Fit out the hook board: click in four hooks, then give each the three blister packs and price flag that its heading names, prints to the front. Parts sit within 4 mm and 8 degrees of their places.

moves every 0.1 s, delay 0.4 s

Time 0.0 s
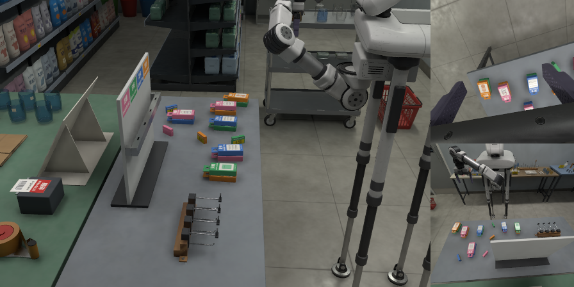C528 R583636747500600499487499401110e556622674

hold
R500497500
R500491500e500491500
R500483500e500482500
R500476500e500476500
R500472500e502475501
R500474500e501476501
R501476500e500477501
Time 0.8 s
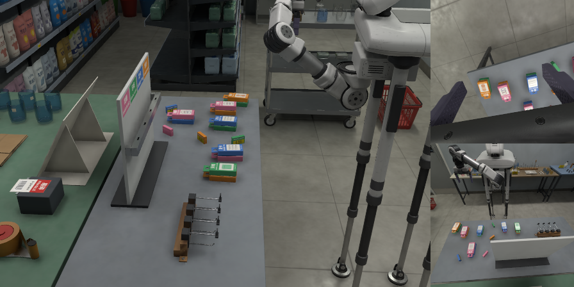C528 R583634747500600499487499401110e556621674

R500478500e499478500
R500477500e500477500
R500480500e499478499
R500487500e498482498
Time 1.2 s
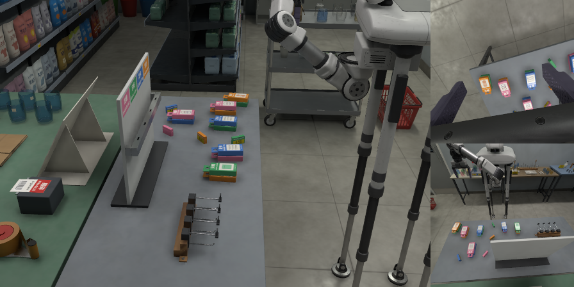C528 R583623747500600499487499401110e557611674

hold
hold
hold
hold
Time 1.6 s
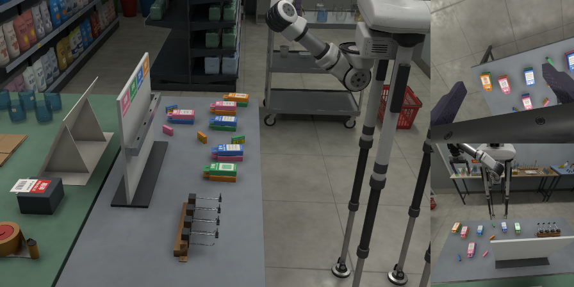C528 R583614747500600499487499401110e557601674

hold
hold
hold
R501500502501500499500
R502501503502501498500
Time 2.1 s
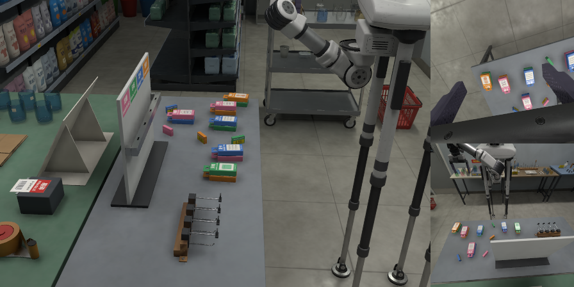C528 R583614747500600499487499401110e556599674

R503502505503501497500
R504502507504502497500
R505503510505502496500
R507503511506502494500
R508503513507502493500e491515506
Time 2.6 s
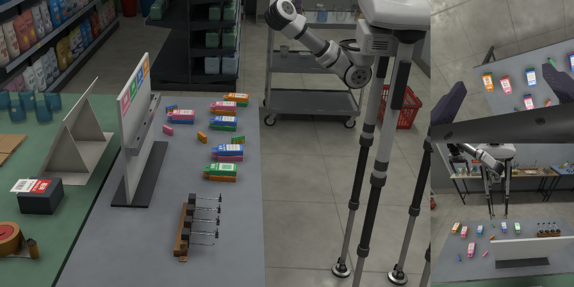C528 R583614748502600501486501401110e556600674

R510503514508503492500e489518507
R511503516509503491500e489519508
R513502518510503489500e489520507
R514501519511503488500e489522508
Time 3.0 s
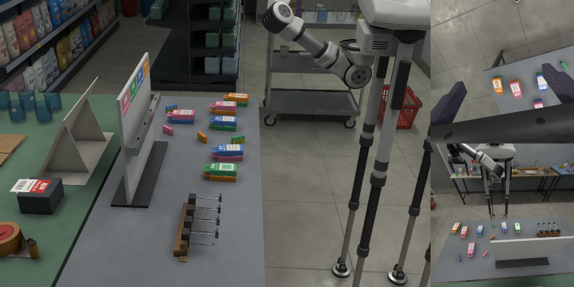C528 R586616752509599508484509402110e554603675

R516499519511504487500e488525510
R518498520512504486500e488527511
R519496520513503484500e488530511
R519493520513503483500e489532512
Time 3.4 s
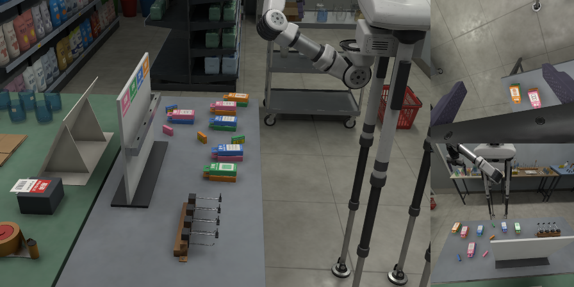C528 R590617759522595520482524405110e549610678

R519490520513503481500e490535513
R520488520514503480500e492536516
R519485519514503478500e493539516
R518481518514503477500e495541518
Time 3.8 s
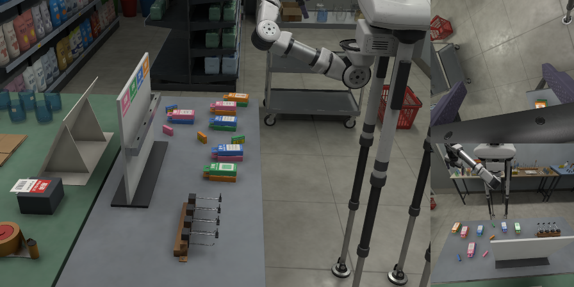C528 R598616767542584534485544411110e545621682

R516478516514502476500e497543518
R513476515514501474500e499546517
R509474513513501473500
R504473511513501471500e505550518
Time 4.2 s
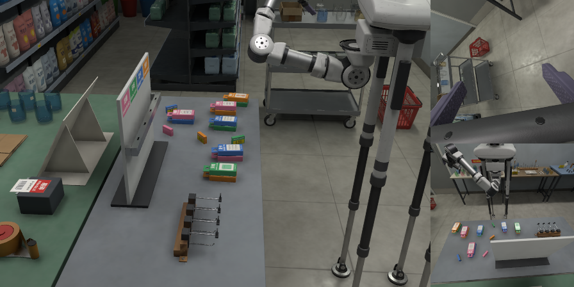C528 R605610775564561546497562422110e541635688

R499472510513501470500e509551521
R493473509512500469500e513554521
R487474508511499468500e516553518
R480475506510499466500e519553516
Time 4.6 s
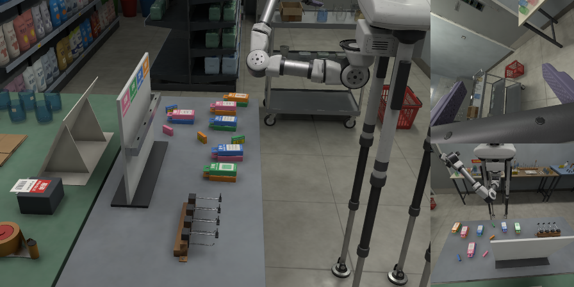C528 R610600780581525553520573435110e541652695

R473478506509498465500e523553515
R466478505510497463500e527552515
R464473501514493464500e529544516
R466464493518489468500
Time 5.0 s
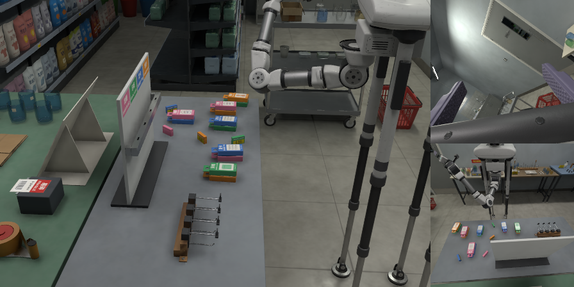C528 R606589784582480554552567447110e545673703

R471456483520486473500
R475453474522485476500
R475455465523484477500
R473460457523484476500
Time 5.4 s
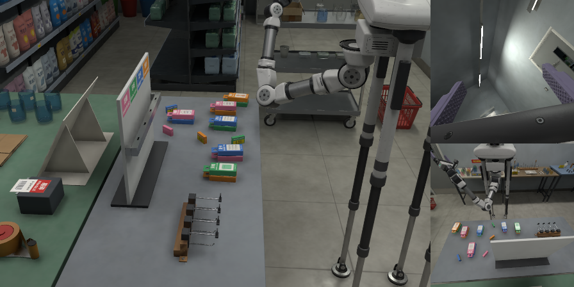C528 R593579785557435551582541461110e555693709

R470468450523485474500
R468477445523486473500e514499521
R466488443522487472500e514499520
R466498439522488471500e514498519
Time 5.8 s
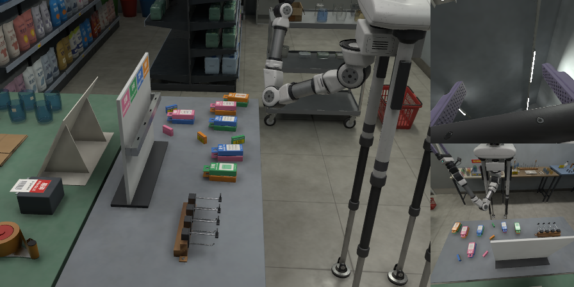C528 R584563776526411538597522485110e562697717

R466509439522489469500e517498521
R467521440521491468500e517498520
R467532442520493467500e517498519
R467543444520494466500e516498517
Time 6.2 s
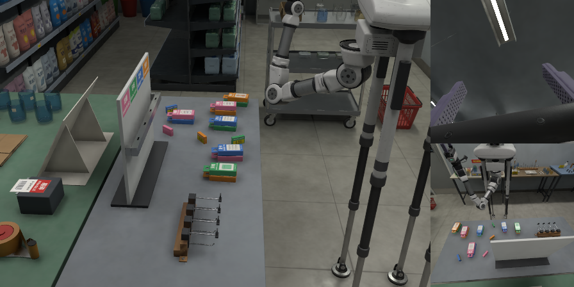C528 R571553755486402510599486507110e567697724

R462552445519494464500e514496515
R449562442518493460500e505493509
R431570434516492455500e492489501
R422576427514493454500e481487492
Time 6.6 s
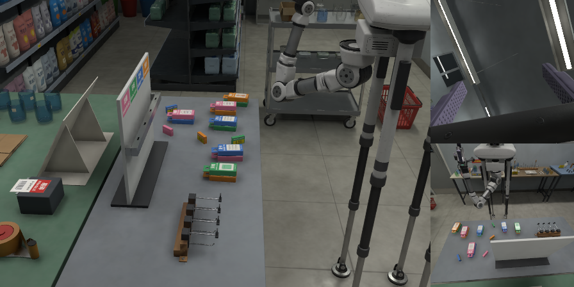C528 R555563728442422476579439507110e573697731

R427578424512495456500e476486486
R442575425514497461500e474485483
R458564421517496469500e473480483
R473549412521491479500e471474482
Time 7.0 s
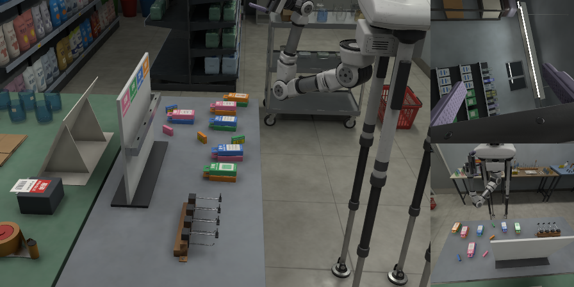C528 R533589704415473455533406494110e575695734

R485535402523484488500e470467482
R496527398524479495500e470463480
R504527400523477498500e472462477
R510530406522477499500e475463476
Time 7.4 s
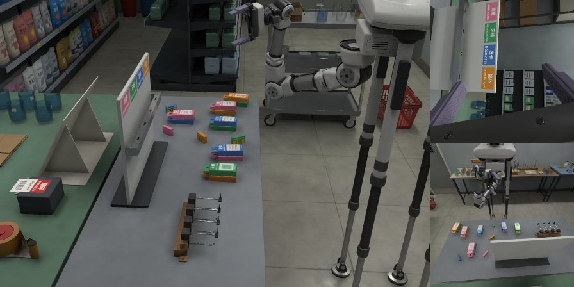C528 R511617672417525450486404474110e566690728

R514535414521478499500e479464477
R516539423520480499500e481466475
R517541433520482499500e483468475
R517542443519484499500e486467476
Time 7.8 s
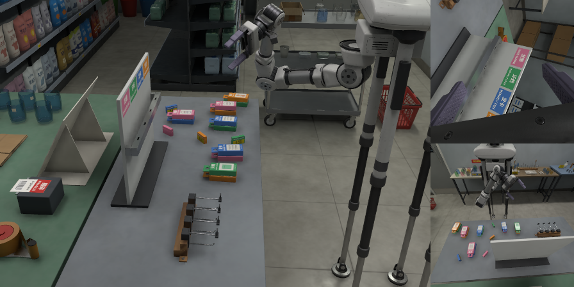C528 R510630633435550443491420441110e554677720

R517542452518485500500e489468477
R516542460517487500500e490472477
R514542466516488500500e492474477
R511540473515490500500e494475478
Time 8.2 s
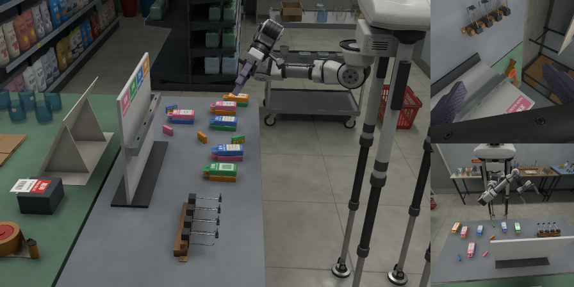C528 R517647604451567445507440420110e546663710

R509538480515491500500e496475482
R507535486514492501500e497479481
R505531490512493501500e498480483
R504529493511495501500e499481485
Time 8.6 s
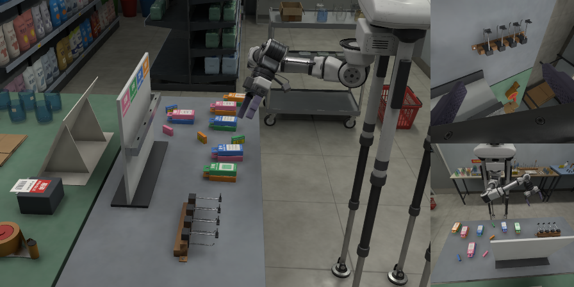C528 R523664589460580455522461411110e542652701

R502527496510496501500e500483486
R501523497509496501500e501483486
R499520499509497501500e500487488
R499517500508497501500e501487489
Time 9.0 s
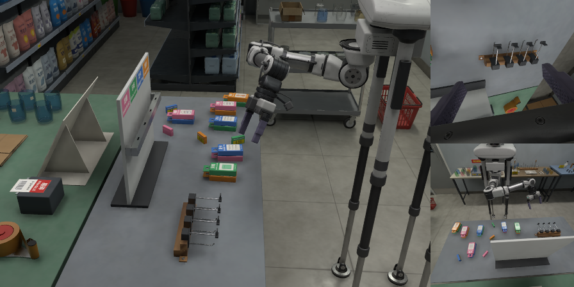C528 R525677584462586466531477408110e541643693

R499514501506498500500e501490491
R498512502505498500500e501492494
R498509502504499501500e501492494
R499508502504499501500e501493495
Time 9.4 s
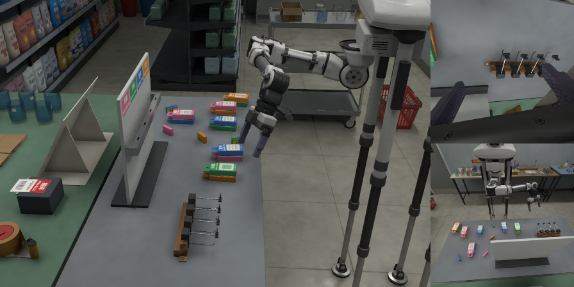C528 R526687583462590477536491407110e541636688

R499505501e501495496
Re500499498
R499501500
hold
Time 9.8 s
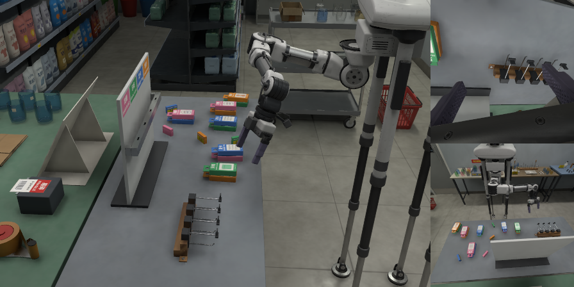C528 R525692584462591482539498408110e541632685

hold
hold
R492503498501502501460
R483506495501505501460
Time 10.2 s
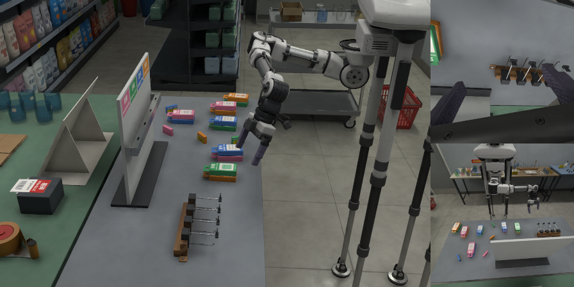C528 R525693584462591483539500408110e542631684

R470511490500510501460
R460514486499513501500e497509476
R454516484499515502460e497511469
R453516484500515503463e498512467
R453516485500515503500e499515465
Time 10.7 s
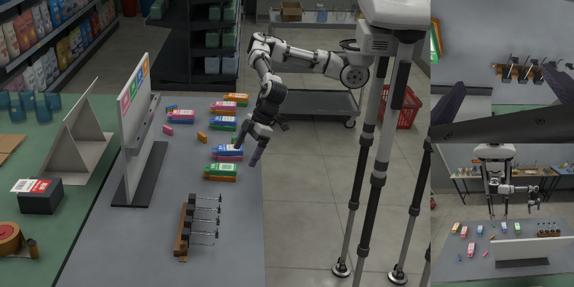C528 R521694583461591485536501407110e541632682

R454517485500515502500e501516464
R456522486499514502500e502519464
R462526487499513502500
R475527491500508502500
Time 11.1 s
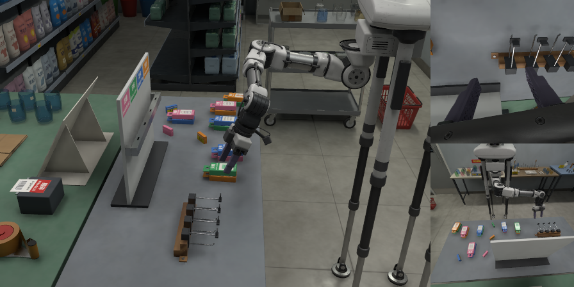C528 R504701577457590493517501401058e540637671

R487522496500504501500
R496513499
hold
R500500499
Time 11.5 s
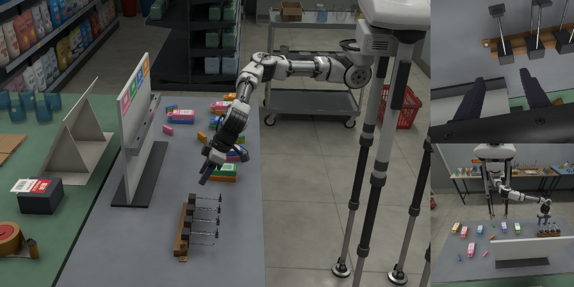C528 R487709571454589502498501400050e541644656

hold
hold
R499509499
R497518499
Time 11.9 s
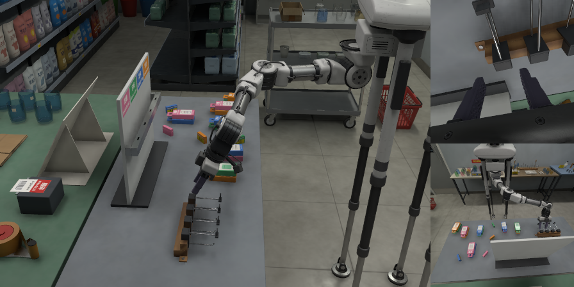C528 R483715570454589503494501400050e541649653

R495524499
R492523500e501510495
R491519500
R493514500
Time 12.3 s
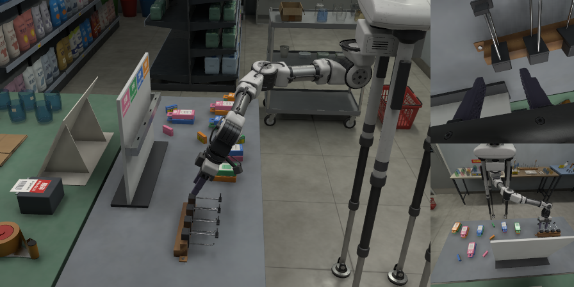C528 R483717570453588503494501400050e541649652

R496508500
hold
hold
R501500500499500501460
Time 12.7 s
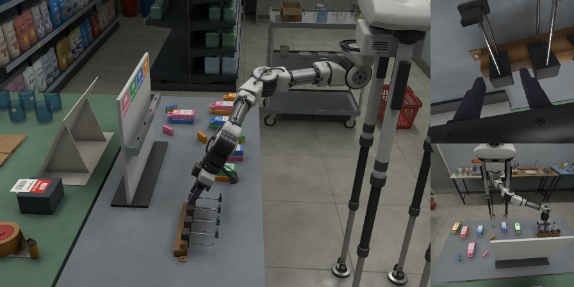C528 R480726570454589503494501400050e542654650

R500500500499500501460
R500500500500500500460
hold
hold
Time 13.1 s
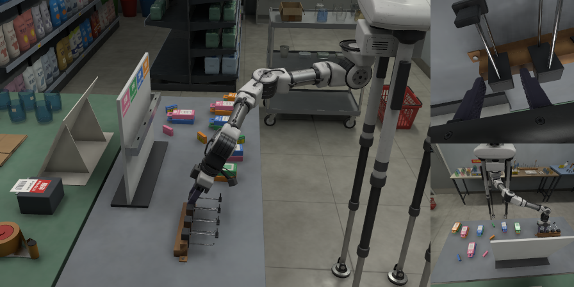C528 R479727570453588503494501400050e542655649

hold
hold
R500500500500500500464
hold
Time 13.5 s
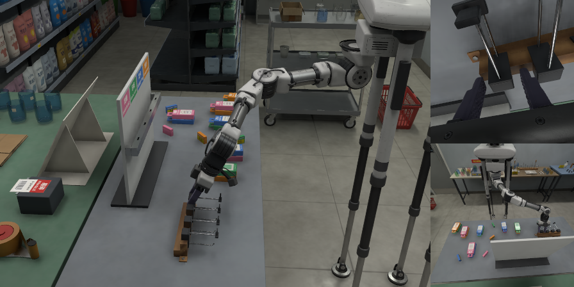C528 R479727570453588503494500400050e542655650

hold
R500499500
R500493500
R501484500
R501474500
R502468500
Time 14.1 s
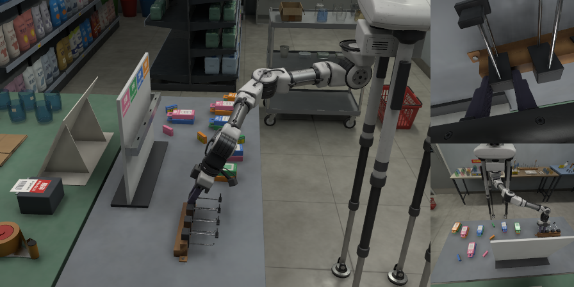C528 R479727570453588503494500400029e542655650

R502470500e500482504
R501477500
R500487500
hold
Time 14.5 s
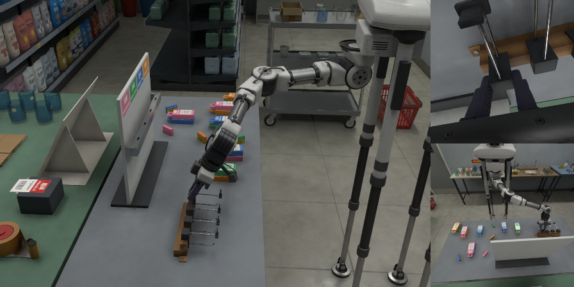C528 R480721570453588503494500400029e542653651

hold
hold
R498496510
R495491521
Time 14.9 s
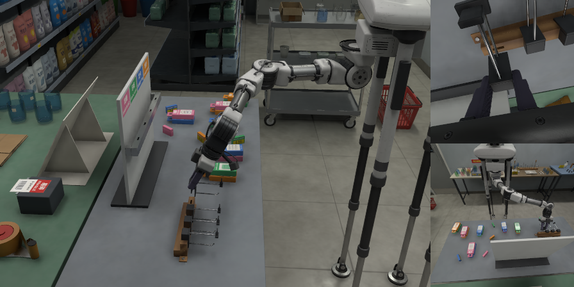C528 R480712570453588503494500400029e542648651

R490484535
R488480544500500499500e495486541
R486478550e497482545
R486477551500500499500e499484544
R487478551500500499500e502484544
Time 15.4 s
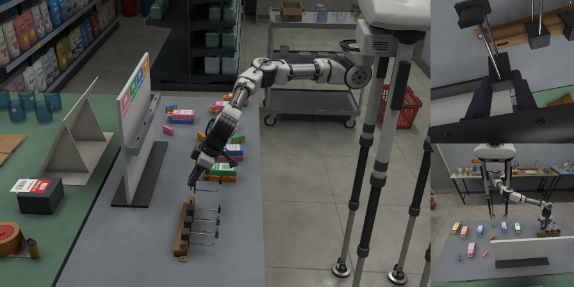C528 R479710573453588503494500400029e541646655

R487478551
R486477550500500499500
R486478550
R486478551500500499500e509488536
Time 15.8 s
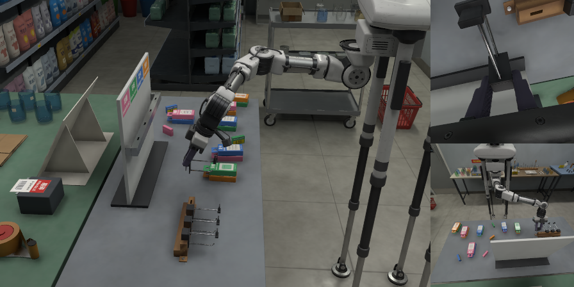C528 R474702592454589503494500400029e539640673

R487478551e510487534
R487477550500500499500e511489532
R487477550e511492530
R486478551e512492528
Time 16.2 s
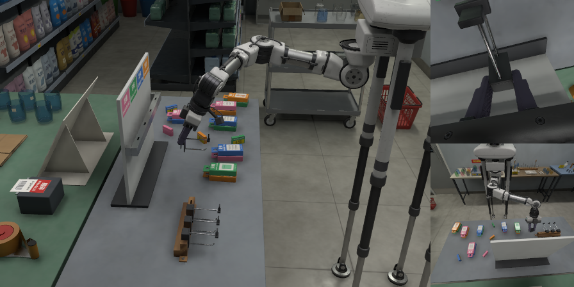C528 R469694610455589503494500400029e541636689

R486478551500500499500e512493525
R487478550e512493523
R487477550e510494520
R486477550e510494518
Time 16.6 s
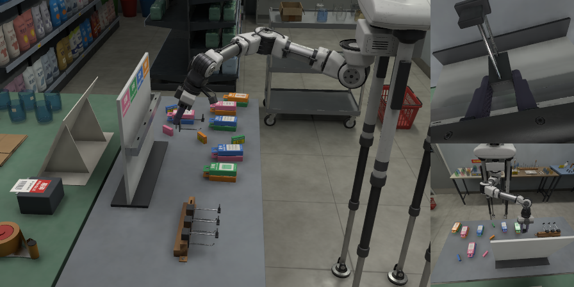C528 R464685631456590502494500400029e546631703

R484479550500500499500e508496513
R478482546e503499504
R471487541e496503494
R470495527e490506485
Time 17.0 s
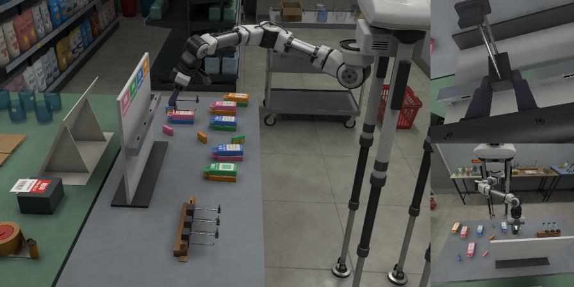C528 R457675654457590502494500400029e550629713

R473501514e489506481
R484503504
hold
hold
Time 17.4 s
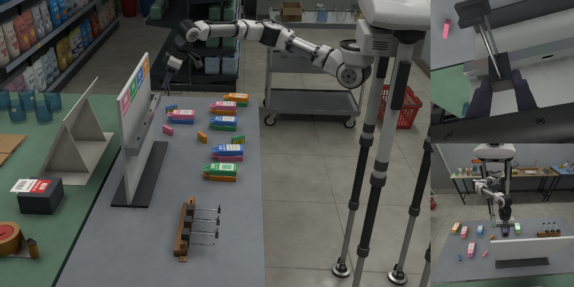C528 R448667672458591502494500400029e552628715

hold
R500500499
hold
hold
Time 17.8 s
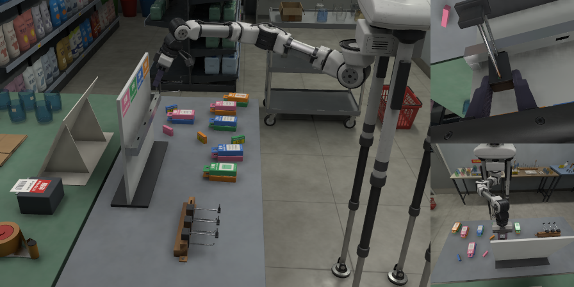C528 R441668676458591503494500400029e549630709

R500499499
hold
hold
R500500500
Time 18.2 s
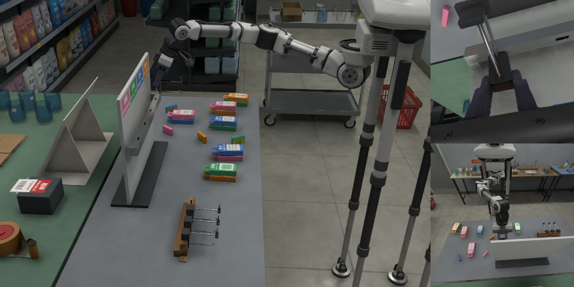C528 R441668676457590503494500400029e549630710

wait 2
R498507500
R496513501
R495517501500499500500
R496516501
R498514501
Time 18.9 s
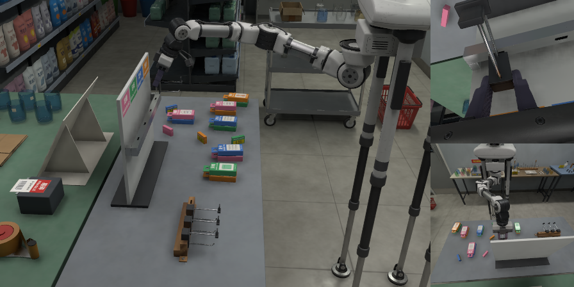C528 R441667676457590503494500400029e548630709

R500512501
R500510500
R500508500
R500505500
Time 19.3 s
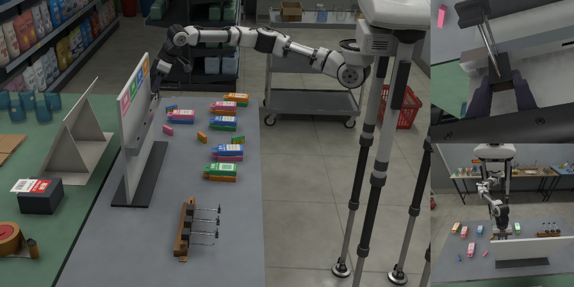C528 R439674676457590502495500400029e548633709

R500502500
hold
hold
R500504500
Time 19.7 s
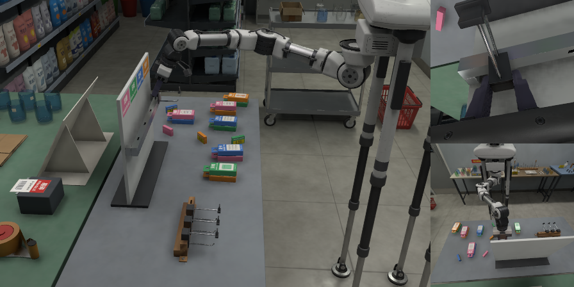C528 R439678676457590503495500400029e547636710

R500508500
R500510500
R500508500
R500508500e499501500
R500511500500500498500e499502498
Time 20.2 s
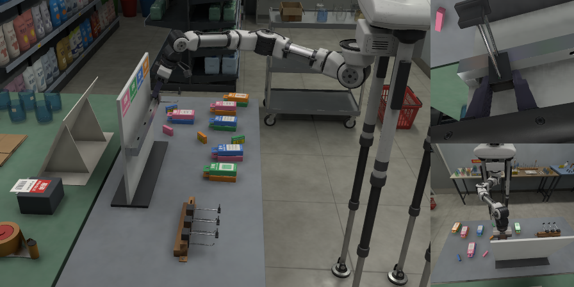C528 R439679676457590502495500400029e547636710

R499514500e500504498
R499517500
R499519500500500497500
R499522500
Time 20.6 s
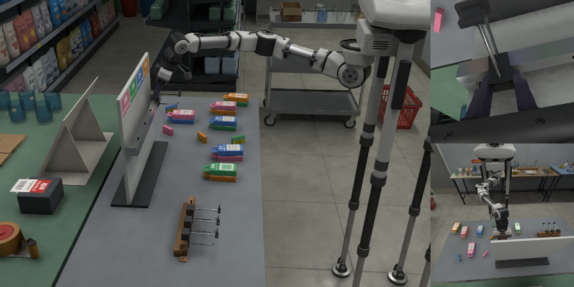C528 R439680676456590502495500400029e547637711

hold
hold
R499517500
R499512500500500498500
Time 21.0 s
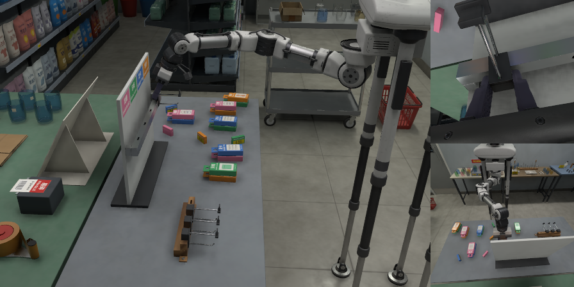C528 R439681676457590502495500400029e547637711

R499507500500500499500
R499502500500500500500
R499500500
R499498500
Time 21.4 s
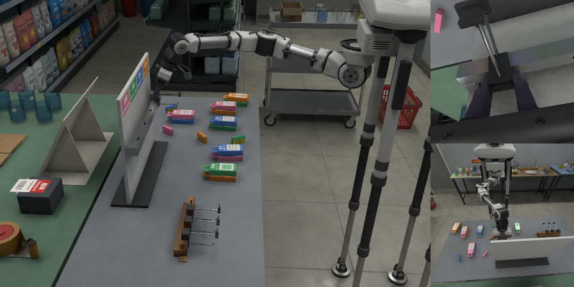C528 R439681676457590502495500400029e547637710

hold
R500497500
hold
hold
R499497500500500500521
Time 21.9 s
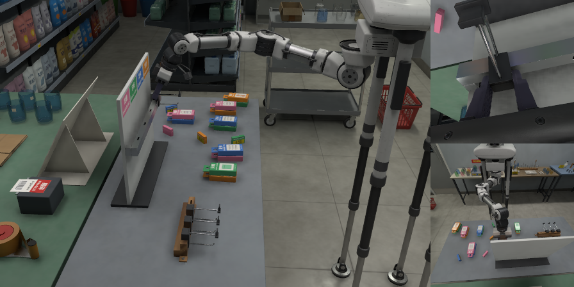C528 R439681676457590502495500400029e548637711

hold
hold
hold
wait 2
R501499500
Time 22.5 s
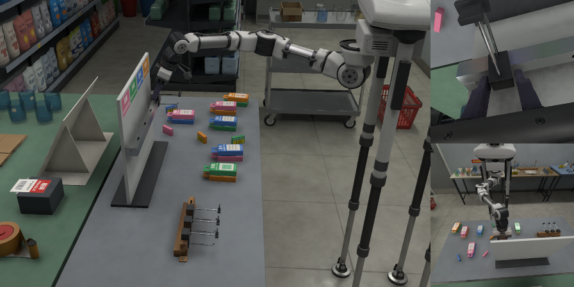C528 R439680676457590502495500400043e548637711

R505491500
R510482498e507487507
R518475488
R523476476
R522491461
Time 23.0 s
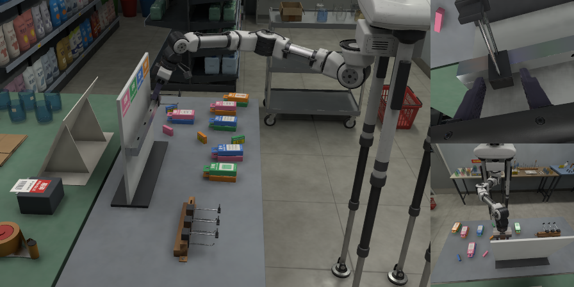C528 R439680676457590502495500400050e547637711

R518508453500500500500e497495491
R516518448
R516518448500500501500
R517518448
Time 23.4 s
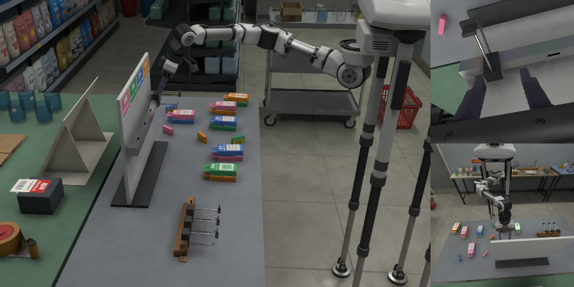C528 R447670670457590502495500400050e550631713

R516518448e491503478
R516518448500500500500e490503474
R516517448e491503473
R516518448e491506472
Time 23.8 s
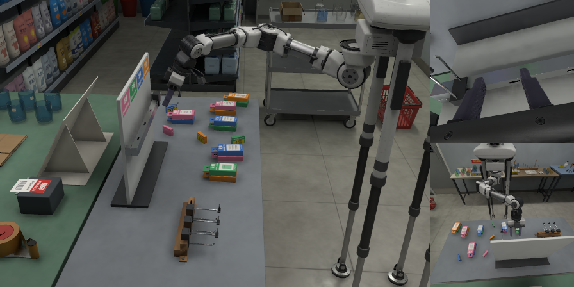C528 R454677649456590502495500400050e548630709

R516518448500500501500e491506469
R516518449e492507468
R516517448e492508463
R516518449e493509461
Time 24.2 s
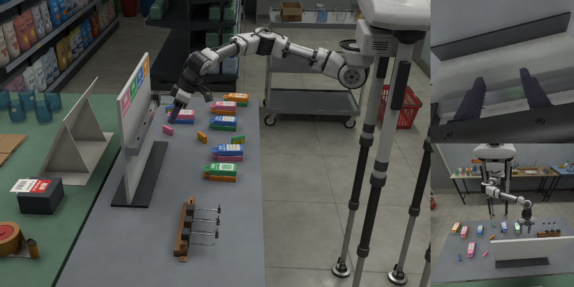C528 R460683631456590502495500400050e544632699

R516519448e495511460
R516518448500500501500e497510458
R516517448e499511456
R516517448e502511456
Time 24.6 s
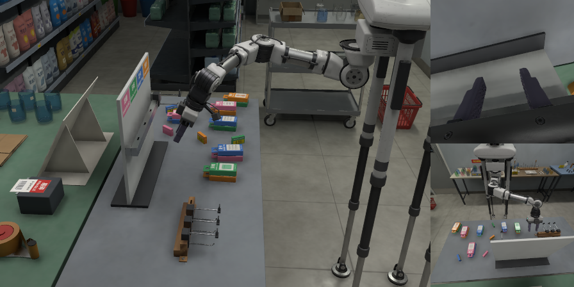C528 R467691607455589503495500400050e541635686

R516517448e504513454
R516518448500500501500e507513452
R516519449e510514452
R515522451e513516452
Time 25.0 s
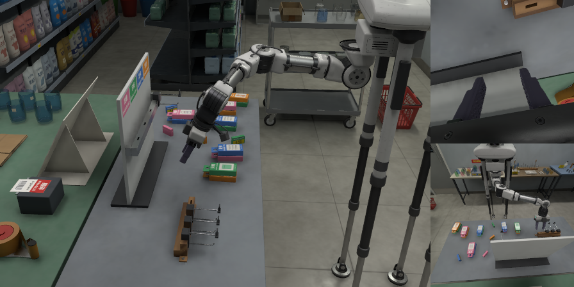C528 R474699586455589503495500400050e540639669

R514527456
R510528469
R505525484
R501515495
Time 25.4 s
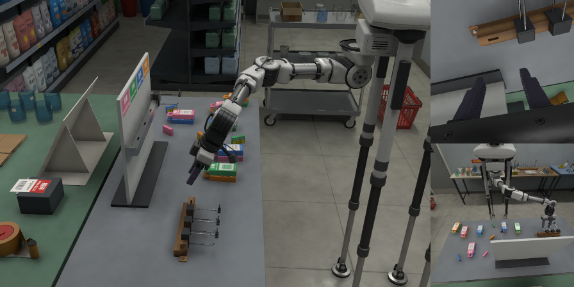C528 R479705568454589503494500400050e542644649

hold
hold
R500500500
hold
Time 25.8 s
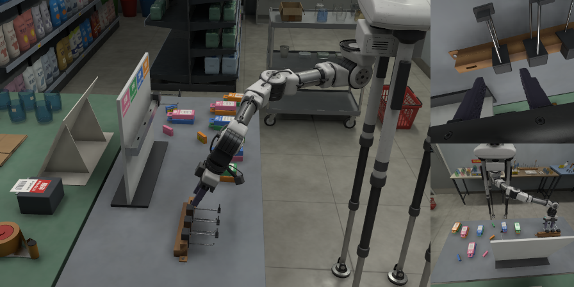C528 R484716555454589503495501400050e547652636

hold
R500500500500501500500
R500500501
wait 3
R496506501
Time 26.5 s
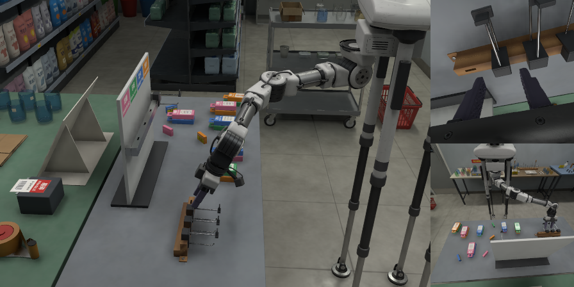C528 R484717554454589503494500400050e548653635

R493513501500499501500
R490519501
R490520501
R491518501
R494512500
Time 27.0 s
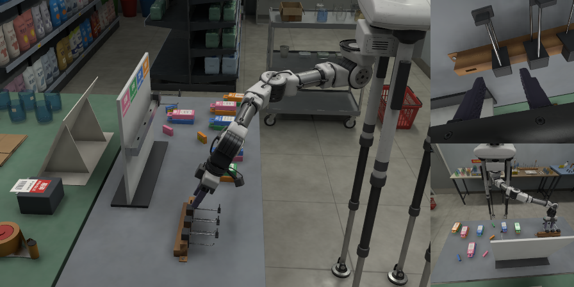C528 R483717555454589503494500400050e548653635

R496506500
hold
R500500500
R501500500500500500460
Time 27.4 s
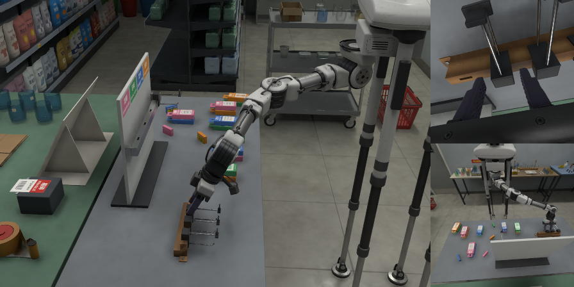C528 R480724555453588503495500400050e549658633

R500500500500500500460
R500500500500500500460
hold
hold
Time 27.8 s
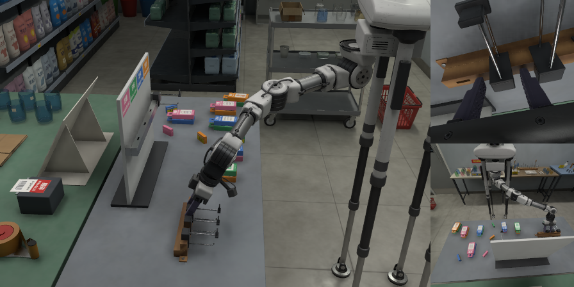C528 R479727555453588503495500400050e549659632

R500500500500500500464
hold
hold
R500498500
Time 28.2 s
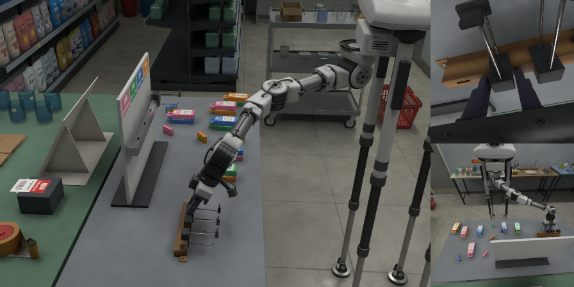C528 R479727555453588503495500400036e549659632

R500492500
R500484500e499487502
R501475500
R502469500
R502471500
R501477500
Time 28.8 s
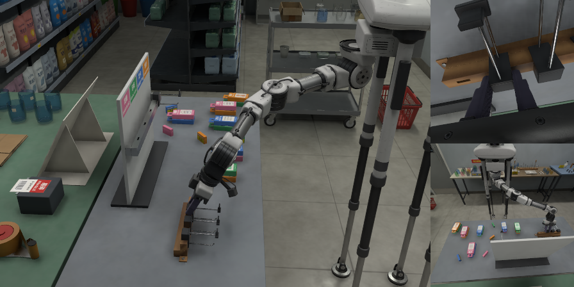C528 R479726555453588503495500400029e549659632

R501488500
hold
R500500500
hold
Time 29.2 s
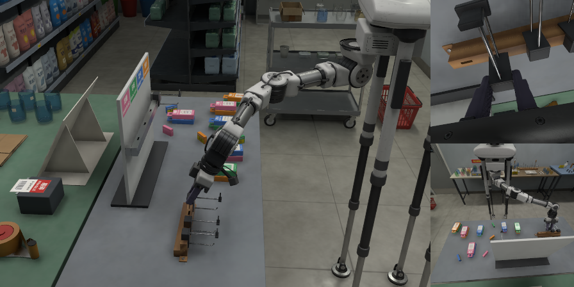C528 R479715555453588503495500400029e548652634

hold
R497495509
R494490520
R488482535500500499500e486486535
R486478544e486481544
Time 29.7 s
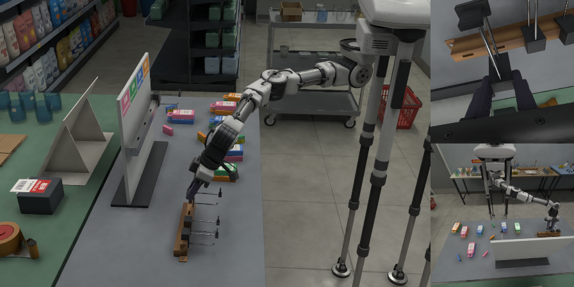C528 R479712555453588503495500400029e548651634

R484475549e487481546
R484475550500500499500e490482546
R484475550e493484544
R484476550500500499500e496485543
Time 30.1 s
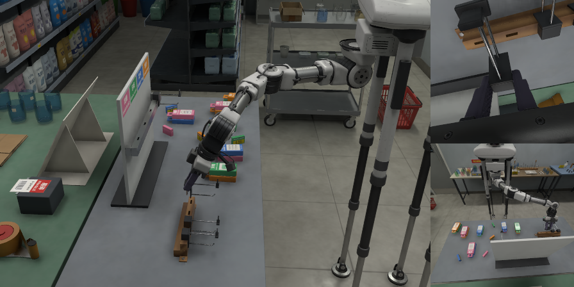C528 R476707565453588503495500400029e545648642

R484475549e498487540
R484475549500500499500e500487538
R484475549e502487536
R484476549500500499500e504488535
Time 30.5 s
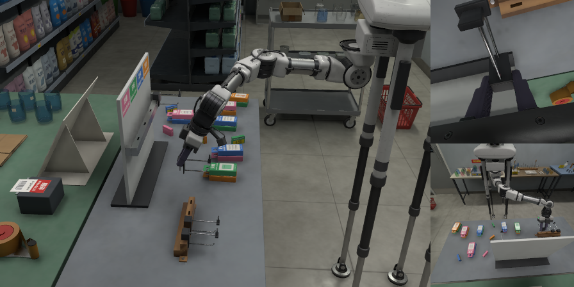C528 R470697585454589502495500400029e540641661

R484476549e505489533
R484476549500500499500e506490531
R484475549500500499500e506490527
R484475550e507491526
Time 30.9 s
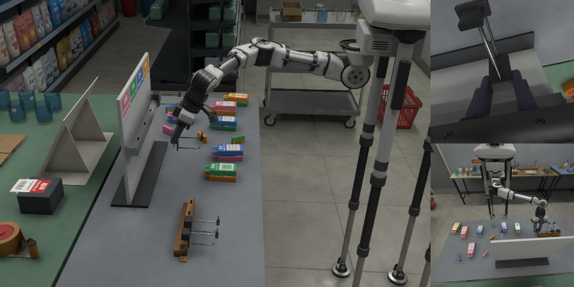C528 R464688602455589502495500400029e540635677

R484476549500500499500e507492523
R482477549e506493518
R476480545500500499500e503496508
R470485540e498502496
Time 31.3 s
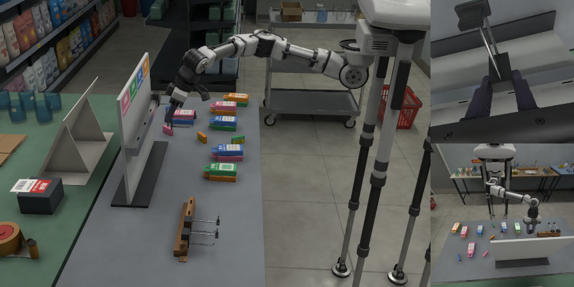C528 R456677624456590502495500400029e542631689

R469494526e494506484
R473501513e492507477
R483502504e496503483
hold
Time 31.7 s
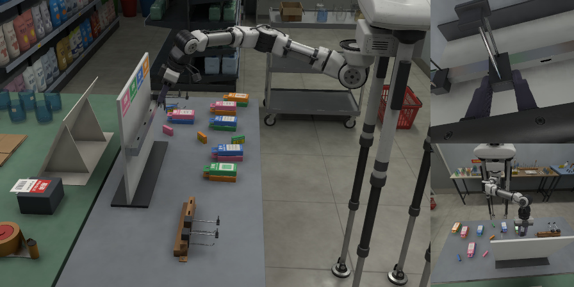C528 R448668644457590502495500400029e545628697

hold
hold
R499506500
R498512499500500501500
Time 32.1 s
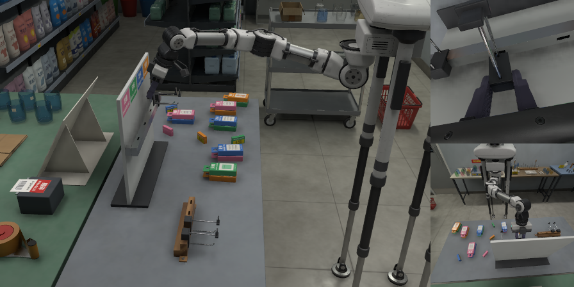C528 R439668649458591503495500400029e543630690

R498516500501500501500
R499516500
R499514500
R500511500500500501500
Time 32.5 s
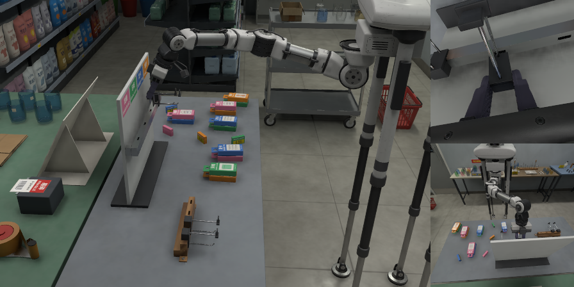C528 R438669649457590503495501400029e543631690

R500513500
R499516500
R499517500
hold
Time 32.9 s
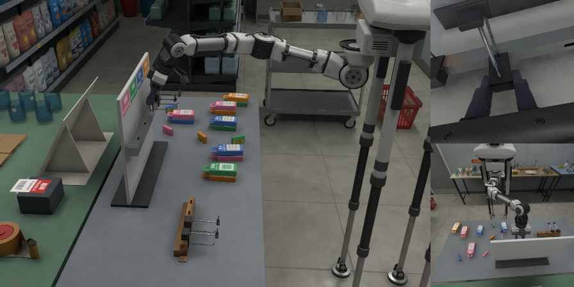C528 R438674649456590503495501400029e542633691

hold
R499512500
R499506500
R500500500
R500494500
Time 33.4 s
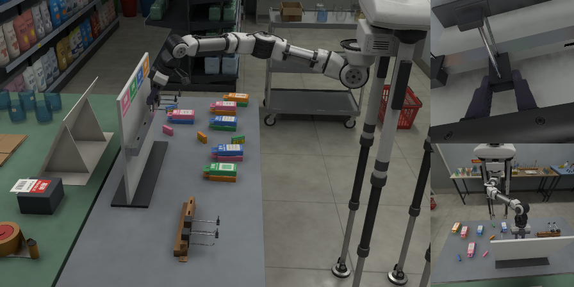C528 R438674649454589503495501400029e542634693

R501492500
hold
hold
hold
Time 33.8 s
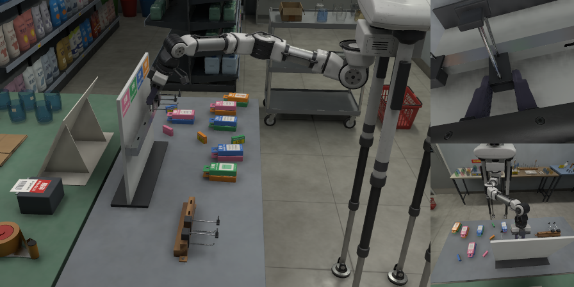C528 R438674649456589503495501400029e542634692

R499505499
R500508499
R500511499
R500510500e499501501
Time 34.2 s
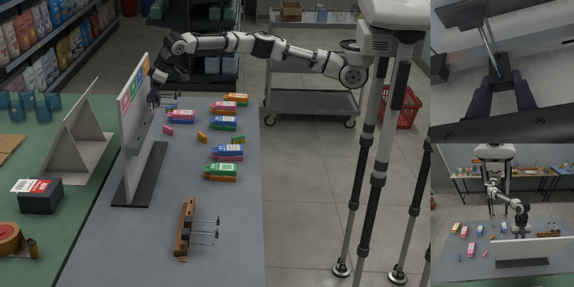C528 R438672649456590503495501400029e542633692

R500510500500501499500
R500508500
R500506500
hold
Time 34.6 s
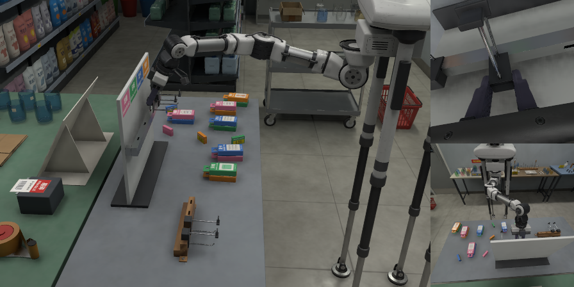C528 R438675649456590503495501400029e542634692

hold
hold
R500504500
R500508500
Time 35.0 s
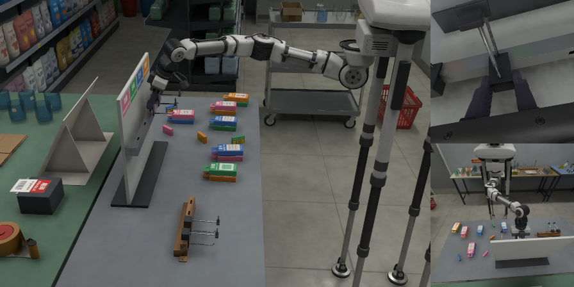C528 R438678649456590504494501400029e542635692

R500510500
R500508500
R500507500
R500510500500500499500
R500513500500500498500
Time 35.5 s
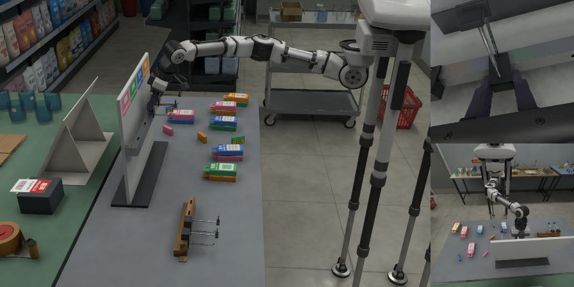C528 R438680649456590504494501400029e542636692

R500516500500500497500
R500518500
R499520500500500496500
R499520500
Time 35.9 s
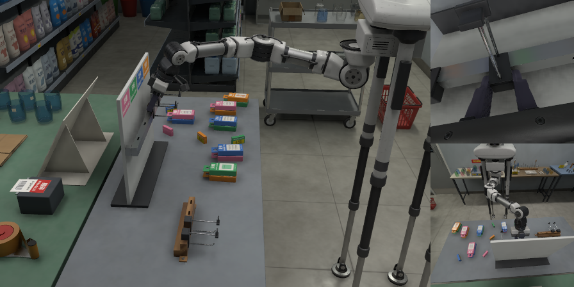C528 R438681649455589504494501400029e542637693

hold
R499516500500500498500
R500511500
R500506500500500499500
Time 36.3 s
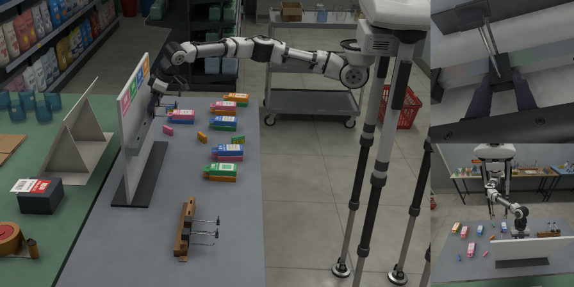C528 R438681649456590503494501400029e541637692

R500501500500500500500
R500499500
R500497499
hold
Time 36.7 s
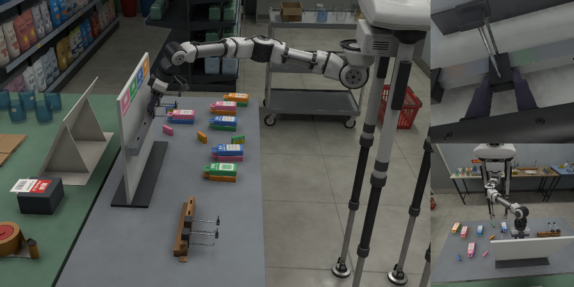C528 R438681649456590504494501400029e542637692

hold
R500497500500500500521
Re501494499
hold
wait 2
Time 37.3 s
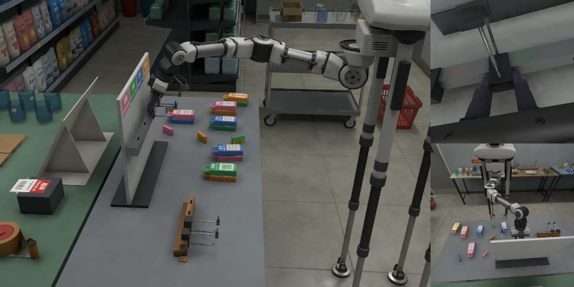C528 R438681649456590504494501400029e542637693

hold
R503494500
R508484499
R516476494500499500500
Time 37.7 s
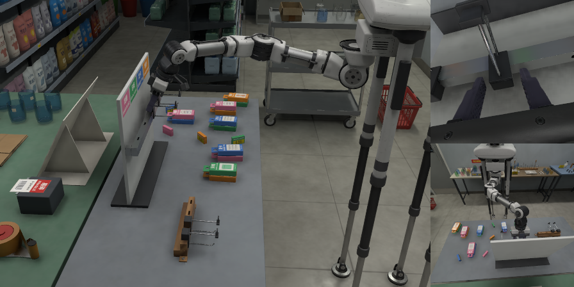C528 R438680649456590503494501400050e542635693

R527473485
R535481473500498500500
R537496464500497500500e505489508
R537510458500497500500e502494502
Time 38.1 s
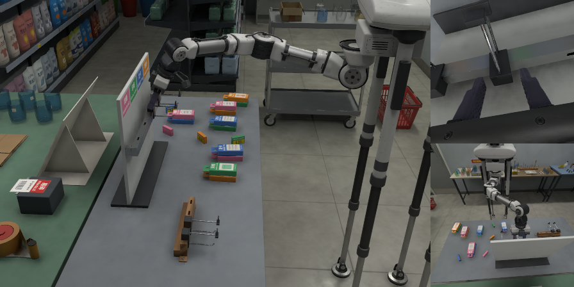C528 R440676648456590503494501400050e542634693

R536515456500497500500e500497497
R537515456500496500500e499499495
R537514456500496500500e497500490
R537513456500496500500e497500488
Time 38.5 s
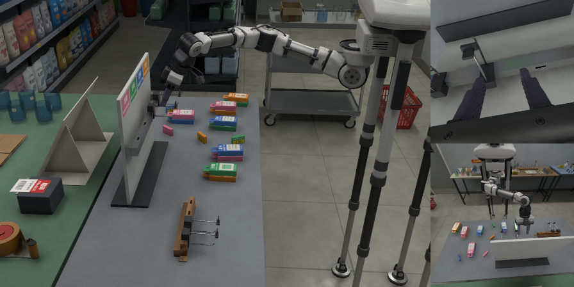C528 R454671637456590502498501400050e545628698

R536514456500497500500e496501484
R536514456500497500500e496501482
R537514456500496500500e496501480
R537514456500496500500e496502477
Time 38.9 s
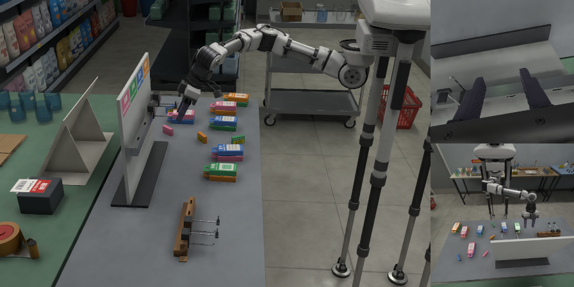C528 R469677619455589500503501400050e545627696

R536514457500497500500e496503474
R536514456500497500500e496504471
R537513456500496500500e497504470
R537514456500496500500e498505468
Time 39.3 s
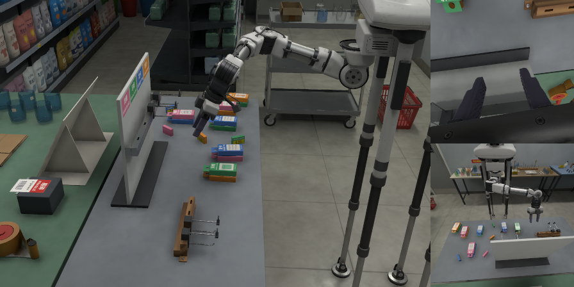C528 R484682602455589497508501400050e543628689

R537514456499497500500e499506466
R536514456499497500500e500506464
R537513456500496500500e502506462
R537513456500496500500e504507460
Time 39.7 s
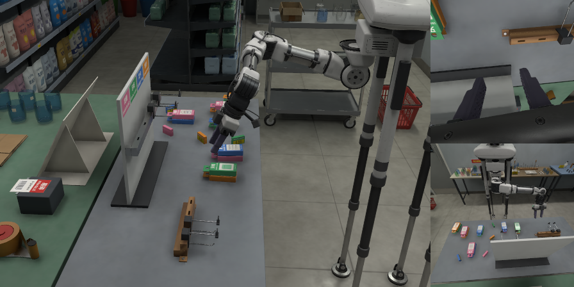C528 R499688584455589495512501401050e542629678

R537514456500497500500e506509459
R536514457500497501500e508509459
R536514457500496501500e510510459
R537513456499496500500e513509457
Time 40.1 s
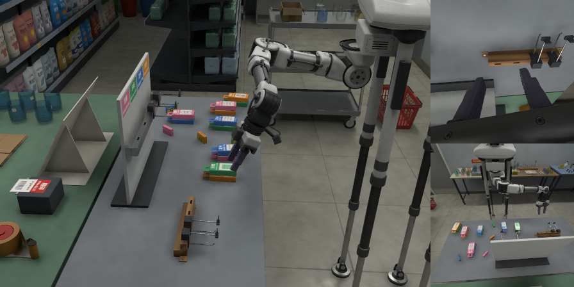C528 R514693566455589493517501402050e542631663

R537514456499496500500
R537514456499497500500
R537514456500497500500
R537513456500496500500e525510456
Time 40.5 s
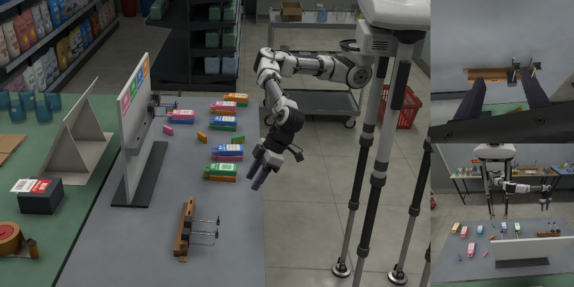C528 R529699549455589491522501402050e545635646

R537513456500496501500
R533512461499497501500
R527511470499498500500
R516506481499498500500
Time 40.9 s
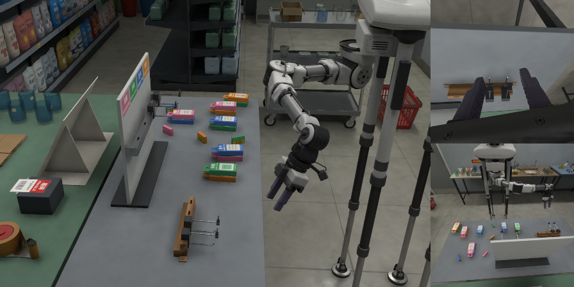C528 R544705531455589488526501403050e552640629

hold
R501500498
hold
hold
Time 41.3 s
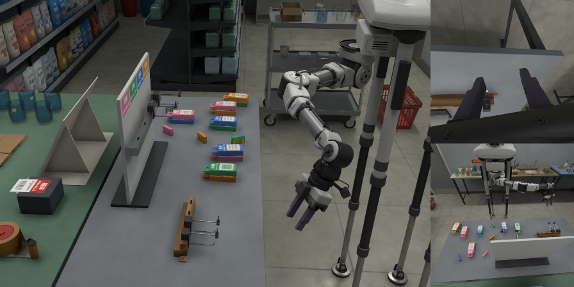C528 R556709518455588487530500404050e563645614

B501502498
B503507491
B507515481
B510523470
B514530461
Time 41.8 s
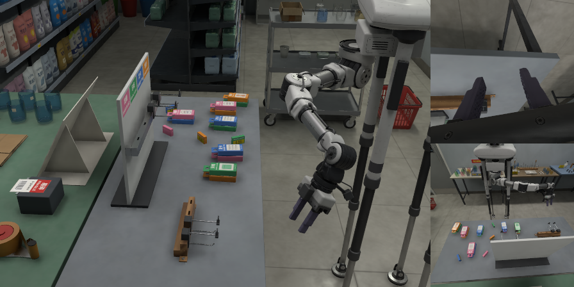C528 R557709515455588485531500405050e564645612

B517535454
B519539449
B519540446
B519540446
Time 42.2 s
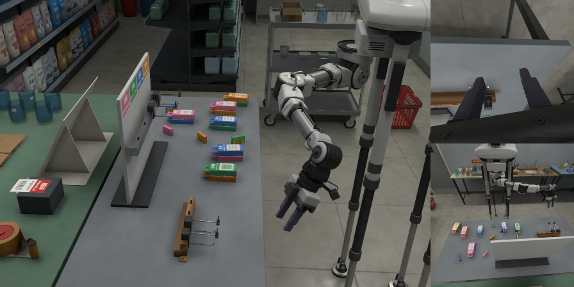C528 R545709517454588488525500403050e559645613

B519539449
B518536453
B515531459
B511524467
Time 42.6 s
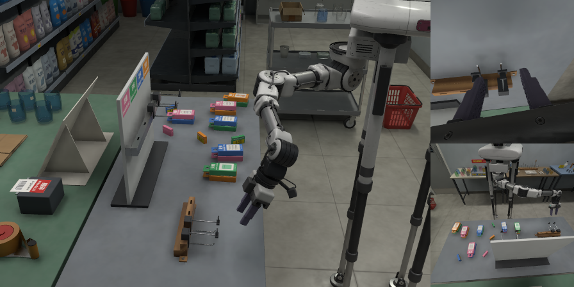C528 R515710525453588495511500401050e543645618

B508517477
B504509488
hold
hold
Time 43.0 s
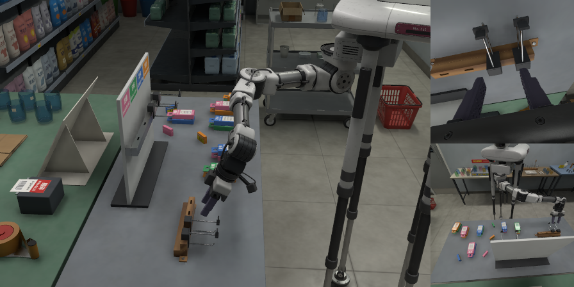C528 R491710535453588500499500400050e528645624

hold
hold
hold
hold
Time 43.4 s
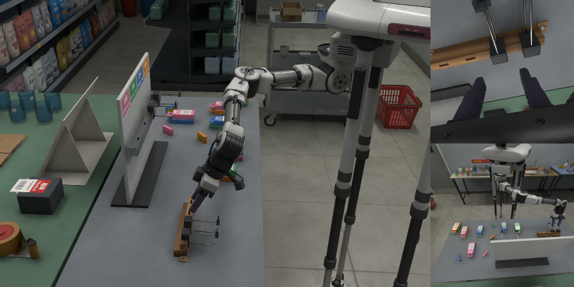C528 R483710539453588502495500400050e524645627

hold
R500508501
R499517502500501500500
R495526502
R491530502
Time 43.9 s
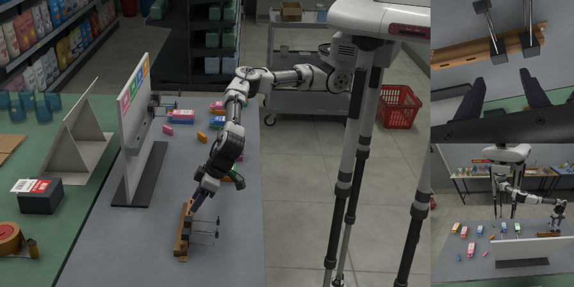C528 R484709539453588502495500400050e524645627

R489529501
R489524501e501510495
R491517501e501506495
R493512501500500500500
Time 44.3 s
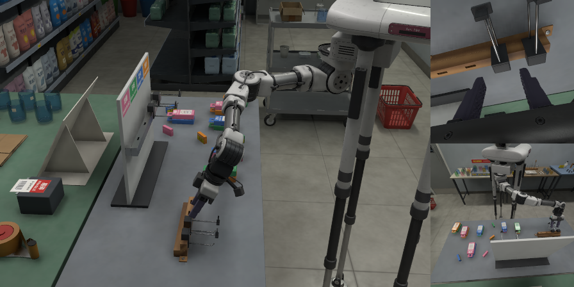C528 R482717540453588503494500400050e524649627

hold
R499502500
hold
R500500500500500500460
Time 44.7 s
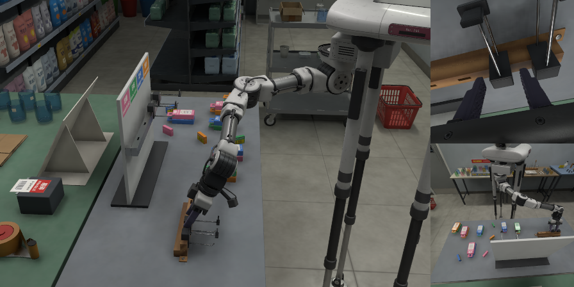C528 R478726540453588503494500400050e525654625

R499500500500500500460
R500500500500500500460
R500500500
R500500500500500500460
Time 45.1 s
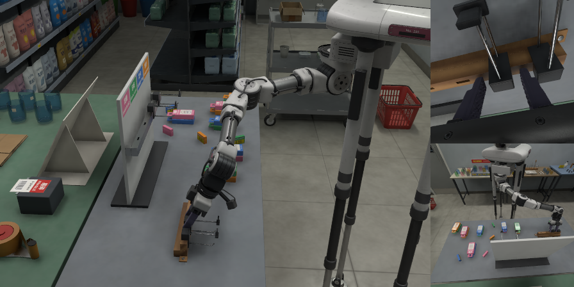C528 R478727540453588503494500400050e525655625

R500500500500501500467
R500500500
hold
R500496500500500500500
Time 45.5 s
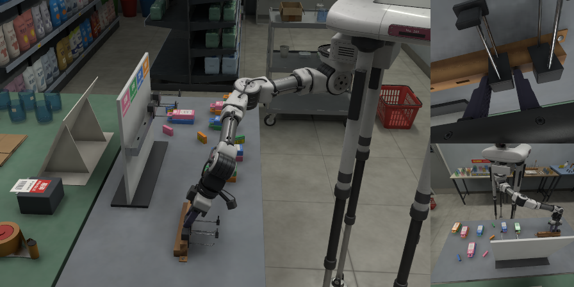C528 R478727540453588503494500400030e525655625

R500489500
R501479500
R502471500
R502469500
R502473499e500485502
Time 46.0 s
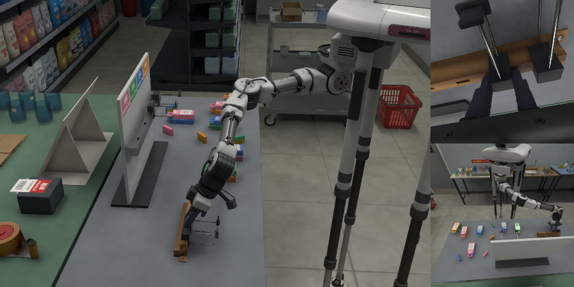C528 R478727540454589503494500400029e525655625

R501482500e500489500
Re500494499
R500499500
hold
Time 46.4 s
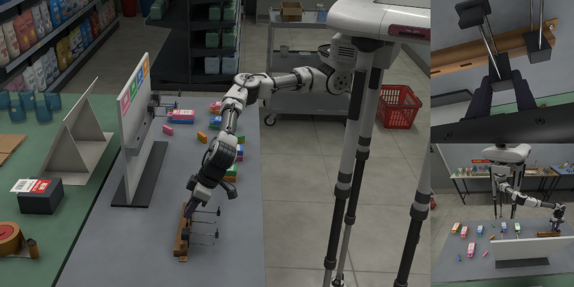C528 R478716540453588503494500400029e524650626

hold
R497495509
R492488520
R486480534
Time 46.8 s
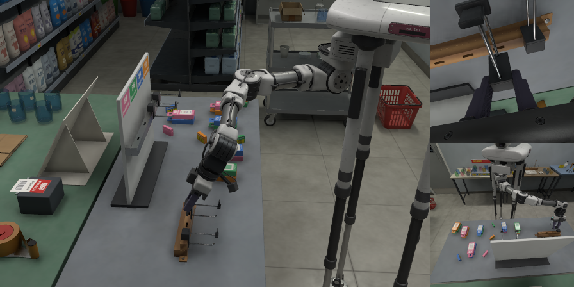C528 R479712540454589503494500400029e524647626

R484475542500500499500e489482541
R482473547e491478545
R482472548
R482472548500500499500
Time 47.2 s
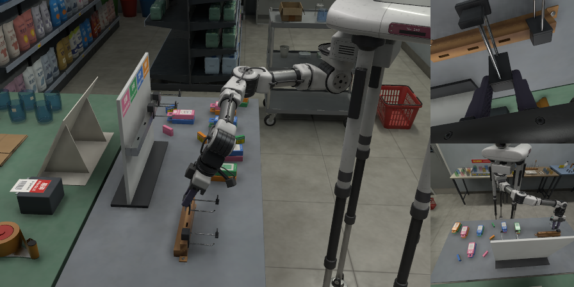C528 R477709545453588503494500400029e523646630

R482472547
R482473547501499499500e501484541
R482473547501499499500e503483538
R481472548500500499500e505485539
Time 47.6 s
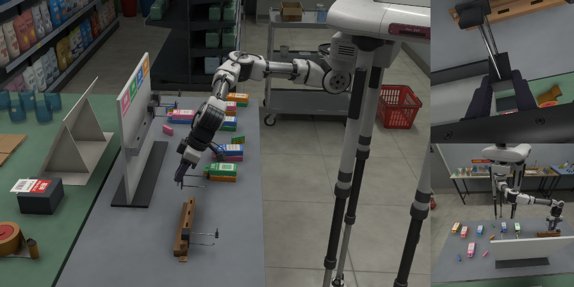C528 R469698564454589503494500400029e519639648

R482472548e506487537
R482473548500500499500e507488534
R482472547e509488533
R481473547500500499500e509490530
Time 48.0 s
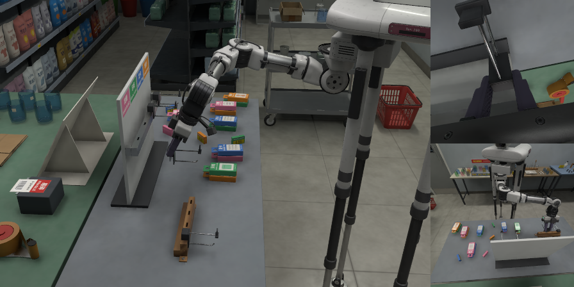C528 R462687583455589503495501400029e519632665

R480473546500500499500e509491526
R474477544e507495519
R468482539e503499510
R467492526e499502499
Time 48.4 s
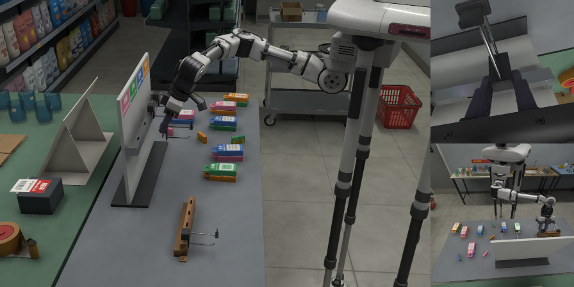C528 R454676602456590503495500400029e522627679

R472500513500500500500
R483503503
hold
hold
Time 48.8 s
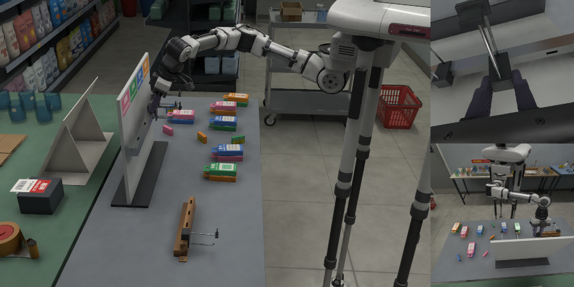C528 R443667619457590503495500400029e525625688

hold
hold
R500506501
R499512501
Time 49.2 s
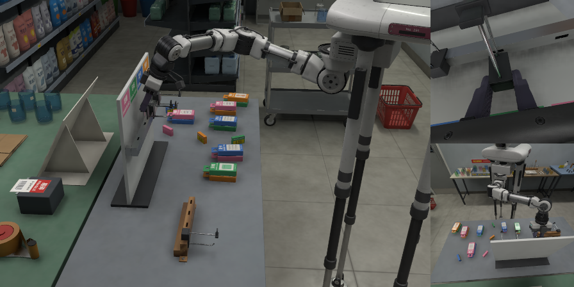C528 R437668621457590503495501400029e523627685

R499516502
R499516501
R499514501
R500511501
R500510500
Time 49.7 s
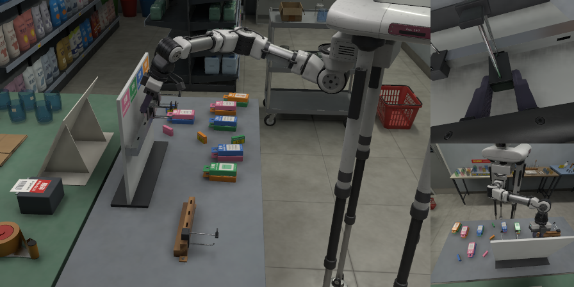C528 R437669621457590503495501400029e523628686

R500509500
hold
hold
hold
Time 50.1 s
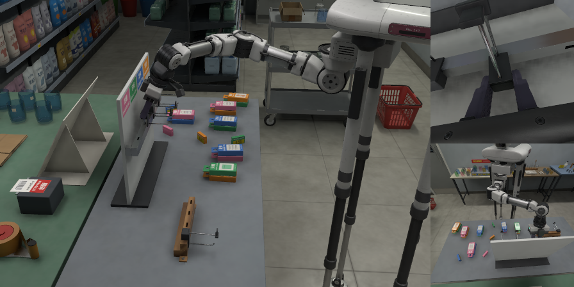C528 R437675621457590503495501400029e523631687

hold
R500500500
R500502500
R500506500
R500509500e500501501
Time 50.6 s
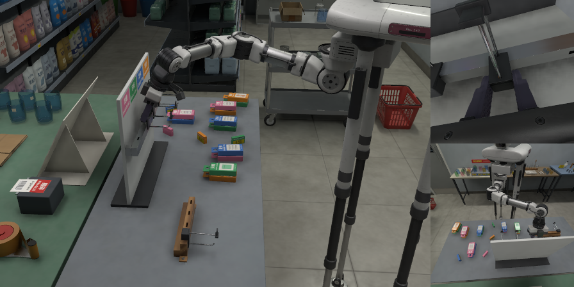C528 R437678621457590503495501400029e522632687

R500509500
R500508500
R500509500500500499500
R500511501
R500514501500500497500
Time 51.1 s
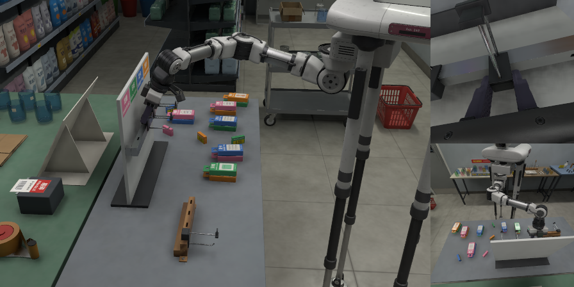C528 R437680621457590503495501400029e522633687

R499516501
R499519500500500497500
R499520500
hold
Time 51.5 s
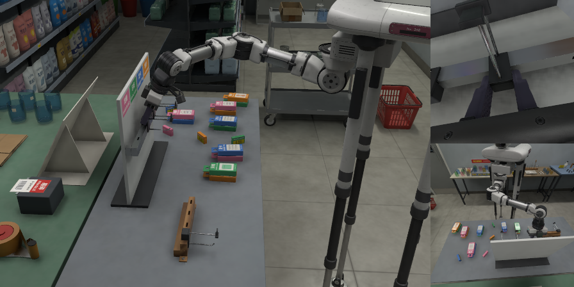C528 R437681621456590503495500400029e522633688

R499518501
R500513501500500498500
R500508501500500499500
R500503500500500500500
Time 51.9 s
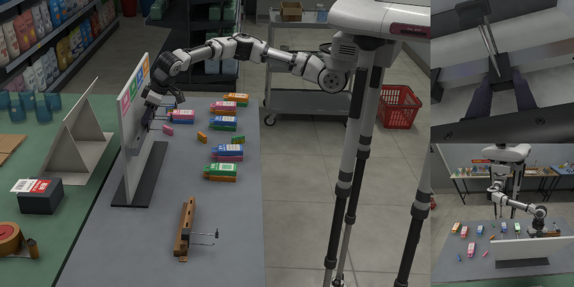C528 R437681621457590502495500400029e522634687

R500500500
R500498500
R500497500
hold
hold
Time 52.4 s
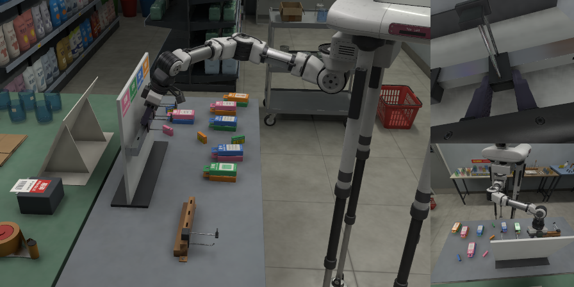C528 R437681621457590502495500400029e522634688

R500496500500500500521
Re501495499
hold
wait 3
R503496500
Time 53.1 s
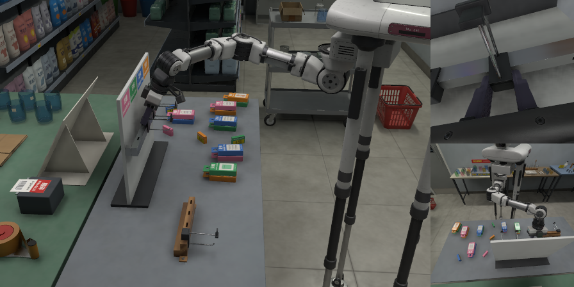C528 R437681621457590502495500400029e522633688

R507486500
R514478494
R522476482
R526486468e501487489
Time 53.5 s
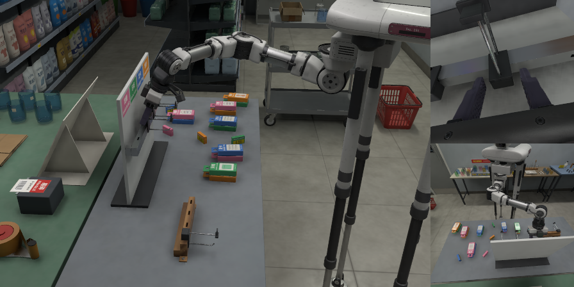C528 R437680621457590502495500400050e523632687

R524503457501500501500e497493480
R521518452e493502473
R520523449e492507470
R520522450e493508469
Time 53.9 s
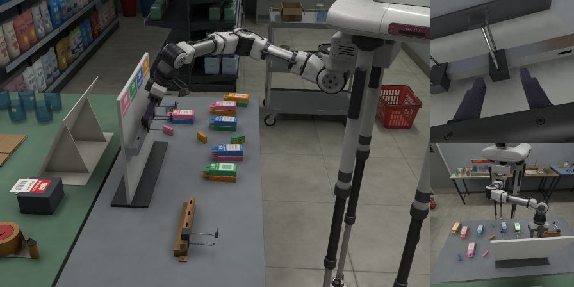C528 R442672619457590502495500400050e524629688

R520521450500500501500e493509466
R520522450e494511463
R520522450e496510462
R520522451e498511461
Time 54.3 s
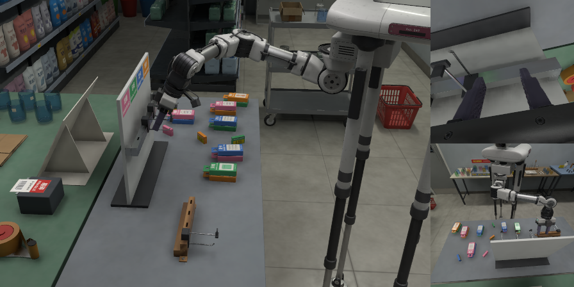C528 R451677600456590503495501400050e521628678

R520521451e500510459
R520522450500500501500
R520521450
R520522450
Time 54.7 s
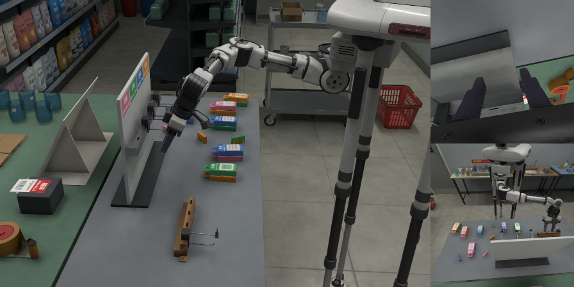C528 R459685580455589503495501400050e519632663

R520521451
R520522451499501501500e513514453
R520522451e517512453
R520523452500500501500
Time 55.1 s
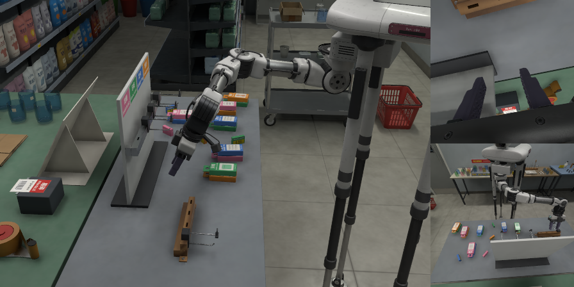C528 R468694560455589503495501400050e520637645

R519528454
R515531463
R509529478
R503521491
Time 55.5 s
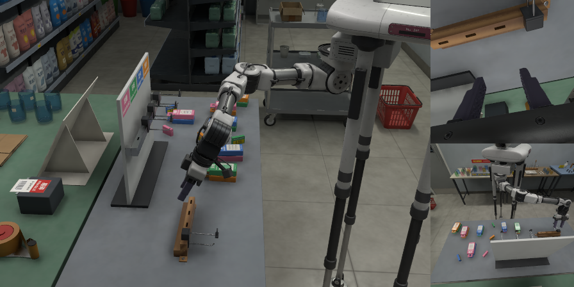C528 R476703540454589503493500400050e525643626

hold
R500503500
hold
hold
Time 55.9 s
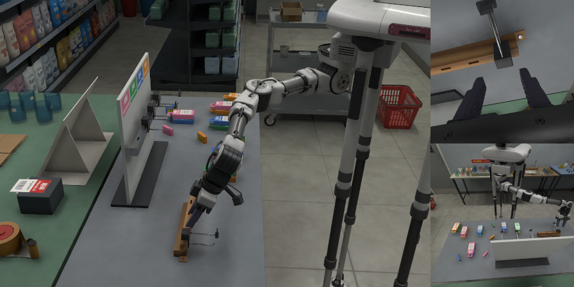C528 R482714525454589504494501400050e533652610

R495506501
R492513501499499500500
R490519501
R490520500
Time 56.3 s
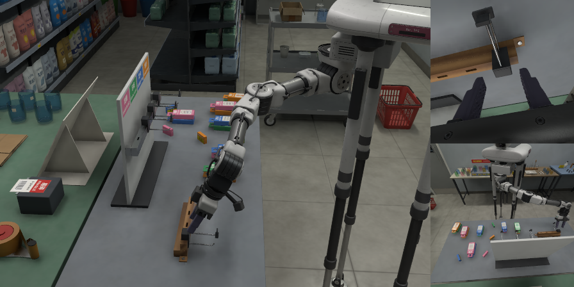C528 R483717525454589503494501400050e534653610

R491517500
R493512500
hold
R499502500
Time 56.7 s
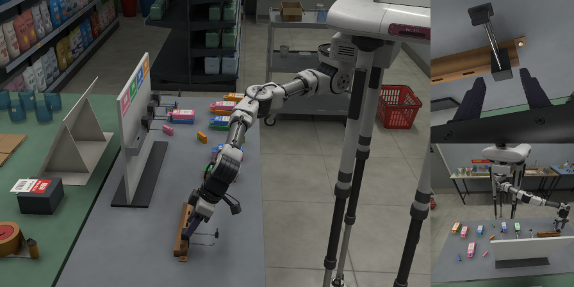C528 R480721525454589502495500400050e534656610

R500500500
R500500500500500501460
R500500500500500500460e500497500
R500500500500500500460e501495499
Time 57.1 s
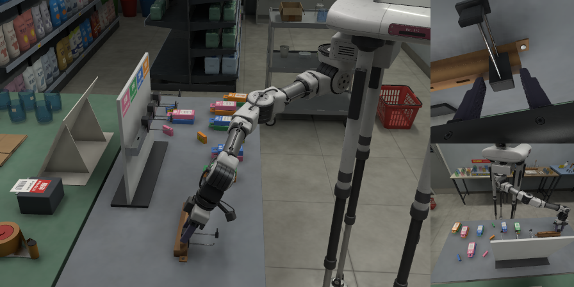C528 R477727525454589502495500400050e535660608

Re500499500
R500500500500500500460
hold
R500502500
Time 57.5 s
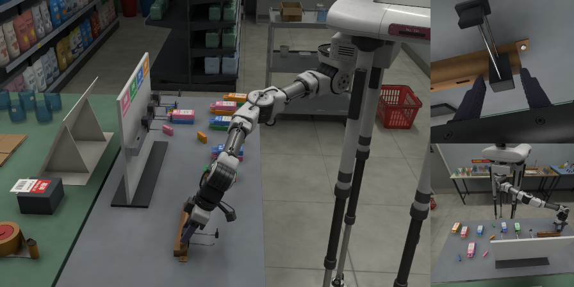C528 R477727525453588502495500400050e535659608

hold
R500498500
R501491500
R501480500
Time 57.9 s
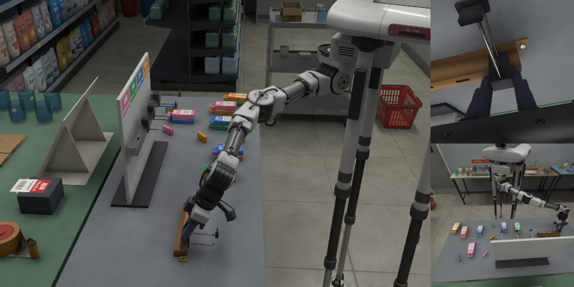C528 R477726525453588502495500400029e535659608

R502470500
R502468500e497481504
R502473500
R500482500
hold
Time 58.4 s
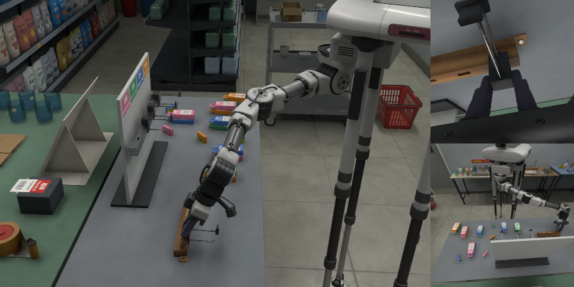C528 R477721525453588502495500400029e534657609

hold
hold
hold
R496494509
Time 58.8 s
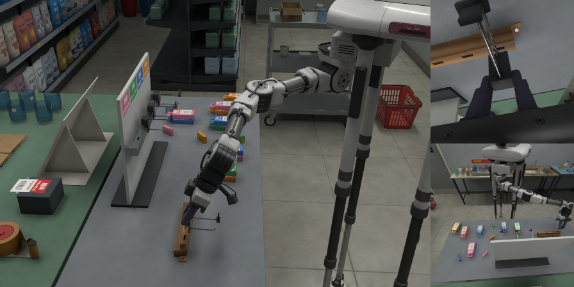C528 R478712525453588502495500400029e534651610

R491487520
R484477533e480481535
R482471541500500499500
R479469545
R479468546500500498500
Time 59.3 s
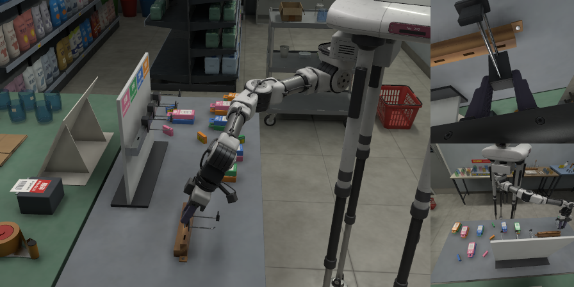C528 R477710527453588502495500400029e533651611

R479469546
R479468546e491479542
R479469546e493480537
R479469546500500499500e495482536
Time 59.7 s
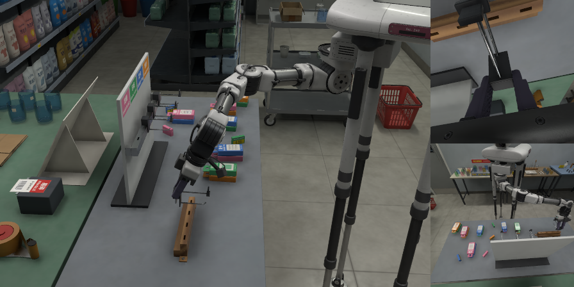C528 R469699543454589502495499400029e525643627

R479469545e497484534
R479470546500500499500e499485534
R479469546501500499500e501486531
R478470545e502488528
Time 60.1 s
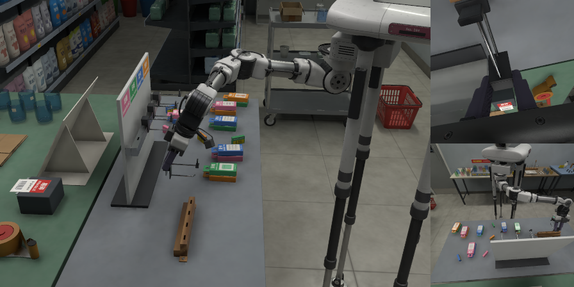C528 R461686562455589502495500400029e520635644

R472473542500500499500e502491520
R466480537e501496511
R465490526e499501498
R470498513e499504490
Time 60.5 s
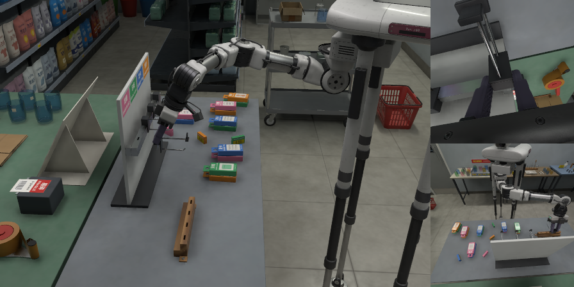C528 R452674580456590502495500400029e520629658

R483502504
hold
R500500500500500500500
hold
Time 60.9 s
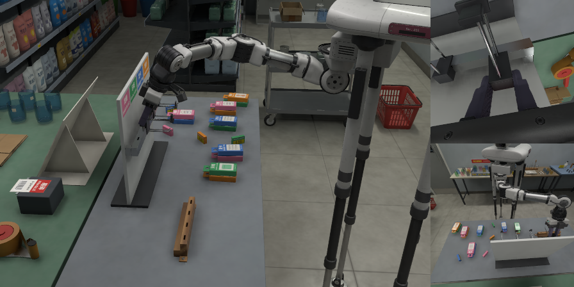C528 R439667594457590502495500400029e520627663

hold
R499506500
R498512500
R497516500500501499500
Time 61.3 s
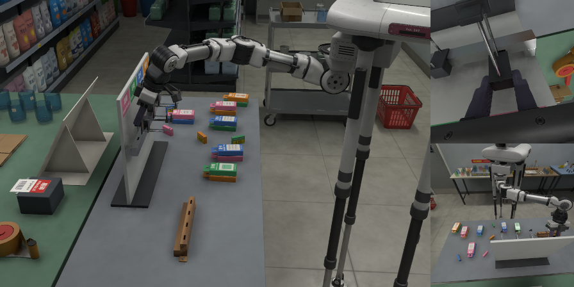C528 R436668594457590502495500400029e520628660

R497515500
R499512500
R500511500
R500509500
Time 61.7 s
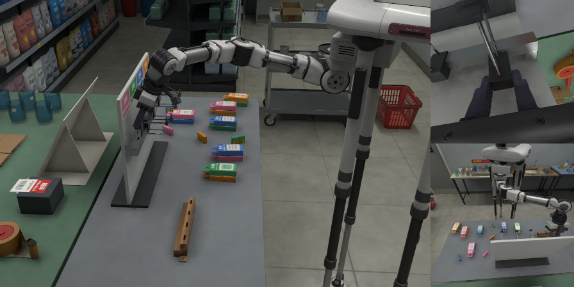C528 R435671594457590502495500400029e520630661

R500508500
R500505500
hold
hold
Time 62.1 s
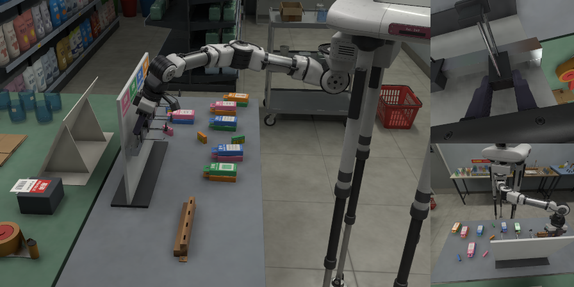C528 R435676594458591503494500400029e519632660

hold
R500504500
R500508500
R500510500
R499508500
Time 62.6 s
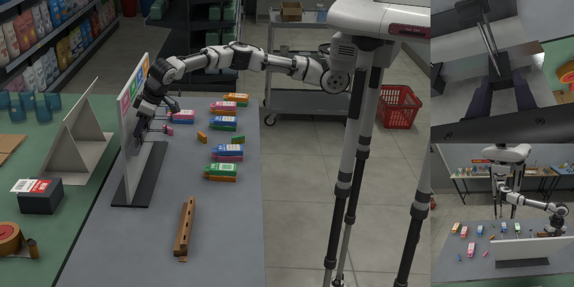C528 R435678594458591503494500400029e519634661

R499508500500500499500
R499511500e500502499
R499514500500500498500
R499516501
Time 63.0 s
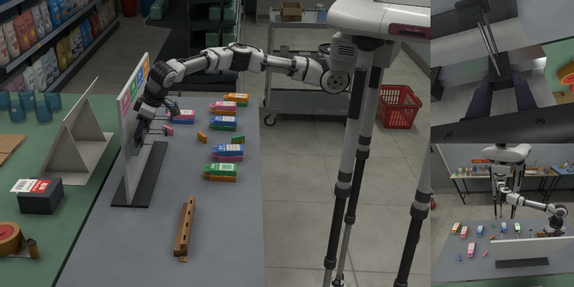C528 R435680594458591503494500400029e518635661

R498518501
R498521501500500497500
hold
hold
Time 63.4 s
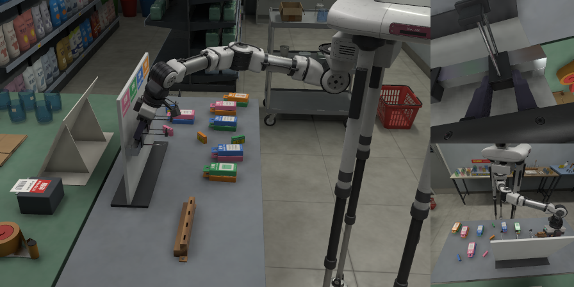C528 R435680594458590502494500400029e518635661

R499517501
R499512501500500498500
R499507501500500499500
R499502501
R499500500
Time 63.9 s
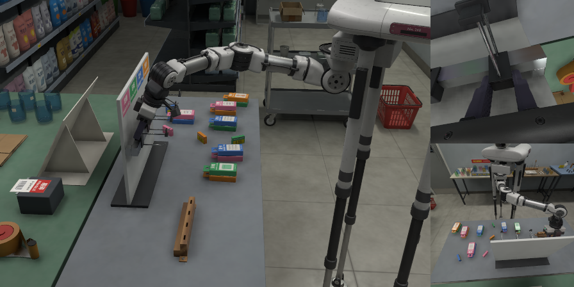C528 R435680594457590502494500400029e518635661

R499498500500500500500
hold
R499497501
hold
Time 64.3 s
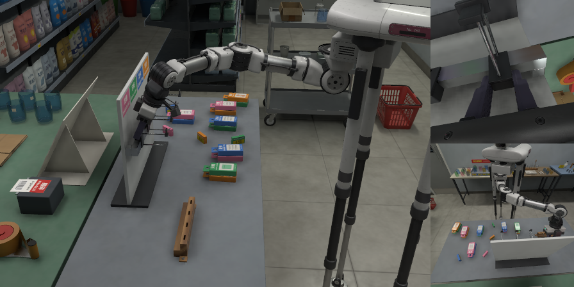C528 R435680594458591502494500400029e518635661

hold
R499497500500500500521
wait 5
R503495500
R507486500
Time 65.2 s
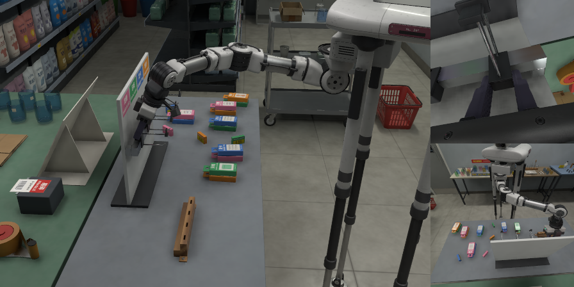C528 R435680594458591502494500400029e518635662

R517474502500500499518e504482509
R529467505500500498500e506476517
R541469511500500496500e508477528
R550482517500500493500e508484536
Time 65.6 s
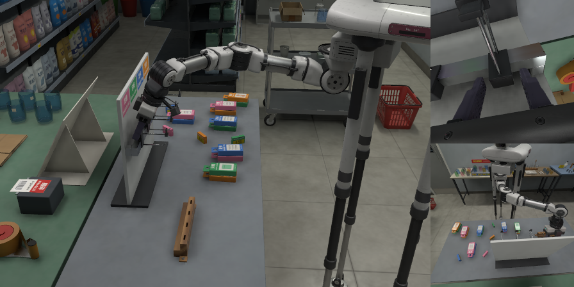C528 R435679594458591502494500400050e519634661

R552499522500500491500e508492540
R551515524500501491500e507500541
R547527525499501490500e506509539
R542535525499501490500e505514536
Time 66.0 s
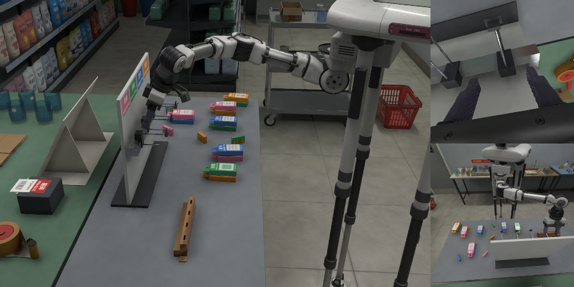C528 R446668596460592502494500400068e521626668

R538541524499500490500e505519534
R535544523500500491500e505521531
R533546522500500491500e505523528
R531547522500501491500e506523526
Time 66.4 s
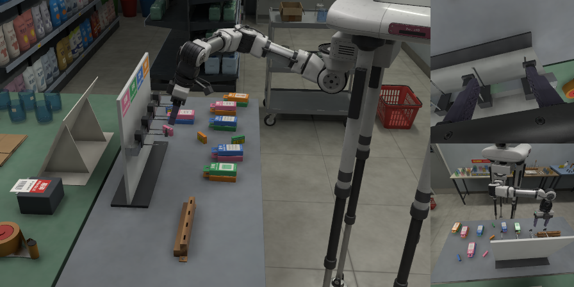C528 R464670604469595502494500400068e524625685

R530547522499501491500e507524525
R530547522499501491500e508525524
R528548521499500492500e508525521
R526549518500500493500
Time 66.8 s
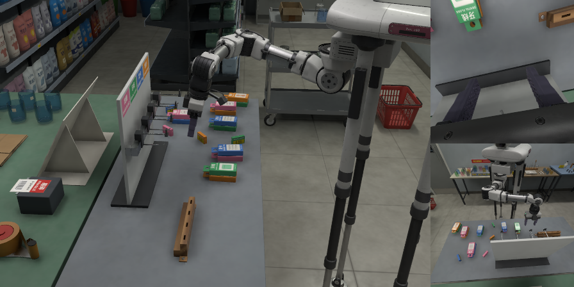C528 R480688614482598501493500400068e526633697

R520545514500500495500
R512537508500500497500
R505525504500500498500
hold
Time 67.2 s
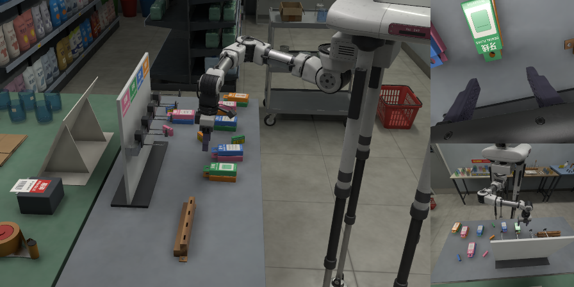C528 R492707623494600500493500400068e529643707

hold
hold
hold
R500508500500500500497
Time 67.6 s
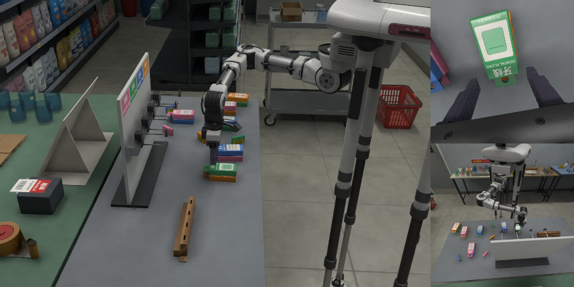C528 R498723627500600500493500400068e531652711

R501516499499500500496e499505499
R501522499
R501522500
R501519500
R500514500500500499497
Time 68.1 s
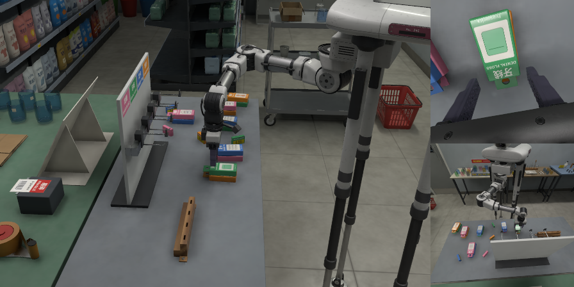C528 R498724627500600500493500400068e531653711

R499507500
R500503500500500500497
hold
R500500500500500500497
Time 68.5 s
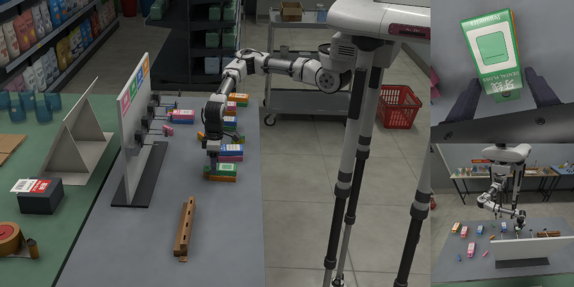C528 R499733627500600499493499400064e531657711

hold
R500500500500500500497
hold
R500492500
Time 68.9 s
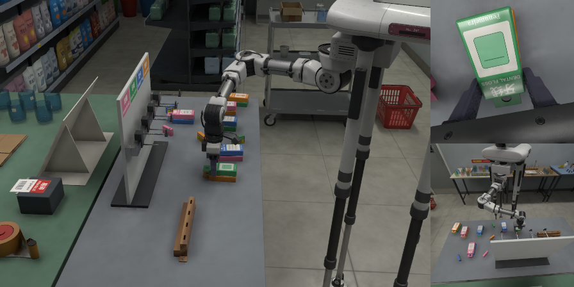C528 R499735627501600500493500400058e531658711

R500480500
R500469500e500483501
R500466500
R500473500
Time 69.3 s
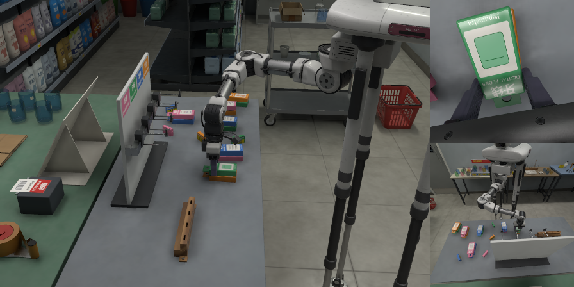C528 R499735627501600500493500400054e531658711

R500486500
hold
hold
hold
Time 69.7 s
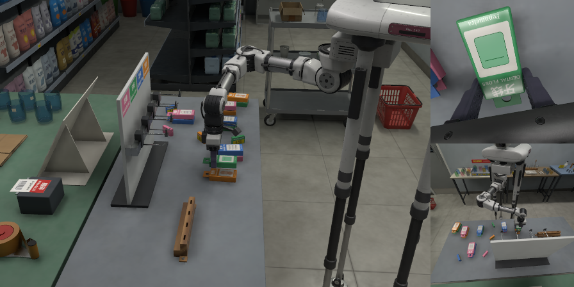C528 R498724627500600500493500400054e531652711

R498498500500500504500
R494496499501500509500
R489493498501500515500
R487492497501500518500e501484499
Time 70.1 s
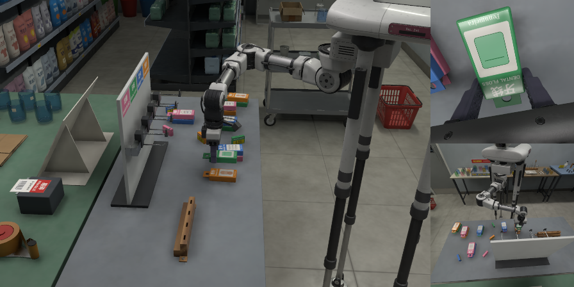C528 R498721627501600500493500400054e531651712

R486491497502500520500e501483500
R485490497502500521500
R485489496502499521500
R485489497501500521500
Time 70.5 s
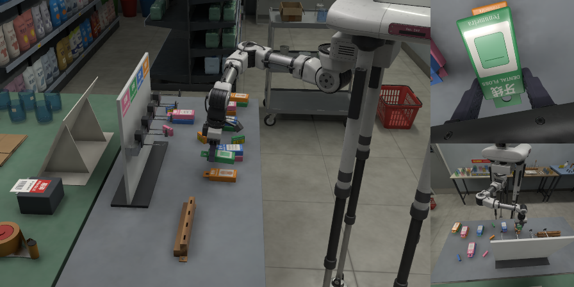C528 R495719627486599500493499400054e531649712

R486488497501500521500
R486488497502500521500
R486488496502500521500
R486488496502500521500e495494492
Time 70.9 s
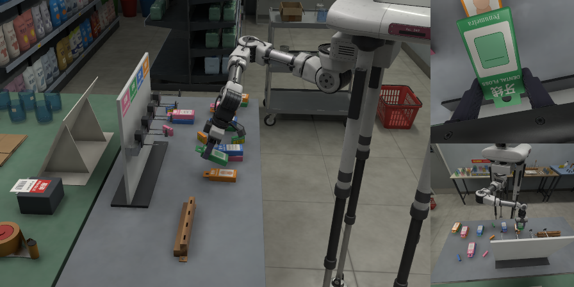C528 R490715625459591502494500400054e531643711

R487487497501500521500
R487487497502500521500
R487487497502500521500
R487487497502500521500
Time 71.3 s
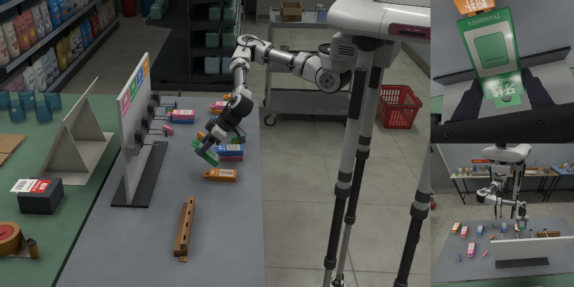C528 R484710624434575504494499400054e530642709

R488486496501499521500e493501485
R489486496501500521500e492500485
R489485496502500521500e492503485
R489486497502500521500e492504483
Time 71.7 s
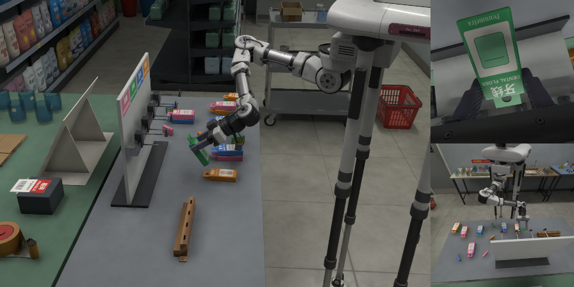C528 R479705622415553505494500400054e528641705

R487486497502500521500
R484486497501500520500
R480490498501500515500
R477493500501500510500e497499492
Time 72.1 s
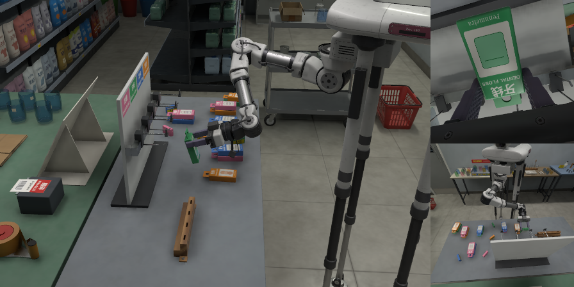C528 R474699621404526505495500400054e525642699

R484497500e499499497
Re500500500
hold
hold
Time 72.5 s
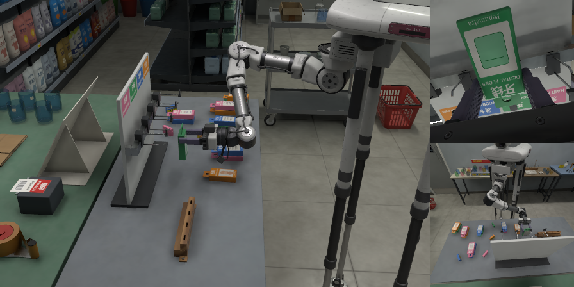C528 R467695620400502505495500400054e522644694

R500500500
R497500500
R491500500499499498500
R488500500
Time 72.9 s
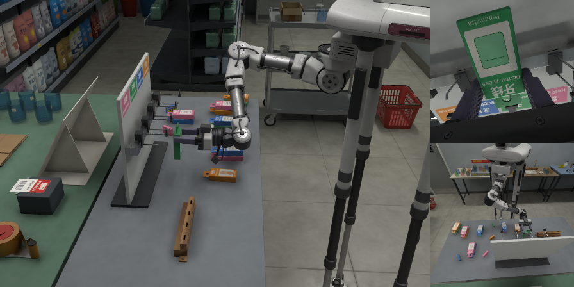C528 R464694620400500505495500400054e522644693

R487500501e500496499
R487500500
R488501500
R487503501
R486503501
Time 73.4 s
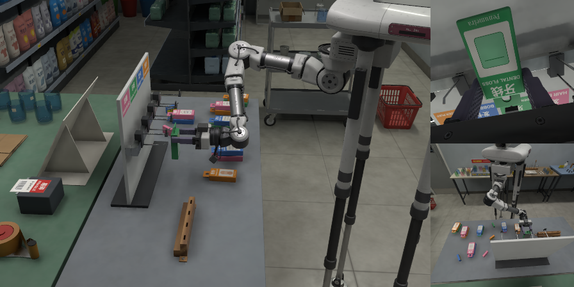C528 R461694620400501504496499400054e523644694

R482502501
R479501501e499499496
R477500502
R476500502
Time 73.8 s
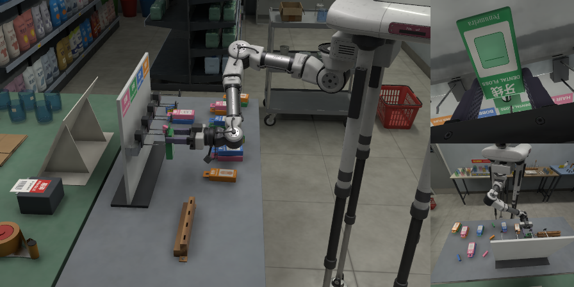C528 R456695620400502504496499400054e522644693

R480501502500500499500
R487503501
R493503500
hold
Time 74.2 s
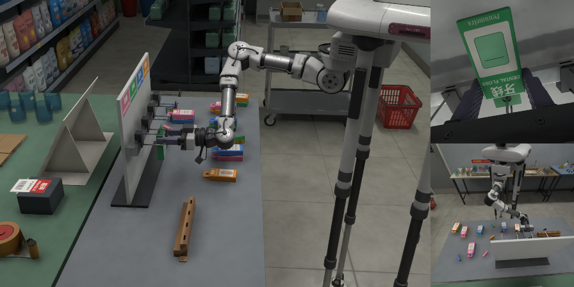C528 R448695620400501504496500400054e522644692

hold
hold
R500500500500500500514
hold
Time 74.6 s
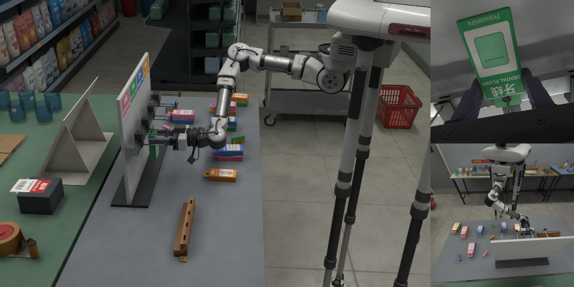C528 R442696621400502505495500400054e522645692

hold
hold
hold
hold
R506500500e500497499
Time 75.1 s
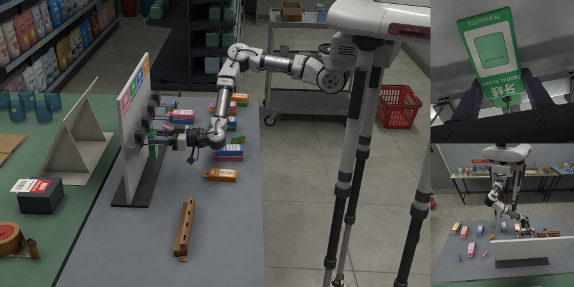C528 R442696621400502504496500400060e522646692

R517500499e500497499
R532500498e501496501
R547500497e502500505
R550502505500500497500e505499513
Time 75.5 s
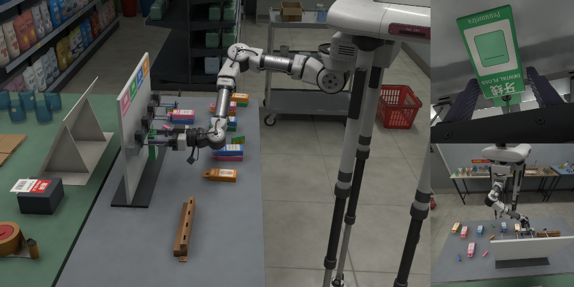C528 R442696621400502504496500400068e522646692

R542505520499501492500e510492524
R530508536499501486500e518483536
R521510546499501482500e527478546
R517510550498501480500e534474549
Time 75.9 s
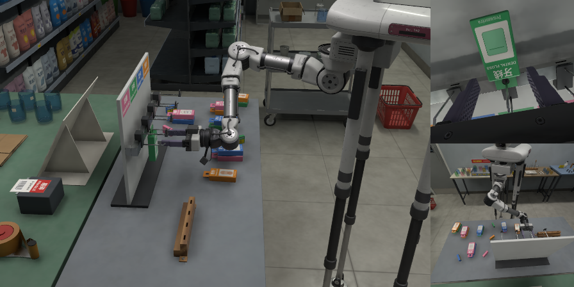C528 R456696620400503504496500400068e522644692

R516511551498501480500e538471546
R516511550498501480500e543478548
R516511550498501479500e548485548
R516511551498501479500e552490546
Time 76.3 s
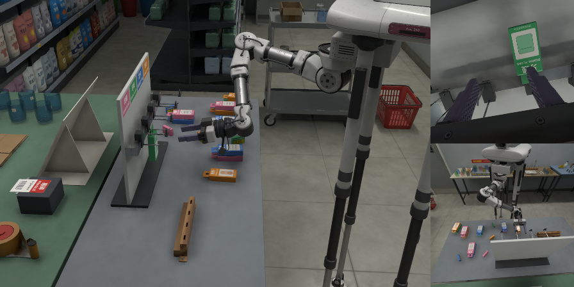C528 R467699632402519505495499400068e529639706

R516510551498500480500e553490539
R518510550498500480500e553496535
R518509550498501479500e551500530
R518509550498501479500e547500524
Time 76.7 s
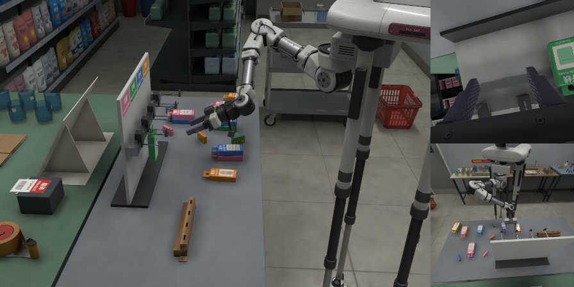C528 R474704655413549505493498400068e546630725

R518510549498500480500e541496516
R519510549498500480500e536497513
R519509550498501479500e531505512
R519508550498501479500e525508510
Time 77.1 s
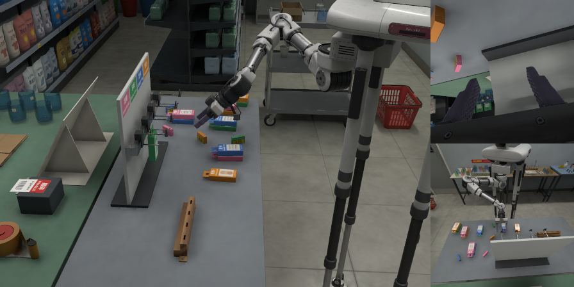C528 R481708675431572505491498400068e567628740

R520509549498500479500
R520508548498500479500
R520507548498500479500
R520509548498500479500e501503501
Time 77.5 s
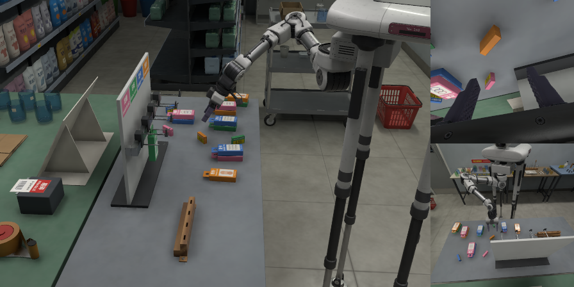C528 R488711696453588503490498401068e582628746

R520514549498500480500e495506500
R516519540499501483500
R510523525500501489500
R504520510500500495500
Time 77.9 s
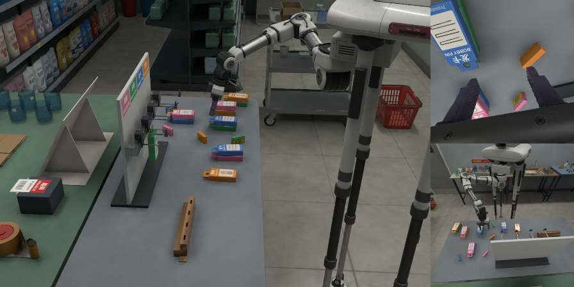C528 R496714716480598501489499401068e588629748

R501511503
R500502501
hold
hold
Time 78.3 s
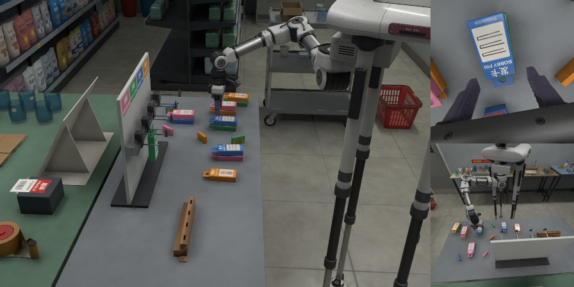C528 R502722730500600500488500401068e586633748

R500507501500500500497
R500515501501500500496
R500521501e494508500
R500522501
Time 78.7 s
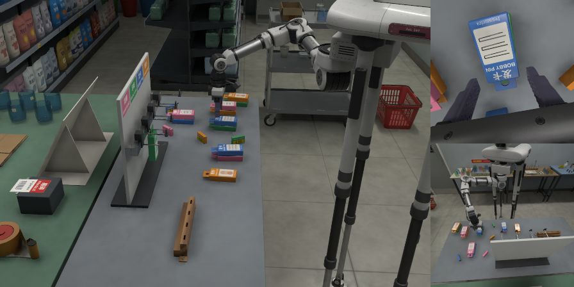C528 R502724730500600500488500401068e586635748

R500519501500500500497
R500514500
R500507500500500500497
hold
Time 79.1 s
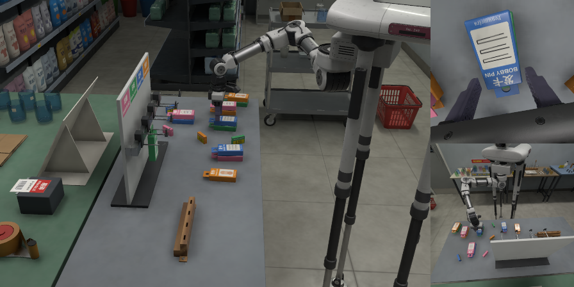C528 R502730731500600500488500401064e585637749

R500500500500500500497
R500500500
R500500500500500500497
hold
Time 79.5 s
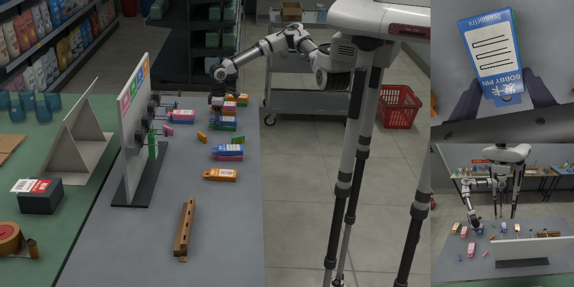C528 R502734731500600500488500401058e583641749

hold
R500498500
R500487500
R500474500
R500466500e506480498
R500467500e504480497
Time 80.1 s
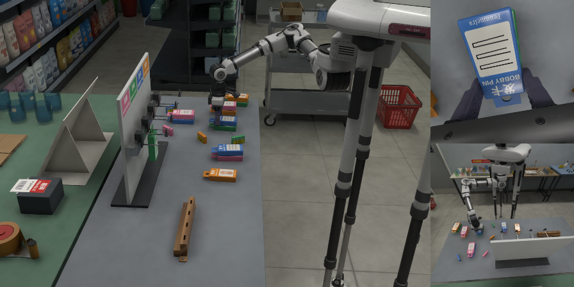C528 R502734731500600500488500401054e583641749

R500479500
hold
hold
R500500500
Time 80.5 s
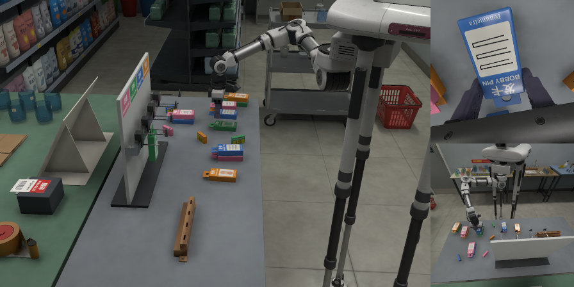C528 R502724731500600500488500401054e585636749

hold
R498498494500500502500
R495497485500500506500
R490494472501500511500
R485490461502499516500e503490498
R482488453503499519500e501488497
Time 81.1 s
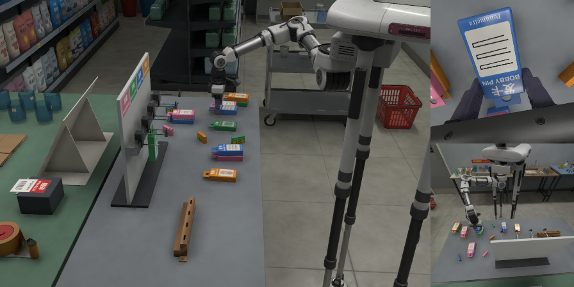C528 R502721731500600500488500401054e586633748

R482487452503499521500e499490497
R483488453502499521500e497496498
R483487455502499521500
R483488456502499521500
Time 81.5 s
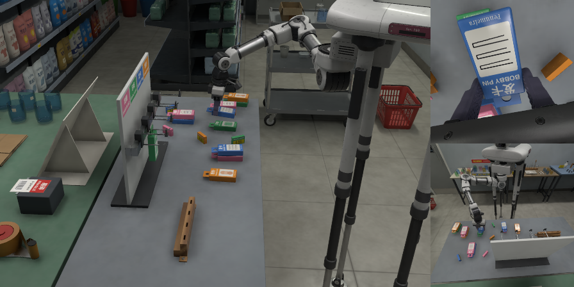C528 R498718721487599501489500401054e588631748

R483488458502499521500
R484488460502499521500
R485488462502499521500
R485487463502499521500e480530499
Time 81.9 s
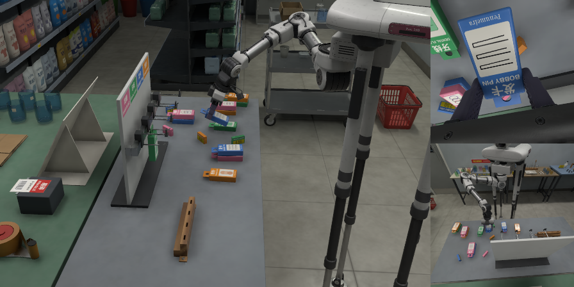C528 R491713702459591504490500400054e586629747

R486487465502499521500e478532497
R487488466502499521500e476534494
R488488468501499521500e477536493
R488488469501499521500
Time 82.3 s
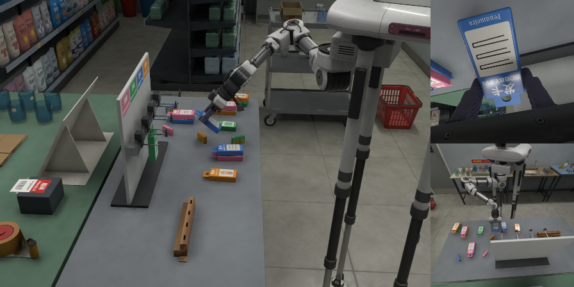C528 R485708685435576505492500400054e580638747

R489487470502499521500
R490488469502499521500e473533483
R489487469502499521500e472527482
R488487469501499521500e472528478
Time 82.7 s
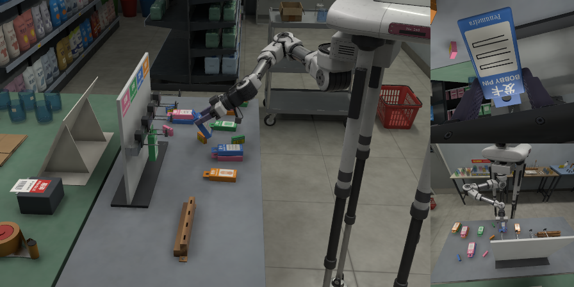C528 R480704671416554506493500400054e571651745

R486487470502499521500e472525476
R483489474501499518500e475520477
R479492483501499513500e481511482
R481496492501500507500e488505489
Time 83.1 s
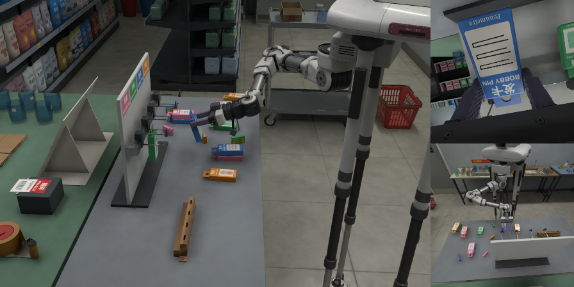C528 R476698658404527505495500400054e561664739

R489498497
R497499499500500501500
hold
hold
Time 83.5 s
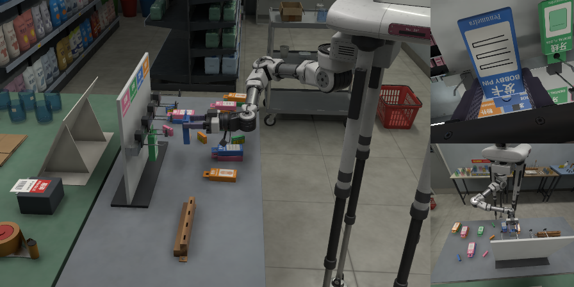C528 R469694648400503504496500400054e551672731

R495500500
R489500500
R486500500500500499500
R486501500
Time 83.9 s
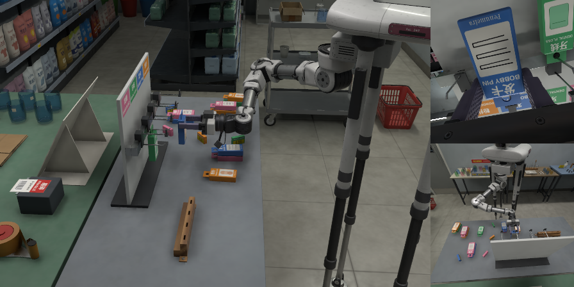C528 R466694647400500504496500400054e549672729

R487501500e496498497
R488502501e496497497
R487502501e496497497
R485503501e495498496
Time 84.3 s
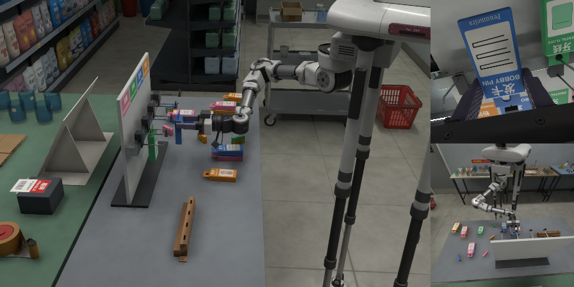C528 R464694647400501504496500400054e548672729

R480502501
R477501501
R476500501
R478501502e493498493
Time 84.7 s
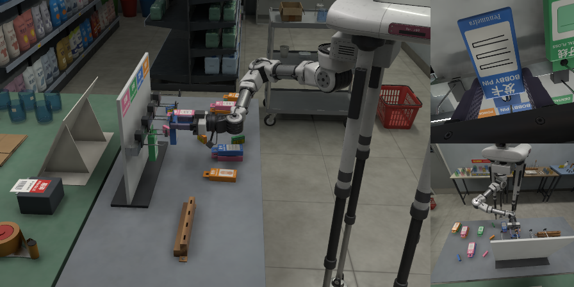C528 R458694647400501504496500400054e547672727

R483502501e494499494
R489503501e496499496
hold
R499501500
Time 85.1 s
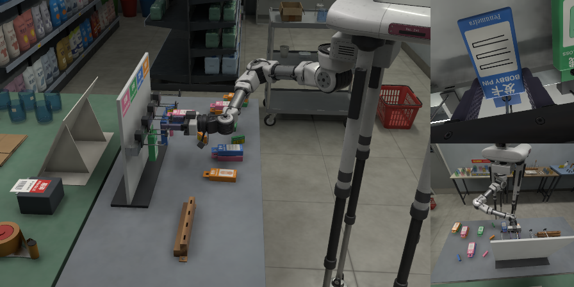C528 R449695647400501504496500400054e544672725

hold
hold
R500500500500500500514
hold
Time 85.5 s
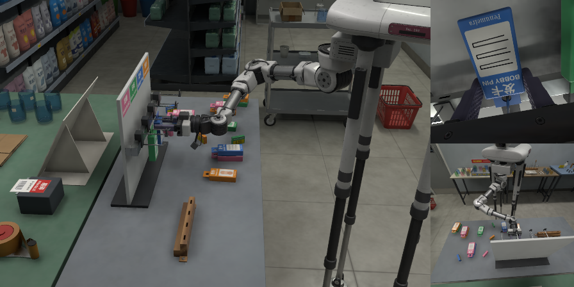C528 R444696648400501504496500400054e543671723

hold
hold
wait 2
R506500500
R517500499
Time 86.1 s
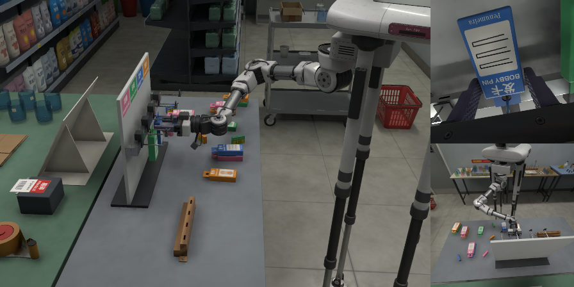C528 R444696648400501504496500400068e543671723

R532500498e510503509
R546500497e513503512
R550503503500500497500e518501516
R542507515499501491500e523494522
R529510528498501486500e528485526
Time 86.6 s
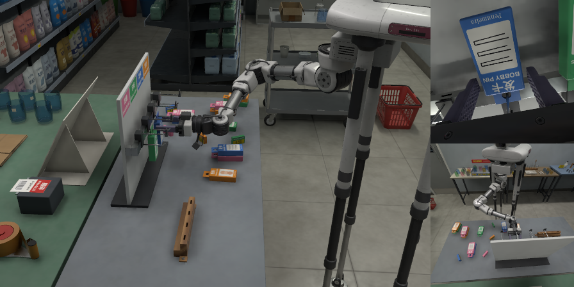C528 R447696647400501504496500400068e544672724

R520512535498501482500e531476528
R516513537498501480500e533473527
R515513538498501479500e532470522
R515514538498501479500e531466519
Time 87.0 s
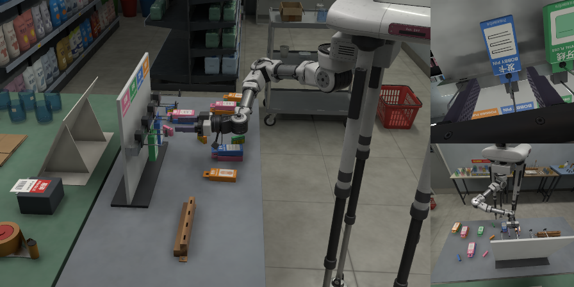C528 R465697649400507504496500400068e551672731

R515513538498501479500
R516513537497501480500e530461513
R517512537497501480500e527457508
R517513538498502479500
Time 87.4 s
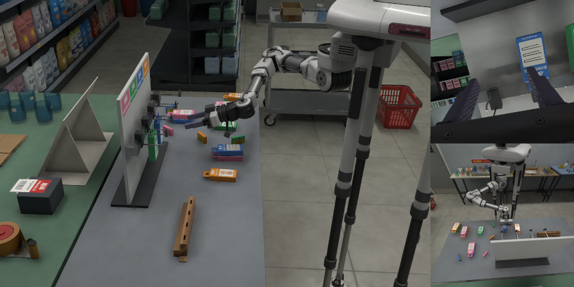C528 R472702664406532505494499400068e563662741

R517512537498501479500
R517512537498501479500
R517511537498501479500e517467497
R518512537498502479500e513478497
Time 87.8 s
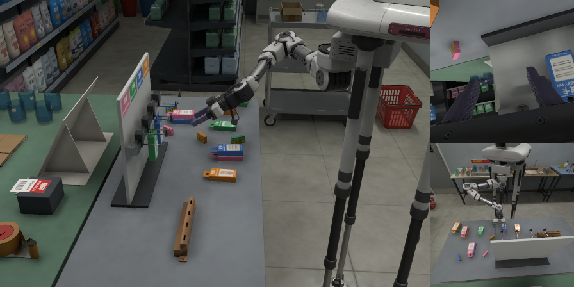C528 R478708679418558505492498400068e576646747

R518512537497502479500e514490501
R518511537497501479500e510497502
R519511537497501479500
R519510536497501479500
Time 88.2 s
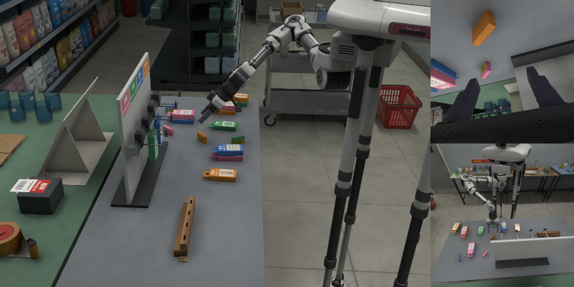C528 R485712695438578505490499401068e584630747

R519510536498501479500
R519512536498501479500e494504500
R519516536498501480500e491508500
R516520530498501483500e489511500
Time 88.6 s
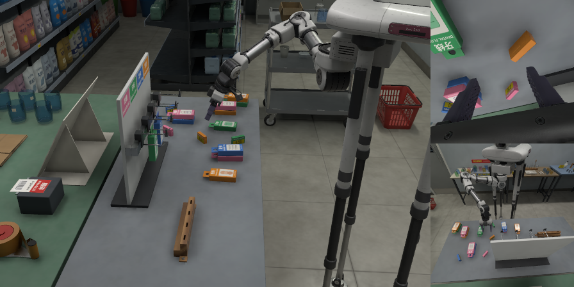C528 R492717710463593503487498401068e588628747

R510524519499501489500e490514501
R504521508500500495500e492512501
hold
R501503501
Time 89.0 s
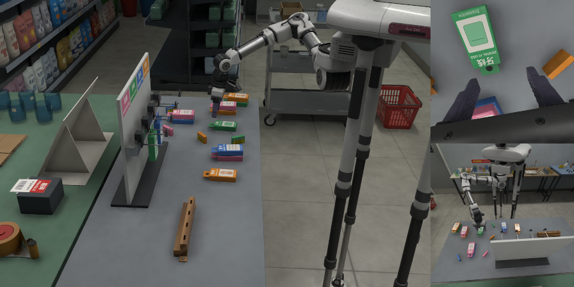C528 R499722725490600501485500401068e586630747

R500500500500500500500
R500500500
R500501500500500500497
R500507500500500500496
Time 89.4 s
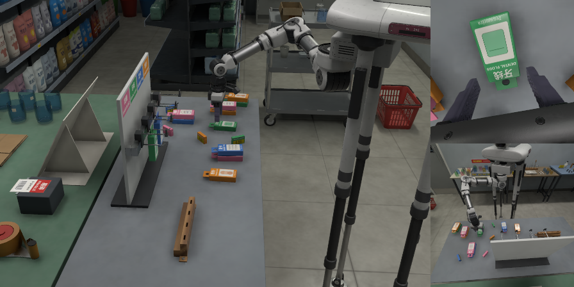C528 R502729730501600500485500401068e583634748

R500515500
R500521500500500499497
R500523500
R500520499500500500497e495509500
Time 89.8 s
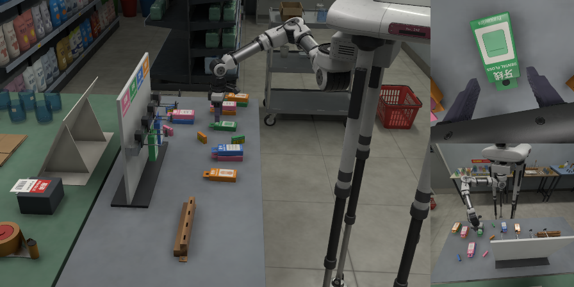C528 R502729730501600500485500401068e583634748

R500514500
R500507500500500500497
hold
R500501500500500500497
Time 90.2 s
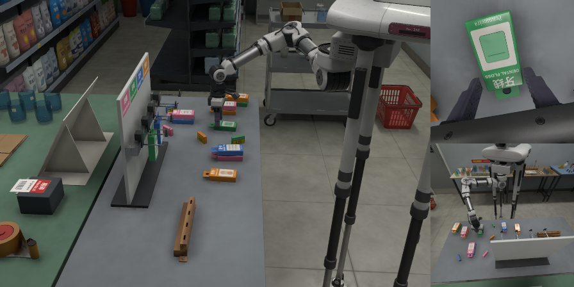C528 R502736730502600500485500401061e581639748

hold
hold
R500498500
R500487500
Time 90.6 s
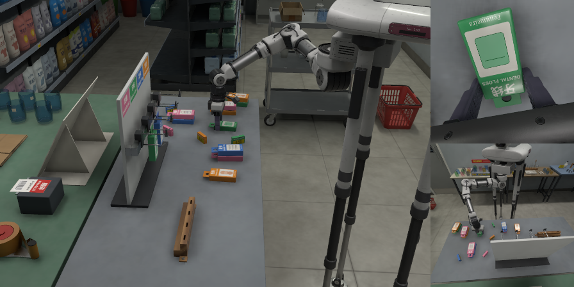C528 R502740730501600500485500401056e580641748

R500474500
R500466500e506480498
R500468500e507481498
R500479500e504487498
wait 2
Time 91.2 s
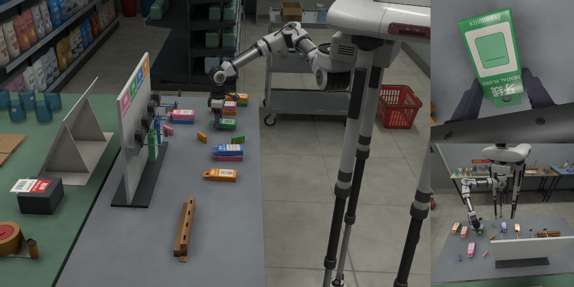C528 R502736730501600500485500401054e582638748

hold
R497497491500500504500
R493493480501500509500
R489487466502499514500e508487499
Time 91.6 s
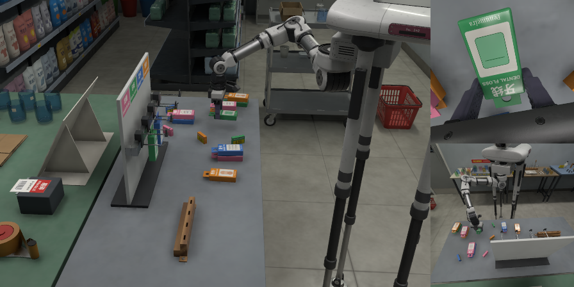C528 R502727730501600500485500401054e583633747

R486483457503499518500e505484497
R485482452503498520500e504487497
R484482452503498521500e504503502
R484482453502499520500e500511503
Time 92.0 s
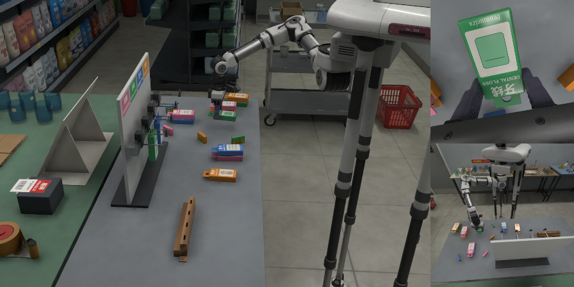C528 R501726727496600500485500401054e585632747

R484480452502499521500
R484481451503499521500
R484482451503499521500
R484483451502499521500
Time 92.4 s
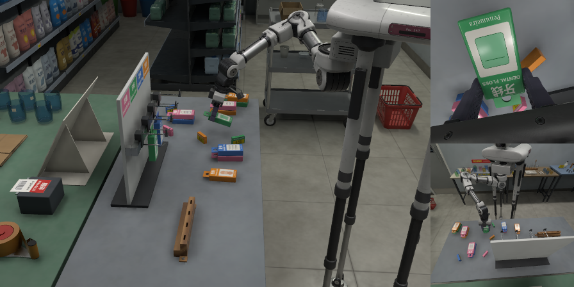C528 R495719708470595504487500401054e586628747

R485483451502499521500e469525494
R485484450502498521500e464526491
R485485450502498521500e458528484
R485486450502499521500e454528480
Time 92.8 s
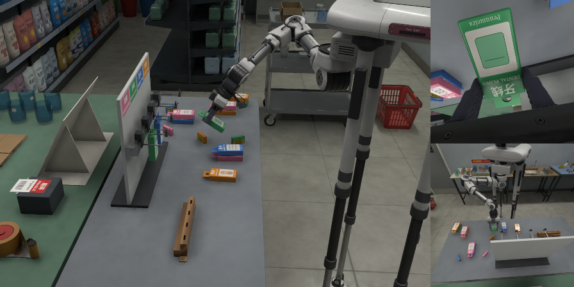C528 R489711688444583506489500401054e581633747

R485487449502499521500
R486487449502499521500
R487489449502499520500e452526462
R487489448502498520500e453521456
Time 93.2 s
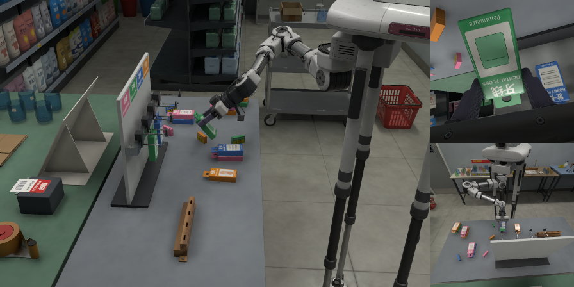C528 R483704668423563506491499400054e567644743

R486489448502498521500e456520452
R487490448502499521500e460520451
R487490450502499520500e465517449
R485492460501499516500e474509458
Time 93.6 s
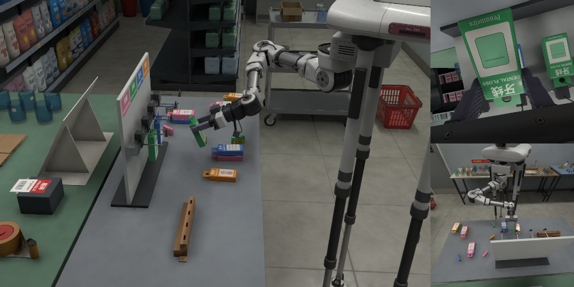C528 R478700647408539506493499400054e548655731

R485494473501499511500
R490496487501499506500
hold
hold
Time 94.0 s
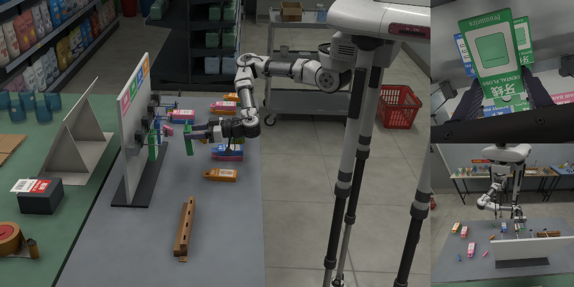C528 R473696629401514505495500400054e531663711

R500500500
hold
R495500500
R487501501499500499500
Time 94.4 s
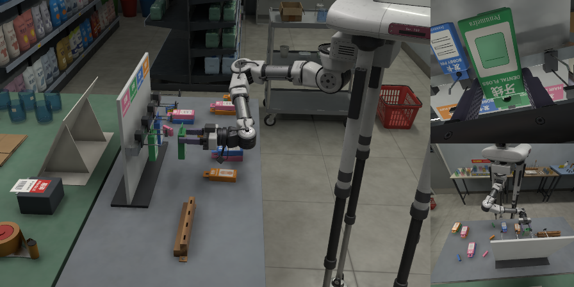C528 R469694619400500504496500400054e527664703

R481501501499501498500
R481501501e499498499
R483500501e499497499
R485500501e499497499
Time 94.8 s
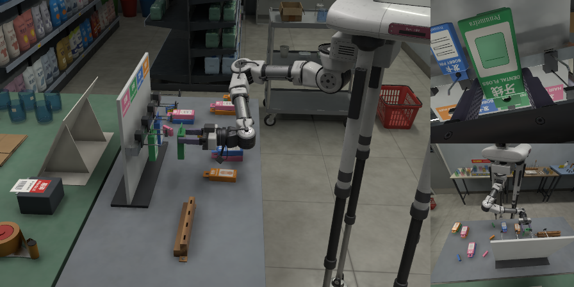C528 R467694619400501504496500400054e527664703

R486501501e499497499
R487503501
R485503501
R481503501
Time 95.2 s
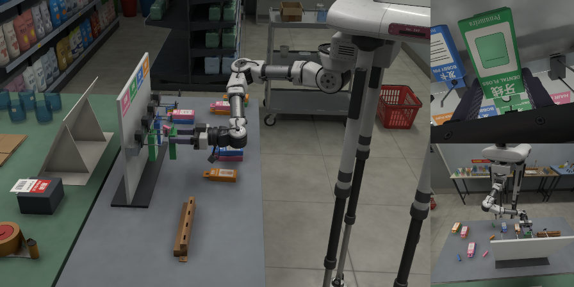C528 R460694619400502505495500400054e527664703

R480502501
R485504501
R492503501
R497502500
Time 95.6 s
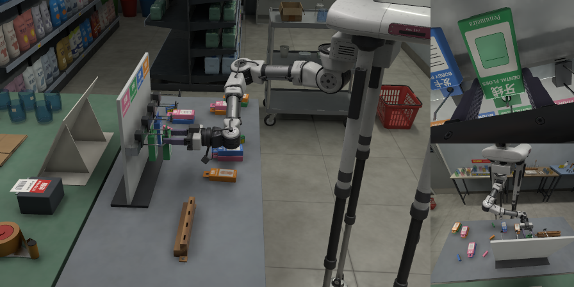C528 R454695620400502505495500400054e526664702

hold
hold
hold
R500500500500500500514
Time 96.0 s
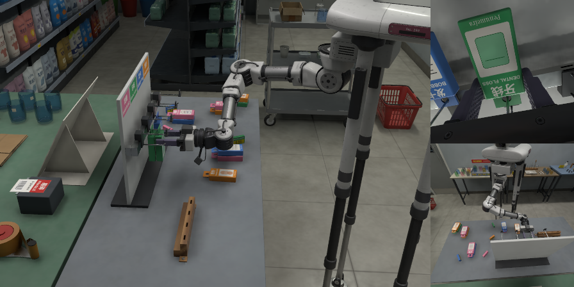C528 R449696620400502505495500400054e526665701

hold
hold
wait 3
R507500500e500497501
R519500499e501498503
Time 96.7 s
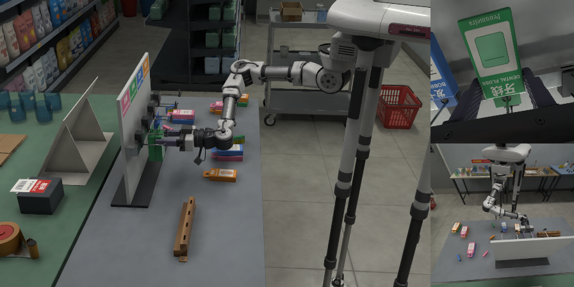C528 R448696620400502505495500400064e526665701

R531501502500500498500e504500508
R539503510500500496500e508499516
R533505526500500491500e516492531
R518508544499500485500e526485544
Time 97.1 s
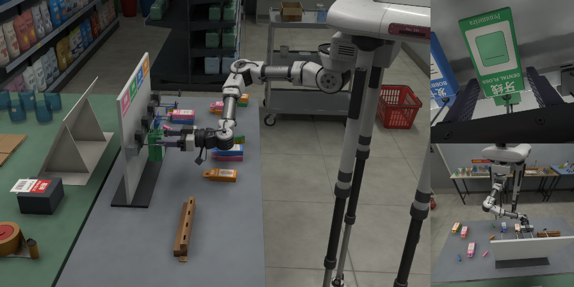C528 R450696620400502504496500400068e526665701

R504510557499500481500e536477555
R500511562499500479500e541474552
R500511561499500478500
R501510561499500479500e544466540
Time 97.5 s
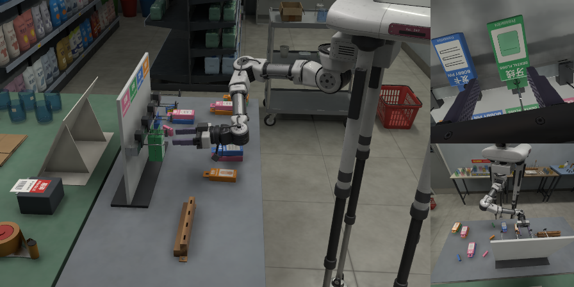C528 R463698626401511504496500400068e529663708

R500511561499499479500e542460531
R499511561499500478500e538456523
R498510560498500478500e533455514
R498510559498500478500e526455506
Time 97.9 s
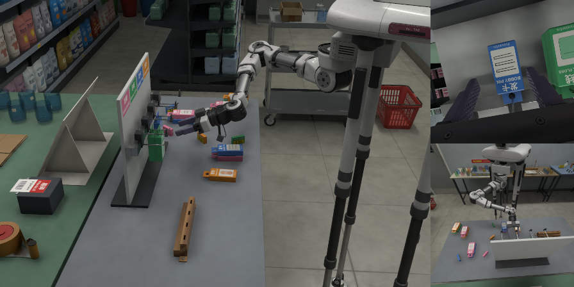C528 R464702651408540504496500400068e545654728

R497510560499500478500e520464502
R495509559499500478500e513479501
R494510559499500479500e508499504
R494509559498500479500e501508503
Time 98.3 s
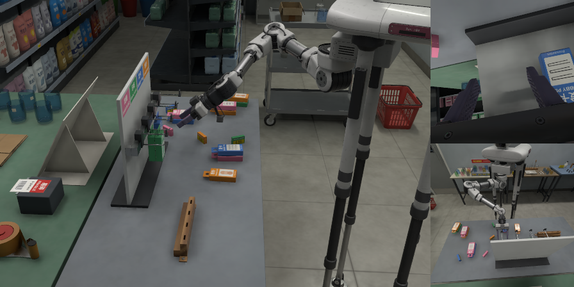C528 R463707676424565503496500400068e560637738

R494509558498499478500
R492508556498499478500
R492508556499499478500
R491508557499499479500
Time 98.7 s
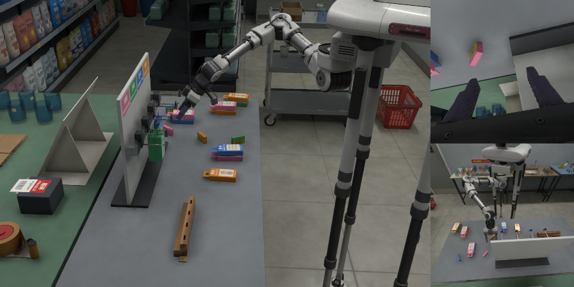C528 R460710700445584503496501400068e567628739

R492508554499499480500e464521480
R492510547499500483500e461521475
R493511542500500485500
R495517532500500489500
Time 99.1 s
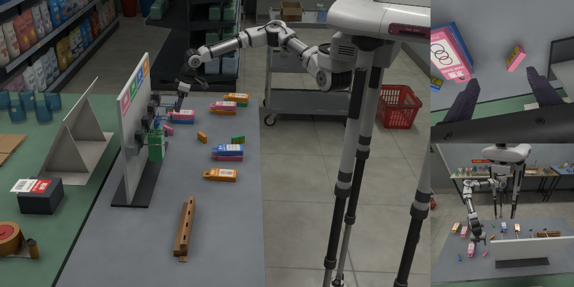C528 R457713724473596501497500400068e562635739

R497523521501500493500
R498519511501500496500
R499509505
hold
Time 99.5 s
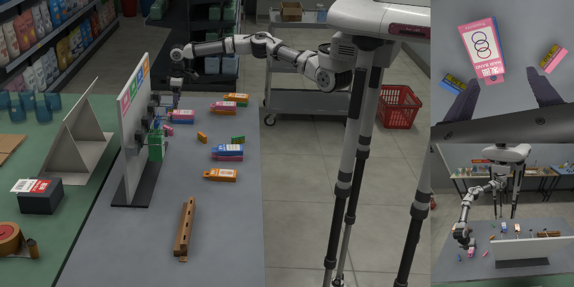C528 R454717742496600499497499400068e547645729

hold
R500507501501500500497
R500515502502500500496
R499522502
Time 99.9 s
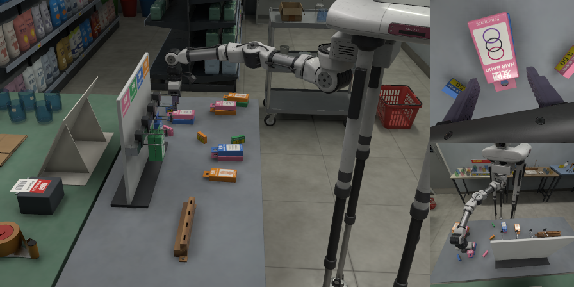C528 R453723746501600499497499400068e539652722

R499523501
R500520500500500500497
R501515500
R500507501500500500497
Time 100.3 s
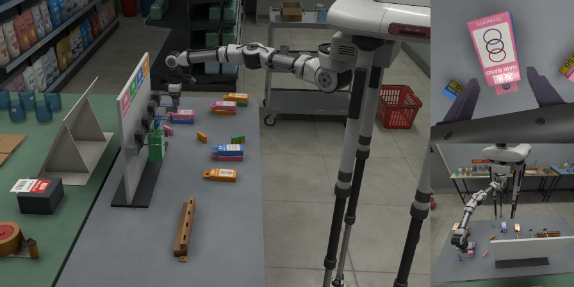C528 R453727747501600501497501400068e539654722

hold
R500500500500500500497
hold
R500500500500500500497
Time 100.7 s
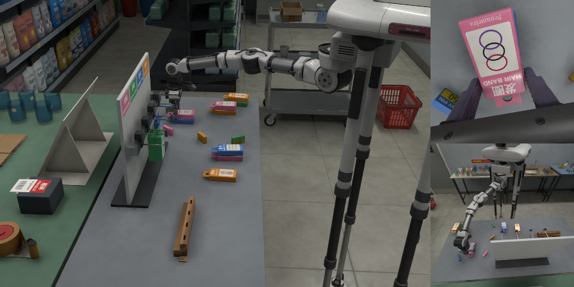C528 R453734747501600501497501400059e538659720

hold
hold
R500498500
R500487500
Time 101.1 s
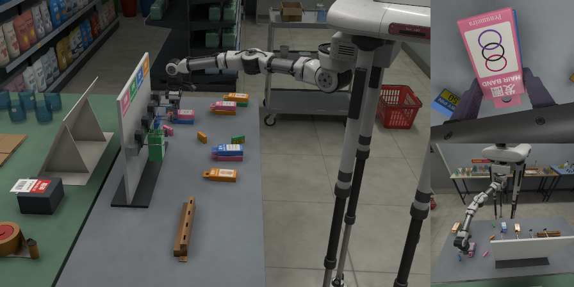C528 R453735747501600501497501400055e537659720

R500474500e503482505
R500466500e503478505
R500467500e504480503
R500479500
R500492500
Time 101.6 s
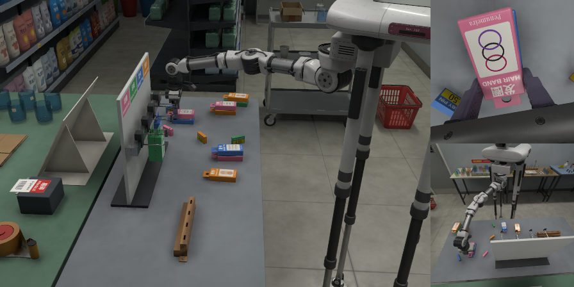C528 R453733747501600501497501400055e538658720

hold
hold
R502499488500500503500
R504497475501500507500
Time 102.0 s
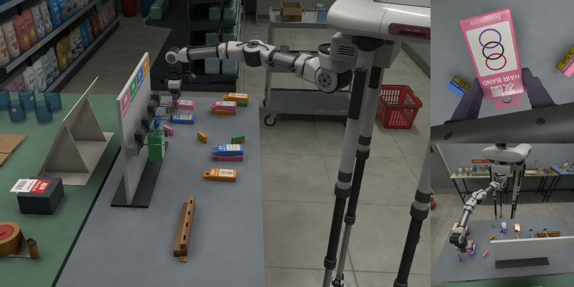C528 R453721747501600501497501400055e539651722

R507494463501500512500
R508492454501500514500e538474529
R509492447500500516500e534471522
R509492443500500517500
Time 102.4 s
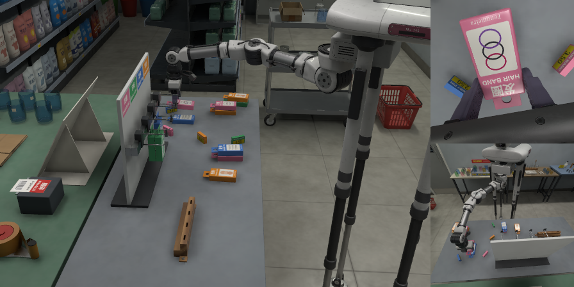C528 R453721744499600501497501400055e540650723

R510492442501500517500
R510491440501500517500
R510491440500500517500
R510491440500500518500e505482497
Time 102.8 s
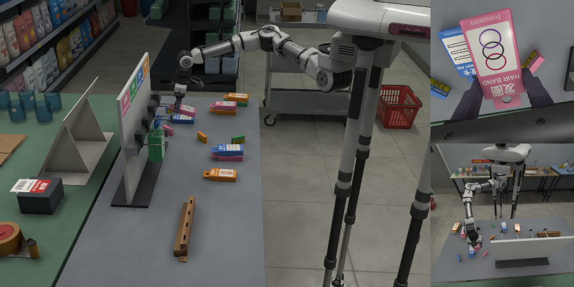C528 R457718725479598502497501400055e555639735

R509490440500500518500e500487496
R508490440500500517500
R507490441501500517500
R506490441501500518500
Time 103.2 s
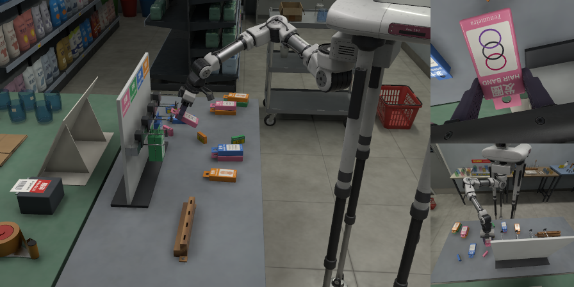C528 R461714701456590503496501400055e563630738

R505489440500500518500e478526493
R504489440500500518500e471527486
R503488440501500518500e464527477
R503489440501501518500e460527471
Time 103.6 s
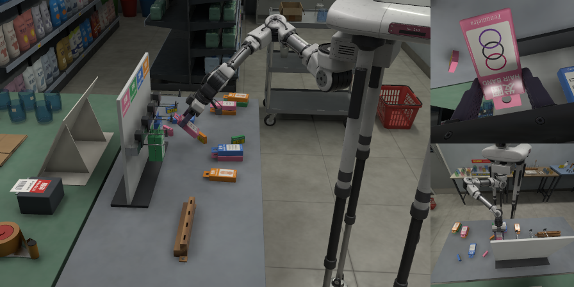C528 R464711680438578503497501400055e561629736

R503488439500500518500e459526464
R503488439500500518500e459524458
R502488440501500518500e459521449
R501488440501500518500e461520445
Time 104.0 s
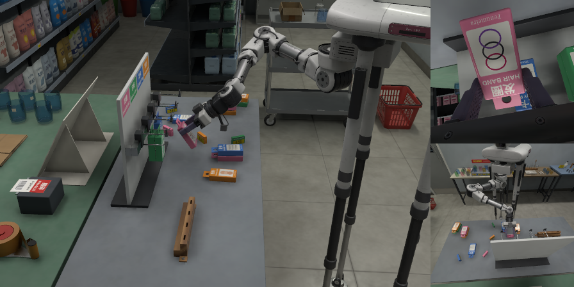C528 R467706656421561503497501400055e550639731

R502488439501500518500e465518440
R502489439501500517500
R500488439501500517500e476516434
R498487440501500517500e481510434
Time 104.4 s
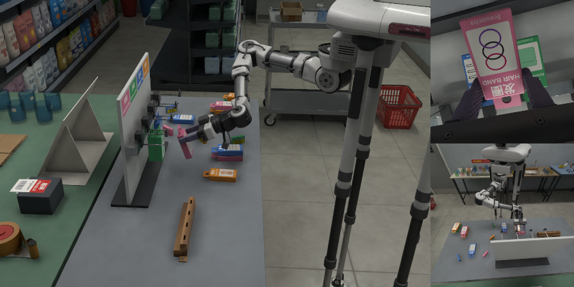C528 R468701628407536504496500400055e533649714

R492491452501500514500e488507447
R484495469501500510500e494506466
R484495486500500505500e498501486
Re499498494
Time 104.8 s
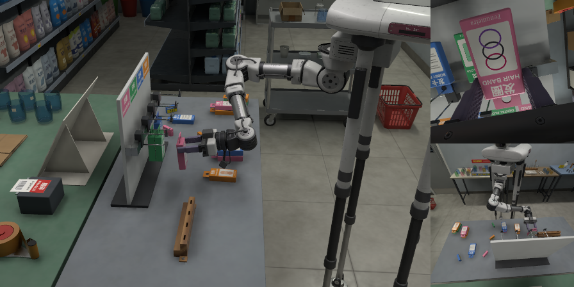C528 R468696603401513504496500400055e521656689

R499499499
hold
hold
R494501501500500497500
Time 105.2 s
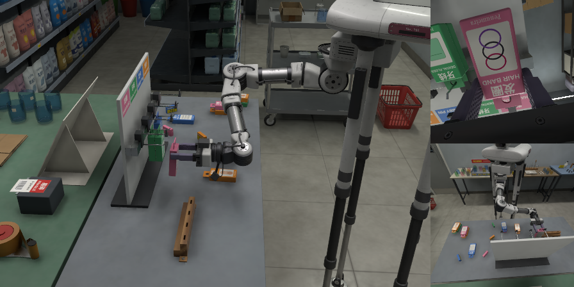C528 R464694592400501504496500400055e517659673

R489501501500500494500
R486501502500500493500
R487501501500500495500
R487501501
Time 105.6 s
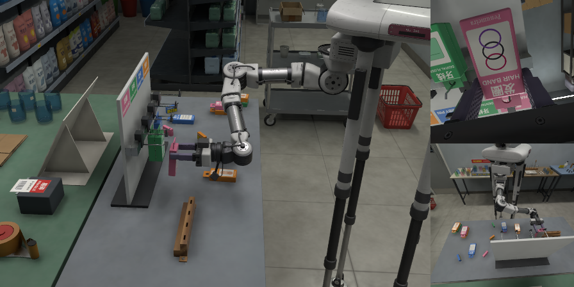C528 R464694592400501504496500400055e517658673

R487501501
R486503501
R485503501e500500499
R481502501e500498499
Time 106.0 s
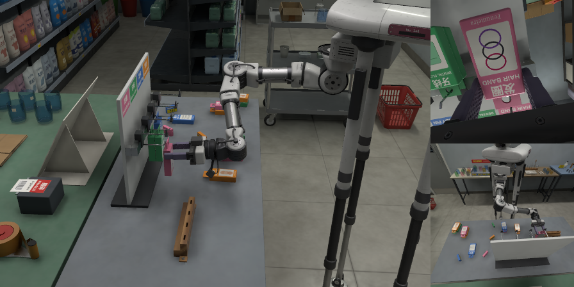C528 R458694592400509504496501400055e517657675

R477501501e500498499
R475501501e500500499
R476501501e500501499
R482502501e500501499
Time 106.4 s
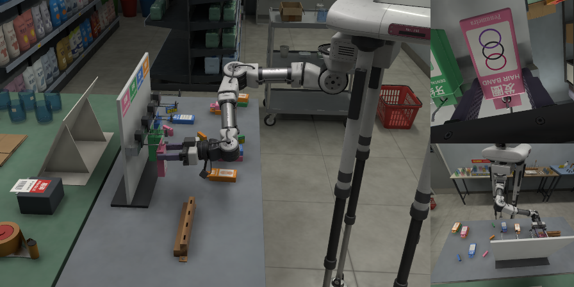C528 R452695592400509504496501400055e517658675

R489503501e500501499
R496503500e500499500
hold
hold
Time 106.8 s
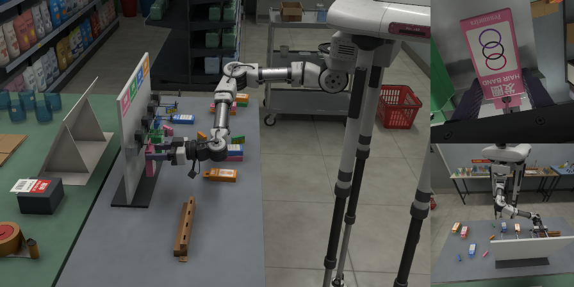C528 R442696593400509504496501400055e517658674

hold
hold
R500500500500500500514
hold
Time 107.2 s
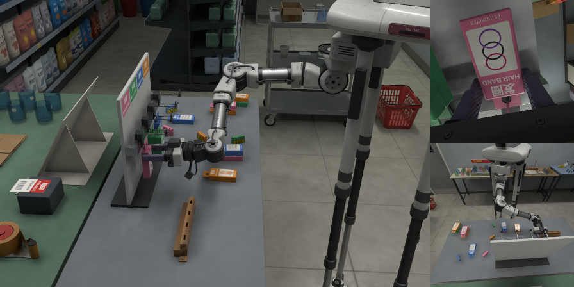C528 R441697593400509504496501400055e517658673

hold
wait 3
R506500500
R518500499
R534500498e501501505
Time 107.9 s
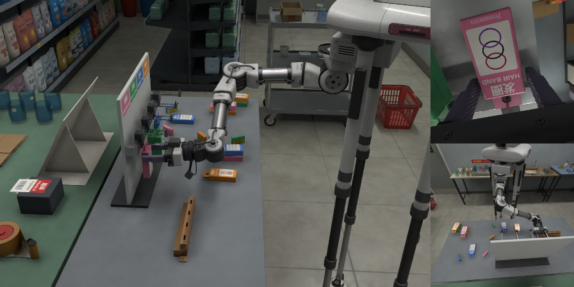C528 R441697593400509504496501400069e517658673

R549500496e500499502
R551502503500500496500
R543507515500500490500
R531507528500500484500e507496534
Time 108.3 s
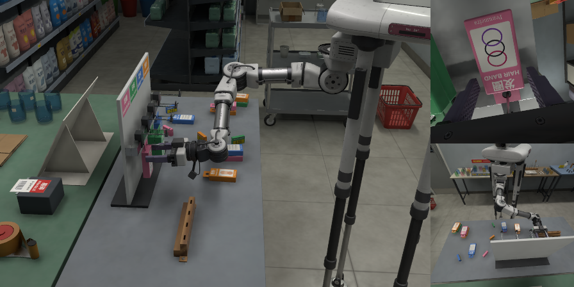C528 R445697593400509504496501400069e517658674

R524511533500499480500e510494541
R521512535500499479500e512491542
R520514535499500479500e514494543
R520511535499500479500
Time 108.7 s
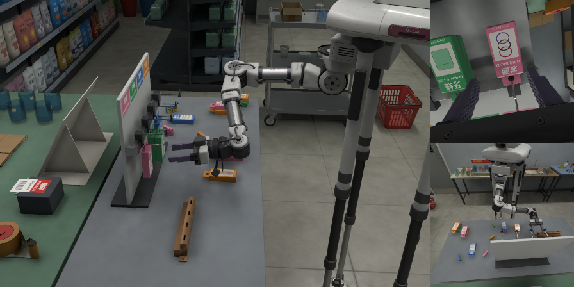C528 R464698596402517504497501400069e518658678

R520510535499500478500
R521511535500499478500e520493539
R521511535500499478500
R521510535500499479500
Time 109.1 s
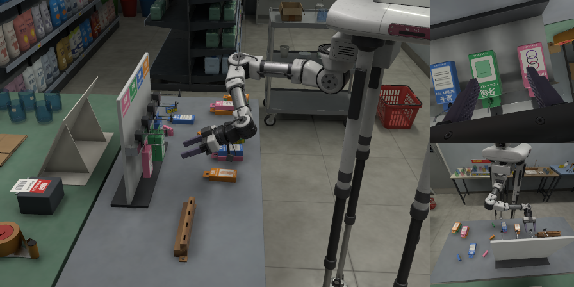C528 R472703610410545502498501400069e523655695

R521510535499499479500
R522510535499499479500
R523510535500500478500
R523509535500500478500
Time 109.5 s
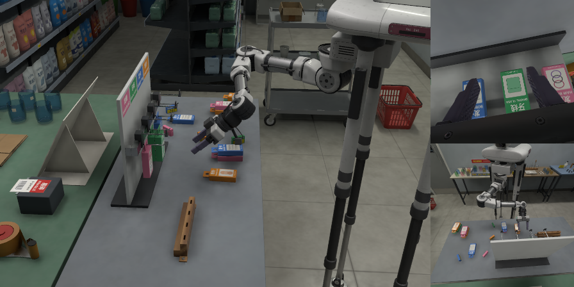C528 R481707624428569502499502400069e531653711

R522508534500499479500
R523508534499499479500
R523508535500499478500
R523510535500500478500
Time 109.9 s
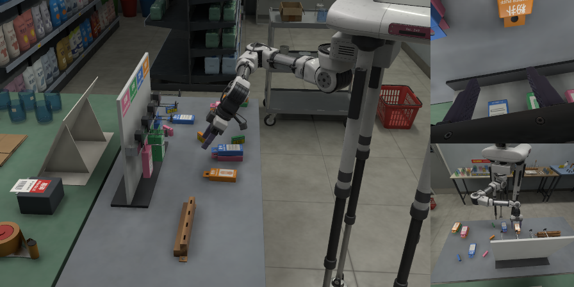C528 R490711638451587501501501400069e541654724

R523512535500500479500
R520518529500500482500e514491511
R513524519500499488500e508493506
R506521509500500494500
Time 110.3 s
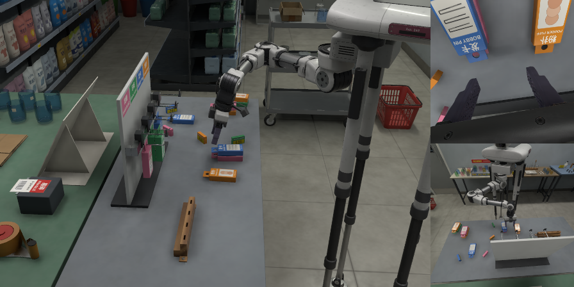C528 R499714653479598500502500400069e551655733

R502512503500500498500
hold
hold
hold
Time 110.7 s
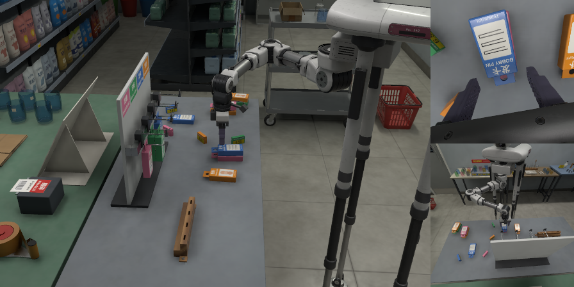C528 R505722663500600500503500400069e557654738

R500508500500500500497
R500515500500499500496
R500522500
R500523500
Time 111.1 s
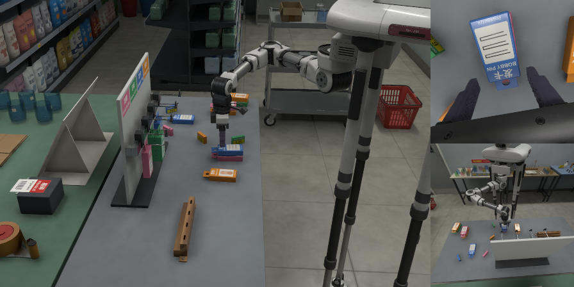C528 R506723663501600500503500400069e557655738

R501520500500500500497
R500514500
R500507500500500500497
hold
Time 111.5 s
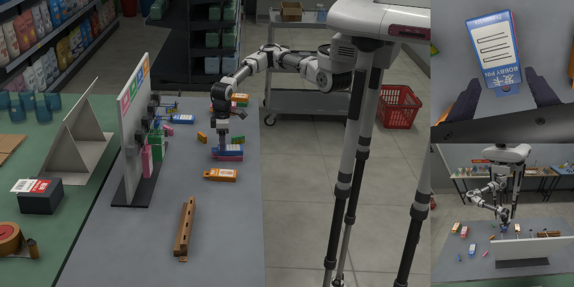C528 R506730663501600500504500400065e557658738

R500500500500500500497
hold
R500500500500500500497
hold
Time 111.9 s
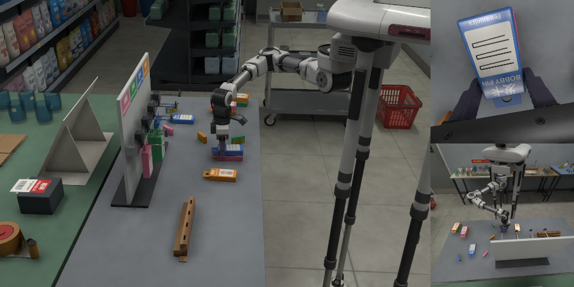C528 R506735663501600500504500400059e557662737

hold
R500493500e500494500
R500480500e500486501
R500469500
R500466500
R500472500
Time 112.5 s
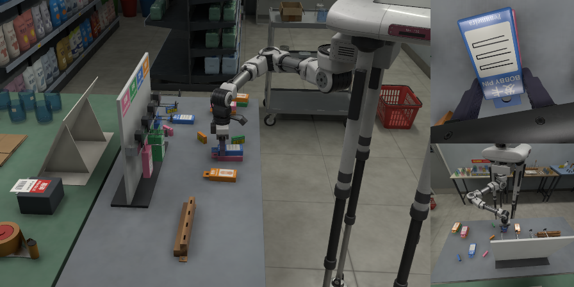C528 R506735663501600500504500400054e557662737

R500486500
hold
hold
hold
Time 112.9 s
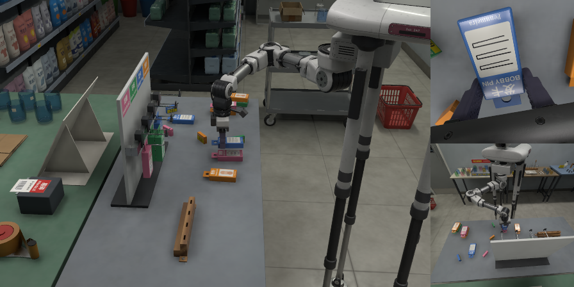C528 R506724663501600500504500400054e557656738

R497498498500500504500
R493496497500501509500
R488494495500501514500
R485492494500501518500e504495503
R483490492500501520500
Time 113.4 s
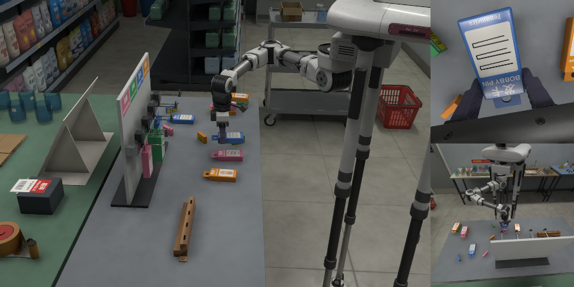C528 R506721663501600500504500400054e557655738

R483489492501501521500
R483490493501501521500
R484490493500500521500
R484489493500500521500
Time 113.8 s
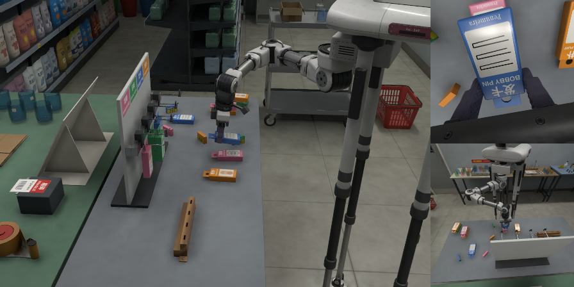C528 R501719661483599500503500400054e559654739

R484488493500501520500
R484488492500501520500
R484488492500501521500e498508499
R485488493501501521500
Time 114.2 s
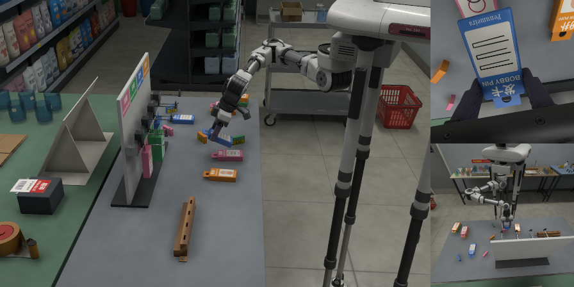C528 R495714658456590500501501400054e560654740

R484487493501501521500
R485487493500501521500
R485486493500501521500
R486486493500501521500
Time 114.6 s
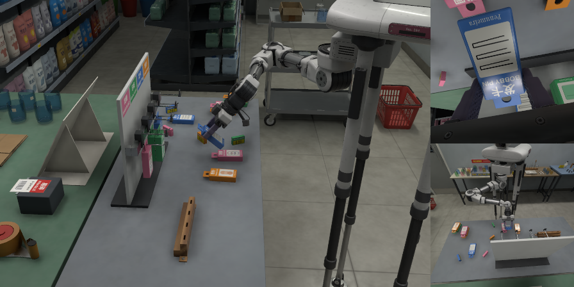C528 R488710655432574501500501400054e560658739

R486486493501501521500e492515492
R486486493501501521500e491513492
R486485492501501521500e490513491
R486485493500501521500e491514490
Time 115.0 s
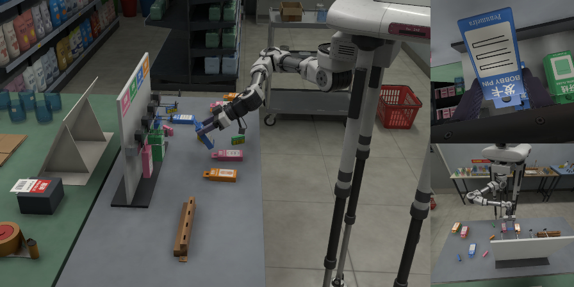C528 R482704652414551502498501400054e558664738

R486486493500500520500
R485489495500500516500
R485492496501500512500
R490496498
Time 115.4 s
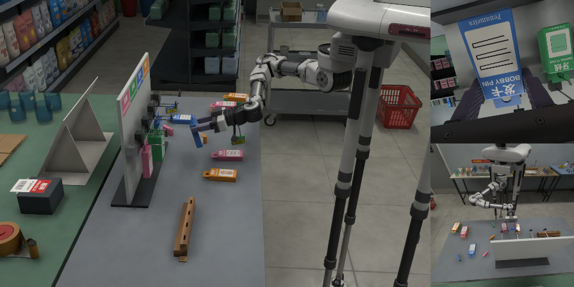C528 R477699649403525503497501400054e554669734

R496499500500500502500
hold
hold
hold
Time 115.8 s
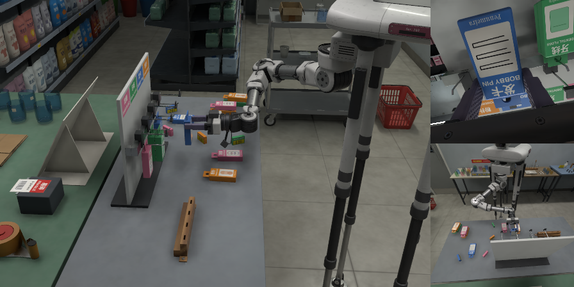C528 R471694646400502504496500400054e551674731

R491500500500501499500
R483500500e493496496
R479500501
R481499501
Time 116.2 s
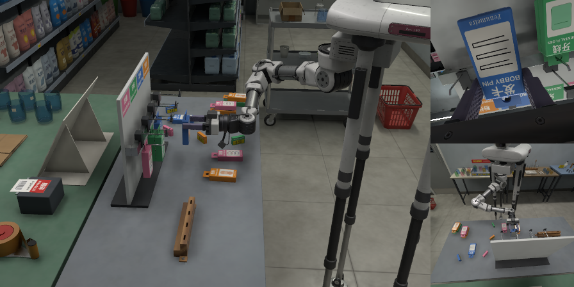C528 R470694646400500504496500400054e551674730

R484500501
R486501501
R487502501
R486503501e495497496
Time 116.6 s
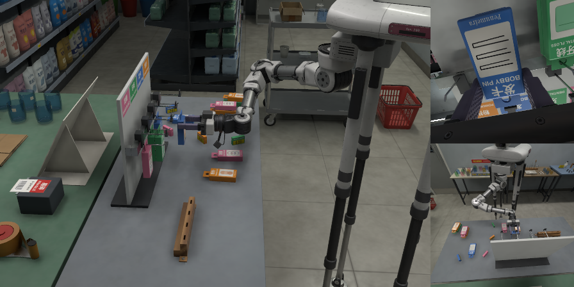C528 R465694646400501504496500400054e549673729

R482503501
R479502501
R482503501
R489504501
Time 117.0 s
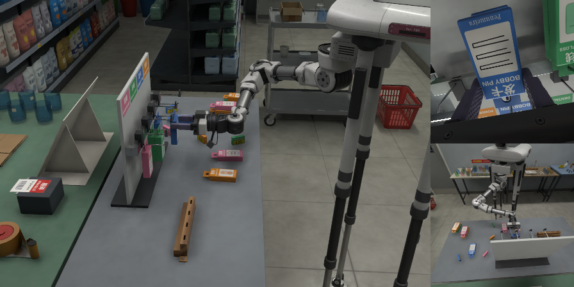C528 R459694647400501505495500400054e548674728

R495503501
hold
hold
hold
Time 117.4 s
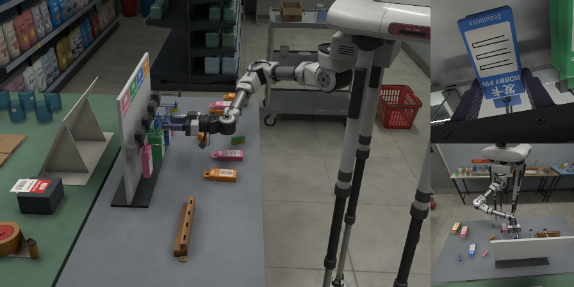C528 R451695647400501504496500400054e545673725

R500500500501500500514
hold
hold
hold
R507500500
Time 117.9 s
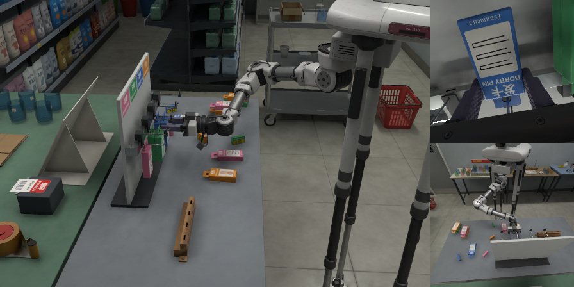C528 R450696647400501504496500400054e545674725

R519500499e504499504
R532501502500500498500e511498511
R542502509499500496500e519496518
R540505524499500491500e530488528
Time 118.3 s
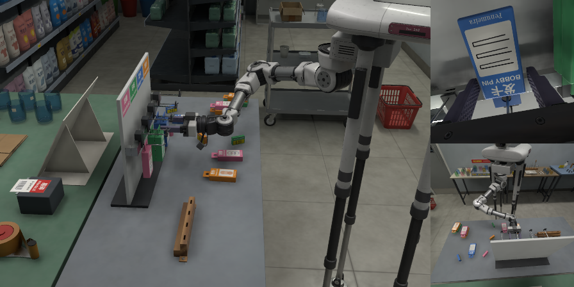C528 R450696647400501504496501400068e545674725

R529508542499500485500e540475535
R519510555499500480500e548462538
R516511560499500478500e551456533
R516511560499500478500
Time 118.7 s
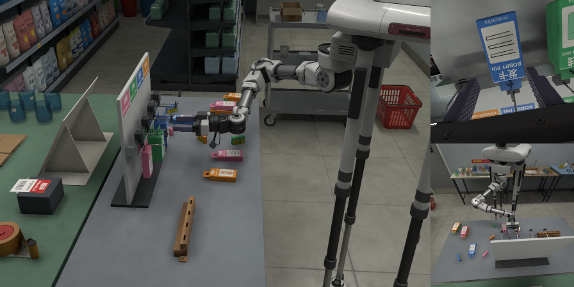C528 R463697650400505504496500400068e549673729

R517511559499500479500e547444518
R517510558499500479500e541436509
R517511559499500478500e535432500
R517511559499500478500e532439495
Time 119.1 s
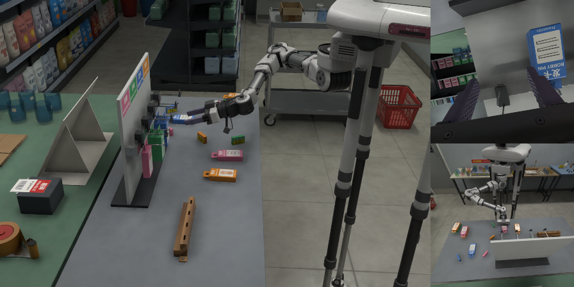C528 R471701671405532504496501400068e567660744

R518510559499500478500e527448491
R519510557498500478500e520456489
R518509555498500479500e511461487
R517508553498500480500e506473490
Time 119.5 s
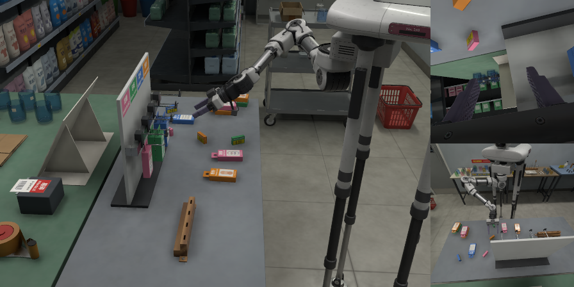C528 R478705695419558504496501400068e585636749

R518508554499501480500e508497500
R519508554499500479500e513525512
R520509555498499478500e511538516
R520509556497499478500
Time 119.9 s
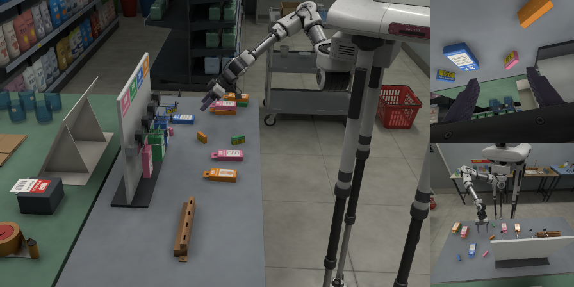C528 R484709716436577503496501400068e594618745

R520508556498500479500
R520509556499500479500e481512501
R520512556499500479500e474514500
R517516551499499481500e471517499
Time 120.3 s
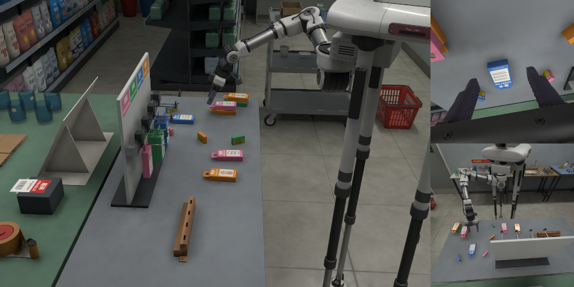C528 R492712742463593502496501400068e598623747

R512522535500500487500e477519500
R506523519501500493500e485516500
R503515507501500497500e493508500
hold
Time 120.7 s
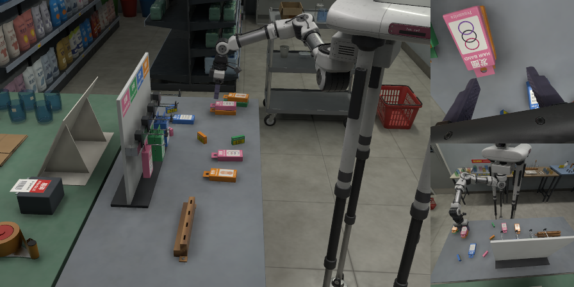C528 R500716765491600500496499400068e592631749

R500500500
hold
R499500500500500500497
R499505500500500500496
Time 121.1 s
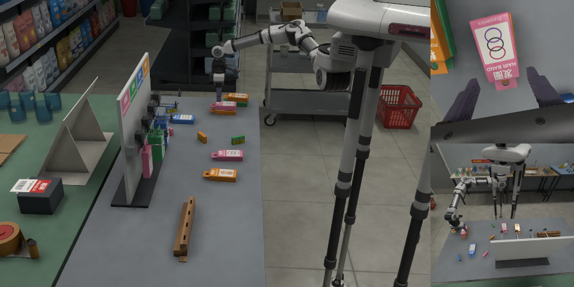C528 R502723772501600500496500400068e585637749

R499513500
R500520500501501500500
R500523500501501500497
R500521499
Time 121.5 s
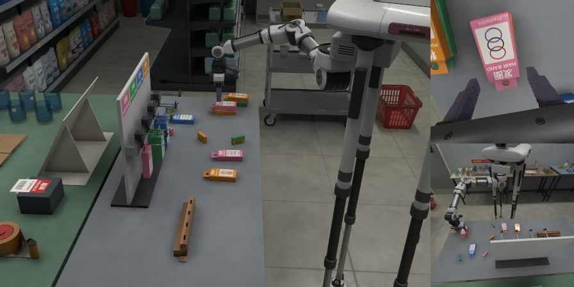C528 R502723772501600500496500400068e585637749

R500517500500500500497e497508500
R500509501e498501499
R500504500500500500497e498499499
hold
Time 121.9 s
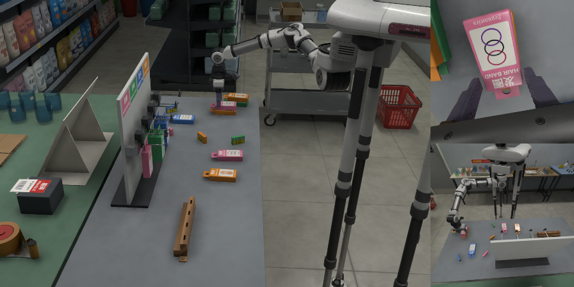C528 R502730772501600501495501400062e584641749

R500500500500500500497
hold
hold
R500490500
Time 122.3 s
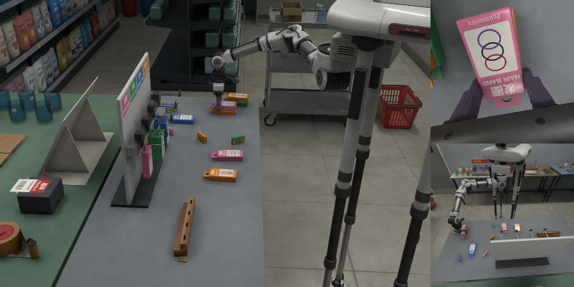C528 R502735772501600501495501400056e583643749

R500477500
R500467500
R500466500
R500475500
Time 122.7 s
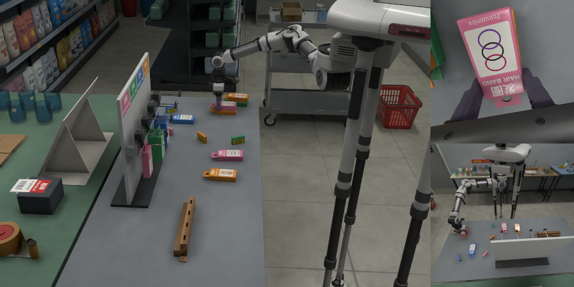C528 R502735772501600501495501400054e583643749

hold
hold
R500500500
hold
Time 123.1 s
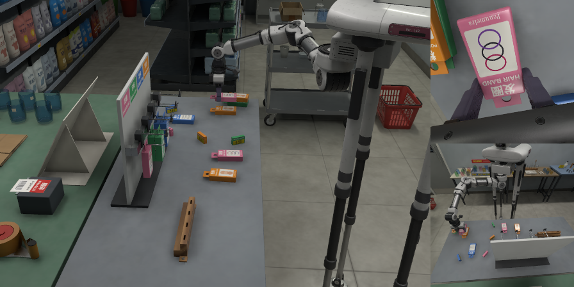C528 R502722772501600501495501400054e585637749

R499499496500500501500e501494499
R497499486500500503500
R494497472501500507500
R491496457501500511500
R489493446501500514500e521484500
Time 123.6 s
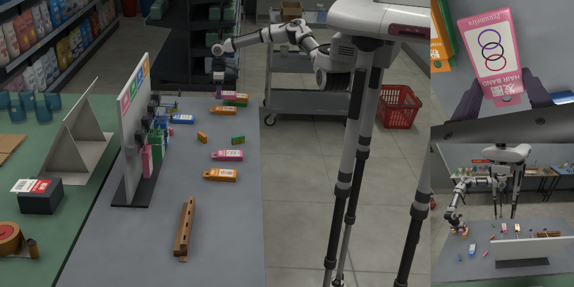C528 R502721772501600501495501400054e586636749

R488493441500500514500e516482498
R488493440500500515500e513487498
R487493441501499515500e512498501
R488492441501500515500e509502502
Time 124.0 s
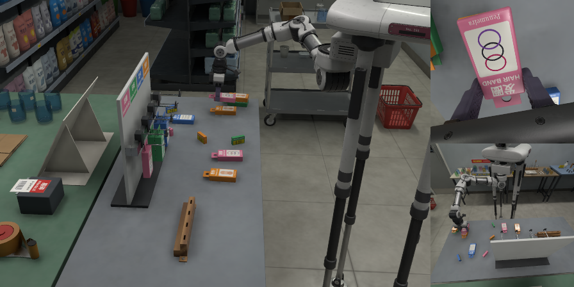C528 R500720762492600502495501400054e590632749

R487491441501500515500e501498500
R487492441500500515500e494496498
R487492441500500515500
R488492441500500515500
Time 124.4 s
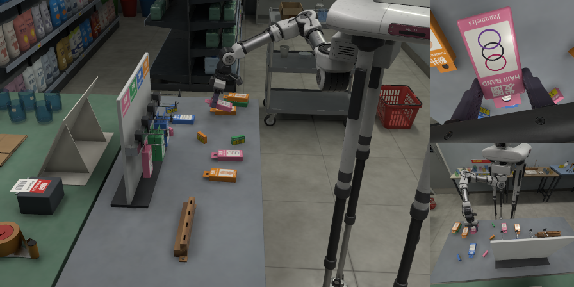C528 R495717738472596502495501400054e596627748

R488492441501500516500
R487492441501500516500
R487491441501500516500e471533501
R488491441501500515500e463533496
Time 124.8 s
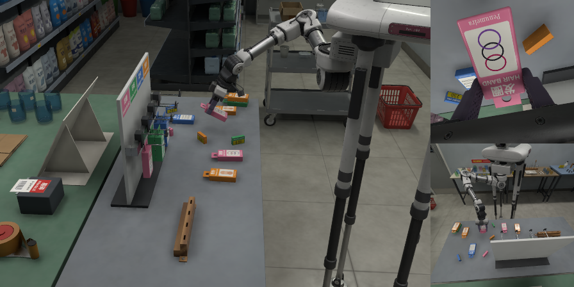C528 R490713713452588503495501400054e594627748

R488490441501500515500e457534491
R488490441500500515500e452535484
R488491441500500515500e448532478
R489491440501500516500
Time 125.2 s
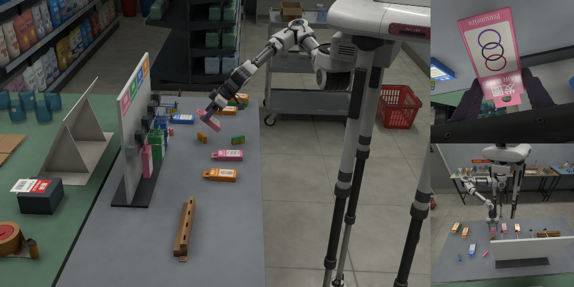C528 R486711692437577503496501400054e585638749

R489490440501500516500e444527465
R489491440501500515500e445525459
R489490441501500515500e447520452
R490490440501500515500e451519449
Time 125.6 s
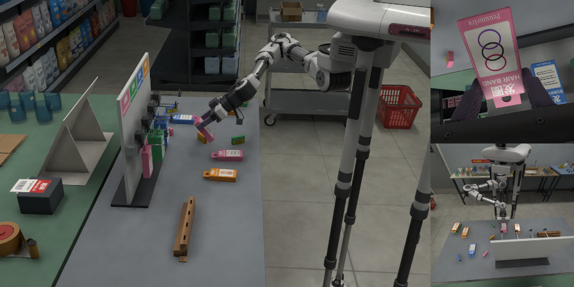C528 R481706665421561504496500400054e566651743

R490489440501500515500e456517446
R490490440501499515500e461514442
R490490441501500515500e466512440
R490490441501500516500e471510439
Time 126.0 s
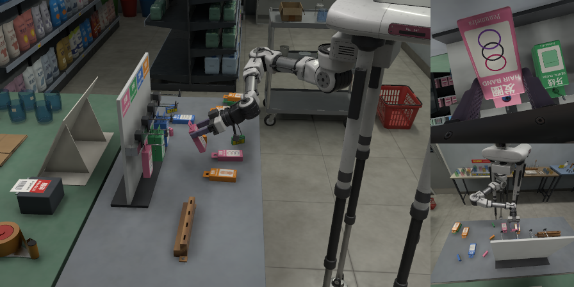C528 R477702641410542504495500400054e544661727

R490489440501500515500e476508438
R489490444501499514500e482505441
R488492457500499511500e489503456
R488495473500500507500e494500471
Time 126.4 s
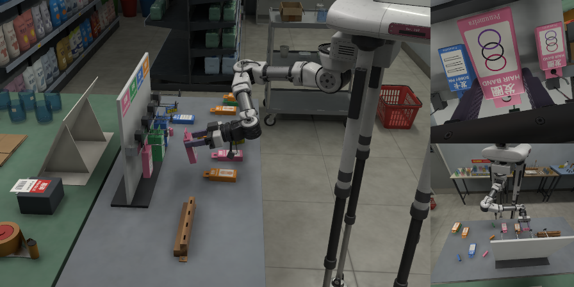C528 R473698617403522504496500400054e527667703

R492497488500500503500
R497499496
hold
hold
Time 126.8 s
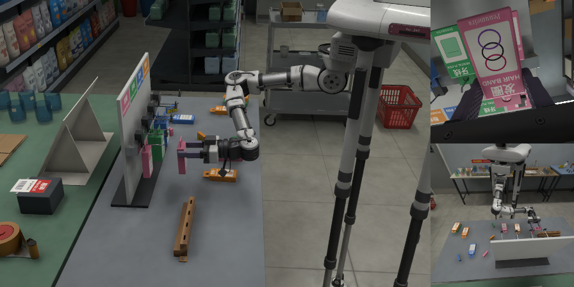C528 R469694595400503504496500400054e520670680

R491500501
R482500501
R478500502500500499500
R481500502
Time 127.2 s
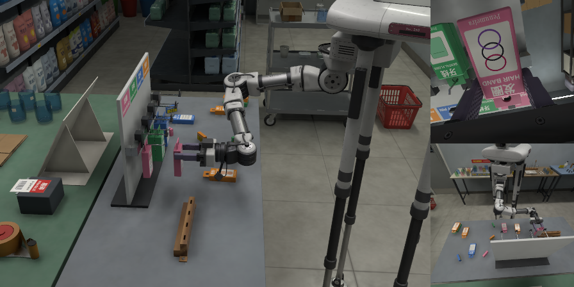C528 R467694591400501504496500400054e519670677

R484500501e499495500
R486501501e499496500
R487502501
R486503501
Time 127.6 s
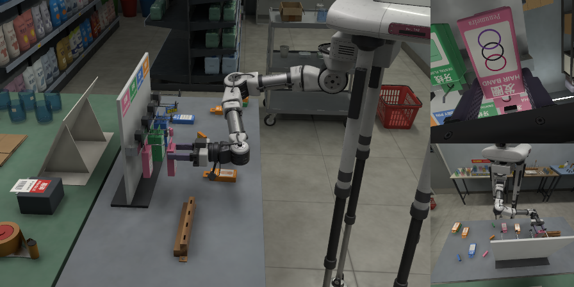C528 R460694592400501504496500400054e519670677

R482503501
R479502501
R482502501
R489504501e499497497
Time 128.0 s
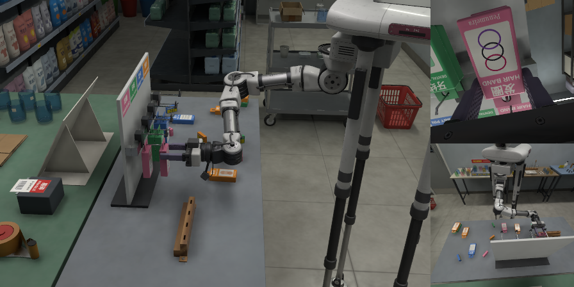C528 R455694592400502504496500400054e519669677

R495503500e499497497
R498501500e500499500
hold
hold
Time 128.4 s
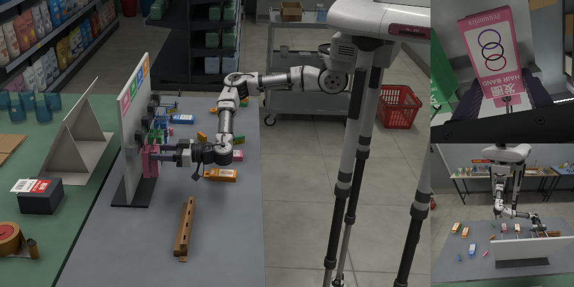C528 R447695593400501504496500400054e519669677

hold
R500500500500500500514
hold
hold
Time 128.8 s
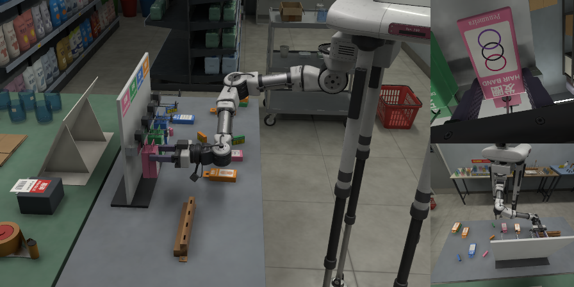C528 R446696593400501504496500400054e519669676

hold
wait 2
R507500500
R518500499
R531502500500500499500e501502504
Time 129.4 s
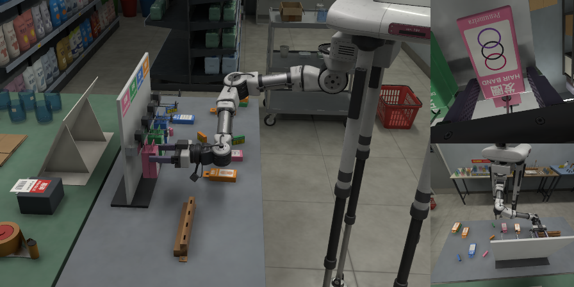C528 R446696593400501504496500400068e519669676

R541504502500500496500e502503508
R537508508500500491500e503503513
R523512516499501484500e505503520
R510516521498501480500e506501524
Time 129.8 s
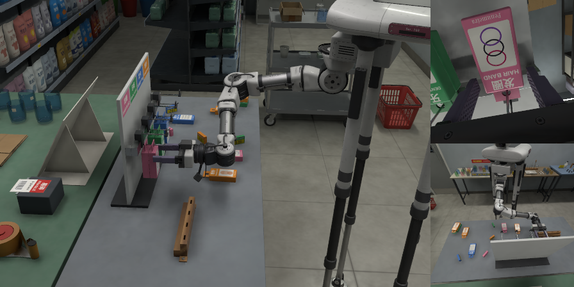C528 R451696592400502504496500400068e519669677

R506517523498501479500
R506517523499501479500
R507516522499501479500
R508516521499500479500e509502523
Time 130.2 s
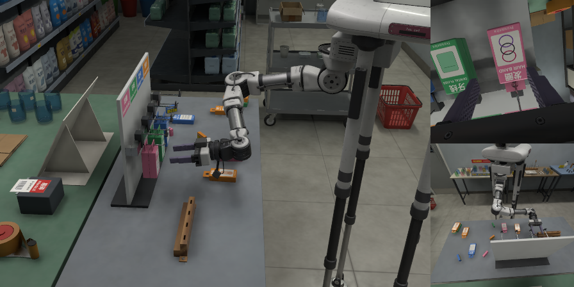C528 R463699596401513504496500400068e520670682

R510516520498500479500e509502521
R512515520498501479500e508500519
R514514519498501478500
R515512517499501478500
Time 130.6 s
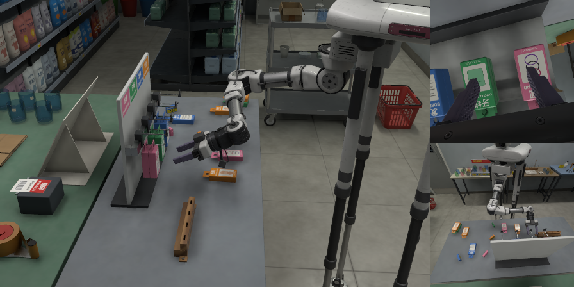C528 R466707606411545505495500400068e524672692

R517512516499500479500
R520512514498500479500
R522511514498501479500e506503509
R524509512498501479500
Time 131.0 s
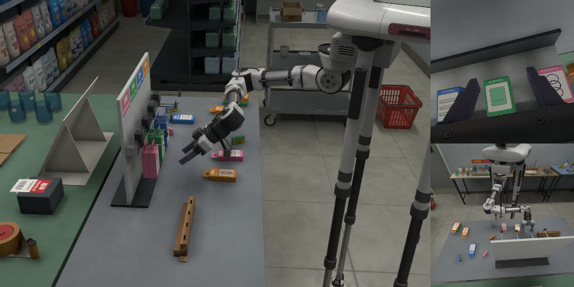C528 R471712614428569504494500400068e527672701

R525508511499501479500
R527508510498501479500
R528507509498501479500
R528509509498500479500e505506505
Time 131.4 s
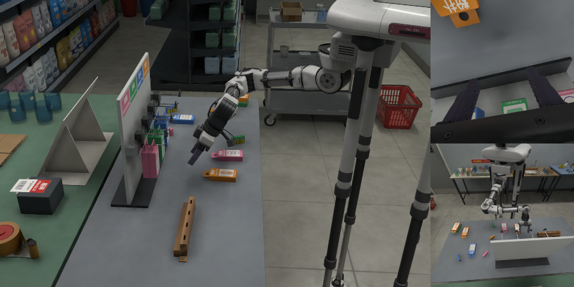C528 R479717620451587503493500400068e530675705

R528512509498500479500e503497506
R524517507499501482500e502495506
R516523505499501488500e503502503
R508521503500500494500
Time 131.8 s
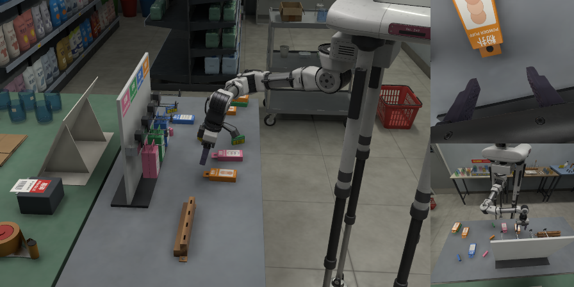C528 R490720624478598501492499400068e532677708

R503512501500500497500
hold
hold
hold
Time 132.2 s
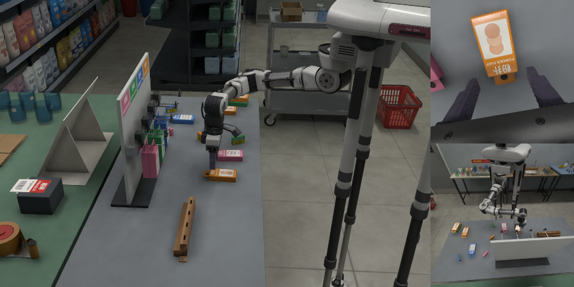C528 R498728627499600500491500400068e534677710

R500508500500501500497
R500516500500501500496
R500522500500501500500
R499522500
R500520500500501500497
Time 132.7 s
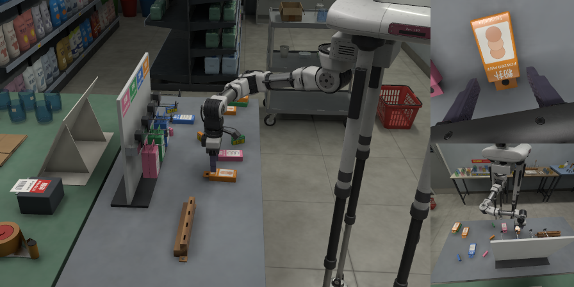C528 R499729626501600500491500400068e534679710

R500514500
R500508500500500500497
hold
R500500500500500500497
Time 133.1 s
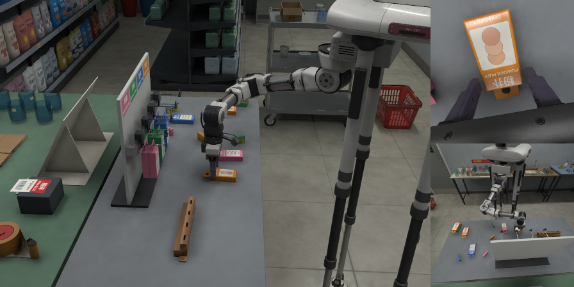C528 R499737626501600500490500401064e535683709

hold
R500499500500500500497
hold
R500500500
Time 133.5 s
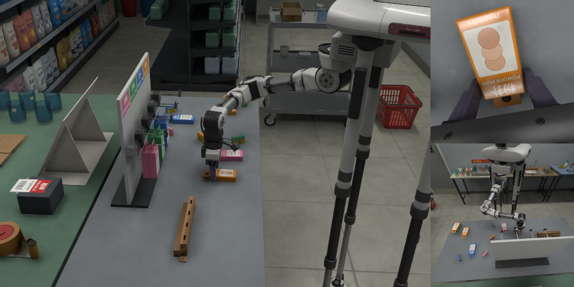C528 R498741626501600500489500401058e536685709

R500498500
R500487500e498493502
R500474500e495486502
R500467500e494482502
R500467499
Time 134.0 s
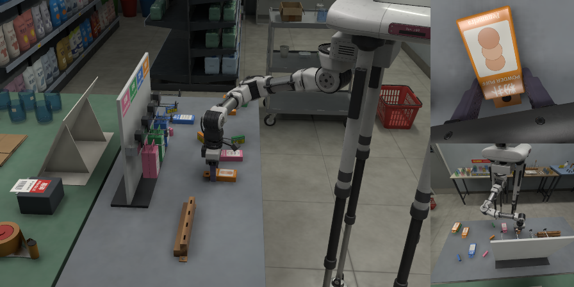C528 R498741626501600500489500401054e536685709

R501479500
R501492500
R500500500500500500500
hold
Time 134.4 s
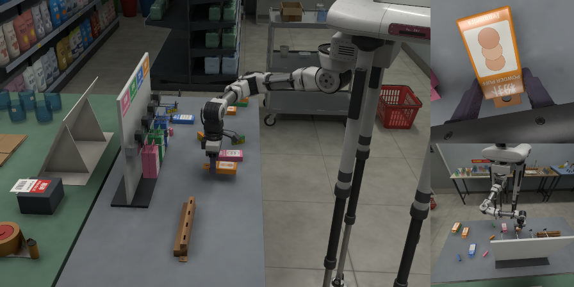C528 R498732626501600500489500401054e535680710

hold
R498496504500500504500
R495493509501500509500
R491488515501499515500
R489485518502499518500
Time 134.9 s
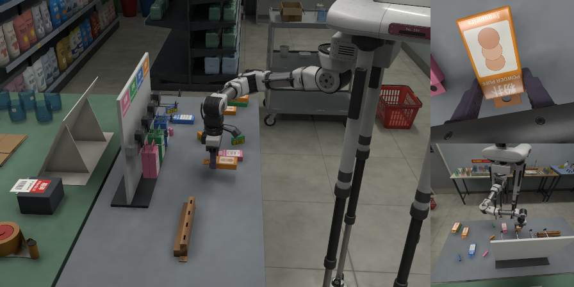C528 R499727626501600500489500401054e534678710

R488482520502499520500
R488482520502499521500
R488482520502499521500e516487523
R488482520502500521500
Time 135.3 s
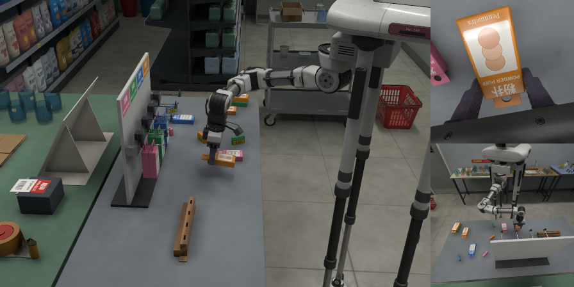C528 R496723630486599501490499400054e536676713

R488482520502500521500
R489482520502500520500
R489482521502499520500
R489483521503499521500e521494519
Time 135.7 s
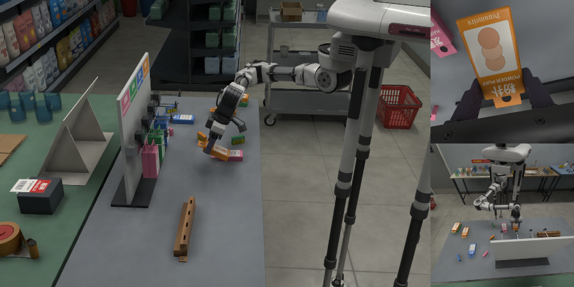C528 R491716638459591503492499400054e542672722

R488484522502499521500e523495518
R488484522502499521500e525499518
R489485523502500521500e526503517
R490486523502500521500e527505516
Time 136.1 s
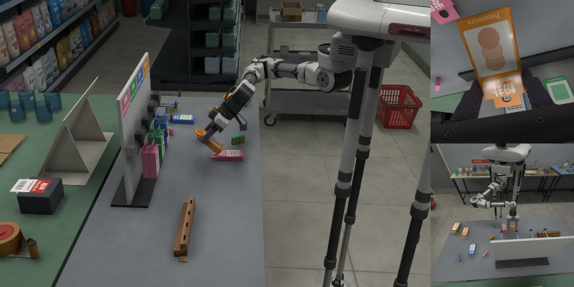C528 R487709647434575504493499400054e549669730

R489488523501499521500e529507514
R489488524501499521500
R489488525502499521500
R489488525502500521500
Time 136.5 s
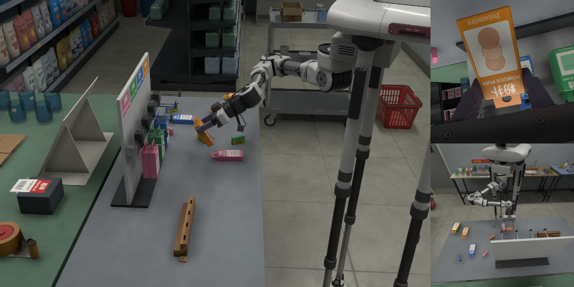C528 R482702655415553505494500400054e559668738

R487489525501500521500e528516507
R485489524501499520500e524516504
R481492519501499515500e513512501
R478495512501499510500e501509498
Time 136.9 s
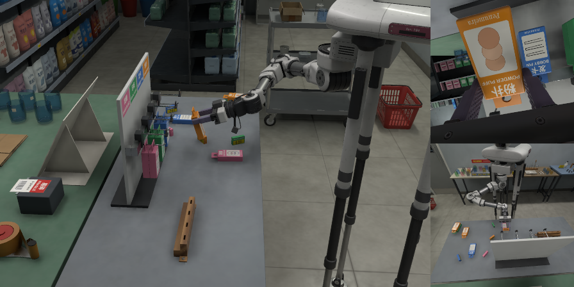C528 R478698665404526505495500400054e571672743

R484497505
hold
R500499500
hold
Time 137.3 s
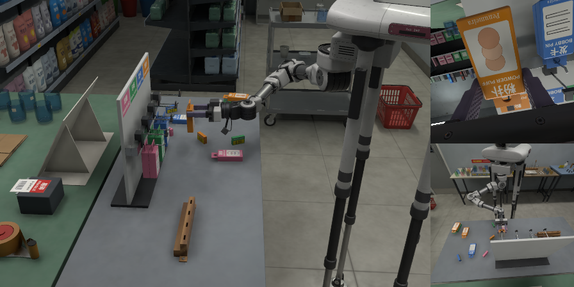C528 R471694673400503504496500400054e580678745

hold
R494500500500501500500
R488499500500501499500
R484500500
R485500500
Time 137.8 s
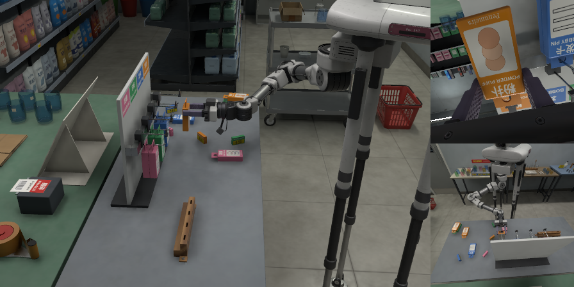C528 R468694674400500504496500400054e579679745

R487501500
R488501500e491497497
R487502501
R485502501
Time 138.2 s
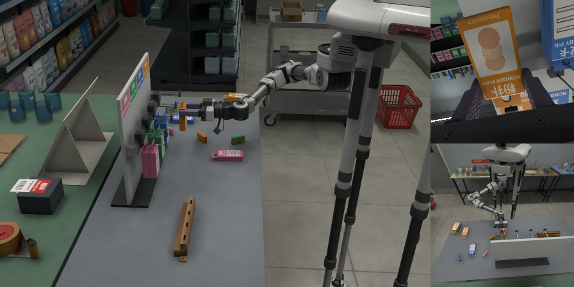C528 R464694674400501504496500400054e576679744

R481502502499501500500
R477501501
R476501501e484497493
R477500501
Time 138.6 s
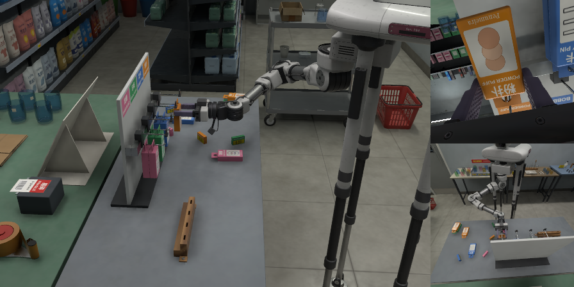C528 R459694674400501504496500400054e573679742

R483501501
R490504501
R496503501
R498501500
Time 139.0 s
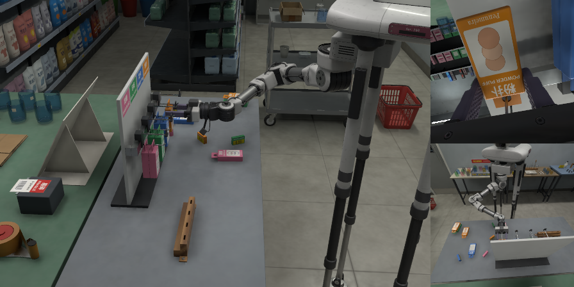C528 R450695674400501505495499400054e567680739

hold
hold
hold
R501500500500500500514
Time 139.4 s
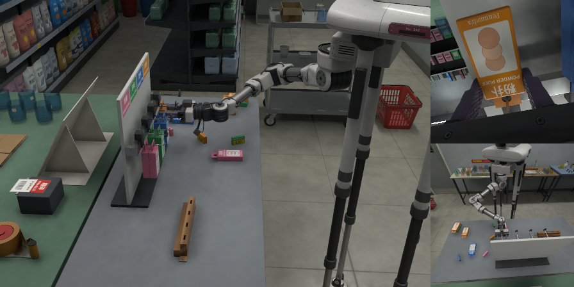C528 R445696675400501505495499400054e565680738

hold
hold
hold
hold
hold
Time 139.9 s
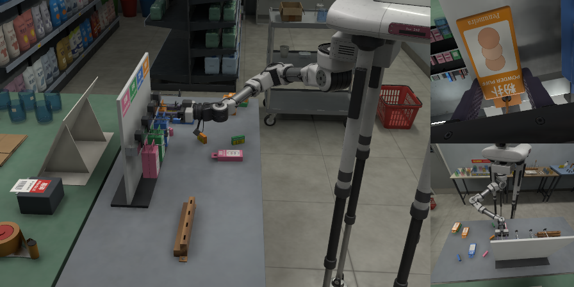C528 R445696675400501505495499400054e564680738

Re503508499
Re509523496
R500501500e514537492
R500501501e516542488
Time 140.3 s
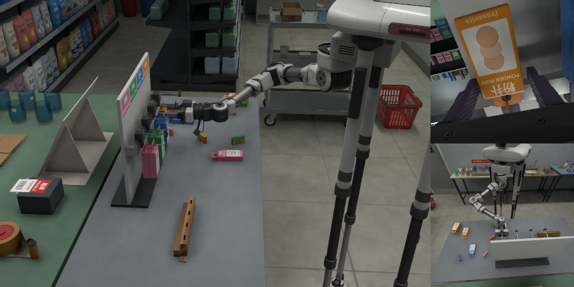C528 R445696675400501505495499400068e564680738

Re516542486
Re515540483
R500501500500500499500e514539480
Re513537478
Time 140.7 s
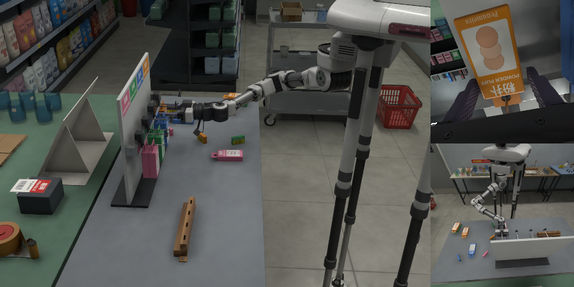C528 R445696675400502505495499400068e567687736

Re512536476
Re512534474
Re511531473
R500501501e510529472
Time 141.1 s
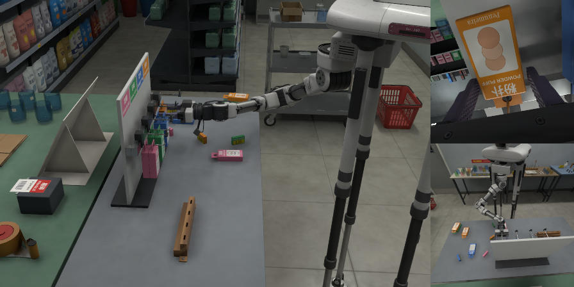C528 R445696675400502505495499400068e573704730

Re509527471
R502501500e509524472
R511500499e514519480
R523500498500499500500
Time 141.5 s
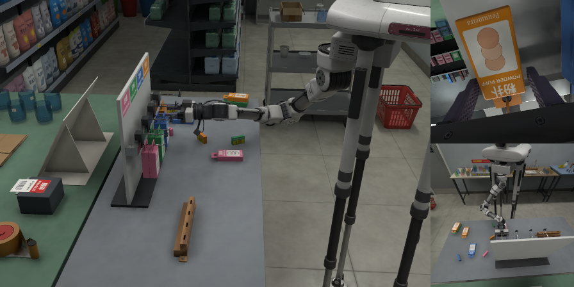C528 R445696675400502505495500400068e578717719

R539500498
R550499499500500499500
R550496509500501495500e540499513
R543493523499501490500e531482534
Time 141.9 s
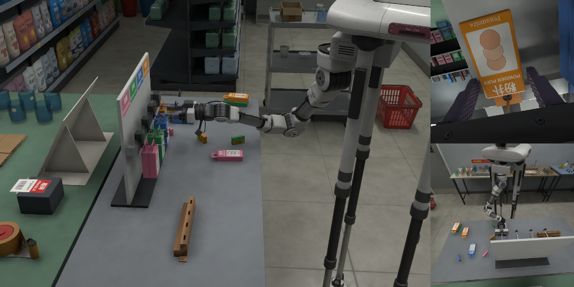C528 R448696675400502505495500400068e582726709

R536491537499501485500e522467550
R532489545499501482500e517458553
R529488548499501481500e516451553
R528490549498502481500e518448547
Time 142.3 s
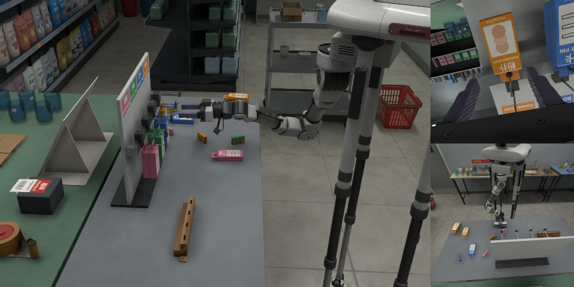C528 R466695677400506506494500400068e597730709

R527494551498502480500
R526499552498501480500
R525503553498501480500
R524507553497502480500e522457520
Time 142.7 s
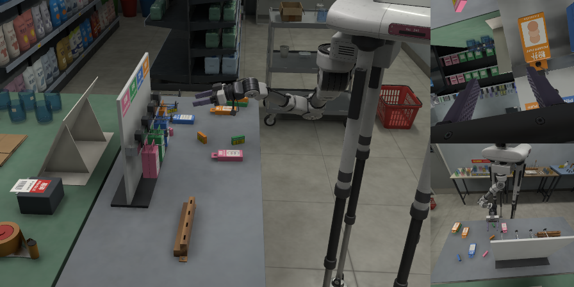C528 R478691695405529507493499400068e605715728

R522510553497502480500e517460516
R521513553497501480500e514464513
R521515553497501481500e511468510
R520516553497501481500
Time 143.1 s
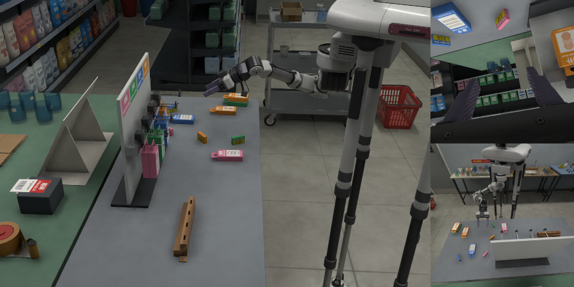C528 R488691716416554508490500400068e614696742

R519517553498502481500
R518518552498502481500
R519518552497502481500
R519518552497501482500e488479506
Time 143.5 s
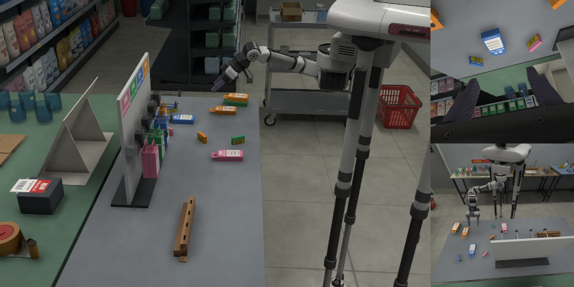C528 R497696738434575507488499401068e621681747

R519518552497501482500e484478506
R519517552498502481500e480480505
R519517552498502481500e474483504
R518518552498502482500e469484503
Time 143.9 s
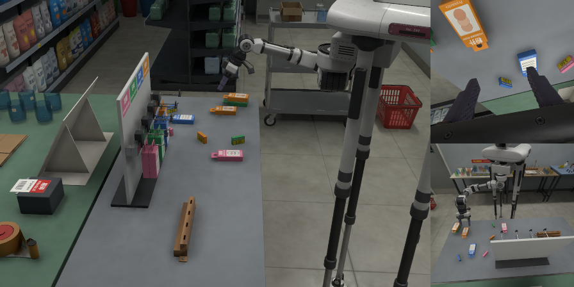C528 R504703760456590505485499401068e619673750

R518521550498502482500e465488501
R516525545498501484500e463494499
R511527532499501489500e472499498
R506526517500501494500e483506498
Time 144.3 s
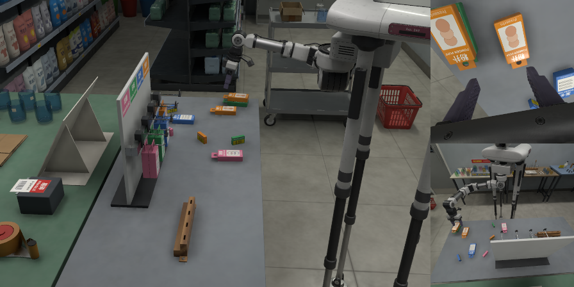C528 R512711781481598503483500401068e611665752

R502516506
R501507502501500499500
hold
hold
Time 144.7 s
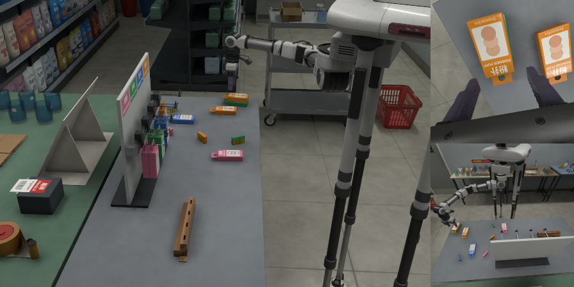C528 R517720797500600500481500402068e597662752

hold
R500508500500499500497
R500516500500499499496
R500523500
R499523500500500500497
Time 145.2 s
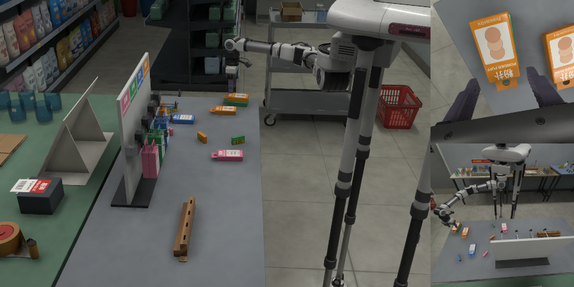C528 R518723798501600501481501402068e596663752

R500520500
R500514500500500500497
R500507500
R500503500500500500497
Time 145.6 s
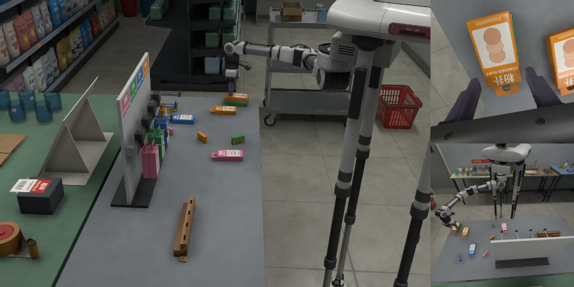C528 R518728798502600501482501402064e595666751

hold
R500500500500500500497
R500500500
R500498500
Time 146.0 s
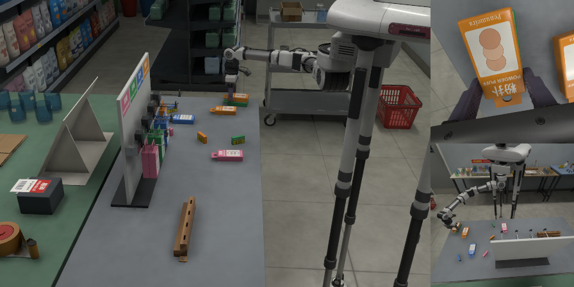C528 R518735798502600501482501402058e594669751

R500487500e501490502
R500474500
R500465500
R500467499
R500479500
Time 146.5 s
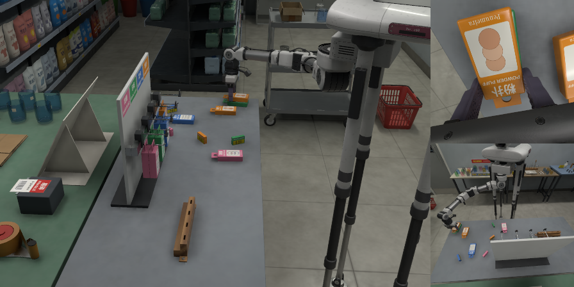C528 R518735798502600501482501402054e594669751

hold
hold
hold
R498499499504501499500
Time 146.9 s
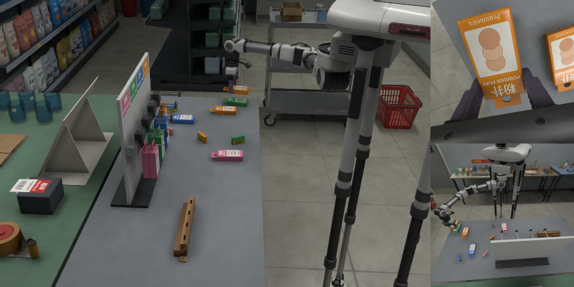C528 R518724798502600501482501402054e595663752

R496499499508502498500
R494498497513503498500
R493497497517504498500e505491502
R491496495520504498500
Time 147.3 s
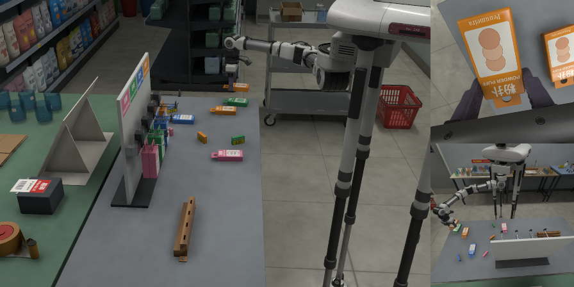C528 R518721798502600501482501402054e595662752

R490495494521504498500
R487494492521503500500
R485493492520503502500
R483491490520502504500
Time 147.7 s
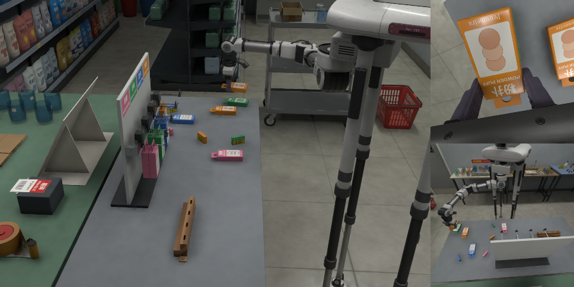C528 R515720797505598520478521405054e597661752

R481490488520501505500
R479490485519500507500
R477489482518499509500
R475488479517497512500e493499499
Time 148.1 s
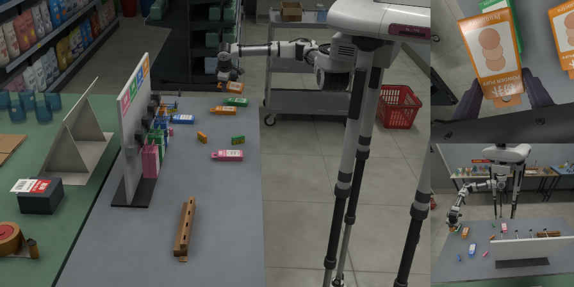C528 R510717794505588547473547416054e597658752

R475488476516496513500e494500499
R475488473514495514500e494501499
R474489470512494515500e491505498
R473489467511493516500e492507498
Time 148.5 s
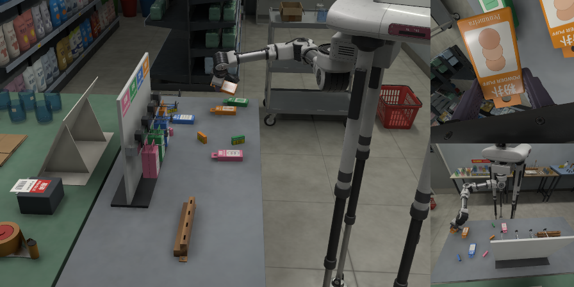C528 R501713787496573568467564430054e594657752

R474489464510492516500e492509498
R476490461508490516500e493509498
R476489459506489517500e494509498
R478490457504489517500e495510498
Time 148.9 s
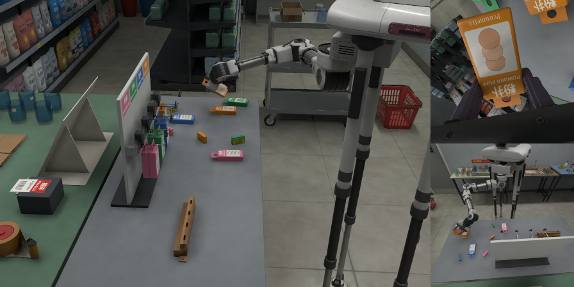C528 R491708775477556580458568440054e591657751

R480492456503488517500e496512498
R482492454502487516500e495513497
R483492452500487516500e496515497
R486493450498486515500e497514497
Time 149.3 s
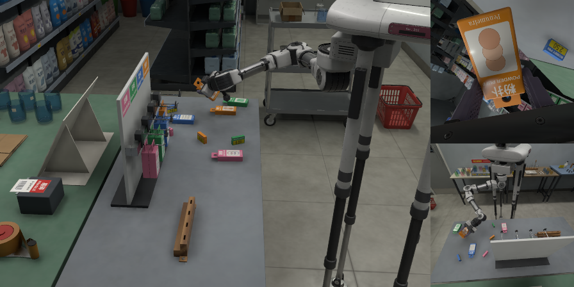C528 R481704759455540580451564440054e588661751

R488493450497486515500e498515497
R490494450496485514500e499514497
R492494449494485513500e500515497
R495495449493485512500e501515497
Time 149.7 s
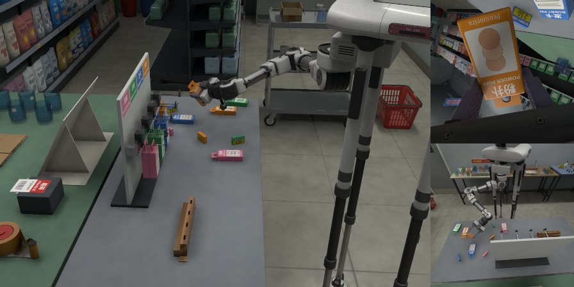C528 R474700740434526570449553432054e586666750

R497495448492485512500e501518496
R499495449492484511500e502516496
R501496449491484510500e503516496
R503495450490484509500e503515496
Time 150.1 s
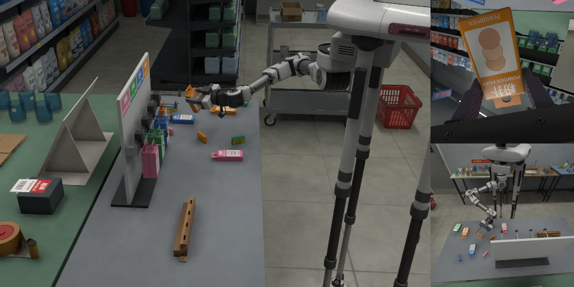C528 R471698719417517553456538419054e586672748

R504496450489484508500e503515496
R504496451489484508500e502516495
R503495453489484507500e501516494
R499496462491487506500e497513494
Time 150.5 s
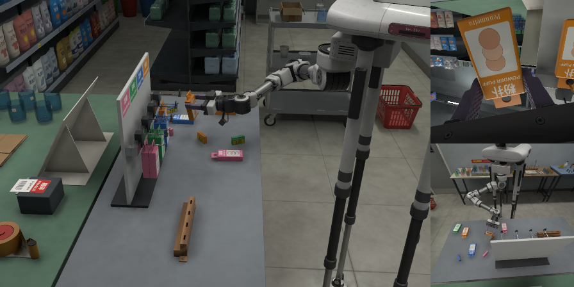C528 R471696701407510535468524408054e586679747

R495497473494491504500
R495499486497495502500
hold
hold
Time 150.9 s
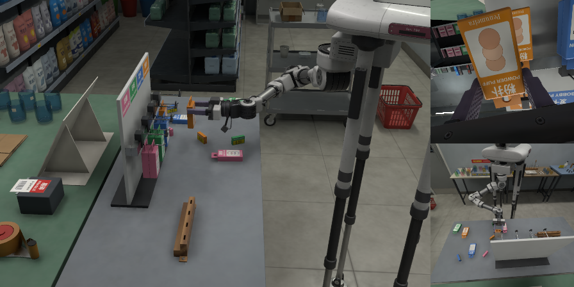C528 R473694679401503510490504401054e587685745

hold
hold
R491500501
R483500501501501499500
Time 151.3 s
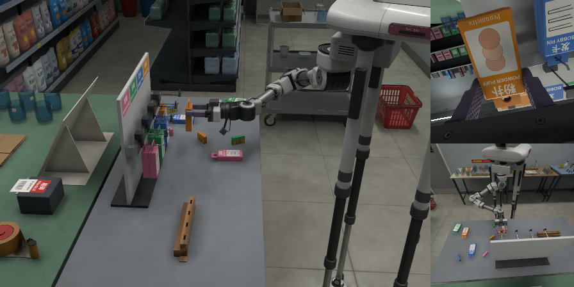C528 R471694673400500504496500400054e585688743

R479501501
R481501501500500499500e485495497
R484500502
R486500501
R487502501
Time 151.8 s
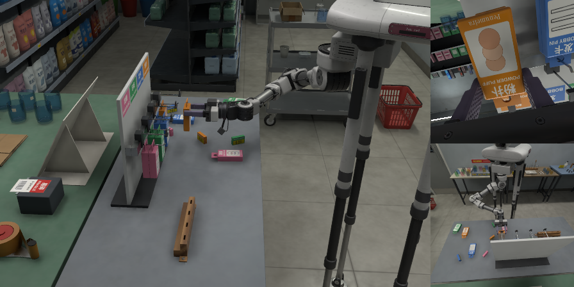C528 R468694674400501504496500400054e583688743

R486504501
R483503501
R480502501
R482502501e487497496
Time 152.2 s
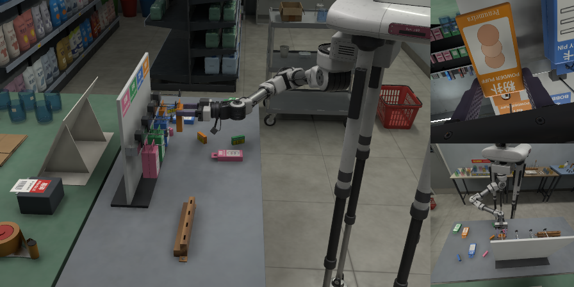C528 R461694674400501504496500400054e578686741

R488504501
hold
hold
R499503500
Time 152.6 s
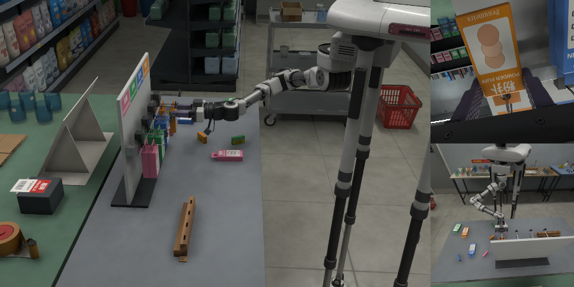C528 R454695674400502504496500400054e574687739

hold
hold
R503501500
R507499500
R512499499
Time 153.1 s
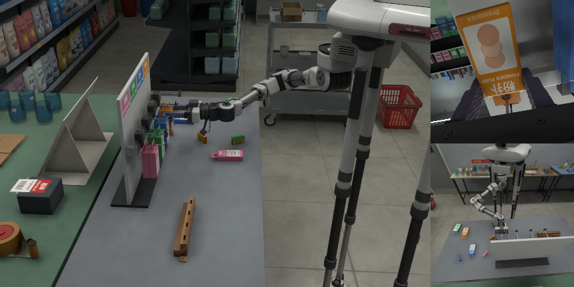C528 R451695675400501504496501400054e571687739

R514498499
R514498499
R513499500
R513498499e507497504
R513497499
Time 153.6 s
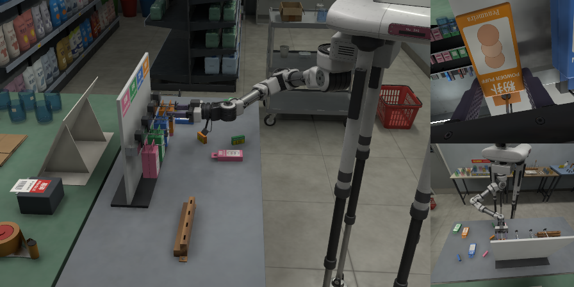C528 R454695675400501504496500400054e573687739

R514497499
R514499499
R514500499
R514500499
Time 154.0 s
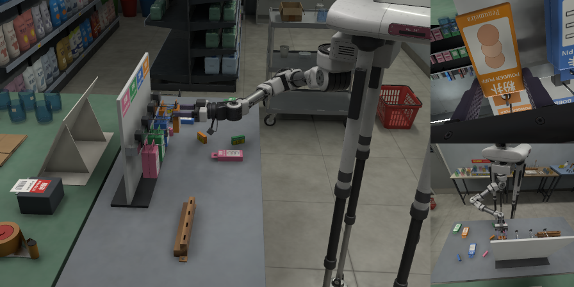C528 R459695674400502504496500400054e577687741

R514500499
R513500499
R508500500e504497502
Re500495502
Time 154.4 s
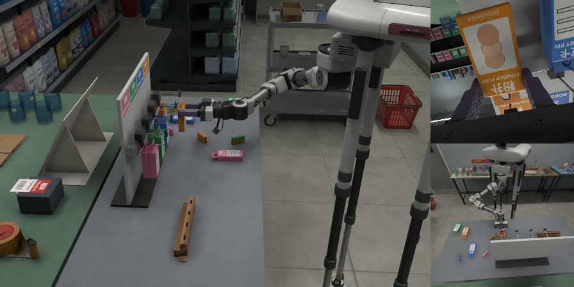C528 R465694674400501504496500400054e580687742

hold
hold
R494499500
R488498501
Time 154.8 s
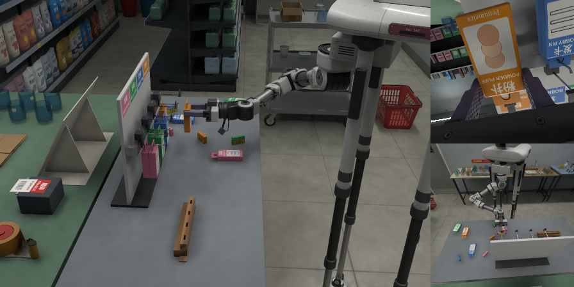C528 R470694673400502504496500400054e584688743

R484497501
R483498501
R484498501
R486500500
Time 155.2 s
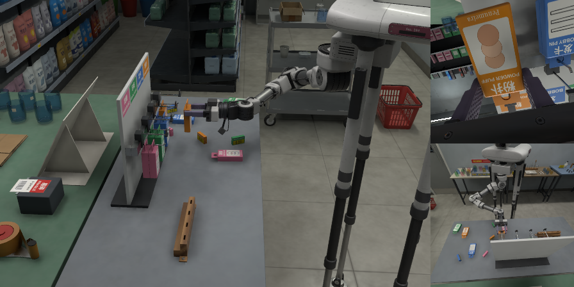C528 R469694674400502504496500400054e583687743

R487502501
R486504501
R483503501e488499495
R480502501e485497495
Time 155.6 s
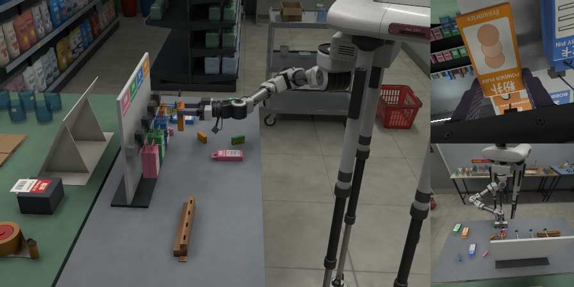C528 R462693674400502504496500400054e579686742

R483502501e487498495
R489504501e493501496
R495503500
hold
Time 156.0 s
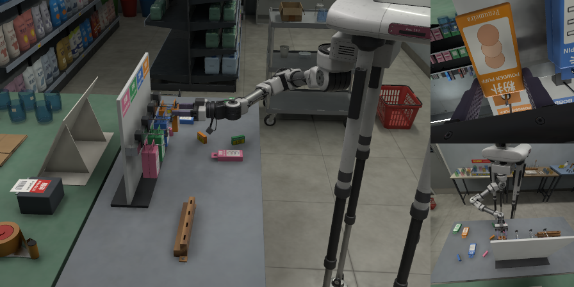C528 R456694674400502504496500400054e575687740

hold
hold
hold
R500500500500501500514
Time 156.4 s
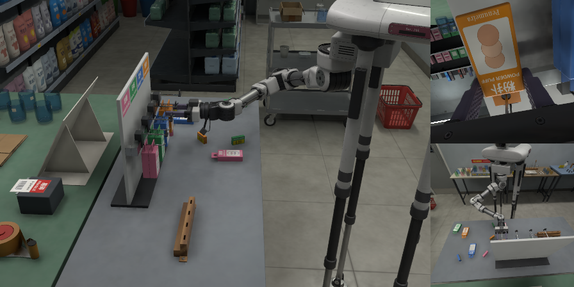C528 R451695674400501504496500400054e571686739

hold
R500500500500500500500
hold
hold
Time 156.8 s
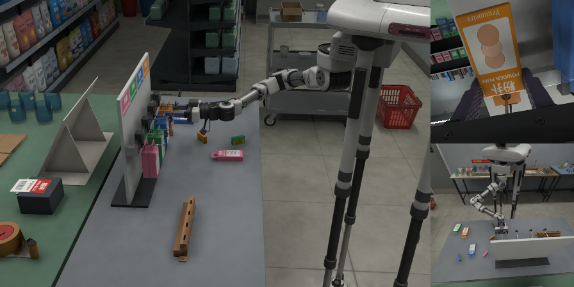C528 R451695674400502504496500400054e571687739

hold
hold
Re506515496
Re512531490
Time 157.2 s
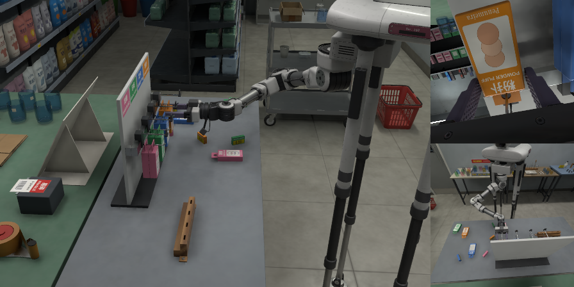C528 R451695675400502505495500400068e571687738

R500501500e515541485
R500501500e515540482
Re515539479
R500500501500500500500e514537477
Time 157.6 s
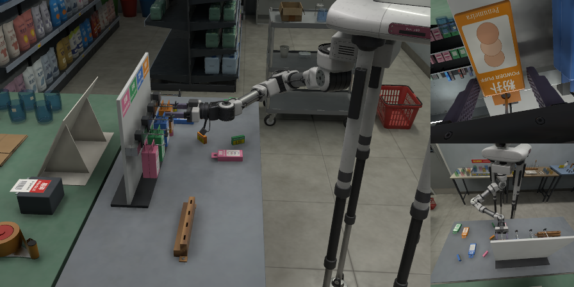C528 R451695674400502505495501400068e572688738

Re513536475
R500501500e512534474
Re511532472
Re509530470
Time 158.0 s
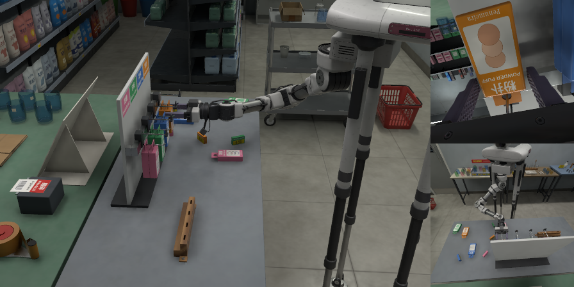C528 R451695674400501505495501400068e578704731

R500500500500500500500e509528469
R501501500e508525469
Re507523468
R504501499500500500500e508520470
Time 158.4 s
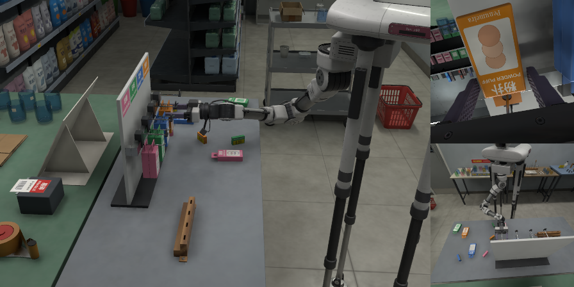C528 R451695675400501505495501400068e583718721

R514501498e515516479
R527500500500500499500
R541498505500500498500
R547496513499500494500
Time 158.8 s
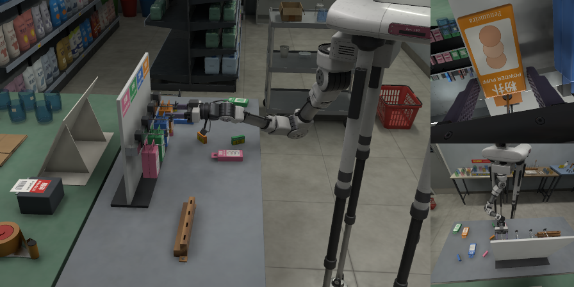C528 R451695675400501505495501400068e586728708

R542493530499501488500
R534491544499502483500e518466555
R530490550499502480500e513456559
R530492551498502480500e515453554
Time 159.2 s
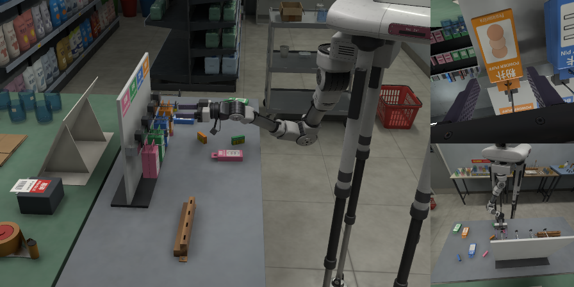C528 R464695676400503505495500400068e595733703

R529495552498502480500
R528500554498502479500
R526505555498501479500
R525509555497501479500e521458526
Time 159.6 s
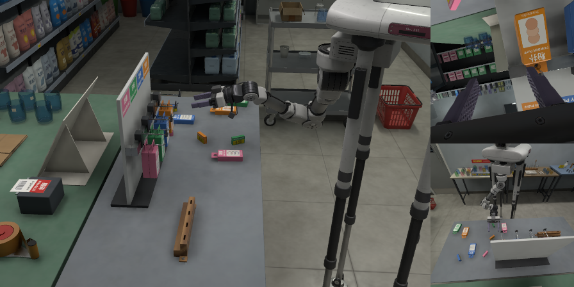C528 R477691693404526507493500400068e605722721

R523513555497502480500e518461521
R522515554497502480500
R521518554497502480500
R520519554497501480500
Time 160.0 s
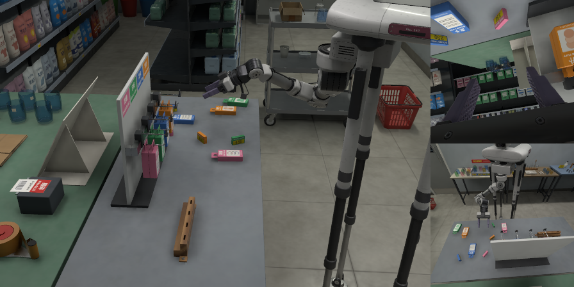C528 R488692715415552508491500400068e613705737

R520521554497501480500e501473511
R519522554497502480500e497473511
R519522553497502481500e492475510
R519522553497502481500e488477509
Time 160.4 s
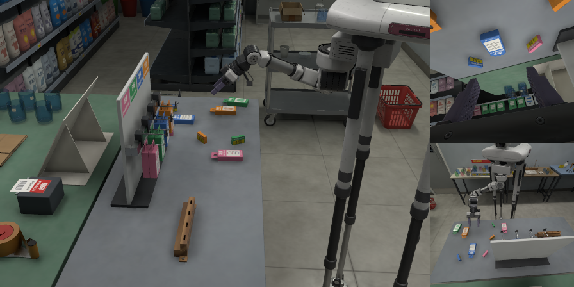C528 R497699737433574508488500401068e619691744

R520521554497502481500
R519520554497502481500
R519520553498502481500
R519522552498502481500e470480505
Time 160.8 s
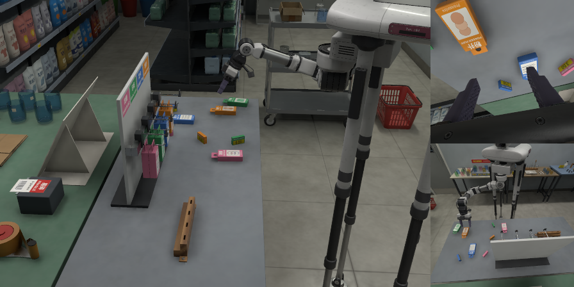C528 R504707759456589506486499401068e618681748

R519526551498502481500e464482503
R516528545498502484500
R510529530499501489500
R505526515500500494500
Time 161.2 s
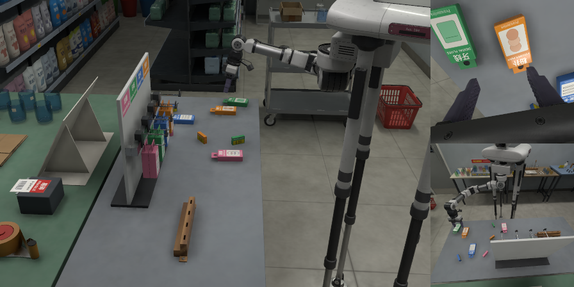C528 R512716781481598503483499401068e610673751

R502516505
hold
hold
R500508500501502500497
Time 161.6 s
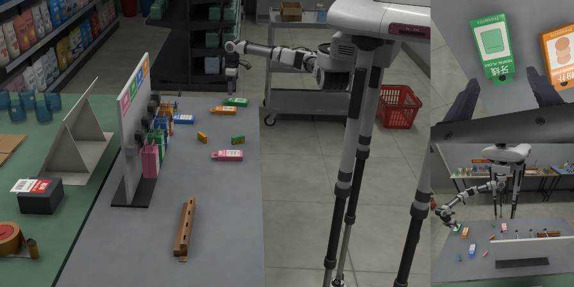C528 R517725796500600500481500402068e596668751

R500516501500503500496
R500523500500502501500
R499523500
R500520500501500500497
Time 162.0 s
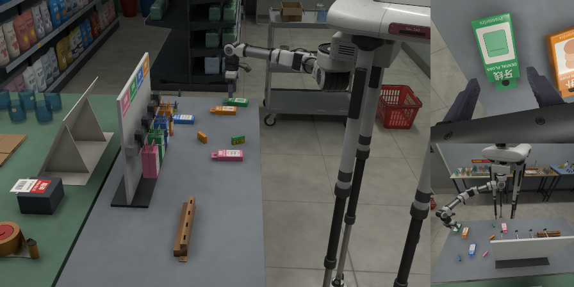C528 R518729798502600501481501402068e595670750

R500514500e497503500
R501509500500501500497
hold
R500500500500500500497
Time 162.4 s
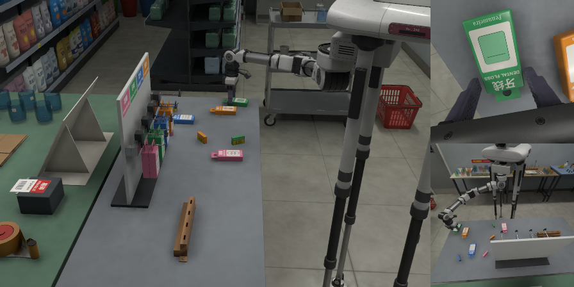C528 R518737798501600501479501402064e594674750

hold
R500500500500500500497
R500500500
hold
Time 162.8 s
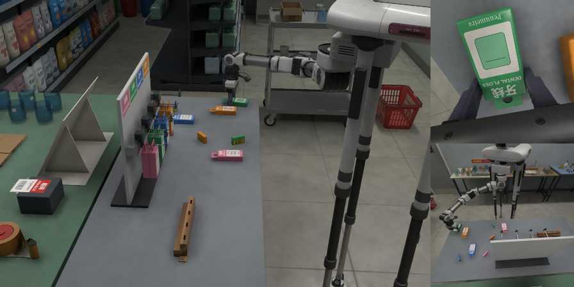C528 R518741798501600501478501402056e594675749

R500497500
R500486500
R500474500
R500467500
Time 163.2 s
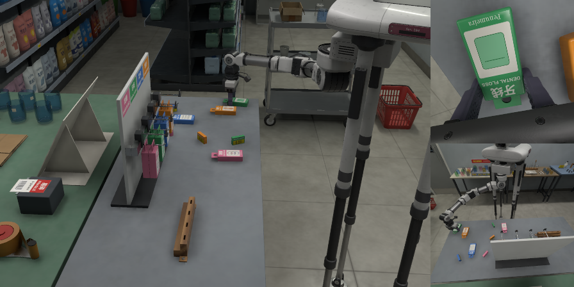C528 R518741798501600501478501402054e594675749

R500468500
R500479500
hold
hold
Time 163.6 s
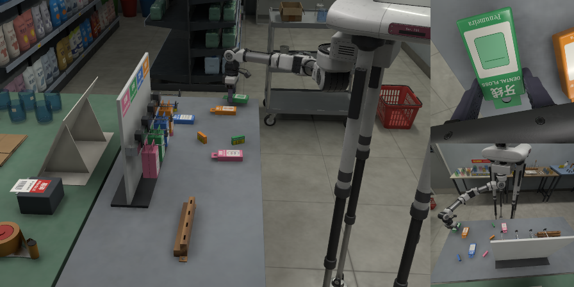C528 R518734798501600501478501402054e595673750

hold
hold
R497497493504499499500
R493494484508499498500e508494502
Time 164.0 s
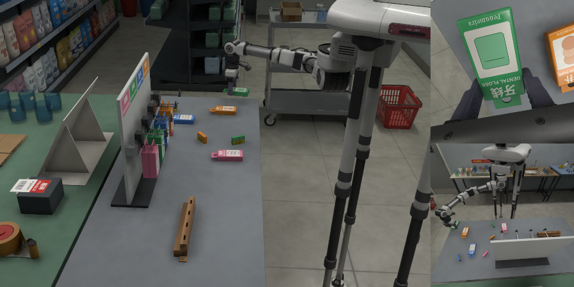C528 R518727798501600501478501402054e595669751

R488489474514499497500
R486487468518499496500
R482485461520498497500
R479485459520498499500
R477484456520498501500e488490500
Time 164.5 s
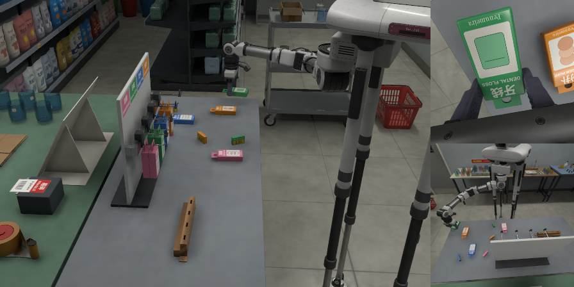C528 R516726795502600506479506402054e597669751

R475484455520498503500e482489499
R473485453519497505500e480491498
R472486452518496508500e475495496
R472486451516495510500e475498495
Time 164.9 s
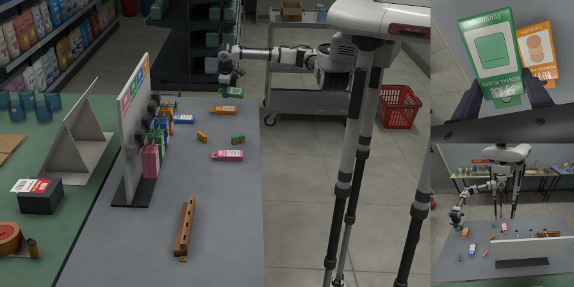C528 R510721780505595532482532407054e597666752

R473487449514495512500e474499494
R473488448512494513500
R475489447510494514500
R476489446508493515500e471504489
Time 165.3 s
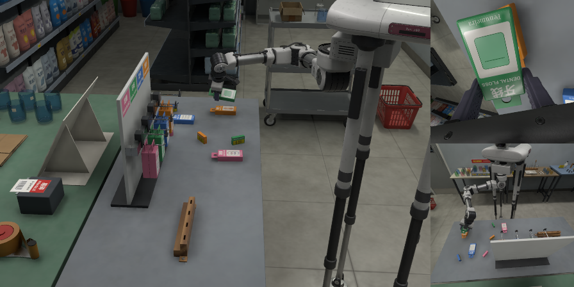C528 R499714761496583556482555418054e589662751

R477489445507493515500e470503488
R478489444506492516500e470503487
R480490443505492517500e471506486
R482490442503491517500e472507485
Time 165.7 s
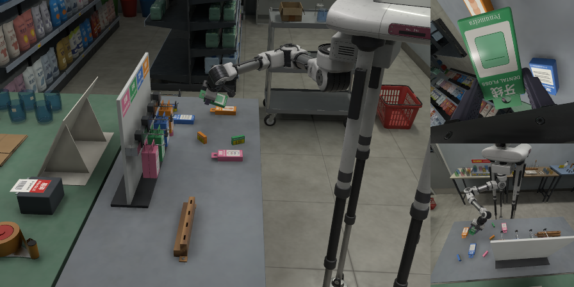C528 R488709740477569569477565427054e579663748

R484490441502491517500e472507484
R486491441500490517500e473509482
R488491440499490517500e473508481
R491492439497489517500e474510479
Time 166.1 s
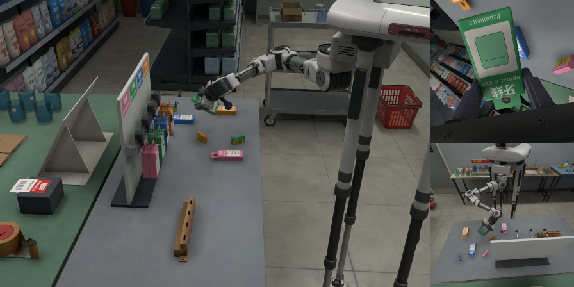C528 R481705720458558570471565430054e567664743

R492492439496489517500e474510477
R494493440495489516500e477511479
R496493441494488516500e479510479
R498494443493488515500e481510479
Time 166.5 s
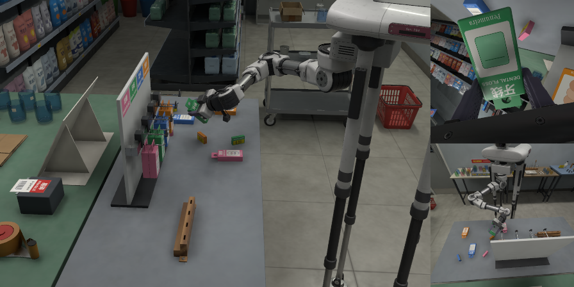C528 R474701693435542563465557426054e556668735

R499495444492488514500e482510479
R500495446490487514500e486512480
R502496447490487513500e487512481
R504497449489487512500e488510481
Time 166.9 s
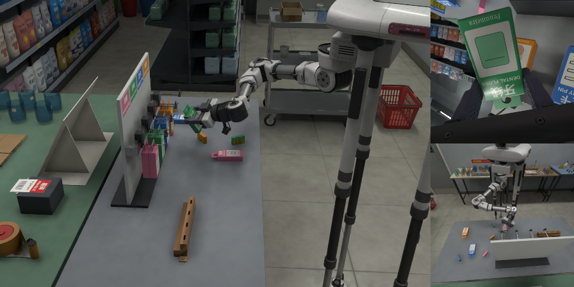C528 R472698668418529549466543416054e546672726

R505497450489487512500
R505497451488487512500
R505497453489487511500e491511480
R501497461491489509500e492507484
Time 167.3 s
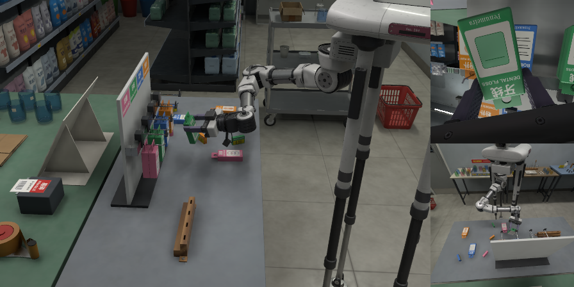C528 R473696646406518530474525407054e539677718

R497498473494492506500e494503487
R497499486496496503500
R499499495
hold
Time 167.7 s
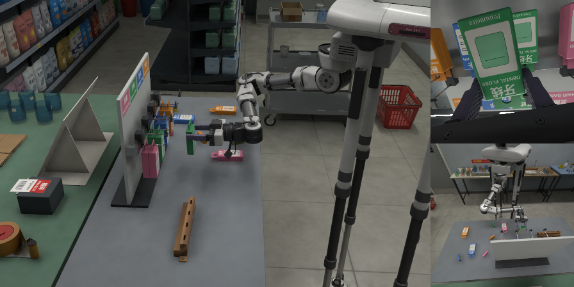C528 R475694628401507513487508401054e535681710

hold
hold
R490500501501500499500
R479500502501500498500
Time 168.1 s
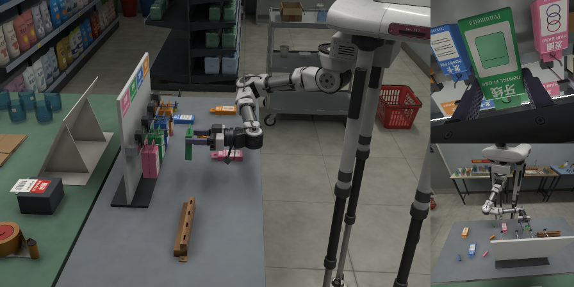C528 R475694618400501504496500400054e534683706

R471500502501500497500
R471500502500500497500e497493499
R475500501e496493498
R481500501
R485500501
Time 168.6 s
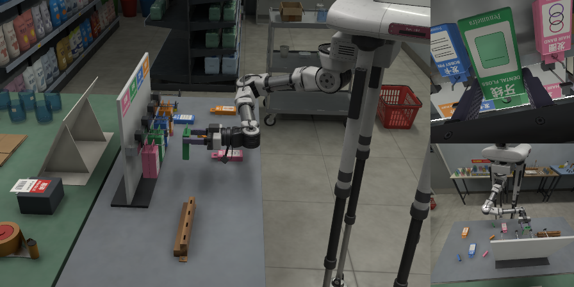C528 R471694619400502504496501400054e533682707

R487500501
R488502500
R490504500
R492505500
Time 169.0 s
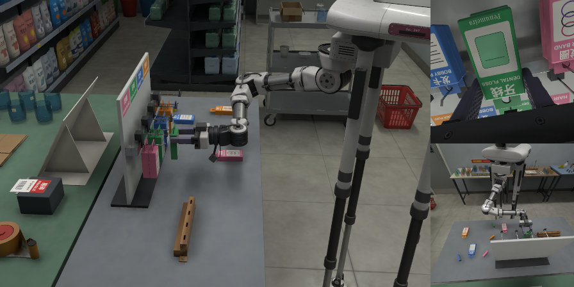C528 R460694619400504504496501400054e532680706

R494506501
hold
hold
hold
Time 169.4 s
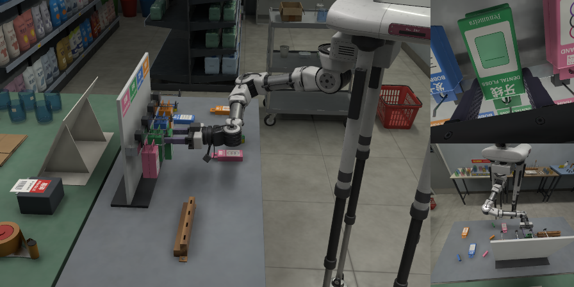C528 R455695619400504504496501400054e532680706

R500500500500500500514
hold
hold
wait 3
R502500499
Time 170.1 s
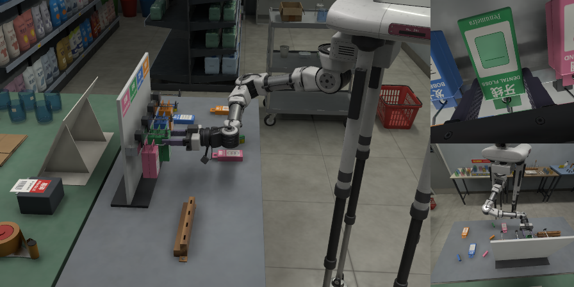C528 R454696620400504504496501400054e532681705

R512500499e500498501
R523500502500500499500e503499505
R529501517500500494500e512497521
R528502535500501488500e522493537
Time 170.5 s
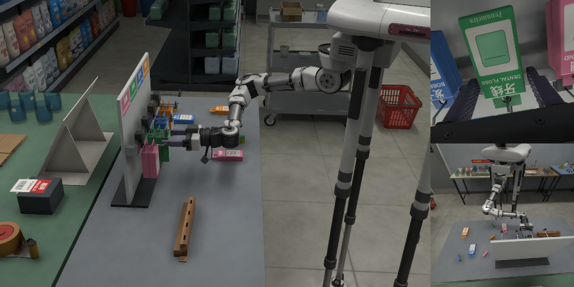C528 R454696620400504504496501400068e532681705

R523502551499501483500e532487548
R518502557499501481500e539483553
R513504560499500480500e543477551
R509506560499500479500e545474547
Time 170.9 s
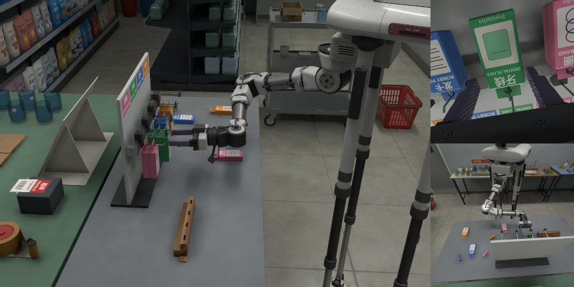C528 R461696622400507504496501400068e534680709

R504508560499500479500e544473539
R500510559499501479500e540472532
R496513559498501479500e535469525
R493514559498500479500
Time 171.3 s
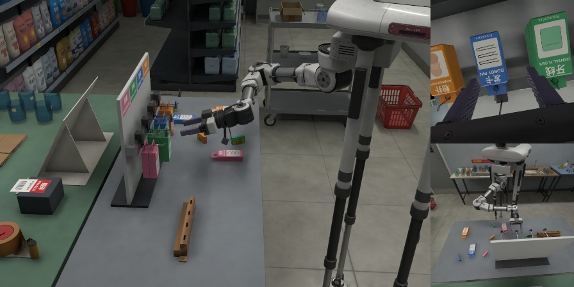C528 R469697643405532504496501400068e549674728

R492515558499500479500
R491515557499500479500
R489515556498501479500
R488515555498501480500
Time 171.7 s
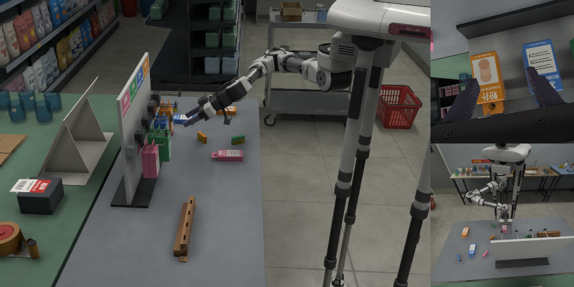C528 R469702667418558505495501400068e565662742

R488515555498500480500
R489516555498500480500
R488515555499500480500e480492490
R488515555499500480500e473494486
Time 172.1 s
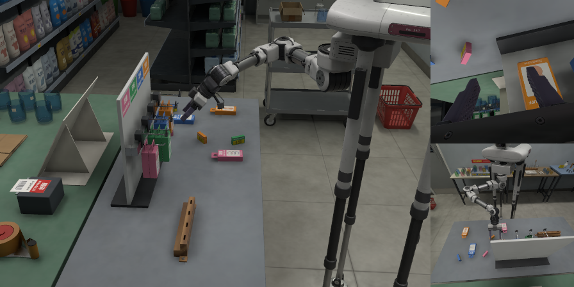C528 R466707688435576504496501400068e572653746

R488513555499500480500
R489514554498500481500
R490516548499500483500
R491517541500500486500
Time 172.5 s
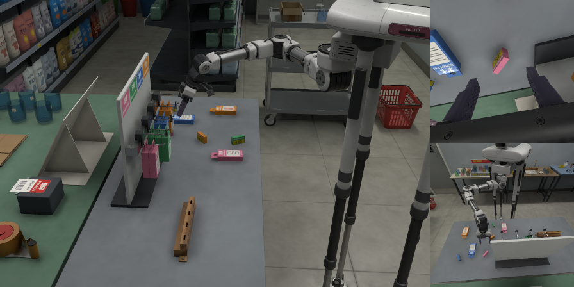C528 R460714714462592502495500400068e567650744

R493518533500500488500
R496521524500501491500
R498524515
R499517507501500498500
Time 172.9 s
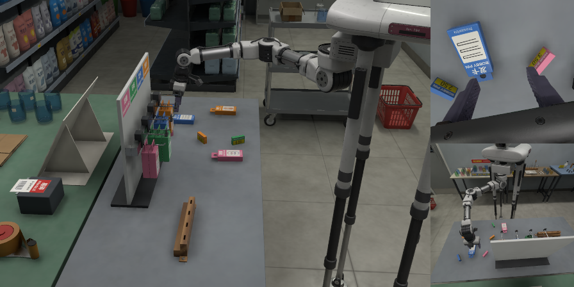C528 R455719735487599501495500400068e553652735

hold
hold
hold
R500502501501501500497
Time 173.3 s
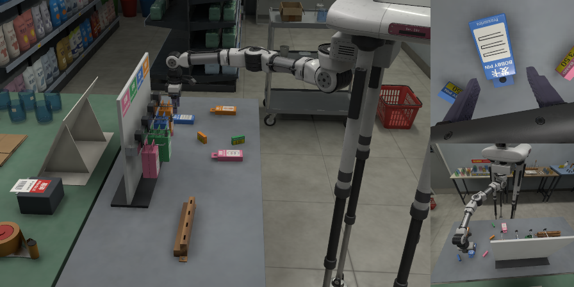C528 R453727745500600500495500400068e540659723

R500508500501501500496
R500515500
R500521500500501500497
R500523500
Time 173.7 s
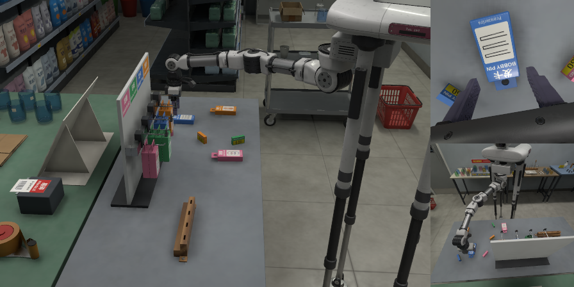C528 R453729746501600500495500400068e539660722

R500520500500500500497
R500515500
R500507501500500500497
hold
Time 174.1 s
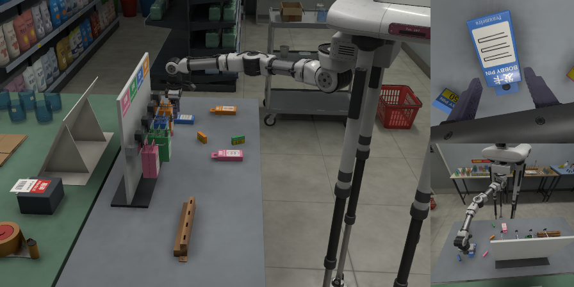C528 R453734746501600501494501400061e538662721

R500501500500500500497
hold
hold
R500499500
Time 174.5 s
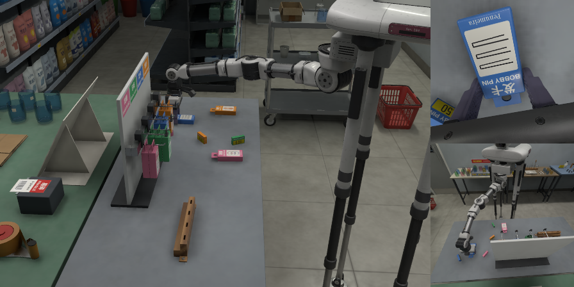C528 R453740746501600501494501400056e537666719

R500488500
R500474500e503482508
R500465500
R501466501
R501480500
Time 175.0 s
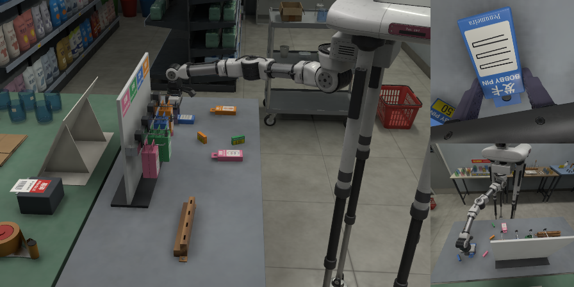C528 R453740746501600501494501400054e537666719

R500492500
hold
hold
hold
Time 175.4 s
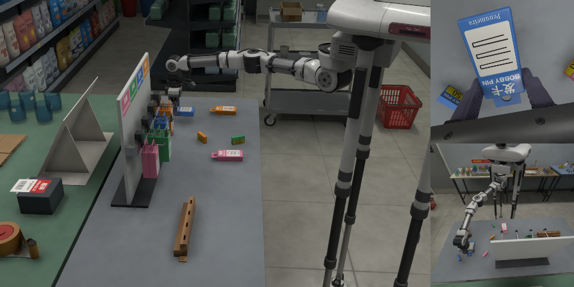C528 R453729746501600501494501400054e539659722

R502495491501500503500
R506490480501500508500
R510483470501500512500
R513480464501500515500
R513478458501500517500e546480531
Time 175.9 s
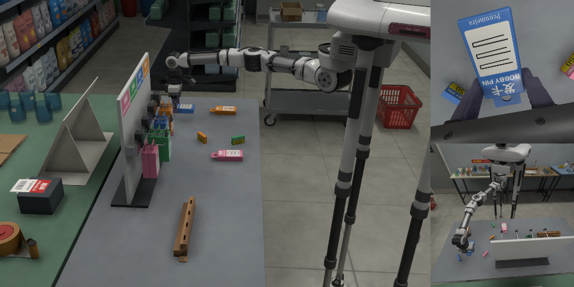C528 R453727746501600501494501400054e540658723

R515476454501500519500e544480526
R516474451501499520500
R517473450501499520500
R516473450501499520500
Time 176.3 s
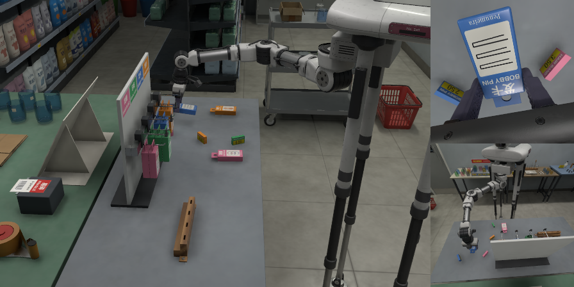C528 R456722738489599502493502400054e555653736

R515473450501500520500
R515474450501499521500
R515475450501499521500
R514477451501499521500
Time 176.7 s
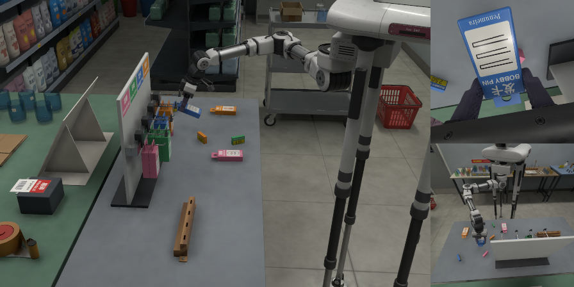C528 R463711717460592504494502400054e571647745

R513480452501500520500e500517502
R511483454501500520500e492522499
R510485455501500521500
R508489457501499521500
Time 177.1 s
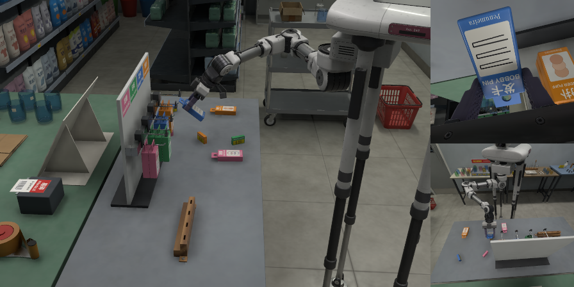C528 R469700696435576505494501400054e579646748

R506493459501499521500
R504497460501500521500e475539484
R502501461501500521500e473538480
R501504462502500521500e474538479
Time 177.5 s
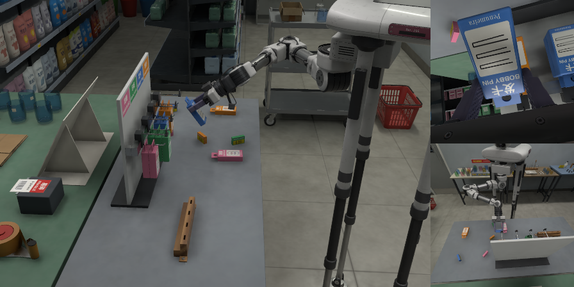C528 R475693677417555505494501400054e577655748

R500506464502500521500e475538475
R499505468501499519500e479531476
R496504475501499515500e483522480
R495502484501500510500e488513488
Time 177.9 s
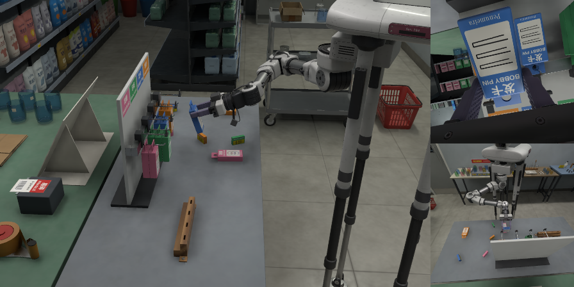C528 R477691661404529505495500400054e567671742

R497501493
R499500499500500501500
hold
hold
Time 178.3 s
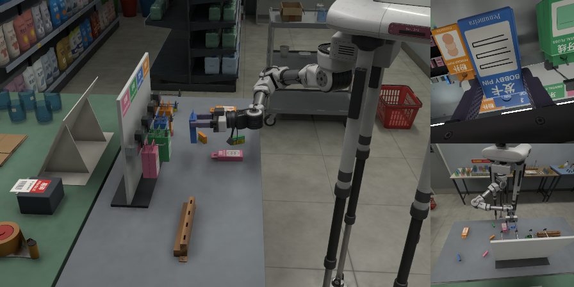C528 R477693648400504504496500400054e559683733

R490500501
R480500501500500499500
R473499502e492494497
R473499502499499498500e491492496
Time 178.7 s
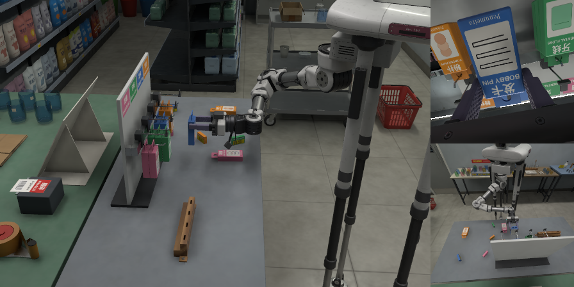C528 R476694646400500504496500400054e557685731

R477499502
R482500501
R485500501
R487501501
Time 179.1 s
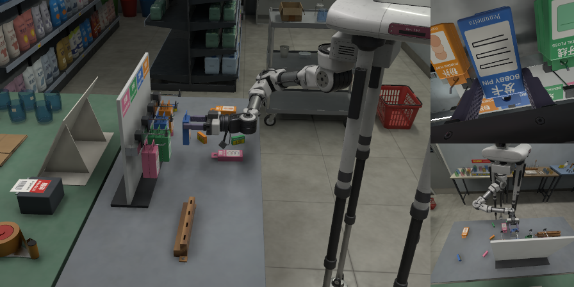C528 R469694646400501504496500400054e555684730

R489502500
R490503500
R492505500
R494506501e497498498
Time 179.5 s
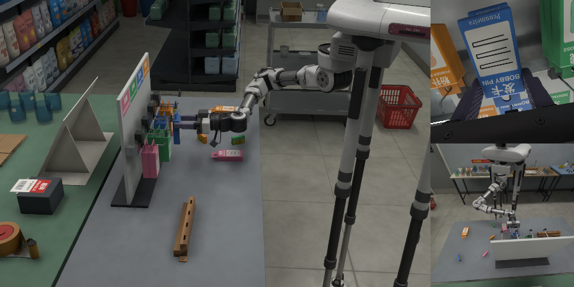C528 R461694647400502504496500400054e553683729

R497504500e498499499
Re499499499
hold
hold
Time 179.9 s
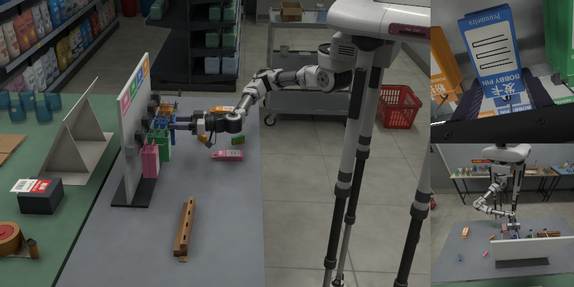C528 R457695647400502504496500400054e552683728

hold
R500500500500500500514
hold
hold
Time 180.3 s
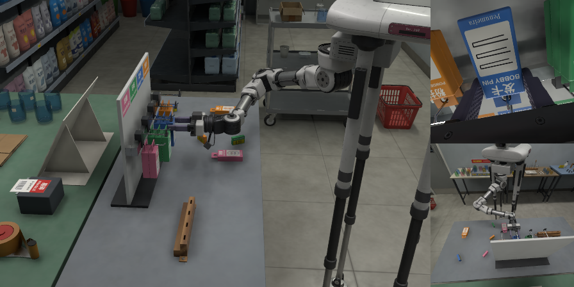C528 R456696647400502503497500400054e551683727

hold
R506500500
R517500499
R526503508500500497500e515499512
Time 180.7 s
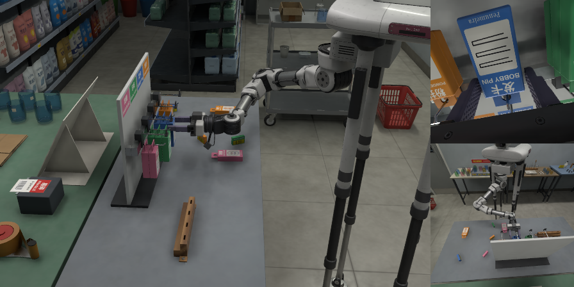C528 R456696647400502503497500400063e551683727

R529507525500501491500e526489524
R525510542499501485500e537478534
R520512552499500481500e543468536
R516513556498500480500e545459534
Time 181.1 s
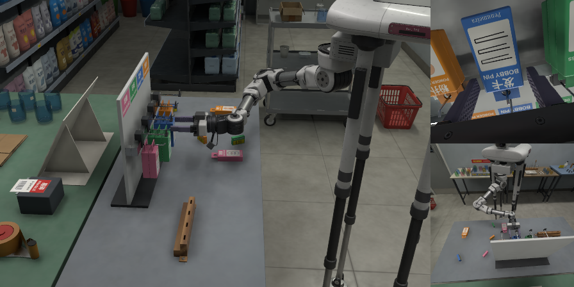C528 R460696647400502503497500400068e553683728

R515513557499501480500e544455529
R516513556499501480500e542449523
R516514556499501479500
R516513557498500479500e536440510
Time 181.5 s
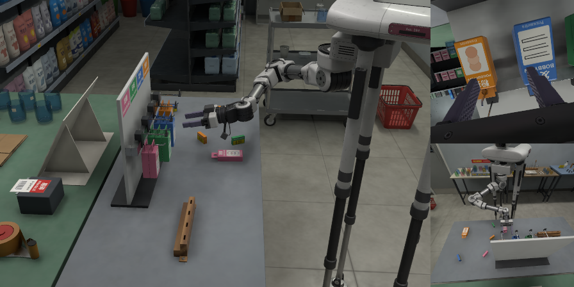C528 R470700664403523504496500400068e566676740

R516513556498500479500e531436504
R517513556498501479500e522432496
R517513556499501479500e513433489
R518512557499501479500e509445487
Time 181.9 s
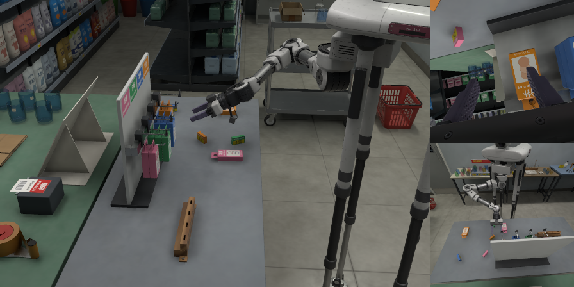C528 R476706687413550505495500400068e583656750

R518511556498501479500e507465490
R518512556498501479500e509490498
R518512555498500479500e510512505
R519512554498500478500e505519507
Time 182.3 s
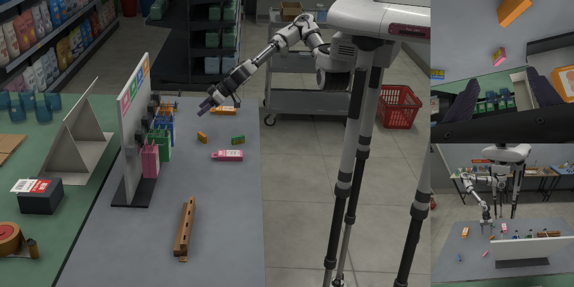C528 R482711710431572504494500400068e593631749

R520511553498500478500e498516505
R519510554498500479500e490511502
R519510554498500480500e484512501
R519512554498500480500e479513500
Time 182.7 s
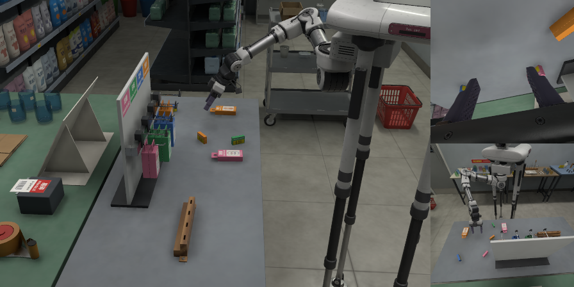C528 R489715733454589504493500400068e597624748

R518516553499500480500
R514520543499500484500
R509524527500501490500
R504521512501501495500
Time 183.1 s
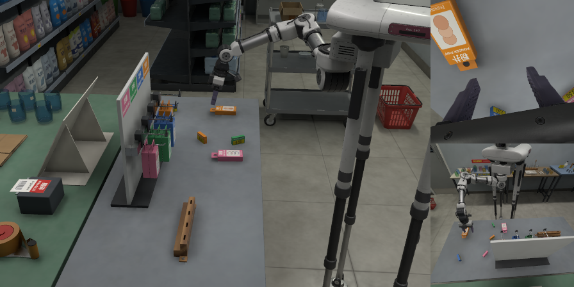C528 R497719756481598501492500400068e594630749

R502512504501500498500
hold
hold
hold
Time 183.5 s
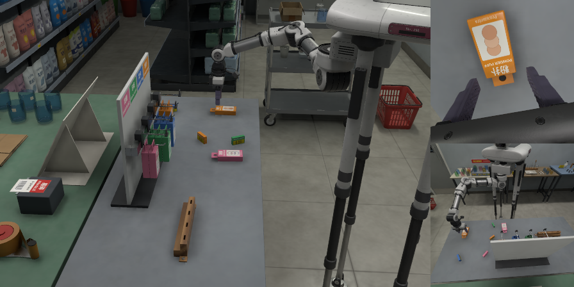C528 R502728771500600500491500400068e585638749

R500507501500500500497
R501515501500500500496e496505500
R501522500
R501523500
R501520500
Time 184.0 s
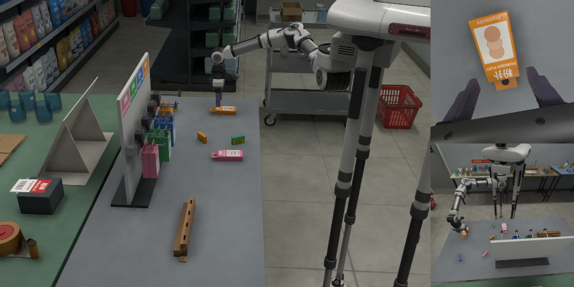C528 R502729771501600501492501400068e584640749

R500514501500500500497
R500507501
R500503500500500500497
hold
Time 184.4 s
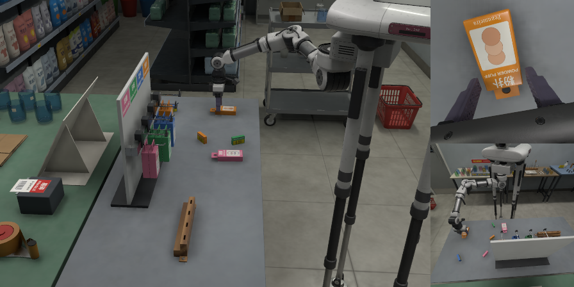C528 R502737771501600500492501400064e583644749

R500500500500500500497
hold
R500500500500500500497
hold
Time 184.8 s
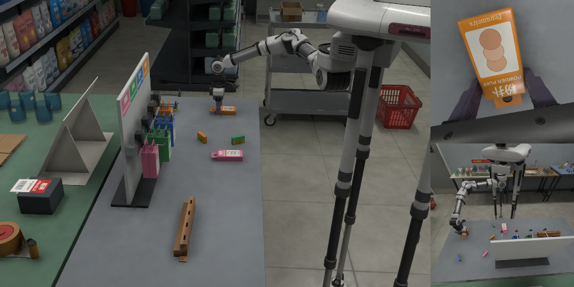C528 R502741772501600500492500400058e582647749

R500498500
R500487500
R500474500
R500466500e505477498
R500467500
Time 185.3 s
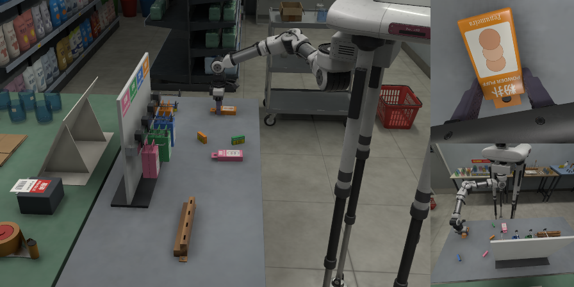C528 R502741772501600500492500400054e582647749

R500479499
hold
R500499500
hold
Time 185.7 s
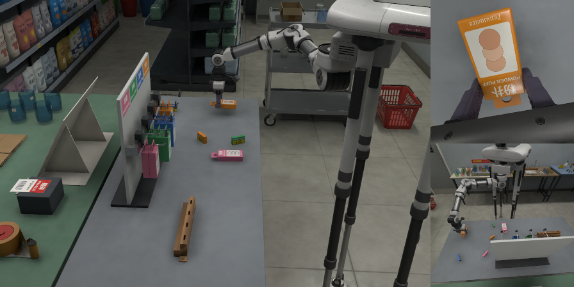C528 R502731772501600501492501400054e584642749

hold
R495495490501499504500
R490489479501499508500
R483481466501500514500
R479476457501500518500e521479500
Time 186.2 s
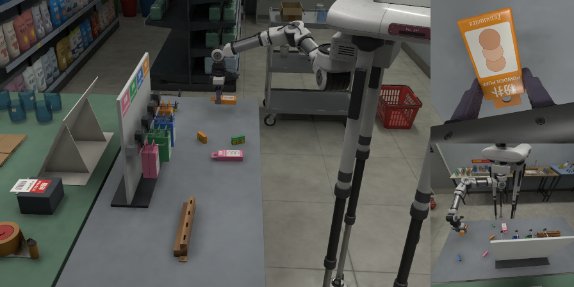C528 R502727771501600500492500400054e584638749

R476473451502500520500e520476498
R476472450502499520500e516479497
R476473450501499520500e516490499
R476472451501499521500e514498501
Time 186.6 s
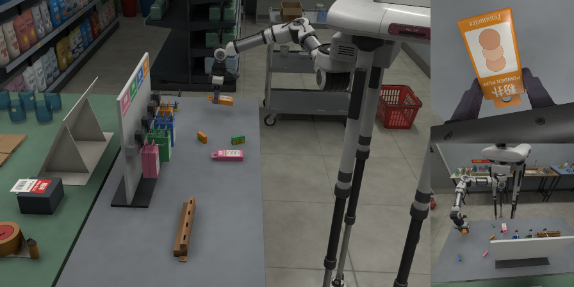C528 R497722762487599502492501400054e589635749

R476473451501500521500
R477473451502500521500e505506502
R479475451502499520500e504519506
R481476453501499521500
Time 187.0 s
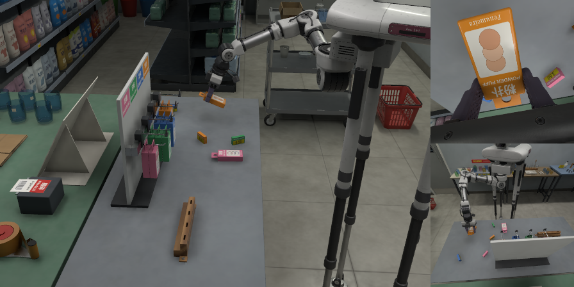C528 R488711741460592503493501400054e596627748

R483479456501500521500
R486482456501500521500
R489485456502500521500
R492488458502500521500
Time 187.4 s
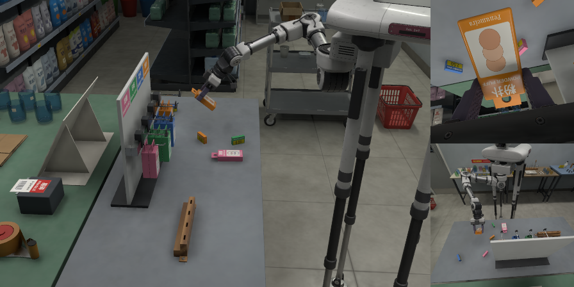C528 R479700721436577505494501400054e599630749

R496492460502499521500
R500496462501499521500
R504501464501499521500e499567490
R507504465501500521500e501569484
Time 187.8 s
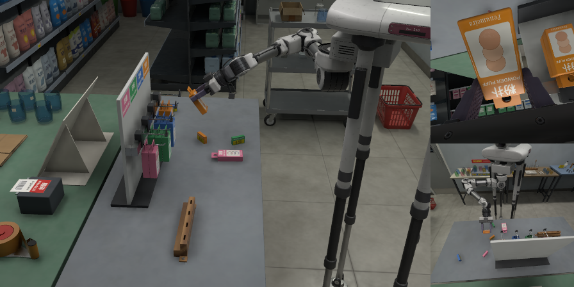C528 R474693703417555505494501400054e597646752

R509505466502500522500e505568479
R509505467502500521500
R505504472501499517500
R500503480501499512500
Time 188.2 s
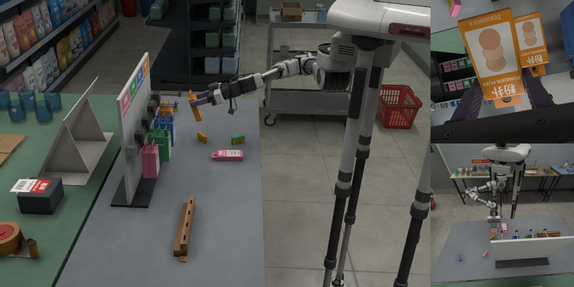C528 R475691689406533505495500400054e595672750

R498501490501500507500
hold
hold
hold
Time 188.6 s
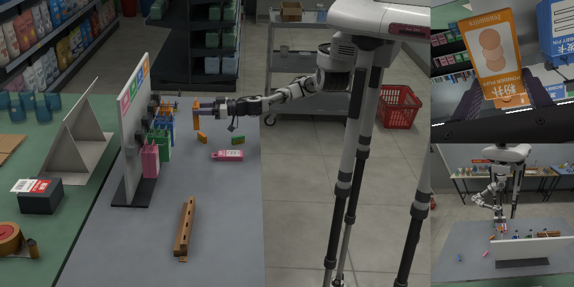C528 R478693675400504504496500400054e597697741

hold
R490500501500499499500
R480500501
R472500501
R472500501500500499500e475495498
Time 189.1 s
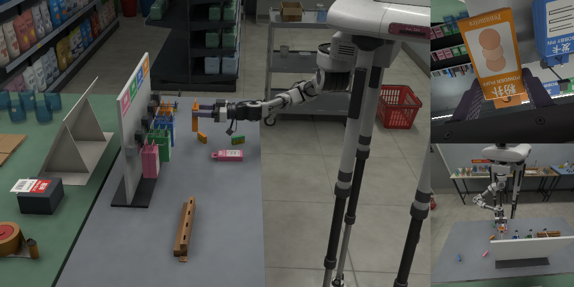C528 R478694673400500504496500400054e596701738

R476500502
R481500502500500499500
R485500501
R487500500
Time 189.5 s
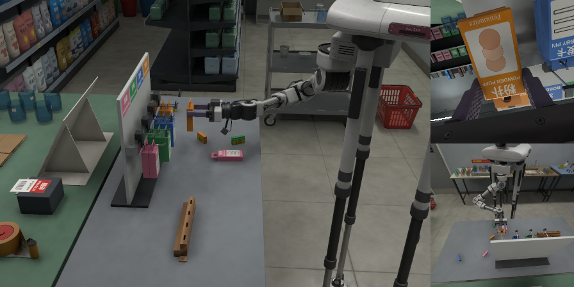C528 R471694673400501504496500400054e591701738

R488502500
R489504501
R492505501
R495506501
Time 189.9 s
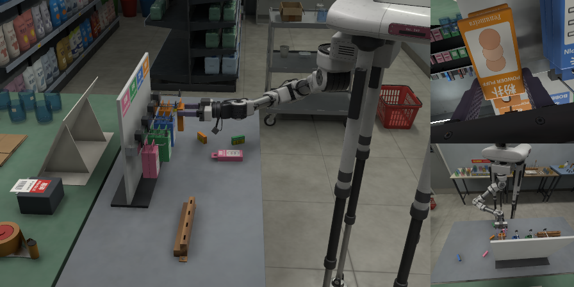C528 R462694674400502504496500400054e584699737

R497504500
hold
hold
hold
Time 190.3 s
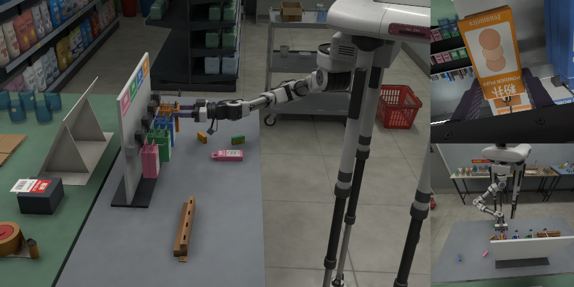C528 R458695674400502504496501400054e581700736

R500500500500500500514
hold
hold
hold
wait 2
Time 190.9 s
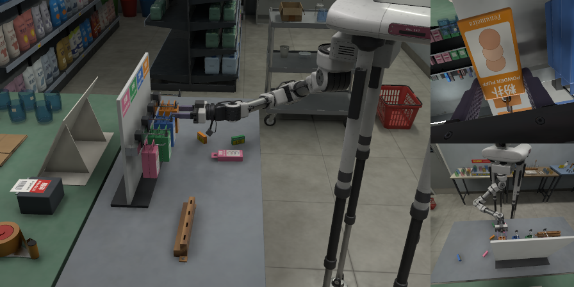C528 R457696674400502504496501400054e581700735

R506500500
R517500499e512499504
R525502498500500497500e515494508
R528504497499500491500e511484513
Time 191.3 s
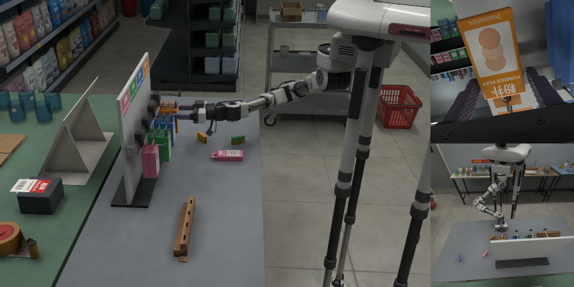C528 R457696674400502504496501400068e581700735

R524507497499500485500e502476515
R518508497500500481500
R514508496500499479500
R513508496499499479500
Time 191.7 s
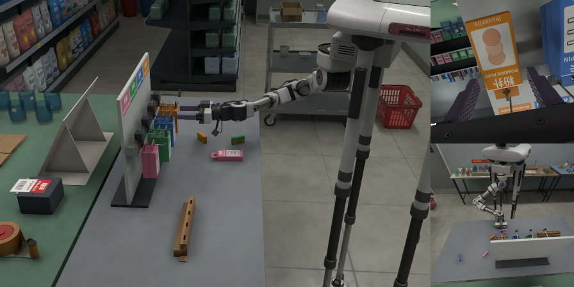C528 R464697674400505504496500400068e585700737

R513509497499500479500
R513509497499500480500e485469506
R513508497499500480500e485469505
R514508497499500479500e485471503
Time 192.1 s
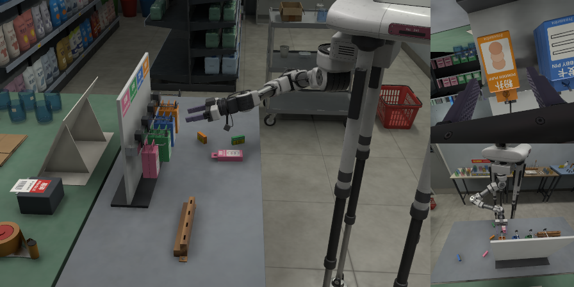C528 R471699673404527503497501400068e583689742

R515508497499500479500e485475500
R515508496499500479500e486479500
R516509496499500479500e486480499
R517510495499500479500
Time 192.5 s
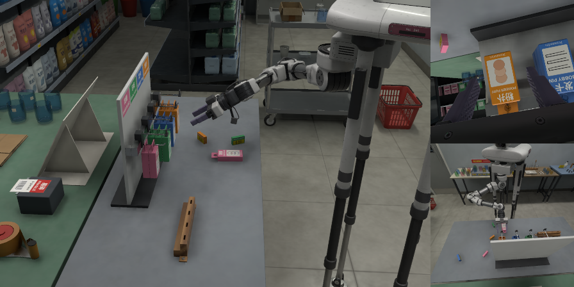C528 R477703672417555503497501400068e578677745

R518510495499500480500
R519511494499499480500
R520512494499499480500
R521514493499500479500
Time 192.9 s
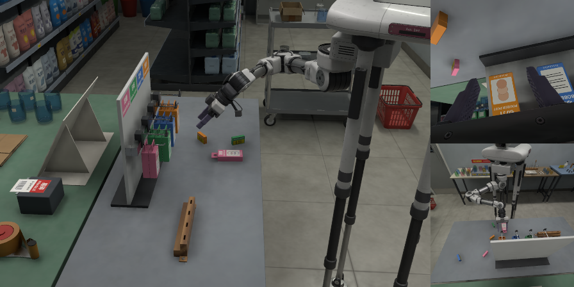C528 R483707670436577502497500400068e572668745

R522515492499500479500e484495492
R524517490499500479500
R525521489499500480500
R526526489499500480500
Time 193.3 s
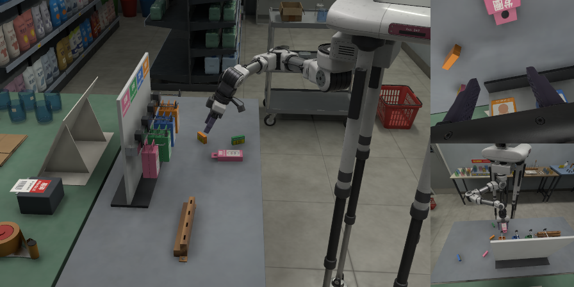C528 R491711668460591501498500400068e567664743

R521529491500500483500
R514530494500500489500
R506523498e498508497
R502512500
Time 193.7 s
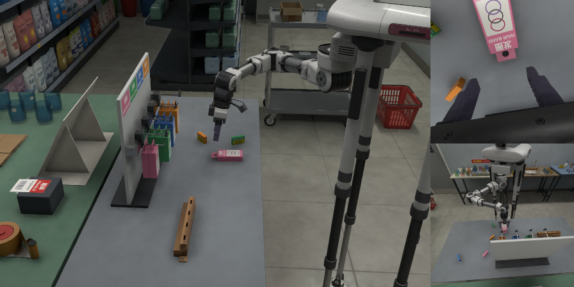C528 R501719664487599500498500400068e561664739

R500502500500500500500
hold
hold
R500507500500499500497
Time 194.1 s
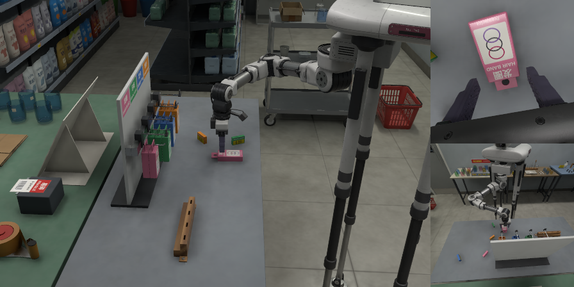C528 R506729662501600500498500400068e558669737

R500515500500498500496
R500521500
R499522500500499500497
R500519500
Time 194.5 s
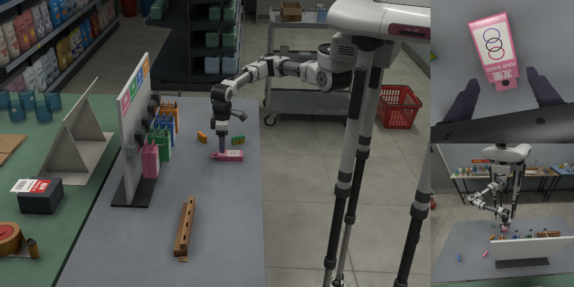C528 R506730662501600500498500400068e558669737

R500514500500500500497
R500507500
R500503500500500500497
hold
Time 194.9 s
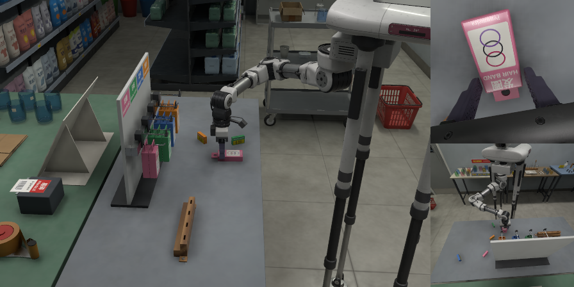C528 R506737662501600500500500400062e558673736

R500500500500500500497
hold
R500493500
R500480500e498487502
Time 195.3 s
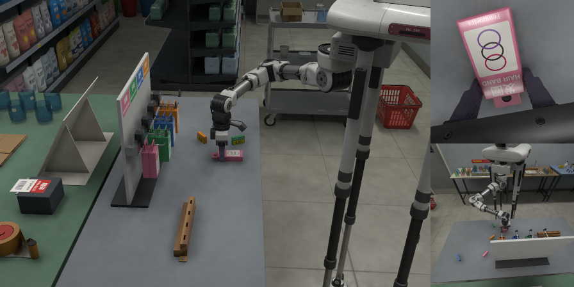C528 R506741662501600500500500400055e558675736

R500469500
R500466500
R501473500
R500486500
R500496500
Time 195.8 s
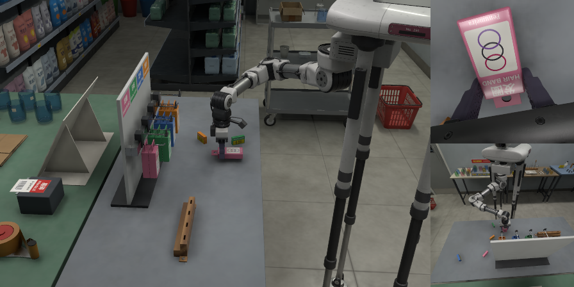C528 R506736662501600500500500400055e558673736

hold
hold
R497498494500500504500
R493496487500500509500
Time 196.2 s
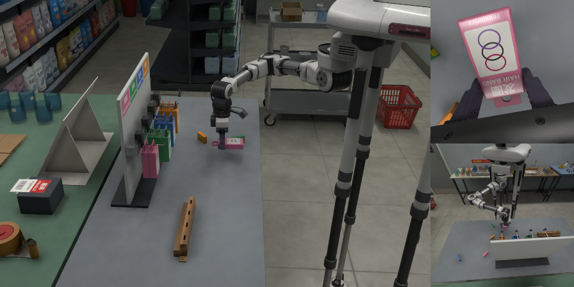C528 R506727662501600500500500400055e557668737

R489492478500500514500
R486490472500500518500
R484488468501500520500e483495489
R484487468501501521500e481495486
R484486468501501521500e480496485
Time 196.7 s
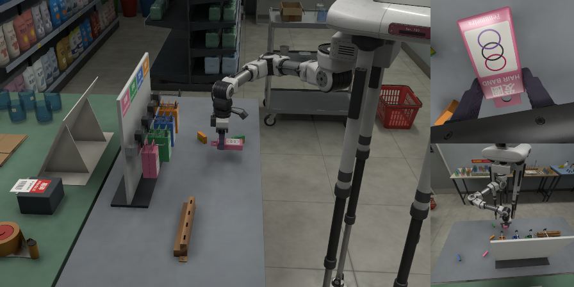C528 R504726660496600500500500400055e557668736

R484486468500501521500e480499483
R484486468500500521500
R485486468501500521500
R485486468501500521500
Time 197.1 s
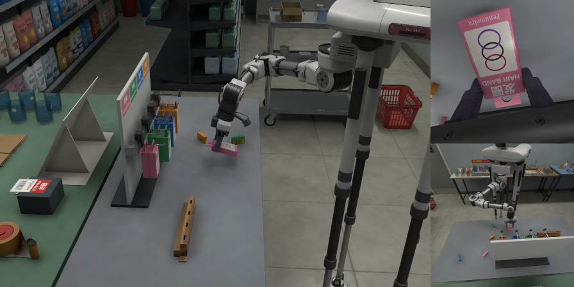C528 R499721648470595501499501400055e550666732

R485485468501500521500e476499472
R485485468500500521500e476496469
R486484468501501521500
R486484468501501520500
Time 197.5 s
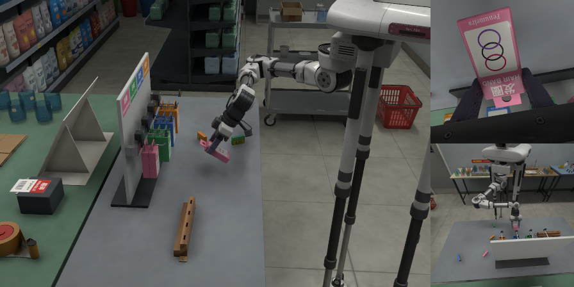C528 R492716635444583501499501400055e542666724

R486484468501500520500
R487485469500500521500
R487484468500500521500e483498462
R488483468501500521500e484496460
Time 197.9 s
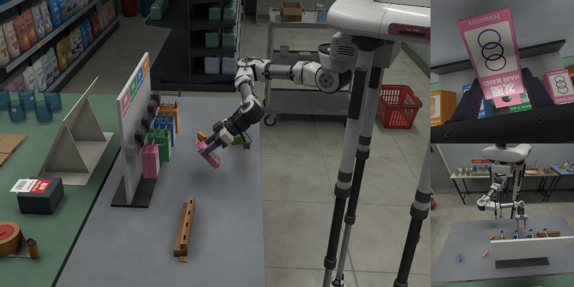C528 R487710623425566502498501400055e532666711

R488483468501501521500e485495459
R488483468501501521500e487496459
R487483469501500520500e490496460
R487487475501500516500
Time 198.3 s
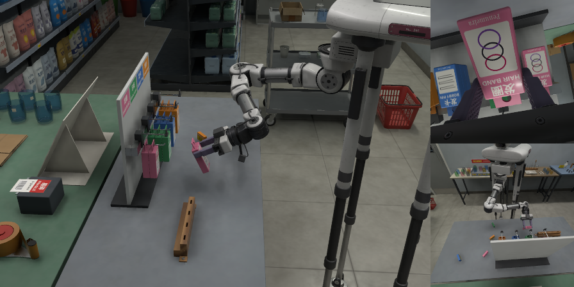C528 R481703609408539503497500400055e524666696

R488491483500500511500
R492495492500500506500
hold
hold
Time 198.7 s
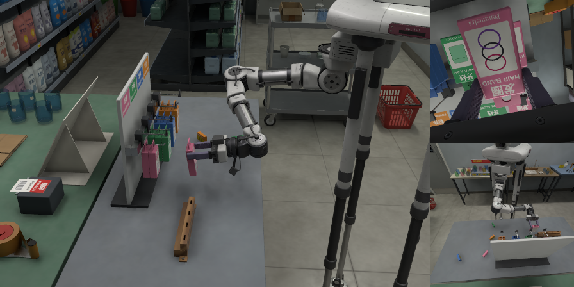C528 R476696596401510504496501400055e519664679

hold
R490500501500500499500
R480500501e500497503
R472500502499500499500e500496503
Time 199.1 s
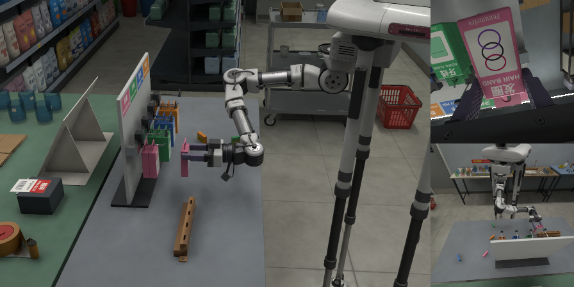C528 R473694591400500504496500400055e518664674

R471500501499500499500e500497502
R475499502e500497502
R480500501
R485500501
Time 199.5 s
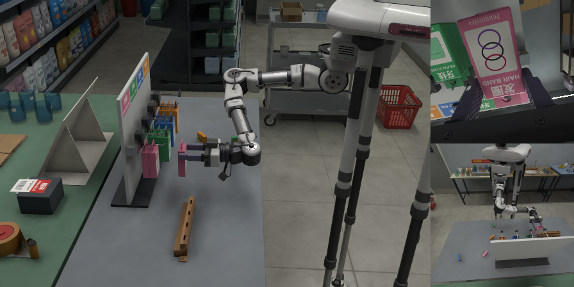C528 R469694591400501504496501400055e518664675

R487501501
R488502501
R490504501
R492505500
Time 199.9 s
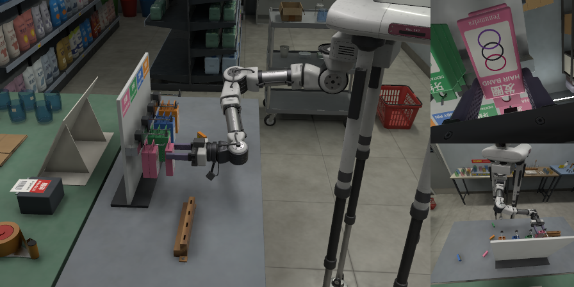C528 R459694592400501504496500400055e518663675

R495506500
R497504500
hold
hold
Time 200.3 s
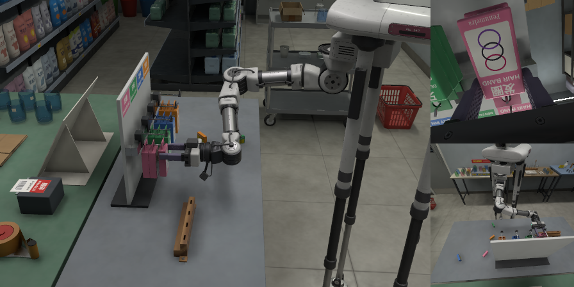C528 R454695592400501504496500400055e518664676

hold
R500500500500500500514
hold
hold
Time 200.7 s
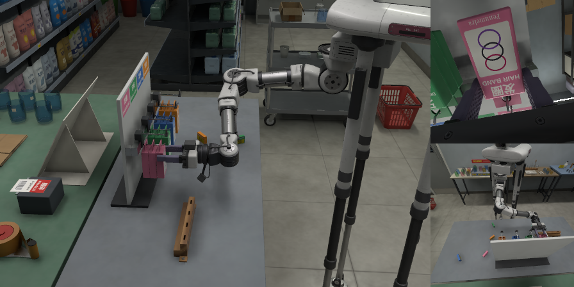C528 R453696592400501504496500400055e518665675

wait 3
R507500499e499496497
R519500499
R528500509500501498500
R531500528500503496500e505501524
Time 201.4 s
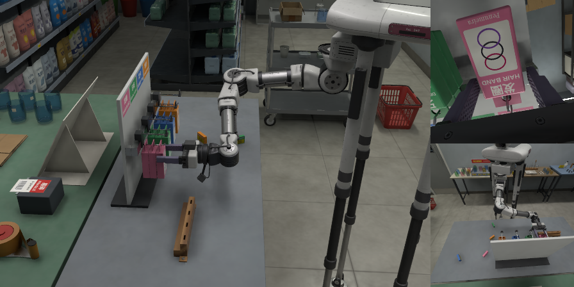C528 R453696592400501504496500400069e518665675

R528500546499505495500e508497538
R524500556499506494500e511494544
R520501559499507494500e514494548
R518500561499507493500e518492549
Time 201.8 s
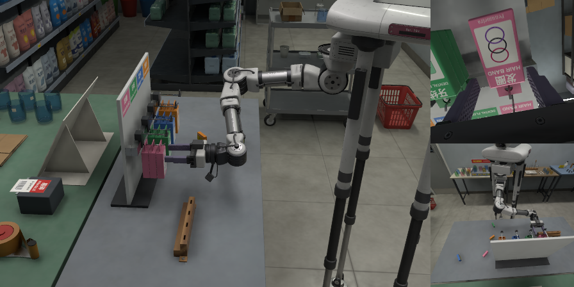C528 R460696594400503505495500400069e518664676

R517501562499507493500e522492550
R516502563499507493500e526492550
R514503563499507492500e531493550
R511503563498508492500e535493550
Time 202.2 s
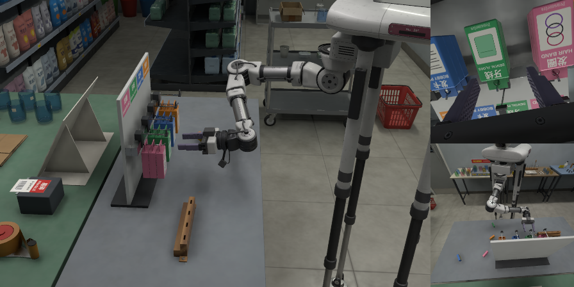C528 R470696616401512512487499401069e522662693

R509504563497508492500e538489547
R506506563497508492500e541489544
R503506563497508491500e544489541
R501506563497509491500e543490536
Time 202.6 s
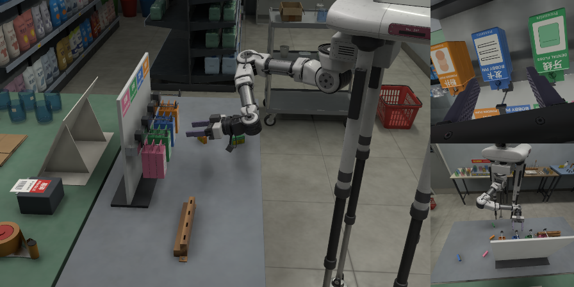C528 R476697641405522521478500402069e533659714

R499507562497509491500
R496508562496509490500
R493509562495509490500e538487521
R491510562495510490500e532487516
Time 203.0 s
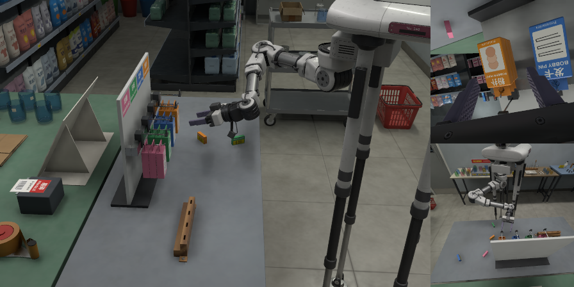C528 R478699667411534530467499405069e549655732

R489511560494510490500e525488511
R487513559493510490500e519495507
R485511558493511490500e513495505
R484513557492511490500e508499503
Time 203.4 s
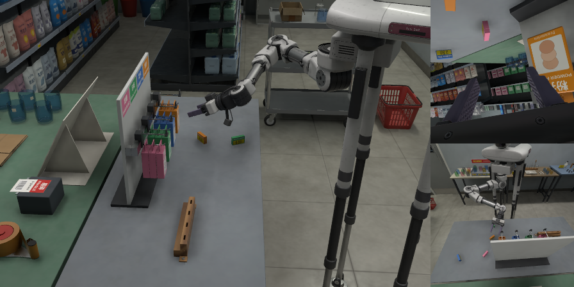C528 R476702689420546538457499410069e566651743

R481512556491511490500e500500500
R479513555491511490500e494502498
R478514553491511490500e487503495
R477515552490512490500e481505492
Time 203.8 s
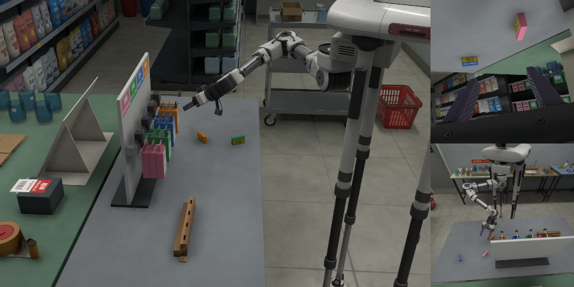C528 R470708716435562545442498418069e575648747

R476514551490512490500e473509488
R475514551490512490500e467512484
R476515549491511491500e464514481
R478517544492510492500
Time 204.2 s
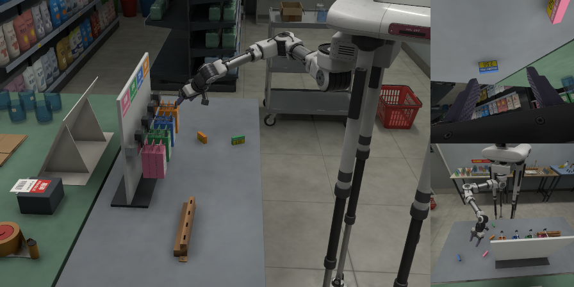C528 R461713739452575545430498429069e573649746

R482522537493509493500
R487525525495506495500
R493525514497503497500
R497516506
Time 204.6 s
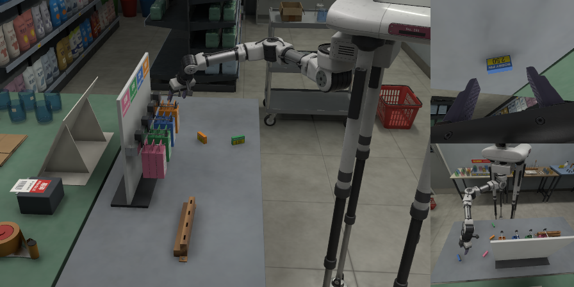C528 R451719759470586540419499441069e560653740

R499506502
R500501500501500500500
hold
R500500500500500500497
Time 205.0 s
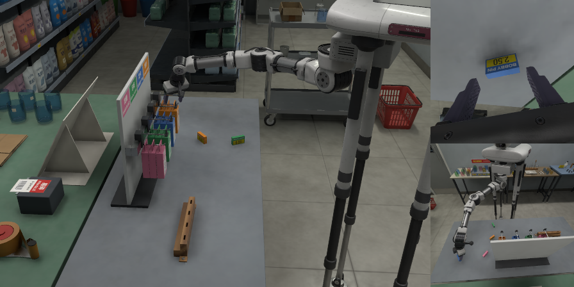C528 R446728769479591536415501448069e547661730

R499504501500500500500
R497510504
R496517506501500501500
R495521508501500501497
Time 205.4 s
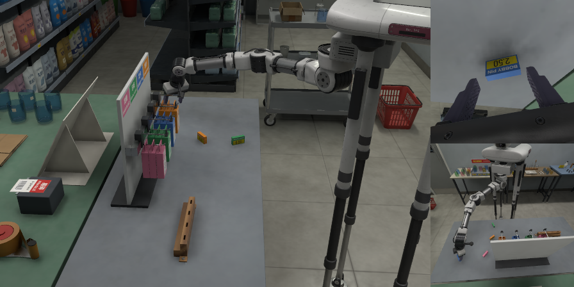C528 R446729769479591537415501448069e547662729

R495520507
R495515506500500500497
R498510504
R499504502500500500497
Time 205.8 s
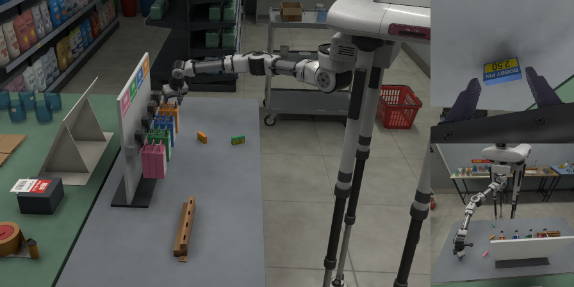C528 R445734771478590537415501448063e545664727

hold
R500500500500500500497
hold
hold
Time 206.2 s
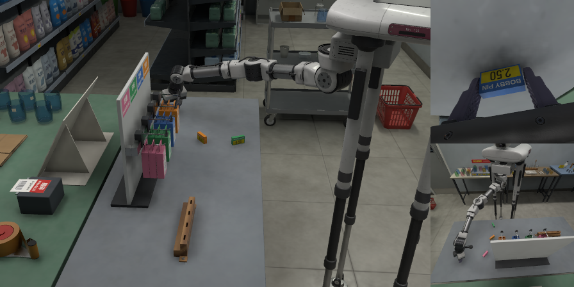C528 R444739773478590537415501448060e541668722

R500492500
R500479500e505485507
R500467500
R500464500
R500474499
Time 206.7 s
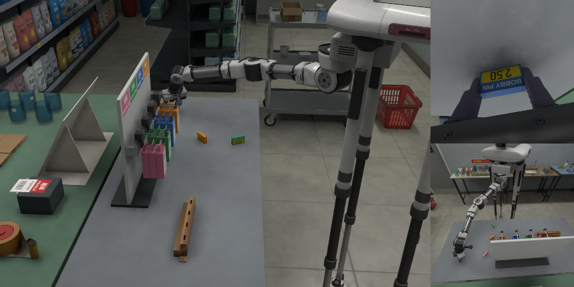C528 R444739773478590537415501448056e541668722

R500488500
hold
hold
hold
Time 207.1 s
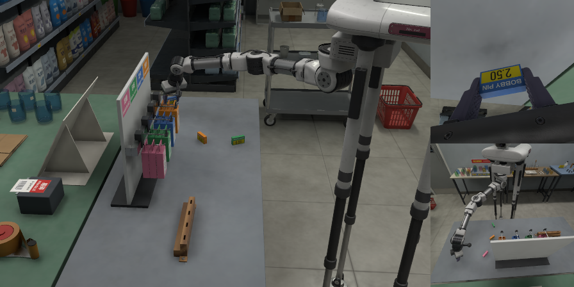C528 R444727773478590537415501448056e542662725

R503495490500497500500
R507489478500493500500
R513481464500489500500
R517477454500487500500e533478528
R519474449500486500500
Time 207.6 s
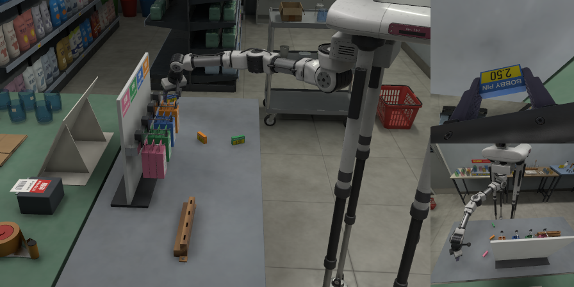C528 R444725773478590537415501448056e543661726

R520475447500485499500
R519475447499485499500
R518475447499485500500e519482510
R518474447499485500500e515481507
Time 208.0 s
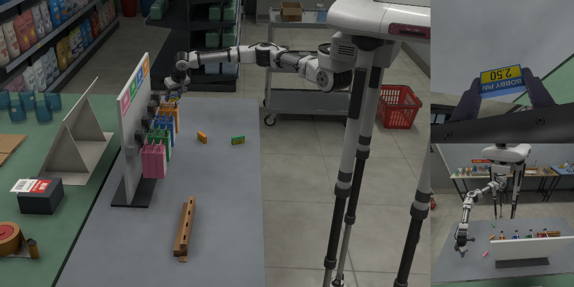C528 R447720762474590535421501439056e554655736

R519475446499485499500e513482505
R519475446499485499500e510485503
R518475446499485499500e508486502
R518475446499485500500e505485500
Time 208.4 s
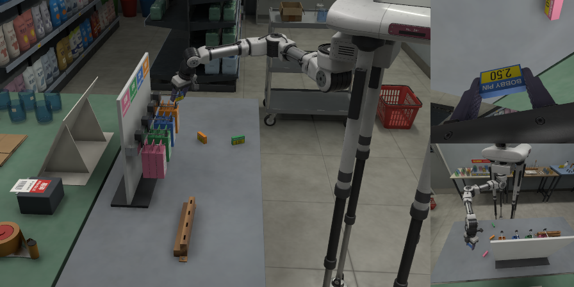C528 R456709739467590528437501423056e564648742

R517474446499485500500
R516474446500486500500
R514474446500486499500
R511474445500487499500e488484490
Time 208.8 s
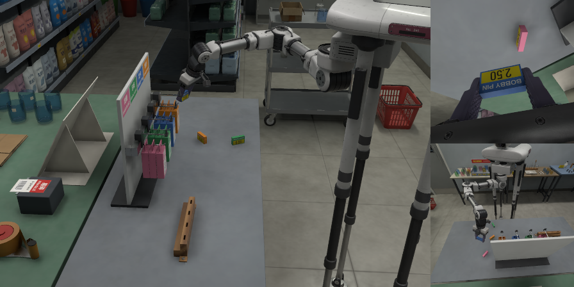C528 R464699717463591520454501411056e568641743

R509474445499488499500e484483487
R506473444499490500500e480484484
R502473445499491500500e476485481
R498474445500493500500e471485476
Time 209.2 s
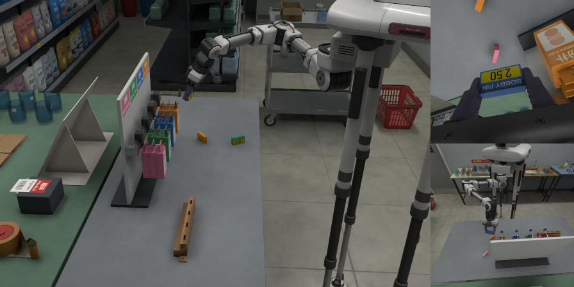C528 R470690698459590513470501405056e568635742

R493474446500494500500e469484472
R486476447500495499500e466486467
R480478451499496500500e467488465
R476488465499497500500
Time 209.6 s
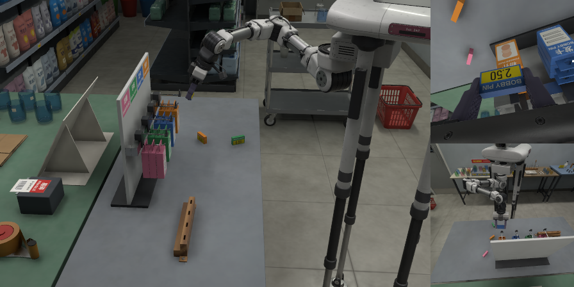C528 R473678673458591506487500401056e560629736

R476497481
R484502494
R493501498
R499500500
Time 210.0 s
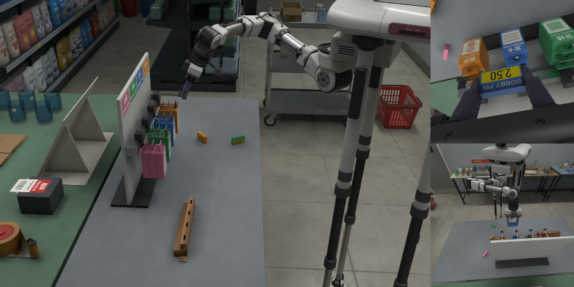C528 R469669654459591503493500400056e547623723

hold
hold
R499504501501500501500
R497507502
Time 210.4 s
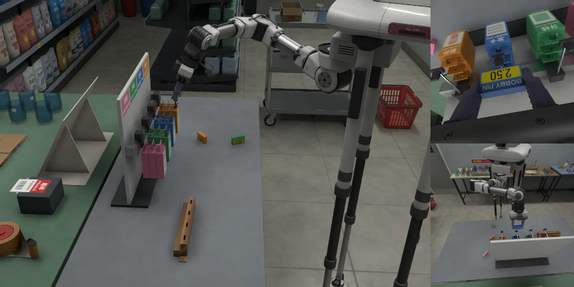C528 R462667647459591502495500400056e542623717

R497509502501500501500
R498508501
R500507500
R500505500
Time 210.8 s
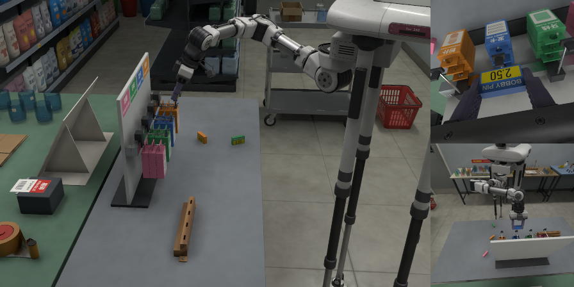C528 R461668647458591502495500400056e542624718

R500503500
hold
hold
R500500500
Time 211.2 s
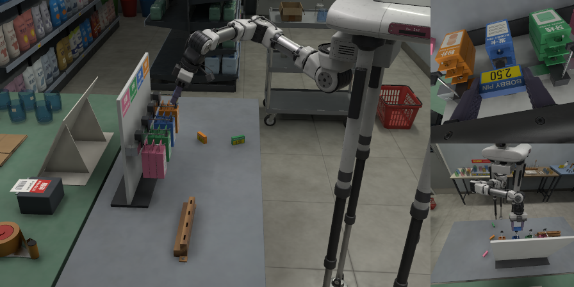C528 R461671647457590503495501400056e541625718

hold
R500502500
R500505500
R500508500
R500509500e500500500
R500507500500500500513
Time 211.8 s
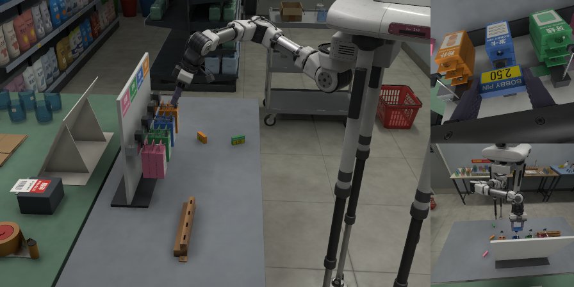C528 R461672647457590503495501400056e541626718

hold
hold
hold
hold
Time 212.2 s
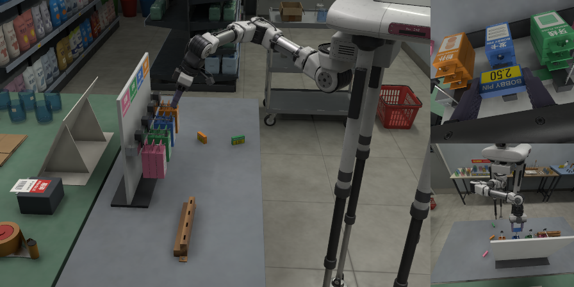C528 R461675647457590503495501400056e541626718

hold
R503494500
R508484500
R517476507500504499500
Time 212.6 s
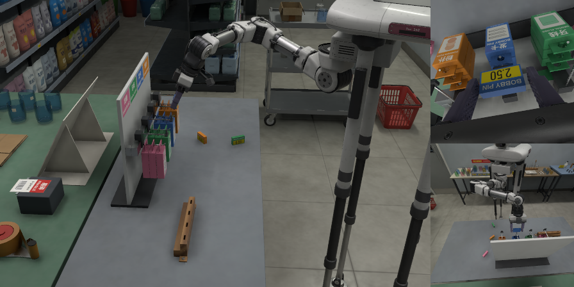C528 R461675647457590503495501400069e541626718

R527474521500509498500e516496515
R534485533499514497500e521504523
R536505537498518496500e524507526
R536522536498520495500
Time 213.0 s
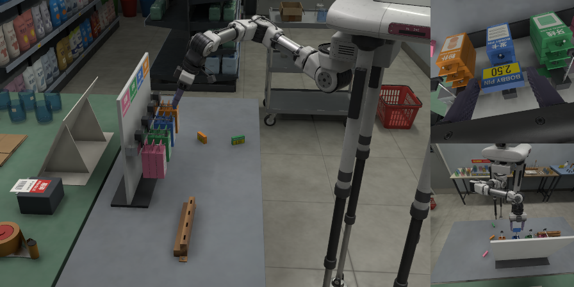C528 R463671648457590503495501400069e542625719

R536532532498521495500
R537537529497521495500
R537540527497521496500e524514521
R538542526497521496500e525513520
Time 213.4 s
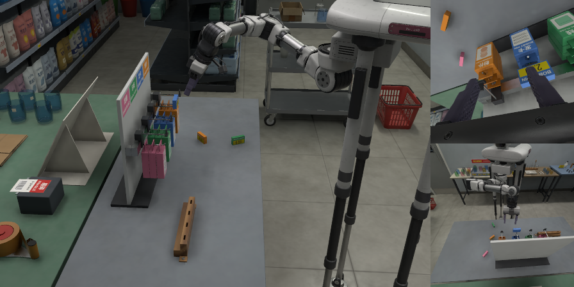C528 R476668660462592509475499403069e550625727

R538543525497521495500e525515519
R537543524497520495500e525519519
R537543524497520496500e526520517
R537543524497521496500e528521517
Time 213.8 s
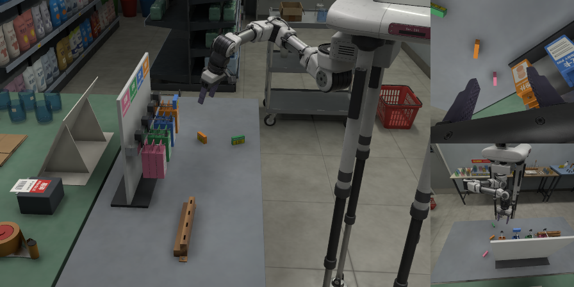C528 R491683672471595515448498415069e559630736

R537543524497521496500e530521516
R536545523497520496500e530524514
R534547521497518496500e531524513
R527545516497514497500e525523509
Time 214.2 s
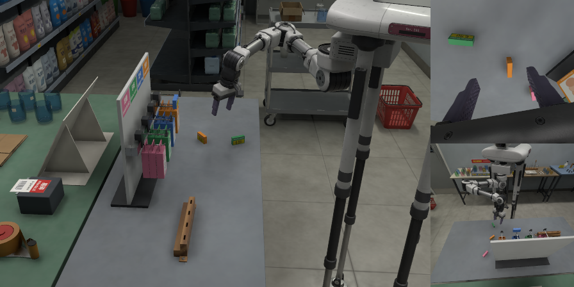C528 R506701682482597517426498433069e570637743

R516538510498509498500
R507525504
R502512502
hold
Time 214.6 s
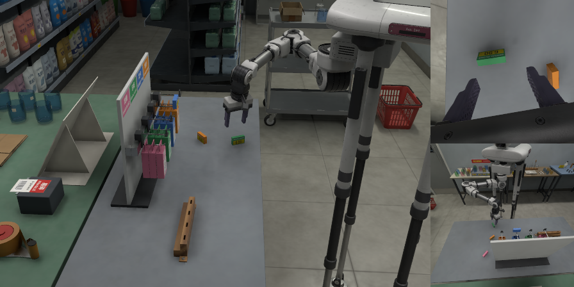C528 R520719691492598516410500456069e582647749

hold
hold
R499507500500501500497
R499515501
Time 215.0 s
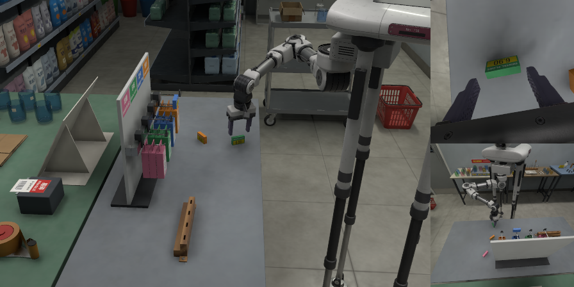C528 R523728693494599516408500460069e586653750

R498522502
R498523504
R498520503500500500497e499507500
R499514502
R499507501500500501497
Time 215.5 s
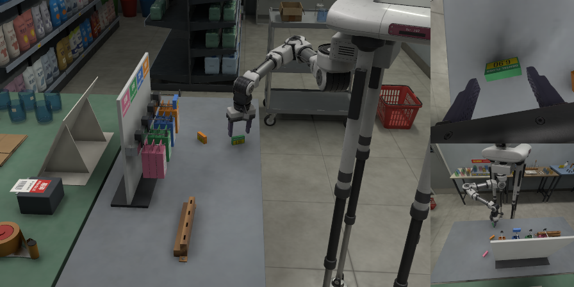C528 R523731693494599516408500461069e586655750

R500503501
R500500500500500500497
R500500500
R500500500500500500497
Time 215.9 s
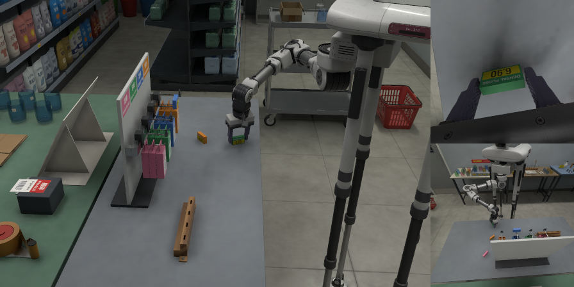C528 R522739694494599516408501461063e585658750

hold
hold
R500498500
R500487500
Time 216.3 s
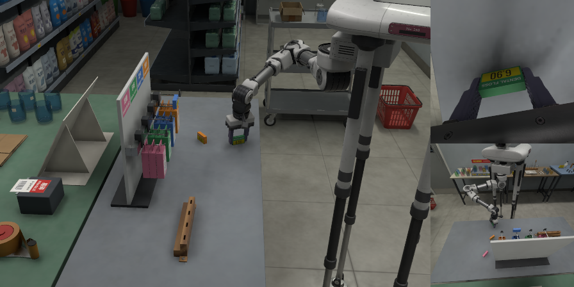C528 R522740694494599516408500461057e585659750

R500474500
R500466500
R500468500
R500480500e501486500
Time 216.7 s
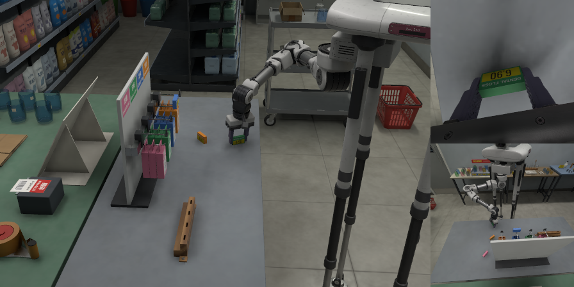C528 R522739694493599516408500461056e585658750

R500492500
hold
hold
hold
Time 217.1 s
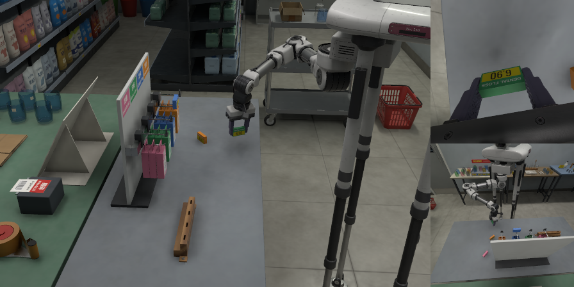C528 R522728694493599516408500461056e587653751

R495494493500497500500
R488487484500493500500
R480478473500488500500
R474473466500485500500
R472469462500484500500e457483482
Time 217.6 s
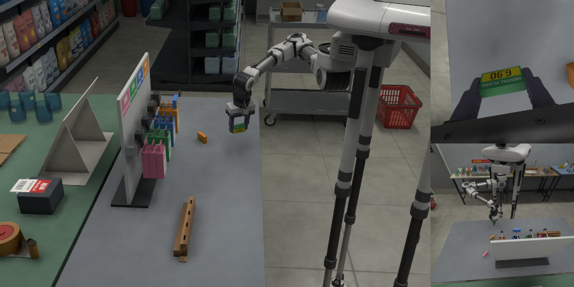C528 R522726694493599516408500461056e587651751

R471468462500484500500
R471468461500483500500
R471468461500483500500
R472469461500483500500e464486476
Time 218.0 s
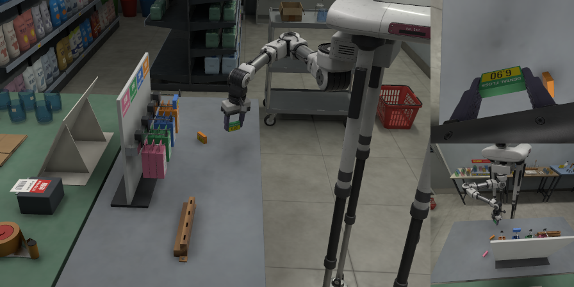C528 R515718685491599515414500448056e576649747

R471469461500483500500e465485473
R471468462500483500500e468484472
R472469462500483500500e470487471
R472468461499483501500e472488469
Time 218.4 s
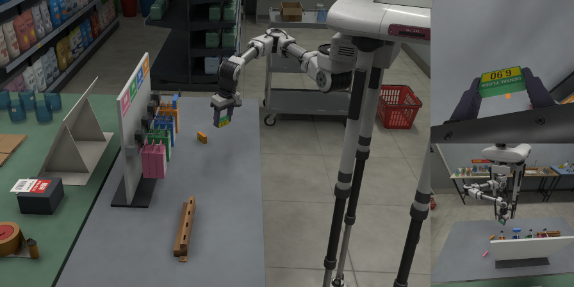C528 R504705669488598513429501430056e559642738

R472469461499483501500e473488467
R471469461500484500500
R472468462500484500500
R472469461500483500500
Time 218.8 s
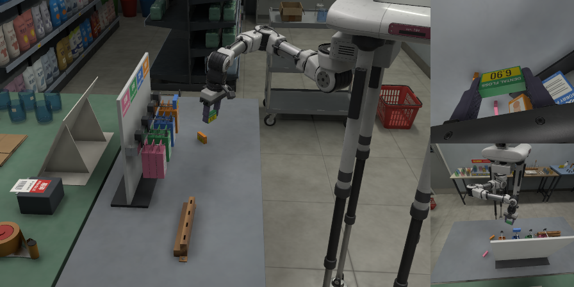C528 R492692653486598510447501415056e546636727

R471470462500483501500e480488461
R467472463500484501500e481489459
R464476468499486501500e483491459
R466487478499490500500
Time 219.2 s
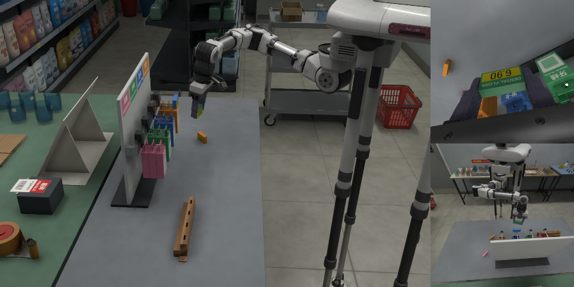C528 R482681639484599506465501406056e535632713

R472497490500495500500
R484502498
R494502500
R499501500500500501500
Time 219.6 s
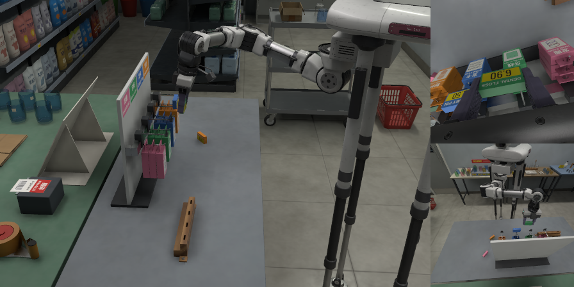C528 R468668623483598502490500400056e527628696

R500500500
hold
R500502501500500501500
R499506501
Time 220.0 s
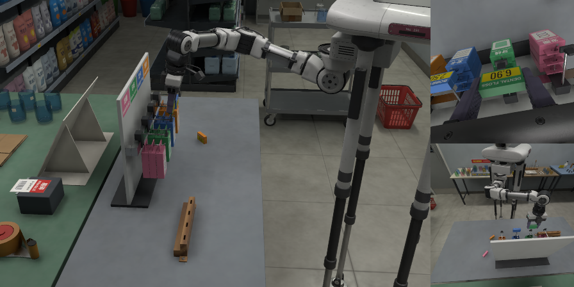C528 R460668620483599501495501400056e524628690

R498508500500500501500
R498508500
R499507500
R500507500
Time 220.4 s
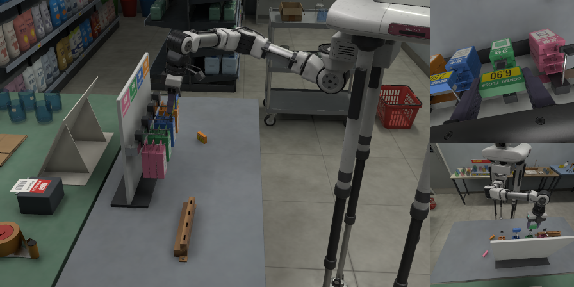C528 R460668620482598501495501400056e524629690

R500505500
hold
hold
R500500500
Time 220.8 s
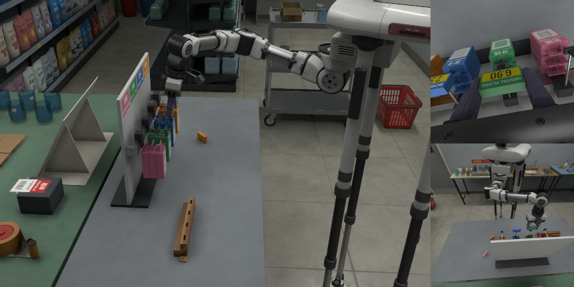C528 R460671620481598501495501400056e524630691

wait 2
R500503500
R500506500500500501500
R500508500
R500508500500500500513
hold
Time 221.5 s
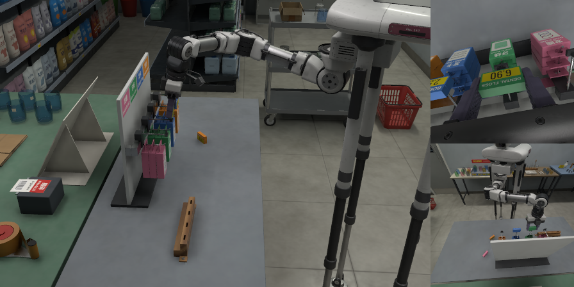C528 R460672620481598501495500400056e524631691

hold
hold
hold
hold
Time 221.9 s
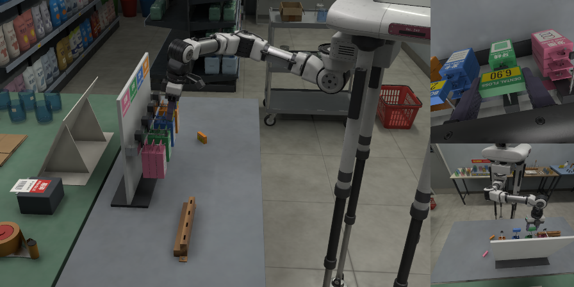C528 R460675620480598501495500400056e524632692

R501499500
R502490500e502492500
R506480501500501501497e504487502
R515476511500504502500e510484514
R525481524501508502500
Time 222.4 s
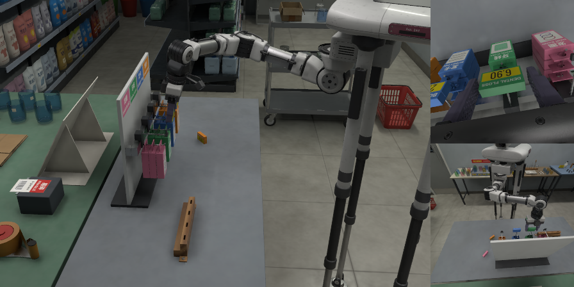C528 R460675620481598501495500400069e524633692

R529496537501513502500
R529512542501515503500
R525525545501516503497e524505543
R522529546502516503500e525505540
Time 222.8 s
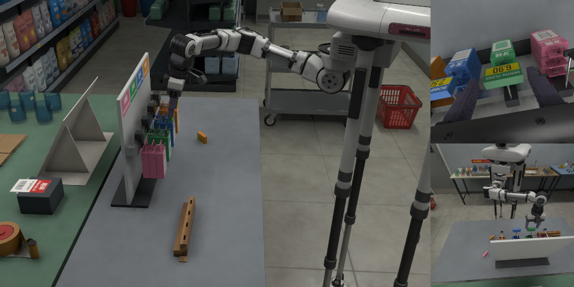C528 R463669621479598502493500400069e526629694

R519531546502516503497e524507535
R517532545502516503500e524510533
R515534545502516503497e524512531
R514534545502515503500e524512528
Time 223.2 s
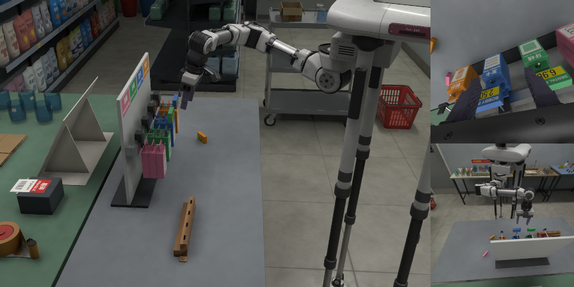C528 R474672637476597507474500403063e534628710

R513535545502515503497e524512526
R512535545502516503500
R511536544503516503497
R509538543503516503500
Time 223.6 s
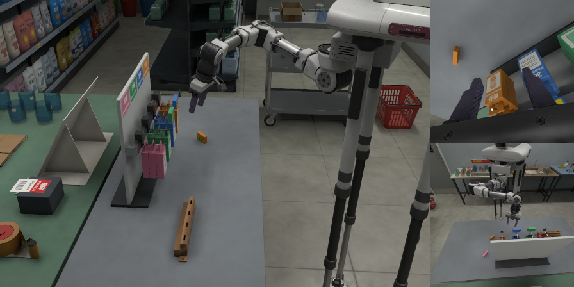C528 R481685656474595515453501412057e544632724

R506540542503515503497e517517515
R502541540503515503500e513516511
R498544536503514503497e507520507
R496546529502512502500e504523505
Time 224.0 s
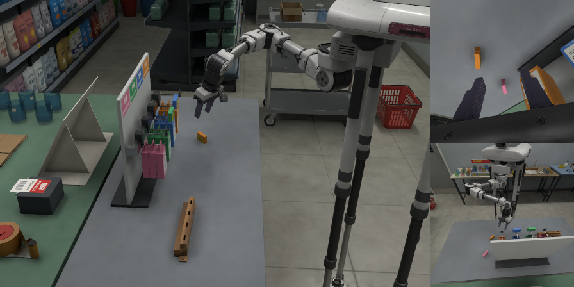C528 R485697672474594522437501422051e554637734

R497540519501508501497e501520502
R499531510501504501500e499517500
R500515503501502501497e499508500
hold
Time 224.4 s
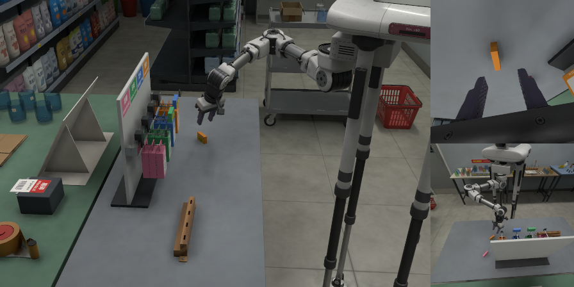C528 R487716690476592532421500439045e559645739

R500501500500500500497
hold
R500500500500500500497
hold
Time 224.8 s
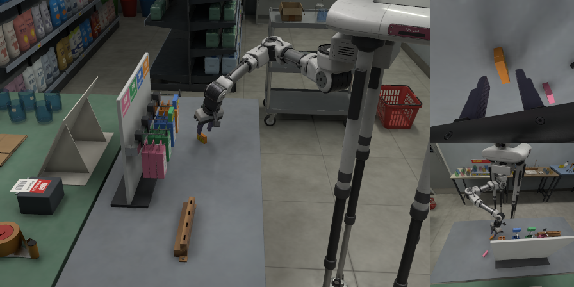C528 R486729695477591535416500446039e559652739

R500500500500500500497
R498506503
R496513506500499500497
R495519508
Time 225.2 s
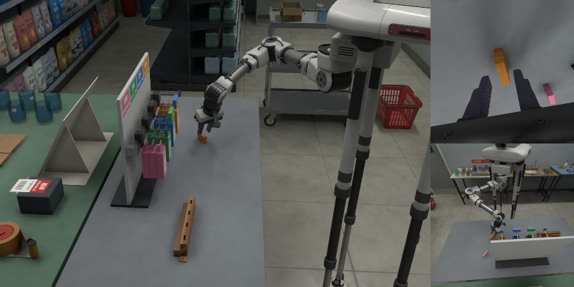C528 R486729695477591535416500446033e559652739

R494521508500499501497
R495519507e499508499
R496514505500500500497
R498507503
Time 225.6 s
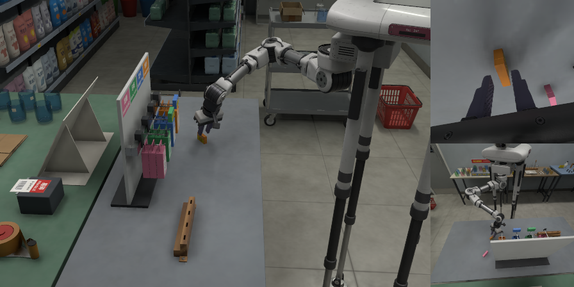C528 R485731696477591535416500445027e559653739

R500503501500500500497
R500500500
R500500500500500500497
hold
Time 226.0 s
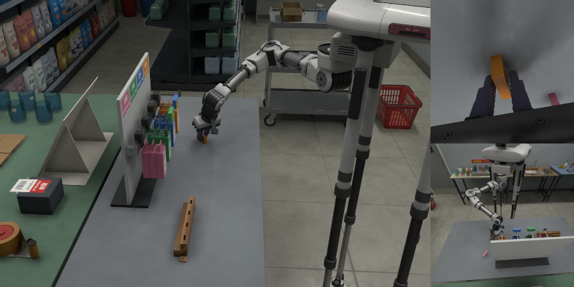C528 R483739699476591535417500445021e559657739

R500500500500500500497
hold
hold
hold
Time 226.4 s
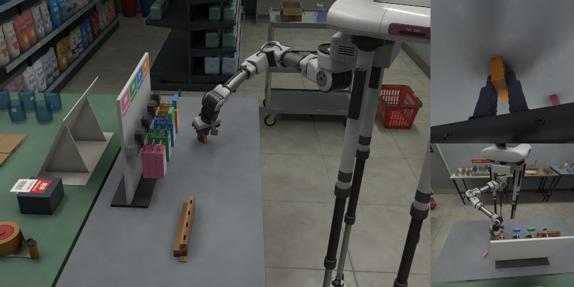C528 R483740699476591535417500445015e559657739

R500494500
R500481500
R500470500e503483503
R500466500
R500472500
R500485499
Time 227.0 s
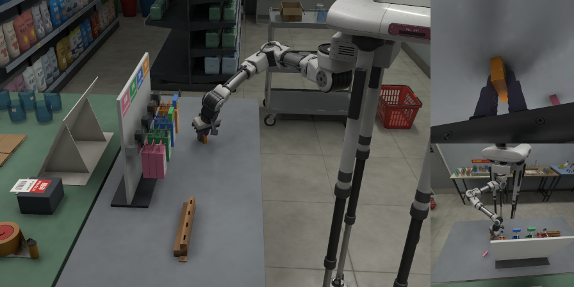C528 R483739699476591535417500445014e559657739

hold
R500500500
hold
R500500500500499500500
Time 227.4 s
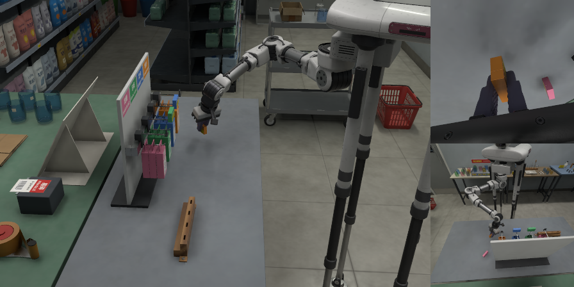C528 R483727699476591535417500445014e560651740

R499498499500496500500
R498495498500492500500e505493503
R498492497500486500500e509490505
R497489497500482500500e512489506
R497488496500479500500e514489507
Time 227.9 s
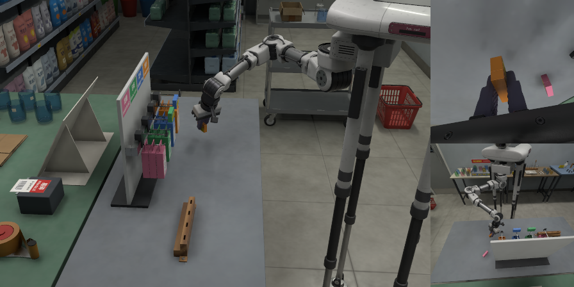C528 R483726699476591535417500445014e561650740

R496488495500479500500e514490507
R496488495500479500500e513489506
R497488495500479500500
R497487496500479500500
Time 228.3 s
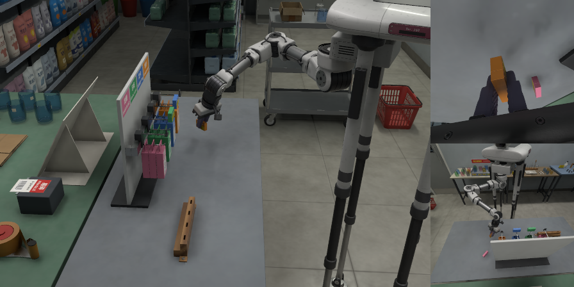C528 R483723698470591531428500431014e563647741

R497488495500479500500
R497488495500479500500
R498488495500478500500e511492503
R498488495500478500500
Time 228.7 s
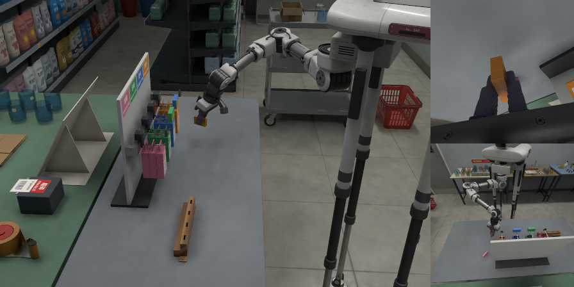C528 R481718696463590521451500413014e568643744

R498488495499479500500
R498488495499479499500
R498488495500479499500e508497503
R498488494500478500500e505497501
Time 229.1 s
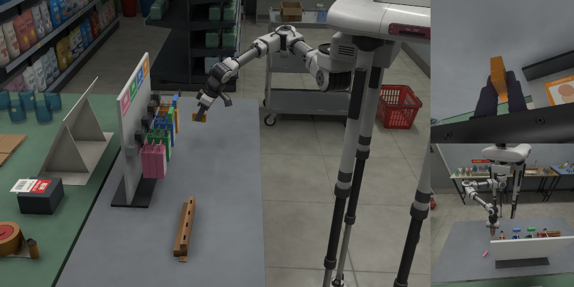C528 R480713694458590509479500402014e573641745

R498487494500479500500
R498485494500479500500
R498484493500479500500
R498483492500478500500
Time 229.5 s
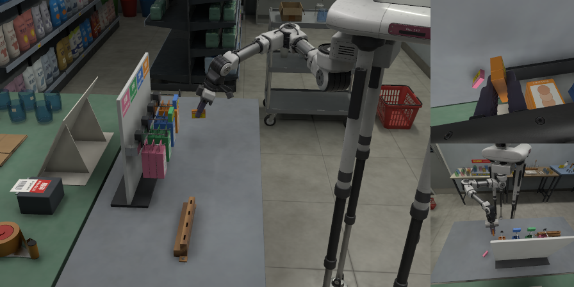C528 R479708692458591496509500400014e577639747

R497482491500478500500e496501499
R497481491500478500500e494500498
R496479491500479500500e491501497
R496478490499479500500e488504496
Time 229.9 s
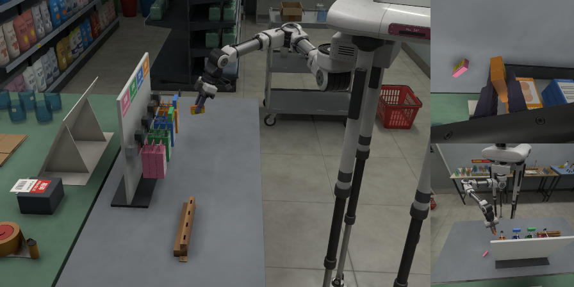C528 R478702690461591484537500407014e578640747

R496477489500478500500e487500495
R496476488500478500500
R496474488500479500500
R495473488500479500500
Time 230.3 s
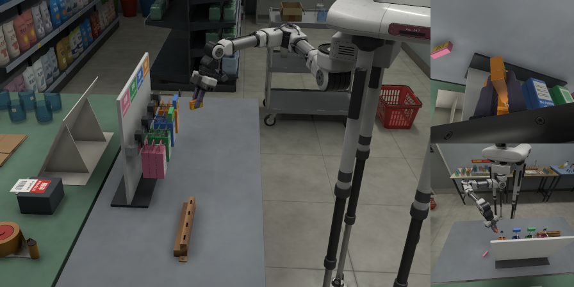C528 R477694686467591473563500423014e576640746

R495473488500479500500
R495473487500479500500e478493487
R494473488500479500500e478492486
R491473488500478500500e476491483
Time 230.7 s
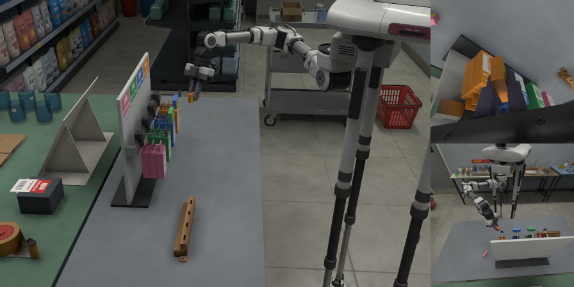C528 R475685682477591465583500445014e570640744

R487475489499479500500
R481485492499484500500
R477495496500491500500
R482501499500496500500
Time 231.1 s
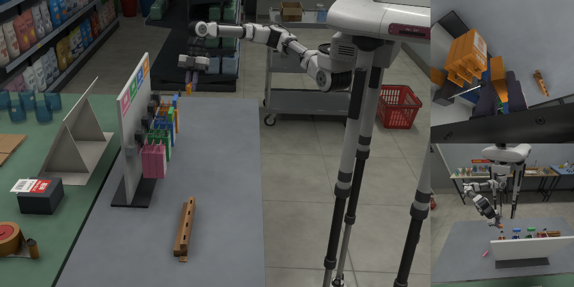C528 R473674677488591460596500471014e561638739

hold
hold
hold
hold
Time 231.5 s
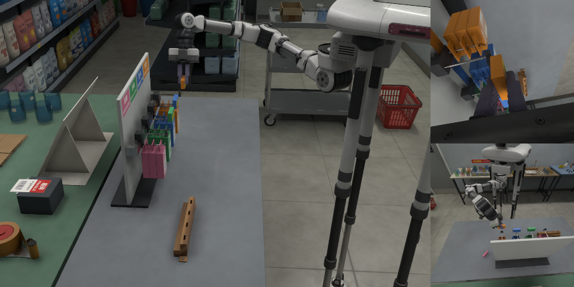C528 R466667673498591458600500494014e550637730

R498504499501501501500
R497507499500501502500
R498508500
R499507501
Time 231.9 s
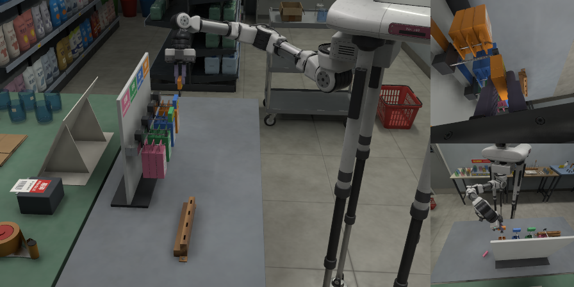C528 R464667673498590457600499495014e548637729

R500506500
R500506500
hold
hold
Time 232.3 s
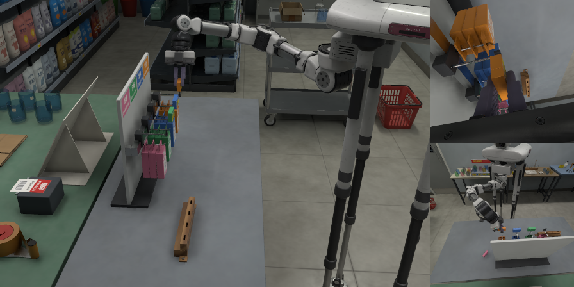C528 R464669673497590457600501494014e548639730

hold
R500503500e500498500
R500507500e501499501
R500509500
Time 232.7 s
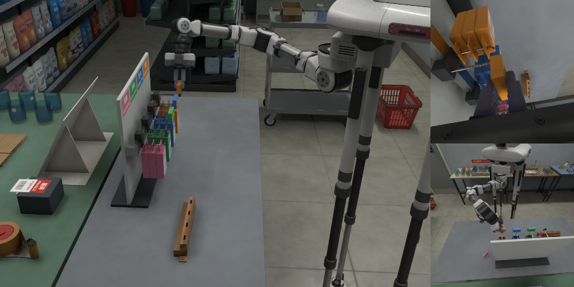C528 R464672673496590457600501494014e548640730

R500508500500500499513
R500505500
hold
hold
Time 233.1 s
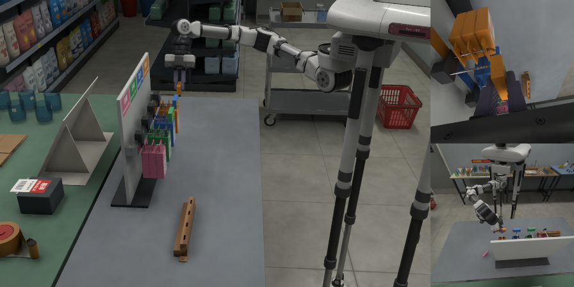C528 R464673673496590457600501494014e548640730

R500498501
R500490505
R500482511500501500540
R497477524500504500540
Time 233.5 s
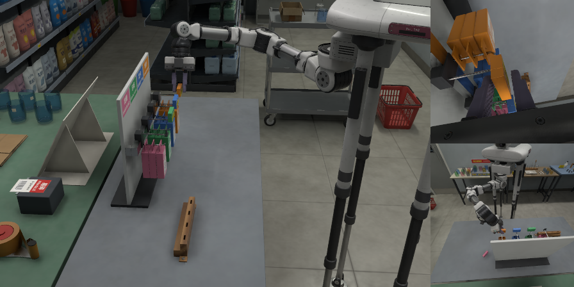C528 R464675673497590457600500494027e548641730

R491480537500508500528
R486497544501512500500e507495504
R484518544501515500500e508504507
R485535540500516500500e509514510
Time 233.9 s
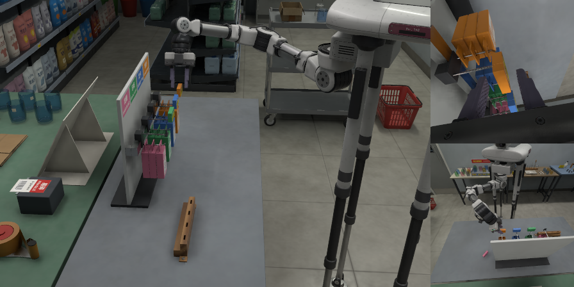C528 R463670676497590457600500493048e549639730

R486543535500516500500e506518509
R488548530501516500500
R489550526501516500500
R490551524500516500500
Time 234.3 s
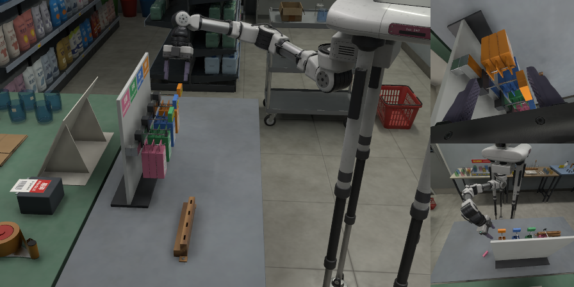C528 R458671693490591459597500476069e551638732

R491552522500515499500e505523505
R492553521501515499500e504521503
R492553519501515500500e503521502
R493555517500514500500e503525501
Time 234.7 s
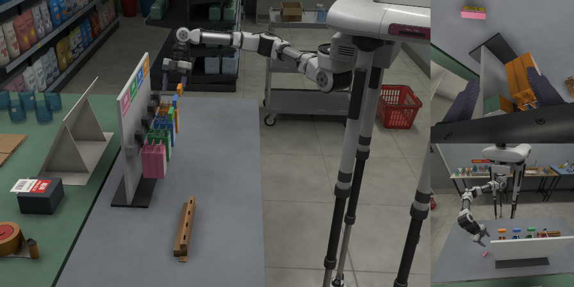C528 R454688704482591462591500458069e554646735

R494552515500512500500e501524499
R496543510500508500500e500521498
R498530505501504500500
R500517501
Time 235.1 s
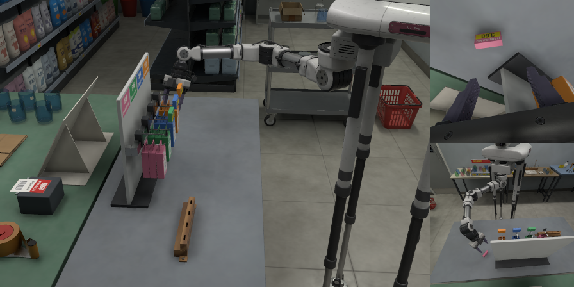C528 R450712713475591468578500438069e555656737

hold
hold
hold
hold
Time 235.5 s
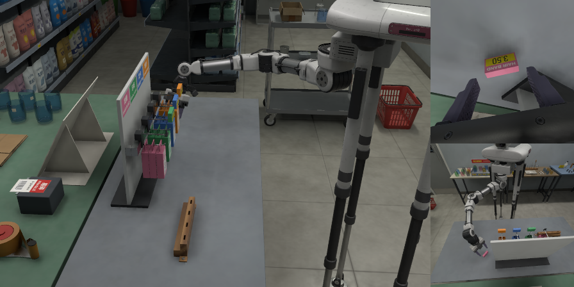C528 R449728717472591470572500431069e555664736

R497507498500500501497
R494514496
R492521493500500501500
R492521493500500501500
R494519494500500501497
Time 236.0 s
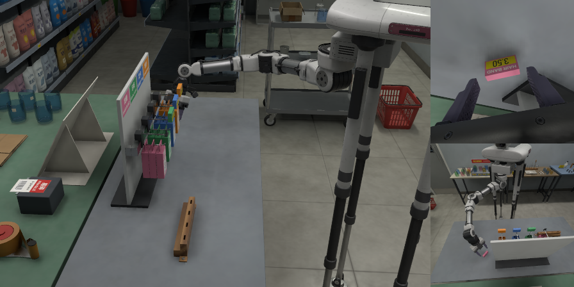C528 R449729717472591471572500431069e555665736

R496513496
R498507498500500500497
hold
R499500500500500500497
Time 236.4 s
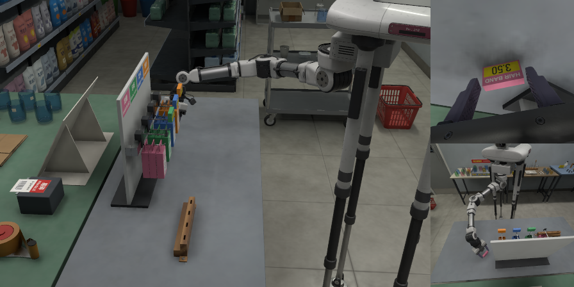C528 R445737714470591470572501431063e553670733

hold
R500500499500500500497
hold
hold
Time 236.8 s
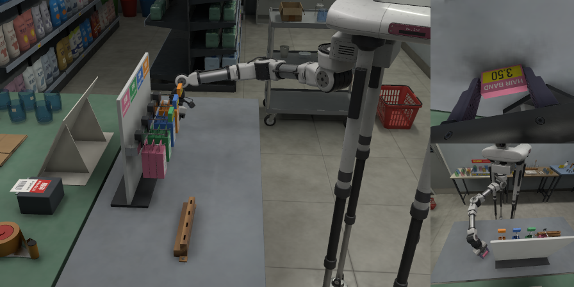C528 R445739714470591470572501431057e552672732

R500497501
R500486501e500490503
R500474500e501483505
R500466500e503479506
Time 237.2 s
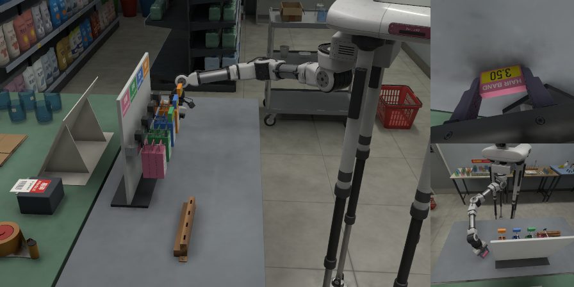C528 R445739713470591470572501431056e552672732

R501468500
R500479500
R500492500
hold
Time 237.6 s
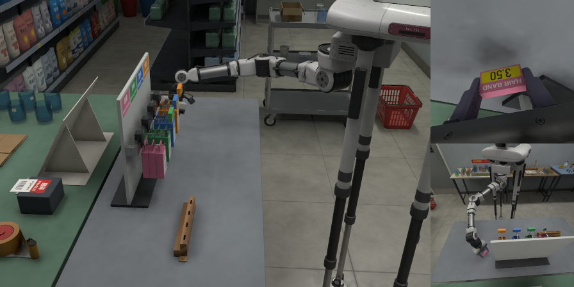C528 R445733713470591471572501431056e552668733

hold
R508497493500502500500
R517492484500504500500
R528487473500506500500
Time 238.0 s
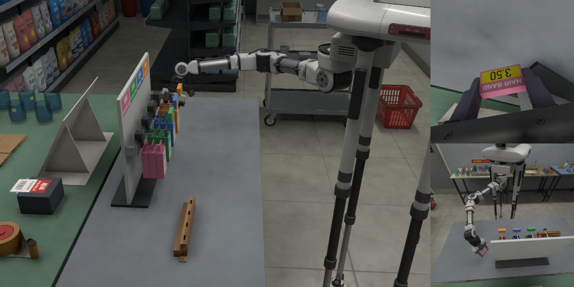C528 R445725713470591470572501431056e553664734

R534483465500508500500e528482519
R537481460500509500500e527477517
R535479457500510500500
R532479455500510500500
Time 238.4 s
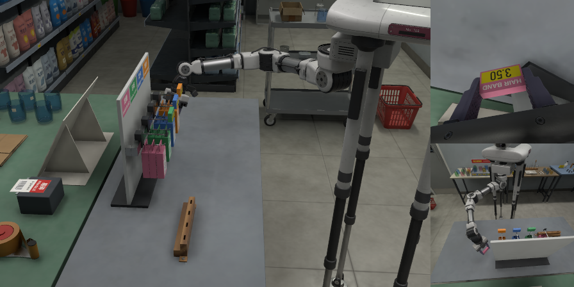C528 R449724709469591472569501428056e556663737

R529478453500510499500
R526477452500510499500e498475498
R523476450499510500500e492473494
R520475449499510500500
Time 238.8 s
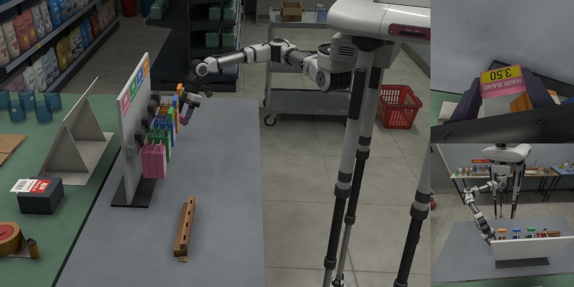C528 R464716693465591476559501420056e566655743

R517475449499509500500
R513474449500509500500
R511474448500510500500e471475476
R509474447500510500500e469476473
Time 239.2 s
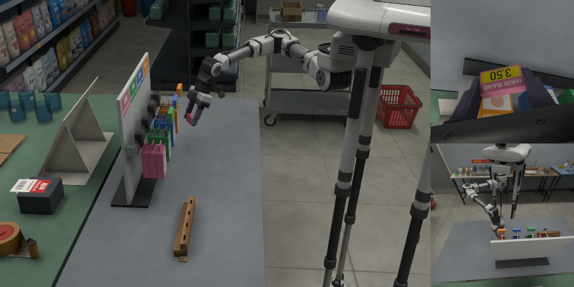C528 R473707676463591480549501413056e567645743

R508474447500509500500e468476468
R507474447499509500500e467478463
R505473447499510500500e468477460
R502473446499510500500e467481455
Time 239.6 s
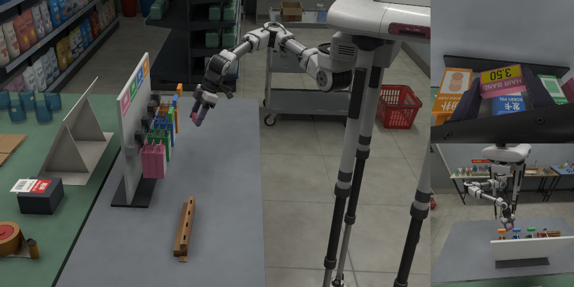C528 R480696653460590486535501406056e558636736

R499473447500510500500e465495454
R495474447500509500500e466499451
R489474449500510500500e468502448
R480474451500510500500e471504445
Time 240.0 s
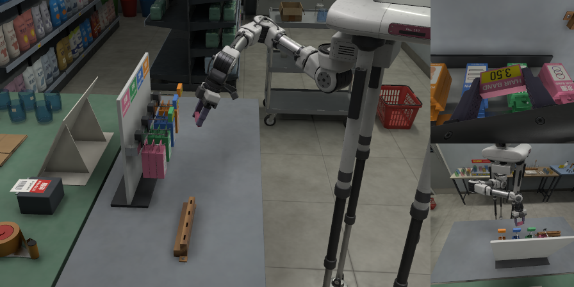C528 R482685631458590491522500403056e545626722

R472477455500510500500e476502444
R463481459499509500500e482498445
R459485465499508501500e487497448
R461493477500505501500e491502461
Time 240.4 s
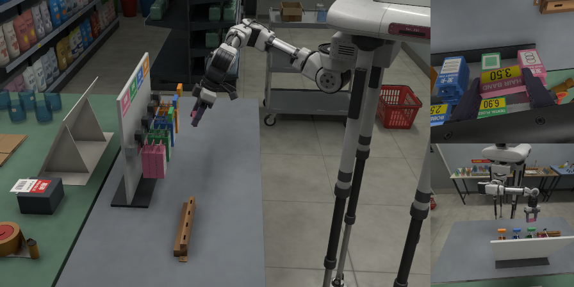C528 R479674610457590497509500400056e531624702

R468500489500502501500e495503476
R480502498e497503489
hold
R498500501
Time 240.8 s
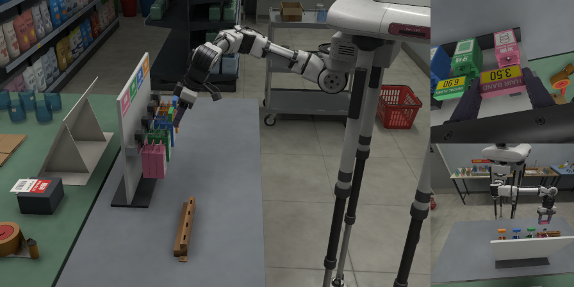C528 R465667594458591501496500400056e523624680

hold
hold
R500504500
R500507500500501500500
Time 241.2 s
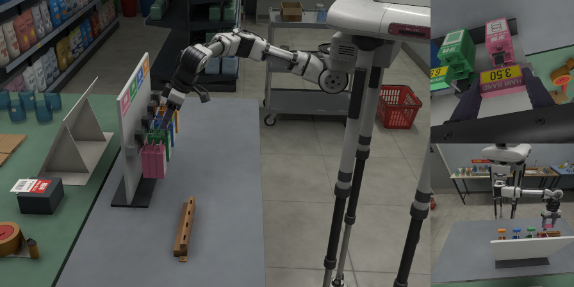C528 R458667592457590502495500400056e521625673

R499508500
R499507500
R500506500
R500506501
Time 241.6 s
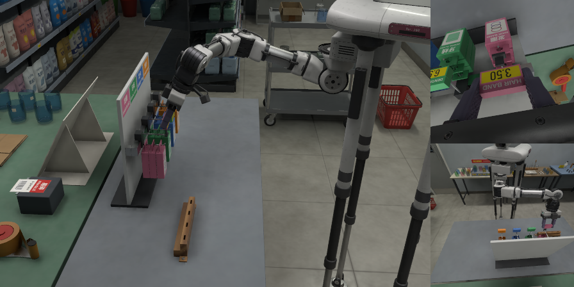C528 R458668592457590502495500400056e521626673

R500504501
hold
hold
hold
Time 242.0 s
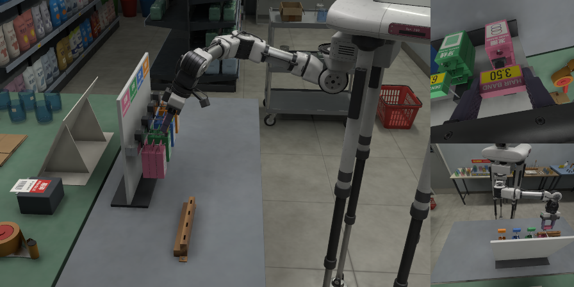C528 R458671592457590502495500400056e521627673

R500503500
R500506500
R500508500
R500508499501500500513
hold
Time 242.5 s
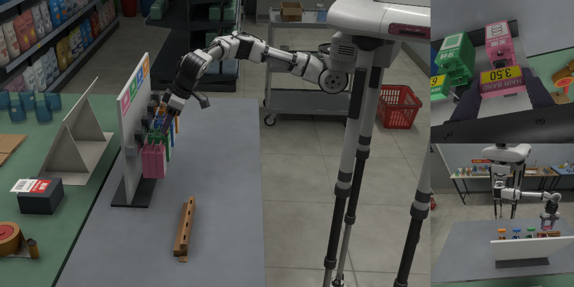C528 R458672593457590502495500400056e521628674

R500502500
hold
hold
hold
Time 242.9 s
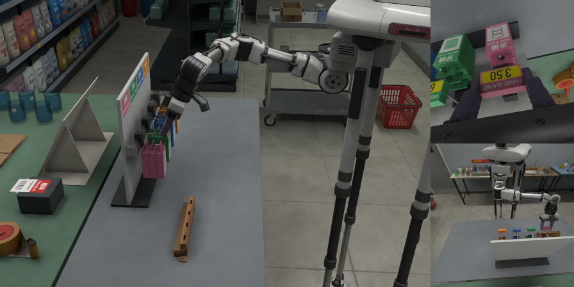C528 R458675592457590503495501400056e520629674

R501498499
R505489499
R512479499500500500511e505486503
R525470499e507481506
R538467498e509478509
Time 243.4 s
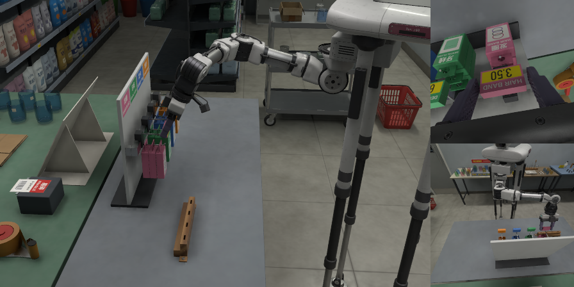C528 R458675592457590503495501400069e520629674

R549471497500500500500e509479510
R553476497e510480511
R555480497500500500500e509482508
R554481497e509483505
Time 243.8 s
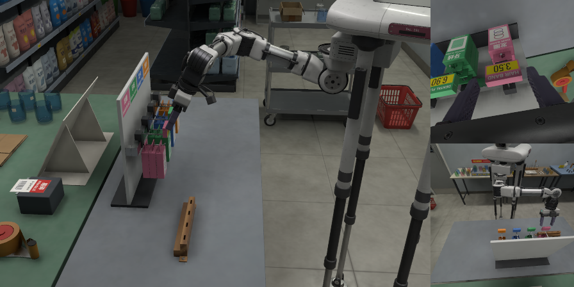C528 R465666592457590503495501400076e522625674

R545485497
R533489498
R518494499
hold
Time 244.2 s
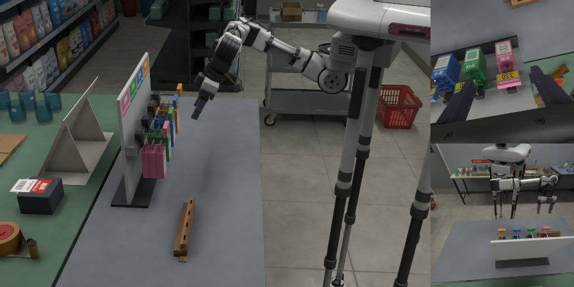C528 R483658591456590502495500400080e526617678

hold
hold
hold
hold
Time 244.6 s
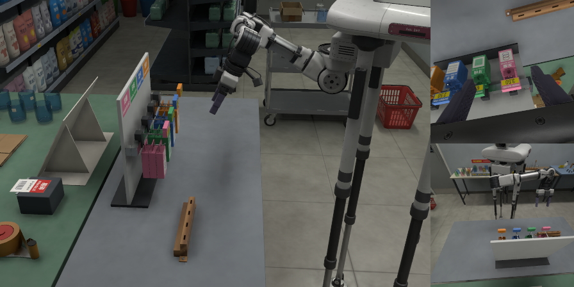C528 R498653590456590502494500400080e528613679

hold
hold
hold
hold
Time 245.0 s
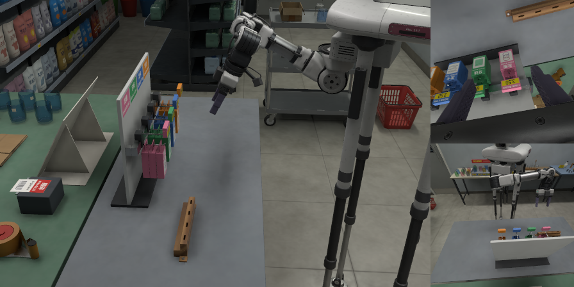C528 R498653590457590502494500400080e528613679

hold
hold
hold
hold
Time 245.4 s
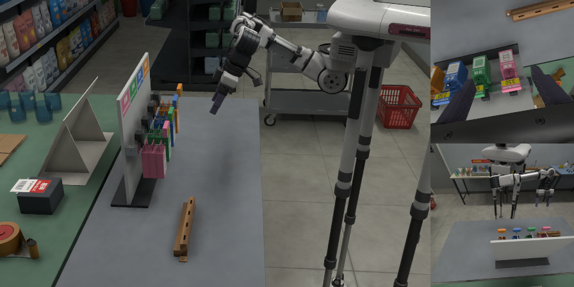C528 R498653590457590503494500400080e528613679

done
